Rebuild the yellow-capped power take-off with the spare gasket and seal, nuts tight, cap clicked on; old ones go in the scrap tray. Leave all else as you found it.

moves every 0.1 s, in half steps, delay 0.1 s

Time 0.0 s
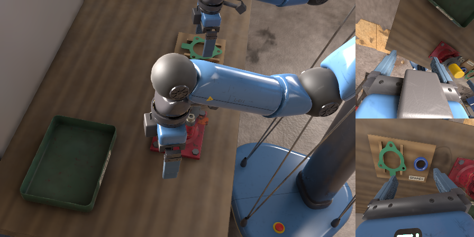C552 R532711486500600500517500402094e608667504 L504680365500600500482500598094e578647384

hold
R499500506
R499500513
R496500526
R493498541
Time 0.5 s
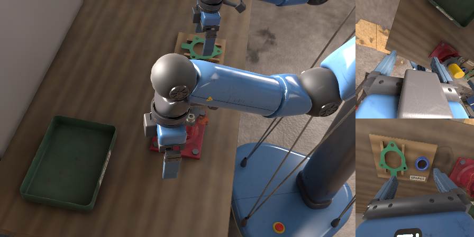C552 R531711488500600500518500402094e608667504 L504680365500600500482500598094e578647384

R493498541
R495500530
R498500517
hold
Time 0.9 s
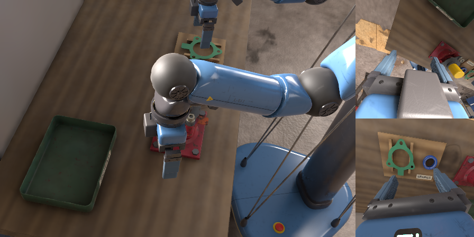C552 R530711495500600500517500402094e608667505 L504680365500600500482500598094e578647384

hold
hold
hold
B500501499
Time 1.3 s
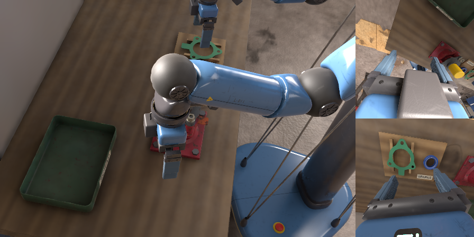C552 R530711495500600500517500402094e608667505 L504680364500600500482500598094e578647384

B503506495
B509516488
B515527480
B520537473
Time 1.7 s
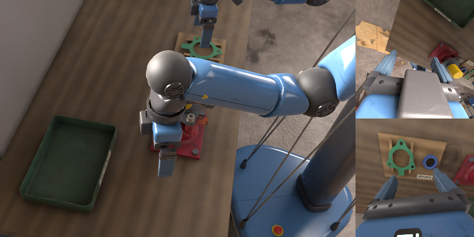C552 R530711495500600499515499401094e608667502 L501680365500600499485501599094e575647382

B524545467
B528550462
B530553459
B531555457
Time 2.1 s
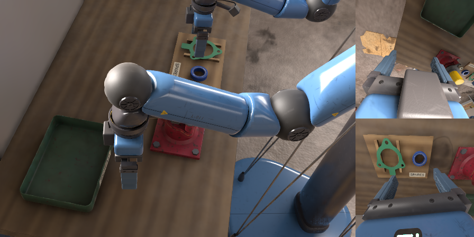C552 R526711483500600500504500400094e605667485 L484681357500600500496500600094e561647369

B531555457
B530552459
B527547463
B523541468
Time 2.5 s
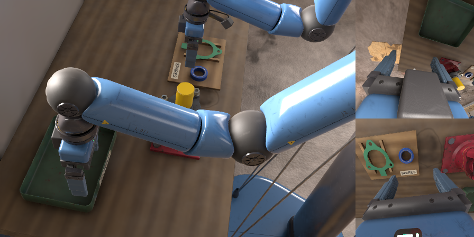C552 R521711472500600500491500400094e600667464 L462681353500600500508500600094e541647354

B518533475
B513524482
B507513489
hold
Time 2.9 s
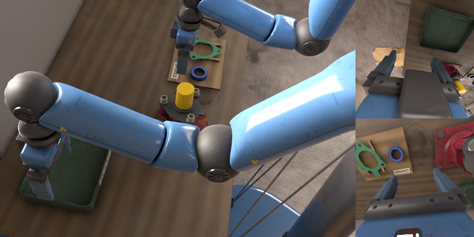C552 R517711466500600500484500401094e594667451 L450681351500600500515500599094e527647347

hold
hold
hold
hold
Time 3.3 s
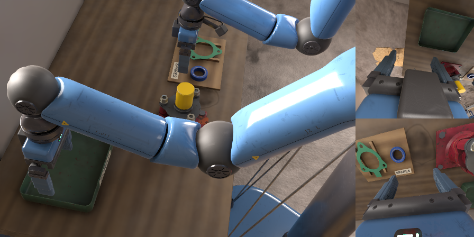C552 R518711468500600500484500401094e594667450 L451680353500600500516500599094e526647347

hold
hold
hold
hold
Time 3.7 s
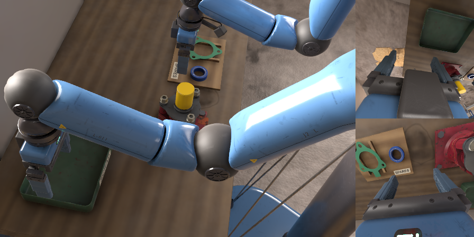C552 R517711467500600500484500401094e594667450 L450681351500600500516500599094e526647346

L512498511500504504474
L524500523501512509500
L540502541503520512500
L556504557505528516500
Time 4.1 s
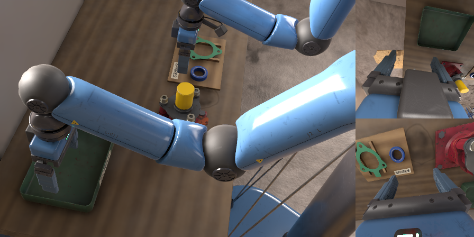C552 R518711467500600500484500401094e594667450 L454681355495600501522500598090e529649347

L567506567506530517500
L573504572507530519500
L575504576508528516500
L572506575507526515500
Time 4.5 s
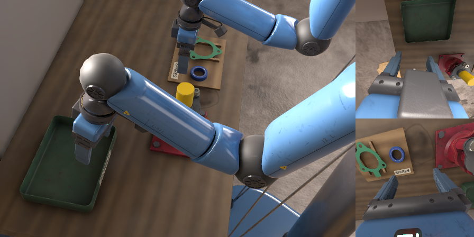C552 R517711467500600500484500401094e594667450 L468682370482598508543500590068e546659350

L571508573508524512500
L572508575508522509500
L572508575508520509500
L574508574508520509500
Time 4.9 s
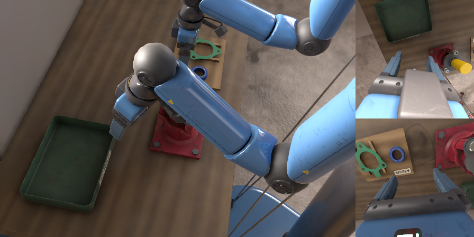C552 R517711467500600500484500401094e594667450 L484683387476596517558500581068e562664350

L575506576507518507500
L573506577506518506500
L572508575506516506500
L572508575506514506500
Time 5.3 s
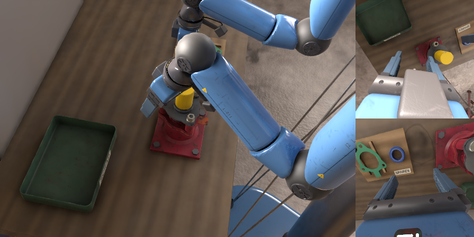C552 R518711467500600500484500401094e594667450 L501685404473593525569501572068e574666348

L571508573507514503500
L565508568507514503500
L547506551504512502500
L530504533503508501500
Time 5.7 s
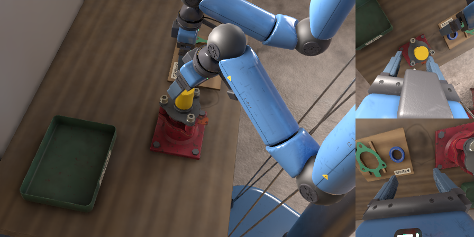C552 R518711467500600500484500401094e594667450 L516687419473591531576501565068e579667346

L514500517
L503500505
hold
hold
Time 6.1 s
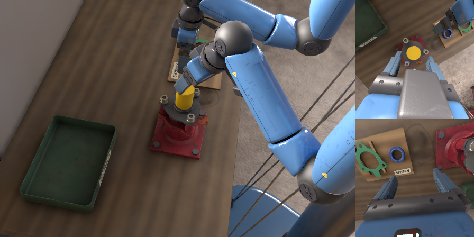C552 R517711467500600500484500401094e594667450 L518687422473591533578500563068e580667346

hold
hold
L497514502
L493530504
L491544508
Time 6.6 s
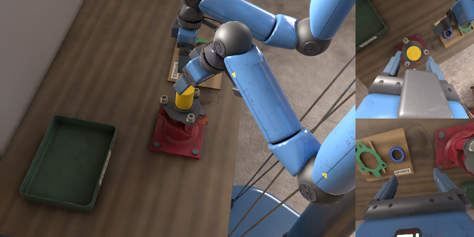C552 R518711467500600500484500401094e594667450 L518687422473591533578500563068e580667346

L489552509
L489548509
L492538510
L495528508
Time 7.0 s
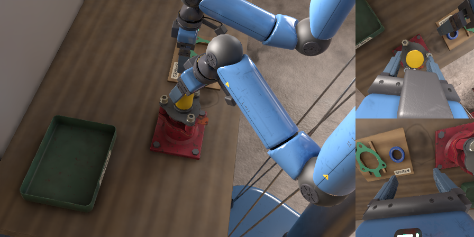C552 R517711467500600500484500401094e594667450 L516698424474591532578500563068e580667346

L498520504
hold
hold
hold
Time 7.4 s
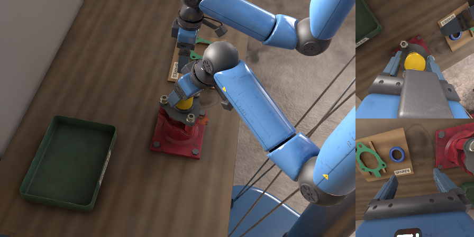C552 R518711467500600500484500401094e594667450 L515703425473591533578500563068e580667346

L500500500
R500500500500500500460 L500500500500500500460
R500500500500500500460 L500500500500500500460
R500500500500500500460 L500498500500500500460
L500498500500500500460
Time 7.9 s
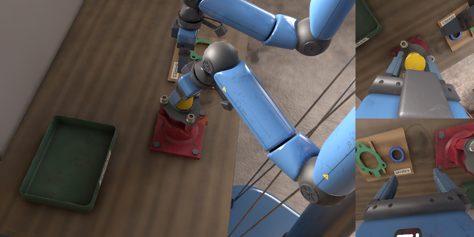C552 R517711467500600500484500401094e594667450 L515703425473591533578500563052e580667346

L500498500501500502460
R500498500500500500460 L500498500501500502490
R500498500500500500463 L500498500500500500490
L500498500500500500490
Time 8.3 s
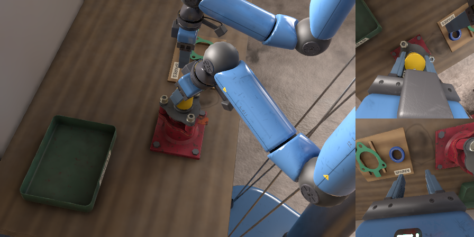C552 R517711467500600500484500401054e594667450 L515703425473591533578500563047e580667346

hold
hold
hold
L500490500
L500478500
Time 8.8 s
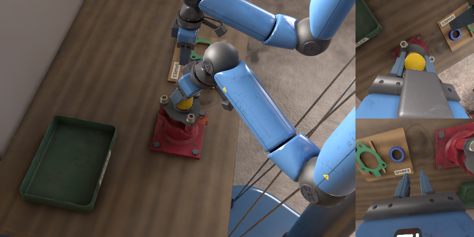C552 R517711467500600500484500401028e594667450 L515703425473591533578500563047e580667346

L500458500
R502498496500502500500 L499440498
R503494491497510499500 L497436495
R505488485494522499500 L491434489
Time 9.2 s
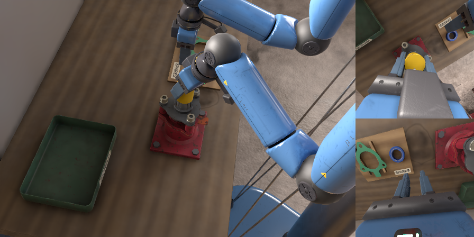C552 R517711467500600500484500401028e594667450 L515695425473590533578500563047e579667347

R503474472491540501500 L466460465
R505462456487560501500 L442490440499502498500
R507456448485576503500 L435518428
R509456444486584504500 L437534428
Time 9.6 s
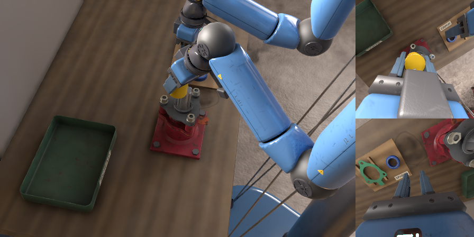C552 R519705461499600493455493411028e595667450 L508687418474591533578499562047e576667349

R510460446489586505500 L443550437
R511468447492588503500 L448560445
R512478452496590500500 L454570451
R510486456496590498500 L458578456
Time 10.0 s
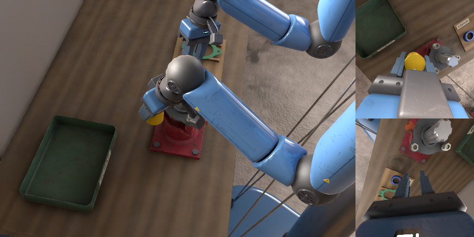C552 R521697449489599489411486457028e601667449 L495697404475591533578499562047e576667346

R511494457497588495500 L462584463
R512502459498588494500 L468588468
R512512464497584492500 L477590475499498503500
R511520469495576492500 L484584482
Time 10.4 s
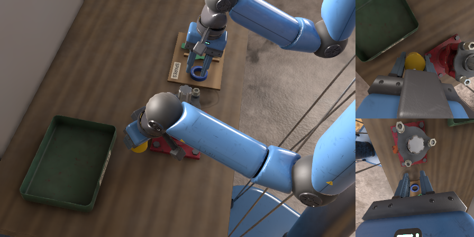C552 R523695439487599497403488523028e604667449 L486715395475591533578499562047e575667345

R508520478496556493500 L492564491
R503514491497534495500 L496540498
R501508497 L500520500
R500502500498504501500
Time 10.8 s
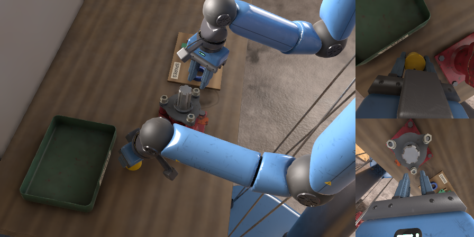C552 R525699434491600499421494561028e604667450 L484730393473590533578500563047e574667346

hold
hold
hold
hold
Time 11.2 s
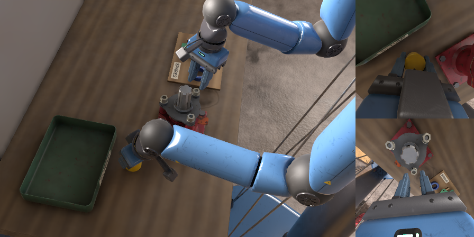C552 R525699434491600498422494563028e604667450 L484731393473591533578500563047e574667346

R502512499501500494500 L500508500499500498500
R504524500502502489500 L500516500
R502530499501502487500 L500518500497500499500
R502532499502500489500 L500516500497500499500
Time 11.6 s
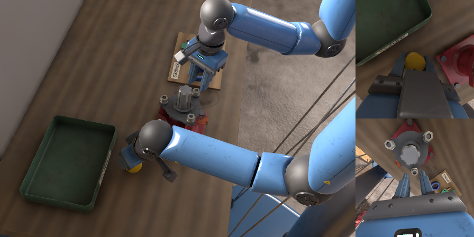C552 R525702434495600499423497563028e603667449 L484733393474591532578500563047e573666346

R502528499501500494500 L502512499
R502518499 L502508499
R501508502 L500504500
R501502502500500500500
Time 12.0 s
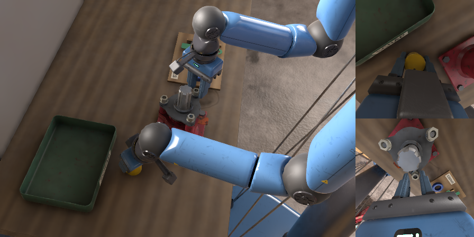C552 R525708434500600500423500564028e602667449 L484735393474591531578500563047e573666346

hold
hold
hold
hold
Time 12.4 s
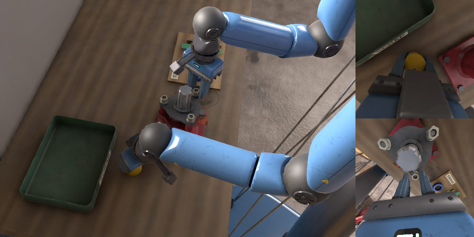C552 R525708434500600500423500564028e602667449 L484735393474591531578501563047e572666346

R500500500500500500471 L501502502500500500521
hold
hold
hold
L500502500
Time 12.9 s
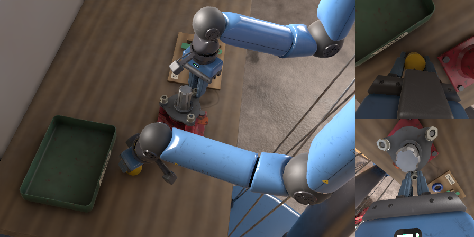C552 R525708435500600500423500564016e602667449 L484736393474591531578501563055e572666346

hold
R503500498500474500500 L502490496
R502498496500428500500 L506474494
R502498496500396500500 L510456489
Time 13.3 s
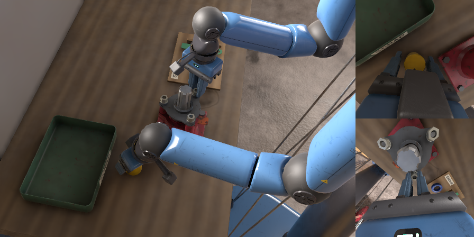C552 R525708435500600500418500558016e602667449 L484735393474591531578501563068e573666346

R502498496499384498500 L512436485
R505498497500382500500 L515432486499510498500
R505498497500384500500 L517444489496528498500
R505498497501384497500 L521462496492552495500
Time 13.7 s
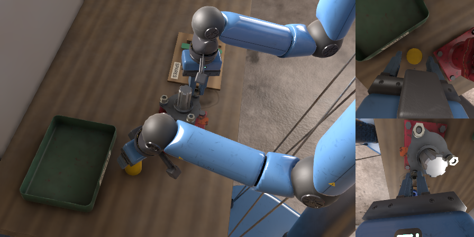C552 R525708435499600500402499479016e602667449 L486723390475592532580501561068e576667345

R507498496501384497500 L524480504487576494500
R508498497499384498500 L524494508485590495500
R508498497501384497500 L526500507485592498500
R509498499501382497500 L525500505484592501500
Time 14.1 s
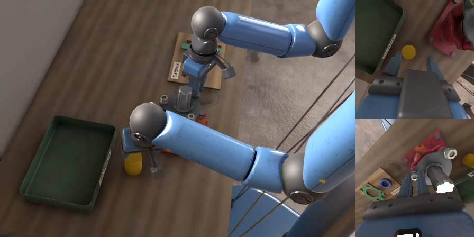C552 R524708434499600500453500412016e602667449 L491718391495595531599501512068e569666347

R509498499501384497500 L523500507483592504500
R510498501501384497500 L523500507485594507500
R510498501502384499500 L522502508488594510500
R508498502502384499500 L519502507489592512500
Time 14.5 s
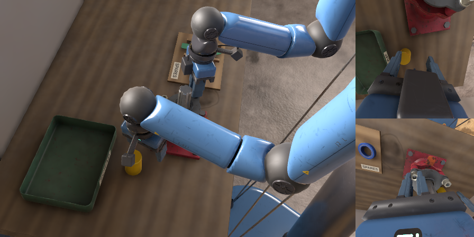C552 R524708434500600500538500407016e601667449 L495718392511598517583500444068e563664351

R509498503502384499500 L516502506490592514500
R508498505502384499500 L514502510493592514500
R508498505502384499500 L512502511495590515500
R506498506502384499500 L511502510499576513500
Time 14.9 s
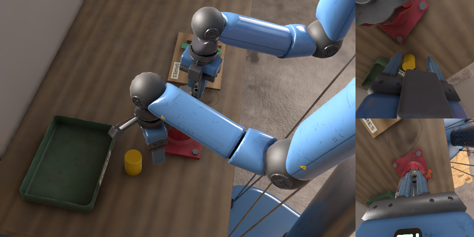C552 R525708433500600499595500470016e601667449 L499719393507600502527500404068e564664353

R506498506502384499500 L509502506501552509500
R505498504503384501500 L505500504502530506500
R503498505501384502500
R503498505500384500500 L502500503500502500500
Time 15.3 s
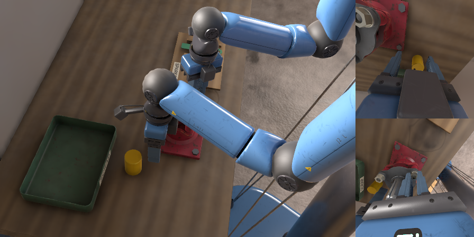C552 R525708434500600500584500554016e602667449 L500720395500600500484500401068e567665352

R502498503500384500500 L501500502500500500500
R502498503500410500500
R501500502500456500500
hold
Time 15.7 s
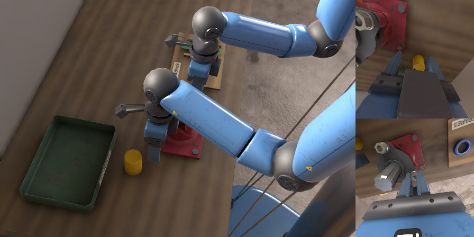C552 R525708434500600500520500598016e602667449 L500720395500600500483500401068e568665352

hold
R501500502500500500510
hold
hold
hold
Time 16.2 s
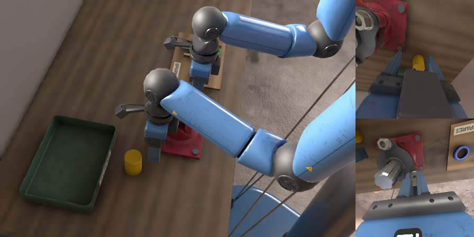C552 R525708434500600500515500599016e602667449 L500720395500600500483500401068e567665352

hold
hold
R500498500500508500500
R500498500500548500500
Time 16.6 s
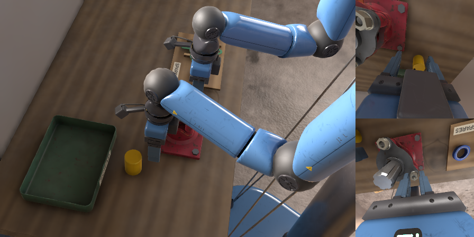C552 R525708434500600500515500599026e602667449 L500720395500600500483500401068e568665352

R499500498500592500500
R500500500500612500500
R500498500502614499500
R500498500502614499500
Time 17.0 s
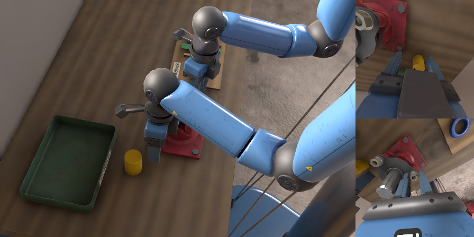C552 R525708434500600499567500574026e602667449 L500720395500600500483500401068e567665352

R500500500500614500500
R500500500500616500500
R500500500500616500500
R500500500500614500500
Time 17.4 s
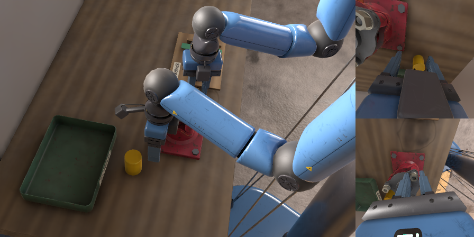C552 R525708434500600500600500508026e602667449 L500720395500600500483500401068e567665352

R500500500500614500500
R500500500500614500500
R502500499500614500500
R502498499500616500500
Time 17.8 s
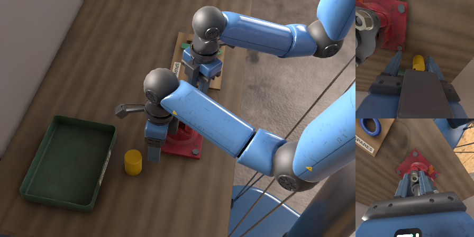C552 R525708434500600500562500421026e602667449 L500720395500600500483500401068e567665352

R500498500500616500500
R500500500500614500500
R500500500499614498500
R500500500499614498500
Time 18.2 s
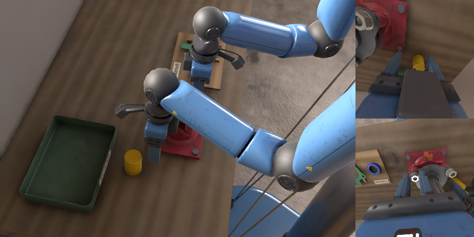C552 R525708434500600500479500402026e602667449 L500720395500600500483500401068e567665352

R500500500500614500500
R500500500500616500500
R500498500500614500500
R500498500500614500500
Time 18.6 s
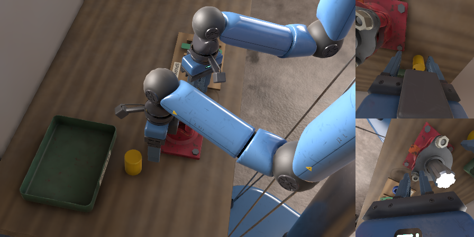C552 R525708434500600500412500453026e602667449 L500720395500600500483500401068e567665352

R500500500500614500500
R502500499500616500500
R502500499500606500500
R500500500500566500500
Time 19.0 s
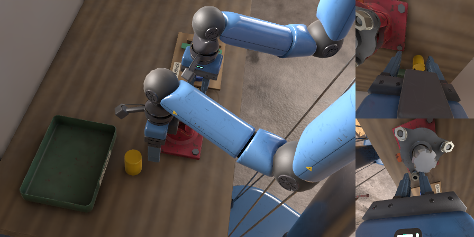C552 R525708434500600500407500537026e602667449 L500720395500600500483500401068e567665352

hold
R500498500500504500500
hold
hold
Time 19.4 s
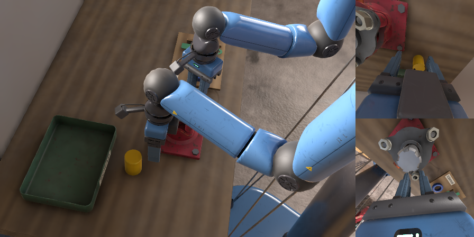C552 R525708434500600500422500563026e602667449 L500720395500600500483500401068e567665352

R500500500500498500474
hold
hold
hold
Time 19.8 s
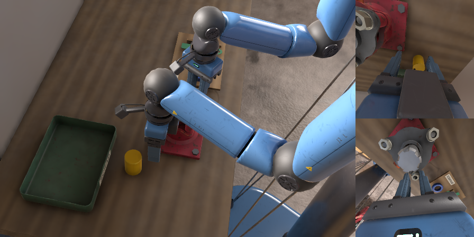C552 R525708434500600500422500563026e602667449 L500720395500600500483500401068e567665352

hold
hold
R503500498500492500500
R503500498500452500500
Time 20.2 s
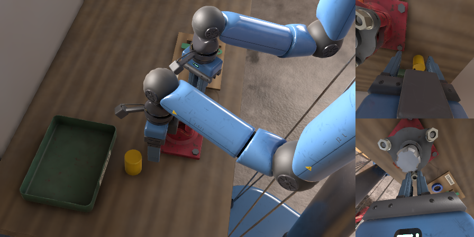C552 R525708434500600500422500563016e602667449 L500720395500600500483500401068e567665352

R504500500502408499500
R504500500502388499500
R504500500500384500500
R504500500500384500500
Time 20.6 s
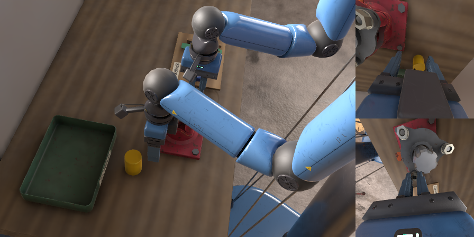C552 R525708434500600500401500511016e602667449 L500720395500600500483500401068e567665352

R504500500500384500500
R506500498500384500500
R506500498502384499500
R506500498502384499500
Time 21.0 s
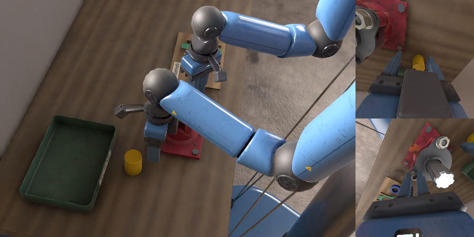C552 R524708434500600500428500431016e601667449 L500720395500600500483500401068e567665352

R507500500502384499500
R507500500501384497500
R507500500501382497500
R508500502502384499500
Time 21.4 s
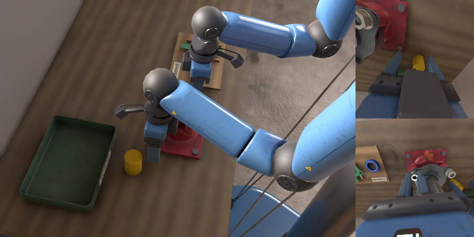C552 R524708434499600500507500400016e601667449 L500720395500600500483500401068e567665352

R508500502502384499500
R507500503502384499500
R507500503502384499500
R507500503502384499500
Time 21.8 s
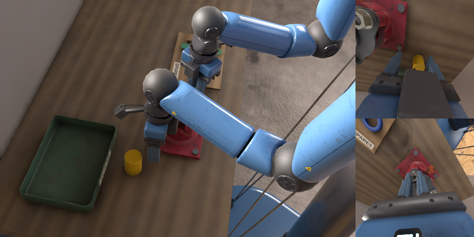C552 R524708434499600500581500441016e602667449 L500720395500600500483500401068e567665352

R507500503502384499500
R505500504502384499500
R505500504502384499500
R505500504503384501500
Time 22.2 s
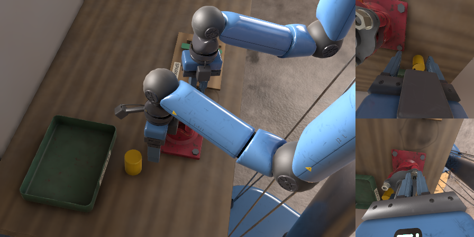C552 R525708434500600499597500524016e601667449 L500720395500600500483500401068e568665352

R505500504503384501500
R504500502502384499500
R502500503502392499500
R502500503500432500500
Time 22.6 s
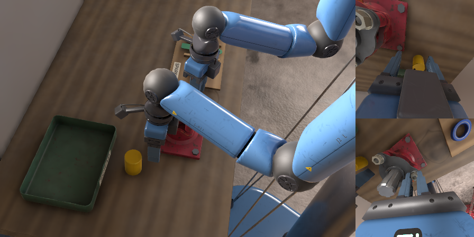C552 R525708434500600500544500590016e601667449 L500720395500600500483500401068e567665352

hold
R503500501502496499500
hold
hold
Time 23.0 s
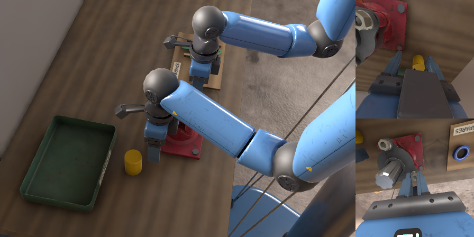C552 R525708434500600500515500599016e601667449 L500720395500600500483500401068e567665352

R503500501500500500510
hold
hold
hold
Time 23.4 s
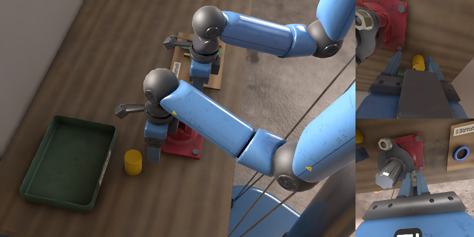C552 R525708434500600500515500599018e602667449 L500720395500600500483500401068e567665352

R501500502
hold
R500500500500508500500
R500498500500550500500
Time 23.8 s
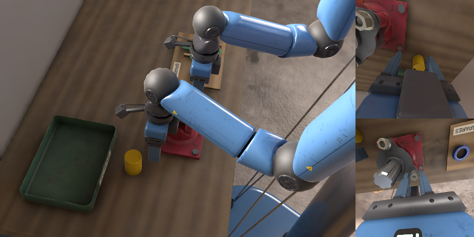C552 R525708434500600500515500599026e602667449 L500720395500600500483500401068e568665352

R500498500500592500500
R500500500500610500500
R500500500502614499500
R500500500502616499500
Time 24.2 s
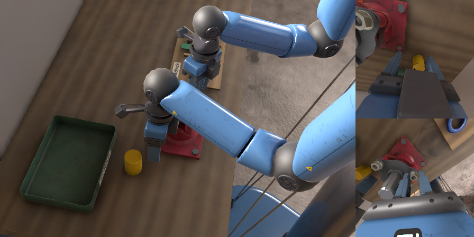C552 R525708434500600500574500567026e602667449 L500720395500600500483500401068e567665352

R500500500500616500500
R500500500500614500500
R500498500500614500500
R500498500500614500500
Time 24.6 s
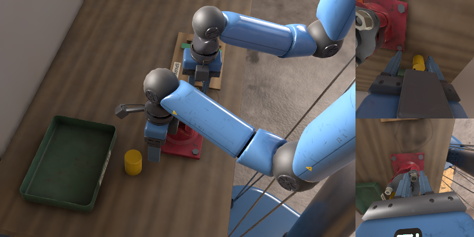C552 R525708434500600500599500486026e602667449 L500720395500600500483500401068e567665352

R500500500500614500500
R500500500500614500500
R500500500500614500500
R500500500500616500500
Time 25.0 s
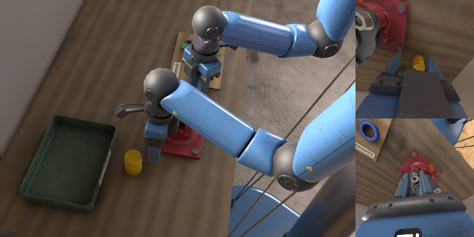C552 R525708434500600500553500415026e602667449 L500720395500600500483500401068e567665352

R502500499500616500500
R502500499500614500500
R500498500500614500500
R500498500500614500500
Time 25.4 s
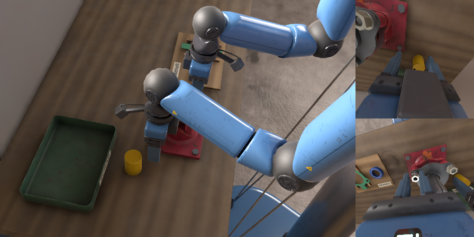C552 R525708434500600500469500405026e602667449 L500720395500600500483500401068e567665352

R500500500500614500500
R500500500500614500500
R500500500500614500500
R500500500500616500500
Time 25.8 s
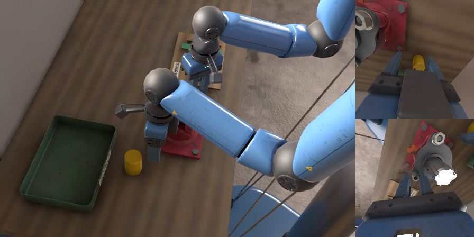C552 R525708434500600500407500462026e602667449 L500720395500600500483500401068e567665352

R500500500500616500500
R500498500500614500500
R500498500500606500500
R500500500500566500500
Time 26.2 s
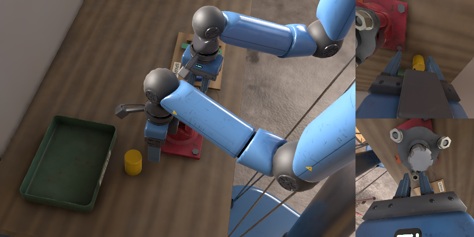C552 R525708434500600500411500546026e601667449 L500720395500600500483500401068e567665352

R500500500500524500500
hold
hold
R502500499500498500474
hold
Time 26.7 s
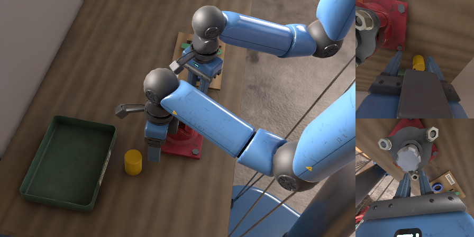C552 R525708434500600500422500563026e601667449 L500720395500600500483500401068e567665352

hold
hold
hold
R503498498500500500500
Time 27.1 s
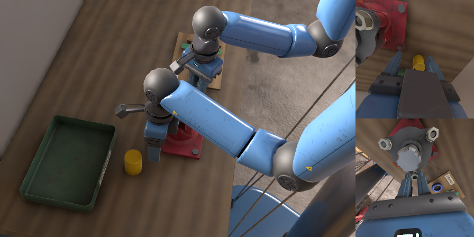C552 R525708434500600500422500562016e601667449 L500720395500600500483500401068e567665352

R502498499500492500500
R502498499500452500500
R503498498500408500500
R503498498500390500500
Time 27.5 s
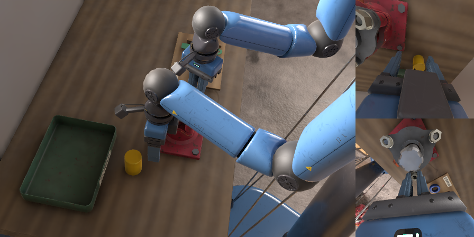C552 R525708434500600500413500550016e602667449 L500720395500600500483500401068e567665352

R503498498500386500500
R505498497500384500500
R505498497500384500500
R505498497502384499500
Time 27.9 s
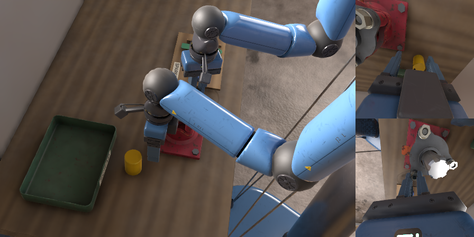C552 R525708435500600500405500468016e602667449 L500720395500600500483500401068e567665352

R508498497502384499500
R508498497502384499500
R508498497501384497500
R509498499501384497500
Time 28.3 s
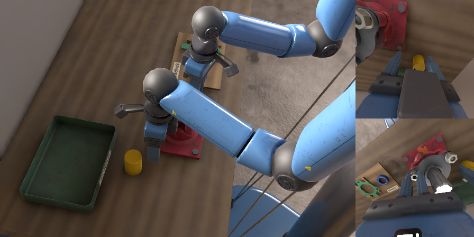C552 R524708434499600500464500407016e602667449 L500720395500600500483500401068e567665352

R509498499501384497500
R508498502501384497500
R508498502502384499500
R508498502502384499500
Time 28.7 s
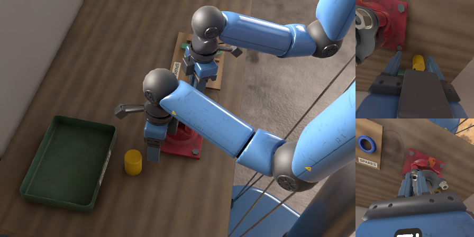C552 R524708434499600499549500413016e601667449 L500720395500600500483500401068e567665352

R508498502502384499500
R507498503502384499500
R507498503502386499500
R505498504503386501500
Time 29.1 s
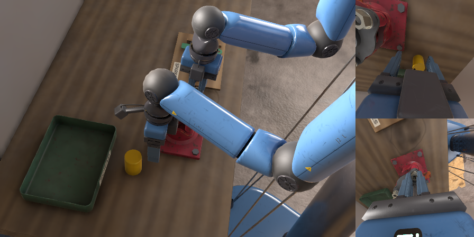C552 R525708434500600499598500481016e602667449 L500720395500600500483500401068e568665352

R505498504503384501500
R505498504503384501500
R503498505503384501500
R502498503503384501500
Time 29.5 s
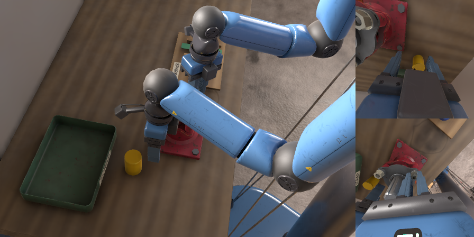C552 R525707434500600499578500563016e602667449 L500720395500600500483500401068e568665352

R502498503503392501500
R501498502501434502500
R501498502500478500500
hold
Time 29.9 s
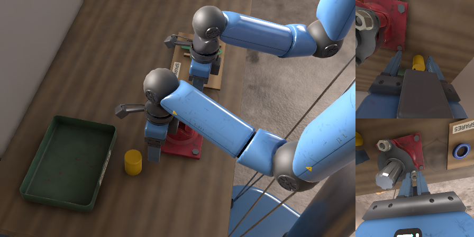C552 R525707434500600500517500599016e602667449 L500720395500600500483500401068e568665352

hold
R501498502500500500510
hold
hold
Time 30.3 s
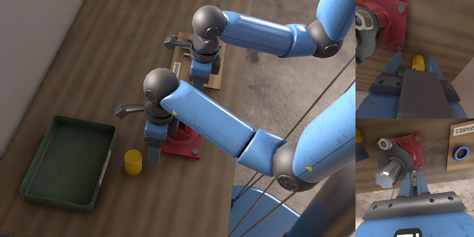C552 R525707434500600500515500599016e602667449 L500720395500600500483500401068e567665352

hold
R500500500500508500500
R500500500500550500500
R500500500500592500500
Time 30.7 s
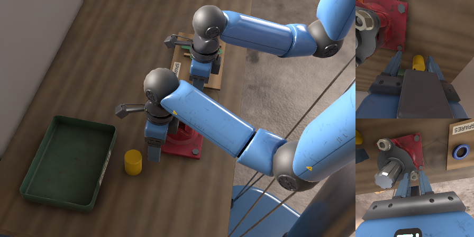C552 R525707434500600500522500598026e602667449 L500720395500600500483500401068e568665352

R500500500500610500500
R500500500500614500500
R502500499500616500500
R502498499500614500500
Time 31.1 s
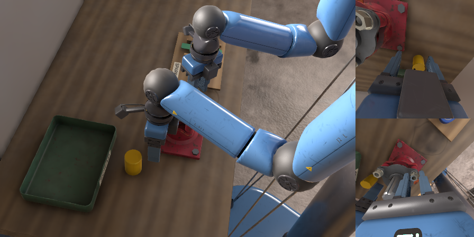C552 R525707434500600500587500549026e602667449 L500720395500600500483500401068e567665352

R500498500500614500500
R500500500500616500500
R500500500500616500500
R500500500500614500500
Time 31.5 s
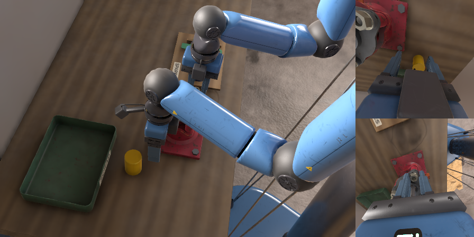C552 R525707434500600500594500465026e602667449 L500720395500600500483500401068e567665352

R500500500500614500500
R500500500500614500500
R500498500500614500500
R500498500500616500500
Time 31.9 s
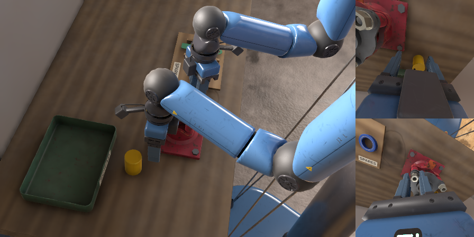C552 R525707434500600501534501406026e602667449 L500720395500600500483500401068e567665352

R500500500498614501500
R500500500498614501500
R500500500500614500500
R500498500500614500500
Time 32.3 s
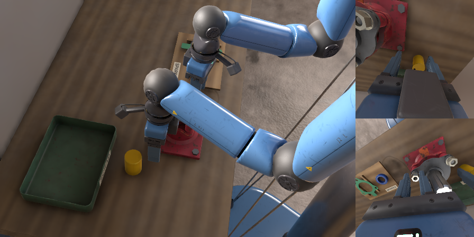C552 R525707434500600500449500414026e602667449 L500720395500600500483500401068e567665352

R502500499500614500500
R502500499500616500500
R500500500500614500500
R500498500498614501500
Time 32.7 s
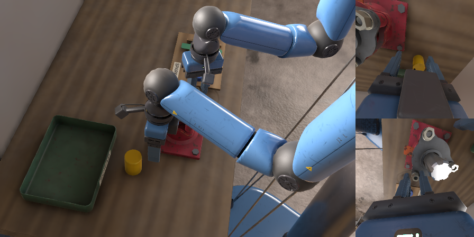C552 R525707434500600501401500484026e602667449 L500720395500600500483500401068e567665352

R500500500498614501500
R500500500500606500500
R500500500500566500500
R500498500500524500500
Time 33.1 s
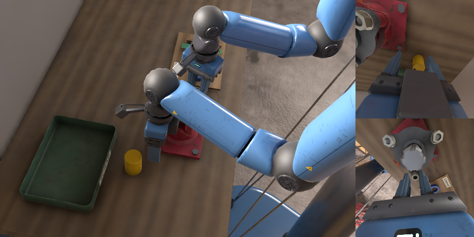C552 R525707434500600500419500559026e602667449 L500720395500600500483500401068e567665352

hold
hold
R500500500500500500474
hold
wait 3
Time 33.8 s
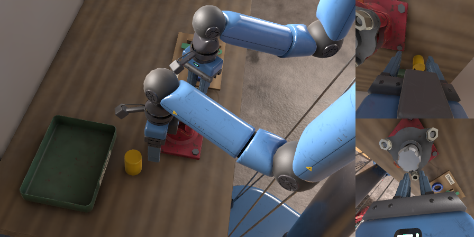C552 R525707434500600500422500563026e601667449 L500720395500600500483500401068e567665352

hold
R503500498500492500500
R503500498500450500500
R503500498500408500500
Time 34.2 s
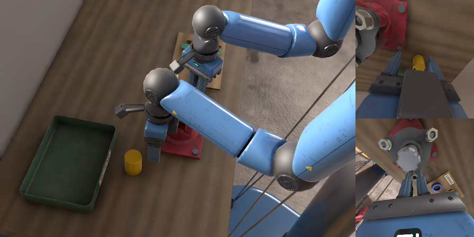C552 R525707434500600500421500561016e602667449 L500720395500600500483500401068e567665352

R503500498500388500500
R503500498500384500500
R503500498502384499500
R505500497502384499500
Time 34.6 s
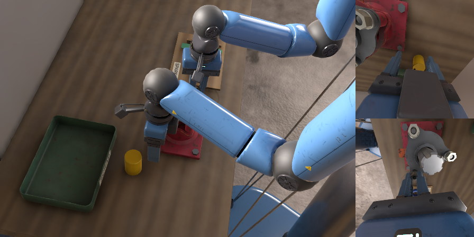C552 R525707434500600500401500489016e602667449 L500720395500600500483500401068e567665352

R506500498500384500500
R506500498499382498500
R506500498501384497500
R506500498502384499500
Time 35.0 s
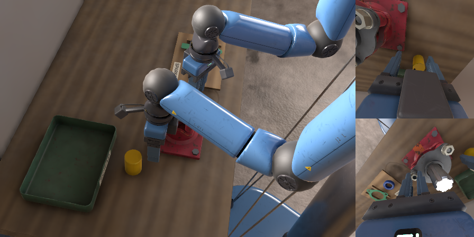C552 R524707434499600500445500417016e601667449 L500720395500600500483500401068e567665352

R507500500502384499500
R507500500502384499500
R507500500502384499500
R508500502502384499500
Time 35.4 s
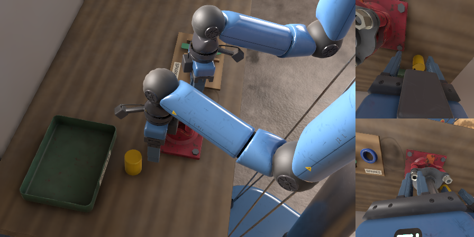C552 R524707434499600500528500404016e601667449 L500720395500600500483500401068e567665352

R508500502502384499500
R507500503502384499500
R507500503502384499500
R507500503503384501500
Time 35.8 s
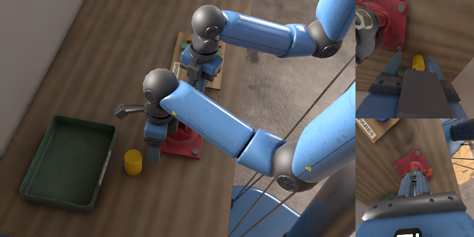C552 R525707434500600499592500460016e601667449 L500720395500600500483500401068e567665352

R505500504503384501500
R505500504503384501500
R505500504503384501500
R505500504502384499500
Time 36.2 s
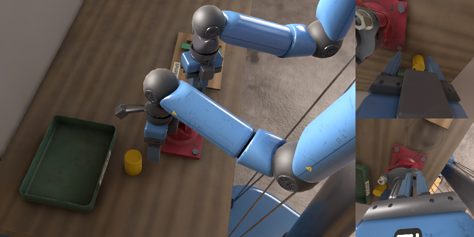C552 R525707434500600499590500545016e601667449 L500720395500600500483500401068e568665352

R502500503502384499500
R502500503502392499500
R502500503500432500500
R501500502501476502500
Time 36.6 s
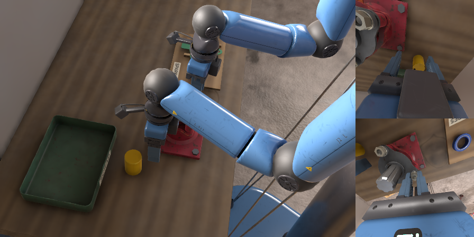C552 R525707434500600500525500597016e601667449 L500720395500600500483500401068e568665352

hold
hold
R501500502502500499510
hold
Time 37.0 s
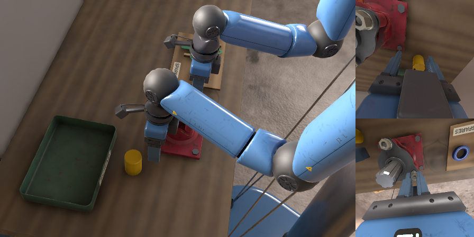C552 R525707434500600500515500599016e602667449 L500720395500600500483500401068e568665352

hold
hold
hold
hold
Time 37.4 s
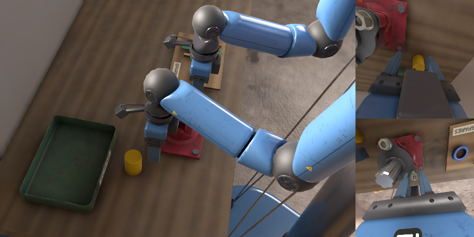C552 R525707434500600500515500599026e601667449 L500720395500600500483500401068e567665352

R502500499500526500500
R500500500500572500500
R500498500500604500500
R500498500500614500500
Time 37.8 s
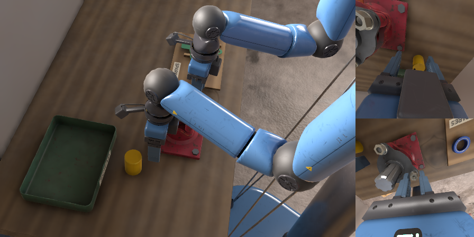C552 R525707434500600500539500592026e601667449 L500720395500600500483500401068e568665352

R500500500501614502500
R500500500501614502500
R500500500498614501500
R500500500498614501500
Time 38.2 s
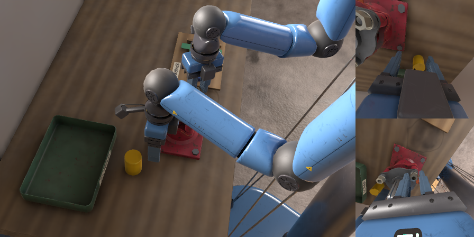C552 R525707434500600501596500529026e602667449 L500720395500600500483500401068e567665352

R502500499500616500500
R502498499500616500500
R500498500500614500500
R500500500500614500500
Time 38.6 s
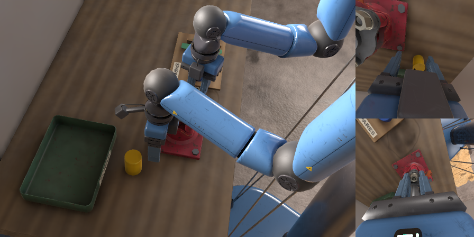C552 R525707434500600500584501445026e602667449 L500720395500600500483500401068e567665352

R500500500500614500500
R500500500500614500500
R500500500498614501500
R500500500498616501500
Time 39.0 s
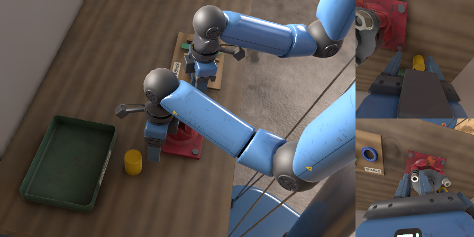C552 R525707434500600501512501401026e601667449 L500720395500600500483500401068e567665352

R500498500500616500500
R500498500500614500500
R500500500500614500500
R500500500500614500500
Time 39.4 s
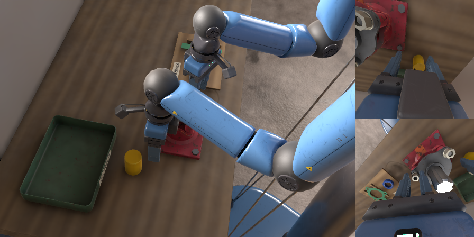C552 R525707434500600501432500427026e601667449 L500720395500600500483500401068e567665352

R500500500498614501500
R500500500498614501500
R502500499500616500500
R502498499500616500500
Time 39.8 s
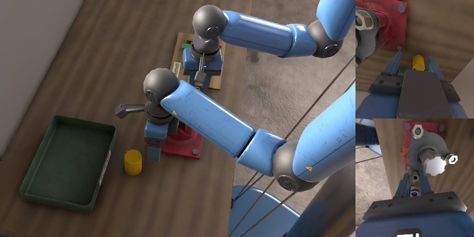C552 R525707434500600500400500505026e602667449 L500720395500600500483500401068e567665352

R500498500500588500500
R500500500500542500500
hold
hold
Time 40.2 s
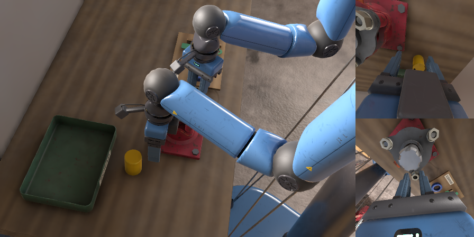C552 R525707434500600500422500562026e601667449 L500720395500600500483500401068e567665352

hold
R500500500500500500474
hold
hold
hold
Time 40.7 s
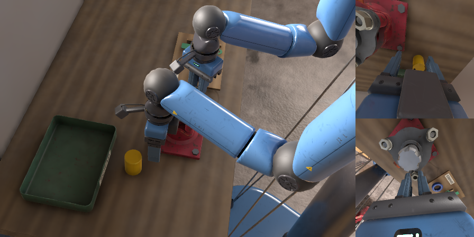C552 R525707434500600500422500563016e601667449 L500720395500600500483500401068e567665352

hold
hold
R503498498500474500500
R502498499500430500500
R503498498500400500500
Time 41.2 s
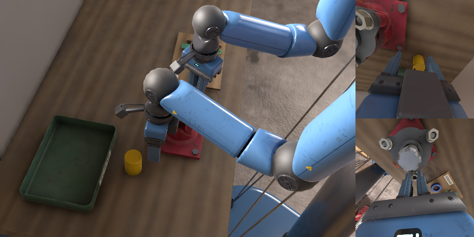C552 R525707434500600500418500557016e602667449 L500720395500600500483500401068e567665352

R503498498500390500500
R503498498500388500500
R504498500500388500500
R506498498502390499500
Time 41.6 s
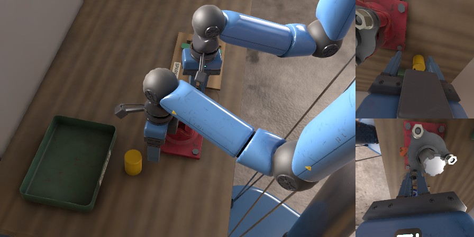C552 R525707434499600500402499481016e602667449 L500720395500600500483500401068e567665352

R506498498502390499500
R506498498500388500500
R506498498499388498500
R507498500502390499500
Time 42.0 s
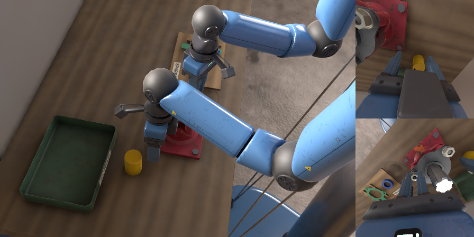C552 R524707434499600500448500414016e601667449 L500720395500600500483500401068e567665352

R507498500502390499500
R507498500501388497500
R508498502502388499500
R508498502502390499500
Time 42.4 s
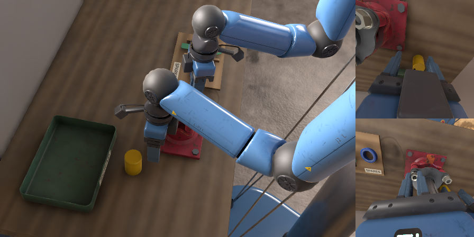C552 R524707434499600500529500404016e601667449 L500720395500600500483500401068e567665352

R508498502503390498500
R507496503503388498500
R507496503502388499500
R507494503502390499500
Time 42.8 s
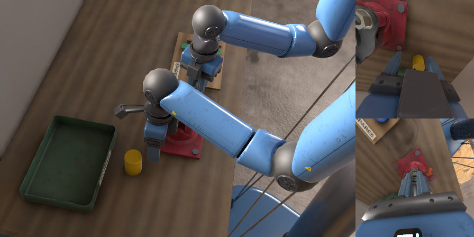C552 R525707434499600499591500458016e601667449 L500720395500600500483500401068e567665352

R505494504502390499500
R505492504503390501500
R505490504503390501500
R505490504503414501500
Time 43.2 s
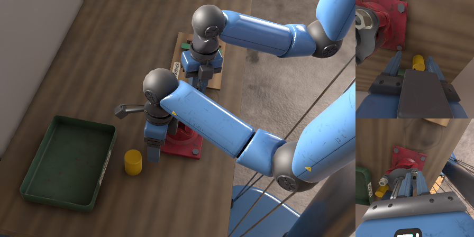C552 R525707434500600499596500529016e602667449 L500720395500600500483500401068e568665352

R501498502500458500500
hold
hold
hold
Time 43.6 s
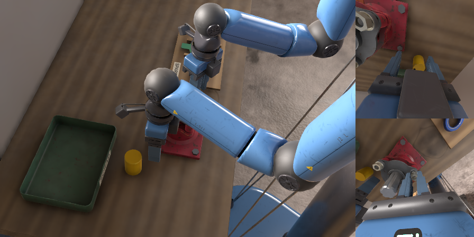C552 R525706434500600500570500572016e601667449 L500720395500600500483500401068e568665352

hold
hold
R502498499
hold
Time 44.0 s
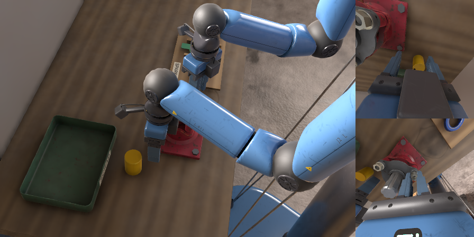C552 R525706434500600500570500571016e601667449 L500720395500600500483500401068e567665352

hold
hold
R504490502499500503500 L503490505501500502460
R512484507500502507500 L510476512505500504500
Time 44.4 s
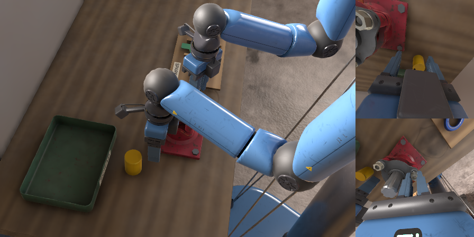C552 R525705434500600500570500571016e601667449 L500720395500600500483500401068e567665352

R535494525500504512500 L521458525507500507500
R558510542500506512500 L532442534508502509500
R565532549501506509500 L546438542508502509500
R560554549500506504500 L559444543506500506500
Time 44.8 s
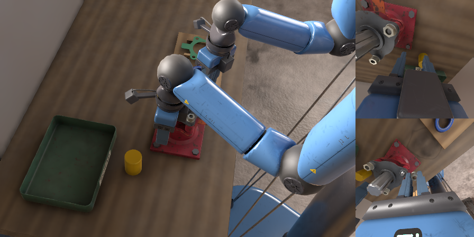C552 R534706440492600500572506569016e613666451 L505710401494600506482505402038e571666351

R551572546500506500500 L563454543
R541582538501506494500 L560466538501500497500
R529584531501504490500 L546480527500500496500
R521582525501504490500 L530490517498498497500
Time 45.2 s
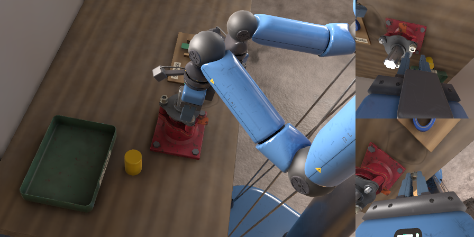C552 R545722450494600500575504566016e628663449 L519700410493599507483506402028e575666350

R511562514500502493500 L513496509
R506538506500502493500
R502518503
hold
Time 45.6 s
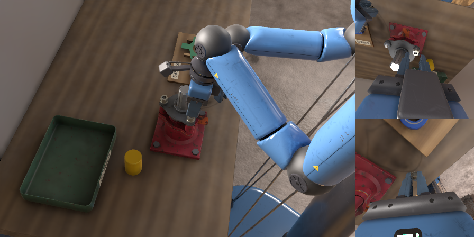C552 R547735453500600500577500564016e626663447 L521700412494600506484505402028e575666351

hold
hold
R500508500 L499510498494500494500
R500516500 L499522498490500488500
R498518501 L500532500491500489500
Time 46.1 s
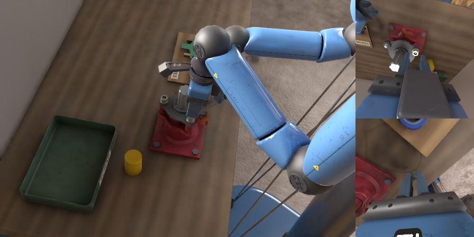C552 R547735453500600500577500564016e625663447 L521700411495600505484504401028e575666352

R498516501 L500534500495500496500
R500512500 L502528499497500499500
R502510499 L502520499
L502510499
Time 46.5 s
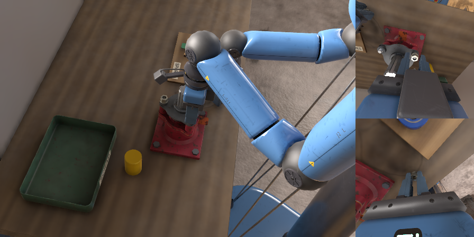C552 R547739453500600500577500564016e625664447 L521707411500600500484500401028e573666353

hold
hold
hold
hold
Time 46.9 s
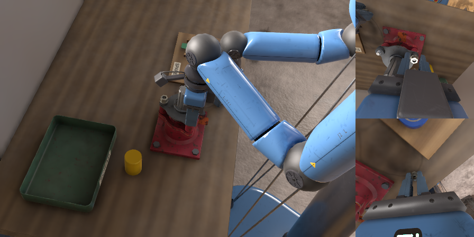C552 R547740453500600500577500564016e625664447 L521709411500600500484500401028e573666353

R500502500500500500512 L500498500500500500472
hold
hold
hold
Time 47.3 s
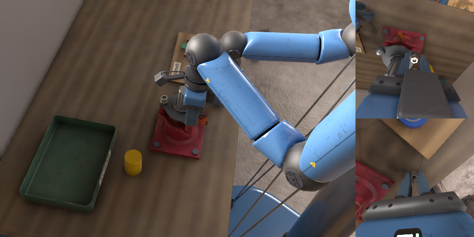C552 R547740453500600500577500564027e625664447 L521708411500600500484500401028e573666353

hold
hold
R502496499 L500500500500492500500
R502484499 L498500501500452500500
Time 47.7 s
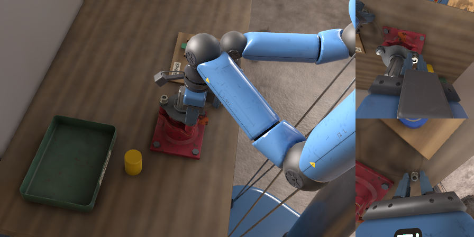C552 R547740453500600500577500564028e624664447 L521708411500600500485500401016e573666353

R500470500500502500500 L498500501500408500500
R498460501500514500500 L498500501500388500500
R500462500500534500500 L500500500500386500500
R500476500500560500500 L499500498500384500500
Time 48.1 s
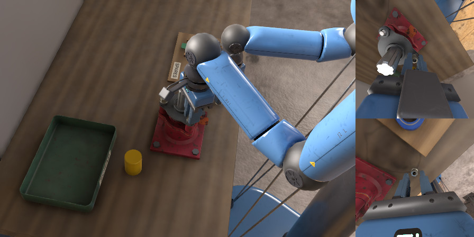C552 R547733453500600500582500558028e626663447 L521708412500600500550500413016e573666353

R500492500500582500500 L499500498500384500500
R500500500500592500500 L501500497500384500500
R499500498500592500500 L501500497500386500500
R499498498500594500500 L501500497500386500500
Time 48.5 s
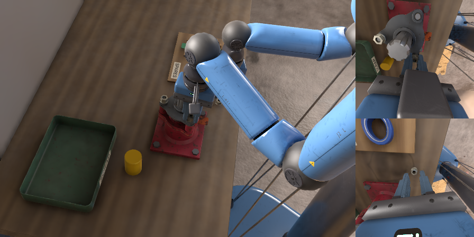C552 R547731453500600500600500500028e626663447 L521708412500600500599500483016e573666353

R502498499500594500500 L502500496500384500500
R502500499500592500500 L503500498500384500500
R502500499500594500500 L503500498500384500500
R500500500500594500500 L503500498500386500500
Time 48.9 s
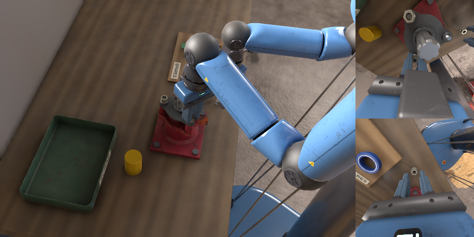C552 R547731453500600500576500435028e626663447 L521708412500600500576500565016e573666353

R500498500500594500500 L505500497500386500500
R502498499500594500500 L506500498500384500500
R502498499500592500500 L506500498499384498500
R502500499498592501500 L504500500499386498500
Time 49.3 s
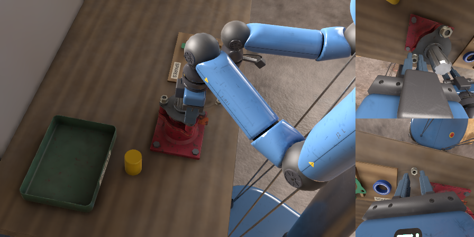C552 R547731453500600500514500401028e626663447 L520708411500600500499500600016e573666353

R500500500499594503500 L506500501500386500500
R503500501500594500500 L506500501500386500500
R503500501500594500500 L506500501502386499500
R501500502500594500500 L504500502502384499500
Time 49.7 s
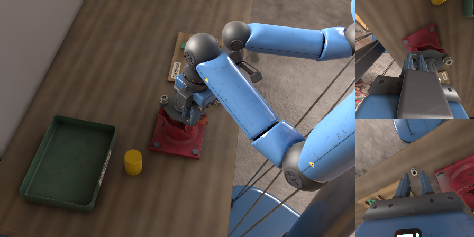C552 R547731453500600500446500416028e626663447 L521708411500600500423500563016e573666353

R501498502500592500500 L504500502502386499500
R500498500500594500500 L505500504502386499500
R500500500498594501500 L502500503502394499500
R500500500498592501500 L502500503502434499500
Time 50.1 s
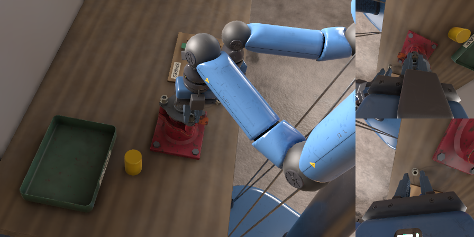C552 R547731453500600500404500472028e626663447 L521708411500600500402500482016e573666353

R501500502500592500500 L502500503500476500500
R501500502500592500500
R500500500500586500500
R500500500500564500500
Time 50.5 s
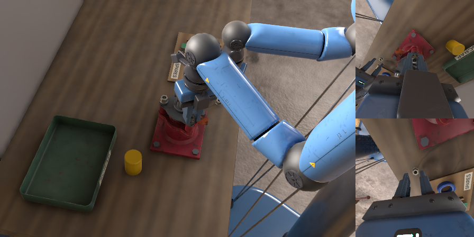C552 R547731453500600500408500540028e626663447 L521708411500600500407500463016e573666353

R500500500500540500500
R501500502500520500500
hold
hold
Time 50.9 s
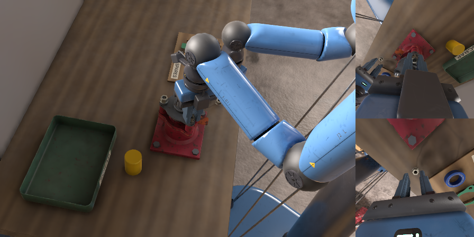C552 R547731453500600500422500563028e626663447 L521708411500600500407500463016e573666353

hold
hold
hold
R499500503
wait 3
L500500504502502499510
hold
hold
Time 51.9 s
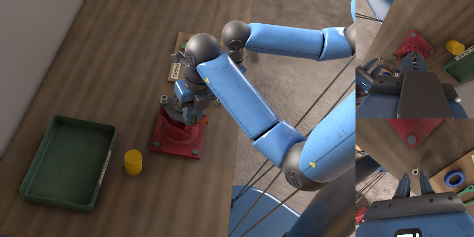C552 R547731453500600500422500563028e626663447 L521708411500600500407500463016e573666353

hold
hold
L500500500500500500500
L502500499500526500500
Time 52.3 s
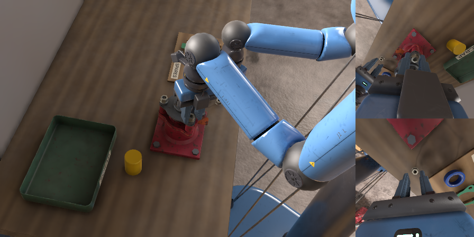C552 R547731453500600500422500563028e626663447 L521708412500600500407500463026e573666353

L502500499500572500500
L502498499500604500500
L500498500500614500500
L500500500500614500500
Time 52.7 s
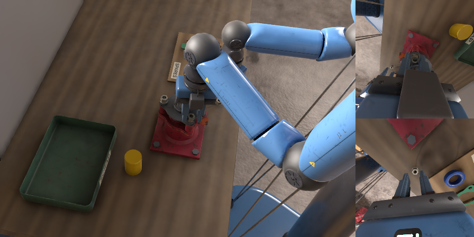C552 R547731453500600500422500563028e626663447 L521708411500600500400500509026e573666353

L500500500500614500500
L500500500500614500500
L500500500500616500500
L500500500502616499500
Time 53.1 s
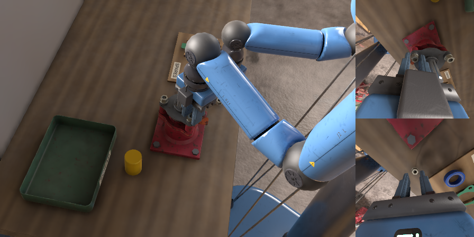C552 R547731453500600500422500563028e626663447 L521708411500600500434500575026e573666353

L500500500502614499500
L500500500500614500500
L500500500500614500500
L500498500500614500500
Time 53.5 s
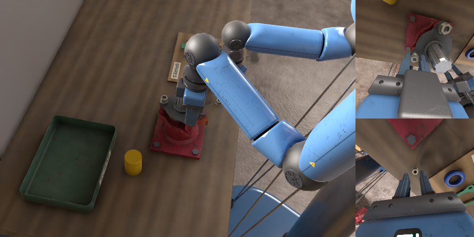C552 R547731453500600500422500563028e626663447 L521708411501600500526500597026e573666353

L500498500501614502500
L500500500501616502500
L502500499500616500500
L500500500500614500500
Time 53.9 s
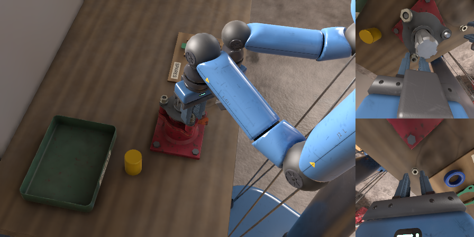C552 R547731453500600500422500563028e626663447 L521708411500600500591500542026e573666353

L500500500500614500500
L500500500500614500500
L500498500500614500500
L500498500500614500500
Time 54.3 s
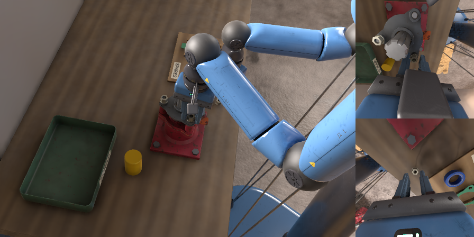C552 R547731453500600500422500563028e626663447 L521708411501600500591500458026e573666353

L500500500501614502500
L500500500501616502500
L500500500500616500500
L500500500500588500500
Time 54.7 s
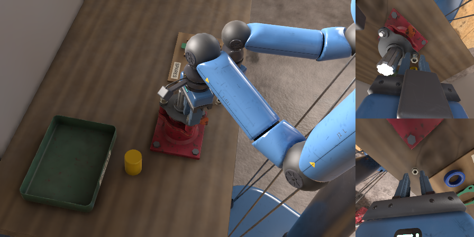C552 R547731453500600500422500563028e626663447 L521708411500600500526500403026e573666353

L500500500500542500500
hold
hold
L502498499500500500474
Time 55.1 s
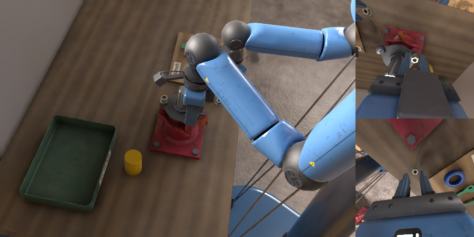C552 R547731453500600500422500563028e626663447 L521708411500600500485500401026e573666353

hold
L500500500
hold
hold
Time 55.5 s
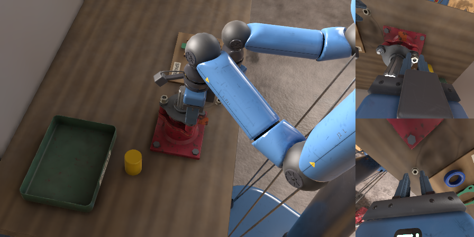C552 R547731453500600500422500563028e626663447 L521708411500600500485500401017e573666353

hold
L500500500500490500500
L500500500500450500500
L500500500500408500500
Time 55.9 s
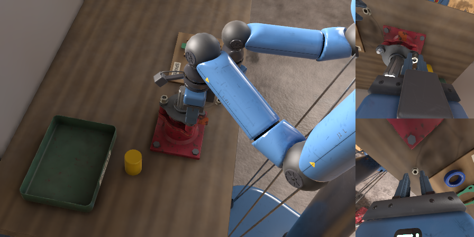C552 R547731453500600500422500563028e626663447 L521708411500600500488500401016e573666353

L500500500500390500500
L500500500500386500500
L500500500500386500500
L502500499500386500500
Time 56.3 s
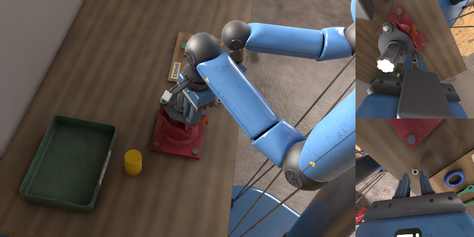C552 R547731453500600500422500563028e626663447 L521708412500600500561500420016e573666353

L502500499500386500500
L502500499500384500500
L502500499500384500500
L503500498500386500500
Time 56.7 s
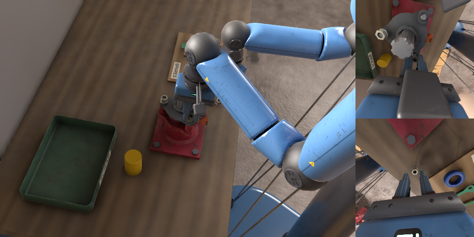C552 R547731453500600500422500563028e626663447 L521708412500600500600500495016e573666353

L503500498500386500500
L503500498500386500500
L503500498500386500500
L504500500500384500500
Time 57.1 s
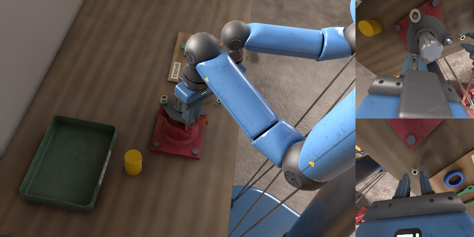C552 R547731453500600500422500563028e626663447 L521708412500600500568500573016e573666353

L504500500500384500500
L504500500502386499500
L504500500502386499500
L506500501500386500500
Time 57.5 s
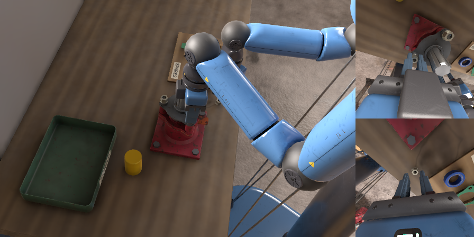C552 R547731453500600500422500563028e626663447 L521708411500600500487500599016e573666353

L506500501502386499500
L506500501502386499500
L504500502502386499500
L504500502502386499500
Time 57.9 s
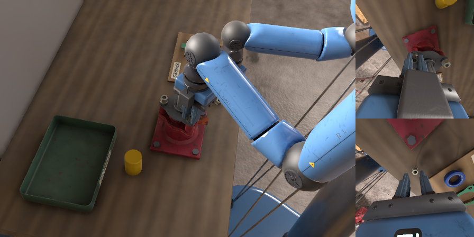C552 R547731453500600500422500563028e626663447 L521708411500600500416500554016e573666353

L504500502502386499500
L504500502502392499500
L502500503502432499500
hold
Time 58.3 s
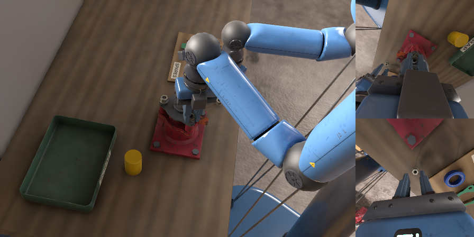C552 R547731453500600500422500563028e626663447 L521708411500600500404500472016e573666353

hold
hold
L502500503500500500510
hold
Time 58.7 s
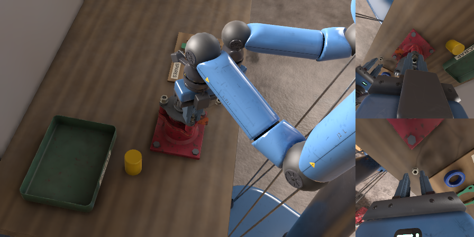C552 R547731453500600500422500563028e626663447 L521708411500600500407500462016e573666353

L502500503502502499500
L501500502
L500500500500526500500
L500500500500572500500
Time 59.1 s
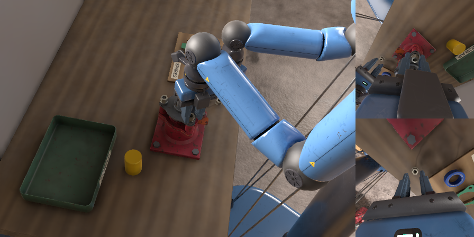C552 R547731453500600500422500563028e626663447 L521708412500600500406500465026e573666353

L500498500500604500500
L500498500500614500500
L500500500500616500500
L500500500500614500500
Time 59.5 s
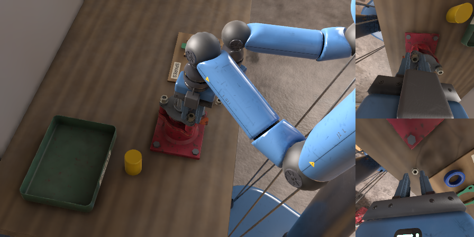C552 R547731453500600500422500563028e626663447 L521708411500600500408500540026e573666353

L502500499500614500500
L500500500500614500500
L500500500500614500500
L500500500500614500500
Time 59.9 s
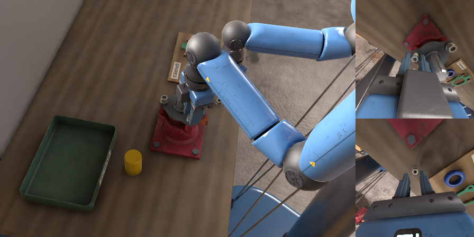C552 R547731453500600500422500563028e626663447 L521708411500600500472500596026e573666353

L500500500500616500500
L500498500500616500500
L500498500500614500500
L500500500500614500500
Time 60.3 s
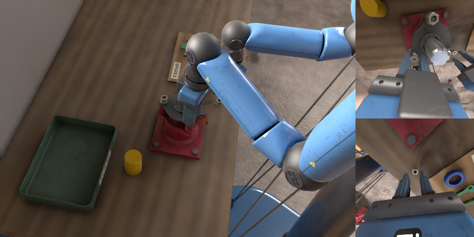C552 R547731453500600500422500563028e626663447 L521708411500600500556500583026e573666353

L500500500500614500500
L500500500500614500500
L500500500500614500500
L500500500500614500500
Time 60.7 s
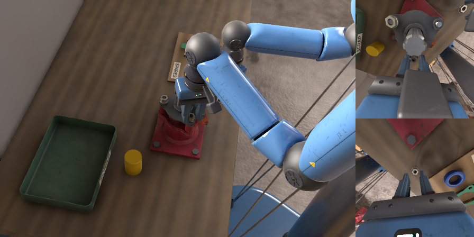C552 R547731453500600500422500563028e626663447 L521708411500600500599500511026e573666353

L500498500500616500500
L502498499500616500500
L502500499500614500500
L500500500500614500500
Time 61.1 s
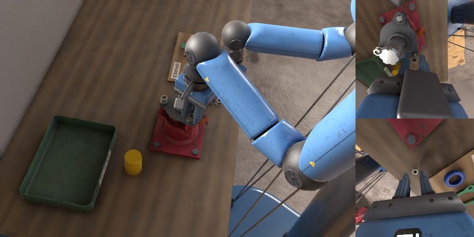C552 R547731453500600500422500563028e626663447 L521708411501600500572500431026e573666353

L500500500501614502500
L500500500501614502500
L500500500500590500500
L500500500500542500500
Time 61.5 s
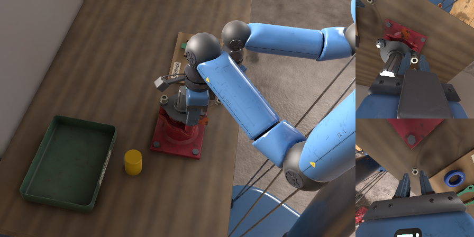C552 R547731453500600500422500563028e626663447 L521708411500600500496500400026e573666353

L500500500500510500500
hold
hold
L500498500500500500474
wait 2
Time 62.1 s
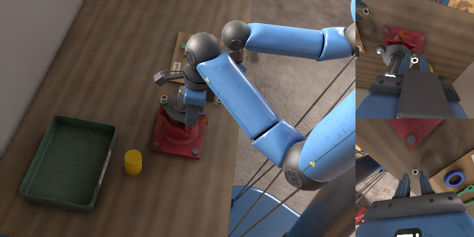C552 R547731453500600500422500563028e626663447 L521708411500600500485500401026e573666353

hold
hold
hold
L500500500500474500500
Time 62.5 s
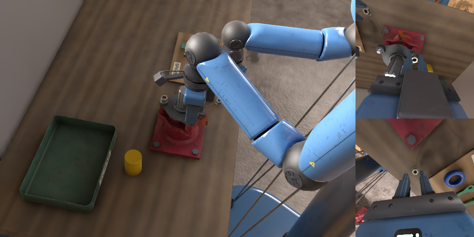C552 R547731453500600500422500563028e626663447 L521708411500600500486500401016e573666353

L500500500500428500500
L500500500500396500500
L500500500500386500500
L502500499500384500500
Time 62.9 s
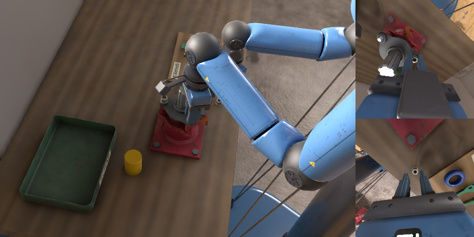C552 R547731453500600500422500563028e626663447 L521708411500600500521500402016e573666353

L502500499500384500500
L502500499500386500500
L502500499500386500500
L502500499500386500500
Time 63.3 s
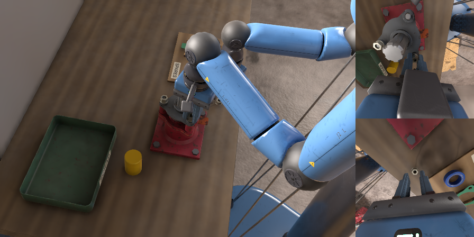C552 R547731453500600500422500563028e626663447 L521708412500600500593500464016e573666353

L502500499500386500500
L503500498500386500500
L503500498500386500500
L503500498500384500500
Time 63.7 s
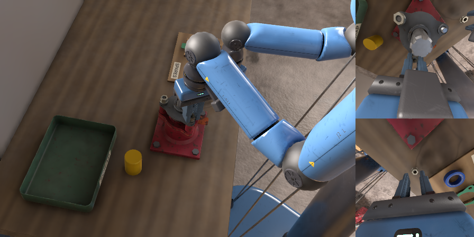C552 R547731453500600500422500563028e626663447 L521708412500600500588500548016e573666353

L504500500500384500500
L504500500500386500500
L504500500500386500500
L504500500500386500500
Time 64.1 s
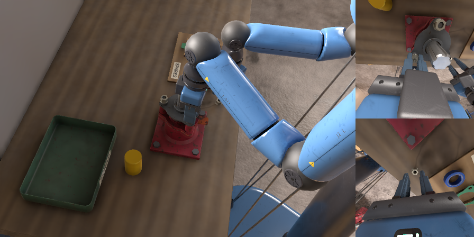C552 R547731453500600500422500563028e626663447 L521708411500600500520500598016e573666353

L504500500502386499500
L504500500502386499500
L506500501500386500500
L504500502500386500500
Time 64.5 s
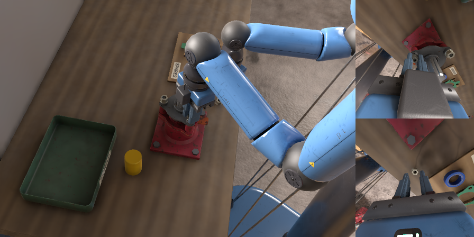C552 R547731453500600500422500563028e626663447 L521708411500600500438500578016e573666353

L504500502502386499500
L504500502502384499500
L504500502500384500500
L504500502502412499500
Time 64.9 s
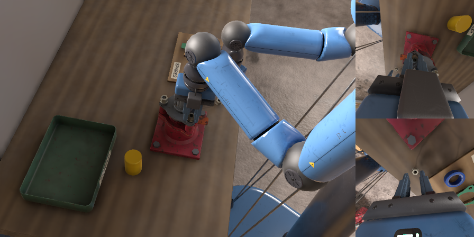C552 R547731453500600500422500563028e626663447 L521707411500600500400500502016e573666353

L503500501502458499500
hold
hold
L501500502500502500510
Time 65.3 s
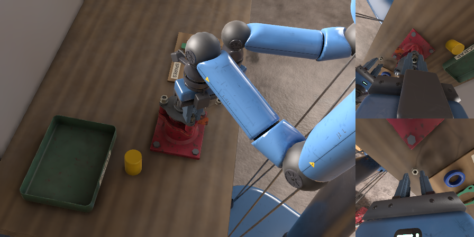C552 R547731453500600500422500563028e626663447 L521707411500600500407500462016e573666353

hold
hold
L501500502
L501500502500508500500
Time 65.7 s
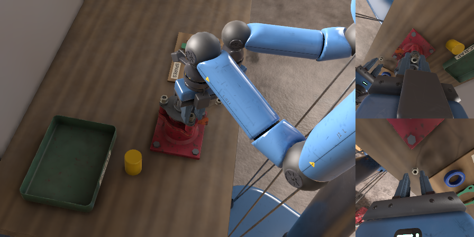C552 R547731453500600500422500563028e626663447 L521707411500600500407500463026e573666353

L500500500500548500500
L500500500500592500500
L500500500500610500500
L500498500500614500500
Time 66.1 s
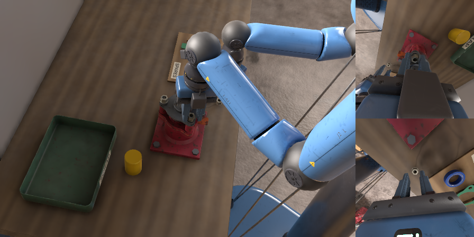C552 R547731453500600500422500563028e626663447 L521708411500600500400500498026e573666353

L500498500500614500500
L500500500500614500500
L500500500500614500500
L502500499500616500500
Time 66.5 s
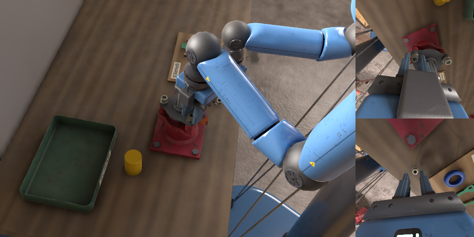C552 R547731453500600500422500563028e626663447 L521708412500600500434500575026e573666353

L502500499500616500500
L500500500500614500500
L500498500500614500500
L500498500500614500500
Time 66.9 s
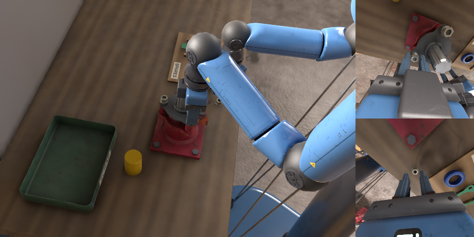C552 R547731453500600500422500563028e626663447 L521708411500600500515500599026e573666353

L500500500500614500500
L500500500498614501500
L500500500498614501500
L500500500500616500500
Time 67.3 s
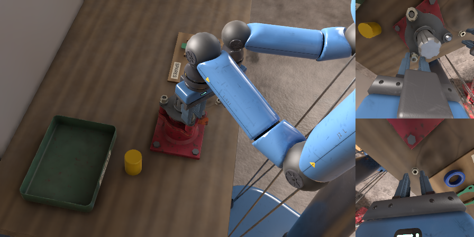C552 R547731453500600500422500563028e626663447 L521708411500600500585500552026e573666353

L500500500500614500500
L500500500500614500500
L500500500500614500500
L500498500500614500500
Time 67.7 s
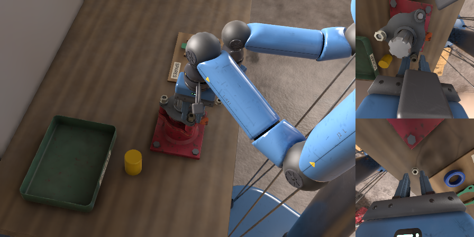C552 R547731453500600500422500563028e626663447 L521708411500600500595500468026e573666353

L500498500500614500500
L500500500500616500500
L500500500500616500500
L500500500500606500500
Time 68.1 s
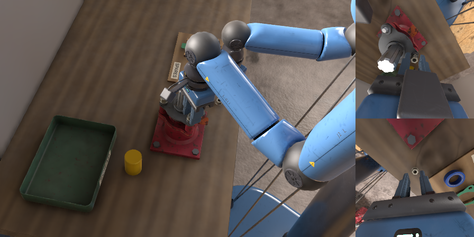C552 R547731453500600500422500563028e626663447 L521708411500600500536500407026e573666353

L500500500500566500500
hold
hold
hold
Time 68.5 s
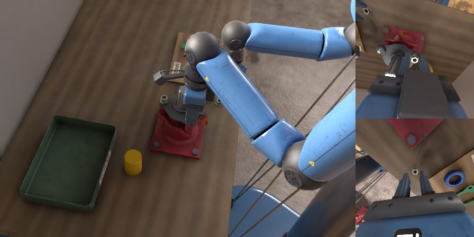C552 R547731453500600500422500563028e626663447 L521708411500600500486500401026e573666353

L502500499500500500474
hold
hold
L500498500
hold
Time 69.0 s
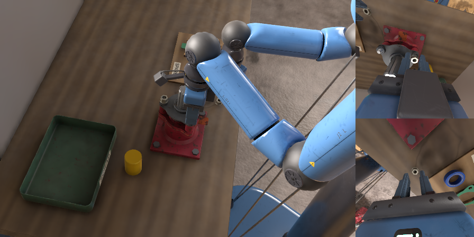C552 R547731453500600500422500563028e626663447 L521708411500600500486500401025e573666353

hold
L500498500501474502500
L500498500501428502500
L500498500500396500500
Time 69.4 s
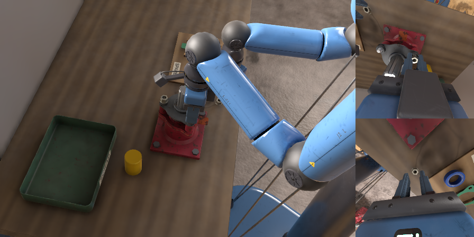C552 R547731453500600500422500563028e626663447 L521708411500600500494500400016e573666353

L500498500500386500500
L500498500500386500500
L501498497500386500500
L501498497500386500500
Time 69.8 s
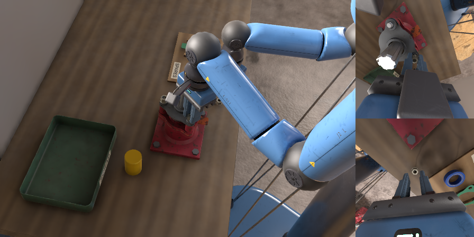C552 R547731453500600500422500563028e626663447 L521708412500600500569500428016e573666353

L501498497500384500500
L502498496500386500500
L502498496500386500500
L502498496500384500500
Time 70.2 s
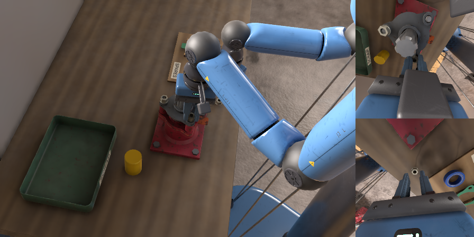C552 R547731453500600500422500563028e626663447 L521708412500600500600500506016e573666353

L503498498500384500500
L505498497500386500500
L505498497502386499500
L505498497502386499500
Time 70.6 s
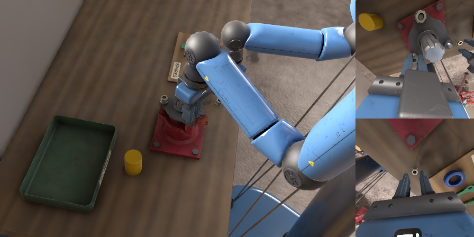C552 R547731453500600500422500563028e626663447 L521707412500600500559500581016e573666353

L506498498500386500500
L506498498500386500500
L506498498502386499500
L506498501502384499500
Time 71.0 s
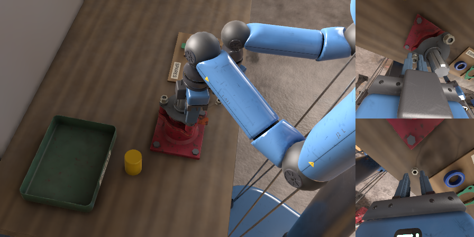C552 R547731453500600500422500563028e626663447 L521707411499600500477500597016e573666353

L506498501502384499500
L506498501502386499500
L506498501502386499500
L504498502502386499500
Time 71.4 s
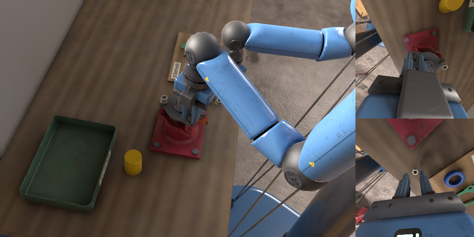C552 R547731453500600500422500563028e626663447 L521707411500600500410500544016e573666353

L504498502502386499500
L504498502500412500500
L502498503500458500500
hold
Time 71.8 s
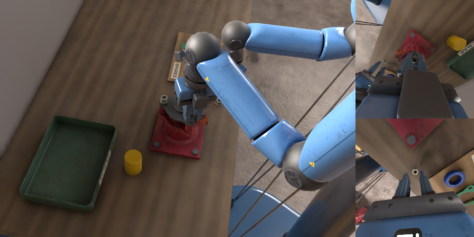C552 R547731453500600500422500563028e626663447 L521707411500600499405500467016e573666353

hold
L502498503503500501510
hold
hold
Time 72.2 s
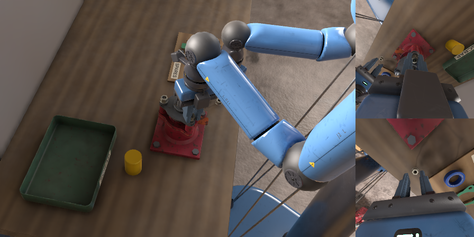C552 R547731453500600500422500563028e626663447 L521707411500600500407500462016e573666353

L502498503500502500500
hold
hold
L500500500500508500500
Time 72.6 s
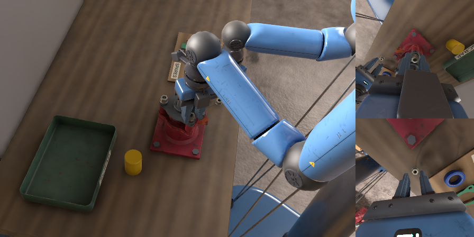C552 R547731453500600500422500563028e626663447 L521707411500600500407500463026e573666353

L499500498500548500500
L499500498500592500500
L500500500500612500500
L500500500500614500500
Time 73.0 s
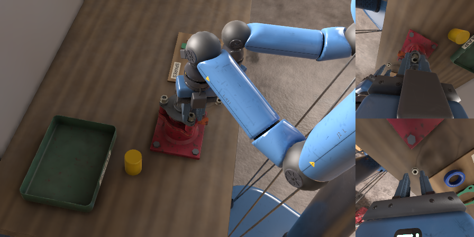C552 R547731453500600500422500563028e626663447 L521707411500600500400500498026e573666353

L500500500500614500500
L502500499500614500500
L502500499500616500500
L500500500500616500500
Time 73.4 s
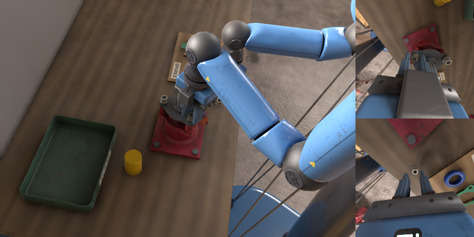C552 R547731453500600500422500563028e626663447 L521707411500600500434500575026e573666353

L500498500500614500500
L500498500500614500500
L500500500500614500500
L500500500500614500500
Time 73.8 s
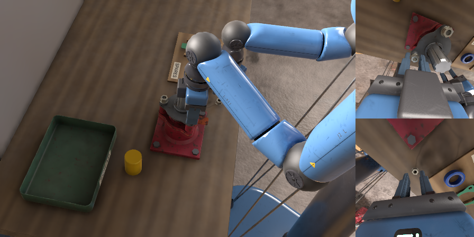C552 R547731453500600500422500563028e626663447 L521707411500600500515500599026e573666353

L500500500500614500500
L500498500498614501500
L500498500498616501500
L501500502500616500500
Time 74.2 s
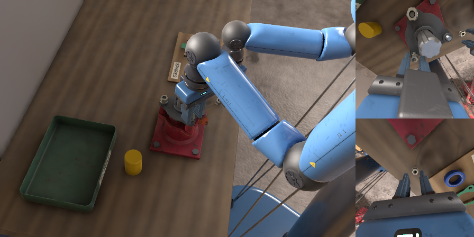C552 R547731453500600500422500563028e626663447 L521707411500600500585500552026e573666353

L500500500500614500500
L500500500500614500500
L500500500500614500500
L500500500500614500500
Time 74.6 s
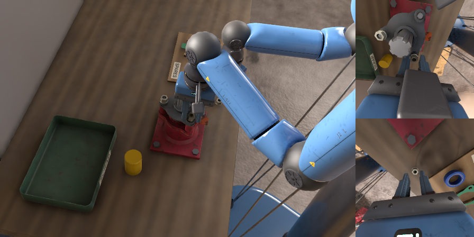C552 R547731453500600500422500563028e626663447 L521707411500600500595500468026e573666353

L500500500500614500500
L500500500500614500500
L500498500500616500500
L502498499500608500500
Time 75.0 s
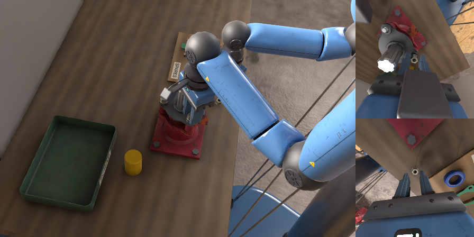C552 R547731453500600500422500563028e626663447 L521707411500600500537500407026e573666353

L500500500501566502500
L500500500501522502500
hold
hold
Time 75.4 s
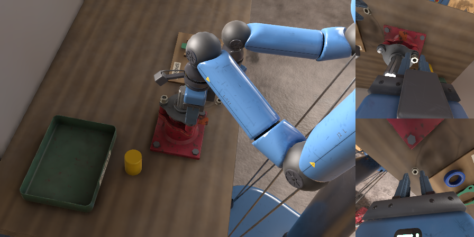C552 R547731453500600500422500563028e626663447 L521707411500600500486500401026e573666353

L500500500500500500474
hold
hold
hold
hold
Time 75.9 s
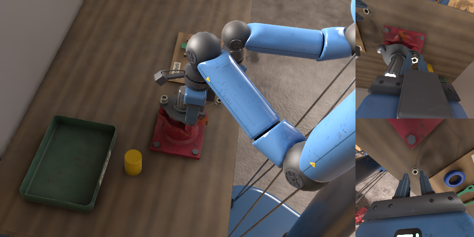C552 R547731453500600500422500563028e626663447 L521707411500600500485500401017e573666353

hold
L500500500500492500500
L500500500499452498500
L500500500499412498500
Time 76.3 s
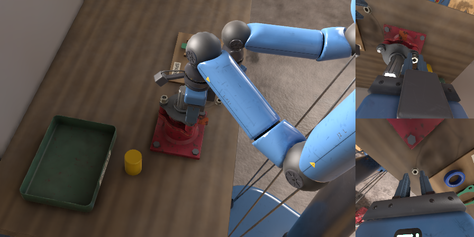C552 R547731453500600500422500563028e626663447 L521707411500600500488500401016e573666353

L500500500500394500500
L500500500500390500500
L502500499500390500500
L502500499500390500500
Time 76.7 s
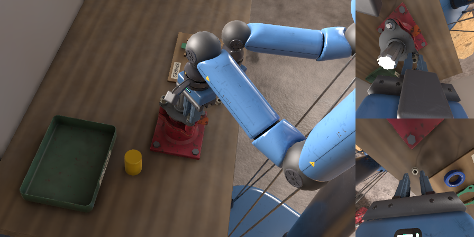C552 R547731453500600500422500563028e626663447 L521707412500600500566500425016e573666353

L502500499500390500500
L502500499500390500500
L502500499500390500500
L503500498500390500500
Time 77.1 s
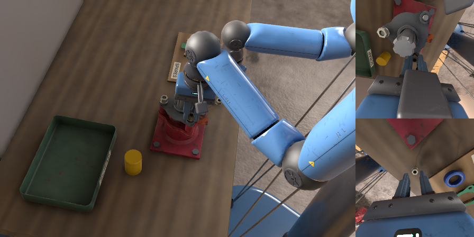C552 R547731453500600500422500563028e626663447 L521707412500600500600500499016e573666353

L503500498500390500500
L503500498500390500500
L503500498500390500500
L503500498500390500500
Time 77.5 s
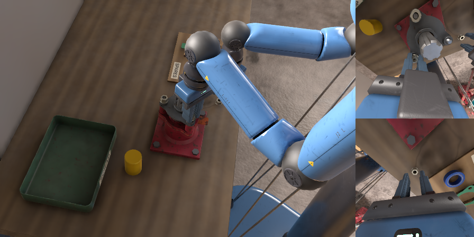C552 R547731453500600500422500563028e626663447 L521707412500600500567500574016e573666353

L504500500500390500500
L504498500500390500500
L504498500500392500500
L504496500500390500500
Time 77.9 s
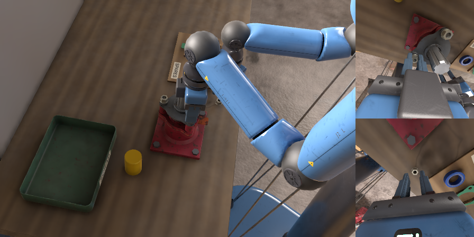C552 R547731453500600500422500563028e626663447 L521707411500600500490500600016e573666353

L504496500500390500500
L506494501500390500500
L506494501500390500500
L506492501500398500500
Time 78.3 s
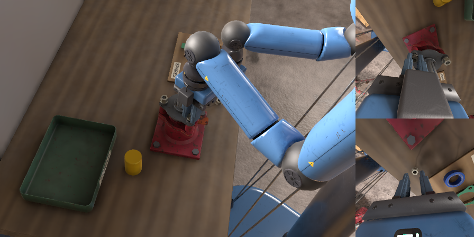C552 R547731453500600500422500563028e626663447 L521707411500600500420500559016e573666353

L504494502500438500500
L501498502500478500500
hold
hold
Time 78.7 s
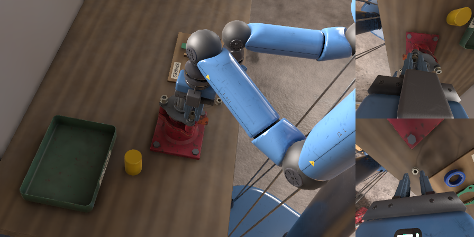C552 R547731453500600500422500563028e626663447 L522706411500600500403500524016e573666354

hold
hold
hold
L501498497
hold
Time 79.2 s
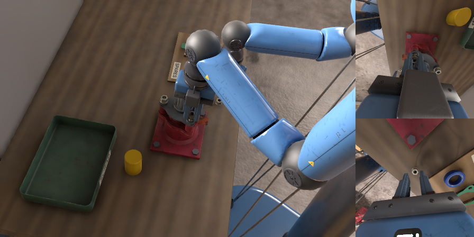C552 R547731453500600500422500563028e626663447 L521706411500600500403500525016e573666354

hold
hold
L497492499501496502500
R500498500 L494484494503490501500
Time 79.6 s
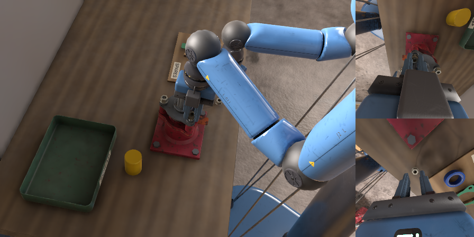C552 R547731453500600500422500563028e626663447 L521706411500600500403500524016e573666353

R492488498 L478488476504476500500
R480476499499500503500 L459500458506462501500
R460456497 L442512442507456503500
R445440495499498506500 L433524433504456502500
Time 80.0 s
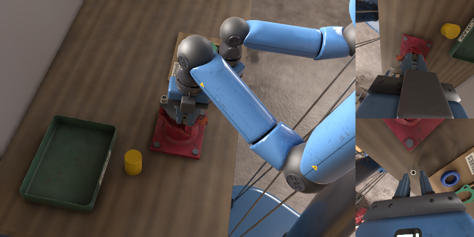C552 R544727453499600500422499563028e625664447 L515705405499600504400499503016e573666352

R435430492499498506500 L433534433501460502500
R432428491499498506500 L436542437501466502500
R430430488499498506500 L438548440499472503500
R430432480499500506500 L441552441498474501500
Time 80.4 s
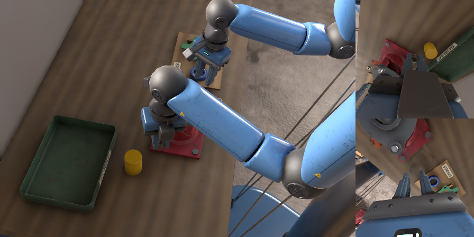C552 R529712451494600499421496561028e613666448 L500713390497600505403499474016e571666349

R429434472498500504500 L443556444497476499500
R431440463498500504500 L444560446496480498500
R433454448 L448562448496484498500
R437468436499502503500 L455560455496486498500
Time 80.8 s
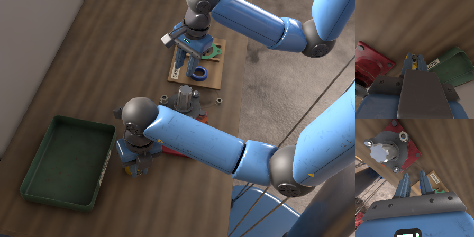C552 R514698444491600498421494562028e596667449 L488726378498600503409500458016e565665349

R450490425 L468546468496490498500
R466508425500502500500 L481528481496496498500
R482518445499502498500 L494512490497498499500
R495520470
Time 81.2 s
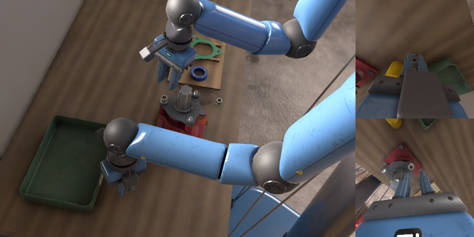C552 R504697428491600499422494563028e584666446 L481735371501600500412501453016e557663350

R500514488
hold
R501500502 L501500502
hold
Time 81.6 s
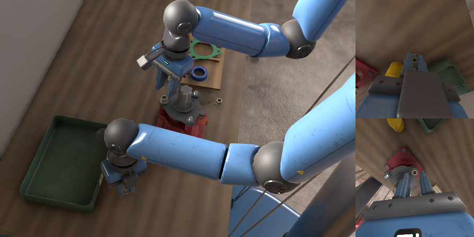C552 R504700426491600498423495563028e583665445 L482735371500600500412500452016e557663350

hold
hold
R503510501502502492500 L500508500
R504522502503502486500 L499516503
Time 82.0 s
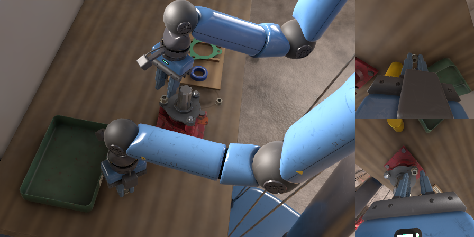C552 R504700426492600498423495563028e583665445 L481735371500600500412500452016e557663350

R501530502502500489500 L499518503
R500536500503500493500 L498516501
R500530500 L498512501
R503518501 L500508500
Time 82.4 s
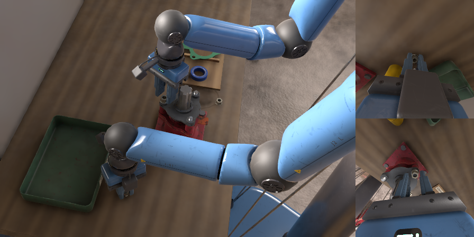C552 R504707426500600500423500564028e580665444 L481739372500600500412500452016e556663350

R503508501 L502504499
hold
hold
R500500500499500498472 L500502500500500500512
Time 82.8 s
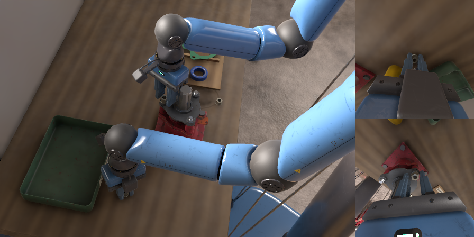C552 R504709426500600500423500564028e581665444 L481740372500600500412500452016e556663350

hold
hold
hold
hold
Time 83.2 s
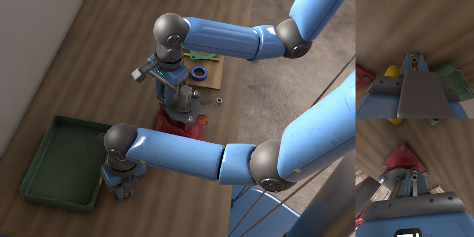C552 R504709427500600500423500564016e580665444 L481740372500600500412500452026e556663350

hold
R503500498500476500500 L502488499
R502500499500432500500 L502472499
R503500498500402500500 L503458501500510500500
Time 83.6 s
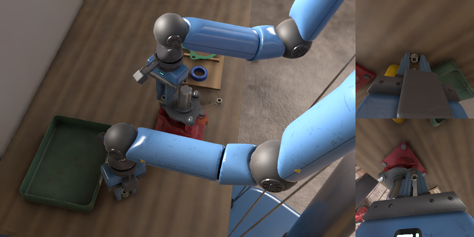C552 R504709427500600500415500552016e580665444 L481738372500600500412500452028e556663350

R503500498500394500500 L503452501497530499500
R505500497500392500500 L506456501494554499500
R505500497500390500500 L511464502492578498500
R507500496500392500500 L513472506490592499500
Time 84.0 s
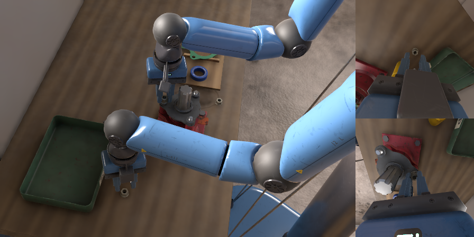C552 R503709427500600500403500475016e580665444 L482729372500600497402500481028e558663350

R508500497500392500500 L514478507489596502500
R509500496500392500500 L515480509491598504500
R511500498499392498500 L519482511491598504500
R511500498501392497500 L519484514493598504500
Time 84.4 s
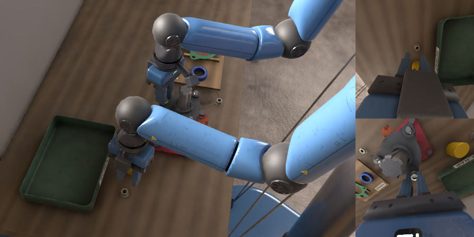C552 R503709426499600500451500413016e580665444 L484724374494599491415499552028e562664350

R512500500501392497500 L521486518494598506500
R512500500501392497500 L523488521495598508500
R513500501502392499500 L526490522497598507500
R511500502502392499500 L527492523500596507500
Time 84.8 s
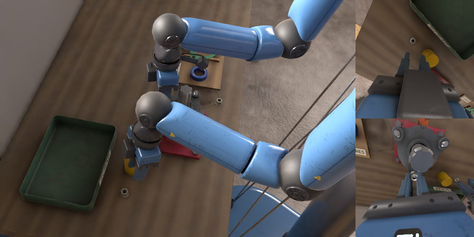C552 R502709426499600499530500405016e580665444 L489722378484599496473500596028e570666348

R512500504502392499500 L531494526500596507500
R510500505502392499500 L534496528500598507500
R510500505503392498500 L536498529502598506500
R509500506503392498500 L538500530503596505500
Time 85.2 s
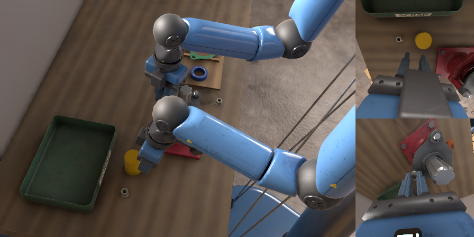C552 R503708425499600499590500456016e580665444 L495721384481598510545500589028e578667344

R507500507502392499500 L537500528505594504500
R507500507502392499500 L532498524504580502500
R505500508503392501500 L524498518501556502500
R505500508503392501500 L515500512501532502500
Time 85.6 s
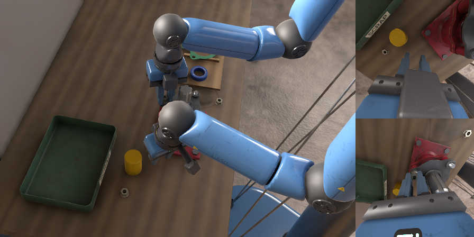C552 R503708425500600499593500536016e580665444 L502721389489597523590500545028e582667343

R503500508503394501500
R503500508501394502500
R502500506501392502500
R502500506501416502500
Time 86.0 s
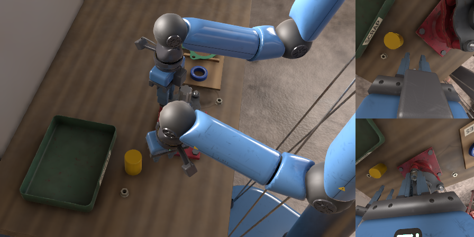C552 R504708426501600499539501592016e580665444 L504721390490596524593500536028e582667343

R500500504501460502500
hold
hold
R499500503501500502510
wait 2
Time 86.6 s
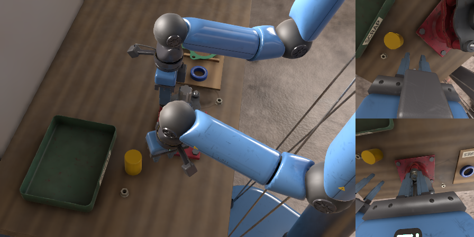C552 R504708426501600499512500599016e580665444 L503721390490597524593500536028e582667343

hold
hold
L500498500
R500498500500508500500
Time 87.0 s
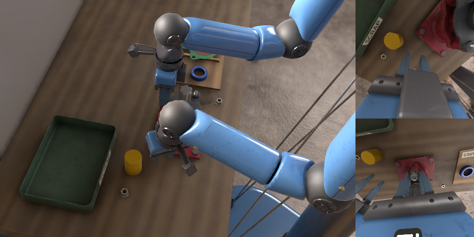C552 R504708426500600500512500599026e580665444 L503721390490597524593500536028e582667343

R500498500500548500500
R500500500500592500500
R500500500500610500500
R500500500500614500500
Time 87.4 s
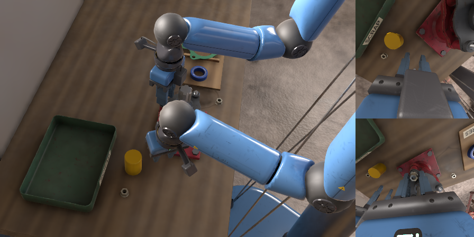C552 R504708426500600500555500583026e580665444 L503721390490597524593500536028e582667343

R500498500500614500500
R502500499500614500500
R502500499500616500500
R500500500500616500500
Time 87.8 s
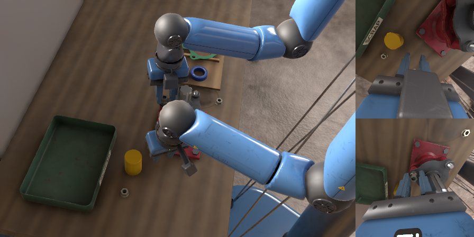C552 R504708426500600500599500511026e580665444 L503721390490597524593500536028e582667343

R500498500499614498500
R500498500499614498500
R501500502500614500500
R501500502500614500500
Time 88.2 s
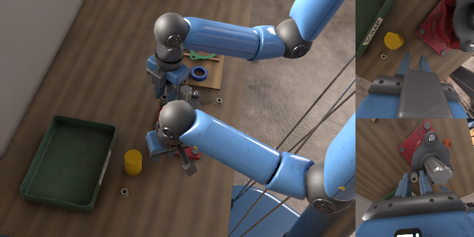C552 R504708426500600500572500431026e580665444 L503721390490597524593500536028e582667343

R500500500500614500500
R500498500500616500500
R500500500500616500500
R500500500499614498500
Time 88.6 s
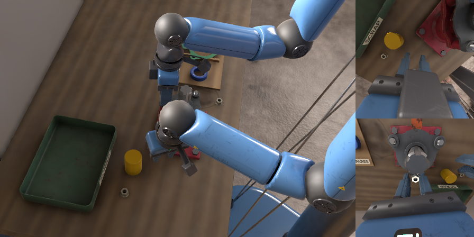C552 R504708426500600500494500400026e580665444 L503721390490597524593500536028e582667343

R500500500499614498500
R500498500500614500500
R500500500500614500500
R502500499500614500500
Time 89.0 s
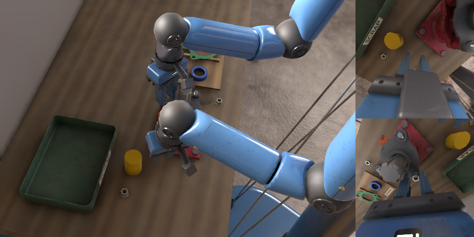C552 R504708426500600500420500440026e580665444 L503721390490597524593500536028e582667343

R502500499500616500500
R500500500500616500500
R500498500500614500500
R500498500500606500500
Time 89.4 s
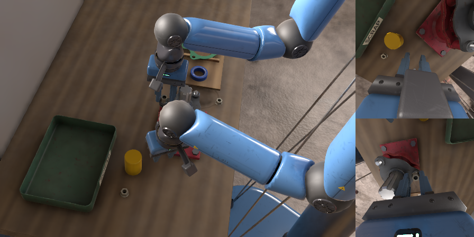C552 R504708426500600500403500524026e580665444 L503721390490597524593500536028e582667343

R500500500500566500500
R500500500500524500500
hold
hold
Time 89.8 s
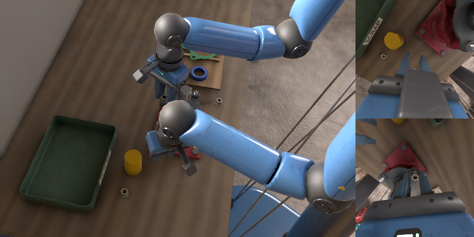C552 R504708426500600500420500560026e580665444 L503721390490597524593500536028e582667343

R500500500500498500474
hold
hold
hold
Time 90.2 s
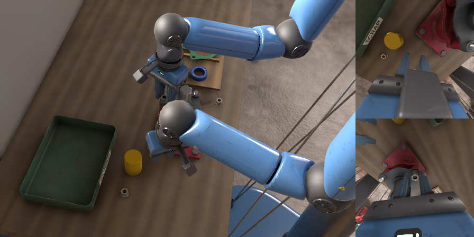C552 R504708426500600500420500560026e580665444 L503721390490597524593500536028e582667343

hold
hold
R503498498500492500500
R503498498500452500500
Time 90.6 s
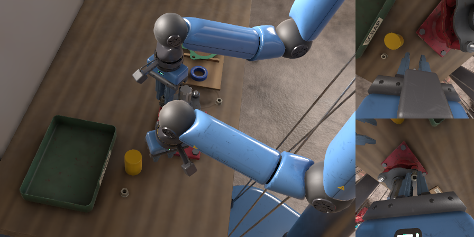C552 R504708426500600500419500559016e580665444 L503721390490597524593500536028e582667343

R503498498500408500500
R503498498500388500500
R503498498500384500500
R506498498500384500500
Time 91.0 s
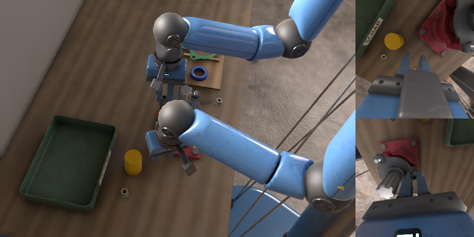C552 R503708427500600500400500496016e580665444 L503721390490597524593500536028e582667343

R506498498500382500500
R508498497500382500500
R508498497500384500500
R509498499500384500500
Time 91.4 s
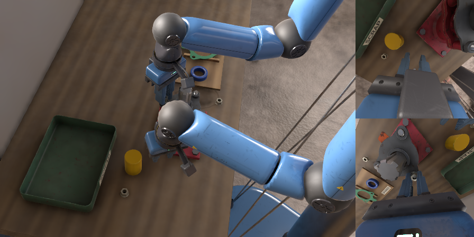C552 R503708426500600500439500421016e580665444 L503721390491597524593500536028e582667343

R509498499500384500500
R510498501502382499500
R510498501502384499500
R511498502502384499500
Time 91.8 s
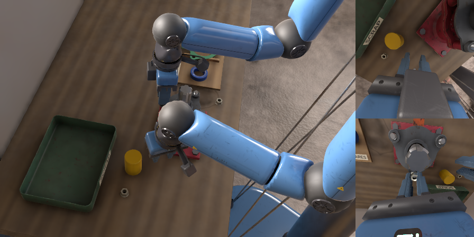C552 R503708426499600500522500402016e580665444 L503721390491597524593500536028e582667343

R509498503502384499500
R509498503502384499500
R510498505502384499500
R509498506502384499500
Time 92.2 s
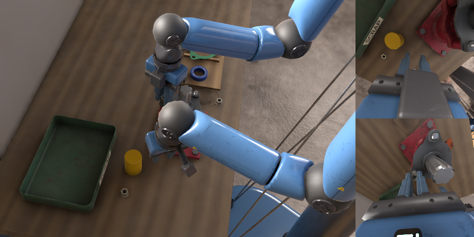C552 R503708425500600499589500454016e580665444 L503721390490597524593500536028e582667343

R509498506502384499500
R507498507502384499500
R506498506503384501500
R504498507503384501500
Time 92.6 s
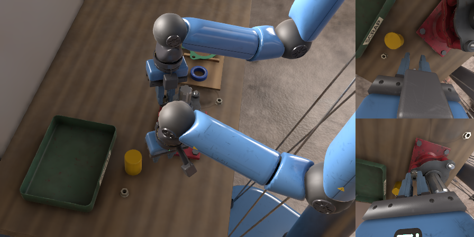C552 R503708425500600499592500538016e580665444 L503721390490597524593500536028e582667343

R504498507501384502500
R503498505501384502500
R503498505502394499500
R502498503502434499500
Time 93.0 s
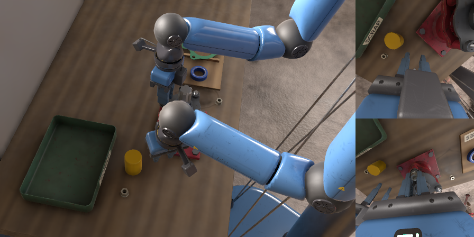C552 R504708426500600499531500595016e580665444 L503721390490597524593500536028e582667343

R502500503501474502500
hold
hold
R502500503502500499510
hold
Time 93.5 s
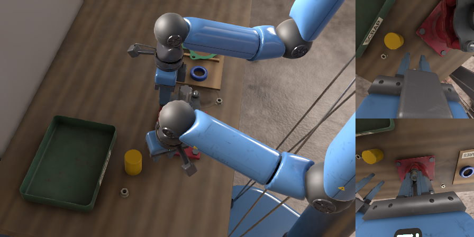C552 R504708426500600500511500599016e580665444 L503721390490597524593500536028e582667343

hold
hold
hold
hold
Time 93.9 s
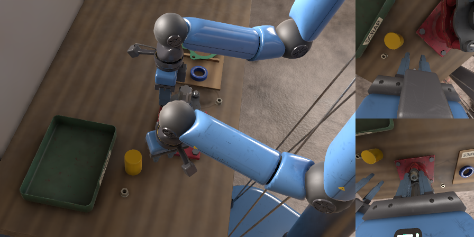C552 R504708426500600500511500599026e580665444 L503721390490597524593500536028e582667343

R500498500500508500500
R499498498500548500500
R499498498500592500500
R500500500500612500500
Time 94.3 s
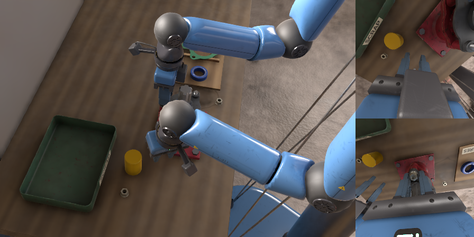C552 R504708426500600500527500596026e580665444 L503721390490597524593500536028e582667343

R501500502500614500500
R501500502500614500500
R500500500500614500500
R500500500500614500500
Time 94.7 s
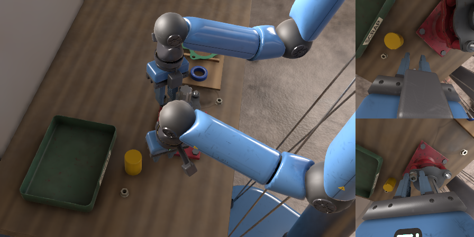C552 R504708426500600500590500543026e580665444 L503721390490597524593500536028e582667343

R500500500500614500500
R500498500500616500500
R500498500500616500500
R500500500500614500500
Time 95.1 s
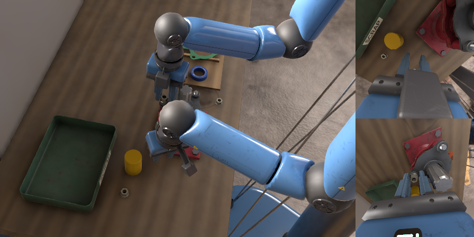C552 R504708426500600500591500458026e580665444 L503721390490597524593500536028e582667343

R500500500500614500500
R502500499499614498500
R502498499499614498500
R500498500500614500500
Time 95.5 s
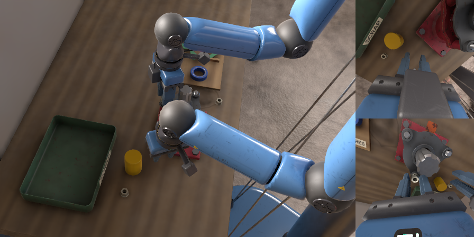C552 R504708426500600500527500404026e580665444 L503721390490597524593500536028e582667343

R498500501500616500500
R500500500500616500500
R500500500500614500500
R500500500500614500500
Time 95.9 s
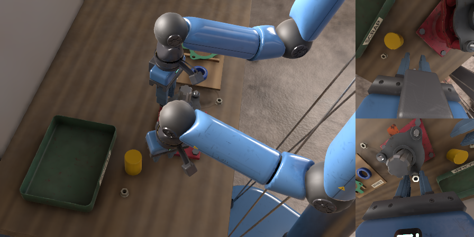C552 R504708426500600500443500418026e580665444 L503721390490597524593500536028e582667343

R500500500500614500500
R500498500500614500500
R502498499500614500500
R502500499500614500500
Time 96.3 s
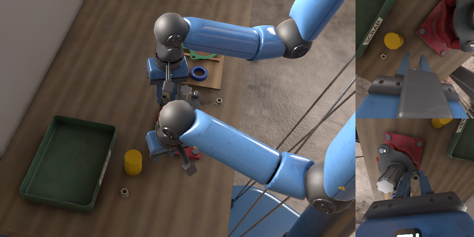C552 R504708426500600500400500491026e580665444 L503721390490597524593500536028e582667343

R500500500500608500500
R500500500500566500500
R500500500500522500500
R500500500500504500500
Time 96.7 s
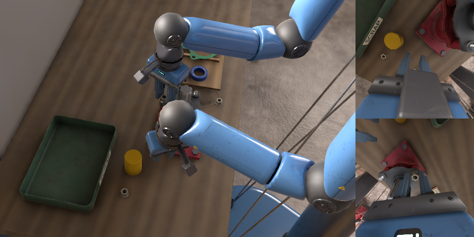C552 R504708426500600500419500558026e580665444 L503721390490597524593500536028e582667343

hold
hold
R500498500500500500474
hold
hold
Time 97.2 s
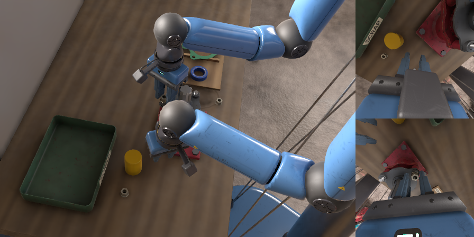C552 R504708426500600500420500560026e580665444 L503721390490597524593500536028e582667343

hold
hold
hold
R504500500500490500500
R504500500500450500500
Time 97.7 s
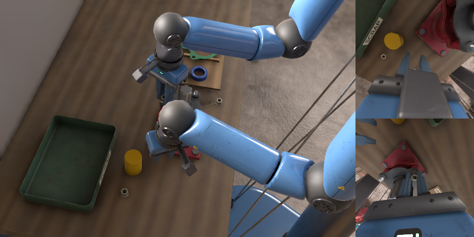C552 R504708426500600500420500560016e580665444 L503721390490597524593500536028e582667343

R504500500500408500500
R504500500500390500500
R504500500500384500500
R506500498500384500500
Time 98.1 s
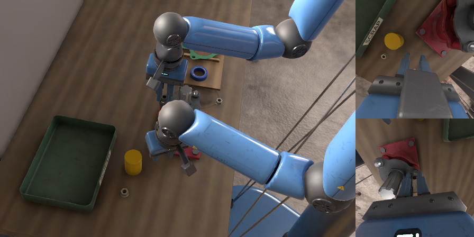C552 R503708426500600500400500507016e580665444 L503721390490597524593500536028e582667343

R506500498500384500500
R508500497500384500500
R509500499502384499500
R509500499502382499500
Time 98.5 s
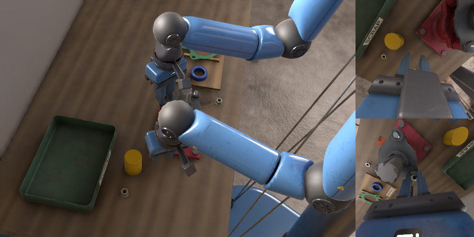C552 R503708426499600500430499428016e580665444 L503721390491597524593500536028e582667343

R510500501501382497500
R510500501501384497500
R510500501502384499500
R511500502502384499500
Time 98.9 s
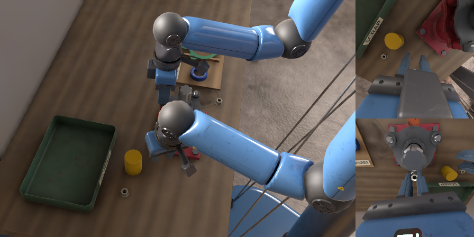C552 R503708426499600500510500401016e580665444 L503721390490597524593500536028e582667343

R509500503502384499500
R509500503502384499500
R510500505502384499500
R509500506502384499500
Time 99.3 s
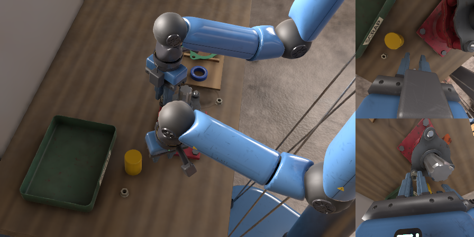C552 R503708426499600499583500444016e580665444 L503721390490597524593500536028e582667343

R509500506503384501500
R507500507503384501500
R506500506503384501500
R504500507503386501500
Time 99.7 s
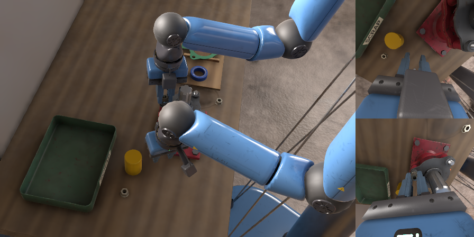C552 R503708425500600499596501528016e580665444 L503721390490597524593500536028e582667343

R504500507503384501500
R503500505503384501500
R503500505503392501500
R503500505501432502500
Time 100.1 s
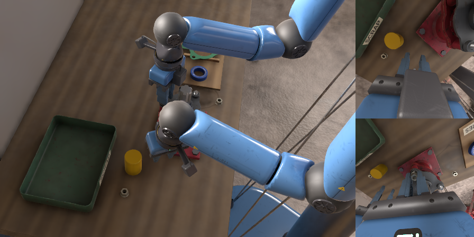C552 R504708426500600499540500591016e580665444 L503721390490597524593500536028e582667343

hold
R502500503
hold
R502500503500498500510
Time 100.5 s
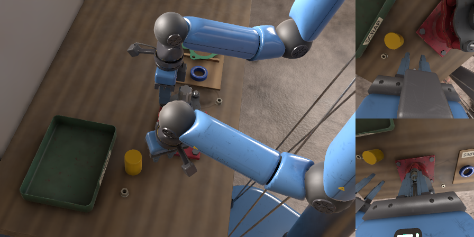C552 R504708426500600500512500599016e580665444 L503721390490597524593500536028e582667343

hold
hold
hold
hold
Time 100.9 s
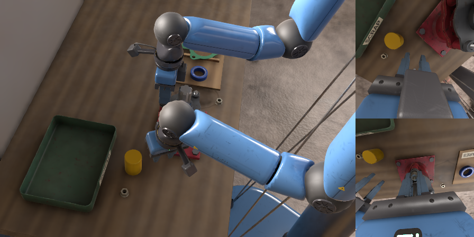C552 R504708426500600500511500599021e580665444 L503721390490597524593500536028e582667343

hold
R500500500500508500500
R500500500500550500500
R500498500500592500500
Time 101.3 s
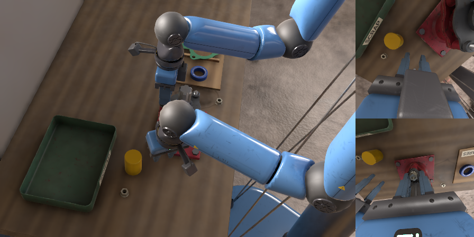C552 R504708426500600499519500598026e580665444 L503721390490597524593500536028e582667343

R500498500502610499500
R500500500502614499500
R500500500500614500500
R500500500500614500500
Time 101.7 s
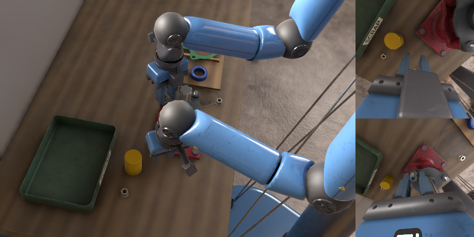C552 R504708426500600500585500553026e580665444 L503721390490597524593500536028e582667343

R500500500500614500500
R500500500500616500500
R500498500500616500500
R500498500500614500500
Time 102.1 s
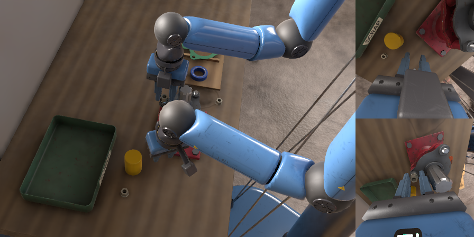C552 R504708426500600500595500468026e580665444 L503721390490597524593500536028e582667343

R500500500500614500500
R502500499500614500500
R502500499500614500500
R500500500500616500500
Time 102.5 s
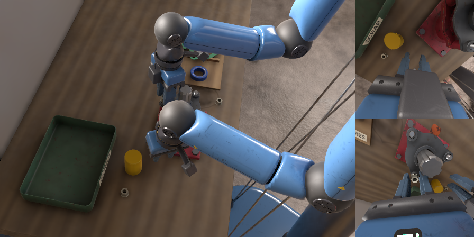C552 R504708426500600500537500407026e580665444 L503721390490597524593500536028e582667343

R500500500500616500500
R500498500500614500500
R500498500500614500500
R500500500500614500500
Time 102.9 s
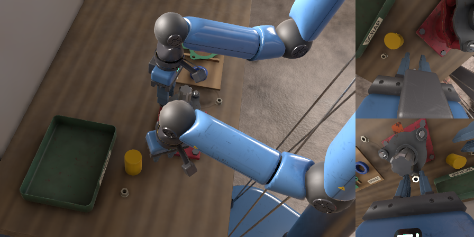C552 R504708426500600500462500407026e580665444 L503721390490597524593500536028e582667343

R500500500500614500500
R500500500500616500500
R500500500500616500500
R500500500500614500500
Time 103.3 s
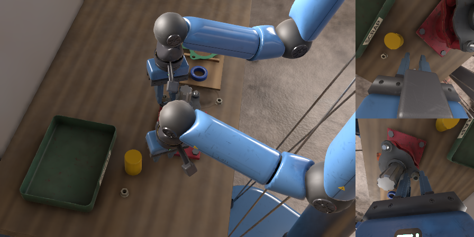C552 R504708426501600500402501480026e580665444 L503721390490597524593500536028e582667343

R500498500500614500500
R500498500500606500500
R500500500501566502500
R502500499501524502500
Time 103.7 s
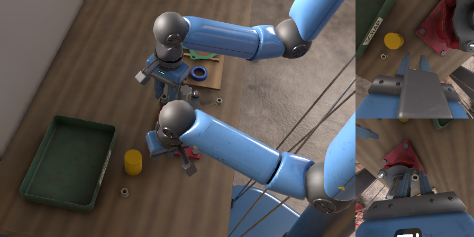C552 R504708426500600500417500556026e580665444 L503721390490597524593500536028e582667343

hold
hold
R501500502500498500474
hold
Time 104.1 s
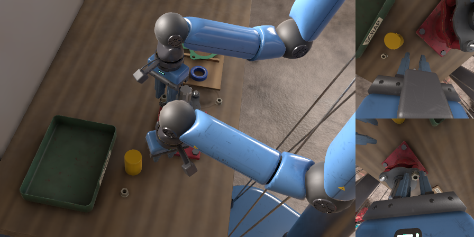C552 R504708426500600500420500560026e580665444 L503721390490597524593500536028e582667343

hold
hold
R503500498499492498500
R503500498499452498500
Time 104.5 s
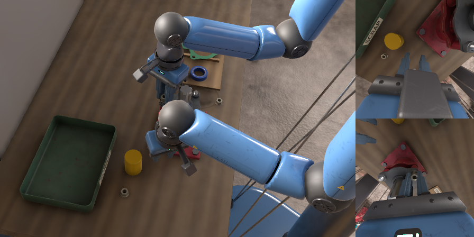C552 R504708427500600500419499559016e580665444 L503721390490597524593500536028e582667343

R502500499499408498500
R503500498499388498500
R503500498500384500500
R505500497499384498500
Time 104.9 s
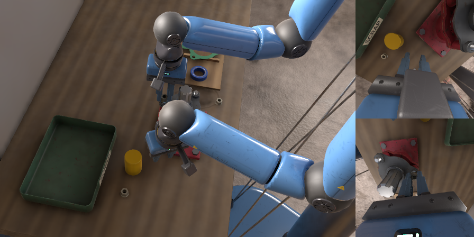C552 R503708427500600500400500496016e580665444 L503721390490597524593500536028e582667343

R508500497499384498500
R508500497500382500500
R509500499500382500500
R511500498501384497500
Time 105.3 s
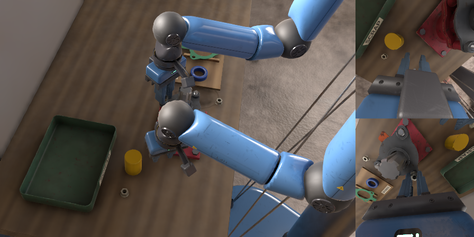C552 R503708426499600500439499421016e580665444 L503721390491597524593500536028e582667343

R512500500501384497500
R512500500501384497500
R511500502502384499500
R511500502502384499500
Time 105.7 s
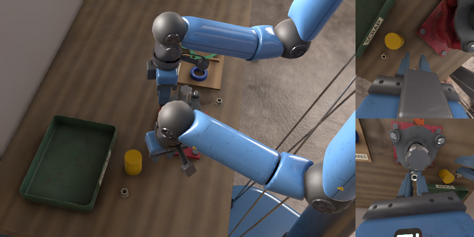C552 R502708426499600499522499402016e580665444 L503721390491597524593500536028e582667343

R512500504502384499500
R510500505502384499500
R510500505502384499500
R510500508502384499500
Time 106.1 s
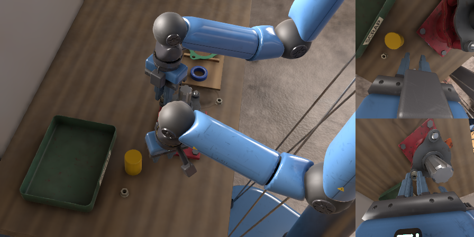C552 R503708425499600499589500454016e580665444 L503721390490597524593500536028e582667343

R508500509503384501500
R507500507503386501500
R505500508503386501500
R505500508503384501500
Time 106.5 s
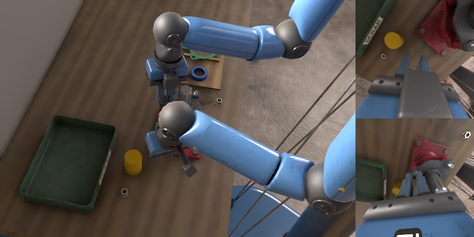C552 R504707425500600499592500538016e580665444 L503721390490596524593500536028e582667343

R503500508503384501500
R503500508501384502500
R502500506501392502500
R502500506501432502500
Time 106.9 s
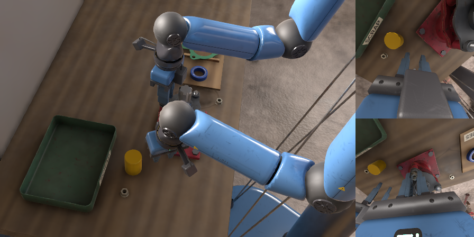C552 R504707426501600499531501595016e580665444 L503721390490597524593500536028e582667343

hold
R500500504
hold
R500500504501500502510
hold
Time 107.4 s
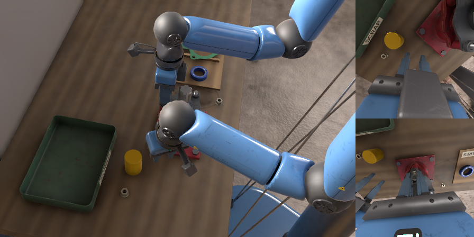C552 R504707426501600499512501599016e580665444 L503721390490597524593500536028e582667343

hold
hold
R500498500500508500500
R499498498500548500500
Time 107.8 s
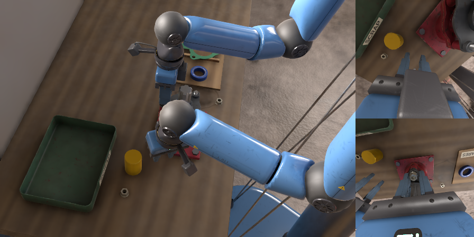C552 R504708427500600500513500599026e580665444 L503721390490597524593500536028e582667343

R499500498500590500500
R500500500500610500500
R501500502500614500500
R500500500500614500500
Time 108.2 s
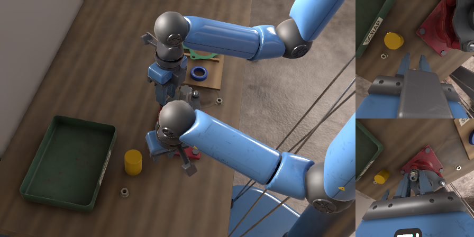C552 R504707426500600500564500577026e580665444 L503721390490597524593500536028e582667343

R500500500500614500500
R500498500500616500500
R500498500499616498500
R500500500499614498500
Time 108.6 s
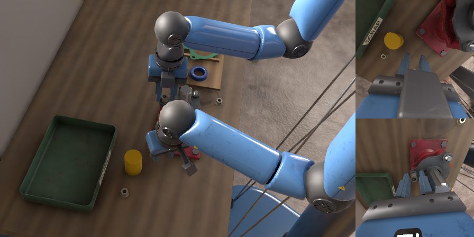C552 R504707426500600500600500501026e580665444 L503721390490597524593500536028e582667343

R500500500500614500500
R502500499500614500500
R502500499500614500500
R500500500500614500500
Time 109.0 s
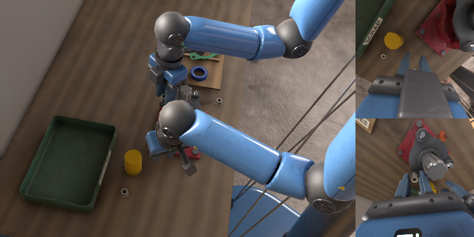C552 R504707426500600500556500417026e580665444 L503721390490597524593500536028e582667343

R500498500499616498500
R500498500499616498500
R500500500500614500500
R500500500500614500500
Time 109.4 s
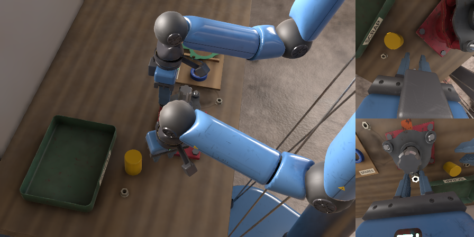C552 R504707426500600500473500404026e580665444 L503721390490597524593500536028e582667343

R500500500500614500500
R500500500500614500500
R500500500500616500500
R500498500500616500500
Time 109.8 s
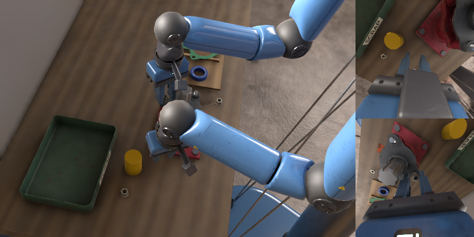C552 R504708426500600500409500459026e580665444 L503721390490597524593500536028e582667343

R500498500500614500500
R500500500500614500500
R500500500500606500500
R500500500500566500500
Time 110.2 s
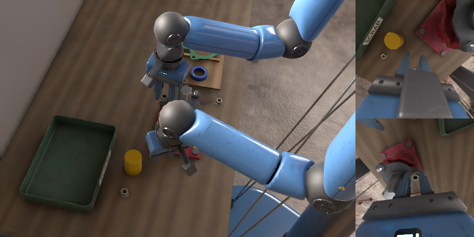C552 R504707426500600500410500543026e580665444 L503721390490597524593500536028e582667343

hold
hold
R503498501500500500500
hold
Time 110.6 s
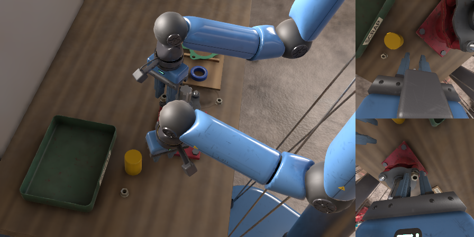C552 R504707426500600500420500559026e580665444 L503721390490597524593500536028e582667343

R500500500500500500474
hold
hold
hold
hold
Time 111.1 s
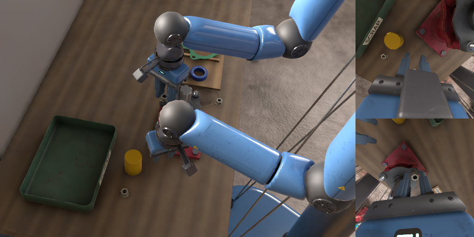C552 R504707426500600500420500560026e580665444 L503721390490597524593500536028e582667343

hold
R503500498500492500500
R503498498500454500500
R503498498499412498500
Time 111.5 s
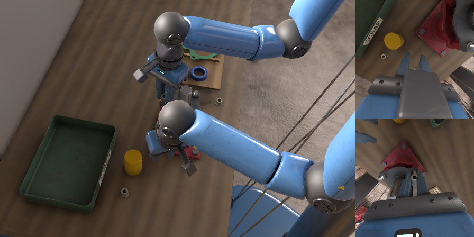C552 R504707427500600500416500554016e580665444 L503721390490597524593500536028e582667343

R503498498500394500500
R505498497500390500500
R505498497499390498500
R506498498499390498500
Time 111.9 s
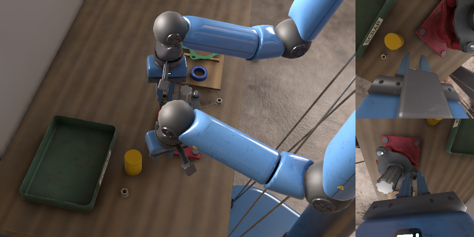C552 R503707427500600500402500479016e580665444 L503721390490597524593500536028e582667343

R508498497500388500500
R508498497500388500500
R511498498499390498500
R511498498501390497500
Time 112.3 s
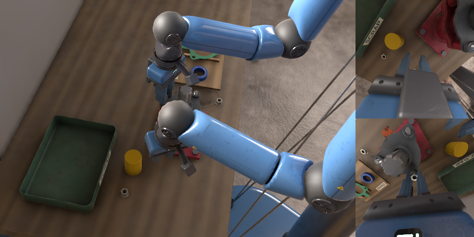C552 R503707426499600500450499413016e580665444 L503721390491597524593500536028e582667343

R512498500502388499500
R510498501502388499500
R511498502501390497500
R511498502501390497500
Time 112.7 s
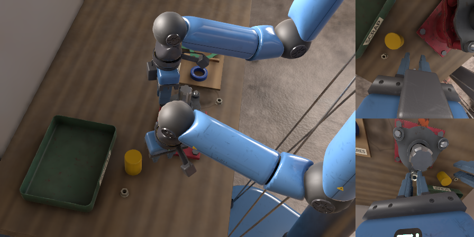C552 R503707426499600499531500405016e580665444 L503721390491597524593500536028e582667343

R512498504502390499500
R510498505502390499500
R510496505502390499500
R509496506502388499500
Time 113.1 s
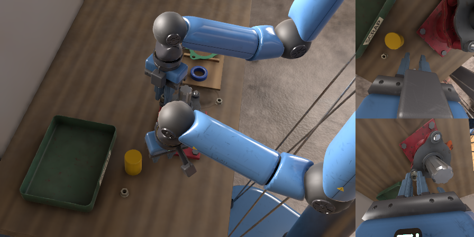C552 R503707425500600499591500458016e580665444 L503721390491597524593500536028e582667343

R507494507503390501500
R507494507503390501500
R505492508503390501500
R505492508503398501500
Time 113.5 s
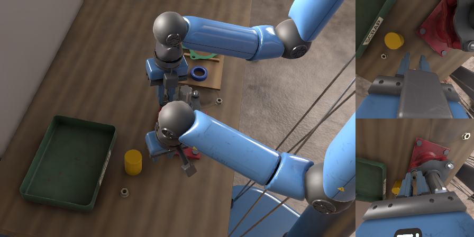C552 R504707425500600499592500539016e580665444 L503721390490597524593500536028e582667343

R504494507501436502500
hold
R500500500500496500500
hold
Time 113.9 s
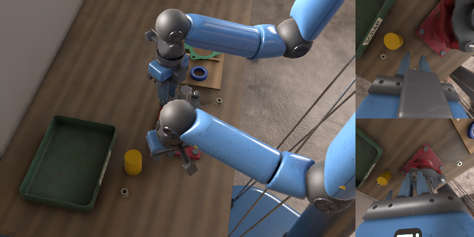C552 R504706427500600499570501571016e580665444 L504721390490597524593500536028e582667343

R499500498
hold
hold
R501484502 L510492508500502500535
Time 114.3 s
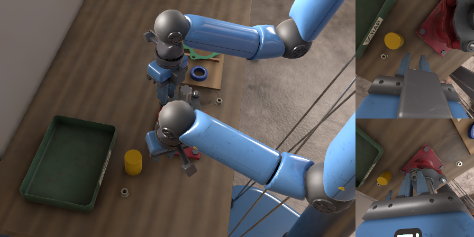C552 R504706426500600500570500571016e580665444 L503721390490597524593500536028e582667343

R498474508500502500500 L519484514499504498500
R488482536500506500500 L532466524500506496500
R477502565500510500500 L542450535500506496500
R471524580500510500500 L543442548501506497500
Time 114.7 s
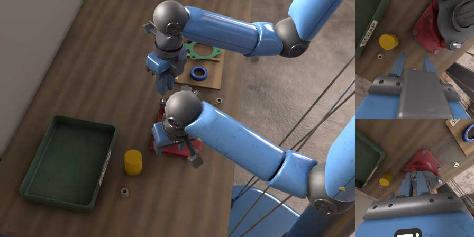C552 R502703432500600499572500569016e579665445 L509715394493597524594498533055e583667342

R470542586502510499500 L538440556501506497500
R470552586503510501500 L529440564499502498500
R470558583501510502500 L524446570500498500500
R471562578501510502500 L515458576501496502500
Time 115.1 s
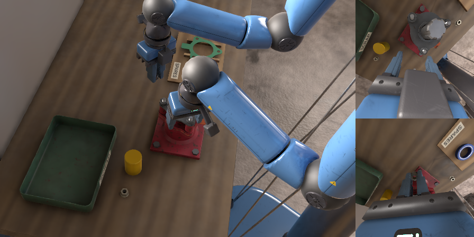C552 R496713450501600500577500563016e575664449 L516702407494597524595498531063e581667344

R474564574501508502500 L507470574501494502500
R476568566501508502500 L502484556501494502500
R481570555501508502500 L500494533502494503500
R487558535 L498498516
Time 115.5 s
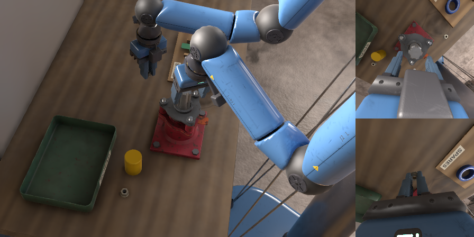C552 R490727466500600499581500558016e569662453 L518697421491597524594500535063e575666351

R494538516501502502500
R498518504
hold
hold
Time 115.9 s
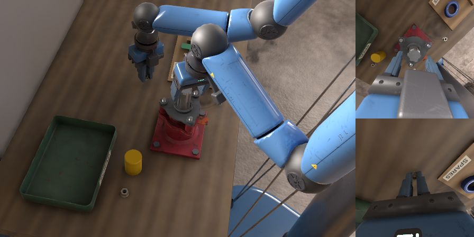C552 R489735469500600500582500557016e566660455 L518697422490597524593500536063e574666352

hold
R500508500 L499512503
R500516500 L496526505
R500518500 L494538506
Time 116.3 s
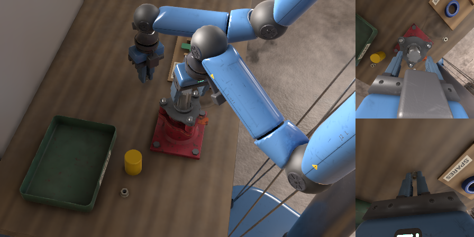C552 R489736469500600500582500557016e566660455 L517699422490596524593500536063e574666352

R500516500 L494542506
R498512501500502500500 L494540506
R500510500 L496532505
L498524504
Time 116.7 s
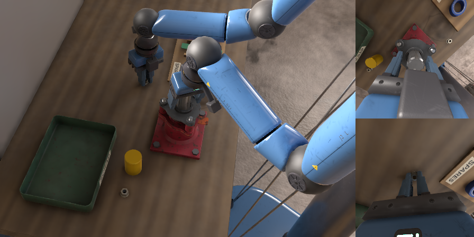C552 R489739469500600500583500556016e565660455 L516708424491597524593500536063e575666351

L499516503
L501508502
hold
hold
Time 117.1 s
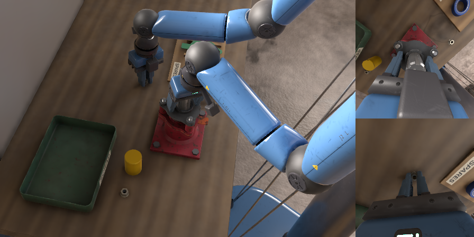C552 R489740469500600500583500556016e565660455 L516711424490596524593500536063e575666351

hold
R500500500500500500540 L500498500499500498460
R500500500500500500540 L500500500499500498460
R500500500500500500540 L500500500500500500460
R500500500500500500540
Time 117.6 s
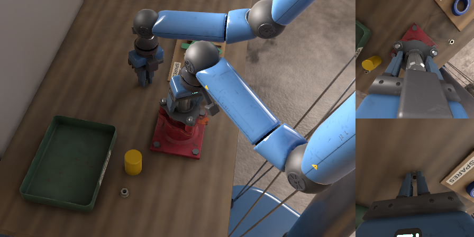C552 R489740469500600500583500556016e565660455 L516711424491597524593500536056e574666352

R500500500500500500540 L500498500500500500460
R500500500500500500537 L500498500500500500490
L500498500500500500490
L500498500500500500490
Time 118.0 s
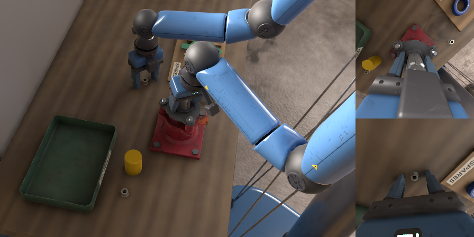C552 R489740469500600500583500556056e564660455 L516711424491597524593500536051e574666352

hold
hold
hold
hold
R500490500 L500492500
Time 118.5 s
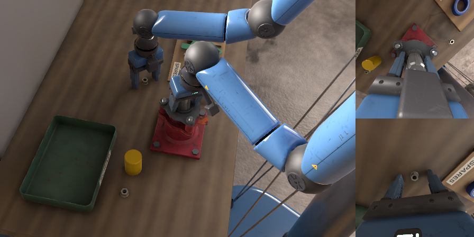C552 R489740469500600500583500556063e564660455 L516711424491597524593500536051e574666352

R500474500 L500482500
R508456497497504499500 L501466502
R518440491494512494500 L501450502
R534430478490526492500 L500430500
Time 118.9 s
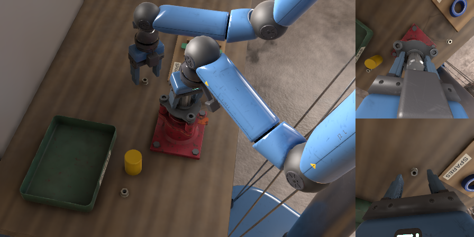C552 R490733469501600498584500554063e566660455 L516706424491597524593500536051e574666352

R552426462485538488500 L500416500
R564428447481546489500 L498424482501500502500
R564430440479550490500 L495448451507498503500
R564432433476552492500 L491476423509498503500
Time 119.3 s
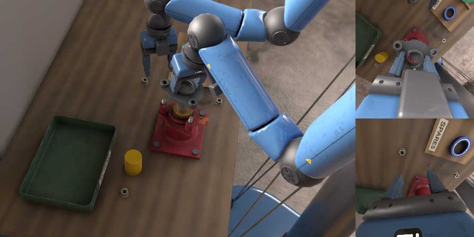C552 R501717460505599486596499527063e575663454 L515690422490596525593500536051e571666355

R560436426475556495500 L489502405508498505500
R555442419476562499500 L490526402505498504500
R552448414473566503500 L490546407
R542460414474568507500 L491562416500500500500
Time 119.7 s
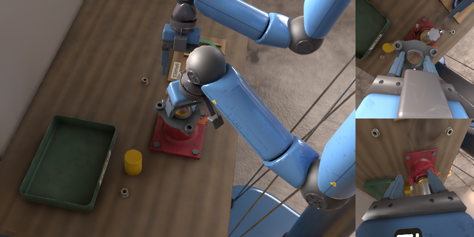C552 R513703444496595468599499483063e590666451 L513693402488595530593500538051e580667344

R530476417476568511500 L492576429
R516492433480556510500 L493586441497500499500
R504508457487538509500 L494592449494500499500
R496512479492520505500 L495596458492502498500
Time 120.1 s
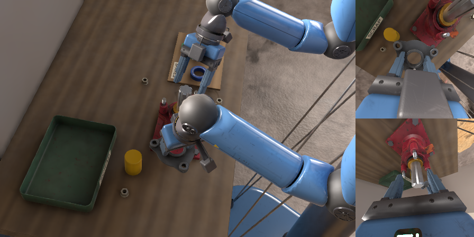C552 R519699428473588461582500442063e611666448 L511710387488595530593500537051e590667339

R497508492497508502500 L495600470492502498500
L496584483493500497500
L499558491494500499500
L501530497
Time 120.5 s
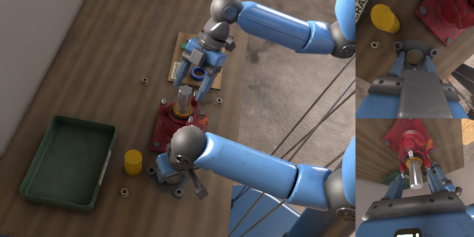C552 R518701426469587461578500437063e615666449 L510730381491596525593500537051e591667339

L502510499
L502498499
hold
hold
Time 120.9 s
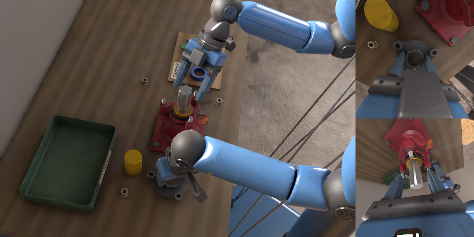C552 R518701426469587461578500437063e615666449 L510733380490597524593500537051e591667340

hold
hold
L501496502
hold
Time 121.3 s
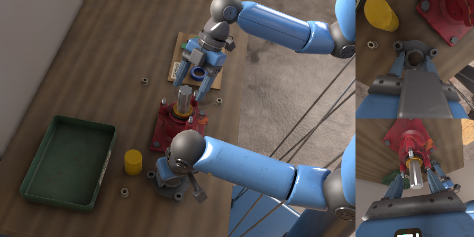C552 R518701426469587461578500437063e615666449 L510733380490597524593500537051e591667340

hold
L500498500
hold
R500500500 L500500500
R497510495 L502506499499502498500
R494522490 L502512499
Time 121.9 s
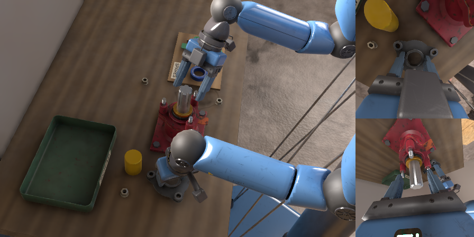C552 R518701426469587461578500437063e615666449 L510733381490597524593500536051e591667340

R491532487 L502516499
R490540485 L502516499
R491538487 L502512499
R494530490 L500508500
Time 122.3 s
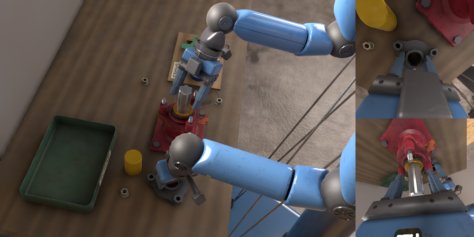C552 R516708424469587461578500437063e614666449 L510737381491597524593500536051e590667340

R496522493
R497514495
hold
hold
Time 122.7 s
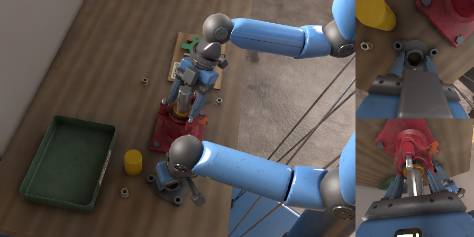C552 R515713422469587461578499437063e613666450 L510738381491597524593500536051e590667340

R500500500
hold
R500500500500500500460 L500502500500500500512
R500498500500500500460
R500500500500500500460
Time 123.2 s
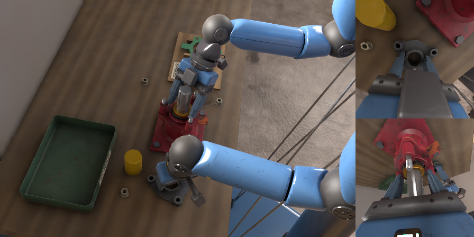C552 R515713422469587461578500437063e613666450 L510738381491597524593500536051e589667340

R500500500
hold
R500500500500500500460
R500498500500500500490 L502496499
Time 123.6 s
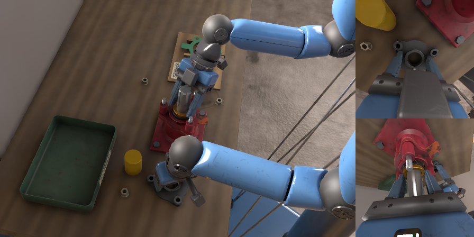C552 R515713422469587461578500437051e613666450 L510738381491597524593500536063e589667340

R500488500500500500490 L503486498
R500476500501500502490 L502474496
R500458500 L502456492
R502442499 L504442488
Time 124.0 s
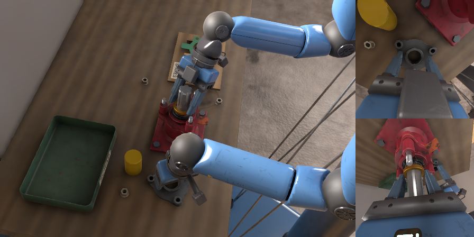C552 R515710422468587461578500437050e613666450 L511734380491597524593500536063e590667340

R500426500 L505450490
R498418501 L503466493
R483422511 L501482497
R466438524497502499500
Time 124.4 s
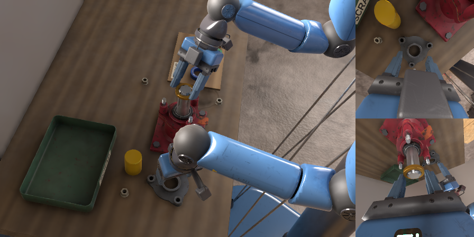C552 R515693422469586461578500438050e610666449 L512725378491597524593500536063e593666339

R441472545
R427512556
R426544555498500501500
R436566548
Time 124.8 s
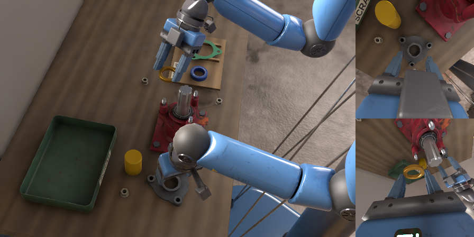C552 R501691432468586460578499437050e597667449 L511724378491597524593500536063e593666339

R448580541
R456586535
R463594531
R467598526503500501500
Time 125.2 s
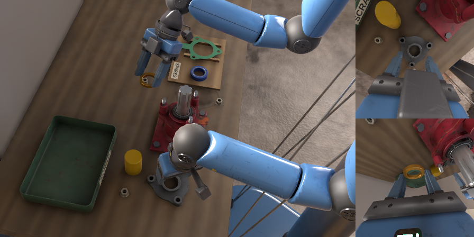C552 R490708441468586459578499437050e588666451 L511724378491597524593500536063e593666339

R472598520504500500500
R482594516
R490572511
R496546505
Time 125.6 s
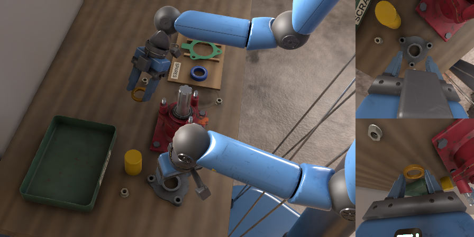C552 R484729445469586460578499437050e581665453 L511725378491597524593500536063e593666339

R500522500502500499500
R502506499
hold
hold
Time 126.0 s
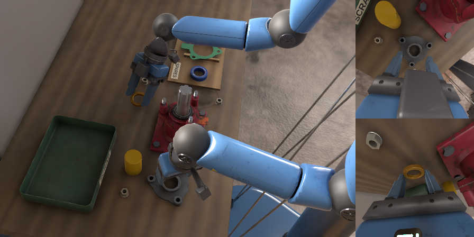C552 R484733445469587461578500437050e578664453 L511724378491597524593500536063e593666339

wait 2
R500508500 L504492509503500501503
R500516500 L508480523508500502500
R500516500 L511466543516500506500
R502514499 L514452560521500510500
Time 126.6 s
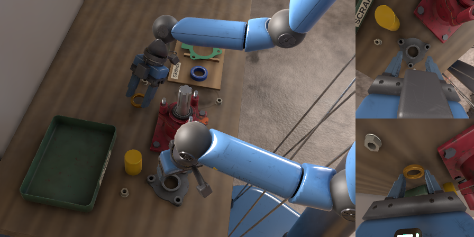C552 R484735445469587461578500437050e578664453 L512722380491596526593499536066e593666339

R503514501500498500500 L518444572525500510500
R501510502 L517442579527500509500
R500504500 L518442584527500509500
L516448585528500510500
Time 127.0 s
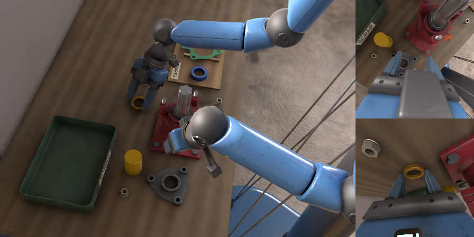C552 R484738445469587461578500438050e577664453 L515711395484589543593500536066e597666336

L514462584528500510500
L509476580524500508500
L502494558516500506500
L497508533509500503500
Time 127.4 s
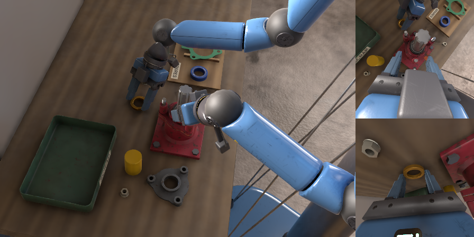C552 R484738445469587461578500438050e577664453 L519702414477578559593500536066e596666333

L497510514506500501500
hold
hold
hold
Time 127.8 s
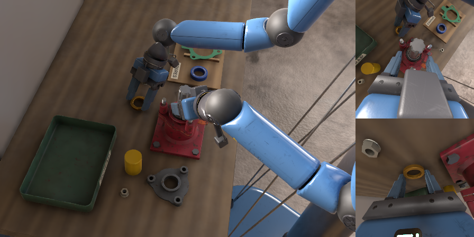C552 R484738445469587461578500438050e577664453 L518703418476574562593500536066e595666333

hold
R500502500500500500512
hold
hold
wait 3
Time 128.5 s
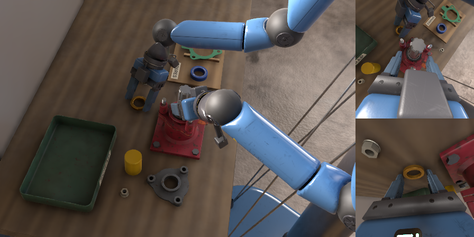C552 R484739445469587461578500438062e577664453 L518704418476574562593500536066e595666333

R500498500 L499500503
R504488502 L497510507
R507474507 L496520512
R511458514 L493528519
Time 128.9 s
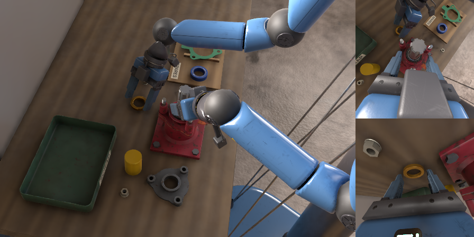C552 R484738446469587461578500438062e577664453 L518705419476575562593500536066e595666333

R515448519 L492534522
R514454517 L494534520
R509468511 L495528518
R503484505 L494520513
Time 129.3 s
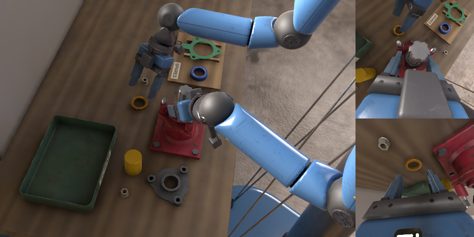C552 R487727449469587461578500438062e582665453 L516712424476574562593500536066e591666335

L497514509
hold
hold
hold
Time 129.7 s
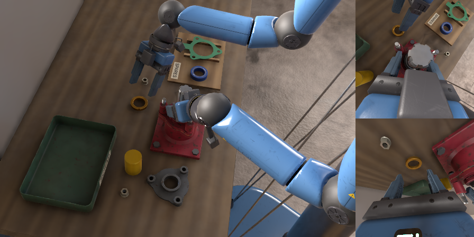C552 R487726450469587461578500438062e582665453 L515715425476574562593500536066e590667336

hold
L500500500500500500460
L500500500500500500460
L500500500500500500460
hold
L500500500500500500460
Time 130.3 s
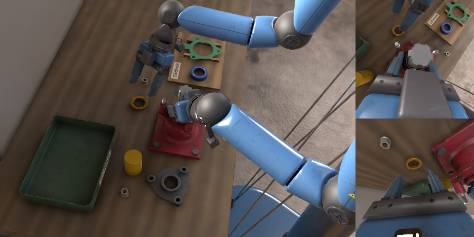C552 R487726450469587461578500438062e582665453 L516715426476574562593500536055e590667336

L500500500500500500490
L500498500500500500490
L500490500500500500490
L500476500
L500454500501500502500
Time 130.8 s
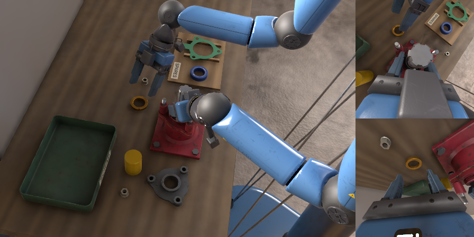C552 R487726450469587461578500438062e582665453 L516715425476575562593500536054e590667336

L500438500
L500422500
L502414499
L499410498
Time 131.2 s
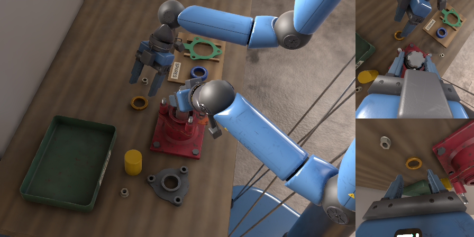C552 R487726450469587461578500438062e582665453 L515702425476575562593500536054e589667337

L492416495500496500500
L460444478500486500500
L425478460500476500500
L408510452500472500500
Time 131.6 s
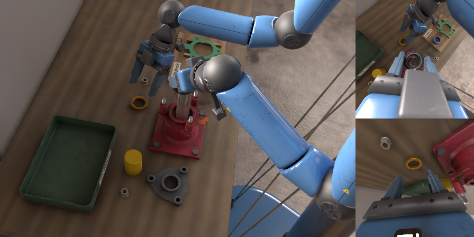C552 R487726450469587461578500438062e582665453 L512686424473574561591500540054e587667339

L407524451500474500500
L407532451500474500500
L407534451498476501500
L409538451498476501500
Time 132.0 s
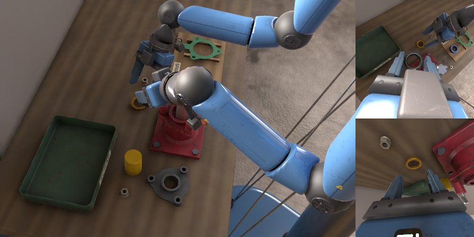C552 R487726450469587461578500438062e582665453 L491689413462574555582499558054e581667343

L409540451498476501500
L409540451500476500500
L411542450500476500500
L414546451498476501500
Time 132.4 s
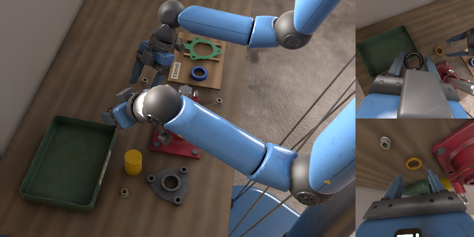C552 R487726450469587461578500438062e582665453 L471698402453574547570500571054e573666346

L415548452498476501500
L415550452500476500500
L416552454500476500500
L423556457498478501500
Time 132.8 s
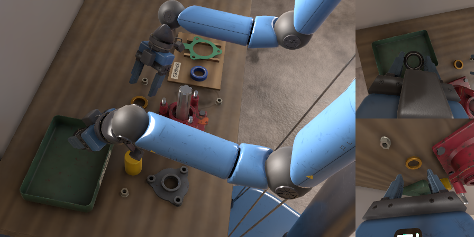C552 R487726450469587461578500438062e582665453 L452708392445574538556500583054e561664348

L433558462498478501500
L456550476500484500500
L480536487500490500500
L494520494
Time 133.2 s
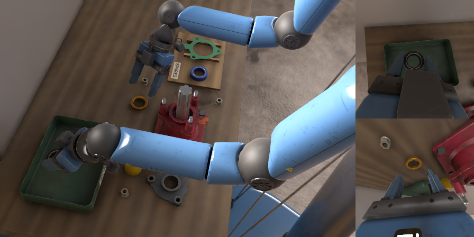C552 R487726450469587461578500438062e582665453 L437720384440574529543500590054e549660350

hold
hold
hold
L501512502
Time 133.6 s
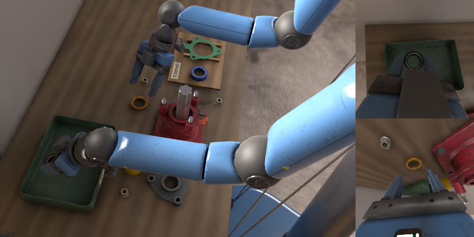C552 R487726450469587461578500438062e582665453 L436722383439574528542500591054e548660350

L500524500499500498500
L500534500
L502542499
L502540499
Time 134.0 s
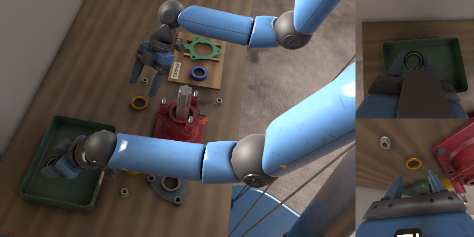C552 R487726450469587461578500438062e582665453 L436727383440575528542500591054e546659350

L500528500499500498500
L502520499
L502514499
L500508500
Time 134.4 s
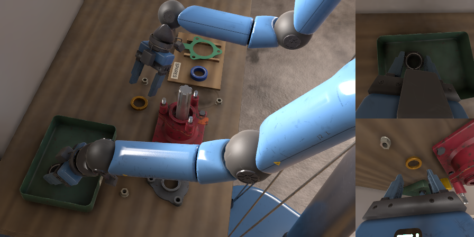C552 R487726450469587461578500438062e582665453 L436734383440575527542500591054e543657351

hold
hold
hold
L502502499500500500512
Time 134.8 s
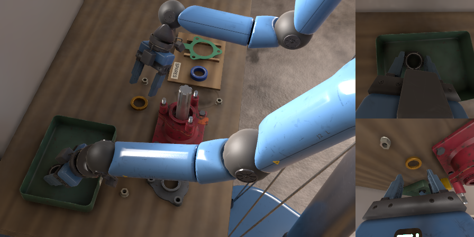C552 R487726450469587461578500438062e582665453 L436735383440575527542500591054e542657351

hold
hold
hold
hold
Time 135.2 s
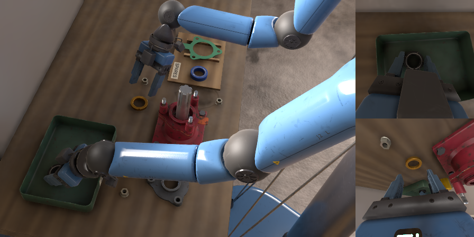C552 R487726450469587461578500438062e582665453 L436735383440575528542500591056e542657351

hold
L500490500
L500476500
L501456502
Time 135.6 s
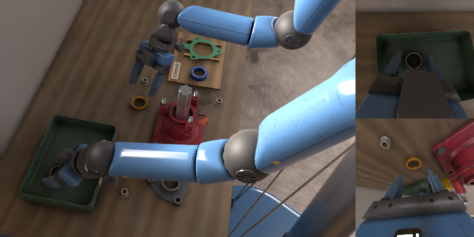C552 R487726450469587461578500438062e582665453 L436735383440575527542500591066e543657351

L501436502
L521436503503510501500
L558450508506526506500
L587464513508536509500
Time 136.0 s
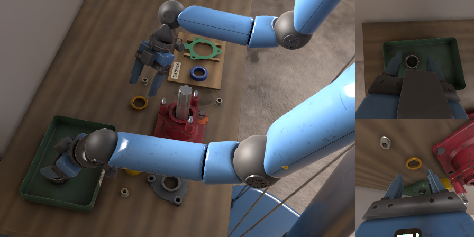C552 R487726450469587461578500438062e582665453 L438723383441575530544499590066e549660350

L599466517510536508500
L602464518509532506500
L603466520509530506500
L604470521510530508500
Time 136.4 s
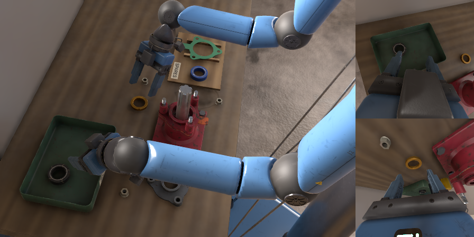C552 R487726449469587461578500438062e582665453 L458714387447569548565498576066e568666345

L603472524510528508500
L604472526509526506500
L605474527509526506500
L604478533510524508500
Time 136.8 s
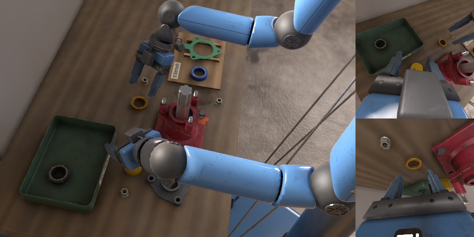C552 R487726450469587461578500438062e582665453 L481708392455563563580497561066e587667342

L604480536512522507500
L601484539512522507500
L597490547512520507500
L584502558512516507500
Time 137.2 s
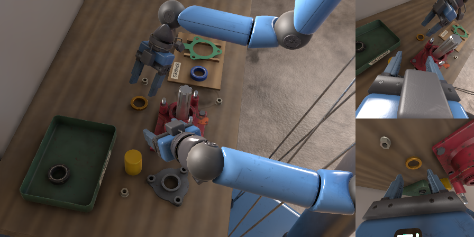C552 R487726450469587461578500438062e582665453 L504703399463556574589498546066e603665338

L569516567512512507500
L544526562509508506500
L516526544505504504500
L500518526
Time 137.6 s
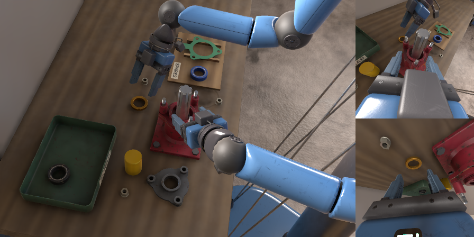C552 R487726450469587461578500438062e582665453 L519706413468548581593500537066e608662329

hold
hold
hold
hold
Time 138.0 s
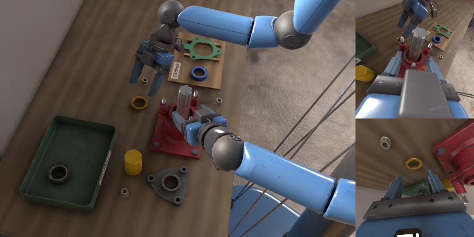C552 R487726450469587461578500438062e582665453 L519708416468547582593500537066e606663329

hold
R500500500500500500475 L498500501500502500519
hold
hold
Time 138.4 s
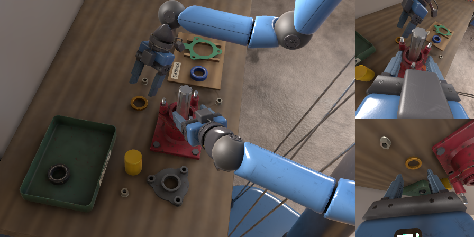C552 R487726450469587461578500438062e582665453 L519708416468547582593500536066e606663329

hold
hold
hold
hold
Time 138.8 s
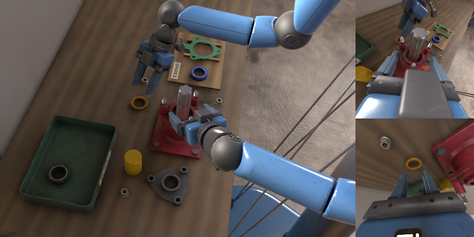C552 R487726450469587461578500438037e582665453 L519708416468547582593500536085e606663329

hold
R507498500 L499504506
R521494499497496502500 L496510512
R544486498492490505500 L493516519
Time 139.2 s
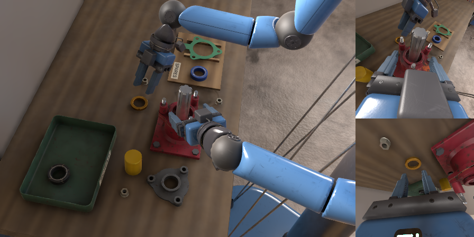C552 R488726450469586460579500438037e583665453 L519709417468547582593500536085e605663329

R569476496488486510500 L491524527
R587468492484482512500 L491526530
R596462486481480512500 L493522526
R597462481479478511500 L495516518
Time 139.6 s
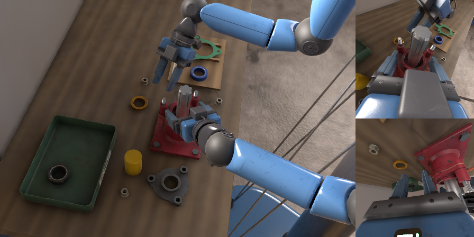C552 R504720448468580448585500448037e595667450 L517714423468547582593500536085e600665331

R595462474478476510500 L494512513
R594464466476476511500 L495508508
R594468458473476510500
R589478450473474510500
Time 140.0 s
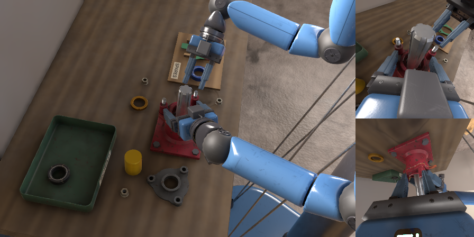C552 R525712442472567431593500463037e609666444 L516717425468547582593500536085e597665333

R581488441474474507500
R560500445477480505500
R531510459485488503500
R510512475493494500500
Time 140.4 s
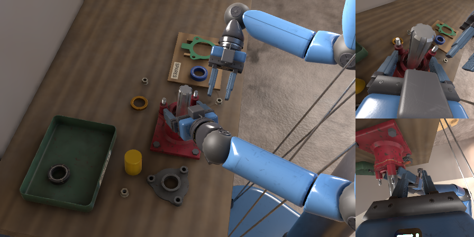C552 R541710430481552417598500478037e617665438 L516716425468547582593500536085e597665333

hold
R501500497500498500500
hold
hold
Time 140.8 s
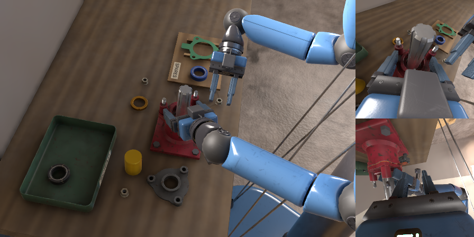C552 R541711428483550415598500480037e618665438 L516717425468547582593500536085e597665332

hold
L500500500503500501460
L500500500502500499460
L500500500500500500460
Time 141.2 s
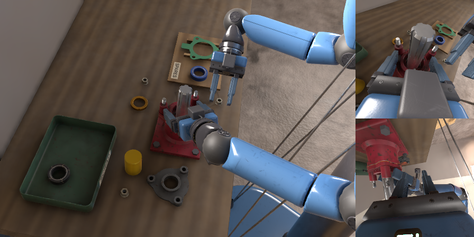C552 R541711428483550415598500480037e618665438 L516717425468547583593500536085e597665333

L500498500498500501460
L500498500500500500490
L500498500501500502490
R500502500 L500498500501500502490
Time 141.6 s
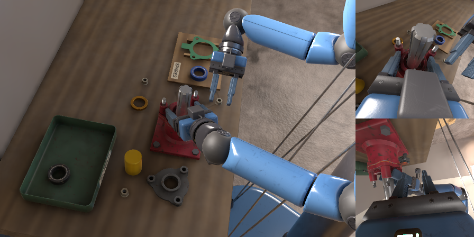C552 R541711428483550415598500480037e618665438 L516717425468547582593500536073e597665333

R499508491
R495514482
R494520473
R495524470498502501500
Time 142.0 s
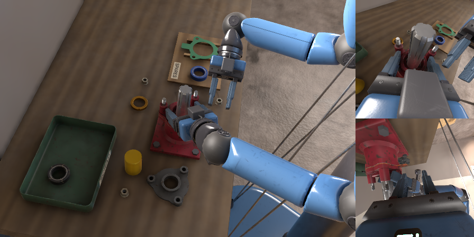C552 R540714425483550415598500481037e619665438 L516717425468547583593500536073e597665332

R497522476
R496516483
R497512488
R498510489
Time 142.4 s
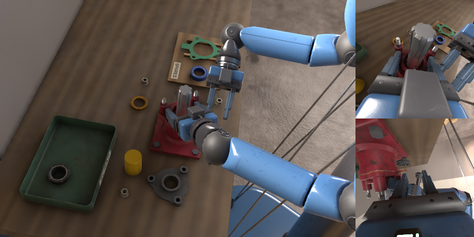C552 R539718420482550415598500480037e620664440 L516717425468547583593500536073e597665333

R500506496
R500502500
R500500500
hold
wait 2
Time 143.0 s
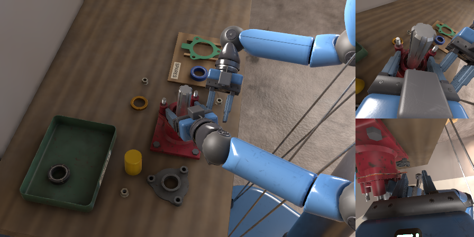C552 R539719419482550415598500480037e620664441 L516717425468547583593500536073e597665333

L500488500
L500476500
L500458500
L500448500
L502438499
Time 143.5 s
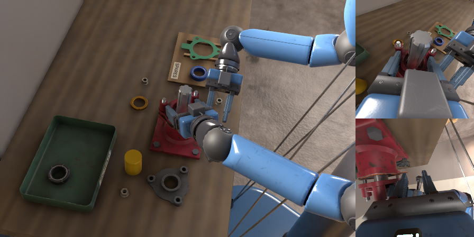C552 R539719420482550415598500480037e620665441 L516712425468547582593500536073e598665332

R503498501 L502432499
R504488509 L502428499
R503478519 L500424500
R506470527503504498500 L499418498
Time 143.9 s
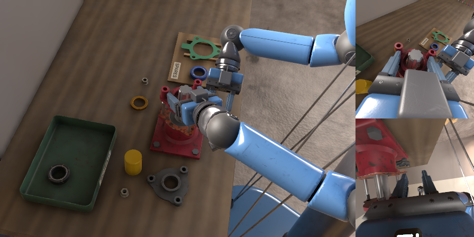C552 R539718420482550415598500480037e620664440 L516699425468547582593500536073e600665330

R505466530508510497500 L499418491
R499468517521530491500 L492434465
R493470504531552485500 L486456438
R493474497531560482500 L487476428
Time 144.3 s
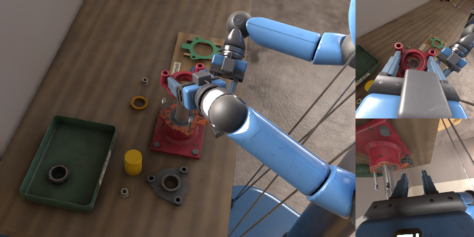C552 R540712426475557422595499469037e625663436 L515683421469547582593500536073e601665331

R494478494527558483500 L485488429
R494484494522554483500 L485494436
R492488495516550485500 L486498445
R492492495512548485500 L485502450
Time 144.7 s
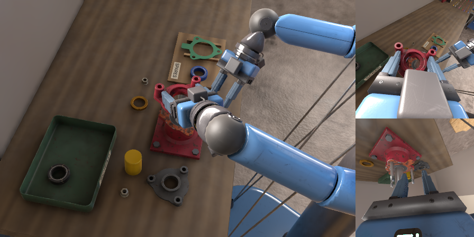C552 R538707425457576452573498431037e643656443 L512680406468547582593500536073e606664336

R494494494509548485500 L485502450
R496496491509550485500 L487502447
R498498489508552483500 L488502441
R497500488507556481500 L486504438
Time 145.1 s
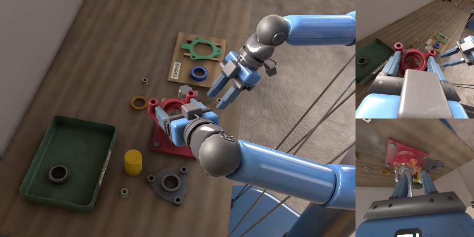C552 R537706424453585476543498410037e641656462 L509680395468547582593500536073e606664341

R496502486504564481500 L482504428
R497504488504564483500 L480506420
R499504491503550486500 L479510416
R500504496501532490500 L479510416
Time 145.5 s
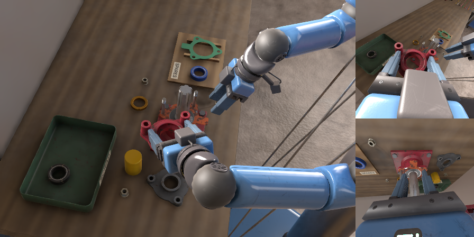C552 R536706421459591500499499400037e625662467 L505682379468547582593500536073e601665346

R502502499 L482508416
L486506426
R503498501500500500500 L489504445
L493502467
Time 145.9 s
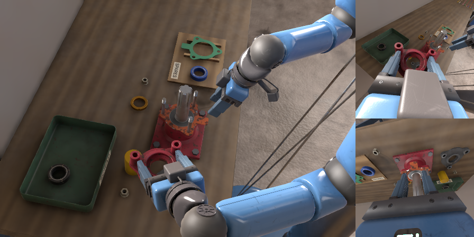C552 R536706420463593506485500401037e621663465 L501684361468547582593500536073e591667346

L496500483
hold
hold
R503500501
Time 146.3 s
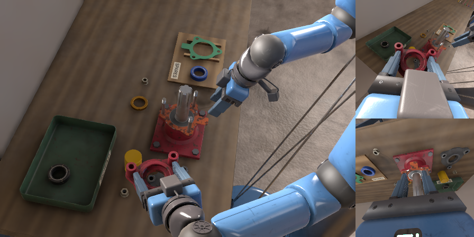C552 R536706420463593506485500401037e621663465 L500685356468547582593500536073e589667345

hold
hold
L503496501
R503500501
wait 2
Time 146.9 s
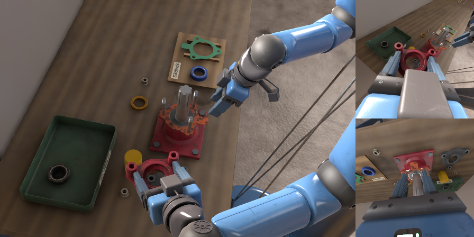C552 R536707420463593506485500401037e621663465 L500685357468547582593500536073e589667345

R498514501
R492530503
R489544505
R487552506
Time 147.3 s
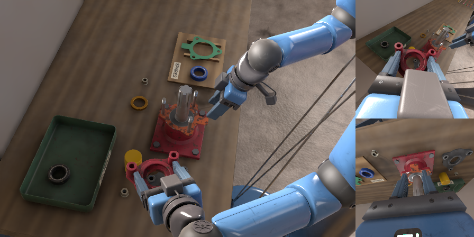C552 R535711421463593506485500401037e621663464 L500685357468547582593500536073e589667345

R489548505
R491540504
R494530502
R497518499
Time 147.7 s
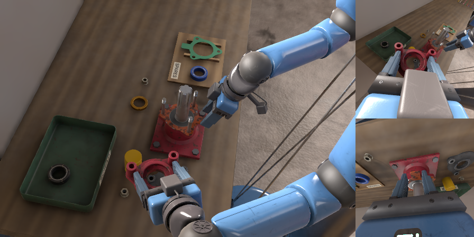C552 R532721421463593506485500401037e620664463 L500685357468547582593500536073e589667345

R500508500
hold
R501500502
hold
hold
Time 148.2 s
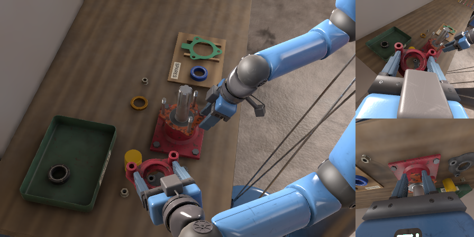C552 R532723422463593506485500401037e620664462 L500685357468547582593500536073e589667345

hold
R502498499500500500463
hold
R501500502
R501500502
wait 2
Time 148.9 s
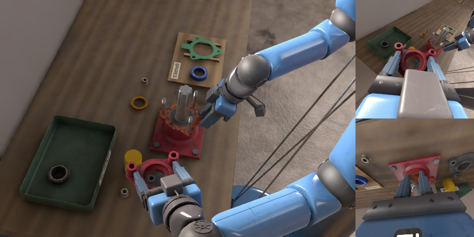C552 R532723421463593506485500401024e620664462 L500685357468547582593500536073e589667345

R501494502
R501484502
R501470502
R501456502
R501446502
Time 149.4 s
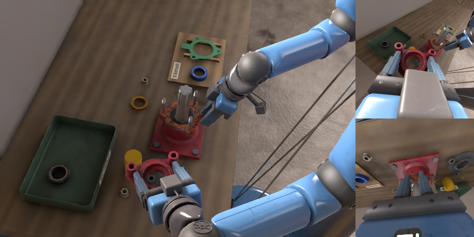C552 R532720421463593506485500401024e620664462 L500685357468547582593500536072e589667345

R501440502
R501434502
R501430502
R501416502
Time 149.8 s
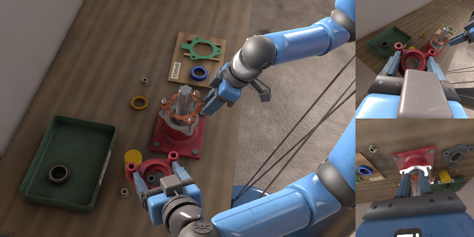C552 R532708421464593505485499401025e620664462 L500685357468547582593500536072e589667345

R502394496
R486426493
R478462492
hold
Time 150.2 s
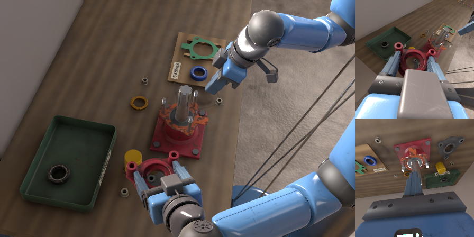C552 R531690421463593506485500401000e614665458 L500685357468547582593500536072e589667345

hold
hold
hold
hold
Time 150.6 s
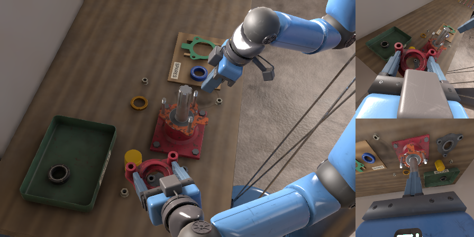C552 R528689421463593506485500401000e613666457 L499685357468547582593500536072e589667345

R510514501500500500538
R514532500
R524556501
R533572503
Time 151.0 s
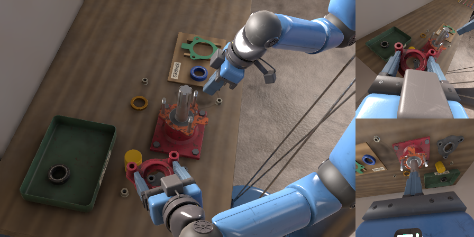C552 R530693421463593506485500401000e615665459 L500685357468547582593500536072e589667345

R530562502
R522540500
R512520500
hold
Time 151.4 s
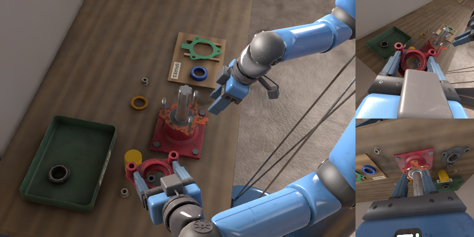C552 R536706421463593506485500401038e621663465 L500685357468547582593500536072e589667345

hold
hold
hold
hold
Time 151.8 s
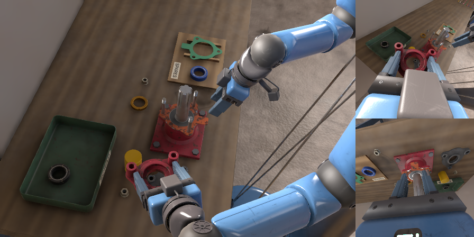C552 R536706421463593506485500401038e621663465 L500685357468547582593500536072e589667345

R501498502
R501498502
R501498502
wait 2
R498514501
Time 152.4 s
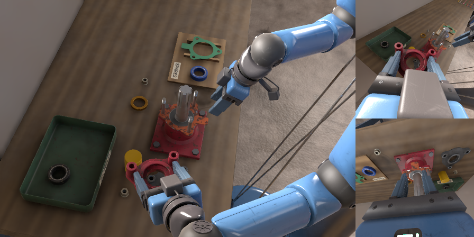C552 R536706421463593506485500401038e621663465 L500685357468547582593500536072e589667345

R492532503501500502500
R488546503
R487552501
R488548500498500501500
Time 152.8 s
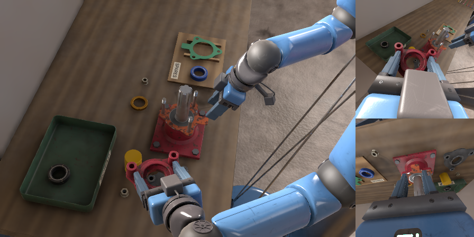C552 R534713421463593506485501401038e621663464 L500685357468547582593500536072e589667345

R489540502
R492530503
R497520502
hold
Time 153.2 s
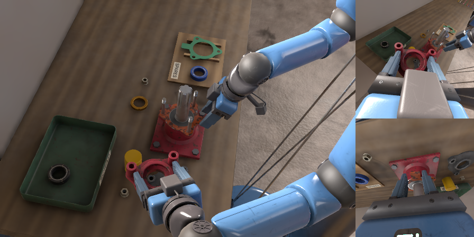C552 R532722422463593506484500401038e620664463 L500685357468547582593500536072e589667345

hold
hold
R502500499500500500462
hold
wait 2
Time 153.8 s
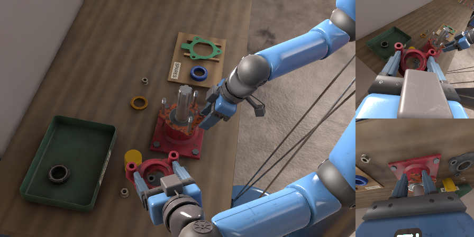C552 R532723422463593506485500401038e620664462 L500685357468547582593500536072e589667345

hold
hold
R501494502
R501484502
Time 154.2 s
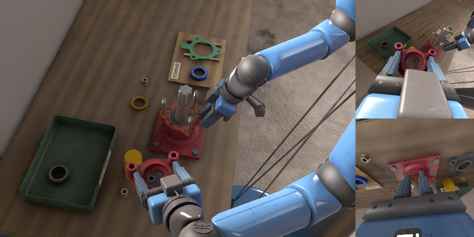C552 R532723421463593506485500401024e620664462 L500685357468547582593500536072e589667345

R501468502
R501454502
R501446502
R501442502
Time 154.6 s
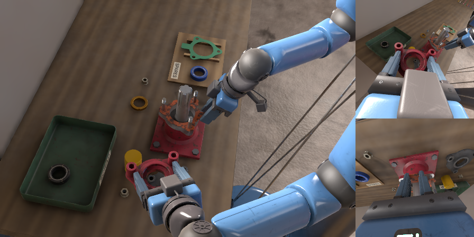C552 R532717421463593505485500401024e620664462 L500685357468547582593500536072e589667345

R501436502
R504428502
R501422502
R502416499
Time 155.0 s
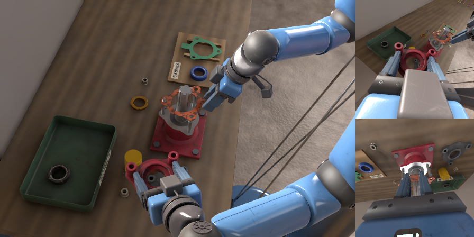C552 R531703422462592506485500401024e619664462 L500685357468547582593500536072e589667345

R483426492
R440454481502500499500
R410484475 L503496498
R396506472
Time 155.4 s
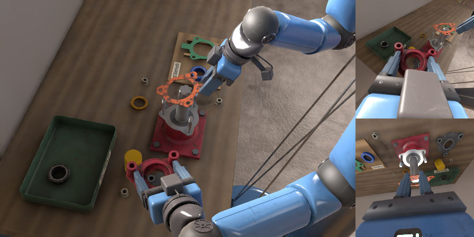C552 R525688420463593506485500401024e609666454 L500685357468547582593500536072e589667345

R395522473500502500500
R398532475500502500500
R407538477
R413542475498500501500
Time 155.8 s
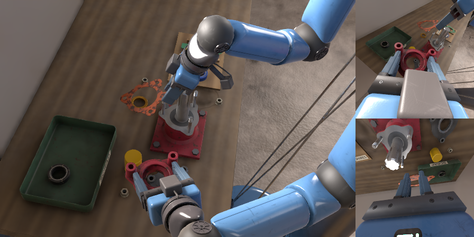C552 R502693414465593507484501401024e590666444 L499685357468547582593500536072e589667345

R414548474
R414556474499500498500
R416562473
R417566475
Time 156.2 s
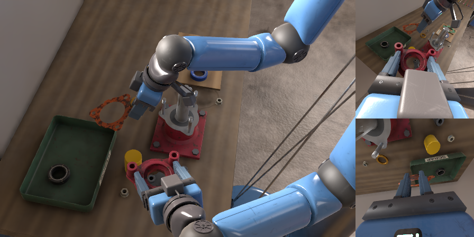C552 R483703408466594507483501401024e574663437 L500685357468547582593500536072e589667346

R426568476498500501500
R434570478497500499500
R447562484
R466544488
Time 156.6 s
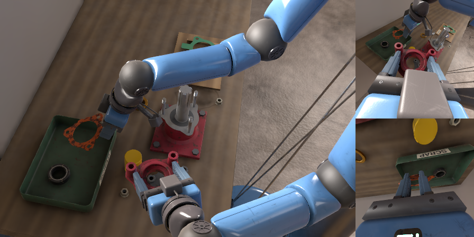C552 R465719403467594506483501401024e558655431 L500685357468547582593500536072e589667345

R483528492
R495512496
hold
hold
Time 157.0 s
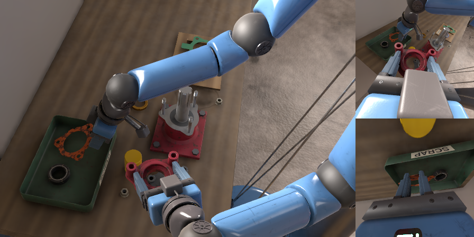C552 R460726401467594506483500401024e551650428 L500685357468547582593500536072e589667345

R501512502
R500526500499500498500
R500534500
R501540502
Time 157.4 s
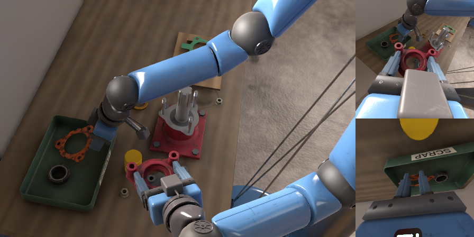C552 R460728401467594505483500401024e550649428 L500685357468547582593500536072e589667345

R501538502500498500500
R501528502
R503520501
R503514501
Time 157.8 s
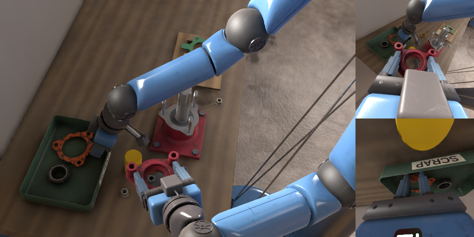C552 R460736402467594505484500401024e546646426 L500685357468547582593500536072e589667345

R503508501501500497500
hold
hold
hold
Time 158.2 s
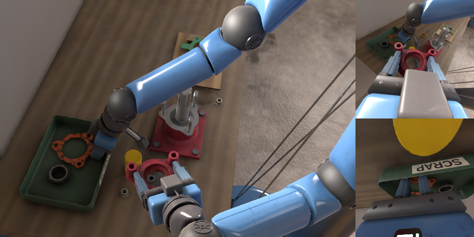C552 R460738402467594505484500401024e544644425 L500685357468547582593500536072e589667345

R503500501500500500514
hold
hold
R500498500
hold
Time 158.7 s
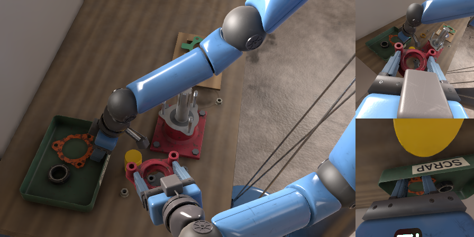C552 R460738402467594506484500401038e544644425 L500685357468547582593500536072e589667345

hold
R500490500
R500476500
R501456502
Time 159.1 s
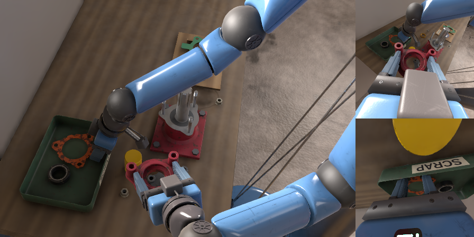C552 R460738401468594506484500401038e544644425 L500685357468547582593500536072e589667345

R503436501
R510432515500518500500
R520442542499546498500
R530456569499566498500
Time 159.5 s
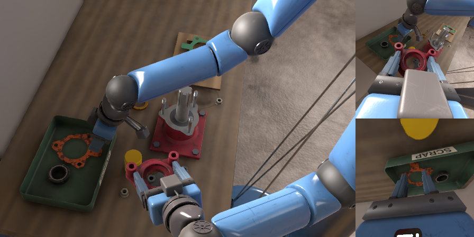C552 R461726403468594507479500402038e551650428 L500685357468547582593500536072e589667345

R540468588499574498500
R547476598499578498500
R549482602501578497500
R550486604501576497500
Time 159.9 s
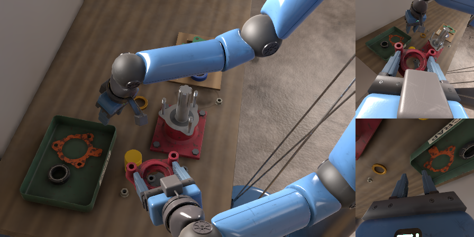C552 R469718420477595521432499426038e558656434 L500685357468547582593500536072e589667345

R550486601500574500500
R550488601500574500500
R549490599499572498500
R551492598499572498500
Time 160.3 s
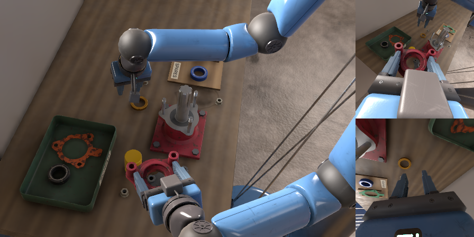C552 R479715442492595529403500474038e563659441 L500685357468547582593500536072e589667345

R553494597500572500500
R550494596500570500500
R549494595500570500500
R551496594500570500500
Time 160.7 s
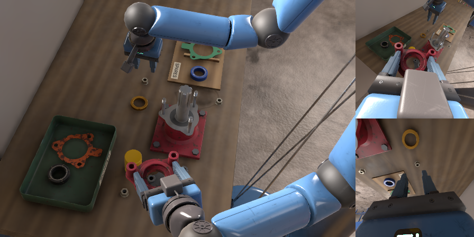C552 R490714463508596528404500528038e566660448 L500685357468547582593500536072e589667345

R549498592500570500500
R549498592498572501500
R548500590498572501500
R547502591500572500500
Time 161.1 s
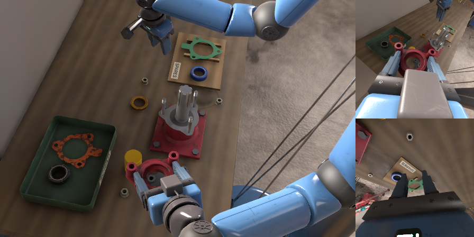C552 R501713484520596518433500574038e567661456 L500685357468547582593500536072e589667345

R548506590500574500500
R547510584501574502500
R539516572501570502500
R530520554501558502500
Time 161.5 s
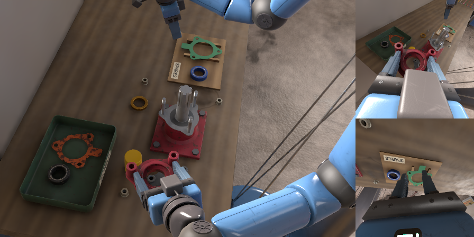C552 R512715503526596504483501599038e568660465 L500685357468547582593500536072e589667345

R519520530501538502500
R509514511501520502500
hold
R502500499
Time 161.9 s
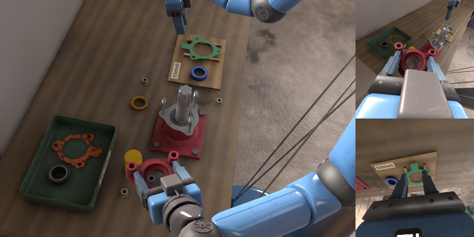C552 R516719511525597496515501599038e568659470 L500685357468547582593500536072e589667345

hold
hold
R504514500
R511532498
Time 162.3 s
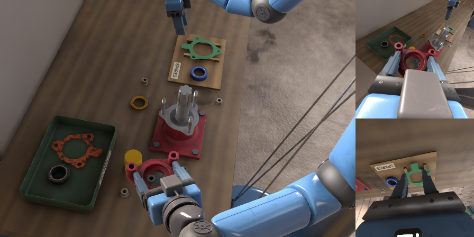C552 R516719511525597496516500599038e568659470 L500685357468547582593500536072e589667345

R515546497
R515552497500498500500
R514550496
R511542498
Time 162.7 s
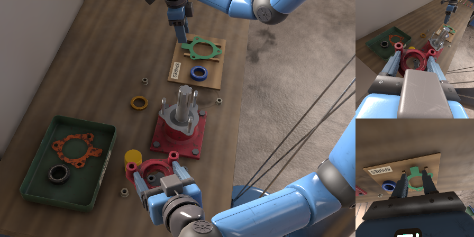C552 R518728511525597496515500599038e569659469 L500685357468547582593500536072e589667345

R506530498
R504518500
R503510501
hold
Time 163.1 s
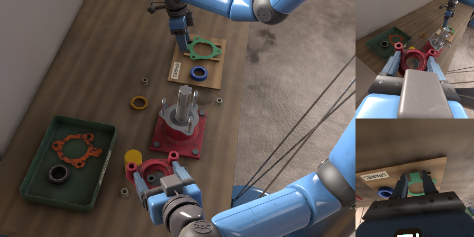C552 R520736510525597496515500599038e570659469 L500685357468547582593500536072e589667345

hold
hold
R502498499500500500462
hold
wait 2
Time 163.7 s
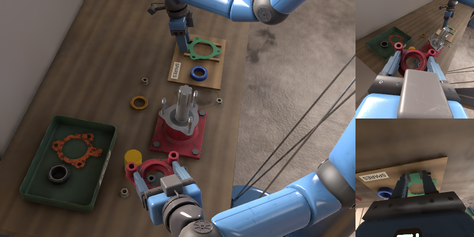C552 R520736510525597496515500599038e570659469 L500685357468547582593500536072e589667345

hold
hold
R501492502
R501480502
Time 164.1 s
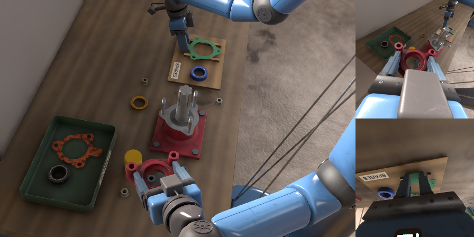C552 R520736510525597496515500599024e570659469 L500685357468547582593500536072e589667345

R502466496500490500500
R503456486499474498500
R507448470499454498500
R511444447500434500500
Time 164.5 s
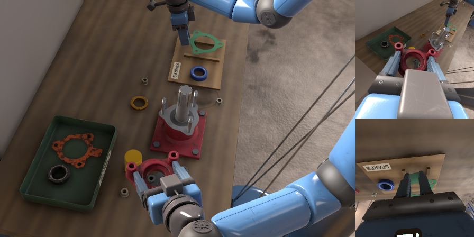C552 R520728508526597500501500600024e572661467 L500685357468547582593500536072e589667345

R513444432500422500500
R514446422499418498500
R515448416499416498500
R514452415500416500500
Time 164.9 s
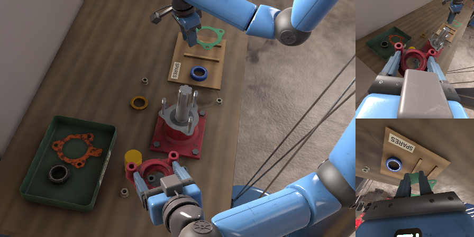C552 R523716493522597514445500583024e582665456 L500685357468547582593500536072e589667345

R514454415500416500500
R513456413499416498500
R512458411499416498500
R511458410499416498500
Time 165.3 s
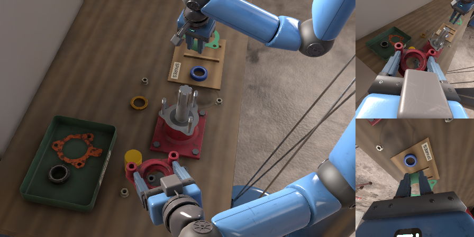C552 R525706474509596525406500534024e596667449 L500685357468547582593500536072e589667345

R512460407497414499500
R511462405497414499500
R512462404499414498500
R514464403499412498500
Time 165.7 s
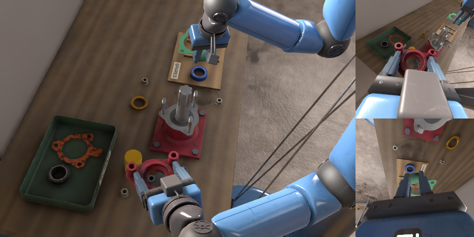C552 R527698456495596526402500478024e606667450 L500685357468547582593500536072e589667345

R513468401497410499500
R513474401497408499500
R510482408498412501500
R510492420498420501500
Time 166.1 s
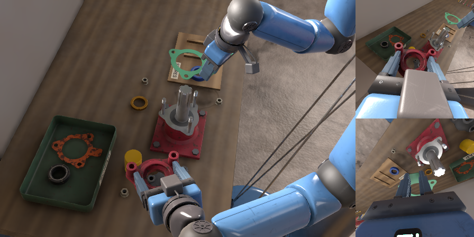C552 R531690432479597515444501417024e610666453 L500685357468547582593500536072e589667345

R508502442499436498500
R506512468499458498500
R502512484498476501500
R501506494
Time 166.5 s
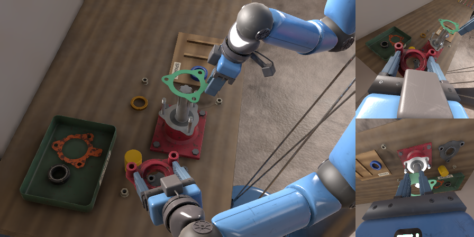C552 R532691422475597505483501402024e610666455 L500685357468547582593500536072e589667345

hold
hold
R501516502
R500536500
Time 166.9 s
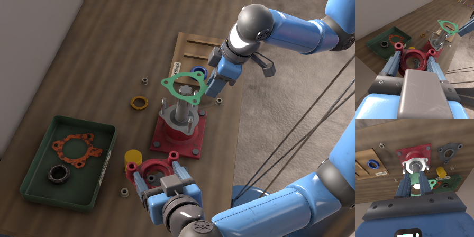C552 R532692421474597504485500401024e611666455 L500685357468547582593500536072e589667345

R500550500499502498500
R500558500
R500550500
R500536500
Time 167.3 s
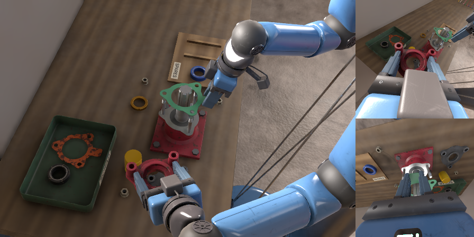C552 R531703422476597504484500401024e614666456 L500685357468547582593500536072e589667345

R502528499
R503526501
R503538501500500500500
R501552502
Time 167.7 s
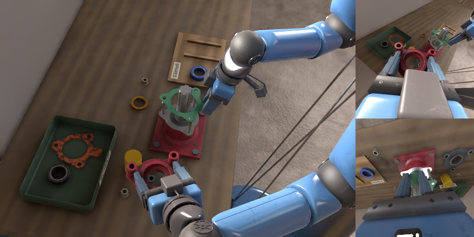C552 R532710421475597504484500401024e615665457 L500685357468547582593500536072e589667345

R500552500
R500546500
R501536502
R503522501
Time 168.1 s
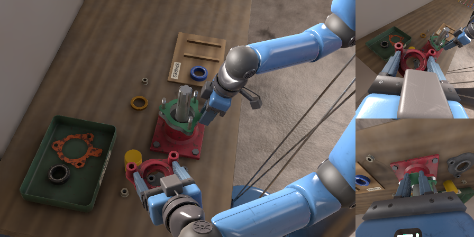C552 R531721421476597504484500401024e616665458 L500685357468547582593500536072e589667345

R503510501
hold
hold
R500498500502500499540
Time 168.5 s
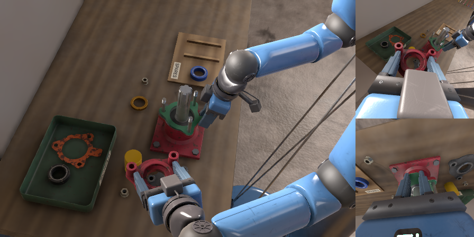C552 R532723421475597504484500401024e616665458 L500685357468547582593500536072e589667345

R500500500502500499540
R501500502500500500540
R501500502500500500538
hold
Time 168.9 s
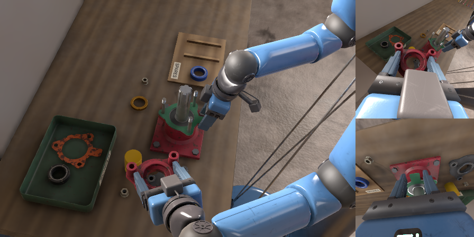C552 R532723422476597505484501401050e616665458 L500685357468547582593500536072e589667345

hold
R502496499 L501496502
R503484498 L504494514
R506468498 L511490531
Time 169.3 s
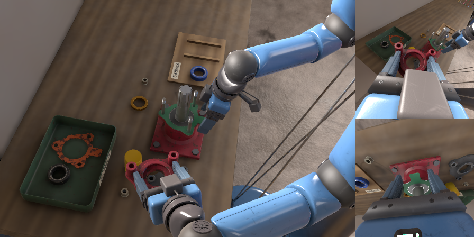C552 R532723421476597505484501401066e616665458 L500685357468547582593500536072e589667345

R510450501 L516486554
R513434501 L520484572
R514428503499502503500 L523484580
R513432513502506506500 L521484581
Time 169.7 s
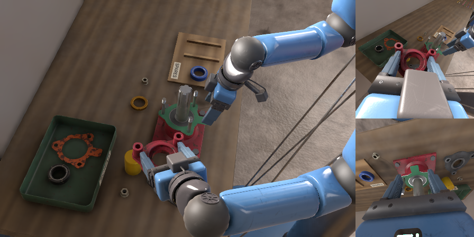C552 R533711421475597504484500401066e616665458 L503683370468547582593500536072e595666347

R513456546504516514500 L521484581
R511484581505526523500 L520484580
R509508599506528525500 L523484580
R508520602508528523500 L524486582
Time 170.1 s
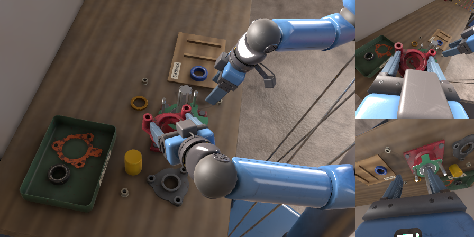C552 R536703434465593511470500405066e625663462 L507681388468547582593500536072e604665344

R508528602511528524500 L521488581
R504534599512526523500 L520490580
R503538598513524520500 L520492580
R501542594512524519500 L519496581
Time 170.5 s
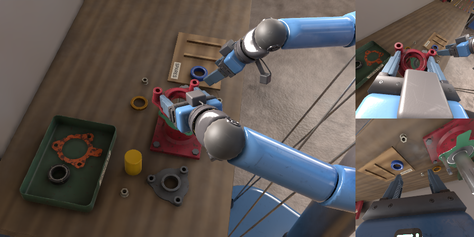C552 R537710456454585526451500413066e641657460 L512680407468547582593500536072e606664336

R497546588512522519500 L517504579
R493548578511520517500 L519512574
R491540553509514511500 L514518551
R491528530506508506500 L506520527
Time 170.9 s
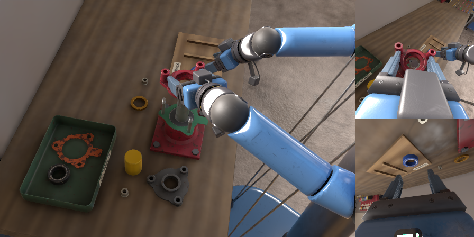C552 R536720474449576540438500421066e644655448 L516682423468547582593500536072e601665331

R494514513 L502510511
L501500502
hold
hold
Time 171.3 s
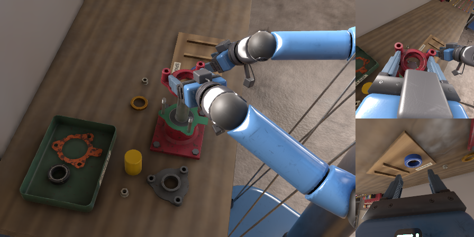C552 R535722476449575543437500423066e642657446 L516685425468547582593500536072e599665331

hold
hold
R500500500
R499500498 L500496500
R499500498
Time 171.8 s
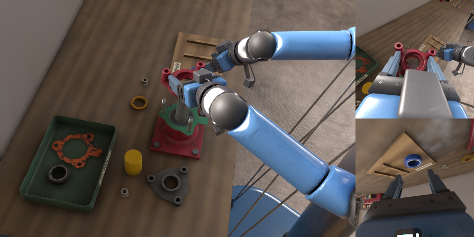C552 R535722476449575543437500423066e642657446 L516685425468547582593500536072e599665331

hold
hold
R497510507 L501502497501498502500
R493520512 L501512497501496502500
R488528515 L502518496
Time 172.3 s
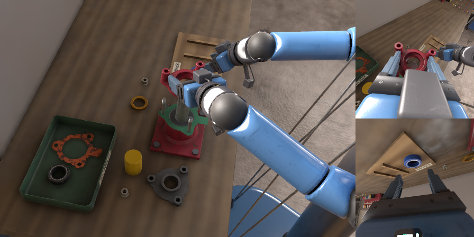C552 R535723477449575543437501423066e641657446 L516685425468547582593500536072e599665330

R486534516 L501520497
R485532514 L499530498
R488526510 L502542499500500500500
R491520508 L502540499
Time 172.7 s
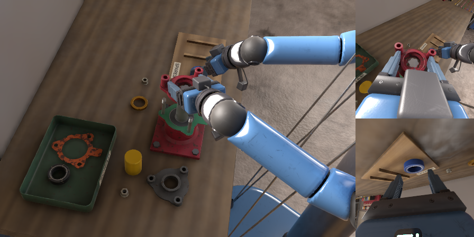C552 R531730480449575543437501423066e636659443 L515691425467547582593500537072e600665330

R496514505 L502532499
R498506504 L502514499
hold
L502496499
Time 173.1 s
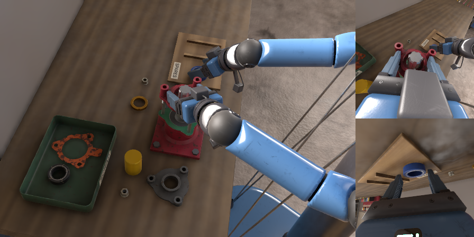C552 R530734481449575543437500423066e633661443 L515699425467547582593500538072e600665330

hold
L502498499
L502502496
L502510496500500500500
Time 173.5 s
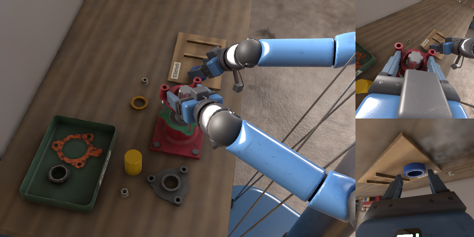C552 R530734481449575543437500423066e633661443 L516699425467547582593500538072e600665330

L502516496
L502522499
L501538497
L499546498
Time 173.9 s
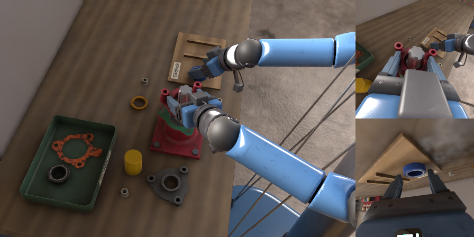C552 R530734481449575543437500423066e633661443 L516704425467547582593500537073e600665330

L501546497
L502540496
L503530498
L502516499
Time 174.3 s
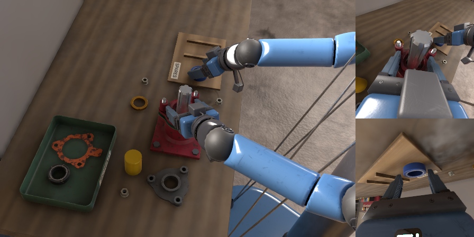C552 R530734481449575542437500423066e633661443 L516715425467547582593500538072e598665331

L502504499
hold
hold
R502498499501500502460 L502500499500500500513
R502498499501500502460
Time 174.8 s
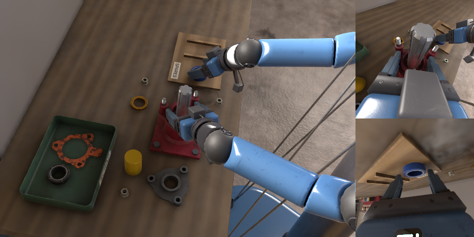C552 R530734481449575542437500423066e633661443 L516717425467548581593500538072e597665332

R502500499500500500460
L502500499
hold
R498500501500500500460
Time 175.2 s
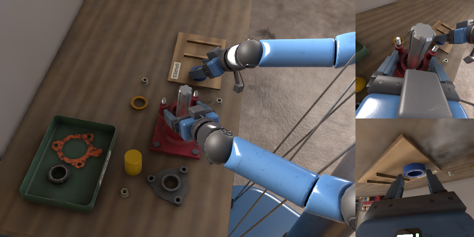C552 R530734481448574543437500423059e633660443 L516716425467547581593500538085e597665332

R498498501500500500490 L502500499
R500486500500500500490 L506492491
R499470498500498500490 L509480480
R498456489499486498500 L515466464
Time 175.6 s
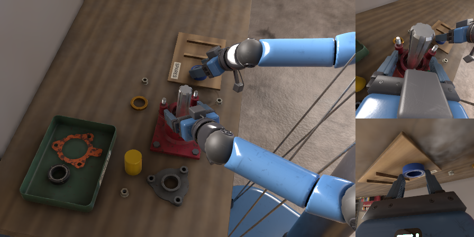C552 R530733481448574543437500423054e634660443 L516716424467548581593500538085e598665331

R495444477498470497500 L518458450497500499500
R490430462500458496500 L514466436487502494500
R484418449501448497500 L506478425475502490500
R482416438501444497500 L492500413460500485500
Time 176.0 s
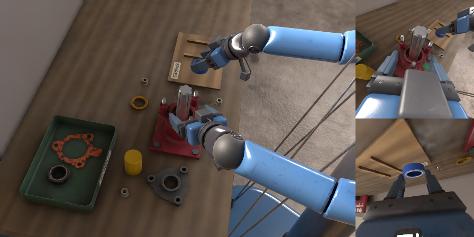C552 R528720476443576531453501412054e638658440 L520708413468552580593500537085e607663329

R478416433501442497500 L479522404449500480500
R478422429501442497500 L472534401444500476500
R476428422499440498500 L472542404443500477500
R477434415499438498500 L473548417447500480500
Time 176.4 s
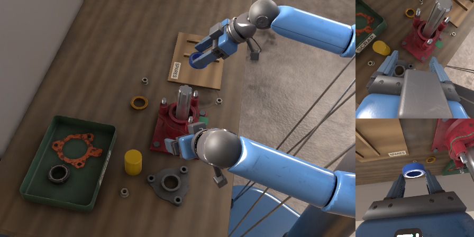C552 R525702462436577505494502400054e639658439 L517711393478579557593500536085e606664335

R478440410500436500500 L476552432453500483500
R478450403498436501500 L483544459468500487500
R476462399497434502500 L491532482481500493500
R478478403495436503500 L497516495491500497500
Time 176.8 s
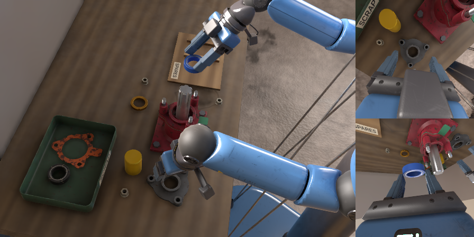C552 R520689442441577476541502409054e631661443 L512721379489595528593500536085e595666339

R480492413494444502500 L500504500
R487502439496458500500
R493506464496472500500 L500500500
R496506483
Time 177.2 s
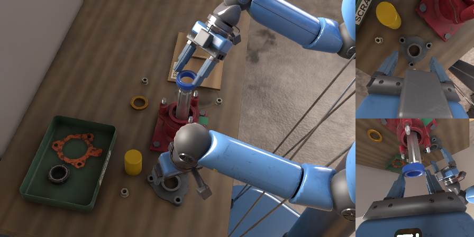C552 R515686424455575451574501433054e618665447 L511724378491597524593500536085e593666339

R500502496500496500500
hold
hold
R501508502500502500500
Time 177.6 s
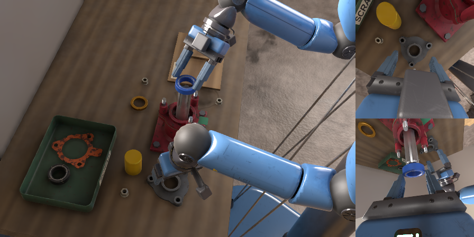C552 R515687422458574448578500438054e616666448 L511724378491597524593500536085e593666339

R501518502502502499500
R500524500
R500528500
R500538500
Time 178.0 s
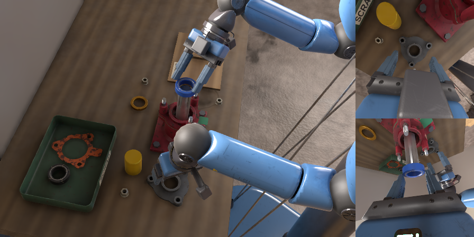C552 R515690422458575449578500437054e617665448 L511724378491597524593500536085e593666339

R500550500
R501556502
R501558502
R500558500
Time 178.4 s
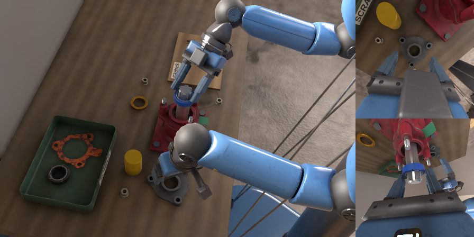C552 R515700422458575448578500437054e619665448 L511724378490597524593500536085e593666339

R500554500
R500544500
R500532500
R500528500
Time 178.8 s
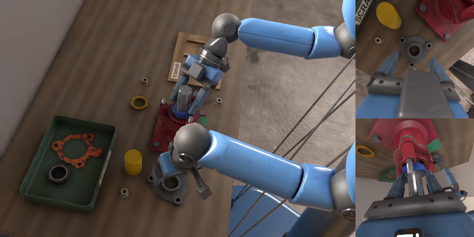C552 R515712422458574448578500437054e620665448 L511724378490597524593500536085e593666339

R500526500
R500524500
R501528502
hold
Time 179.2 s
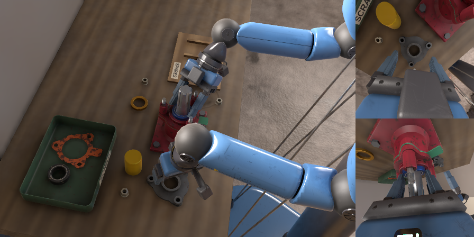C552 R515715422457574448578500437054e619665447 L512723378490597524593500536085e593666339

hold
R502528499
hold
L497502502500500500478
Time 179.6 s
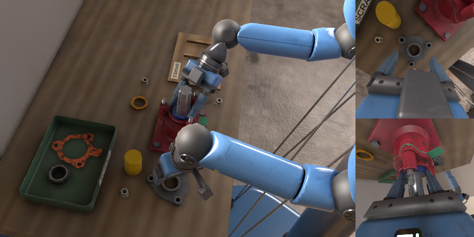C552 R515715422456573448577501437054e620665447 L512724378490596524593500536085e593666339

R503520501 L495512503
R500514500 L494526506499502498500
R500506500 L493540507
R500502500 L494546509
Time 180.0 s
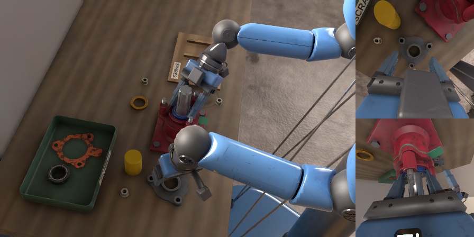C552 R515715422456574448577501436054e620665447 L511727379491597524593500536077e592667339

R502500499 L497540509
L498532508
L499526506
L499518503
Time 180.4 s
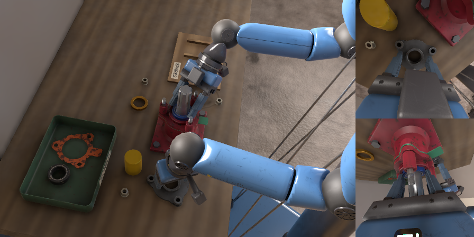C552 R515715422457574449577501437054e620665448 L510736380491597524594500535063e590667340

L500508500
hold
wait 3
L502502499
hold
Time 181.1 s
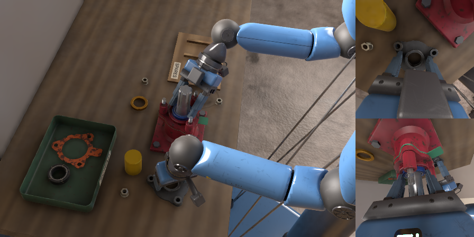C552 R515715422457575449577501437054e620665448 L510738381491597524594500535063e590667340

hold
hold
R503500501500500500512
hold
hold
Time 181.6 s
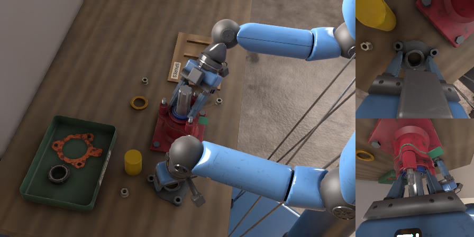C552 R515715422457574449577501437054e620665448 L510738381491597524593500535063e590667340

hold
hold
R500500500
R501494502
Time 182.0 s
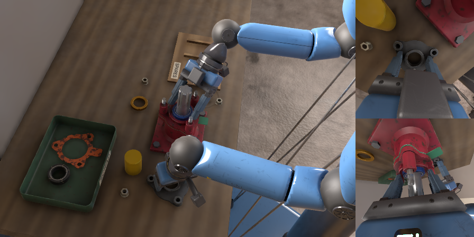C552 R515715422457575449577501437066e620665448 L510738381491597524594500535063e590667340

R505482508
R512466516
R520452523
R515448535501496497500
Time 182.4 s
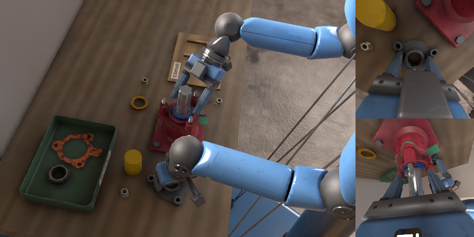C552 R517710425457575449577501437066e621664447 L510738381491597524594500535063e590667340

R504452547503492493500
R479470556506490491500
R453496564508488490500
R436520563510490489500
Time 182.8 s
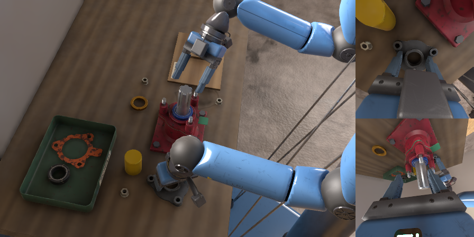C552 R516702436464578449581499441066e616665445 L511738381491597524594500535063e590667340

R429536555510494489500
R428548544509498492500
R432556534509502496500
R435562525511508498500
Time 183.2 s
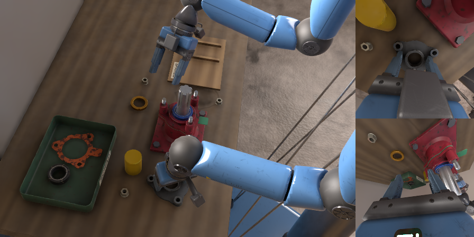C552 R500711447472583453583497445066e595667450 L510738381491597524594500535063e590667340

R440564514509512499500
R452556507507512500500
R468540502506510501500
R483524499
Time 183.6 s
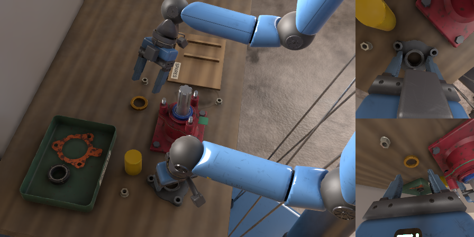C552 R489724450470586459579499439066e584666453 L510738381491597524594500535063e590667340

hold
hold
hold
hold
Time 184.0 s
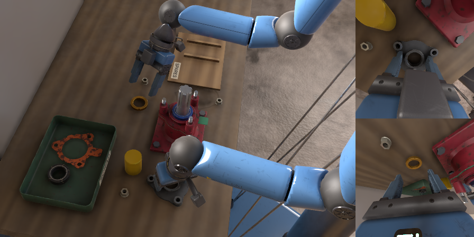C552 R487726450469586460578500437066e583665453 L510738381491597524594500535063e590667340

R497512495502502499497
R495524492
R492534488500500500500
R489538486
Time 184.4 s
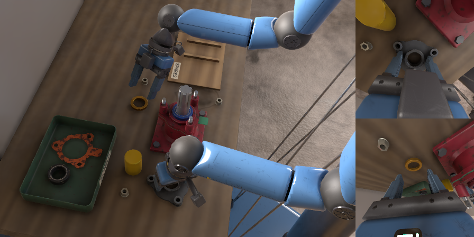C552 R487729449469587461577500437063e582665453 L510738381491597524594500535063e590667340

R489536486
R491530489
R495522492
R497514495
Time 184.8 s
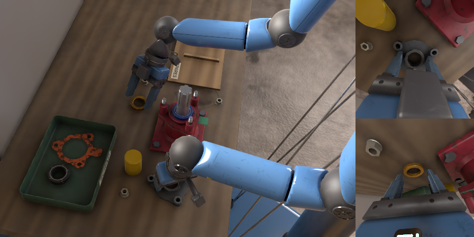C552 R484737446469587461578500437063e578664453 L510738381491597524594500535063e590667340

R499508498
hold
R500500500
hold
R500498500500500500460
R500498500500500500460
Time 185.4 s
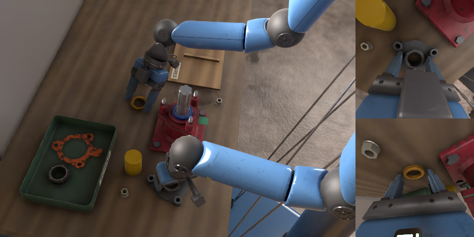C552 R484738445468587461578500437063e577664453 L510738381491597524594500535063e590667340

R500500500500500500460
hold
R502500499500500500460
R502500499500500500490
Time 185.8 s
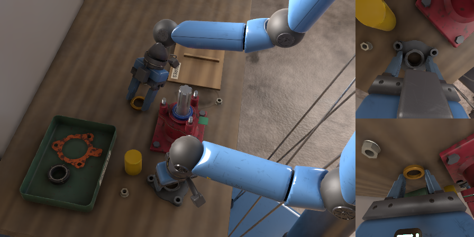C552 R484738445468587461578500437051e577664453 L510738381491597524594500535063e590667340

R500498500500500500490
R500486500500500500490
R500468500
R502448496502500499500
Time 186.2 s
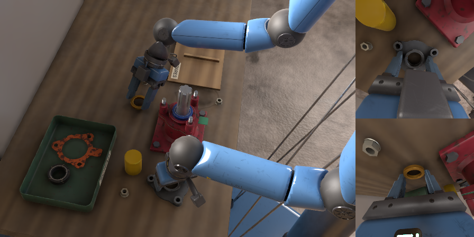C552 R484736445469587461578500437050e578664453 L510738381491597524594500535063e590667340

R502428492
R506412487503500498500
R511404481
R519402474501500497500
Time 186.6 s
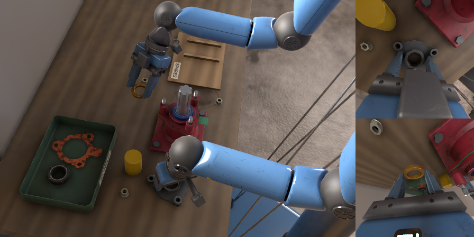C552 R485720443469588463577501437050e581665452 L510738381491597524594500535063e590667340

R528404470501500497500
R538410466
R547418458
R559430455
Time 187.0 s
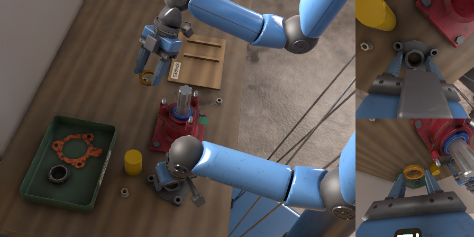C552 R492699436470588464577500436050e586666450 L510738381491597524594500535063e590667340

R571444452
R579466449498498501500
R579484452497498502500
R561498466494498502500
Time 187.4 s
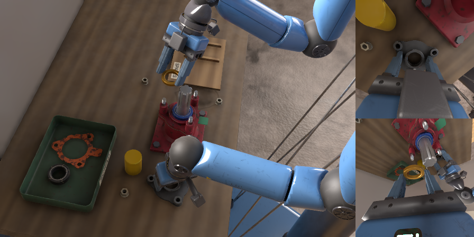C552 R508689426469588464577501437050e598667449 L510738381491597524594500535063e590667340

R539506480494498502500
R517506489
hold
hold
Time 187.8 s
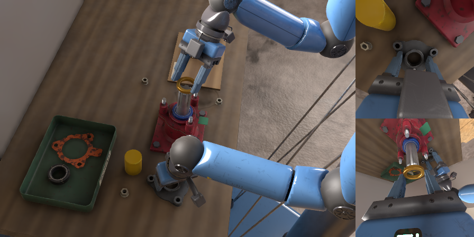C552 R515689422469587461578500437050e608667449 L510738381491597524594500535063e590667340

hold
R500508500502500499500
R501516502
R501520502
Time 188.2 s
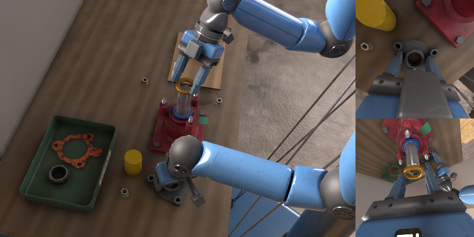C552 R515691422469587461578500437050e608667449 L510738381491597524594500535063e590667340

R501526502
R500538500
R500548500
R500552500
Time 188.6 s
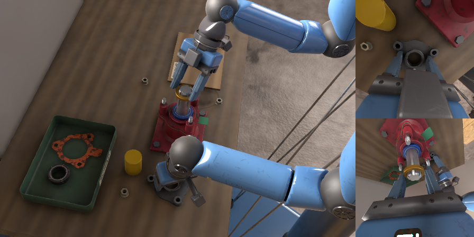C552 R515698422470587461578500437050e610667449 L510738381491597524594500535063e590667340

R502554499
R502550499
R500542500
R501530502
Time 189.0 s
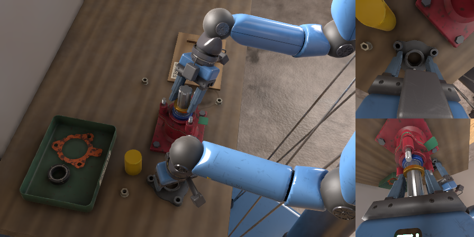C552 R515710422469587461578500437050e612666450 L510738381491597524594500535063e590667340

R501520502
R500510500
hold
hold
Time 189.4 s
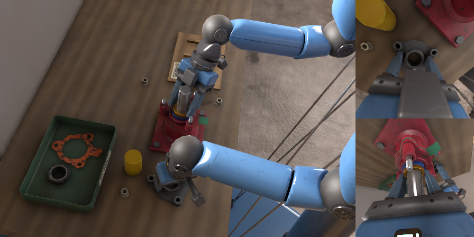C552 R515714422469587462578500437050e613666450 L510738381491597524594500535063e590667340

R500500500500500500513 L500500500500500500460
L500500500500500500460
L500500500500500500460
L500498500500500500460
R500500500 L500498500500500500490
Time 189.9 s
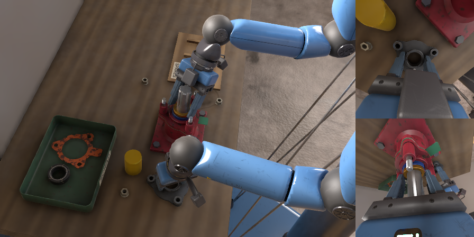C552 R515714422469587462578500437062e613666450 L510738381491597524594500535052e590667340

L500498500500500500490
R502492503 L500490500500500500490
R506478506 L500476500
R510462512 L500454504
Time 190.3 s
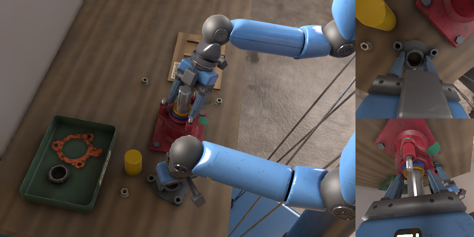C552 R515713422469587462578500437063e613666450 L510738381491597524594500535051e590667340

R517444520 L504428509
R518442531505490497500 L505410518
R511454547510474494500 L507400529503500501500
R496478564517458489500 L506398539
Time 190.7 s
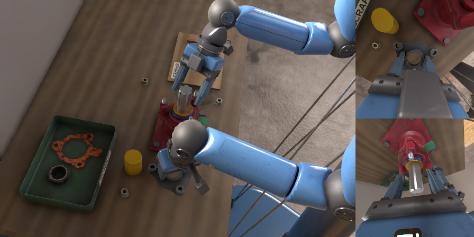C552 R518702427471588462580500440063e613666449 L511724383491597524593500536051e591667339

R479506582522446486500 L504400547
R466530591526440488500 L503404557
R457544589525438491500 L505410568
R453550582526440495500 L509420577
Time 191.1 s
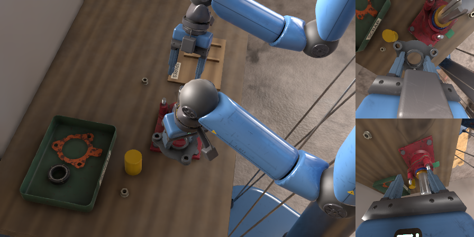C552 R515702443491595469596500473063e596667449 L513702392491596525593500536051e585667341

R449554576525444498500 L512430585
R446560568523446502500 L514448593
R441564559522446505500 L512470600500500500500
R438566552522448508500 L509494584
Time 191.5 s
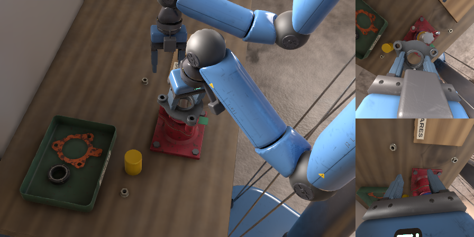C552 R503715460504599484599499516063e579665453 L515688411491597524593500536051e575666349

R439564539517452508500 L506512553
R451554527513460509500 L502516525
R468536513510472508500
R485520503506484506500 L502498499
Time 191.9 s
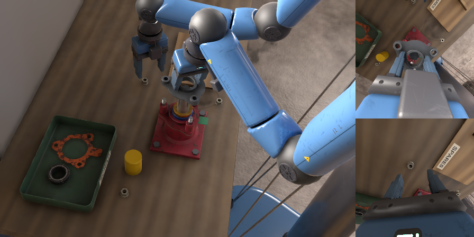C552 R491728469502600497587499549063e568661455 L516689424491597524593500536051e571665356

hold
R500500500
hold
hold
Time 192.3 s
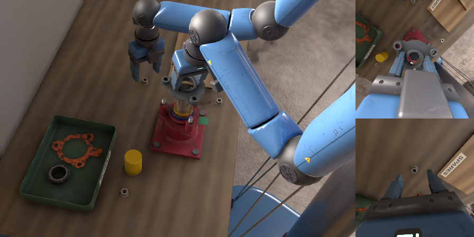C552 R489731469500600500583500555063e567661455 L516689424491597524593500536051e571665356

hold
R500512500500498500465 L502506499
R500524500 L503514501498500501500
R500530500 L503522501
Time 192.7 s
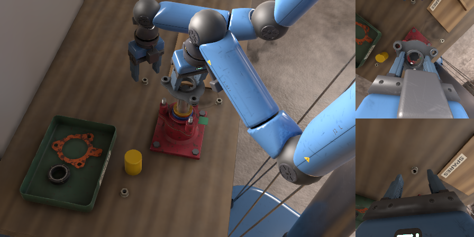C552 R489732469500600500583500556063e567661455 L516690424491597524593500536051e571665355

R500532500 L503526501
R501526502 L500540500
R500516500 L500550500
R500508500 L502546499
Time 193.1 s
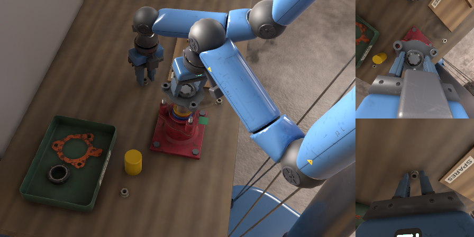C552 R489739470500600500583500556028e565660455 L516697424490597524593501536051e572666354

L502536499
L502530499
L502528499
L502524499
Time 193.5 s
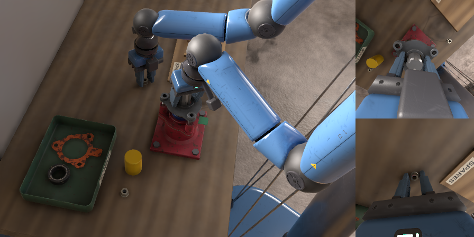C552 R489740470500600500583500556028e565660455 L516707424490597524593501536051e574666352

L502518499
hold
L502500499
hold
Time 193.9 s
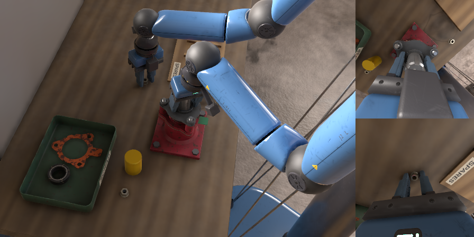C552 R489740470500600500583500556028e565660455 L516711424490597524593500536051e575666351

hold
R500498500500500500472 L502500499500500500511
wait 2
R502500499
hold
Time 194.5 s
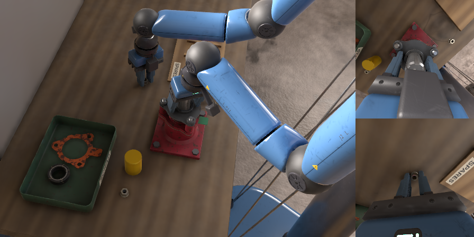C552 R489740470500600500583500556017e565660455 L516711424491597524593500536062e575666351

L500500500
L501492497
L501476494
L502454492
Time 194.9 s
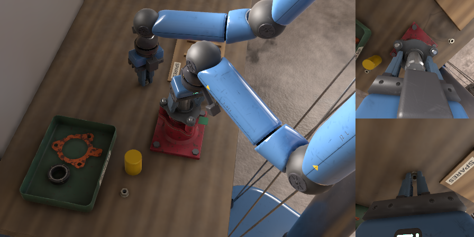C552 R489740470500600500583500556016e565660455 L517710424491597524593500536062e575666351

L504434488
L503428482499484498500
L493432471500458496500
L483448459500434496500
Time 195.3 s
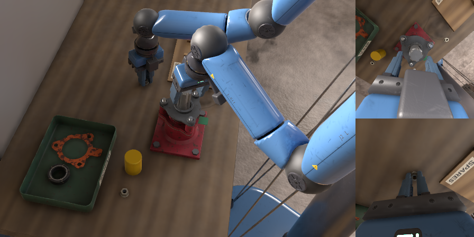C552 R489740470500600500583500556016e565660455 L517696420489597523590500544062e574666352

L473472451500416493500
L465494446500406493500
L461510442500402493500
R500492500 L462522441500402493500
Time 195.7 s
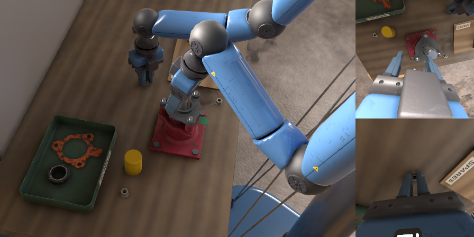C552 R489740470500600500583500556016e565660455 L510691409482597513544496589062e574666351

R500478500 L461530442500404493500
R502456492500496500500 L461534442501404494500
R508436478500492500500 L460540445501404494500
R515426460502486499500 L460546445503404493500
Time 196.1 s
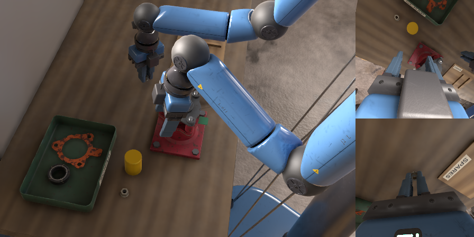C552 R489733468500600500582500558016e566660455 L502698396483598500472495596062e573666350

R520424439502482499500 L460550445504404495500
R525426424499480498500 L461554447504404495500
R527430416499480498500 L462560448506404494500
R528436413499480498500 L460562452508404495500
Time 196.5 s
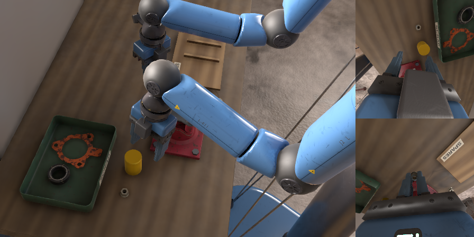C552 R494716455500600501573500568016e573663451 L493710384491599493415496552062e568665351

R529442412499478498500 L461566454509404496500
R530448410499476498500 L461566458508408497500
R530458407499476498500 L467562464509414499500
R526480422499480498500 L475548476509430499500
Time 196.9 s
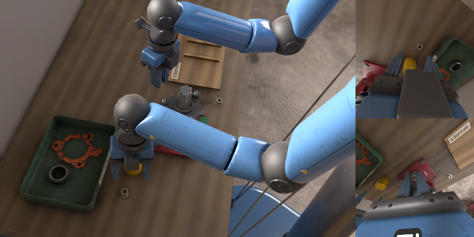C552 R500704435500600501561500580016e577664446 L484725375499600496401498483062e561664350

R518506450500484500500 L486532485507452500500
R509516477 L494516494503474501500
R505510492 L500506500500490500500
R502502499497498499500
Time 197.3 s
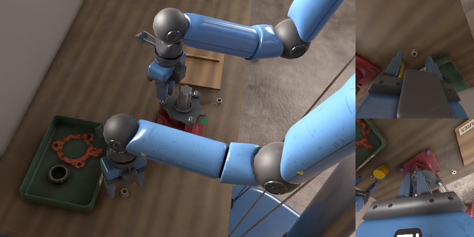C552 R503704426500600501553499585016e579664444 L481731371500600500412500453062e558663350

hold
R500498500500500500500
R499502498
R500508500
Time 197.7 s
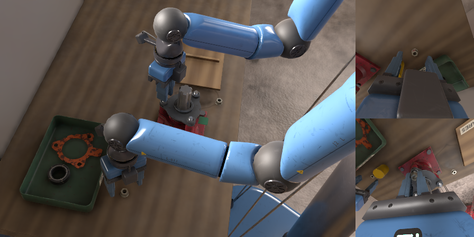C552 R503704426500600500552500585016e579664444 L481731372500600499412500453062e557663350

R503512501
R503512501
R500510500
R500504500
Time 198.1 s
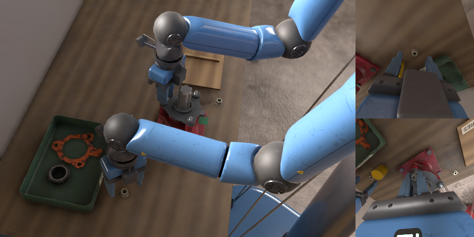C552 R504707426500600500552500585016e580665444 L481731372500600499412500453062e558663350

R500504500500526500500
R500504500500572500500 L499500498
R501504502500602500500
R501504502500612500500
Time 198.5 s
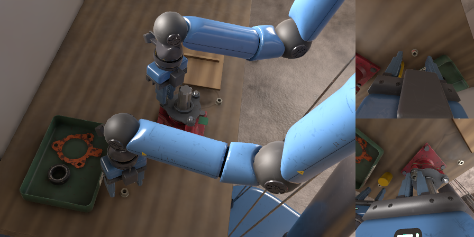C552 R503707426500600500579500562016e580665444 L481731372500600500412500453062e558663350

R501502502500614500500
R504502502500614500500
R504502502500614500500
R506502501500614500500
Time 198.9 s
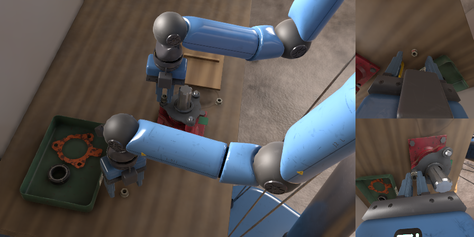C552 R503707426500600500598500482016e579665444 L481731372500600500412500453062e558663350

R506502501500614500500
R507502500500614500500
R507502500500614500500
R509502499500614500500
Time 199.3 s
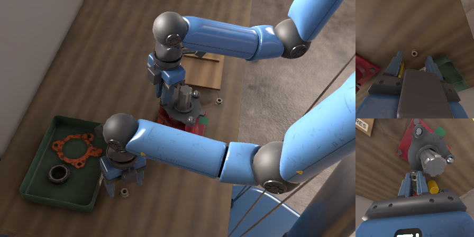C552 R503707426500600500550500414016e579665444 L481731372500600499412500453062e558663350

R509502499500614500500
R508502497499614498500
R509502496499614498500
R508502495499614498500
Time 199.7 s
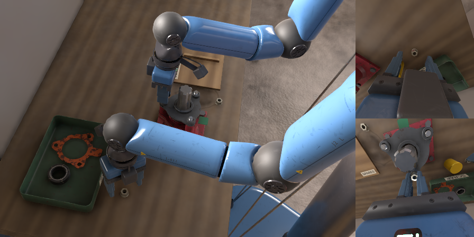C552 R503707426499600501467500405016e580665444 L481731372500600499412500453062e558663350

R508502495499612498500
R508502495497614499500
R506502494498614501500
R506502494498614501500
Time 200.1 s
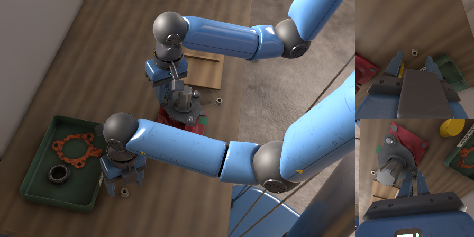C552 R503707426500600501407500463016e580665444 L481731372500600499412500453062e558663350

R505502492498612501500
R503502493497612499500
R503502493498614501500
R501500494498614501500
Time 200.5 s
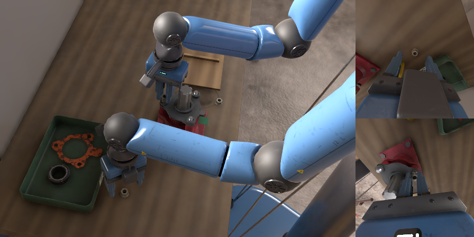C552 R503707426500600501411500545016e579665444 L481731372500600499412500453062e558663350

R501500494498588501500
R501500494498542501500
R501500494498512501500
hold
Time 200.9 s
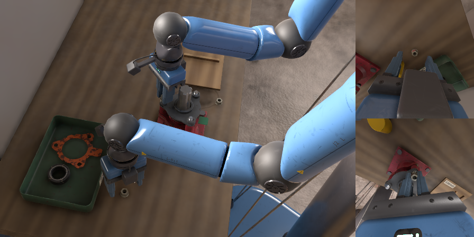C552 R504707426500600501444499583016e579665444 L481731372500600499412500453062e558663350

hold
R498500494498500501510
hold
hold
hold
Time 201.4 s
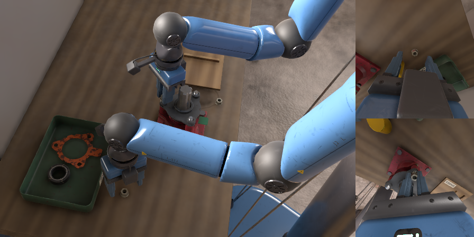C552 R504707426500600501445499583017e579665444 L481731372500600499412500453062e558663350

R501500497
hold
R501500502500474500500
R501500502500428500500
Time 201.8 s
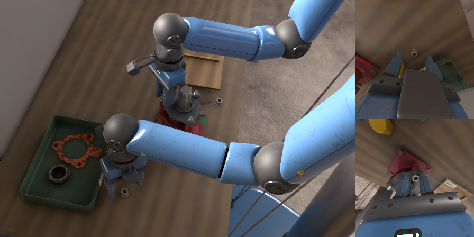C552 R503707425500600500442500582026e580665444 L481731371500600500412500453062e558663350

R502500499500396500500
R502498499500386500500
R500498500500386500500
R500500500500386500500
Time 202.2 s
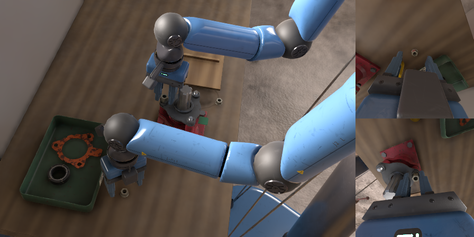C552 R504707426500600500402500519026e580665444 L481731372500600499412500453062e558663350

R502500499500386500500
R502500499502384499500
R501500502502384499500
R501498502499386498500
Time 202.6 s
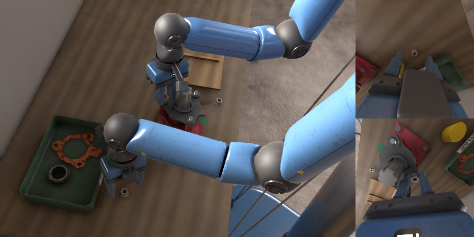C552 R504707425500600501423500437026e580665444 L481731372500600499412500453062e558663350

R500498500499386498500
R500500500500386500500
R500500500500386500500
R500498500500384500500
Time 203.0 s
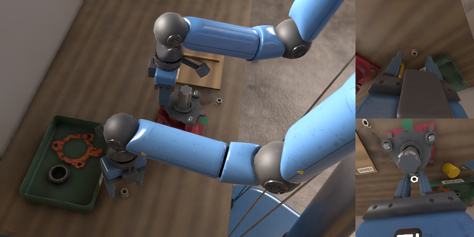C552 R504707426500600500498500400026e580665444 L481731372500600499412500453062e558663350

R500498500500384500500
R500500500500386500500
R500500500500386500500
R500500500500386500500
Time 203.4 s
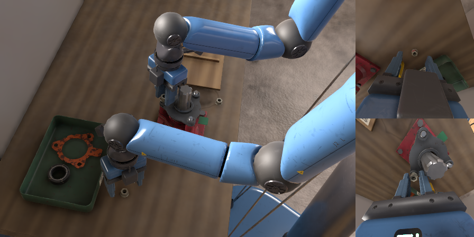C552 R504707426500600500576500435026e580665444 L481731372500600499412500453062e558663350

R500498500500386500500
R500498500500386500500
R500500500500386500500
R500500500500384500500
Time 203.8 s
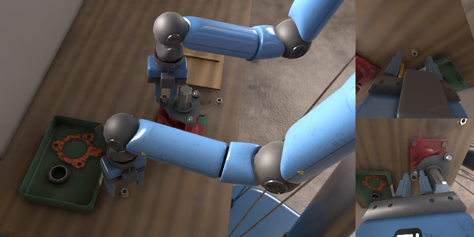C552 R504707426500600500599500516026e580665444 L481731372500600499412500453062e558663350

R500498500500386500500
R500498500500386500500
R500500500500410500500
R502500499500458500500
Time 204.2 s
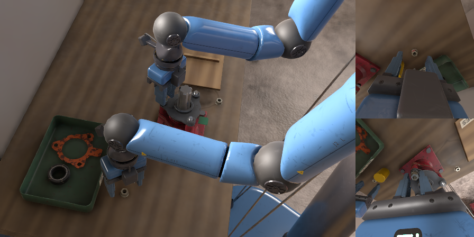C552 R504707426500600500554500584026e579665444 L481731372500600499412500453062e558663350

hold
hold
R501500502500500500500
hold
hold
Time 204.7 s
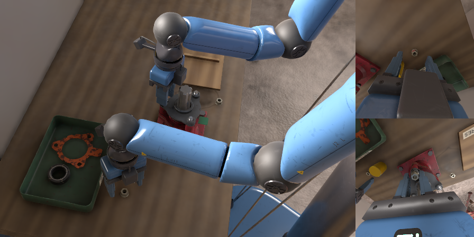C552 R504707426500600500544500590026e580665444 L481731372500600499412500453062e558663350

R500500500500500500474
hold
hold
hold
hold
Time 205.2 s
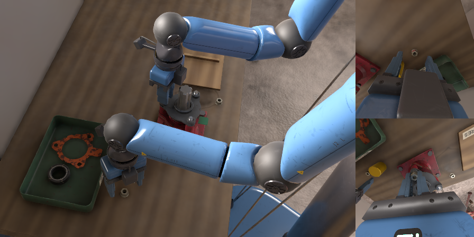C552 R504707426500600500544500590017e580665444 L481731372500600499412500453062e558663350

hold
R500498500500526500500
R500498500501572502500
R500500500501604502500
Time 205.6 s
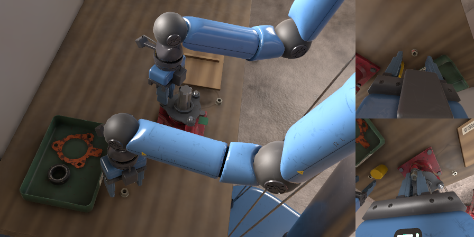C552 R504707426500600500558500582016e580665444 L481731372500600499412500453062e558663350

R500500500500614500500
R501500502500614500500
R503500501501614502500
R503500501500616500500
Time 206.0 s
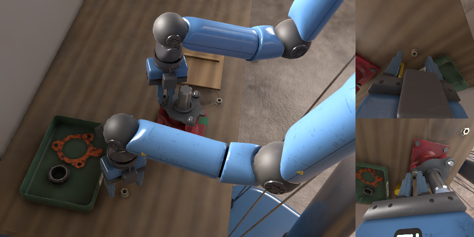C552 R503707425500600500599500510016e579665444 L481731372500600500412500453062e558663350

R504498502500616500500
R506498501500614500500
R506498501500614500500
R507498500500614500500
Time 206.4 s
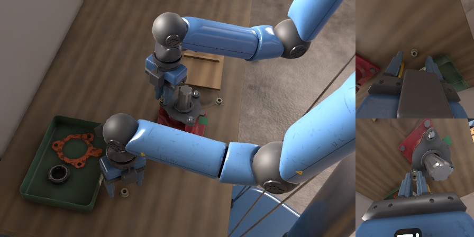C552 R503707426500600500572500430016e579665444 L481731372500600499412500453062e558663350

R507498500500614500500
R509500499500614500500
R509500499500616500500
R508500497500616500500
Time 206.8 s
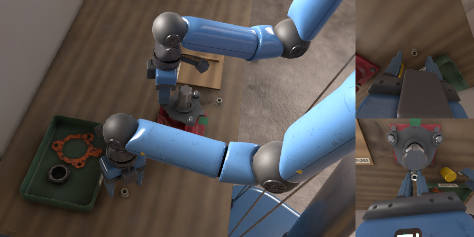C552 R503707426500600500493500400016e579665444 L481731372500600499412500453062e558663350

R508500497500614500500
R509500496498614501500
R508500495497614499500
R508500495497614499500
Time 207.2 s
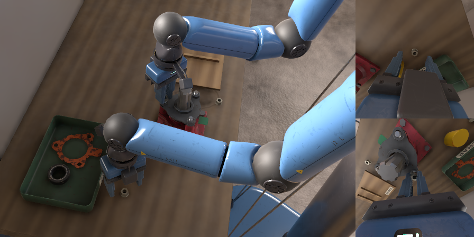C552 R503707426499600501418500442016e580665444 L481731372500600499412500453062e558663350

R507498493497614499500
R506498494497614499500
R505498492497614499500
R505498492498614501500
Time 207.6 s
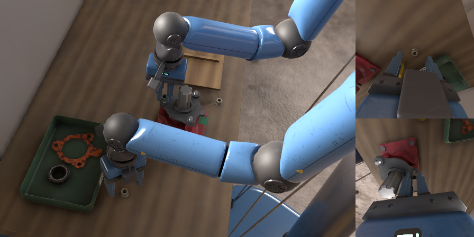C552 R503707427500600501403500525016e580665444 L481731372500600499412500453062e558663350

R503498493498614501500
R503498493498588501500
R501498494498542501500
hold
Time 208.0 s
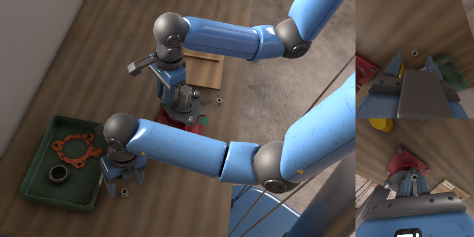C552 R504707426500600501443499582016e580665444 L481731372500600499412500453062e558663350

hold
R501498494498498501510
hold
hold
hold
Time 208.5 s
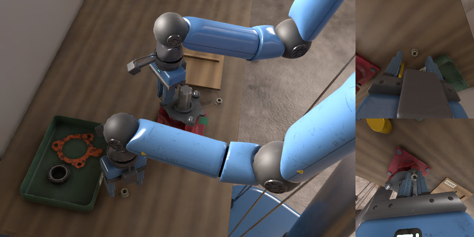C552 R504707426500600501445499583017e580665444 L481731372500600499412500453062e558663350

R501500497500492500500
R500500500500452500500
R499500503500408500500
R501500502500388500500
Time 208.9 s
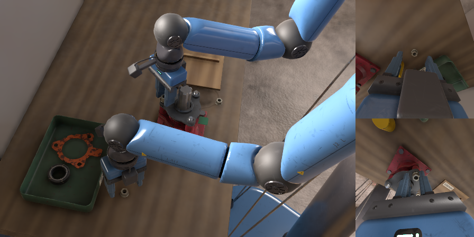C552 R504707425500600501432499574026e580665444 L481731371500600500412500453062e558663350

R500500500500386500500
R500500500500386500500
R500498500500386500500
R502498499500386500500
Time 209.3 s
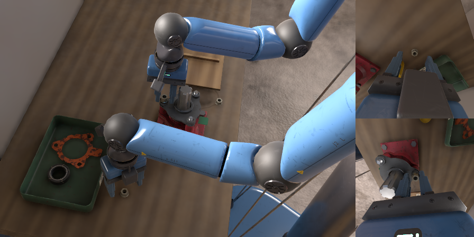C552 R504707426500600500400500497026e580665444 L481731372500600499412500453062e558663350

R502500499502384499500
R500500500502384499500
R500500500500386500500
R500500500499386498500
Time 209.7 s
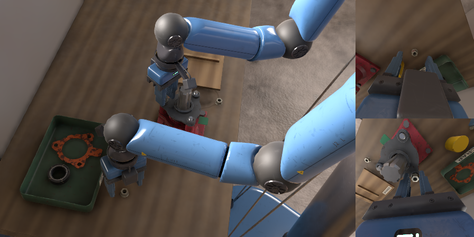C552 R504707426500600501438500421026e580665444 L481731372500600499412500453062e558663350

R500500500500386500500
R500498500500386500500
R500498500502386499500
R500500500500386500500
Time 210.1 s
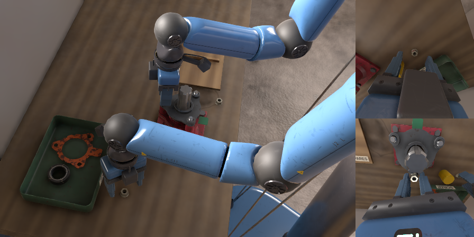C552 R504707426500600500520500402026e580665444 L481731372500600499412500453062e558663350

R500500500500384500500
R500500500500384500500
R500500500500386500500
R500500500500386500500
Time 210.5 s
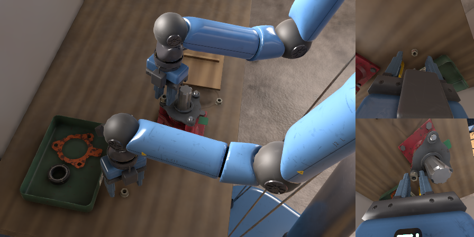C552 R504707426500600500588500453026e580665444 L481731372500600499412500453062e558663350

R502498499501386502500
R502498499501386502500
R501500502500386500500
R500500500502384499500
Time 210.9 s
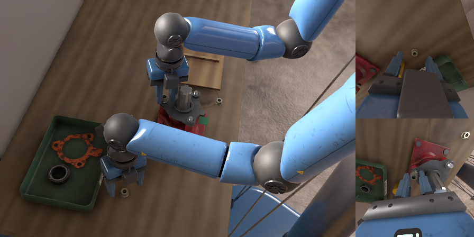C552 R504707425500600500593500537026e580665444 L481731372500600499412500453062e558663350

R500500500500392500500
R500500500500434500500
R500498500500478500500
hold
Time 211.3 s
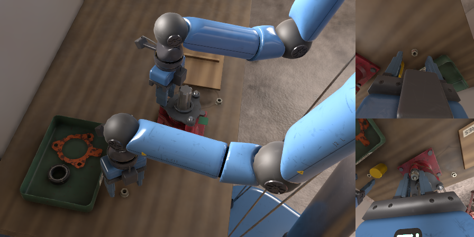C552 R504708426500600500546500589026e580665444 L481731372500600499412500453062e558663350

hold
R500500500500500500474
hold
hold
hold
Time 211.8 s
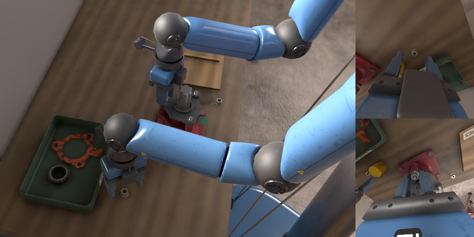C552 R504707426500600500544500590026e580665444 L481731372500600499412500453062e558663350

hold
hold
R502500499500508500500
R502500499500548500500
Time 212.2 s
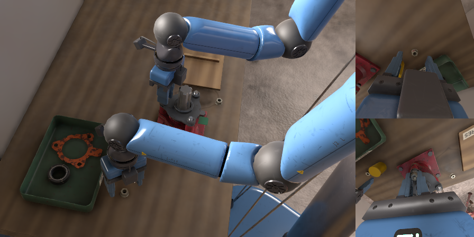C552 R504707426500600500545500589016e580665444 L481731372500600499412500453062e558663350

R502500499500592500500
R502500499500612500500
R503500501500614500500
R503500501500614500500
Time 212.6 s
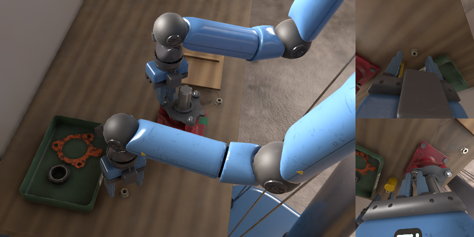C552 R503707426500600500591500541016e580665444 L481731372500600499412500453062e558663350

R503500501500614500500
R504500502500614500500
R506500501500616500500
R506500501500616500500
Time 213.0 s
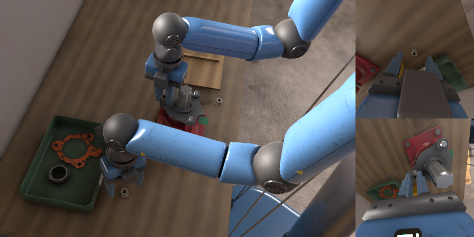C552 R503707426500600500590500457016e579665444 L481731372500600499412500453062e558663350

R507500500500614500500
R507500500500614500500
R507500500500614500500
R509500499500614500500
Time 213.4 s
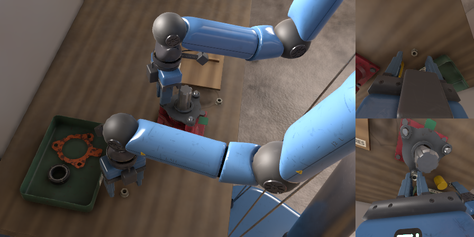C552 R503708426500600500525500403016e580665444 L481731372500600499412500453062e558663350

R509500499500616500500
R508500497499616498500
R508500497499614498500
R509500496499614498500
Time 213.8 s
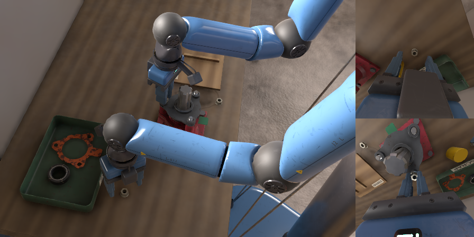C552 R503708426499600501442500419016e580665444 L481731372500600499412500453062e558663350

R508500495497614499500
R507500496497614499500
R507500496498614501500
R506500494498614501500
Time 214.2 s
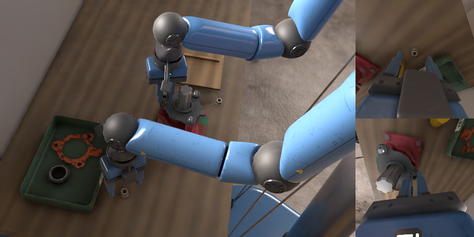C552 R503708426500600501400500492016e580665444 L481731372500600499412500453062e558663350

R506500494497614499500
R504500495498614501500
R504500495498606501500
R504500495498566501500
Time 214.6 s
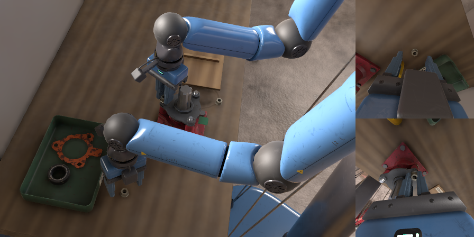C552 R504708426500600501429499571016e580665444 L481731372500600499412500453062e558663350

R502500496498524501500
hold
hold
R502500496500498500510
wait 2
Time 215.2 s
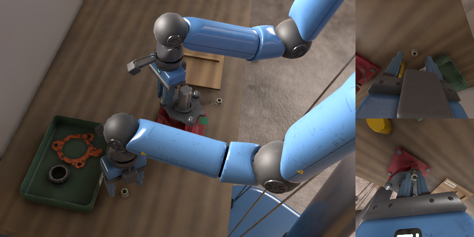C552 R504708426500600501445499584016e580665444 L481731372500600499412500453062e558663350

hold
hold
hold
R500500500498492501500
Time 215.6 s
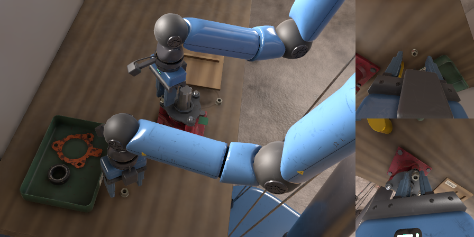C552 R504708426500600501445499583026e580665444 L481731372500600500412500453062e558663350

R500500500498452501500
R500500500500408500500
R500498500502390499500
R500498500502386499500
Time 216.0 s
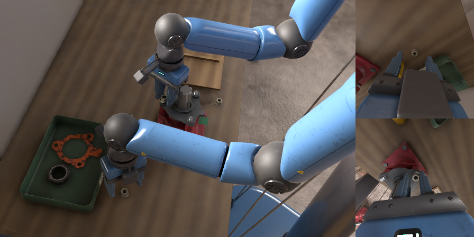C552 R504708426500600500413500549026e580665444 L481731372500600499412500453062e558663350

R500500500500386500500
R500500500500384500500
R500500500500384500500
R500500500500386500500
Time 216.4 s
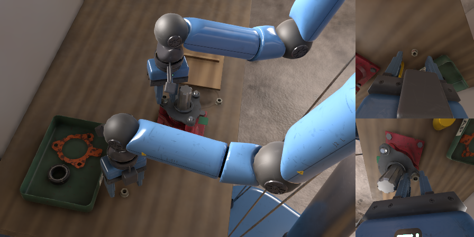C552 R504708426500600500406500465026e580665444 L481731372500600499412500453062e558663350

R500500500500386500500
R500498500500386500500
R502498499502386499500
R502500499502386499500
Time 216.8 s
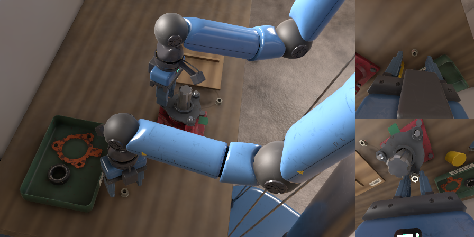C552 R504708426500600500466500406026e580665444 L481731372500600499412500453062e558663350

R500500500500386500500
R500500500500386500500
R501500502500384500500
R501500502500384500500
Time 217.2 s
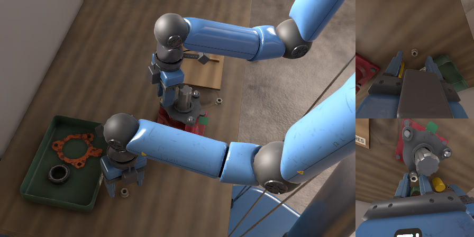C552 R504708426500600500551500414026e580665444 L481731372500600499412500453062e558663350

R500498500500386500500
R500498500500386500500
R500500500500386500500
R500500500500386500500
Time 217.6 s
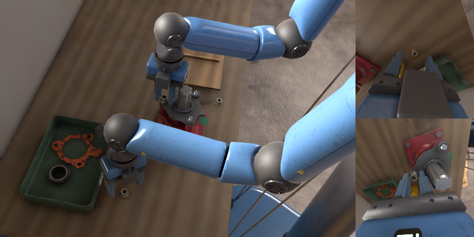C552 R504708426500600500599500483026e580665444 L481731372500600499412500453062e558663350

R500500500501386502500
R500500500501386502500
R502500499500384500500
R502498499500392500500
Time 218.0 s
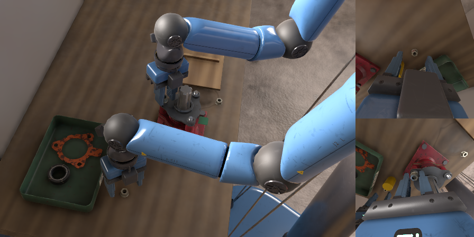C552 R504708426500600500576500565026e580665444 L481731372500600499412500453062e558663350

R500498500500434500500
hold
hold
R500500500500500500500
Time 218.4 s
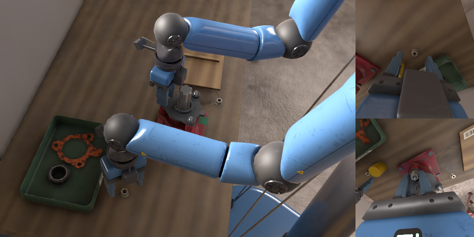C552 R504708426500600500544500590026e580665444 L481731372500600499412500453062e558663350

hold
R500500500500500500474
hold
hold
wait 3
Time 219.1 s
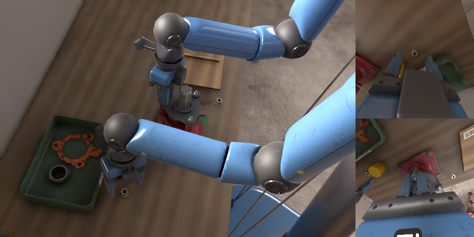C552 R504708426500600500544500590016e580665444 L481731372500600499412500453062e558663350

R502500499500508500500
R502500499500548500500
R502500499500592500500
R503500501500610500500
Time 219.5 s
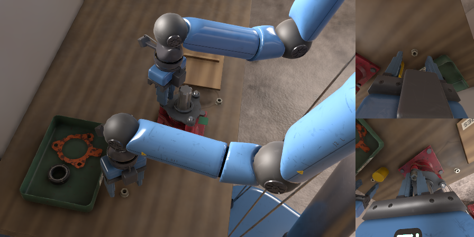C552 R504708426500600500566500576016e580665444 L481731372500600499412500453062e558663350

R503500501500614500500
R503500501500616500500
R504500502500614500500
R504500502500614500500
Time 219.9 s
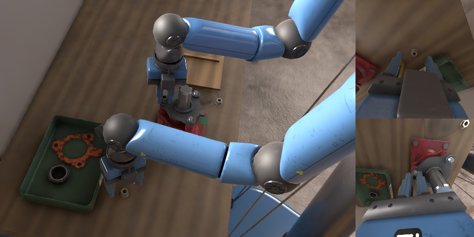C552 R503708425500600500600500499016e580665444 L481731372500600500412500453062e558663350

R506500501500616500500
R506500501500616500500
R508500502500614500500
R508500502500614500500
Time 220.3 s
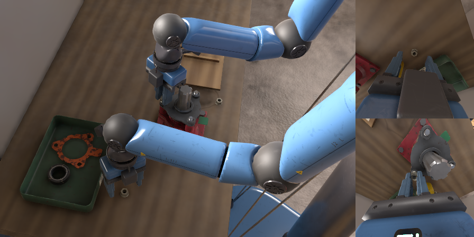C552 R503708426499600500563501423016e580665444 L481731372500600499412500453062e558663350

R509500499499614498500
R509500499499614498500
R509500499499614498500
R511500498497614499500
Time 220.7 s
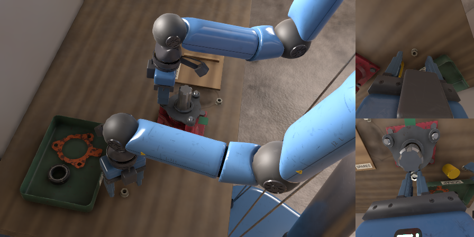C552 R503708426499600501482501402016e580665444 L481731372500600499412500453062e558663350

R509500496497614499500
R509500496497614499500
R508500495497616499500
R508500495497616499500
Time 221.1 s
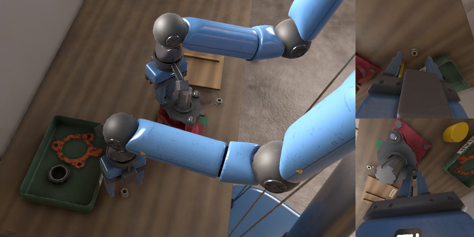C552 R503708426499600501413500451016e580665444 L481731372500600499412500453062e558663350

R508500495497614499500
R506500494497614499500
R506500494498614501500
R504500495498614501500
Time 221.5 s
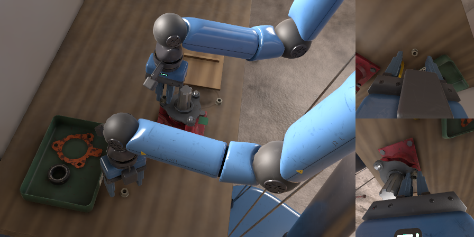C552 R503708426500600501406500535016e580665444 L481731372500600499412500453062e558663350

R503500493498606501500
R503500493498566501500
R501500494498524501500
hold
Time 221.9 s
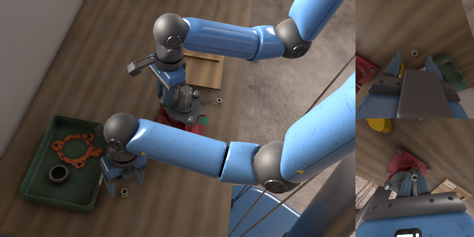C552 R504708426500600501444500583016e580665444 L481731372500600499412500453062e558663350

hold
R501500494498498501510
hold
hold
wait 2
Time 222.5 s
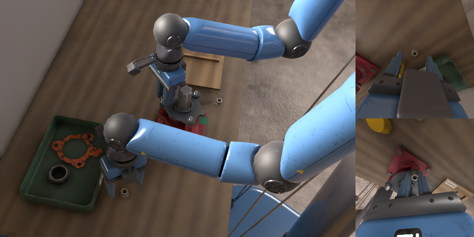C552 R504708426500600500445500584026e580665444 L481731372500600499412500453062e558663350

hold
R501498502500492500500
R501498502500452500500
R501500502500408500500
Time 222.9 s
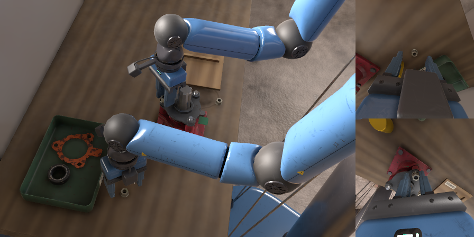C552 R504708426500600500439500579026e580665444 L481731372500600500412500453062e558663350

R500500500500388500500
R500500500500386500500
R500498500500386500500
R500498500500386500500
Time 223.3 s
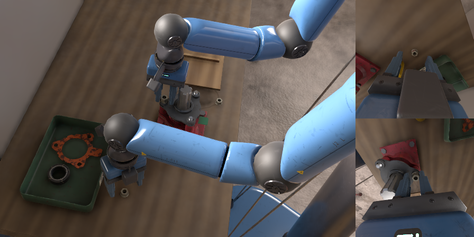C552 R504708426500600500400500508026e580665444 L481731372500600499412500453062e558663350

R500500500500384500500
R500500500500384500500
R500500500500386500500
R500500500500386500500
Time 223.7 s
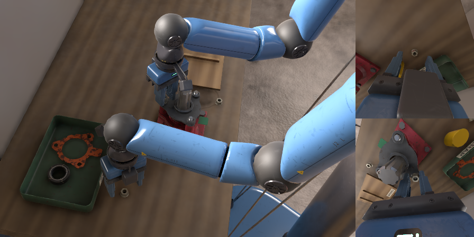C552 R504708426500600500430500428026e580665444 L481731372500600499412500453062e558663350

R500500500502386499500
R500498500502386499500
R502498499500386500500
R502500499500384500500
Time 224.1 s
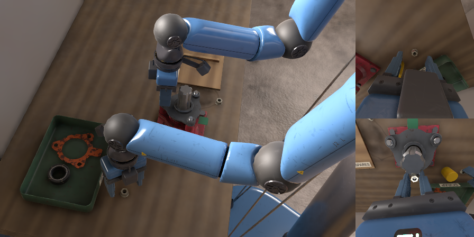C552 R504708426500600500509500400026e580665444 L481731372500600499412500453062e558663350

R500500500500384500500
R500500500500386500500
R500500500500386500500
R500500500500386500500
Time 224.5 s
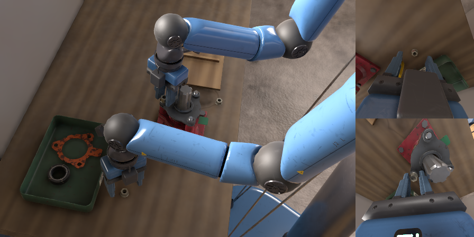C552 R504708426500600500582500443026e580665444 L481731372500600499412500453062e558663350

R500498500500386500500
R500498500500386500500
R500500500500386500500
R501500502501386502500
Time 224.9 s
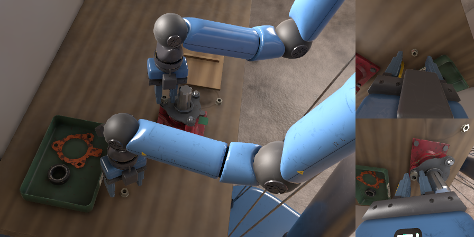C552 R504708426500600500596500526026e580665444 L481731372500600499412500453062e558663350

R501500502501384502500
R502500499500392500500
R502500499500434500500
R500498500500478500500
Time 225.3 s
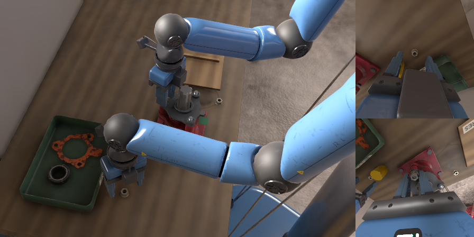C552 R504708426500600500548500588026e580665444 L481731372500600499412500453062e558663350

hold
hold
R500500500500500500474 L500500500500500500466
hold
hold
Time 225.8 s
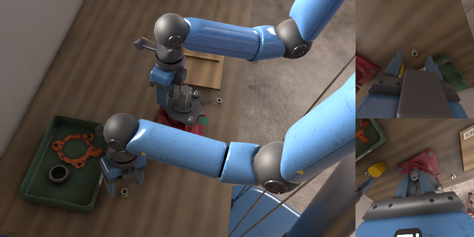C552 R504708426500600500544500590026e580665444 L481731372500600499412500453062e558663350

hold
hold
hold
hold
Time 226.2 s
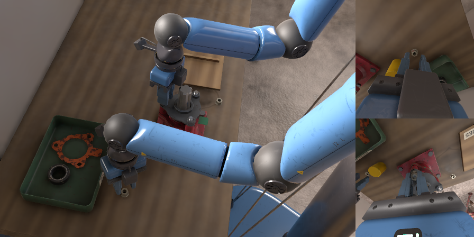C552 R504708426500600500544500590016e580665444 L481731372500600499412500453028e558663350

hold
R500500500500508500500
R500500500500546500500 L502510499501502502500
R500500500500586500500 L503524501501504502500
R500500500500604500500 L503532501
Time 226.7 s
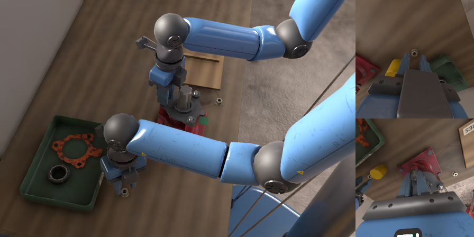C552 R504708426500600500557500582016e580665444 L481732372499600500412499453028e558663350

R503500501500606500500 L498530501
R503500501500606500500 L500524500
R504500502500608500500 L501518502
R504500502500608500500 L501508502
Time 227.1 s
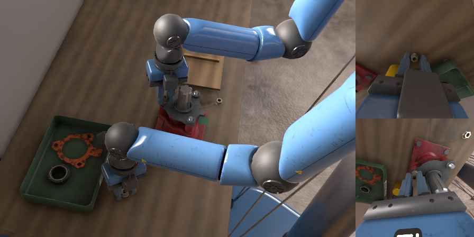C552 R503708425500600500599500517016e580665444 L481739372500600500411500454028e557663350

R506500501500608500500
R506500501500608500500
R507500503500606500500
R508500502500606500500
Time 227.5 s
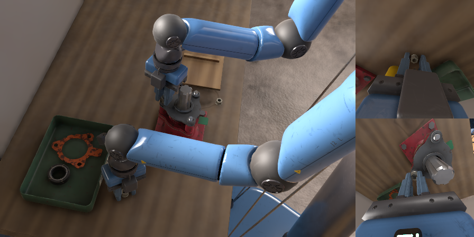C552 R503708425500600500579501439016e580665444 L481740372499600500411500454028e557663350

R508500502499608498500
R510500501499608498500
R509500499499608498500
R511500498499608498500
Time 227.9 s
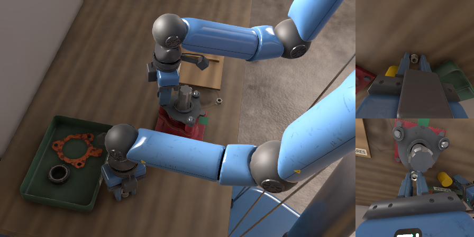C552 R503708426499600501510501401016e580665444 L481740372499600500411500454028e557663350

R511500498499606498500
R509500496499606498500 L503498498
R509500496498606501500
R508500495498606501500
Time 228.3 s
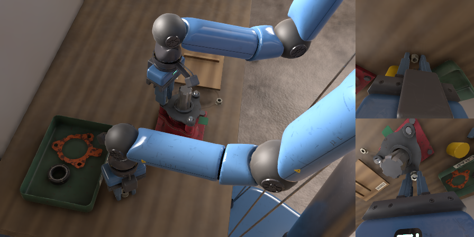C552 R503708426500600501434501425016e580665444 L481740372499600500411499454028e557663350

R508500495497608499500
R507500493497608499500
R507500493497600499500
R506500494497562499500
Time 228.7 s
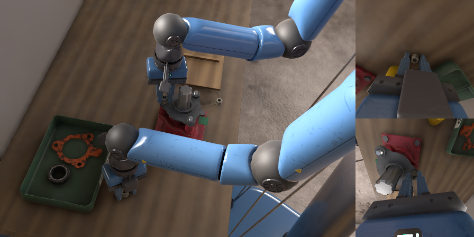C552 R503708427500600501400500496016e580665444 L481740372499600500411499454028e557663350

hold
hold
hold
R505500492499516498500
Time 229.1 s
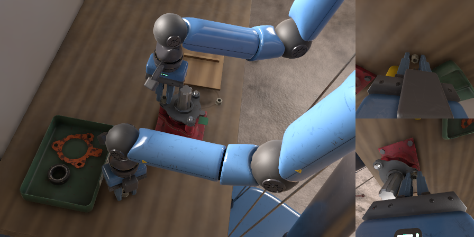C552 R503708427500600501403500523016e580665444 L481740372499600500411499454028e557663350

R505500492499526498500
R505500492498518501500
R503500493498508501500
hold
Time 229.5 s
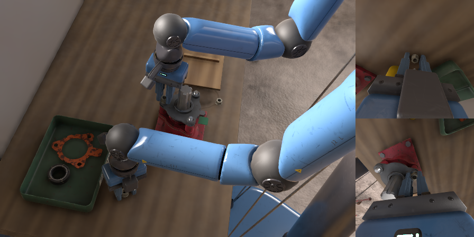C552 R503708426500600501406499534016e580665444 L481740372499600500411499454028e557663350

hold
R503500493499502498510 L502500499502500499472
hold
L499498498500500500500
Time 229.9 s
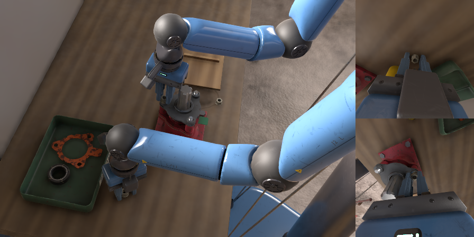C552 R503708426500600501406499534016e580665444 L482740372500600500411500454028e557663350

hold
hold
hold
R501492502 L501500502
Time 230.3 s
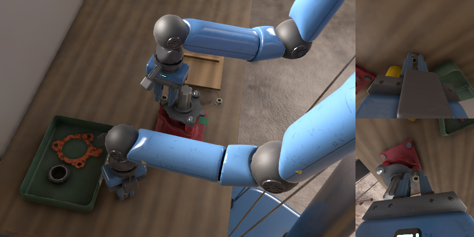C552 R504708425500600501406500535026e580665444 L481740371500600500411500454016e556663350

R501478502
R499470506498492501500
R498472511501480502500
R497480525501458502500 L501492497
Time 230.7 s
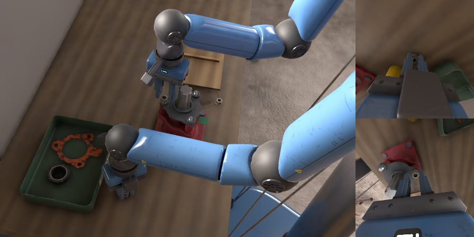C552 R504705426500600500406500533026e579665444 L481740372500600500411500454016e556663350

R499492546501430502500 L500478500
R503502557499414503500 L506460506502506499500
R511508557499406503500 L515444516505516497500
R518512550501404502500 L527432528507522496500
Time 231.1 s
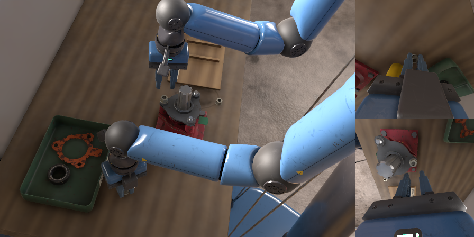C552 R504702435498600500401498486026e581665446 L482735372500600501410500456016e558663350

R524514541501404502500 L541424538507526496500
R527516535500404500500 L552424548507528496500
R532518532500404500500 L558430553505526497500
R534518528500404500500 L562438560503524498500
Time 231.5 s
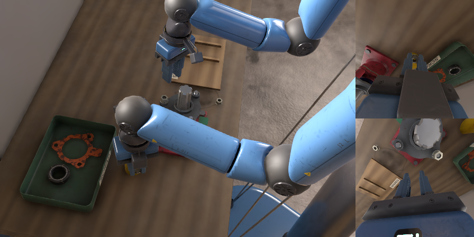C552 R508706445498600498435497424026e587666448 L490719380503600506404504474016e563665349

R538522523500404500500 L565446565501524497500
R540524522500404500500 L569456567499522498500
R541524519503406501500 L573466570498520501500
R545524514503404501500 L573478570497518502500
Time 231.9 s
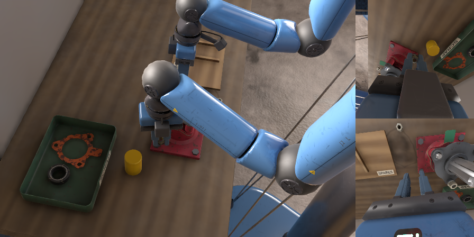C552 R517710450500600497503497400026e595667449 L504707394504600506400505491016e569666351

R547526510502404499500 L570488569495516503500
R547526510500406500500 L558496558496514505500
R548528507500406500500 L539502539496510505500
R548530505501404502500 L521504522498506504500
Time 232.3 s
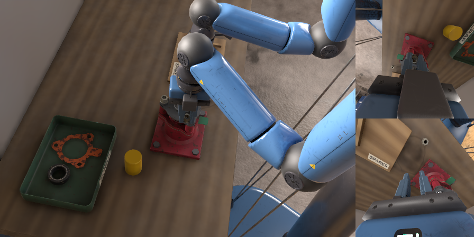C552 R527716453502600498568497427026e605667448 L519704408501600502400501504016e573666353

R549530502501404502500 L508502509
R548530500501404502500
R547532499501404502500
R546532497501406502500
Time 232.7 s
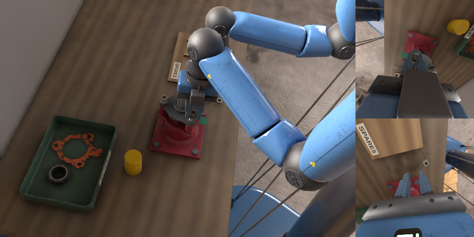C552 R537723454501600500600498491026e616666448 L522704411500600501400500507016e573666353

R543530496501410502500
R531526497501426502500
R517518496498450501500
R506510498498472501500
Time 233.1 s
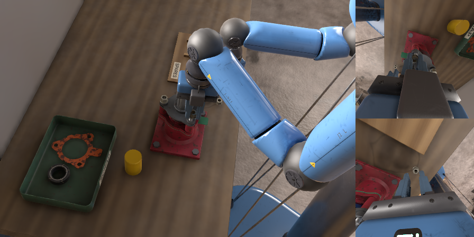C552 R546730453500600501585499553026e625663447 L522704411500600501400500507016e573666353

R502504499500488500500
R500500500
hold
hold
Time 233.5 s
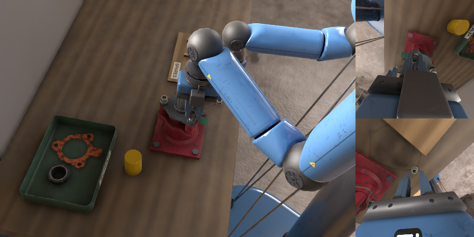C552 R547731453500600500577500564026e626663447 L522704411500600501400500507016e573666353

L498504501
L498510501499500498500
L497510499
L499510498
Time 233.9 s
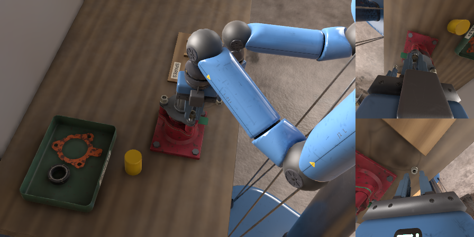C552 R547731453500600500577500564026e626663447 L521705411500600500400500507016e573666353

L500508500
L500508500
hold
L502502499500508500500
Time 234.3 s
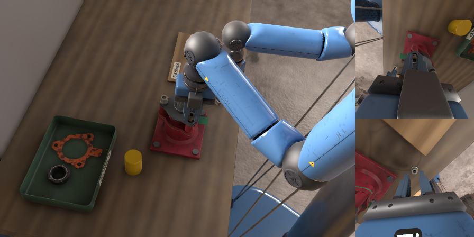C552 R547731453500600500577500564026e626663447 L521707411501600500400501507016e573666353

L502502499500548500500
L502502499500590500500
L503502501500608500500
L503502501500612500500
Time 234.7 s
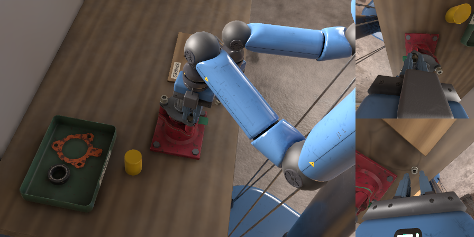C552 R547731453500600500577500564026e626663447 L521707411500600500409500540016e573666353

L504502500500614500500
L504502500500614500500
L504502500500614500500
L503502498500614500500
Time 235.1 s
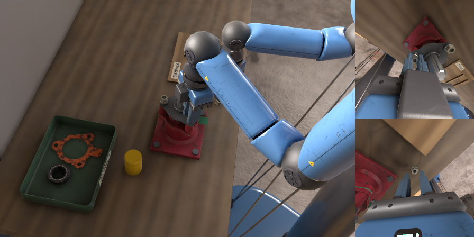C552 R547731453500600500577500564026e626663447 L521707411500600500470500595016e573666353

L505502497500614500500
L505502497500614500500
L505502497499614498500
L505500497499614498500
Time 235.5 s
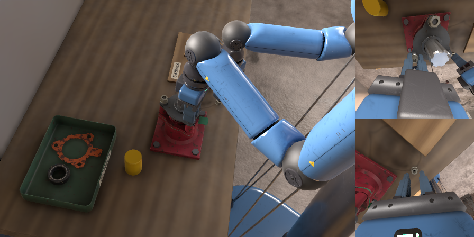C552 R547731453500600500577500564026e626663447 L521707411500600500552500585016e573666353

L504500495499614498500
L504500495499614498500
L504500495499614498500
L504500495499614498500
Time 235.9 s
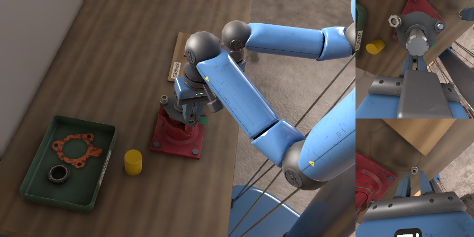C552 R547731453500600500577500564026e626663447 L521707412500600500599500516016e573666353

L502500496500614500500
L502500496500614500500
L501500494498614501500
L501500494498614501500
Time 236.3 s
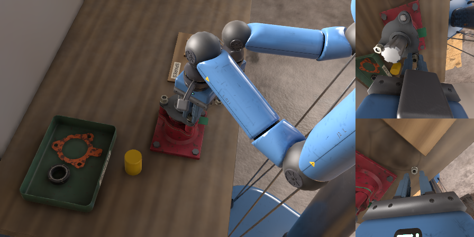C552 R547731453500600500577500564026e626663447 L521707412500600501577500436016e573666353

L501500494500614500500
L500500496500614500500
L501500497498614501500
L501500497498606501500
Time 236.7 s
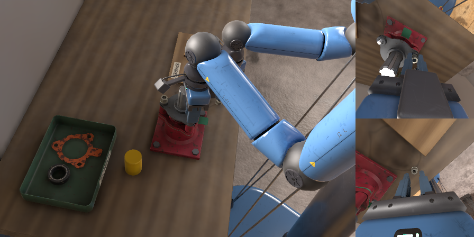C552 R547731453500600500577500564026e626663447 L521707411500600500502500400016e573666353

L501500497500566500500
hold
hold
hold
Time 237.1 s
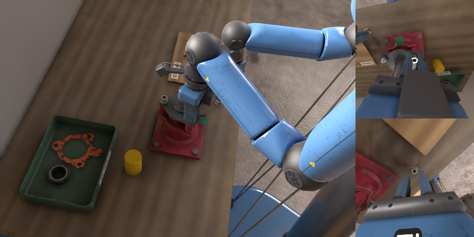C552 R547731453500600500577500564026e626663447 L521707411500600500453500412016e573666353

L501500497500500500510
hold
hold
hold
L500498500500492500500
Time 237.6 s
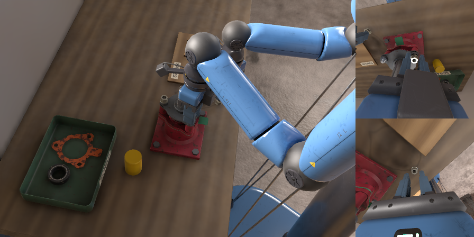C552 R547731453500600500577500564026e626663447 L521707411500600500453500412023e573666353

L500498500500452500500
L499500503500408500500
L499500503500388500500
L500498500500386500500
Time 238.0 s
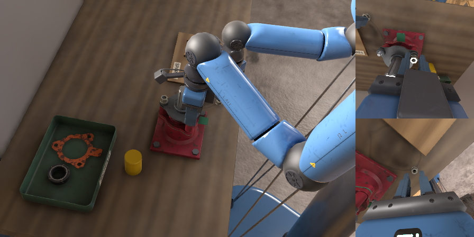C552 R547731453500600500577500564026e626663447 L521707411500600500487500401026e573666353

L502498499500386500500
L500500500500386500500
L500500500500386500500
L500500500499386498500
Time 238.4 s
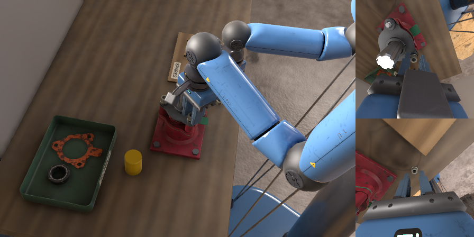C552 R547731453500600500577500564026e626663447 L521707411500600500567500426026e573666353

L500500500499386498500
L500498500498384501500
L500498500498384501500
L500500500500386500500
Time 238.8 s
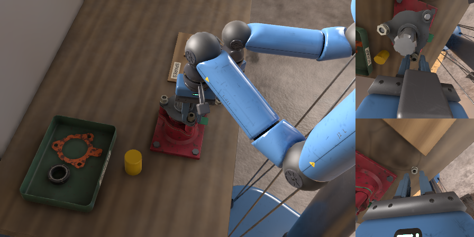C552 R547731453500600500577500564026e626663447 L521707411500600500600500504026e573666353

L500500500500386500500
L502500499500386500500
L500500500500386500500
L500500500500386500500
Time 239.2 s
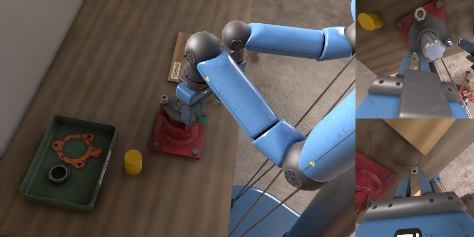C552 R547731453500600500577500564026e626663447 L521707411500600500561500579026e573666353

L500498500500384500500
L500498500500384500500
L500500500500386500500
L500500500500386500500
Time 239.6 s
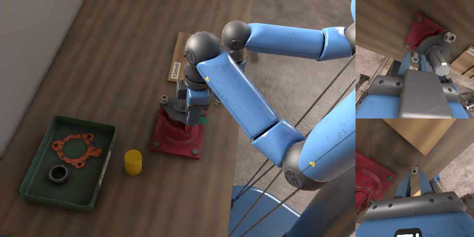C552 R547731453500600500577500564026e626663447 L521707411500600500478500598026e573666353

L500500500500386500500
L500498500500386500500
L500498500498384501500
L500500500498394501500
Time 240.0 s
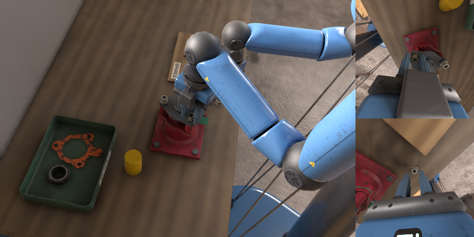C552 R547731453500600500577500564026e626663447 L521707411501600500411500546026e573666353

L500500500500434500500
L502500499
L502500499500496500500
hold
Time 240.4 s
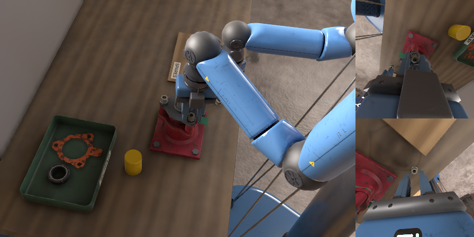C552 R547731453500600500577500564026e626663447 L521707411501600500400501497026e573666353

hold
L500498500500502500474
hold
hold
L500500500
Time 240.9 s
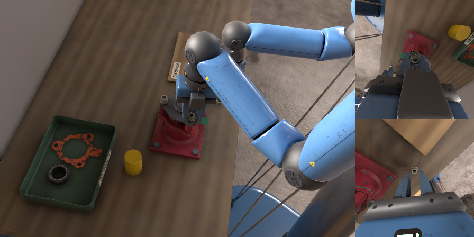C552 R547731453500600500577500564026e626663447 L521707411500600500400500497025e573666353

L503500501500500500500
hold
L503500501500508500500
L503500501500548500500
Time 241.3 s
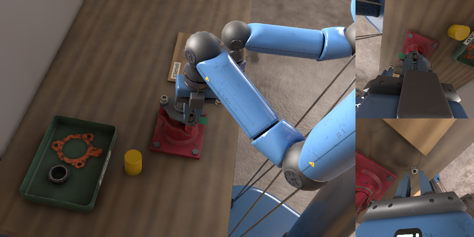C552 R547731453500600500577500564026e626663447 L521707411500600500400500497016e573666353

L503500501500592500500
L503500501500612500500
L503500501500616500500
L504500500500616500500
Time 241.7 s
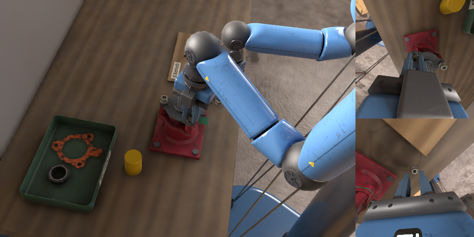C552 R547731453500600500577500564026e626663447 L521707411500600500420500560016e573666353

L504500500500616500500
L504500500500618500500
L504500500499616498500
L506500498499616498500
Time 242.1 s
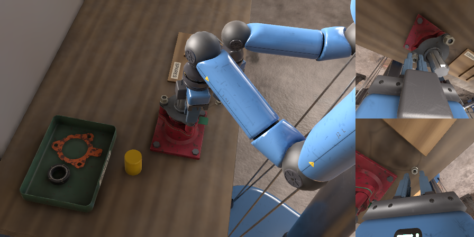C552 R547731453500600500577500564026e626663447 L521707411499600500495500600016e573666353

L506500498500616500500
L505500497499616498500
L505500497499616498500
L505500497499616498500
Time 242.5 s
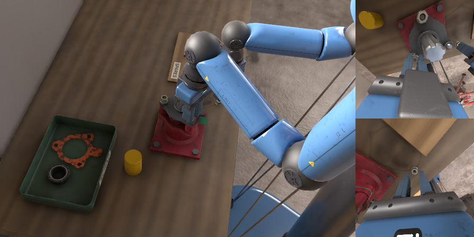C552 R547731453500600500577500564026e626663447 L521707412500600500573500568016e573666353

L504500495497616499500
L504500495498616501500
L504500495498616501500
L503500493498616501500
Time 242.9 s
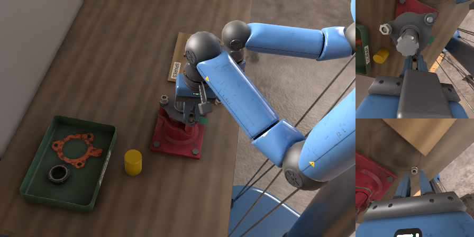C552 R547731453500600500577500564026e626663447 L521707412500600501600500499016e573666353

L501500494498616501500
L501500494498616501500
L500500496498616501500
L500500496498616501500
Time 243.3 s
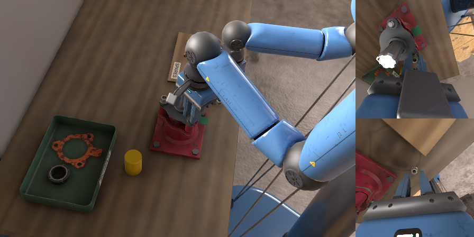C552 R547731453500600500577500564026e626663447 L521707412500600500554500416016e573666353

L500500496498616501500
L501500497498616501500
L499500498500608500500
L499500498500568500500
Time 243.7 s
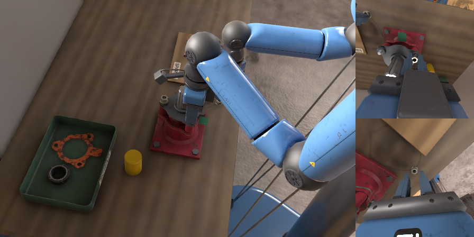C552 R547731453500600500577500564026e626663447 L521707411500600500471500404016e573666353

hold
hold
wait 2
L499500498501500502510
hold
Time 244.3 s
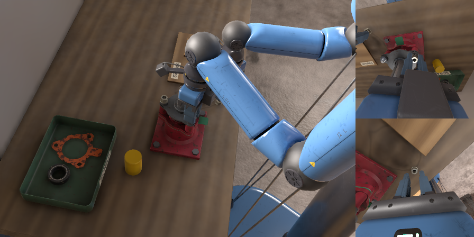C552 R547731453500600500577500564026e626663447 L521707411500600500453500412016e573666353

hold
hold
L500500500
hold
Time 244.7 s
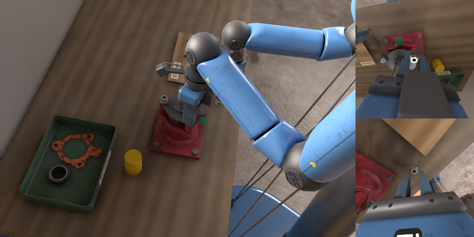C552 R547731453500600500577500564026e626663447 L521707411500600500453500412026e573666353

L501500502500492500500
L500500500500452500500
L500500500500408500500
L500500500500390500500
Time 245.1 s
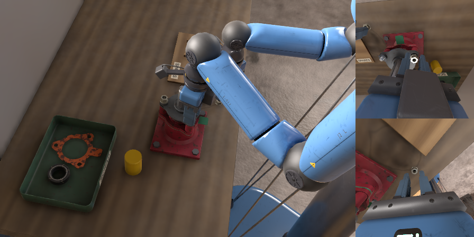C552 R547731453500600500577500564026e626663447 L521707411500600500467500405026e573666353

L500500500500386500500
L500498500500386500500
L500498500500386500500
L500500500500386500500
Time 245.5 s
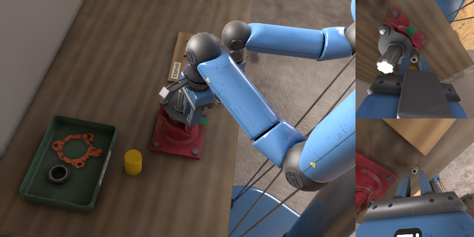C552 R547731453500600500577500564026e626663447 L521707411500600500550500413026e573666353

L500500500500384500500
L500500500500384500500
L502500499502386499500
L502500499502386499500
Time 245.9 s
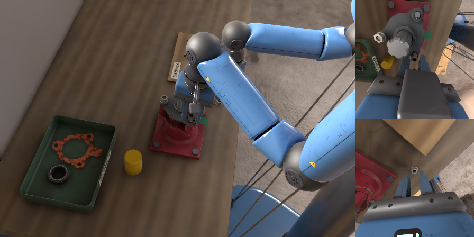C552 R547731453500600500577500564026e626663447 L521707411499600500598500483026e573666353

L500498500500386500500
L500498500500386500500
L500500500500386500500
L500500500500384500500
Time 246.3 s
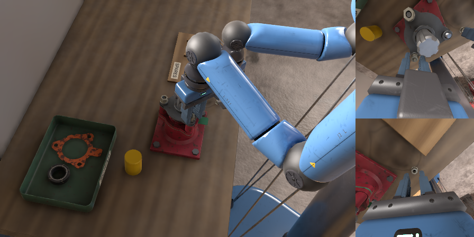C552 R547731453500600500577500564026e626663447 L521707411500600500583500555026e573666353

L500500500500386500500
L500500500500386500500
L500500500502384499500
L500498500502386499500
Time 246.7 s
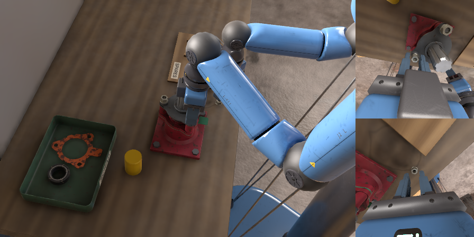C552 R547731453500600500577500564026e626663447 L521707411500600500500500600026e573666353

L500500500500386500500
L500500500500386500500
L500500500500386500500
L502500499500384500500
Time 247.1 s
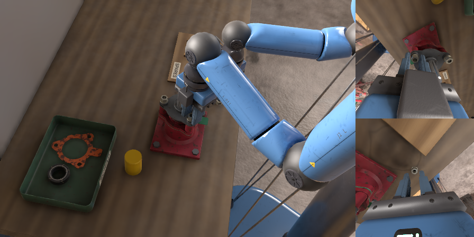C552 R547731453500600500577500564026e626663447 L521707411500600500424500565026e573666353

L502498499500392500500
L500498500500434500500
L500500500500478500500
hold
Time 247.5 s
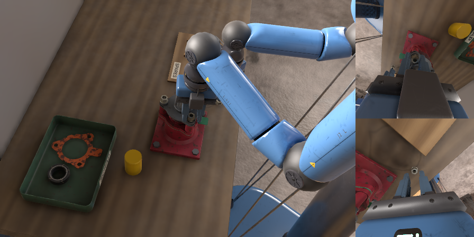C552 R547731453500600500577500564026e626663447 L521707411500600500400500498026e573666353

L500500500
hold
hold
L500500500500500500474
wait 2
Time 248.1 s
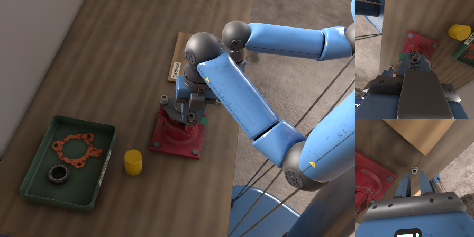C552 R547731453500600500577500564026e626663447 L521708411500600500400500497026e573666353

hold
hold
hold
L503498501500526500500
L503500501500572500500
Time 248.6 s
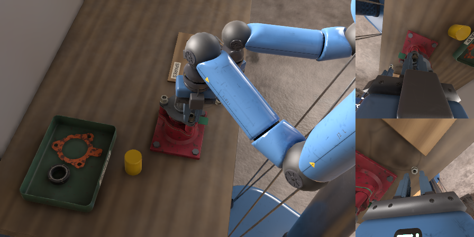C552 R547731453500600500577500564026e626663447 L521708411500600500400500497016e573666353

L503500501500604500500
L503500501500614500500
L503500501500616500500
L504500500500616500500
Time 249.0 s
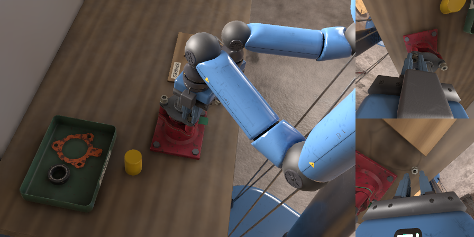C552 R547731453500600500577500564026e626663447 L521708411500600500420500560016e573666353

L504500500500616500500
L504500500500616500500
L504500500500616500500
L506500498500616500500
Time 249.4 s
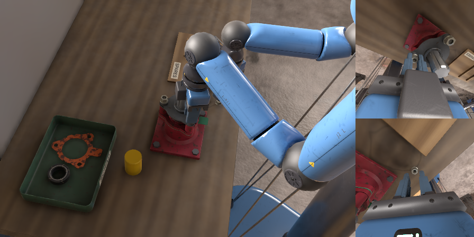C552 R547731453500600500577500564026e626663447 L521708411500600500494500600016e573666353

L505500497500616500500
L505500497498616501500
L505500497498616501500
L504500495498616501500
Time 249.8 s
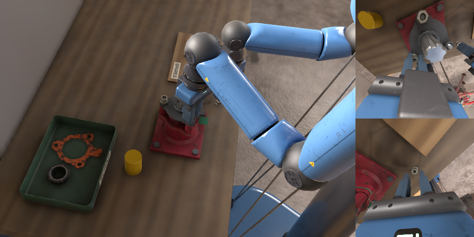C552 R547731453500600500577500564026e626663447 L521708412500600501573500568016e573666353

L504500495497616499500
L504500495498616501500
L502500496498616501500
L502500496498616501500
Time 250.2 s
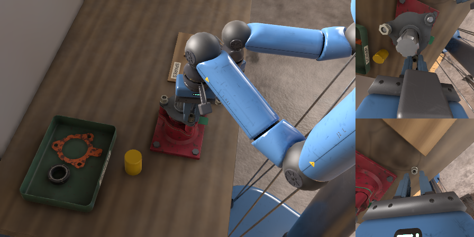C552 R547731453500600500577500564026e626663447 L521708412500600501599500488016e573666353

L501500494498616501500
L501500494498616501500
L500500496498616501500
L500500496498616501500
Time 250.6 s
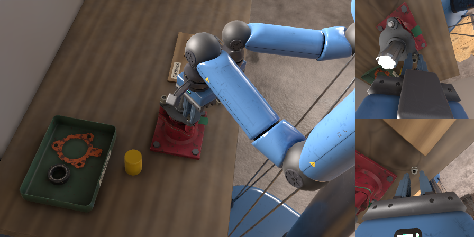C552 R547731453500600500577500564026e626663447 L521708412500600500554500416016e573666353

L501500497498616501500
L501500497498614501500
L499500498500588500500
L499500498500542500500
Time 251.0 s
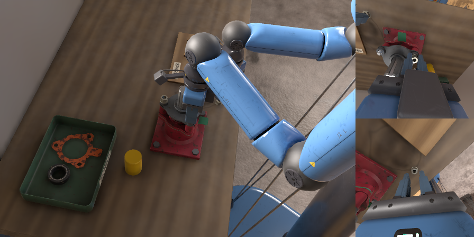C552 R547731453500600500577500564026e626663447 L521708411500600500471500404016e573666353

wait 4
L500500500500500500510
hold
hold
hold
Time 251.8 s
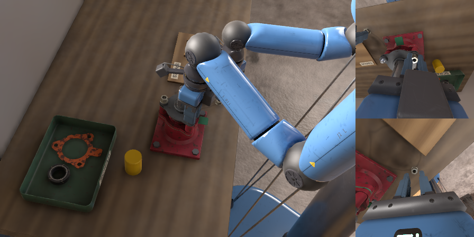C552 R547731453500600500577500564026e626663447 L521708411500600500453500412016e573666353

hold
hold
L500498500500474500500
L500498500501428502500
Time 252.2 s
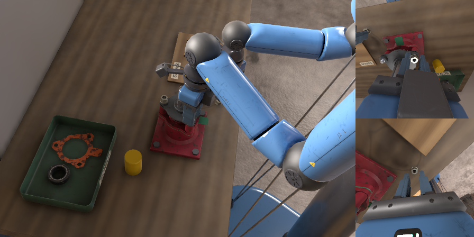C552 R547731453500600500577500564026e626663447 L521708411500600500453500412026e573666353

L500500500501396502500
L502500499500388500500
L500500500500386500500
L500500500500386500500
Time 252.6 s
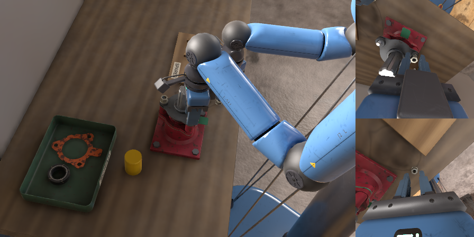C552 R547731453500600500577500564026e626663447 L521708411500600500519500402026e574666353

L500498500500386500500
L500498500500386500500
L500500500500384500500
L500500500500384500500
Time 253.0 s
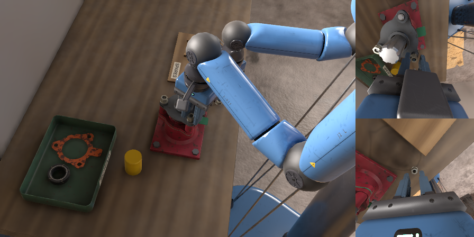C552 R547731453500600500577500564026e626663447 L521708411500600500587500451026e573666353

L500500500502386499500
L500500500502386499500
L500500500500386500500
L500498500500386500500
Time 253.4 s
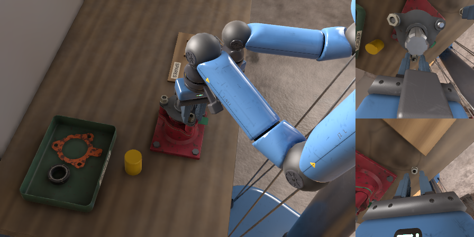C552 R547731453500600500577500564026e626663447 L521708411500600500593500536026e573666353

L502498499500386500500
L502500499500386500500
L500500500500384500500
L500500500500384500500
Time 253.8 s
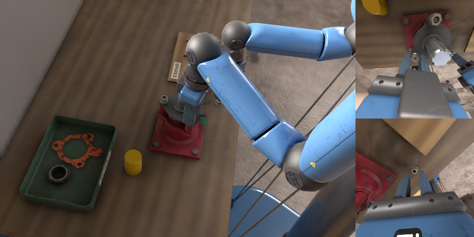C552 R547731453500600500577500564026e626663447 L521708411500600500533500595026e573666353

L500500500500386500500
L500500500500386500500
L500500500500384500500
L500500500500386500500
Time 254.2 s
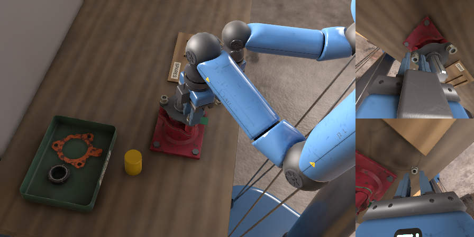C552 R547731453500600500577500564026e626663447 L521708411500600500448500586026e573666353

L500498500501386502500
L500498500501386502500
L502500499500412500500
L500500500500458500500
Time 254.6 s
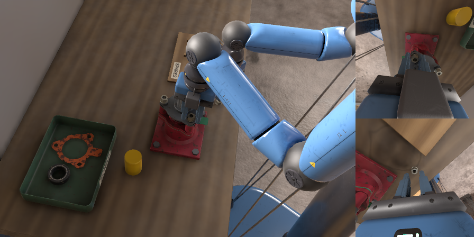C552 R547731453500600500577500564026e626663447 L521708411500600500401500515026e573666353

hold
L500500500500498500500
hold
hold
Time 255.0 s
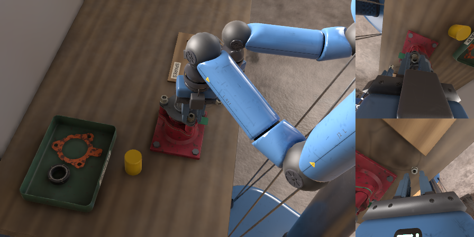C552 R547731453500600500577500564026e626663447 L521708411500600500400500496026e573666353

L500500500500502500474
hold
hold
hold
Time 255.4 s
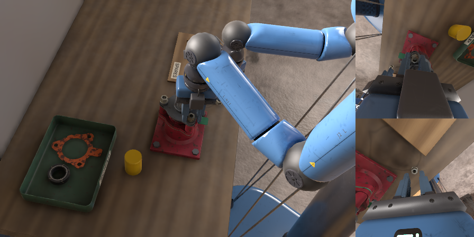C552 R547731453500600500577500564026e626663447 L521708411500600500400500497019e573666353

hold
hold
L502498499502526499500
L502500499502572499500
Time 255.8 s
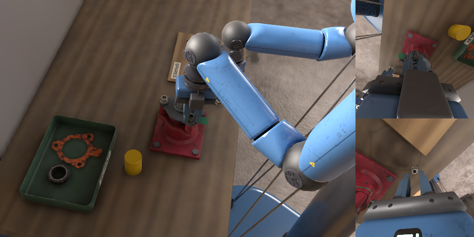C552 R547731453500600500577500564026e626663447 L521708411500600500400500499016e573666353

L502500499500604500500
L503500498500614500500
L503500498500614500500
L503500498500614500500
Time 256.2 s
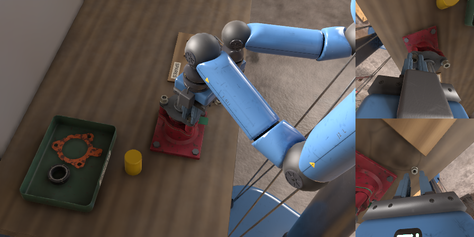C552 R547731453500600500577500564026e626663447 L521708411500600500427500569016e573666353

L503500498500616500500
L503500498500616500500
L503500498500614500500
L503500498500614500500
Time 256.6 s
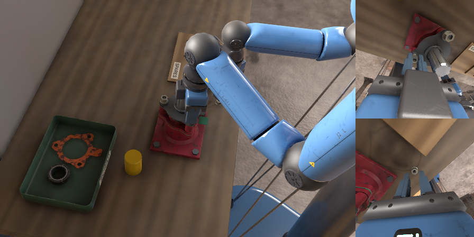C552 R547731453500600500577500564026e626663447 L521708411500600500506500600016e573666353

L505500497500616500500
L505500497500616500500
L504500495500616500500
L504500495500614500500
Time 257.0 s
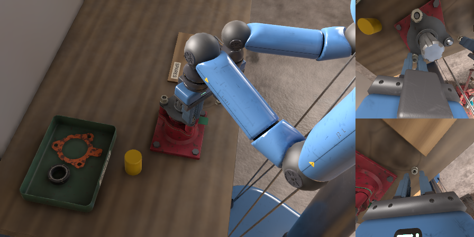C552 R547731453500600500577500564026e626663447 L521708411500600500580500559016e573666353

L504500495500614500500
L502500496500616500500
L502500496500616500500
L502500496501614502500
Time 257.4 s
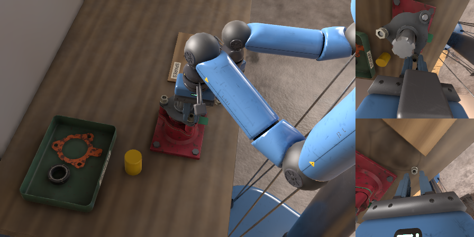C552 R547731453500600500577500564026e626663447 L521708412500600500597500476016e573666353

L502500496501614502500
L502500496498614501500
L502500496498616501500
L502500496500616500500
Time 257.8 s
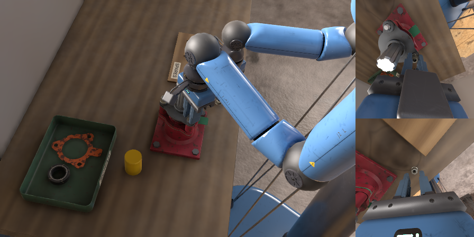C552 R547731453500600500577500564026e626663447 L521708411500600500545500411016e573666353

L501500497500614500500
L501500497501614502500
L501500497501588502500
L501500497500542500500
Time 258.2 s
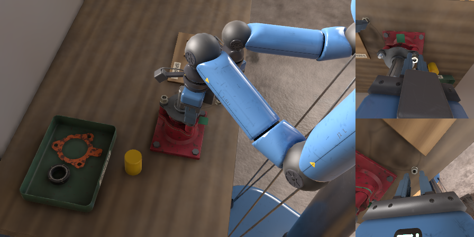C552 R547731453500600500577500564026e626663447 L521708411500600500463500407016e573666353

L501498497500512500500
hold
hold
L501498497500498500510
hold
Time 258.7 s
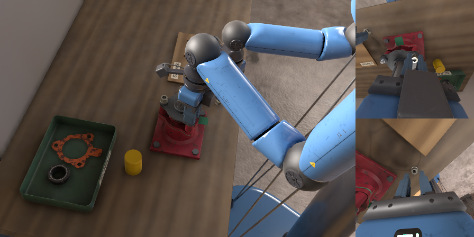C552 R547731453500600500577500564026e626663447 L521708411500600500452500412016e573666353

hold
hold
L500500500500474500500
L501500502500428500500
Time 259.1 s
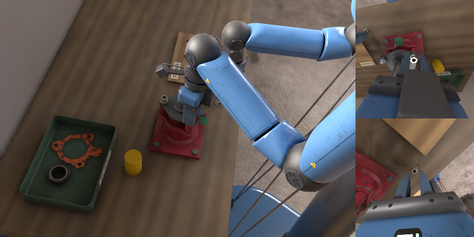C552 R547731453500600500577500564026e626663447 L521708411500600500455500411026e574666353

L501500502500396500500
L500500500500386500500
L500500500500386500500
L500500500500386500500
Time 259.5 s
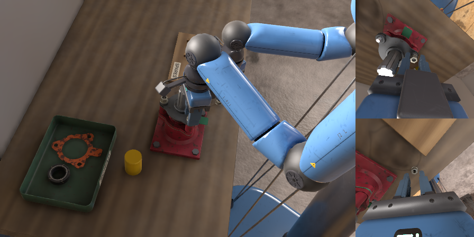C552 R547731453500600500577500564026e626663447 L521708411500600500530500405026e574666353

L500500500500386500500
L500498500500384500500
L500498500500384500500
L500500500500386500500
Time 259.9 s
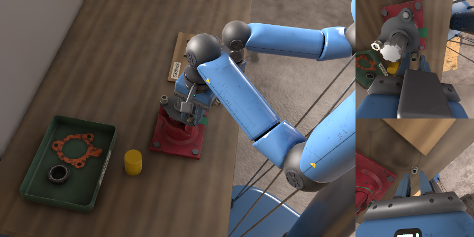C552 R547731453500600500577500564026e626663447 L521708411500600500592500462026e574666353

L500500500500386500500
L500500500500386500500
L500500500502386499500
L500500500502386499500
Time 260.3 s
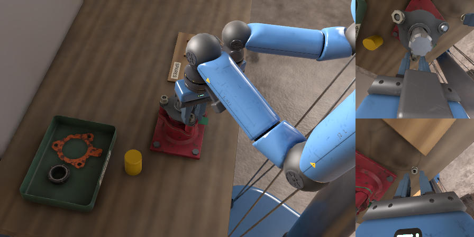C552 R547731453500600500577500564026e626663447 L521708411500600500589500546026e574666353

L500498500500386500500
L500498500500386500500
L500500500500384500500
L500500500500384500500
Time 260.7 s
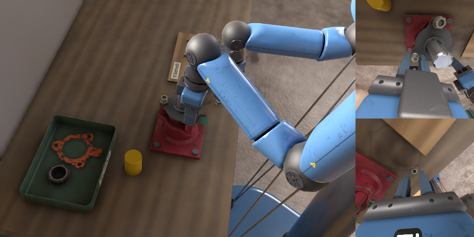C552 R547731453500600500577500564026e626663447 L521708411500600500522500598026e574666353

L500500500502386499500
L500500500502386499500
L502500499500386500500
L500498500500386500500
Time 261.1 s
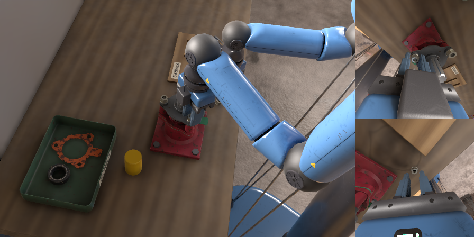C552 R547731453500600500577500564026e626663447 L521708411500600500439500579026e574666353

L500498500500386500500
L500500500500386500500
L500500500500412500500
L500500500500458500500
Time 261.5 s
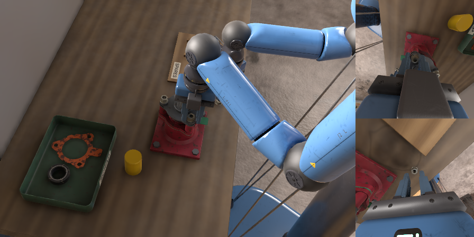C552 R547731453500600500577500564026e626663447 L521708411500600500400500507026e574666353

hold
hold
R500500500500500500503 L500500500500500500474
hold
hold
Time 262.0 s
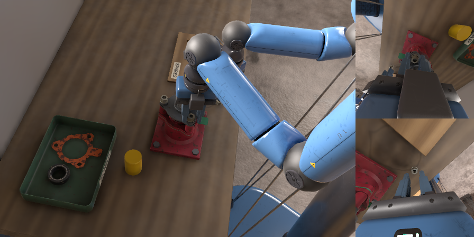C552 R547731453500600500577500564026e626663447 L521708411500600500400500497026e573666353

hold
R502500499 L503498501500508500500
R502510499 L503498501500546500500
R502522499500502500500 L502500499500586500500
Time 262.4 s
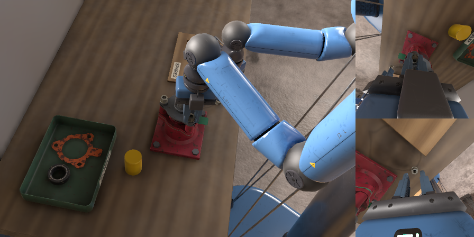C552 R547731453500600500577500564029e626663447 L521708411500600500400500499016e573666353

R500530500 L503500501500604500500
R500532500 L503500501500608500500
R501524502 L504500500500608500500
R503516501 L504500500500608500500
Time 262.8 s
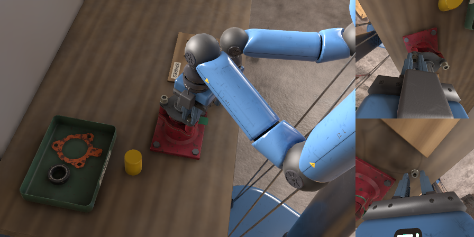C552 R547737453500600500577500563029e625663447 L521708411500600500424500565016e573666353

R502508499 L504500500500610500500
R502502499 L506500498500610500500
L505500497500610500500
L505500497500608500500
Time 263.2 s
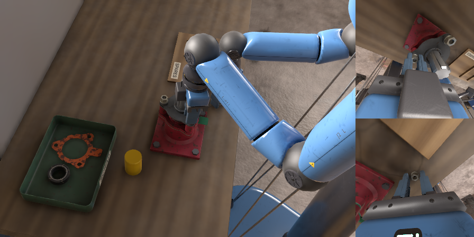C552 R547740453500600500577500563029e625664447 L521708411500600500495500600016e573666353

L505500497500608500500
L505500497500610500500
L505500497500610500500
L504500495500608500500
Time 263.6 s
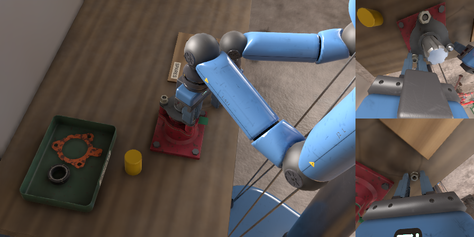C552 R547740453500600500577500563029e625664447 L521708412500600501570500572016e573666353

L504500495498608501500
L504500495498608501500
L503500493500608500500
L503500493500610500500
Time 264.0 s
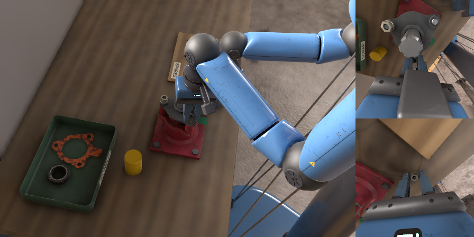C552 R547740453500600500577500563029e625664447 L521708412500600501600500499016e573666353

L501500494498608501500
L501500494498608501500
L501500494498610501500
L501500494500602500500
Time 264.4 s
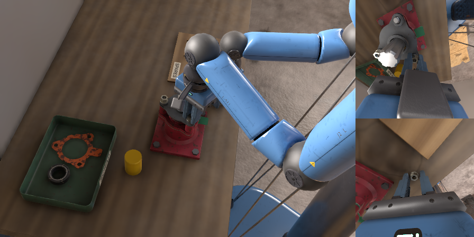C552 R547740453500600500577500563029e625664447 L521708412501600500568500426016e573666353

L500500496500562500500
L500500496500524500500
hold
hold
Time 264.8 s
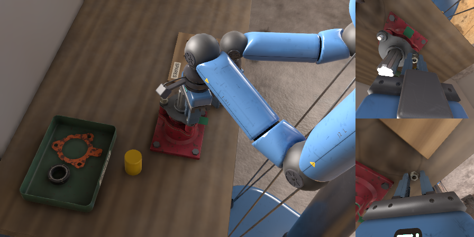C552 R547740453500600500577500563029e625664447 L521708411501600500526500403016e573666353

R500500500500500500471 L500498496498502501510
hold
R501498497
R501498497
hold
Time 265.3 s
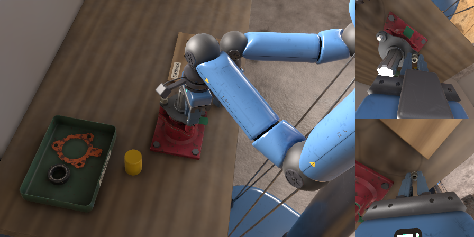C552 R547740453500600500577500563016e625664447 L521708411500600500525500403025e573666353

hold
R500498500 L500498500501500502500
R500484500 L501486502505500504500
R500468500 L500472500506498506500
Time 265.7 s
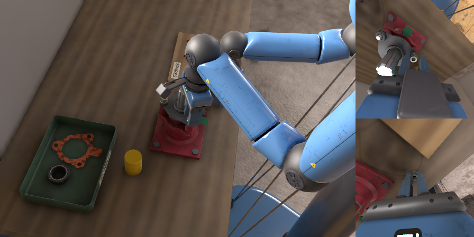C552 R547739453500600500577500563016e625664447 L521708411499600501525501403026e574666353

R495444496500498504500 L494470494507484503500
R486424490502496506500 L485478484508466497500
R476412482502492506500 L467492471508442490500
R466406472502488506500 L449506461507420486500
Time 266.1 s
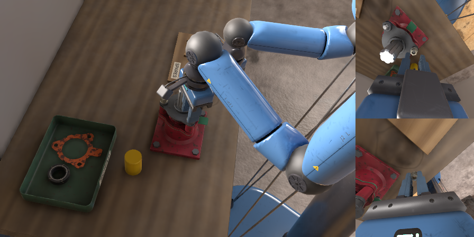C552 R545725451497600501576502565016e627663448 L519702409499600506543506410026e574666351

R455410463500484504500 L439514456511410484500
R445422455500482500500 L437518457515408486500
R437442446500480496500 L438524459519408488500
R434464442498478494500 L440528462520410490500
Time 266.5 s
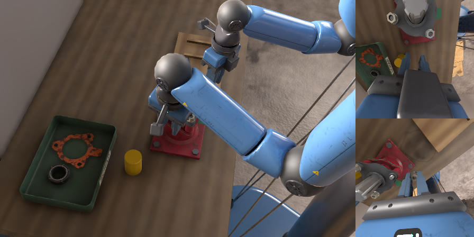C552 R536709444494600501568503573016e618665451 L507705401503599515587505450026e571666350

R449486454499480491500 L441532464520410494500
R469498470500484493500 L443536467521410499500
R487502487 L451538472520412501500
R498502497499498498500 L457536478519418504500
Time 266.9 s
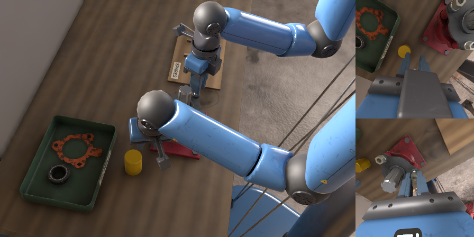C552 R525704434500600501556500583016e601667449 L492714392490595531597501526026e572666346

R503500501 L470526486516438506500
L484516494510462505500
L493508497504482502500
hold
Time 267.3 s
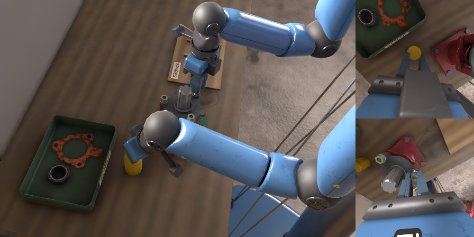C552 R525704434500600500556500583016e600667449 L487719389475591533578499562026e577667344

hold
hold
R501506502
R503512501
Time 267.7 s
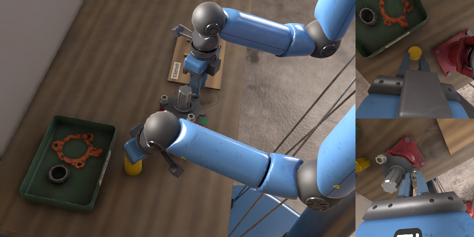C552 R525705434500600500556500583016e600667449 L487719389474591533578499563026e578667344

R503514501
R500512500499500503500
R500506500
R500504500500508500500
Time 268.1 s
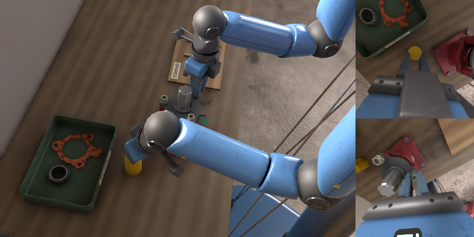C552 R525707434500600500556500583016e601667449 L487719389474591533578499563026e578667344

R500504500500548500500
R500504500500590500500
R501504502500608500500
R503504501500612500500
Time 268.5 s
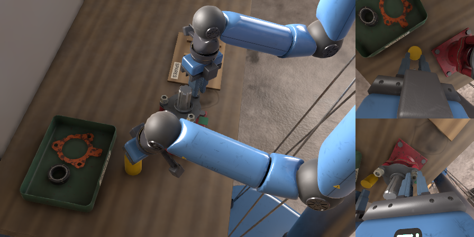C552 R525707434500600500581500558016e601667449 L487719389474591533578499563026e578667344

R503504501500614500500
R504504502498614501500
R506504501498614501500
R506504501499614498500
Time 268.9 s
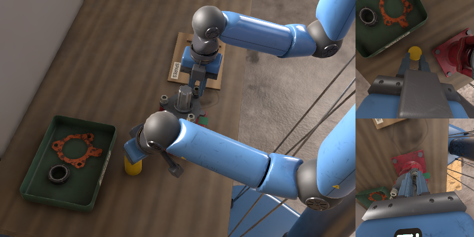C552 R525707434499600500595501467016e601667449 L486719389474591533578499563026e578667344

R507502500499614498500
R507502500499614498500
R509502499499614498500
R509502499499614498500
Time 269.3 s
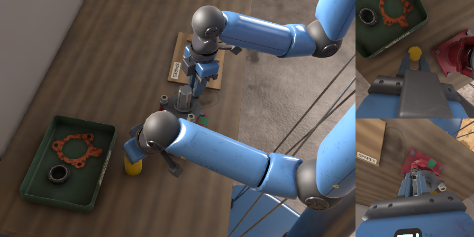C552 R524707434499600500537501407016e601667449 L486719389474591533578499563026e578667344

R509502496497614499500
R509502496497614499500
R509502496497612499500
R508502495496614498500
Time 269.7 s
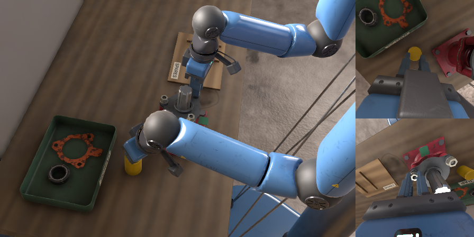C552 R524707434499600501454500411016e601667449 L486719389474591533578499563026e578667344

R508502495496614498500
R507502493497612499500
R507502493497614499500
R506502491497614499500
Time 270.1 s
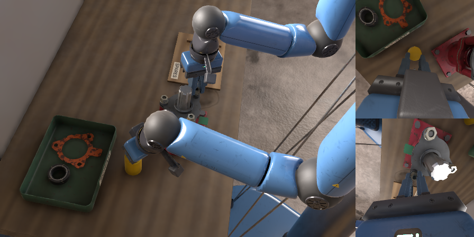C552 R525707435499600501403500476016e601667449 L487719389474591533578500563026e578667344

R505502492497612499500
R505502492496612500500
R503502493497614502500
R502502492498606501500
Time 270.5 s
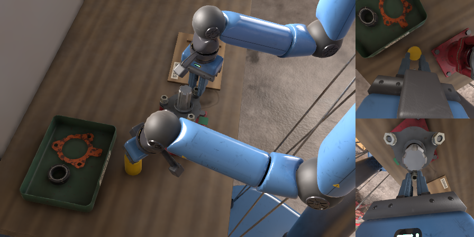C552 R525707434500600501418499558016e601667449 L487719389474591533578500563026e578667344

R500502493497566499500
R500502493498524501500
hold
hold
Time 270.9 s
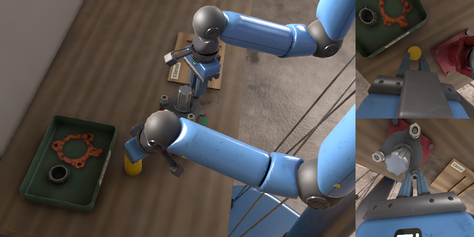C552 R525707434500600501448499585016e601667449 L487719389474591533578500563026e578667344

R501502494497500499510
hold
hold
hold
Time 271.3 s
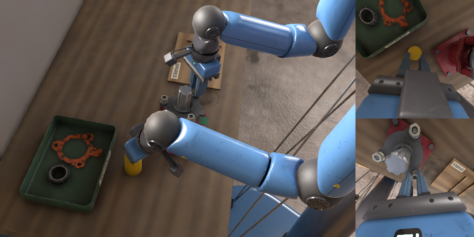C552 R525707434500600500448500585016e601667449 L487719389474591533578500563026e578667344

R500500496
L500500500
R500500500500492500500
R501500502500452500500
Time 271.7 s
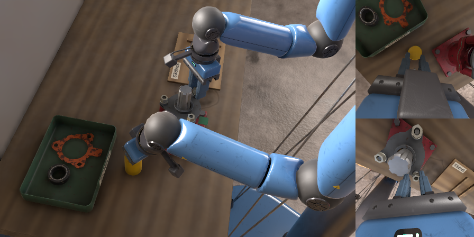C552 R525708433500600500447500585026e601667449 L487719389474591533578499563026e578667344

R500498500500408500500
R500498500500388500500
R500500500501386502500
R502500499500386500500
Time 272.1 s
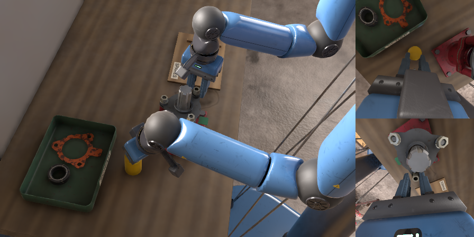C552 R525707434500600500406500533026e601667449 L487719389474591533578499563026e578667344

R502500499500386500500
R500500500500386500500
R501498502500386500500
R501498502500384500500
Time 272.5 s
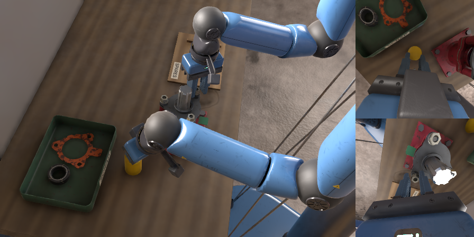C552 R525708433500600500414500449026e602667449 L487719389474591533578499563026e578667344

R500500500500384500500
R500500500500386500500
R500500500500386500500
R500500500501386502500
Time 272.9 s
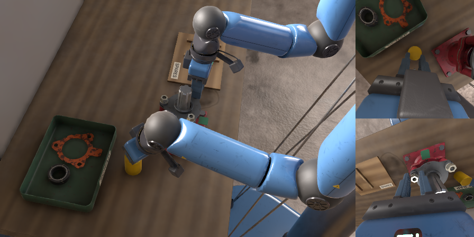C552 R525707434500600500484500401026e602667449 L487719389474591533578499563026e578667344

R500498500501386502500
R502498499502384499500
R500500500502384499500
R500500500500386500500
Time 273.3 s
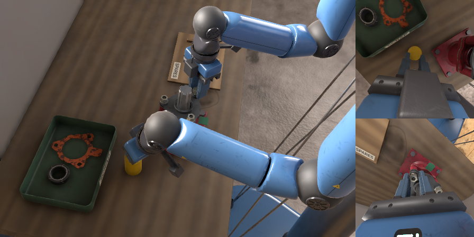C552 R525707433500600500566500424026e602667449 L487719389474591533578499563026e578667344

R500500500500386500500
R500500500500386500500
R500498500500386500500
R500498500500386500500
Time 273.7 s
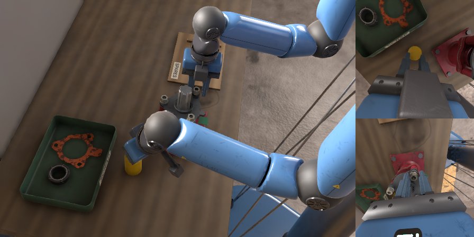C552 R525707434500600500600500501026e602667449 L487719389474591533578499563026e578667344

R500500500501384502500
R500500500501384502500
R500498500500394500500
R500498500500434500500
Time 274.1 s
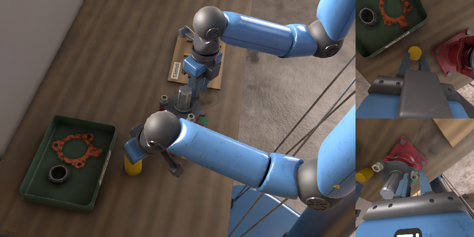C552 R525707434500600500564500577026e602667449 L487719389474591533578499563026e578667344

R500500500500476500500
hold
hold
R502500499500502500474
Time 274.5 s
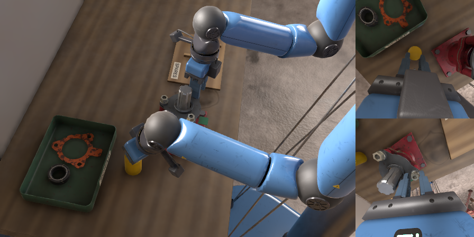C552 R525707434500600500547500588026e602667449 L487719389474591533578499563026e578667344

hold
hold
hold
hold
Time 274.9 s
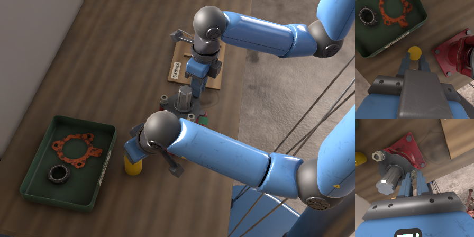C552 R525707434500600500548500588016e602667449 L487719389474591533578500563026e578667344

hold
R500498500500508500500
R500500500500548500500
R500500500500592500500
R500500500500610500500
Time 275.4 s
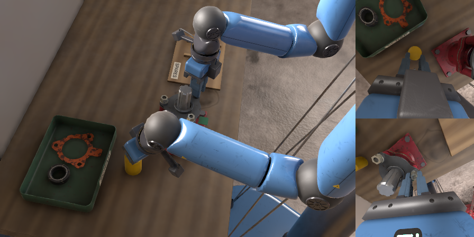C552 R525707434500600500561500579016e602667449 L487719389474591533578499563026e578667344

R501500502500614500500
R501500502500614500500
R504500502500616500500
R504500502500616500500
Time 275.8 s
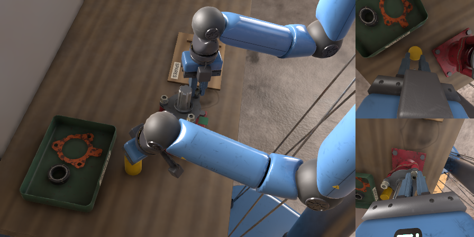C552 R525707433500600500600500506016e601667449 L486719389474591533578499563026e578667344

R507500503500614500500
R508500502500614500500
R508500502500616500500
R510500501499614498500
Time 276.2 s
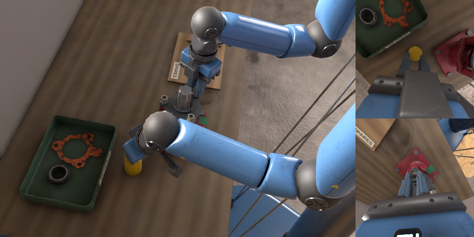C552 R524707433500600500576500435016e601667449 L486719389474591533578499563026e578667344

R512500500499614498500
R512500500499614498500
R512500497499614498500
R512500497499614498500
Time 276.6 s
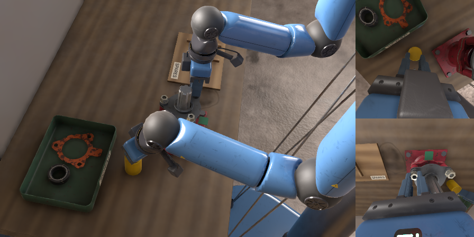C552 R524707434499600500489500401016e601667449 L486719389474591533578499563026e578667344

R511500495497614499500
R512500492497614499500
R512500492497614499500
R509500492496614498500
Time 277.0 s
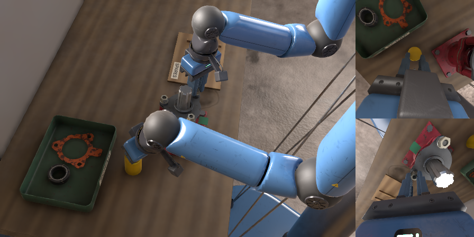C552 R524708435499600501417500445016e601667449 L486719389474591533578499563026e578667344

R508500490497614499500
R508500490497614499500
R505500490496614500500
R503500491496614500500
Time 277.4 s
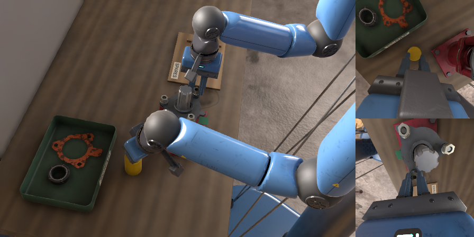C552 R525708435500600501404499529016e601667449 L487719389474591533578500563026e578667344

R503500491497606499500
R502500492498566501500
R500500493498522501500
hold
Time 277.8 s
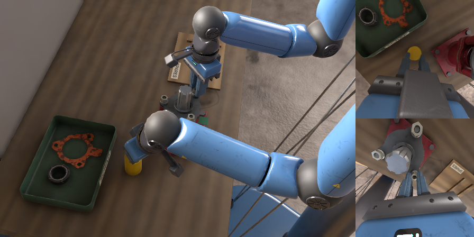C552 R525708434500600501446499584016e602667449 L487719389474591533578500563026e578667344

hold
R500500493498500501510
hold
hold
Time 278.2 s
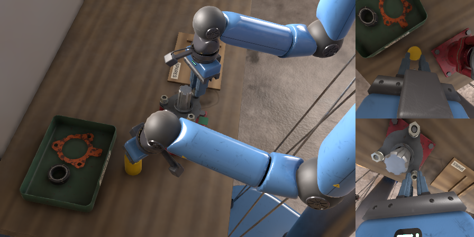C552 R525708434500600501449499586016e602667449 L487719389474591533578500563026e578667344

hold
hold
hold
R500498500500472500500
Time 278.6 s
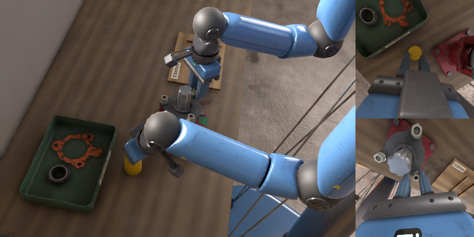C552 R525708433500600500448499585026e602667449 L487719389474591533578499563026e578667344

R501498502500426500500
R501500502500396500500
R500500500500388500500
R499500498500386500500
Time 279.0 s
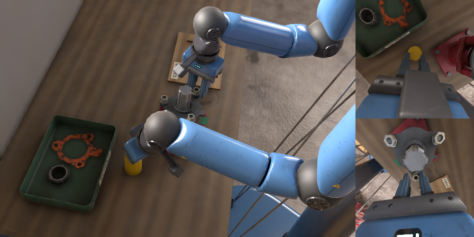C552 R525708434500600500410500543026e602667449 L487719389474591533578500563026e578667344

R499500498500384500500
R500500500500386500500
R501498502500386500500
R501498502500386500500
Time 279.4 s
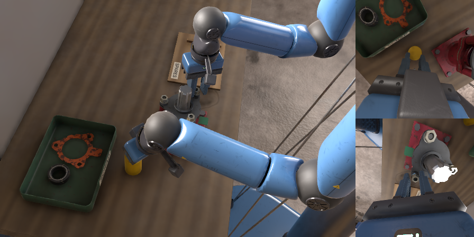C552 R525708433499600500409499458026e602667449 L487719389474591533578499563026e578667344

R500500500502386499500
R500500500502384499500
R502500499500386500500
R500500500500386500500
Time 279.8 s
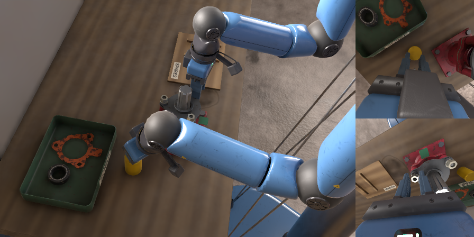C552 R525708434500600500463500407026e602667449 L487719389474591533578499563026e578667344

R500500500500386500500
R500500500500384500500
R500500500500384500500
R500498500500386500500
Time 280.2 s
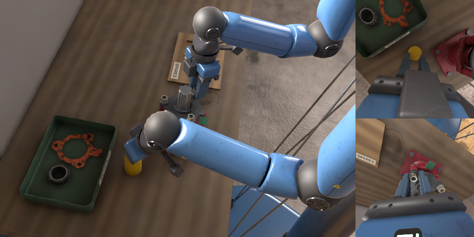C552 R525708434500600500548500412026e602667449 L487719389474591533578499563026e578667344

R500498500500386500500
R500500500501386502500
R500500500501386502500
R502500499500384500500
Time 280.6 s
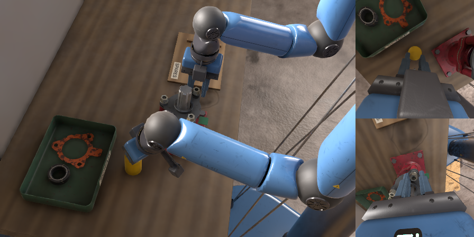C552 R525708434500600500600500490026e602667449 L487719389474591533578499563026e578667344

R502500499500386500500
R500500500500386500500
R500498500500386500500
R500498500500412500500
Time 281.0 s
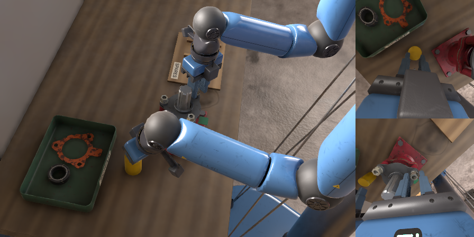C552 R525708433500600500571500570026e602667449 L487719389474591533578499563026e578667344

R500500500501458502500
R500500500501488502500
hold
hold
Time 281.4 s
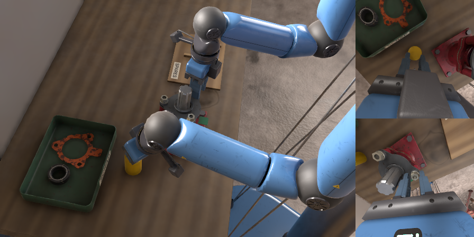C552 R525708433500600500547500588026e602667449 L487719389474591533578499563026e578667344

R500500500500502500474
hold
hold
hold
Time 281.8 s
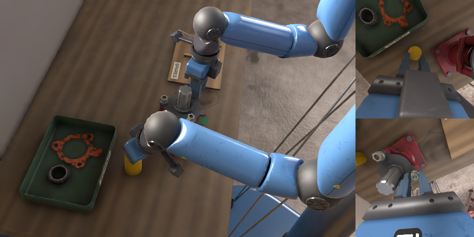C552 R525708434500600500548500588017e602667449 L487719389474591533578499563026e578667344

hold
hold
R500500500500526500500
R500500500499572498500
R500500500499602498500
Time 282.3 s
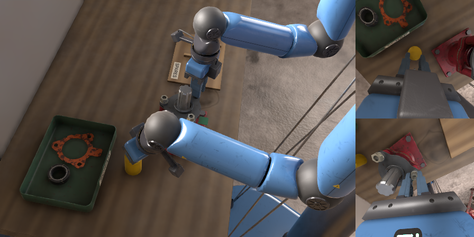C552 R525708434500600500555500584016e602667449 L487719389474591533578499563026e578667344

R501500502500612500500
R501500502500616500500
R504500502500616500500
R504500502500614500500
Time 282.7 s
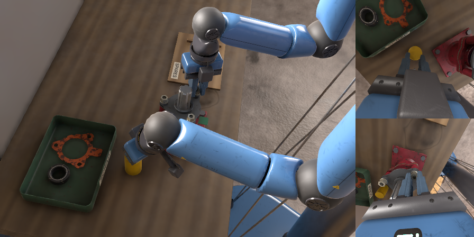C552 R525708433500600500599500517016e601667449 L486719389474591533578499563026e578667344

R507500503499614498500
R507500503499616498500
R508500502499614498500
R508500502499614498500
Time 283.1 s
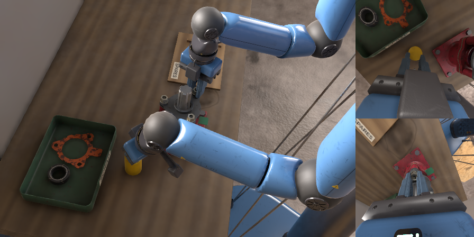C552 R524708433500600500576500436016e601667449 L486719389474591533578499563026e578667344

R510500501499614498500
R512500500499616498500
R512500500499616498500
R512500497499614498500
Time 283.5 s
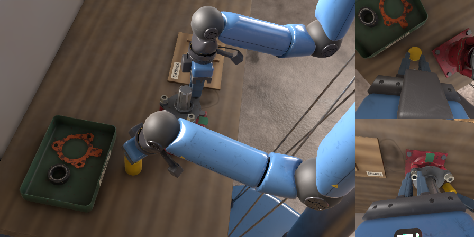C552 R524708434499600500500500400016e601667449 L486719389474591533578499563026e578667344

R511500495498614497500
R511500495498614497500
R510500494499614498500
R509500492497614499500
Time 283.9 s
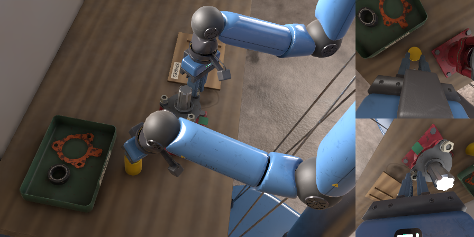C552 R524708435499600501423500436016e601667449 L486719389474591533578499563026e578667344

R509500492497614499500
R508500490497614499500
R506500491497614499500
R503500491497614499500
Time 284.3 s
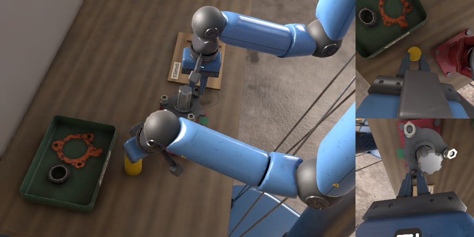C552 R525708435500600501402500518016e601667449 L487719389474591533578500563026e578667344

R503500491498614501500
R502500492498588501500
R502500492498542501500
hold
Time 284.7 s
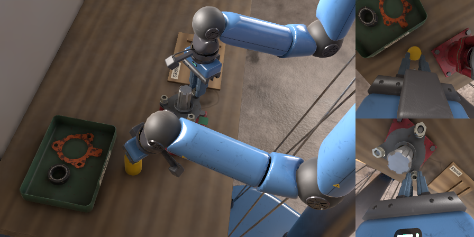C552 R525708435501600501444500583016e601667449 L487719389474591533578500563026e578667344

hold
R500500493498498501510
hold
hold
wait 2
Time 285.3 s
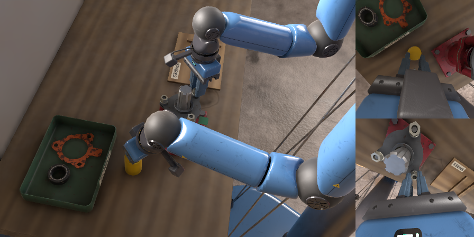C552 R525708434500600501448499585016e602667449 L487719389474591533578500563026e578667344

hold
R500498500500492500500
R501498502500452500500
R501500502498408501500
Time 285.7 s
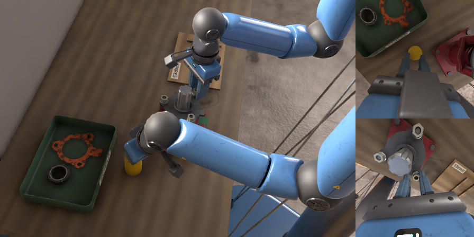C552 R525708433500600500446500584026e602667449 L487719389474591533578499563026e578667344

R500500500500390500500
R500500500500386500500
R500500500500386500500
R500500500500386500500
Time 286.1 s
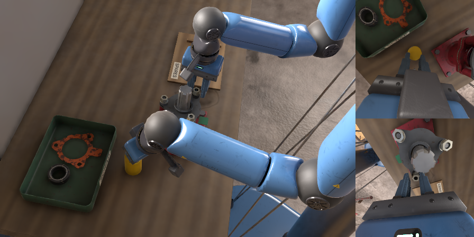C552 R525708434500600500403500522026e602667449 L487719389474591533578500563026e578667344

R500498500500384500500
R500500500500384500500
R500500500500386500500
R500500500500386500500
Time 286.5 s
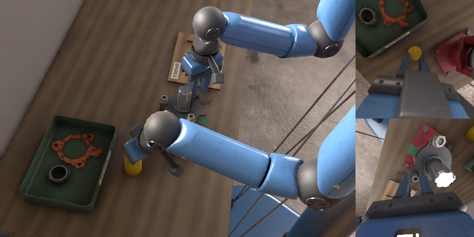C552 R525708434500600500420500439026e602667449 L487719389474591533578499563026e578667344

R500498500500386500500
R500500500500386500500
R500500500500386500500
R500500500500386500500
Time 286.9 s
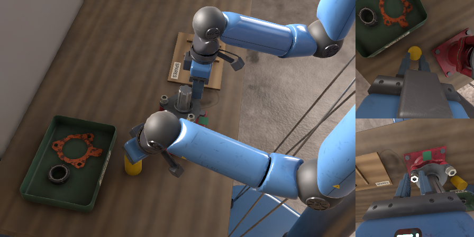C552 R525708434500600500495500400026e602667449 L487719389474591533578499563026e578667344

R502498499500386500500
R502500499500384500500
R500500500501384502500
R500500500501386502500
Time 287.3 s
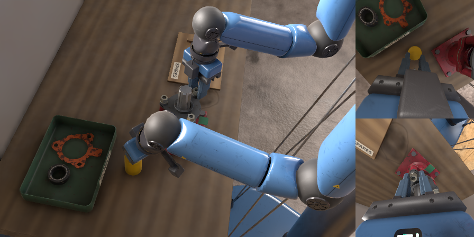C552 R525708434501600499574499432026e602667449 L487719389474591533578499563026e578667344

R500500500500386500500
R500500500500386500500
R500498500500386500500
R500498500500386500500
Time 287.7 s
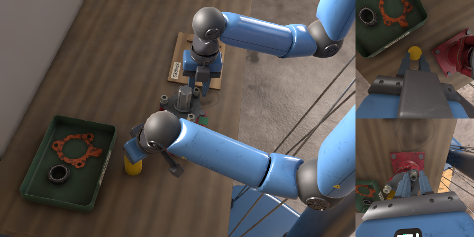C552 R525708434500600500599500512026e602667449 L487719389474591533578499563026e578667344

R500500500500384500500
R500500500500392500500
R500500500500434500500
R500500500500478500500
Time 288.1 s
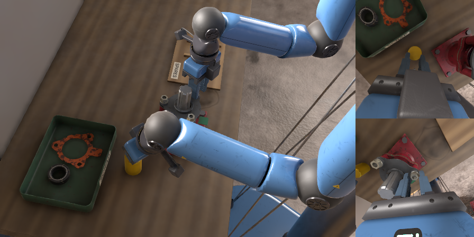C552 R525708434501600500556500583026e601667449 L487719389474591533578499563026e578667344

hold
hold
R500498500500500500474
hold
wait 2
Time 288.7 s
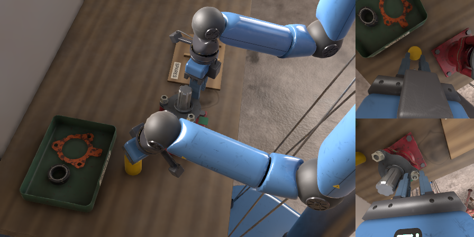C552 R525708434501600500547500588026e601667449 L487719389474591533578499563026e578667344

hold
R500500500
hold
hold
R500500500500526500500
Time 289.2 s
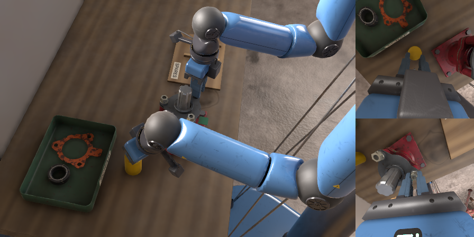C552 R525708434501600500547500588016e601667449 L487719389474591533578499563026e578667344

R500500500499572503500
R500500500501604502500
R500500500500614500500
R503500501500614500500
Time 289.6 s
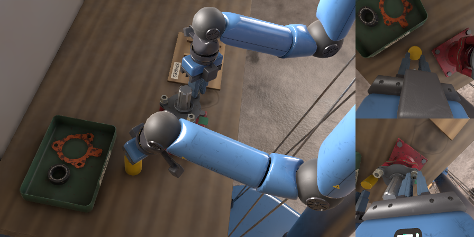C552 R525708433500600500588500548016e602667449 L487719389474591533578499563026e578667344

R503500501500614500500
R504500502500614500500
R506500501500614500500
R507500503499616498500
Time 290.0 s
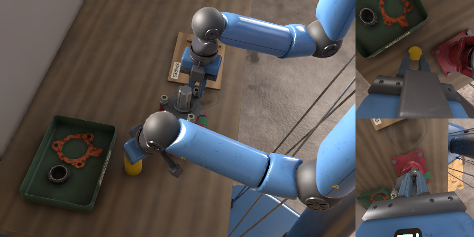C552 R524708433499600500593501464016e601667449 L486719389474591533578499563026e578667344

R508500502499616498500
R508500502499614498500
R510500501499614498500
R511500498499616498500
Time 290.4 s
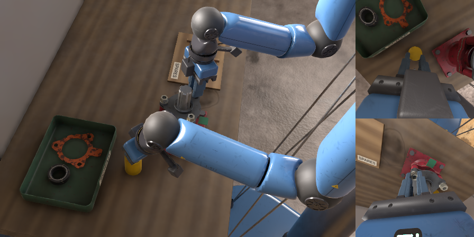C552 R524708434499600500532500405016e601667449 L486719389474591533578499563026e578667344

R511500498499616498500
R511500498499614498500
R511500495497614499500
R511500495497614499500
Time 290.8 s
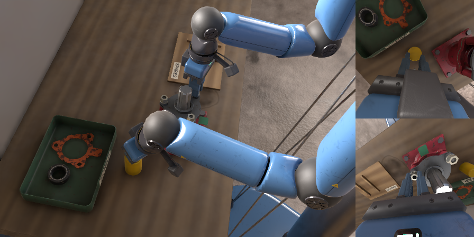C552 R524708434499600501448500415016e601667449 L486719389474591533578499563026e578667344

R510500494497614499500
R510500494497614499500
R509500492497614499500
R506500491497614499500
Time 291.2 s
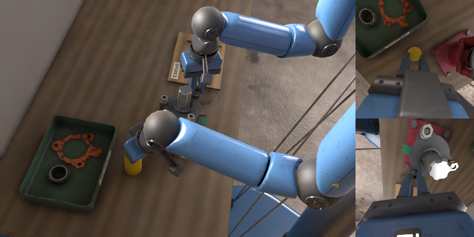C552 R525708435500600501401500485016e601667449 L486719389474591533578499563026e578667344

R506500491496614500500
R505500492497614502500
R505500492498614501500
R502500492497588499500
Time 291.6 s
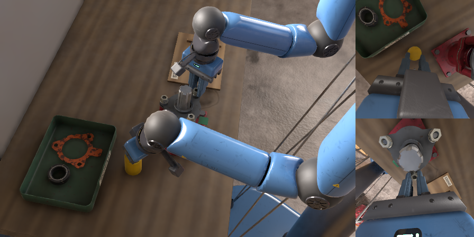C552 R525708435500600501425499566016e602667449 L487719389474591533578500563026e578667344

R502500492498542501500
R501500494498510501500
hold
hold
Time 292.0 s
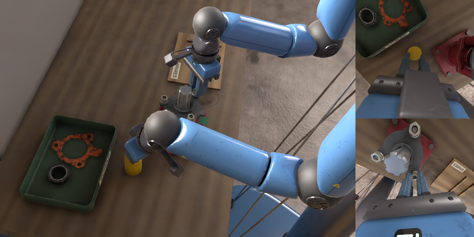C552 R525708434500600501448499585016e602667449 L487719389474591533578500563026e578667344

R500500493498498501510
hold
hold
hold
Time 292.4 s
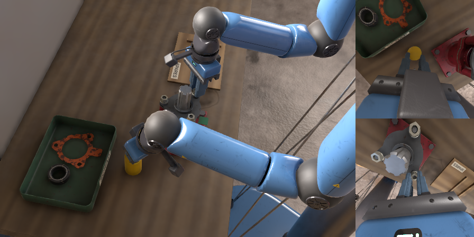C552 R525708434500600501448499585016e602667449 L487719389474591533578500563026e578667344

hold
hold
R501500502500474500500
R501500502500428500500
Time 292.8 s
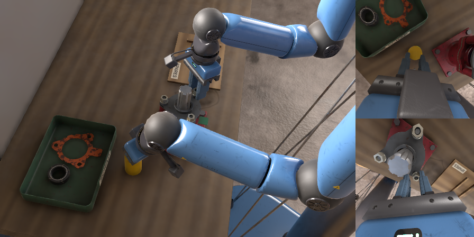C552 R525708433499600500445500584026e602667449 L487719389474591533578499563026e578667344

R501500502500396500500
R500498500500388500500
R500498500500386500500
R500500500500384500500
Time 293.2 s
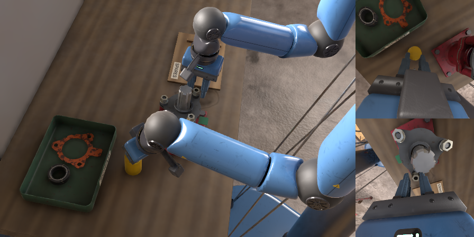C552 R525708434500600500403500522026e602667449 L487719389474591533578500563026e578667344

R500500500500386500500
R500500500500386500500
R500500500500386500500
R500500500501384502500
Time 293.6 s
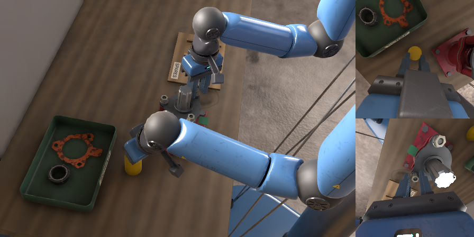C552 R525708434500600499420500440026e602667449 L487719389474591533578499563026e578667344

R502498499501384502500
R502498499502386499500
R500500500502386499500
R500500500500386500500
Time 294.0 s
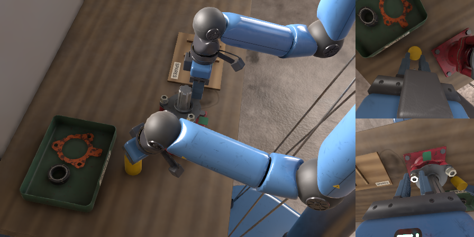C552 R525708434500600500495500400026e602667449 L487719389474591533578499563026e578667344

R500500500500386500500
R500500500500386500500
R500500500500386500500
R500500500500384500500
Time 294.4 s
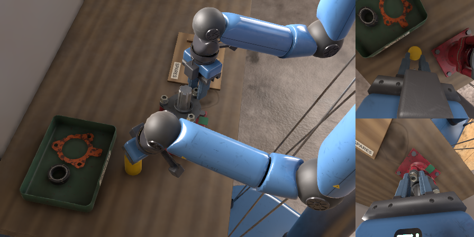C552 R525708434500600500573500432026e602667449 L487719389474591533578499563026e578667344

R500500500500386500500
R500498500501386502500
R500498500501386502500
R501500502500386500500
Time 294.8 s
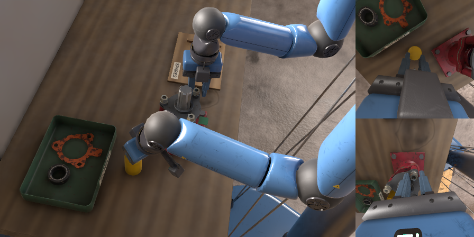C552 R525708434500600500600500502026e602667449 L487719389474591533578499563026e578667344

R501500502500384500500
R500500500500384500500
R502500499500412500500
R502500499500458500500
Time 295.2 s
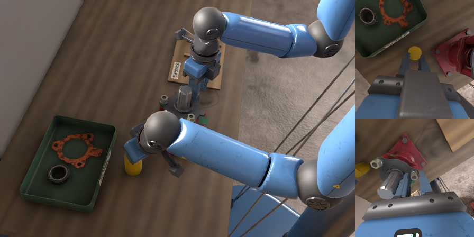C552 R525708434500600500556500583026e602667449 L487719389474591533578499563026e578667344

hold
hold
R500498500500502500474 L500500500500500500540
L500500500500500500540
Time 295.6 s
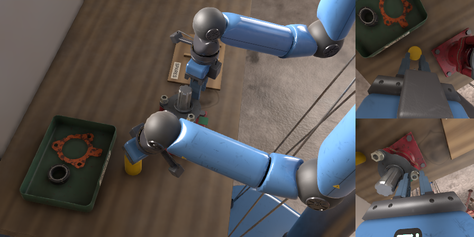C552 R525708434500600500547500588026e602667449 L487719389474591533578499563026e578667344

L500498500501500502540
R500500500 L500498500501500502540
L502500499500500500529
hold
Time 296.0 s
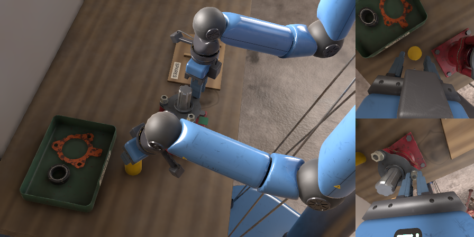C552 R525708434500600500548500588016e602667449 L487719389473590534578500563060e578667344

L500500500
hold
R500500500500506500500 L498502501
R500500500500544500500 L498514504
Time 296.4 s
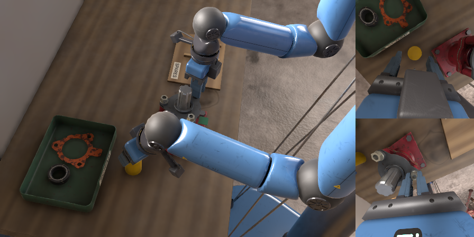C552 R525708434500600500548500588016e602667449 L487719389474591533578500563068e578667344

R500500500500586500500 L495530508
R500500500500604500500 L492542510
R501500502500608500500 L491550513
R501500502500608500500 L494548513498500501500
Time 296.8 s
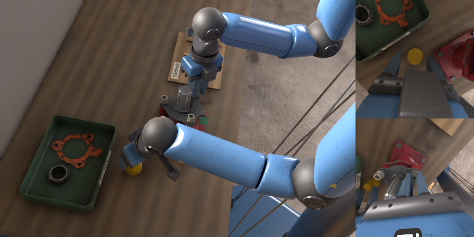C552 R525708433500600500591500542016e602667449 L485726390474591533578500563068e576667345

R502500503500608500500 L495538510
R504500502500608500500 L495526508
R505500504500608500500 L499518506
R507500503500608500500 L501508502
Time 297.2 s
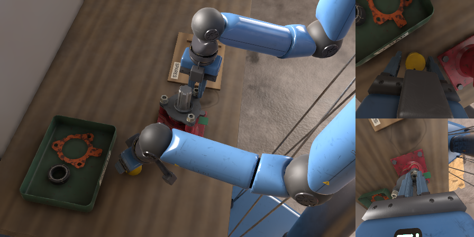C552 R524708433500600500593500462016e601667449 L484735393474591533578500563068e573666346

R508500502500608500500
R508500502499608498500 L503498501
R510500501499606498500 L503498501
R512500500499606498500
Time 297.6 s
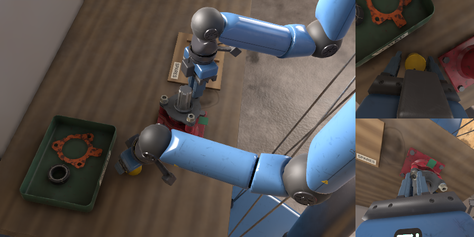C552 R524708434499600500536501407016e601667449 L483736393473591533578500563068e573666346

R511500498499608498500
R512500497499608498500
R512500497499608498500
R511500495497608499500
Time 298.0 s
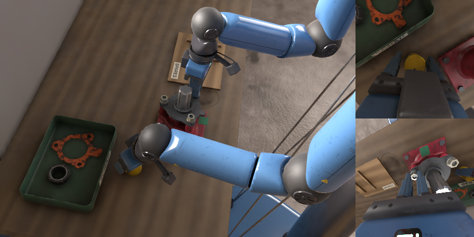C552 R524708434499600501456500410016e601667449 L483735393473591533578500563068e573666346

R510500494497606499500
R510500494496606498500
R509500492496608498500
R508500490497608499500
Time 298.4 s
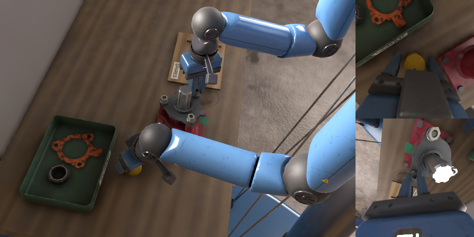C552 R524708435499600501404500471016e601667449 L484735393473591533578500563068e573666346

R506500491497600499500
R505500490497560499500
R503500491497520499500
hold
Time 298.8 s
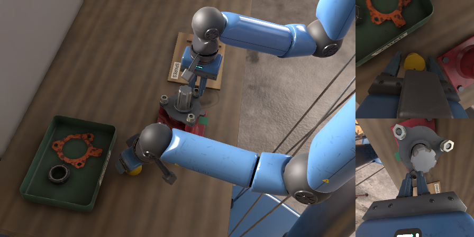C552 R525708435500600501404500527016e601667449 L484735393473591533578500563068e573666346

hold
hold
hold
L500498496
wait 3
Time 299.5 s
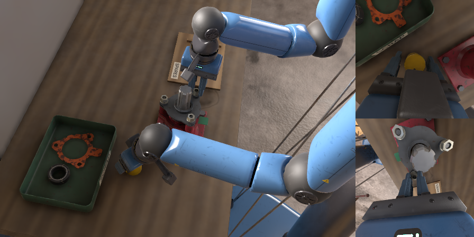C552 R525708435500600501404500528016e601667449 L484735393473591533578500563068e573666346

R503500491498514501500
R503500491498526501500
R503500491497520499500
hold
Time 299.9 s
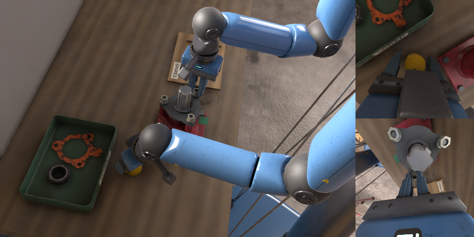C552 R525708435500600501408499538016e602667449 L484735393473591533578500563068e573666346

hold
R503500491497502499510 L501500497500500500460
L501500497500500500460
L501500497500500500460
hold
L502498496503500501460
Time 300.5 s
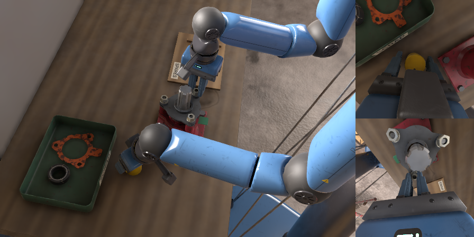C552 R525708435500600501408499539016e602667449 L483735393473591532578501563058e573666346

R500500496 L501498497502500499490
R500498500498500501500 L500496500500500500490
R499486503499500506500 L499486503498500501490
R500472504498500508500 L502470503
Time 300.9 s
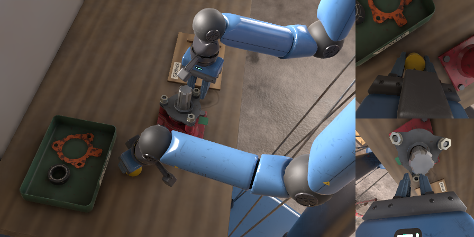C552 R525708433500600500408500540026e602667449 L484735392473591533578500563047e573666346

R503458512498500508500 L507450507500498500500
R506452527498500508500 L514432515503496501500
R509470558 L523418525
R514494588 L529410534503498501500
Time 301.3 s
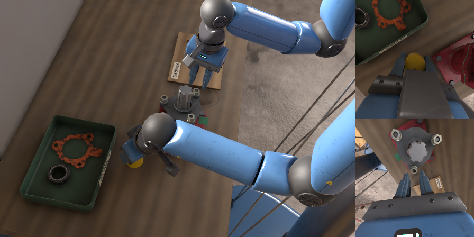C552 R526701436494600499408495540026e605667450 L484727394473591533577500564046e575667345

R517510601 L533410541501498502500
R516516599 L538414544501498502500
R513514575 L542418547
R508510545 L547422551
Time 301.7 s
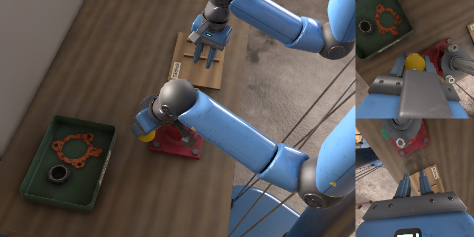C552 R529701457493600498409494540026e609667448 L492705402470590533576501565046e578667345

R504506521 L552430555
L558440558
L565456560499502498500
L567474559498504497500
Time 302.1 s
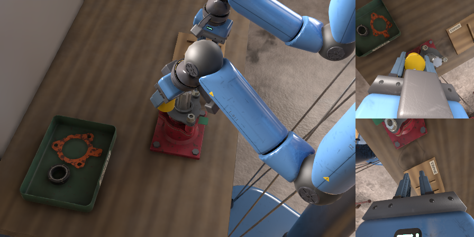C552 R530702463493600498409494540026e609667447 L504689414470590533576501566046e578667347

L551492546498506497500
L531506530
L515508512
L504502502
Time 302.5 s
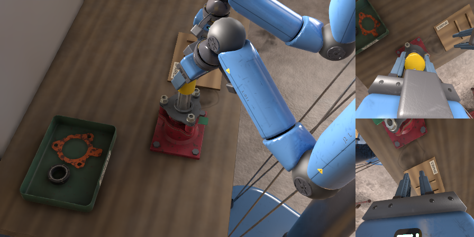C552 R530702463493600499409494540026e609667447 L515687424473591532577501563046e577667349

hold
hold
L500500500
hold
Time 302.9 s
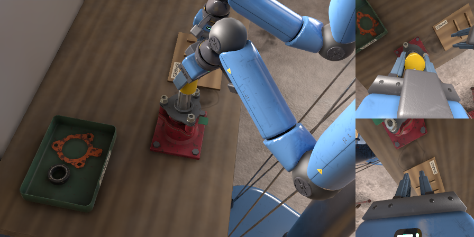C552 R530702463493600499409494540026e609667447 L516687425473591533578500563046e577667349

hold
L499500503
hold
hold
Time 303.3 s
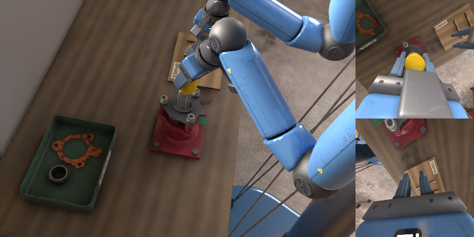C552 R530702463493600499409494540026e609667447 L516687425473591533577500563046e577667349

hold
R500498500500500500540 L500506500
R500498500500500500540 L497514499497500499500
R500500500500500500540 L497520499
R500500500500500500540 L500524500
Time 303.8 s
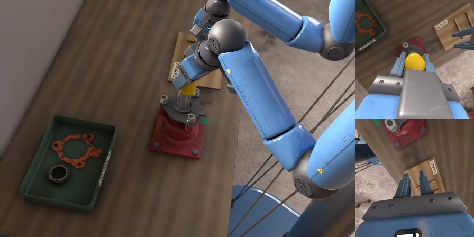C552 R530702463493600499409494540026e609667447 L515689425473591532578501563046e577667349

R500500500500500500540 L502536499
R500500500500500500540 L502544499
R500500500500500500537 L502544499
L502538499
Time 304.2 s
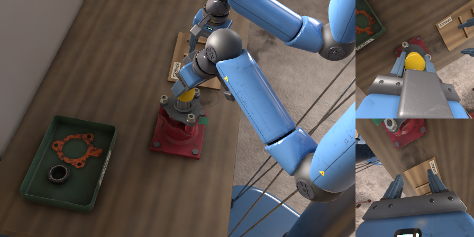C552 R530702463493600499409494540066e609667447 L515696425473591532577501563046e579667347

L503530501
L503524498
L503522498
L503524498
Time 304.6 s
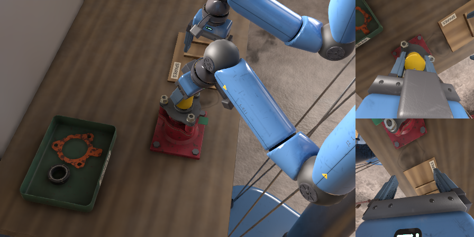C552 R530702463493600499409494540094e609667447 L515703425473591532577501563046e580667346

L503530498
L505534497
L507536496
hold
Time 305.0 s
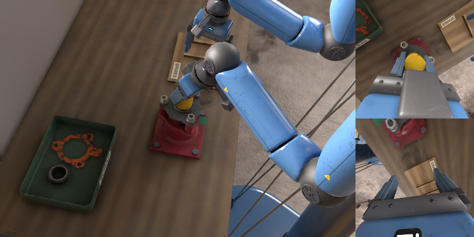C552 R530702463493600499409494540094e609666447 L515703426471590533577501563046e580667346

hold
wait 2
R495498503
hold
R495500503
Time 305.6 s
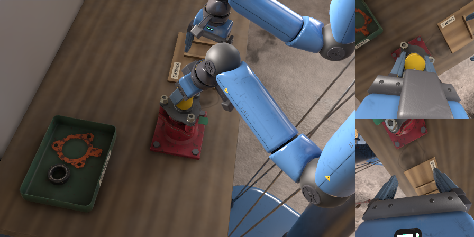C552 R530702463493600499409494540094e609667447 L515703426471590534577501563046e580667345

hold
hold
L507526496
L507518496
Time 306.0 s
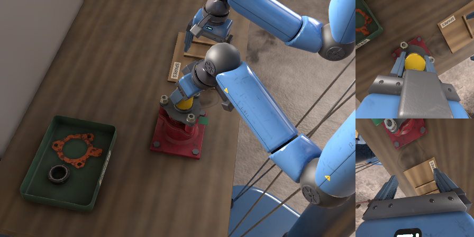C552 R530702463493600499409494540094e608667447 L515703426471590534577501563046e580667345

L507508496
L507500496
L505498497
hold
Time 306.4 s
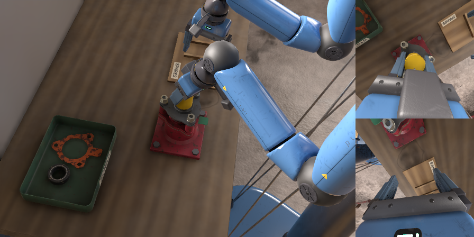C552 R529702464493600498409494540094e608667447 L515703426473591532577501563046e580667346

hold
hold
L505498497500500500540
L505498497500500500540
L505498497502500499540
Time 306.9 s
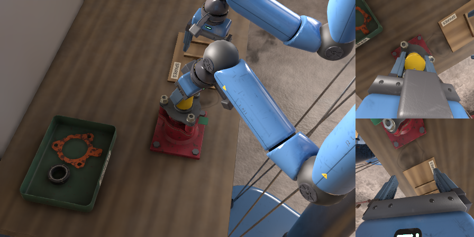C552 R529702464493600499409494540094e608667447 L515703425473591531577501563046e580667346

L503498498502500499540
L502498499500500500528
hold
hold
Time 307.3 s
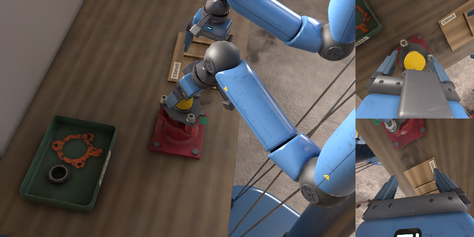C552 R530702463493600499409494540094e608667447 L516703425473591532577501563086e580667346

hold
L500498500
L502486496
L506470494
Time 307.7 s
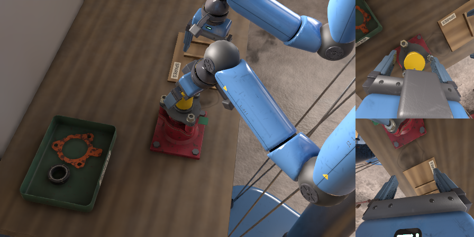C552 R530702464493600499409494540094e608667447 L515702425473591532577501563094e580667346

L510450489
L512434485
L512430478
L507434467
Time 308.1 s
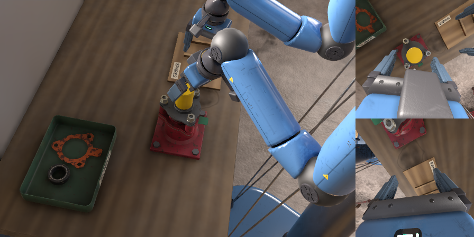C552 R530702463493600499409494540094e608667447 L518690422473591532577501563094e580667346

L498448442
L489464417
L484480405
L484490408
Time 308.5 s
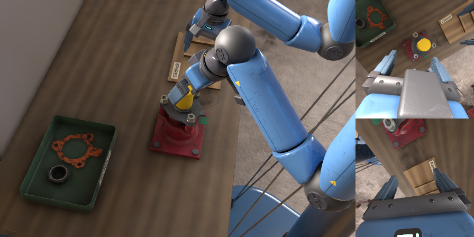C552 R530702464493600498409494540094e608667447 L517680408473591532578500563094e582667343

L486496430
L490498459
L495500482
hold
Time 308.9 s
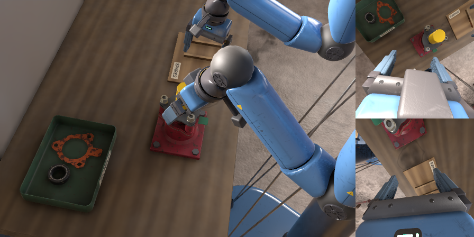C552 R530702463493600499409494540094e608667447 L514679394473591532578500563094e587667339

hold
hold
hold
hold
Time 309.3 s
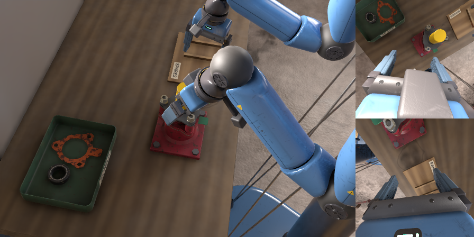C552 R530702464493600499409494540094e608667447 L514679394473591532577501563094e588667339

hold
hold
hold
hold
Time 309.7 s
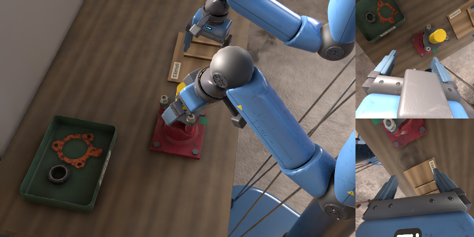C552 R530702463493600499409494540094e608667447 L514679394473591532577501563094e588667339

hold
hold
hold
hold
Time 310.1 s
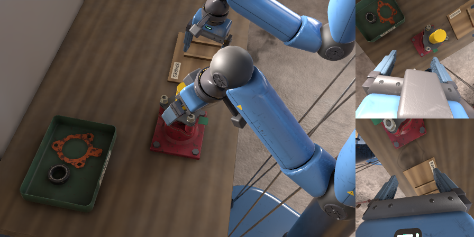C552 R530702463493600499409494540094e608667447 L514679394473591532577501563094e588667339

done
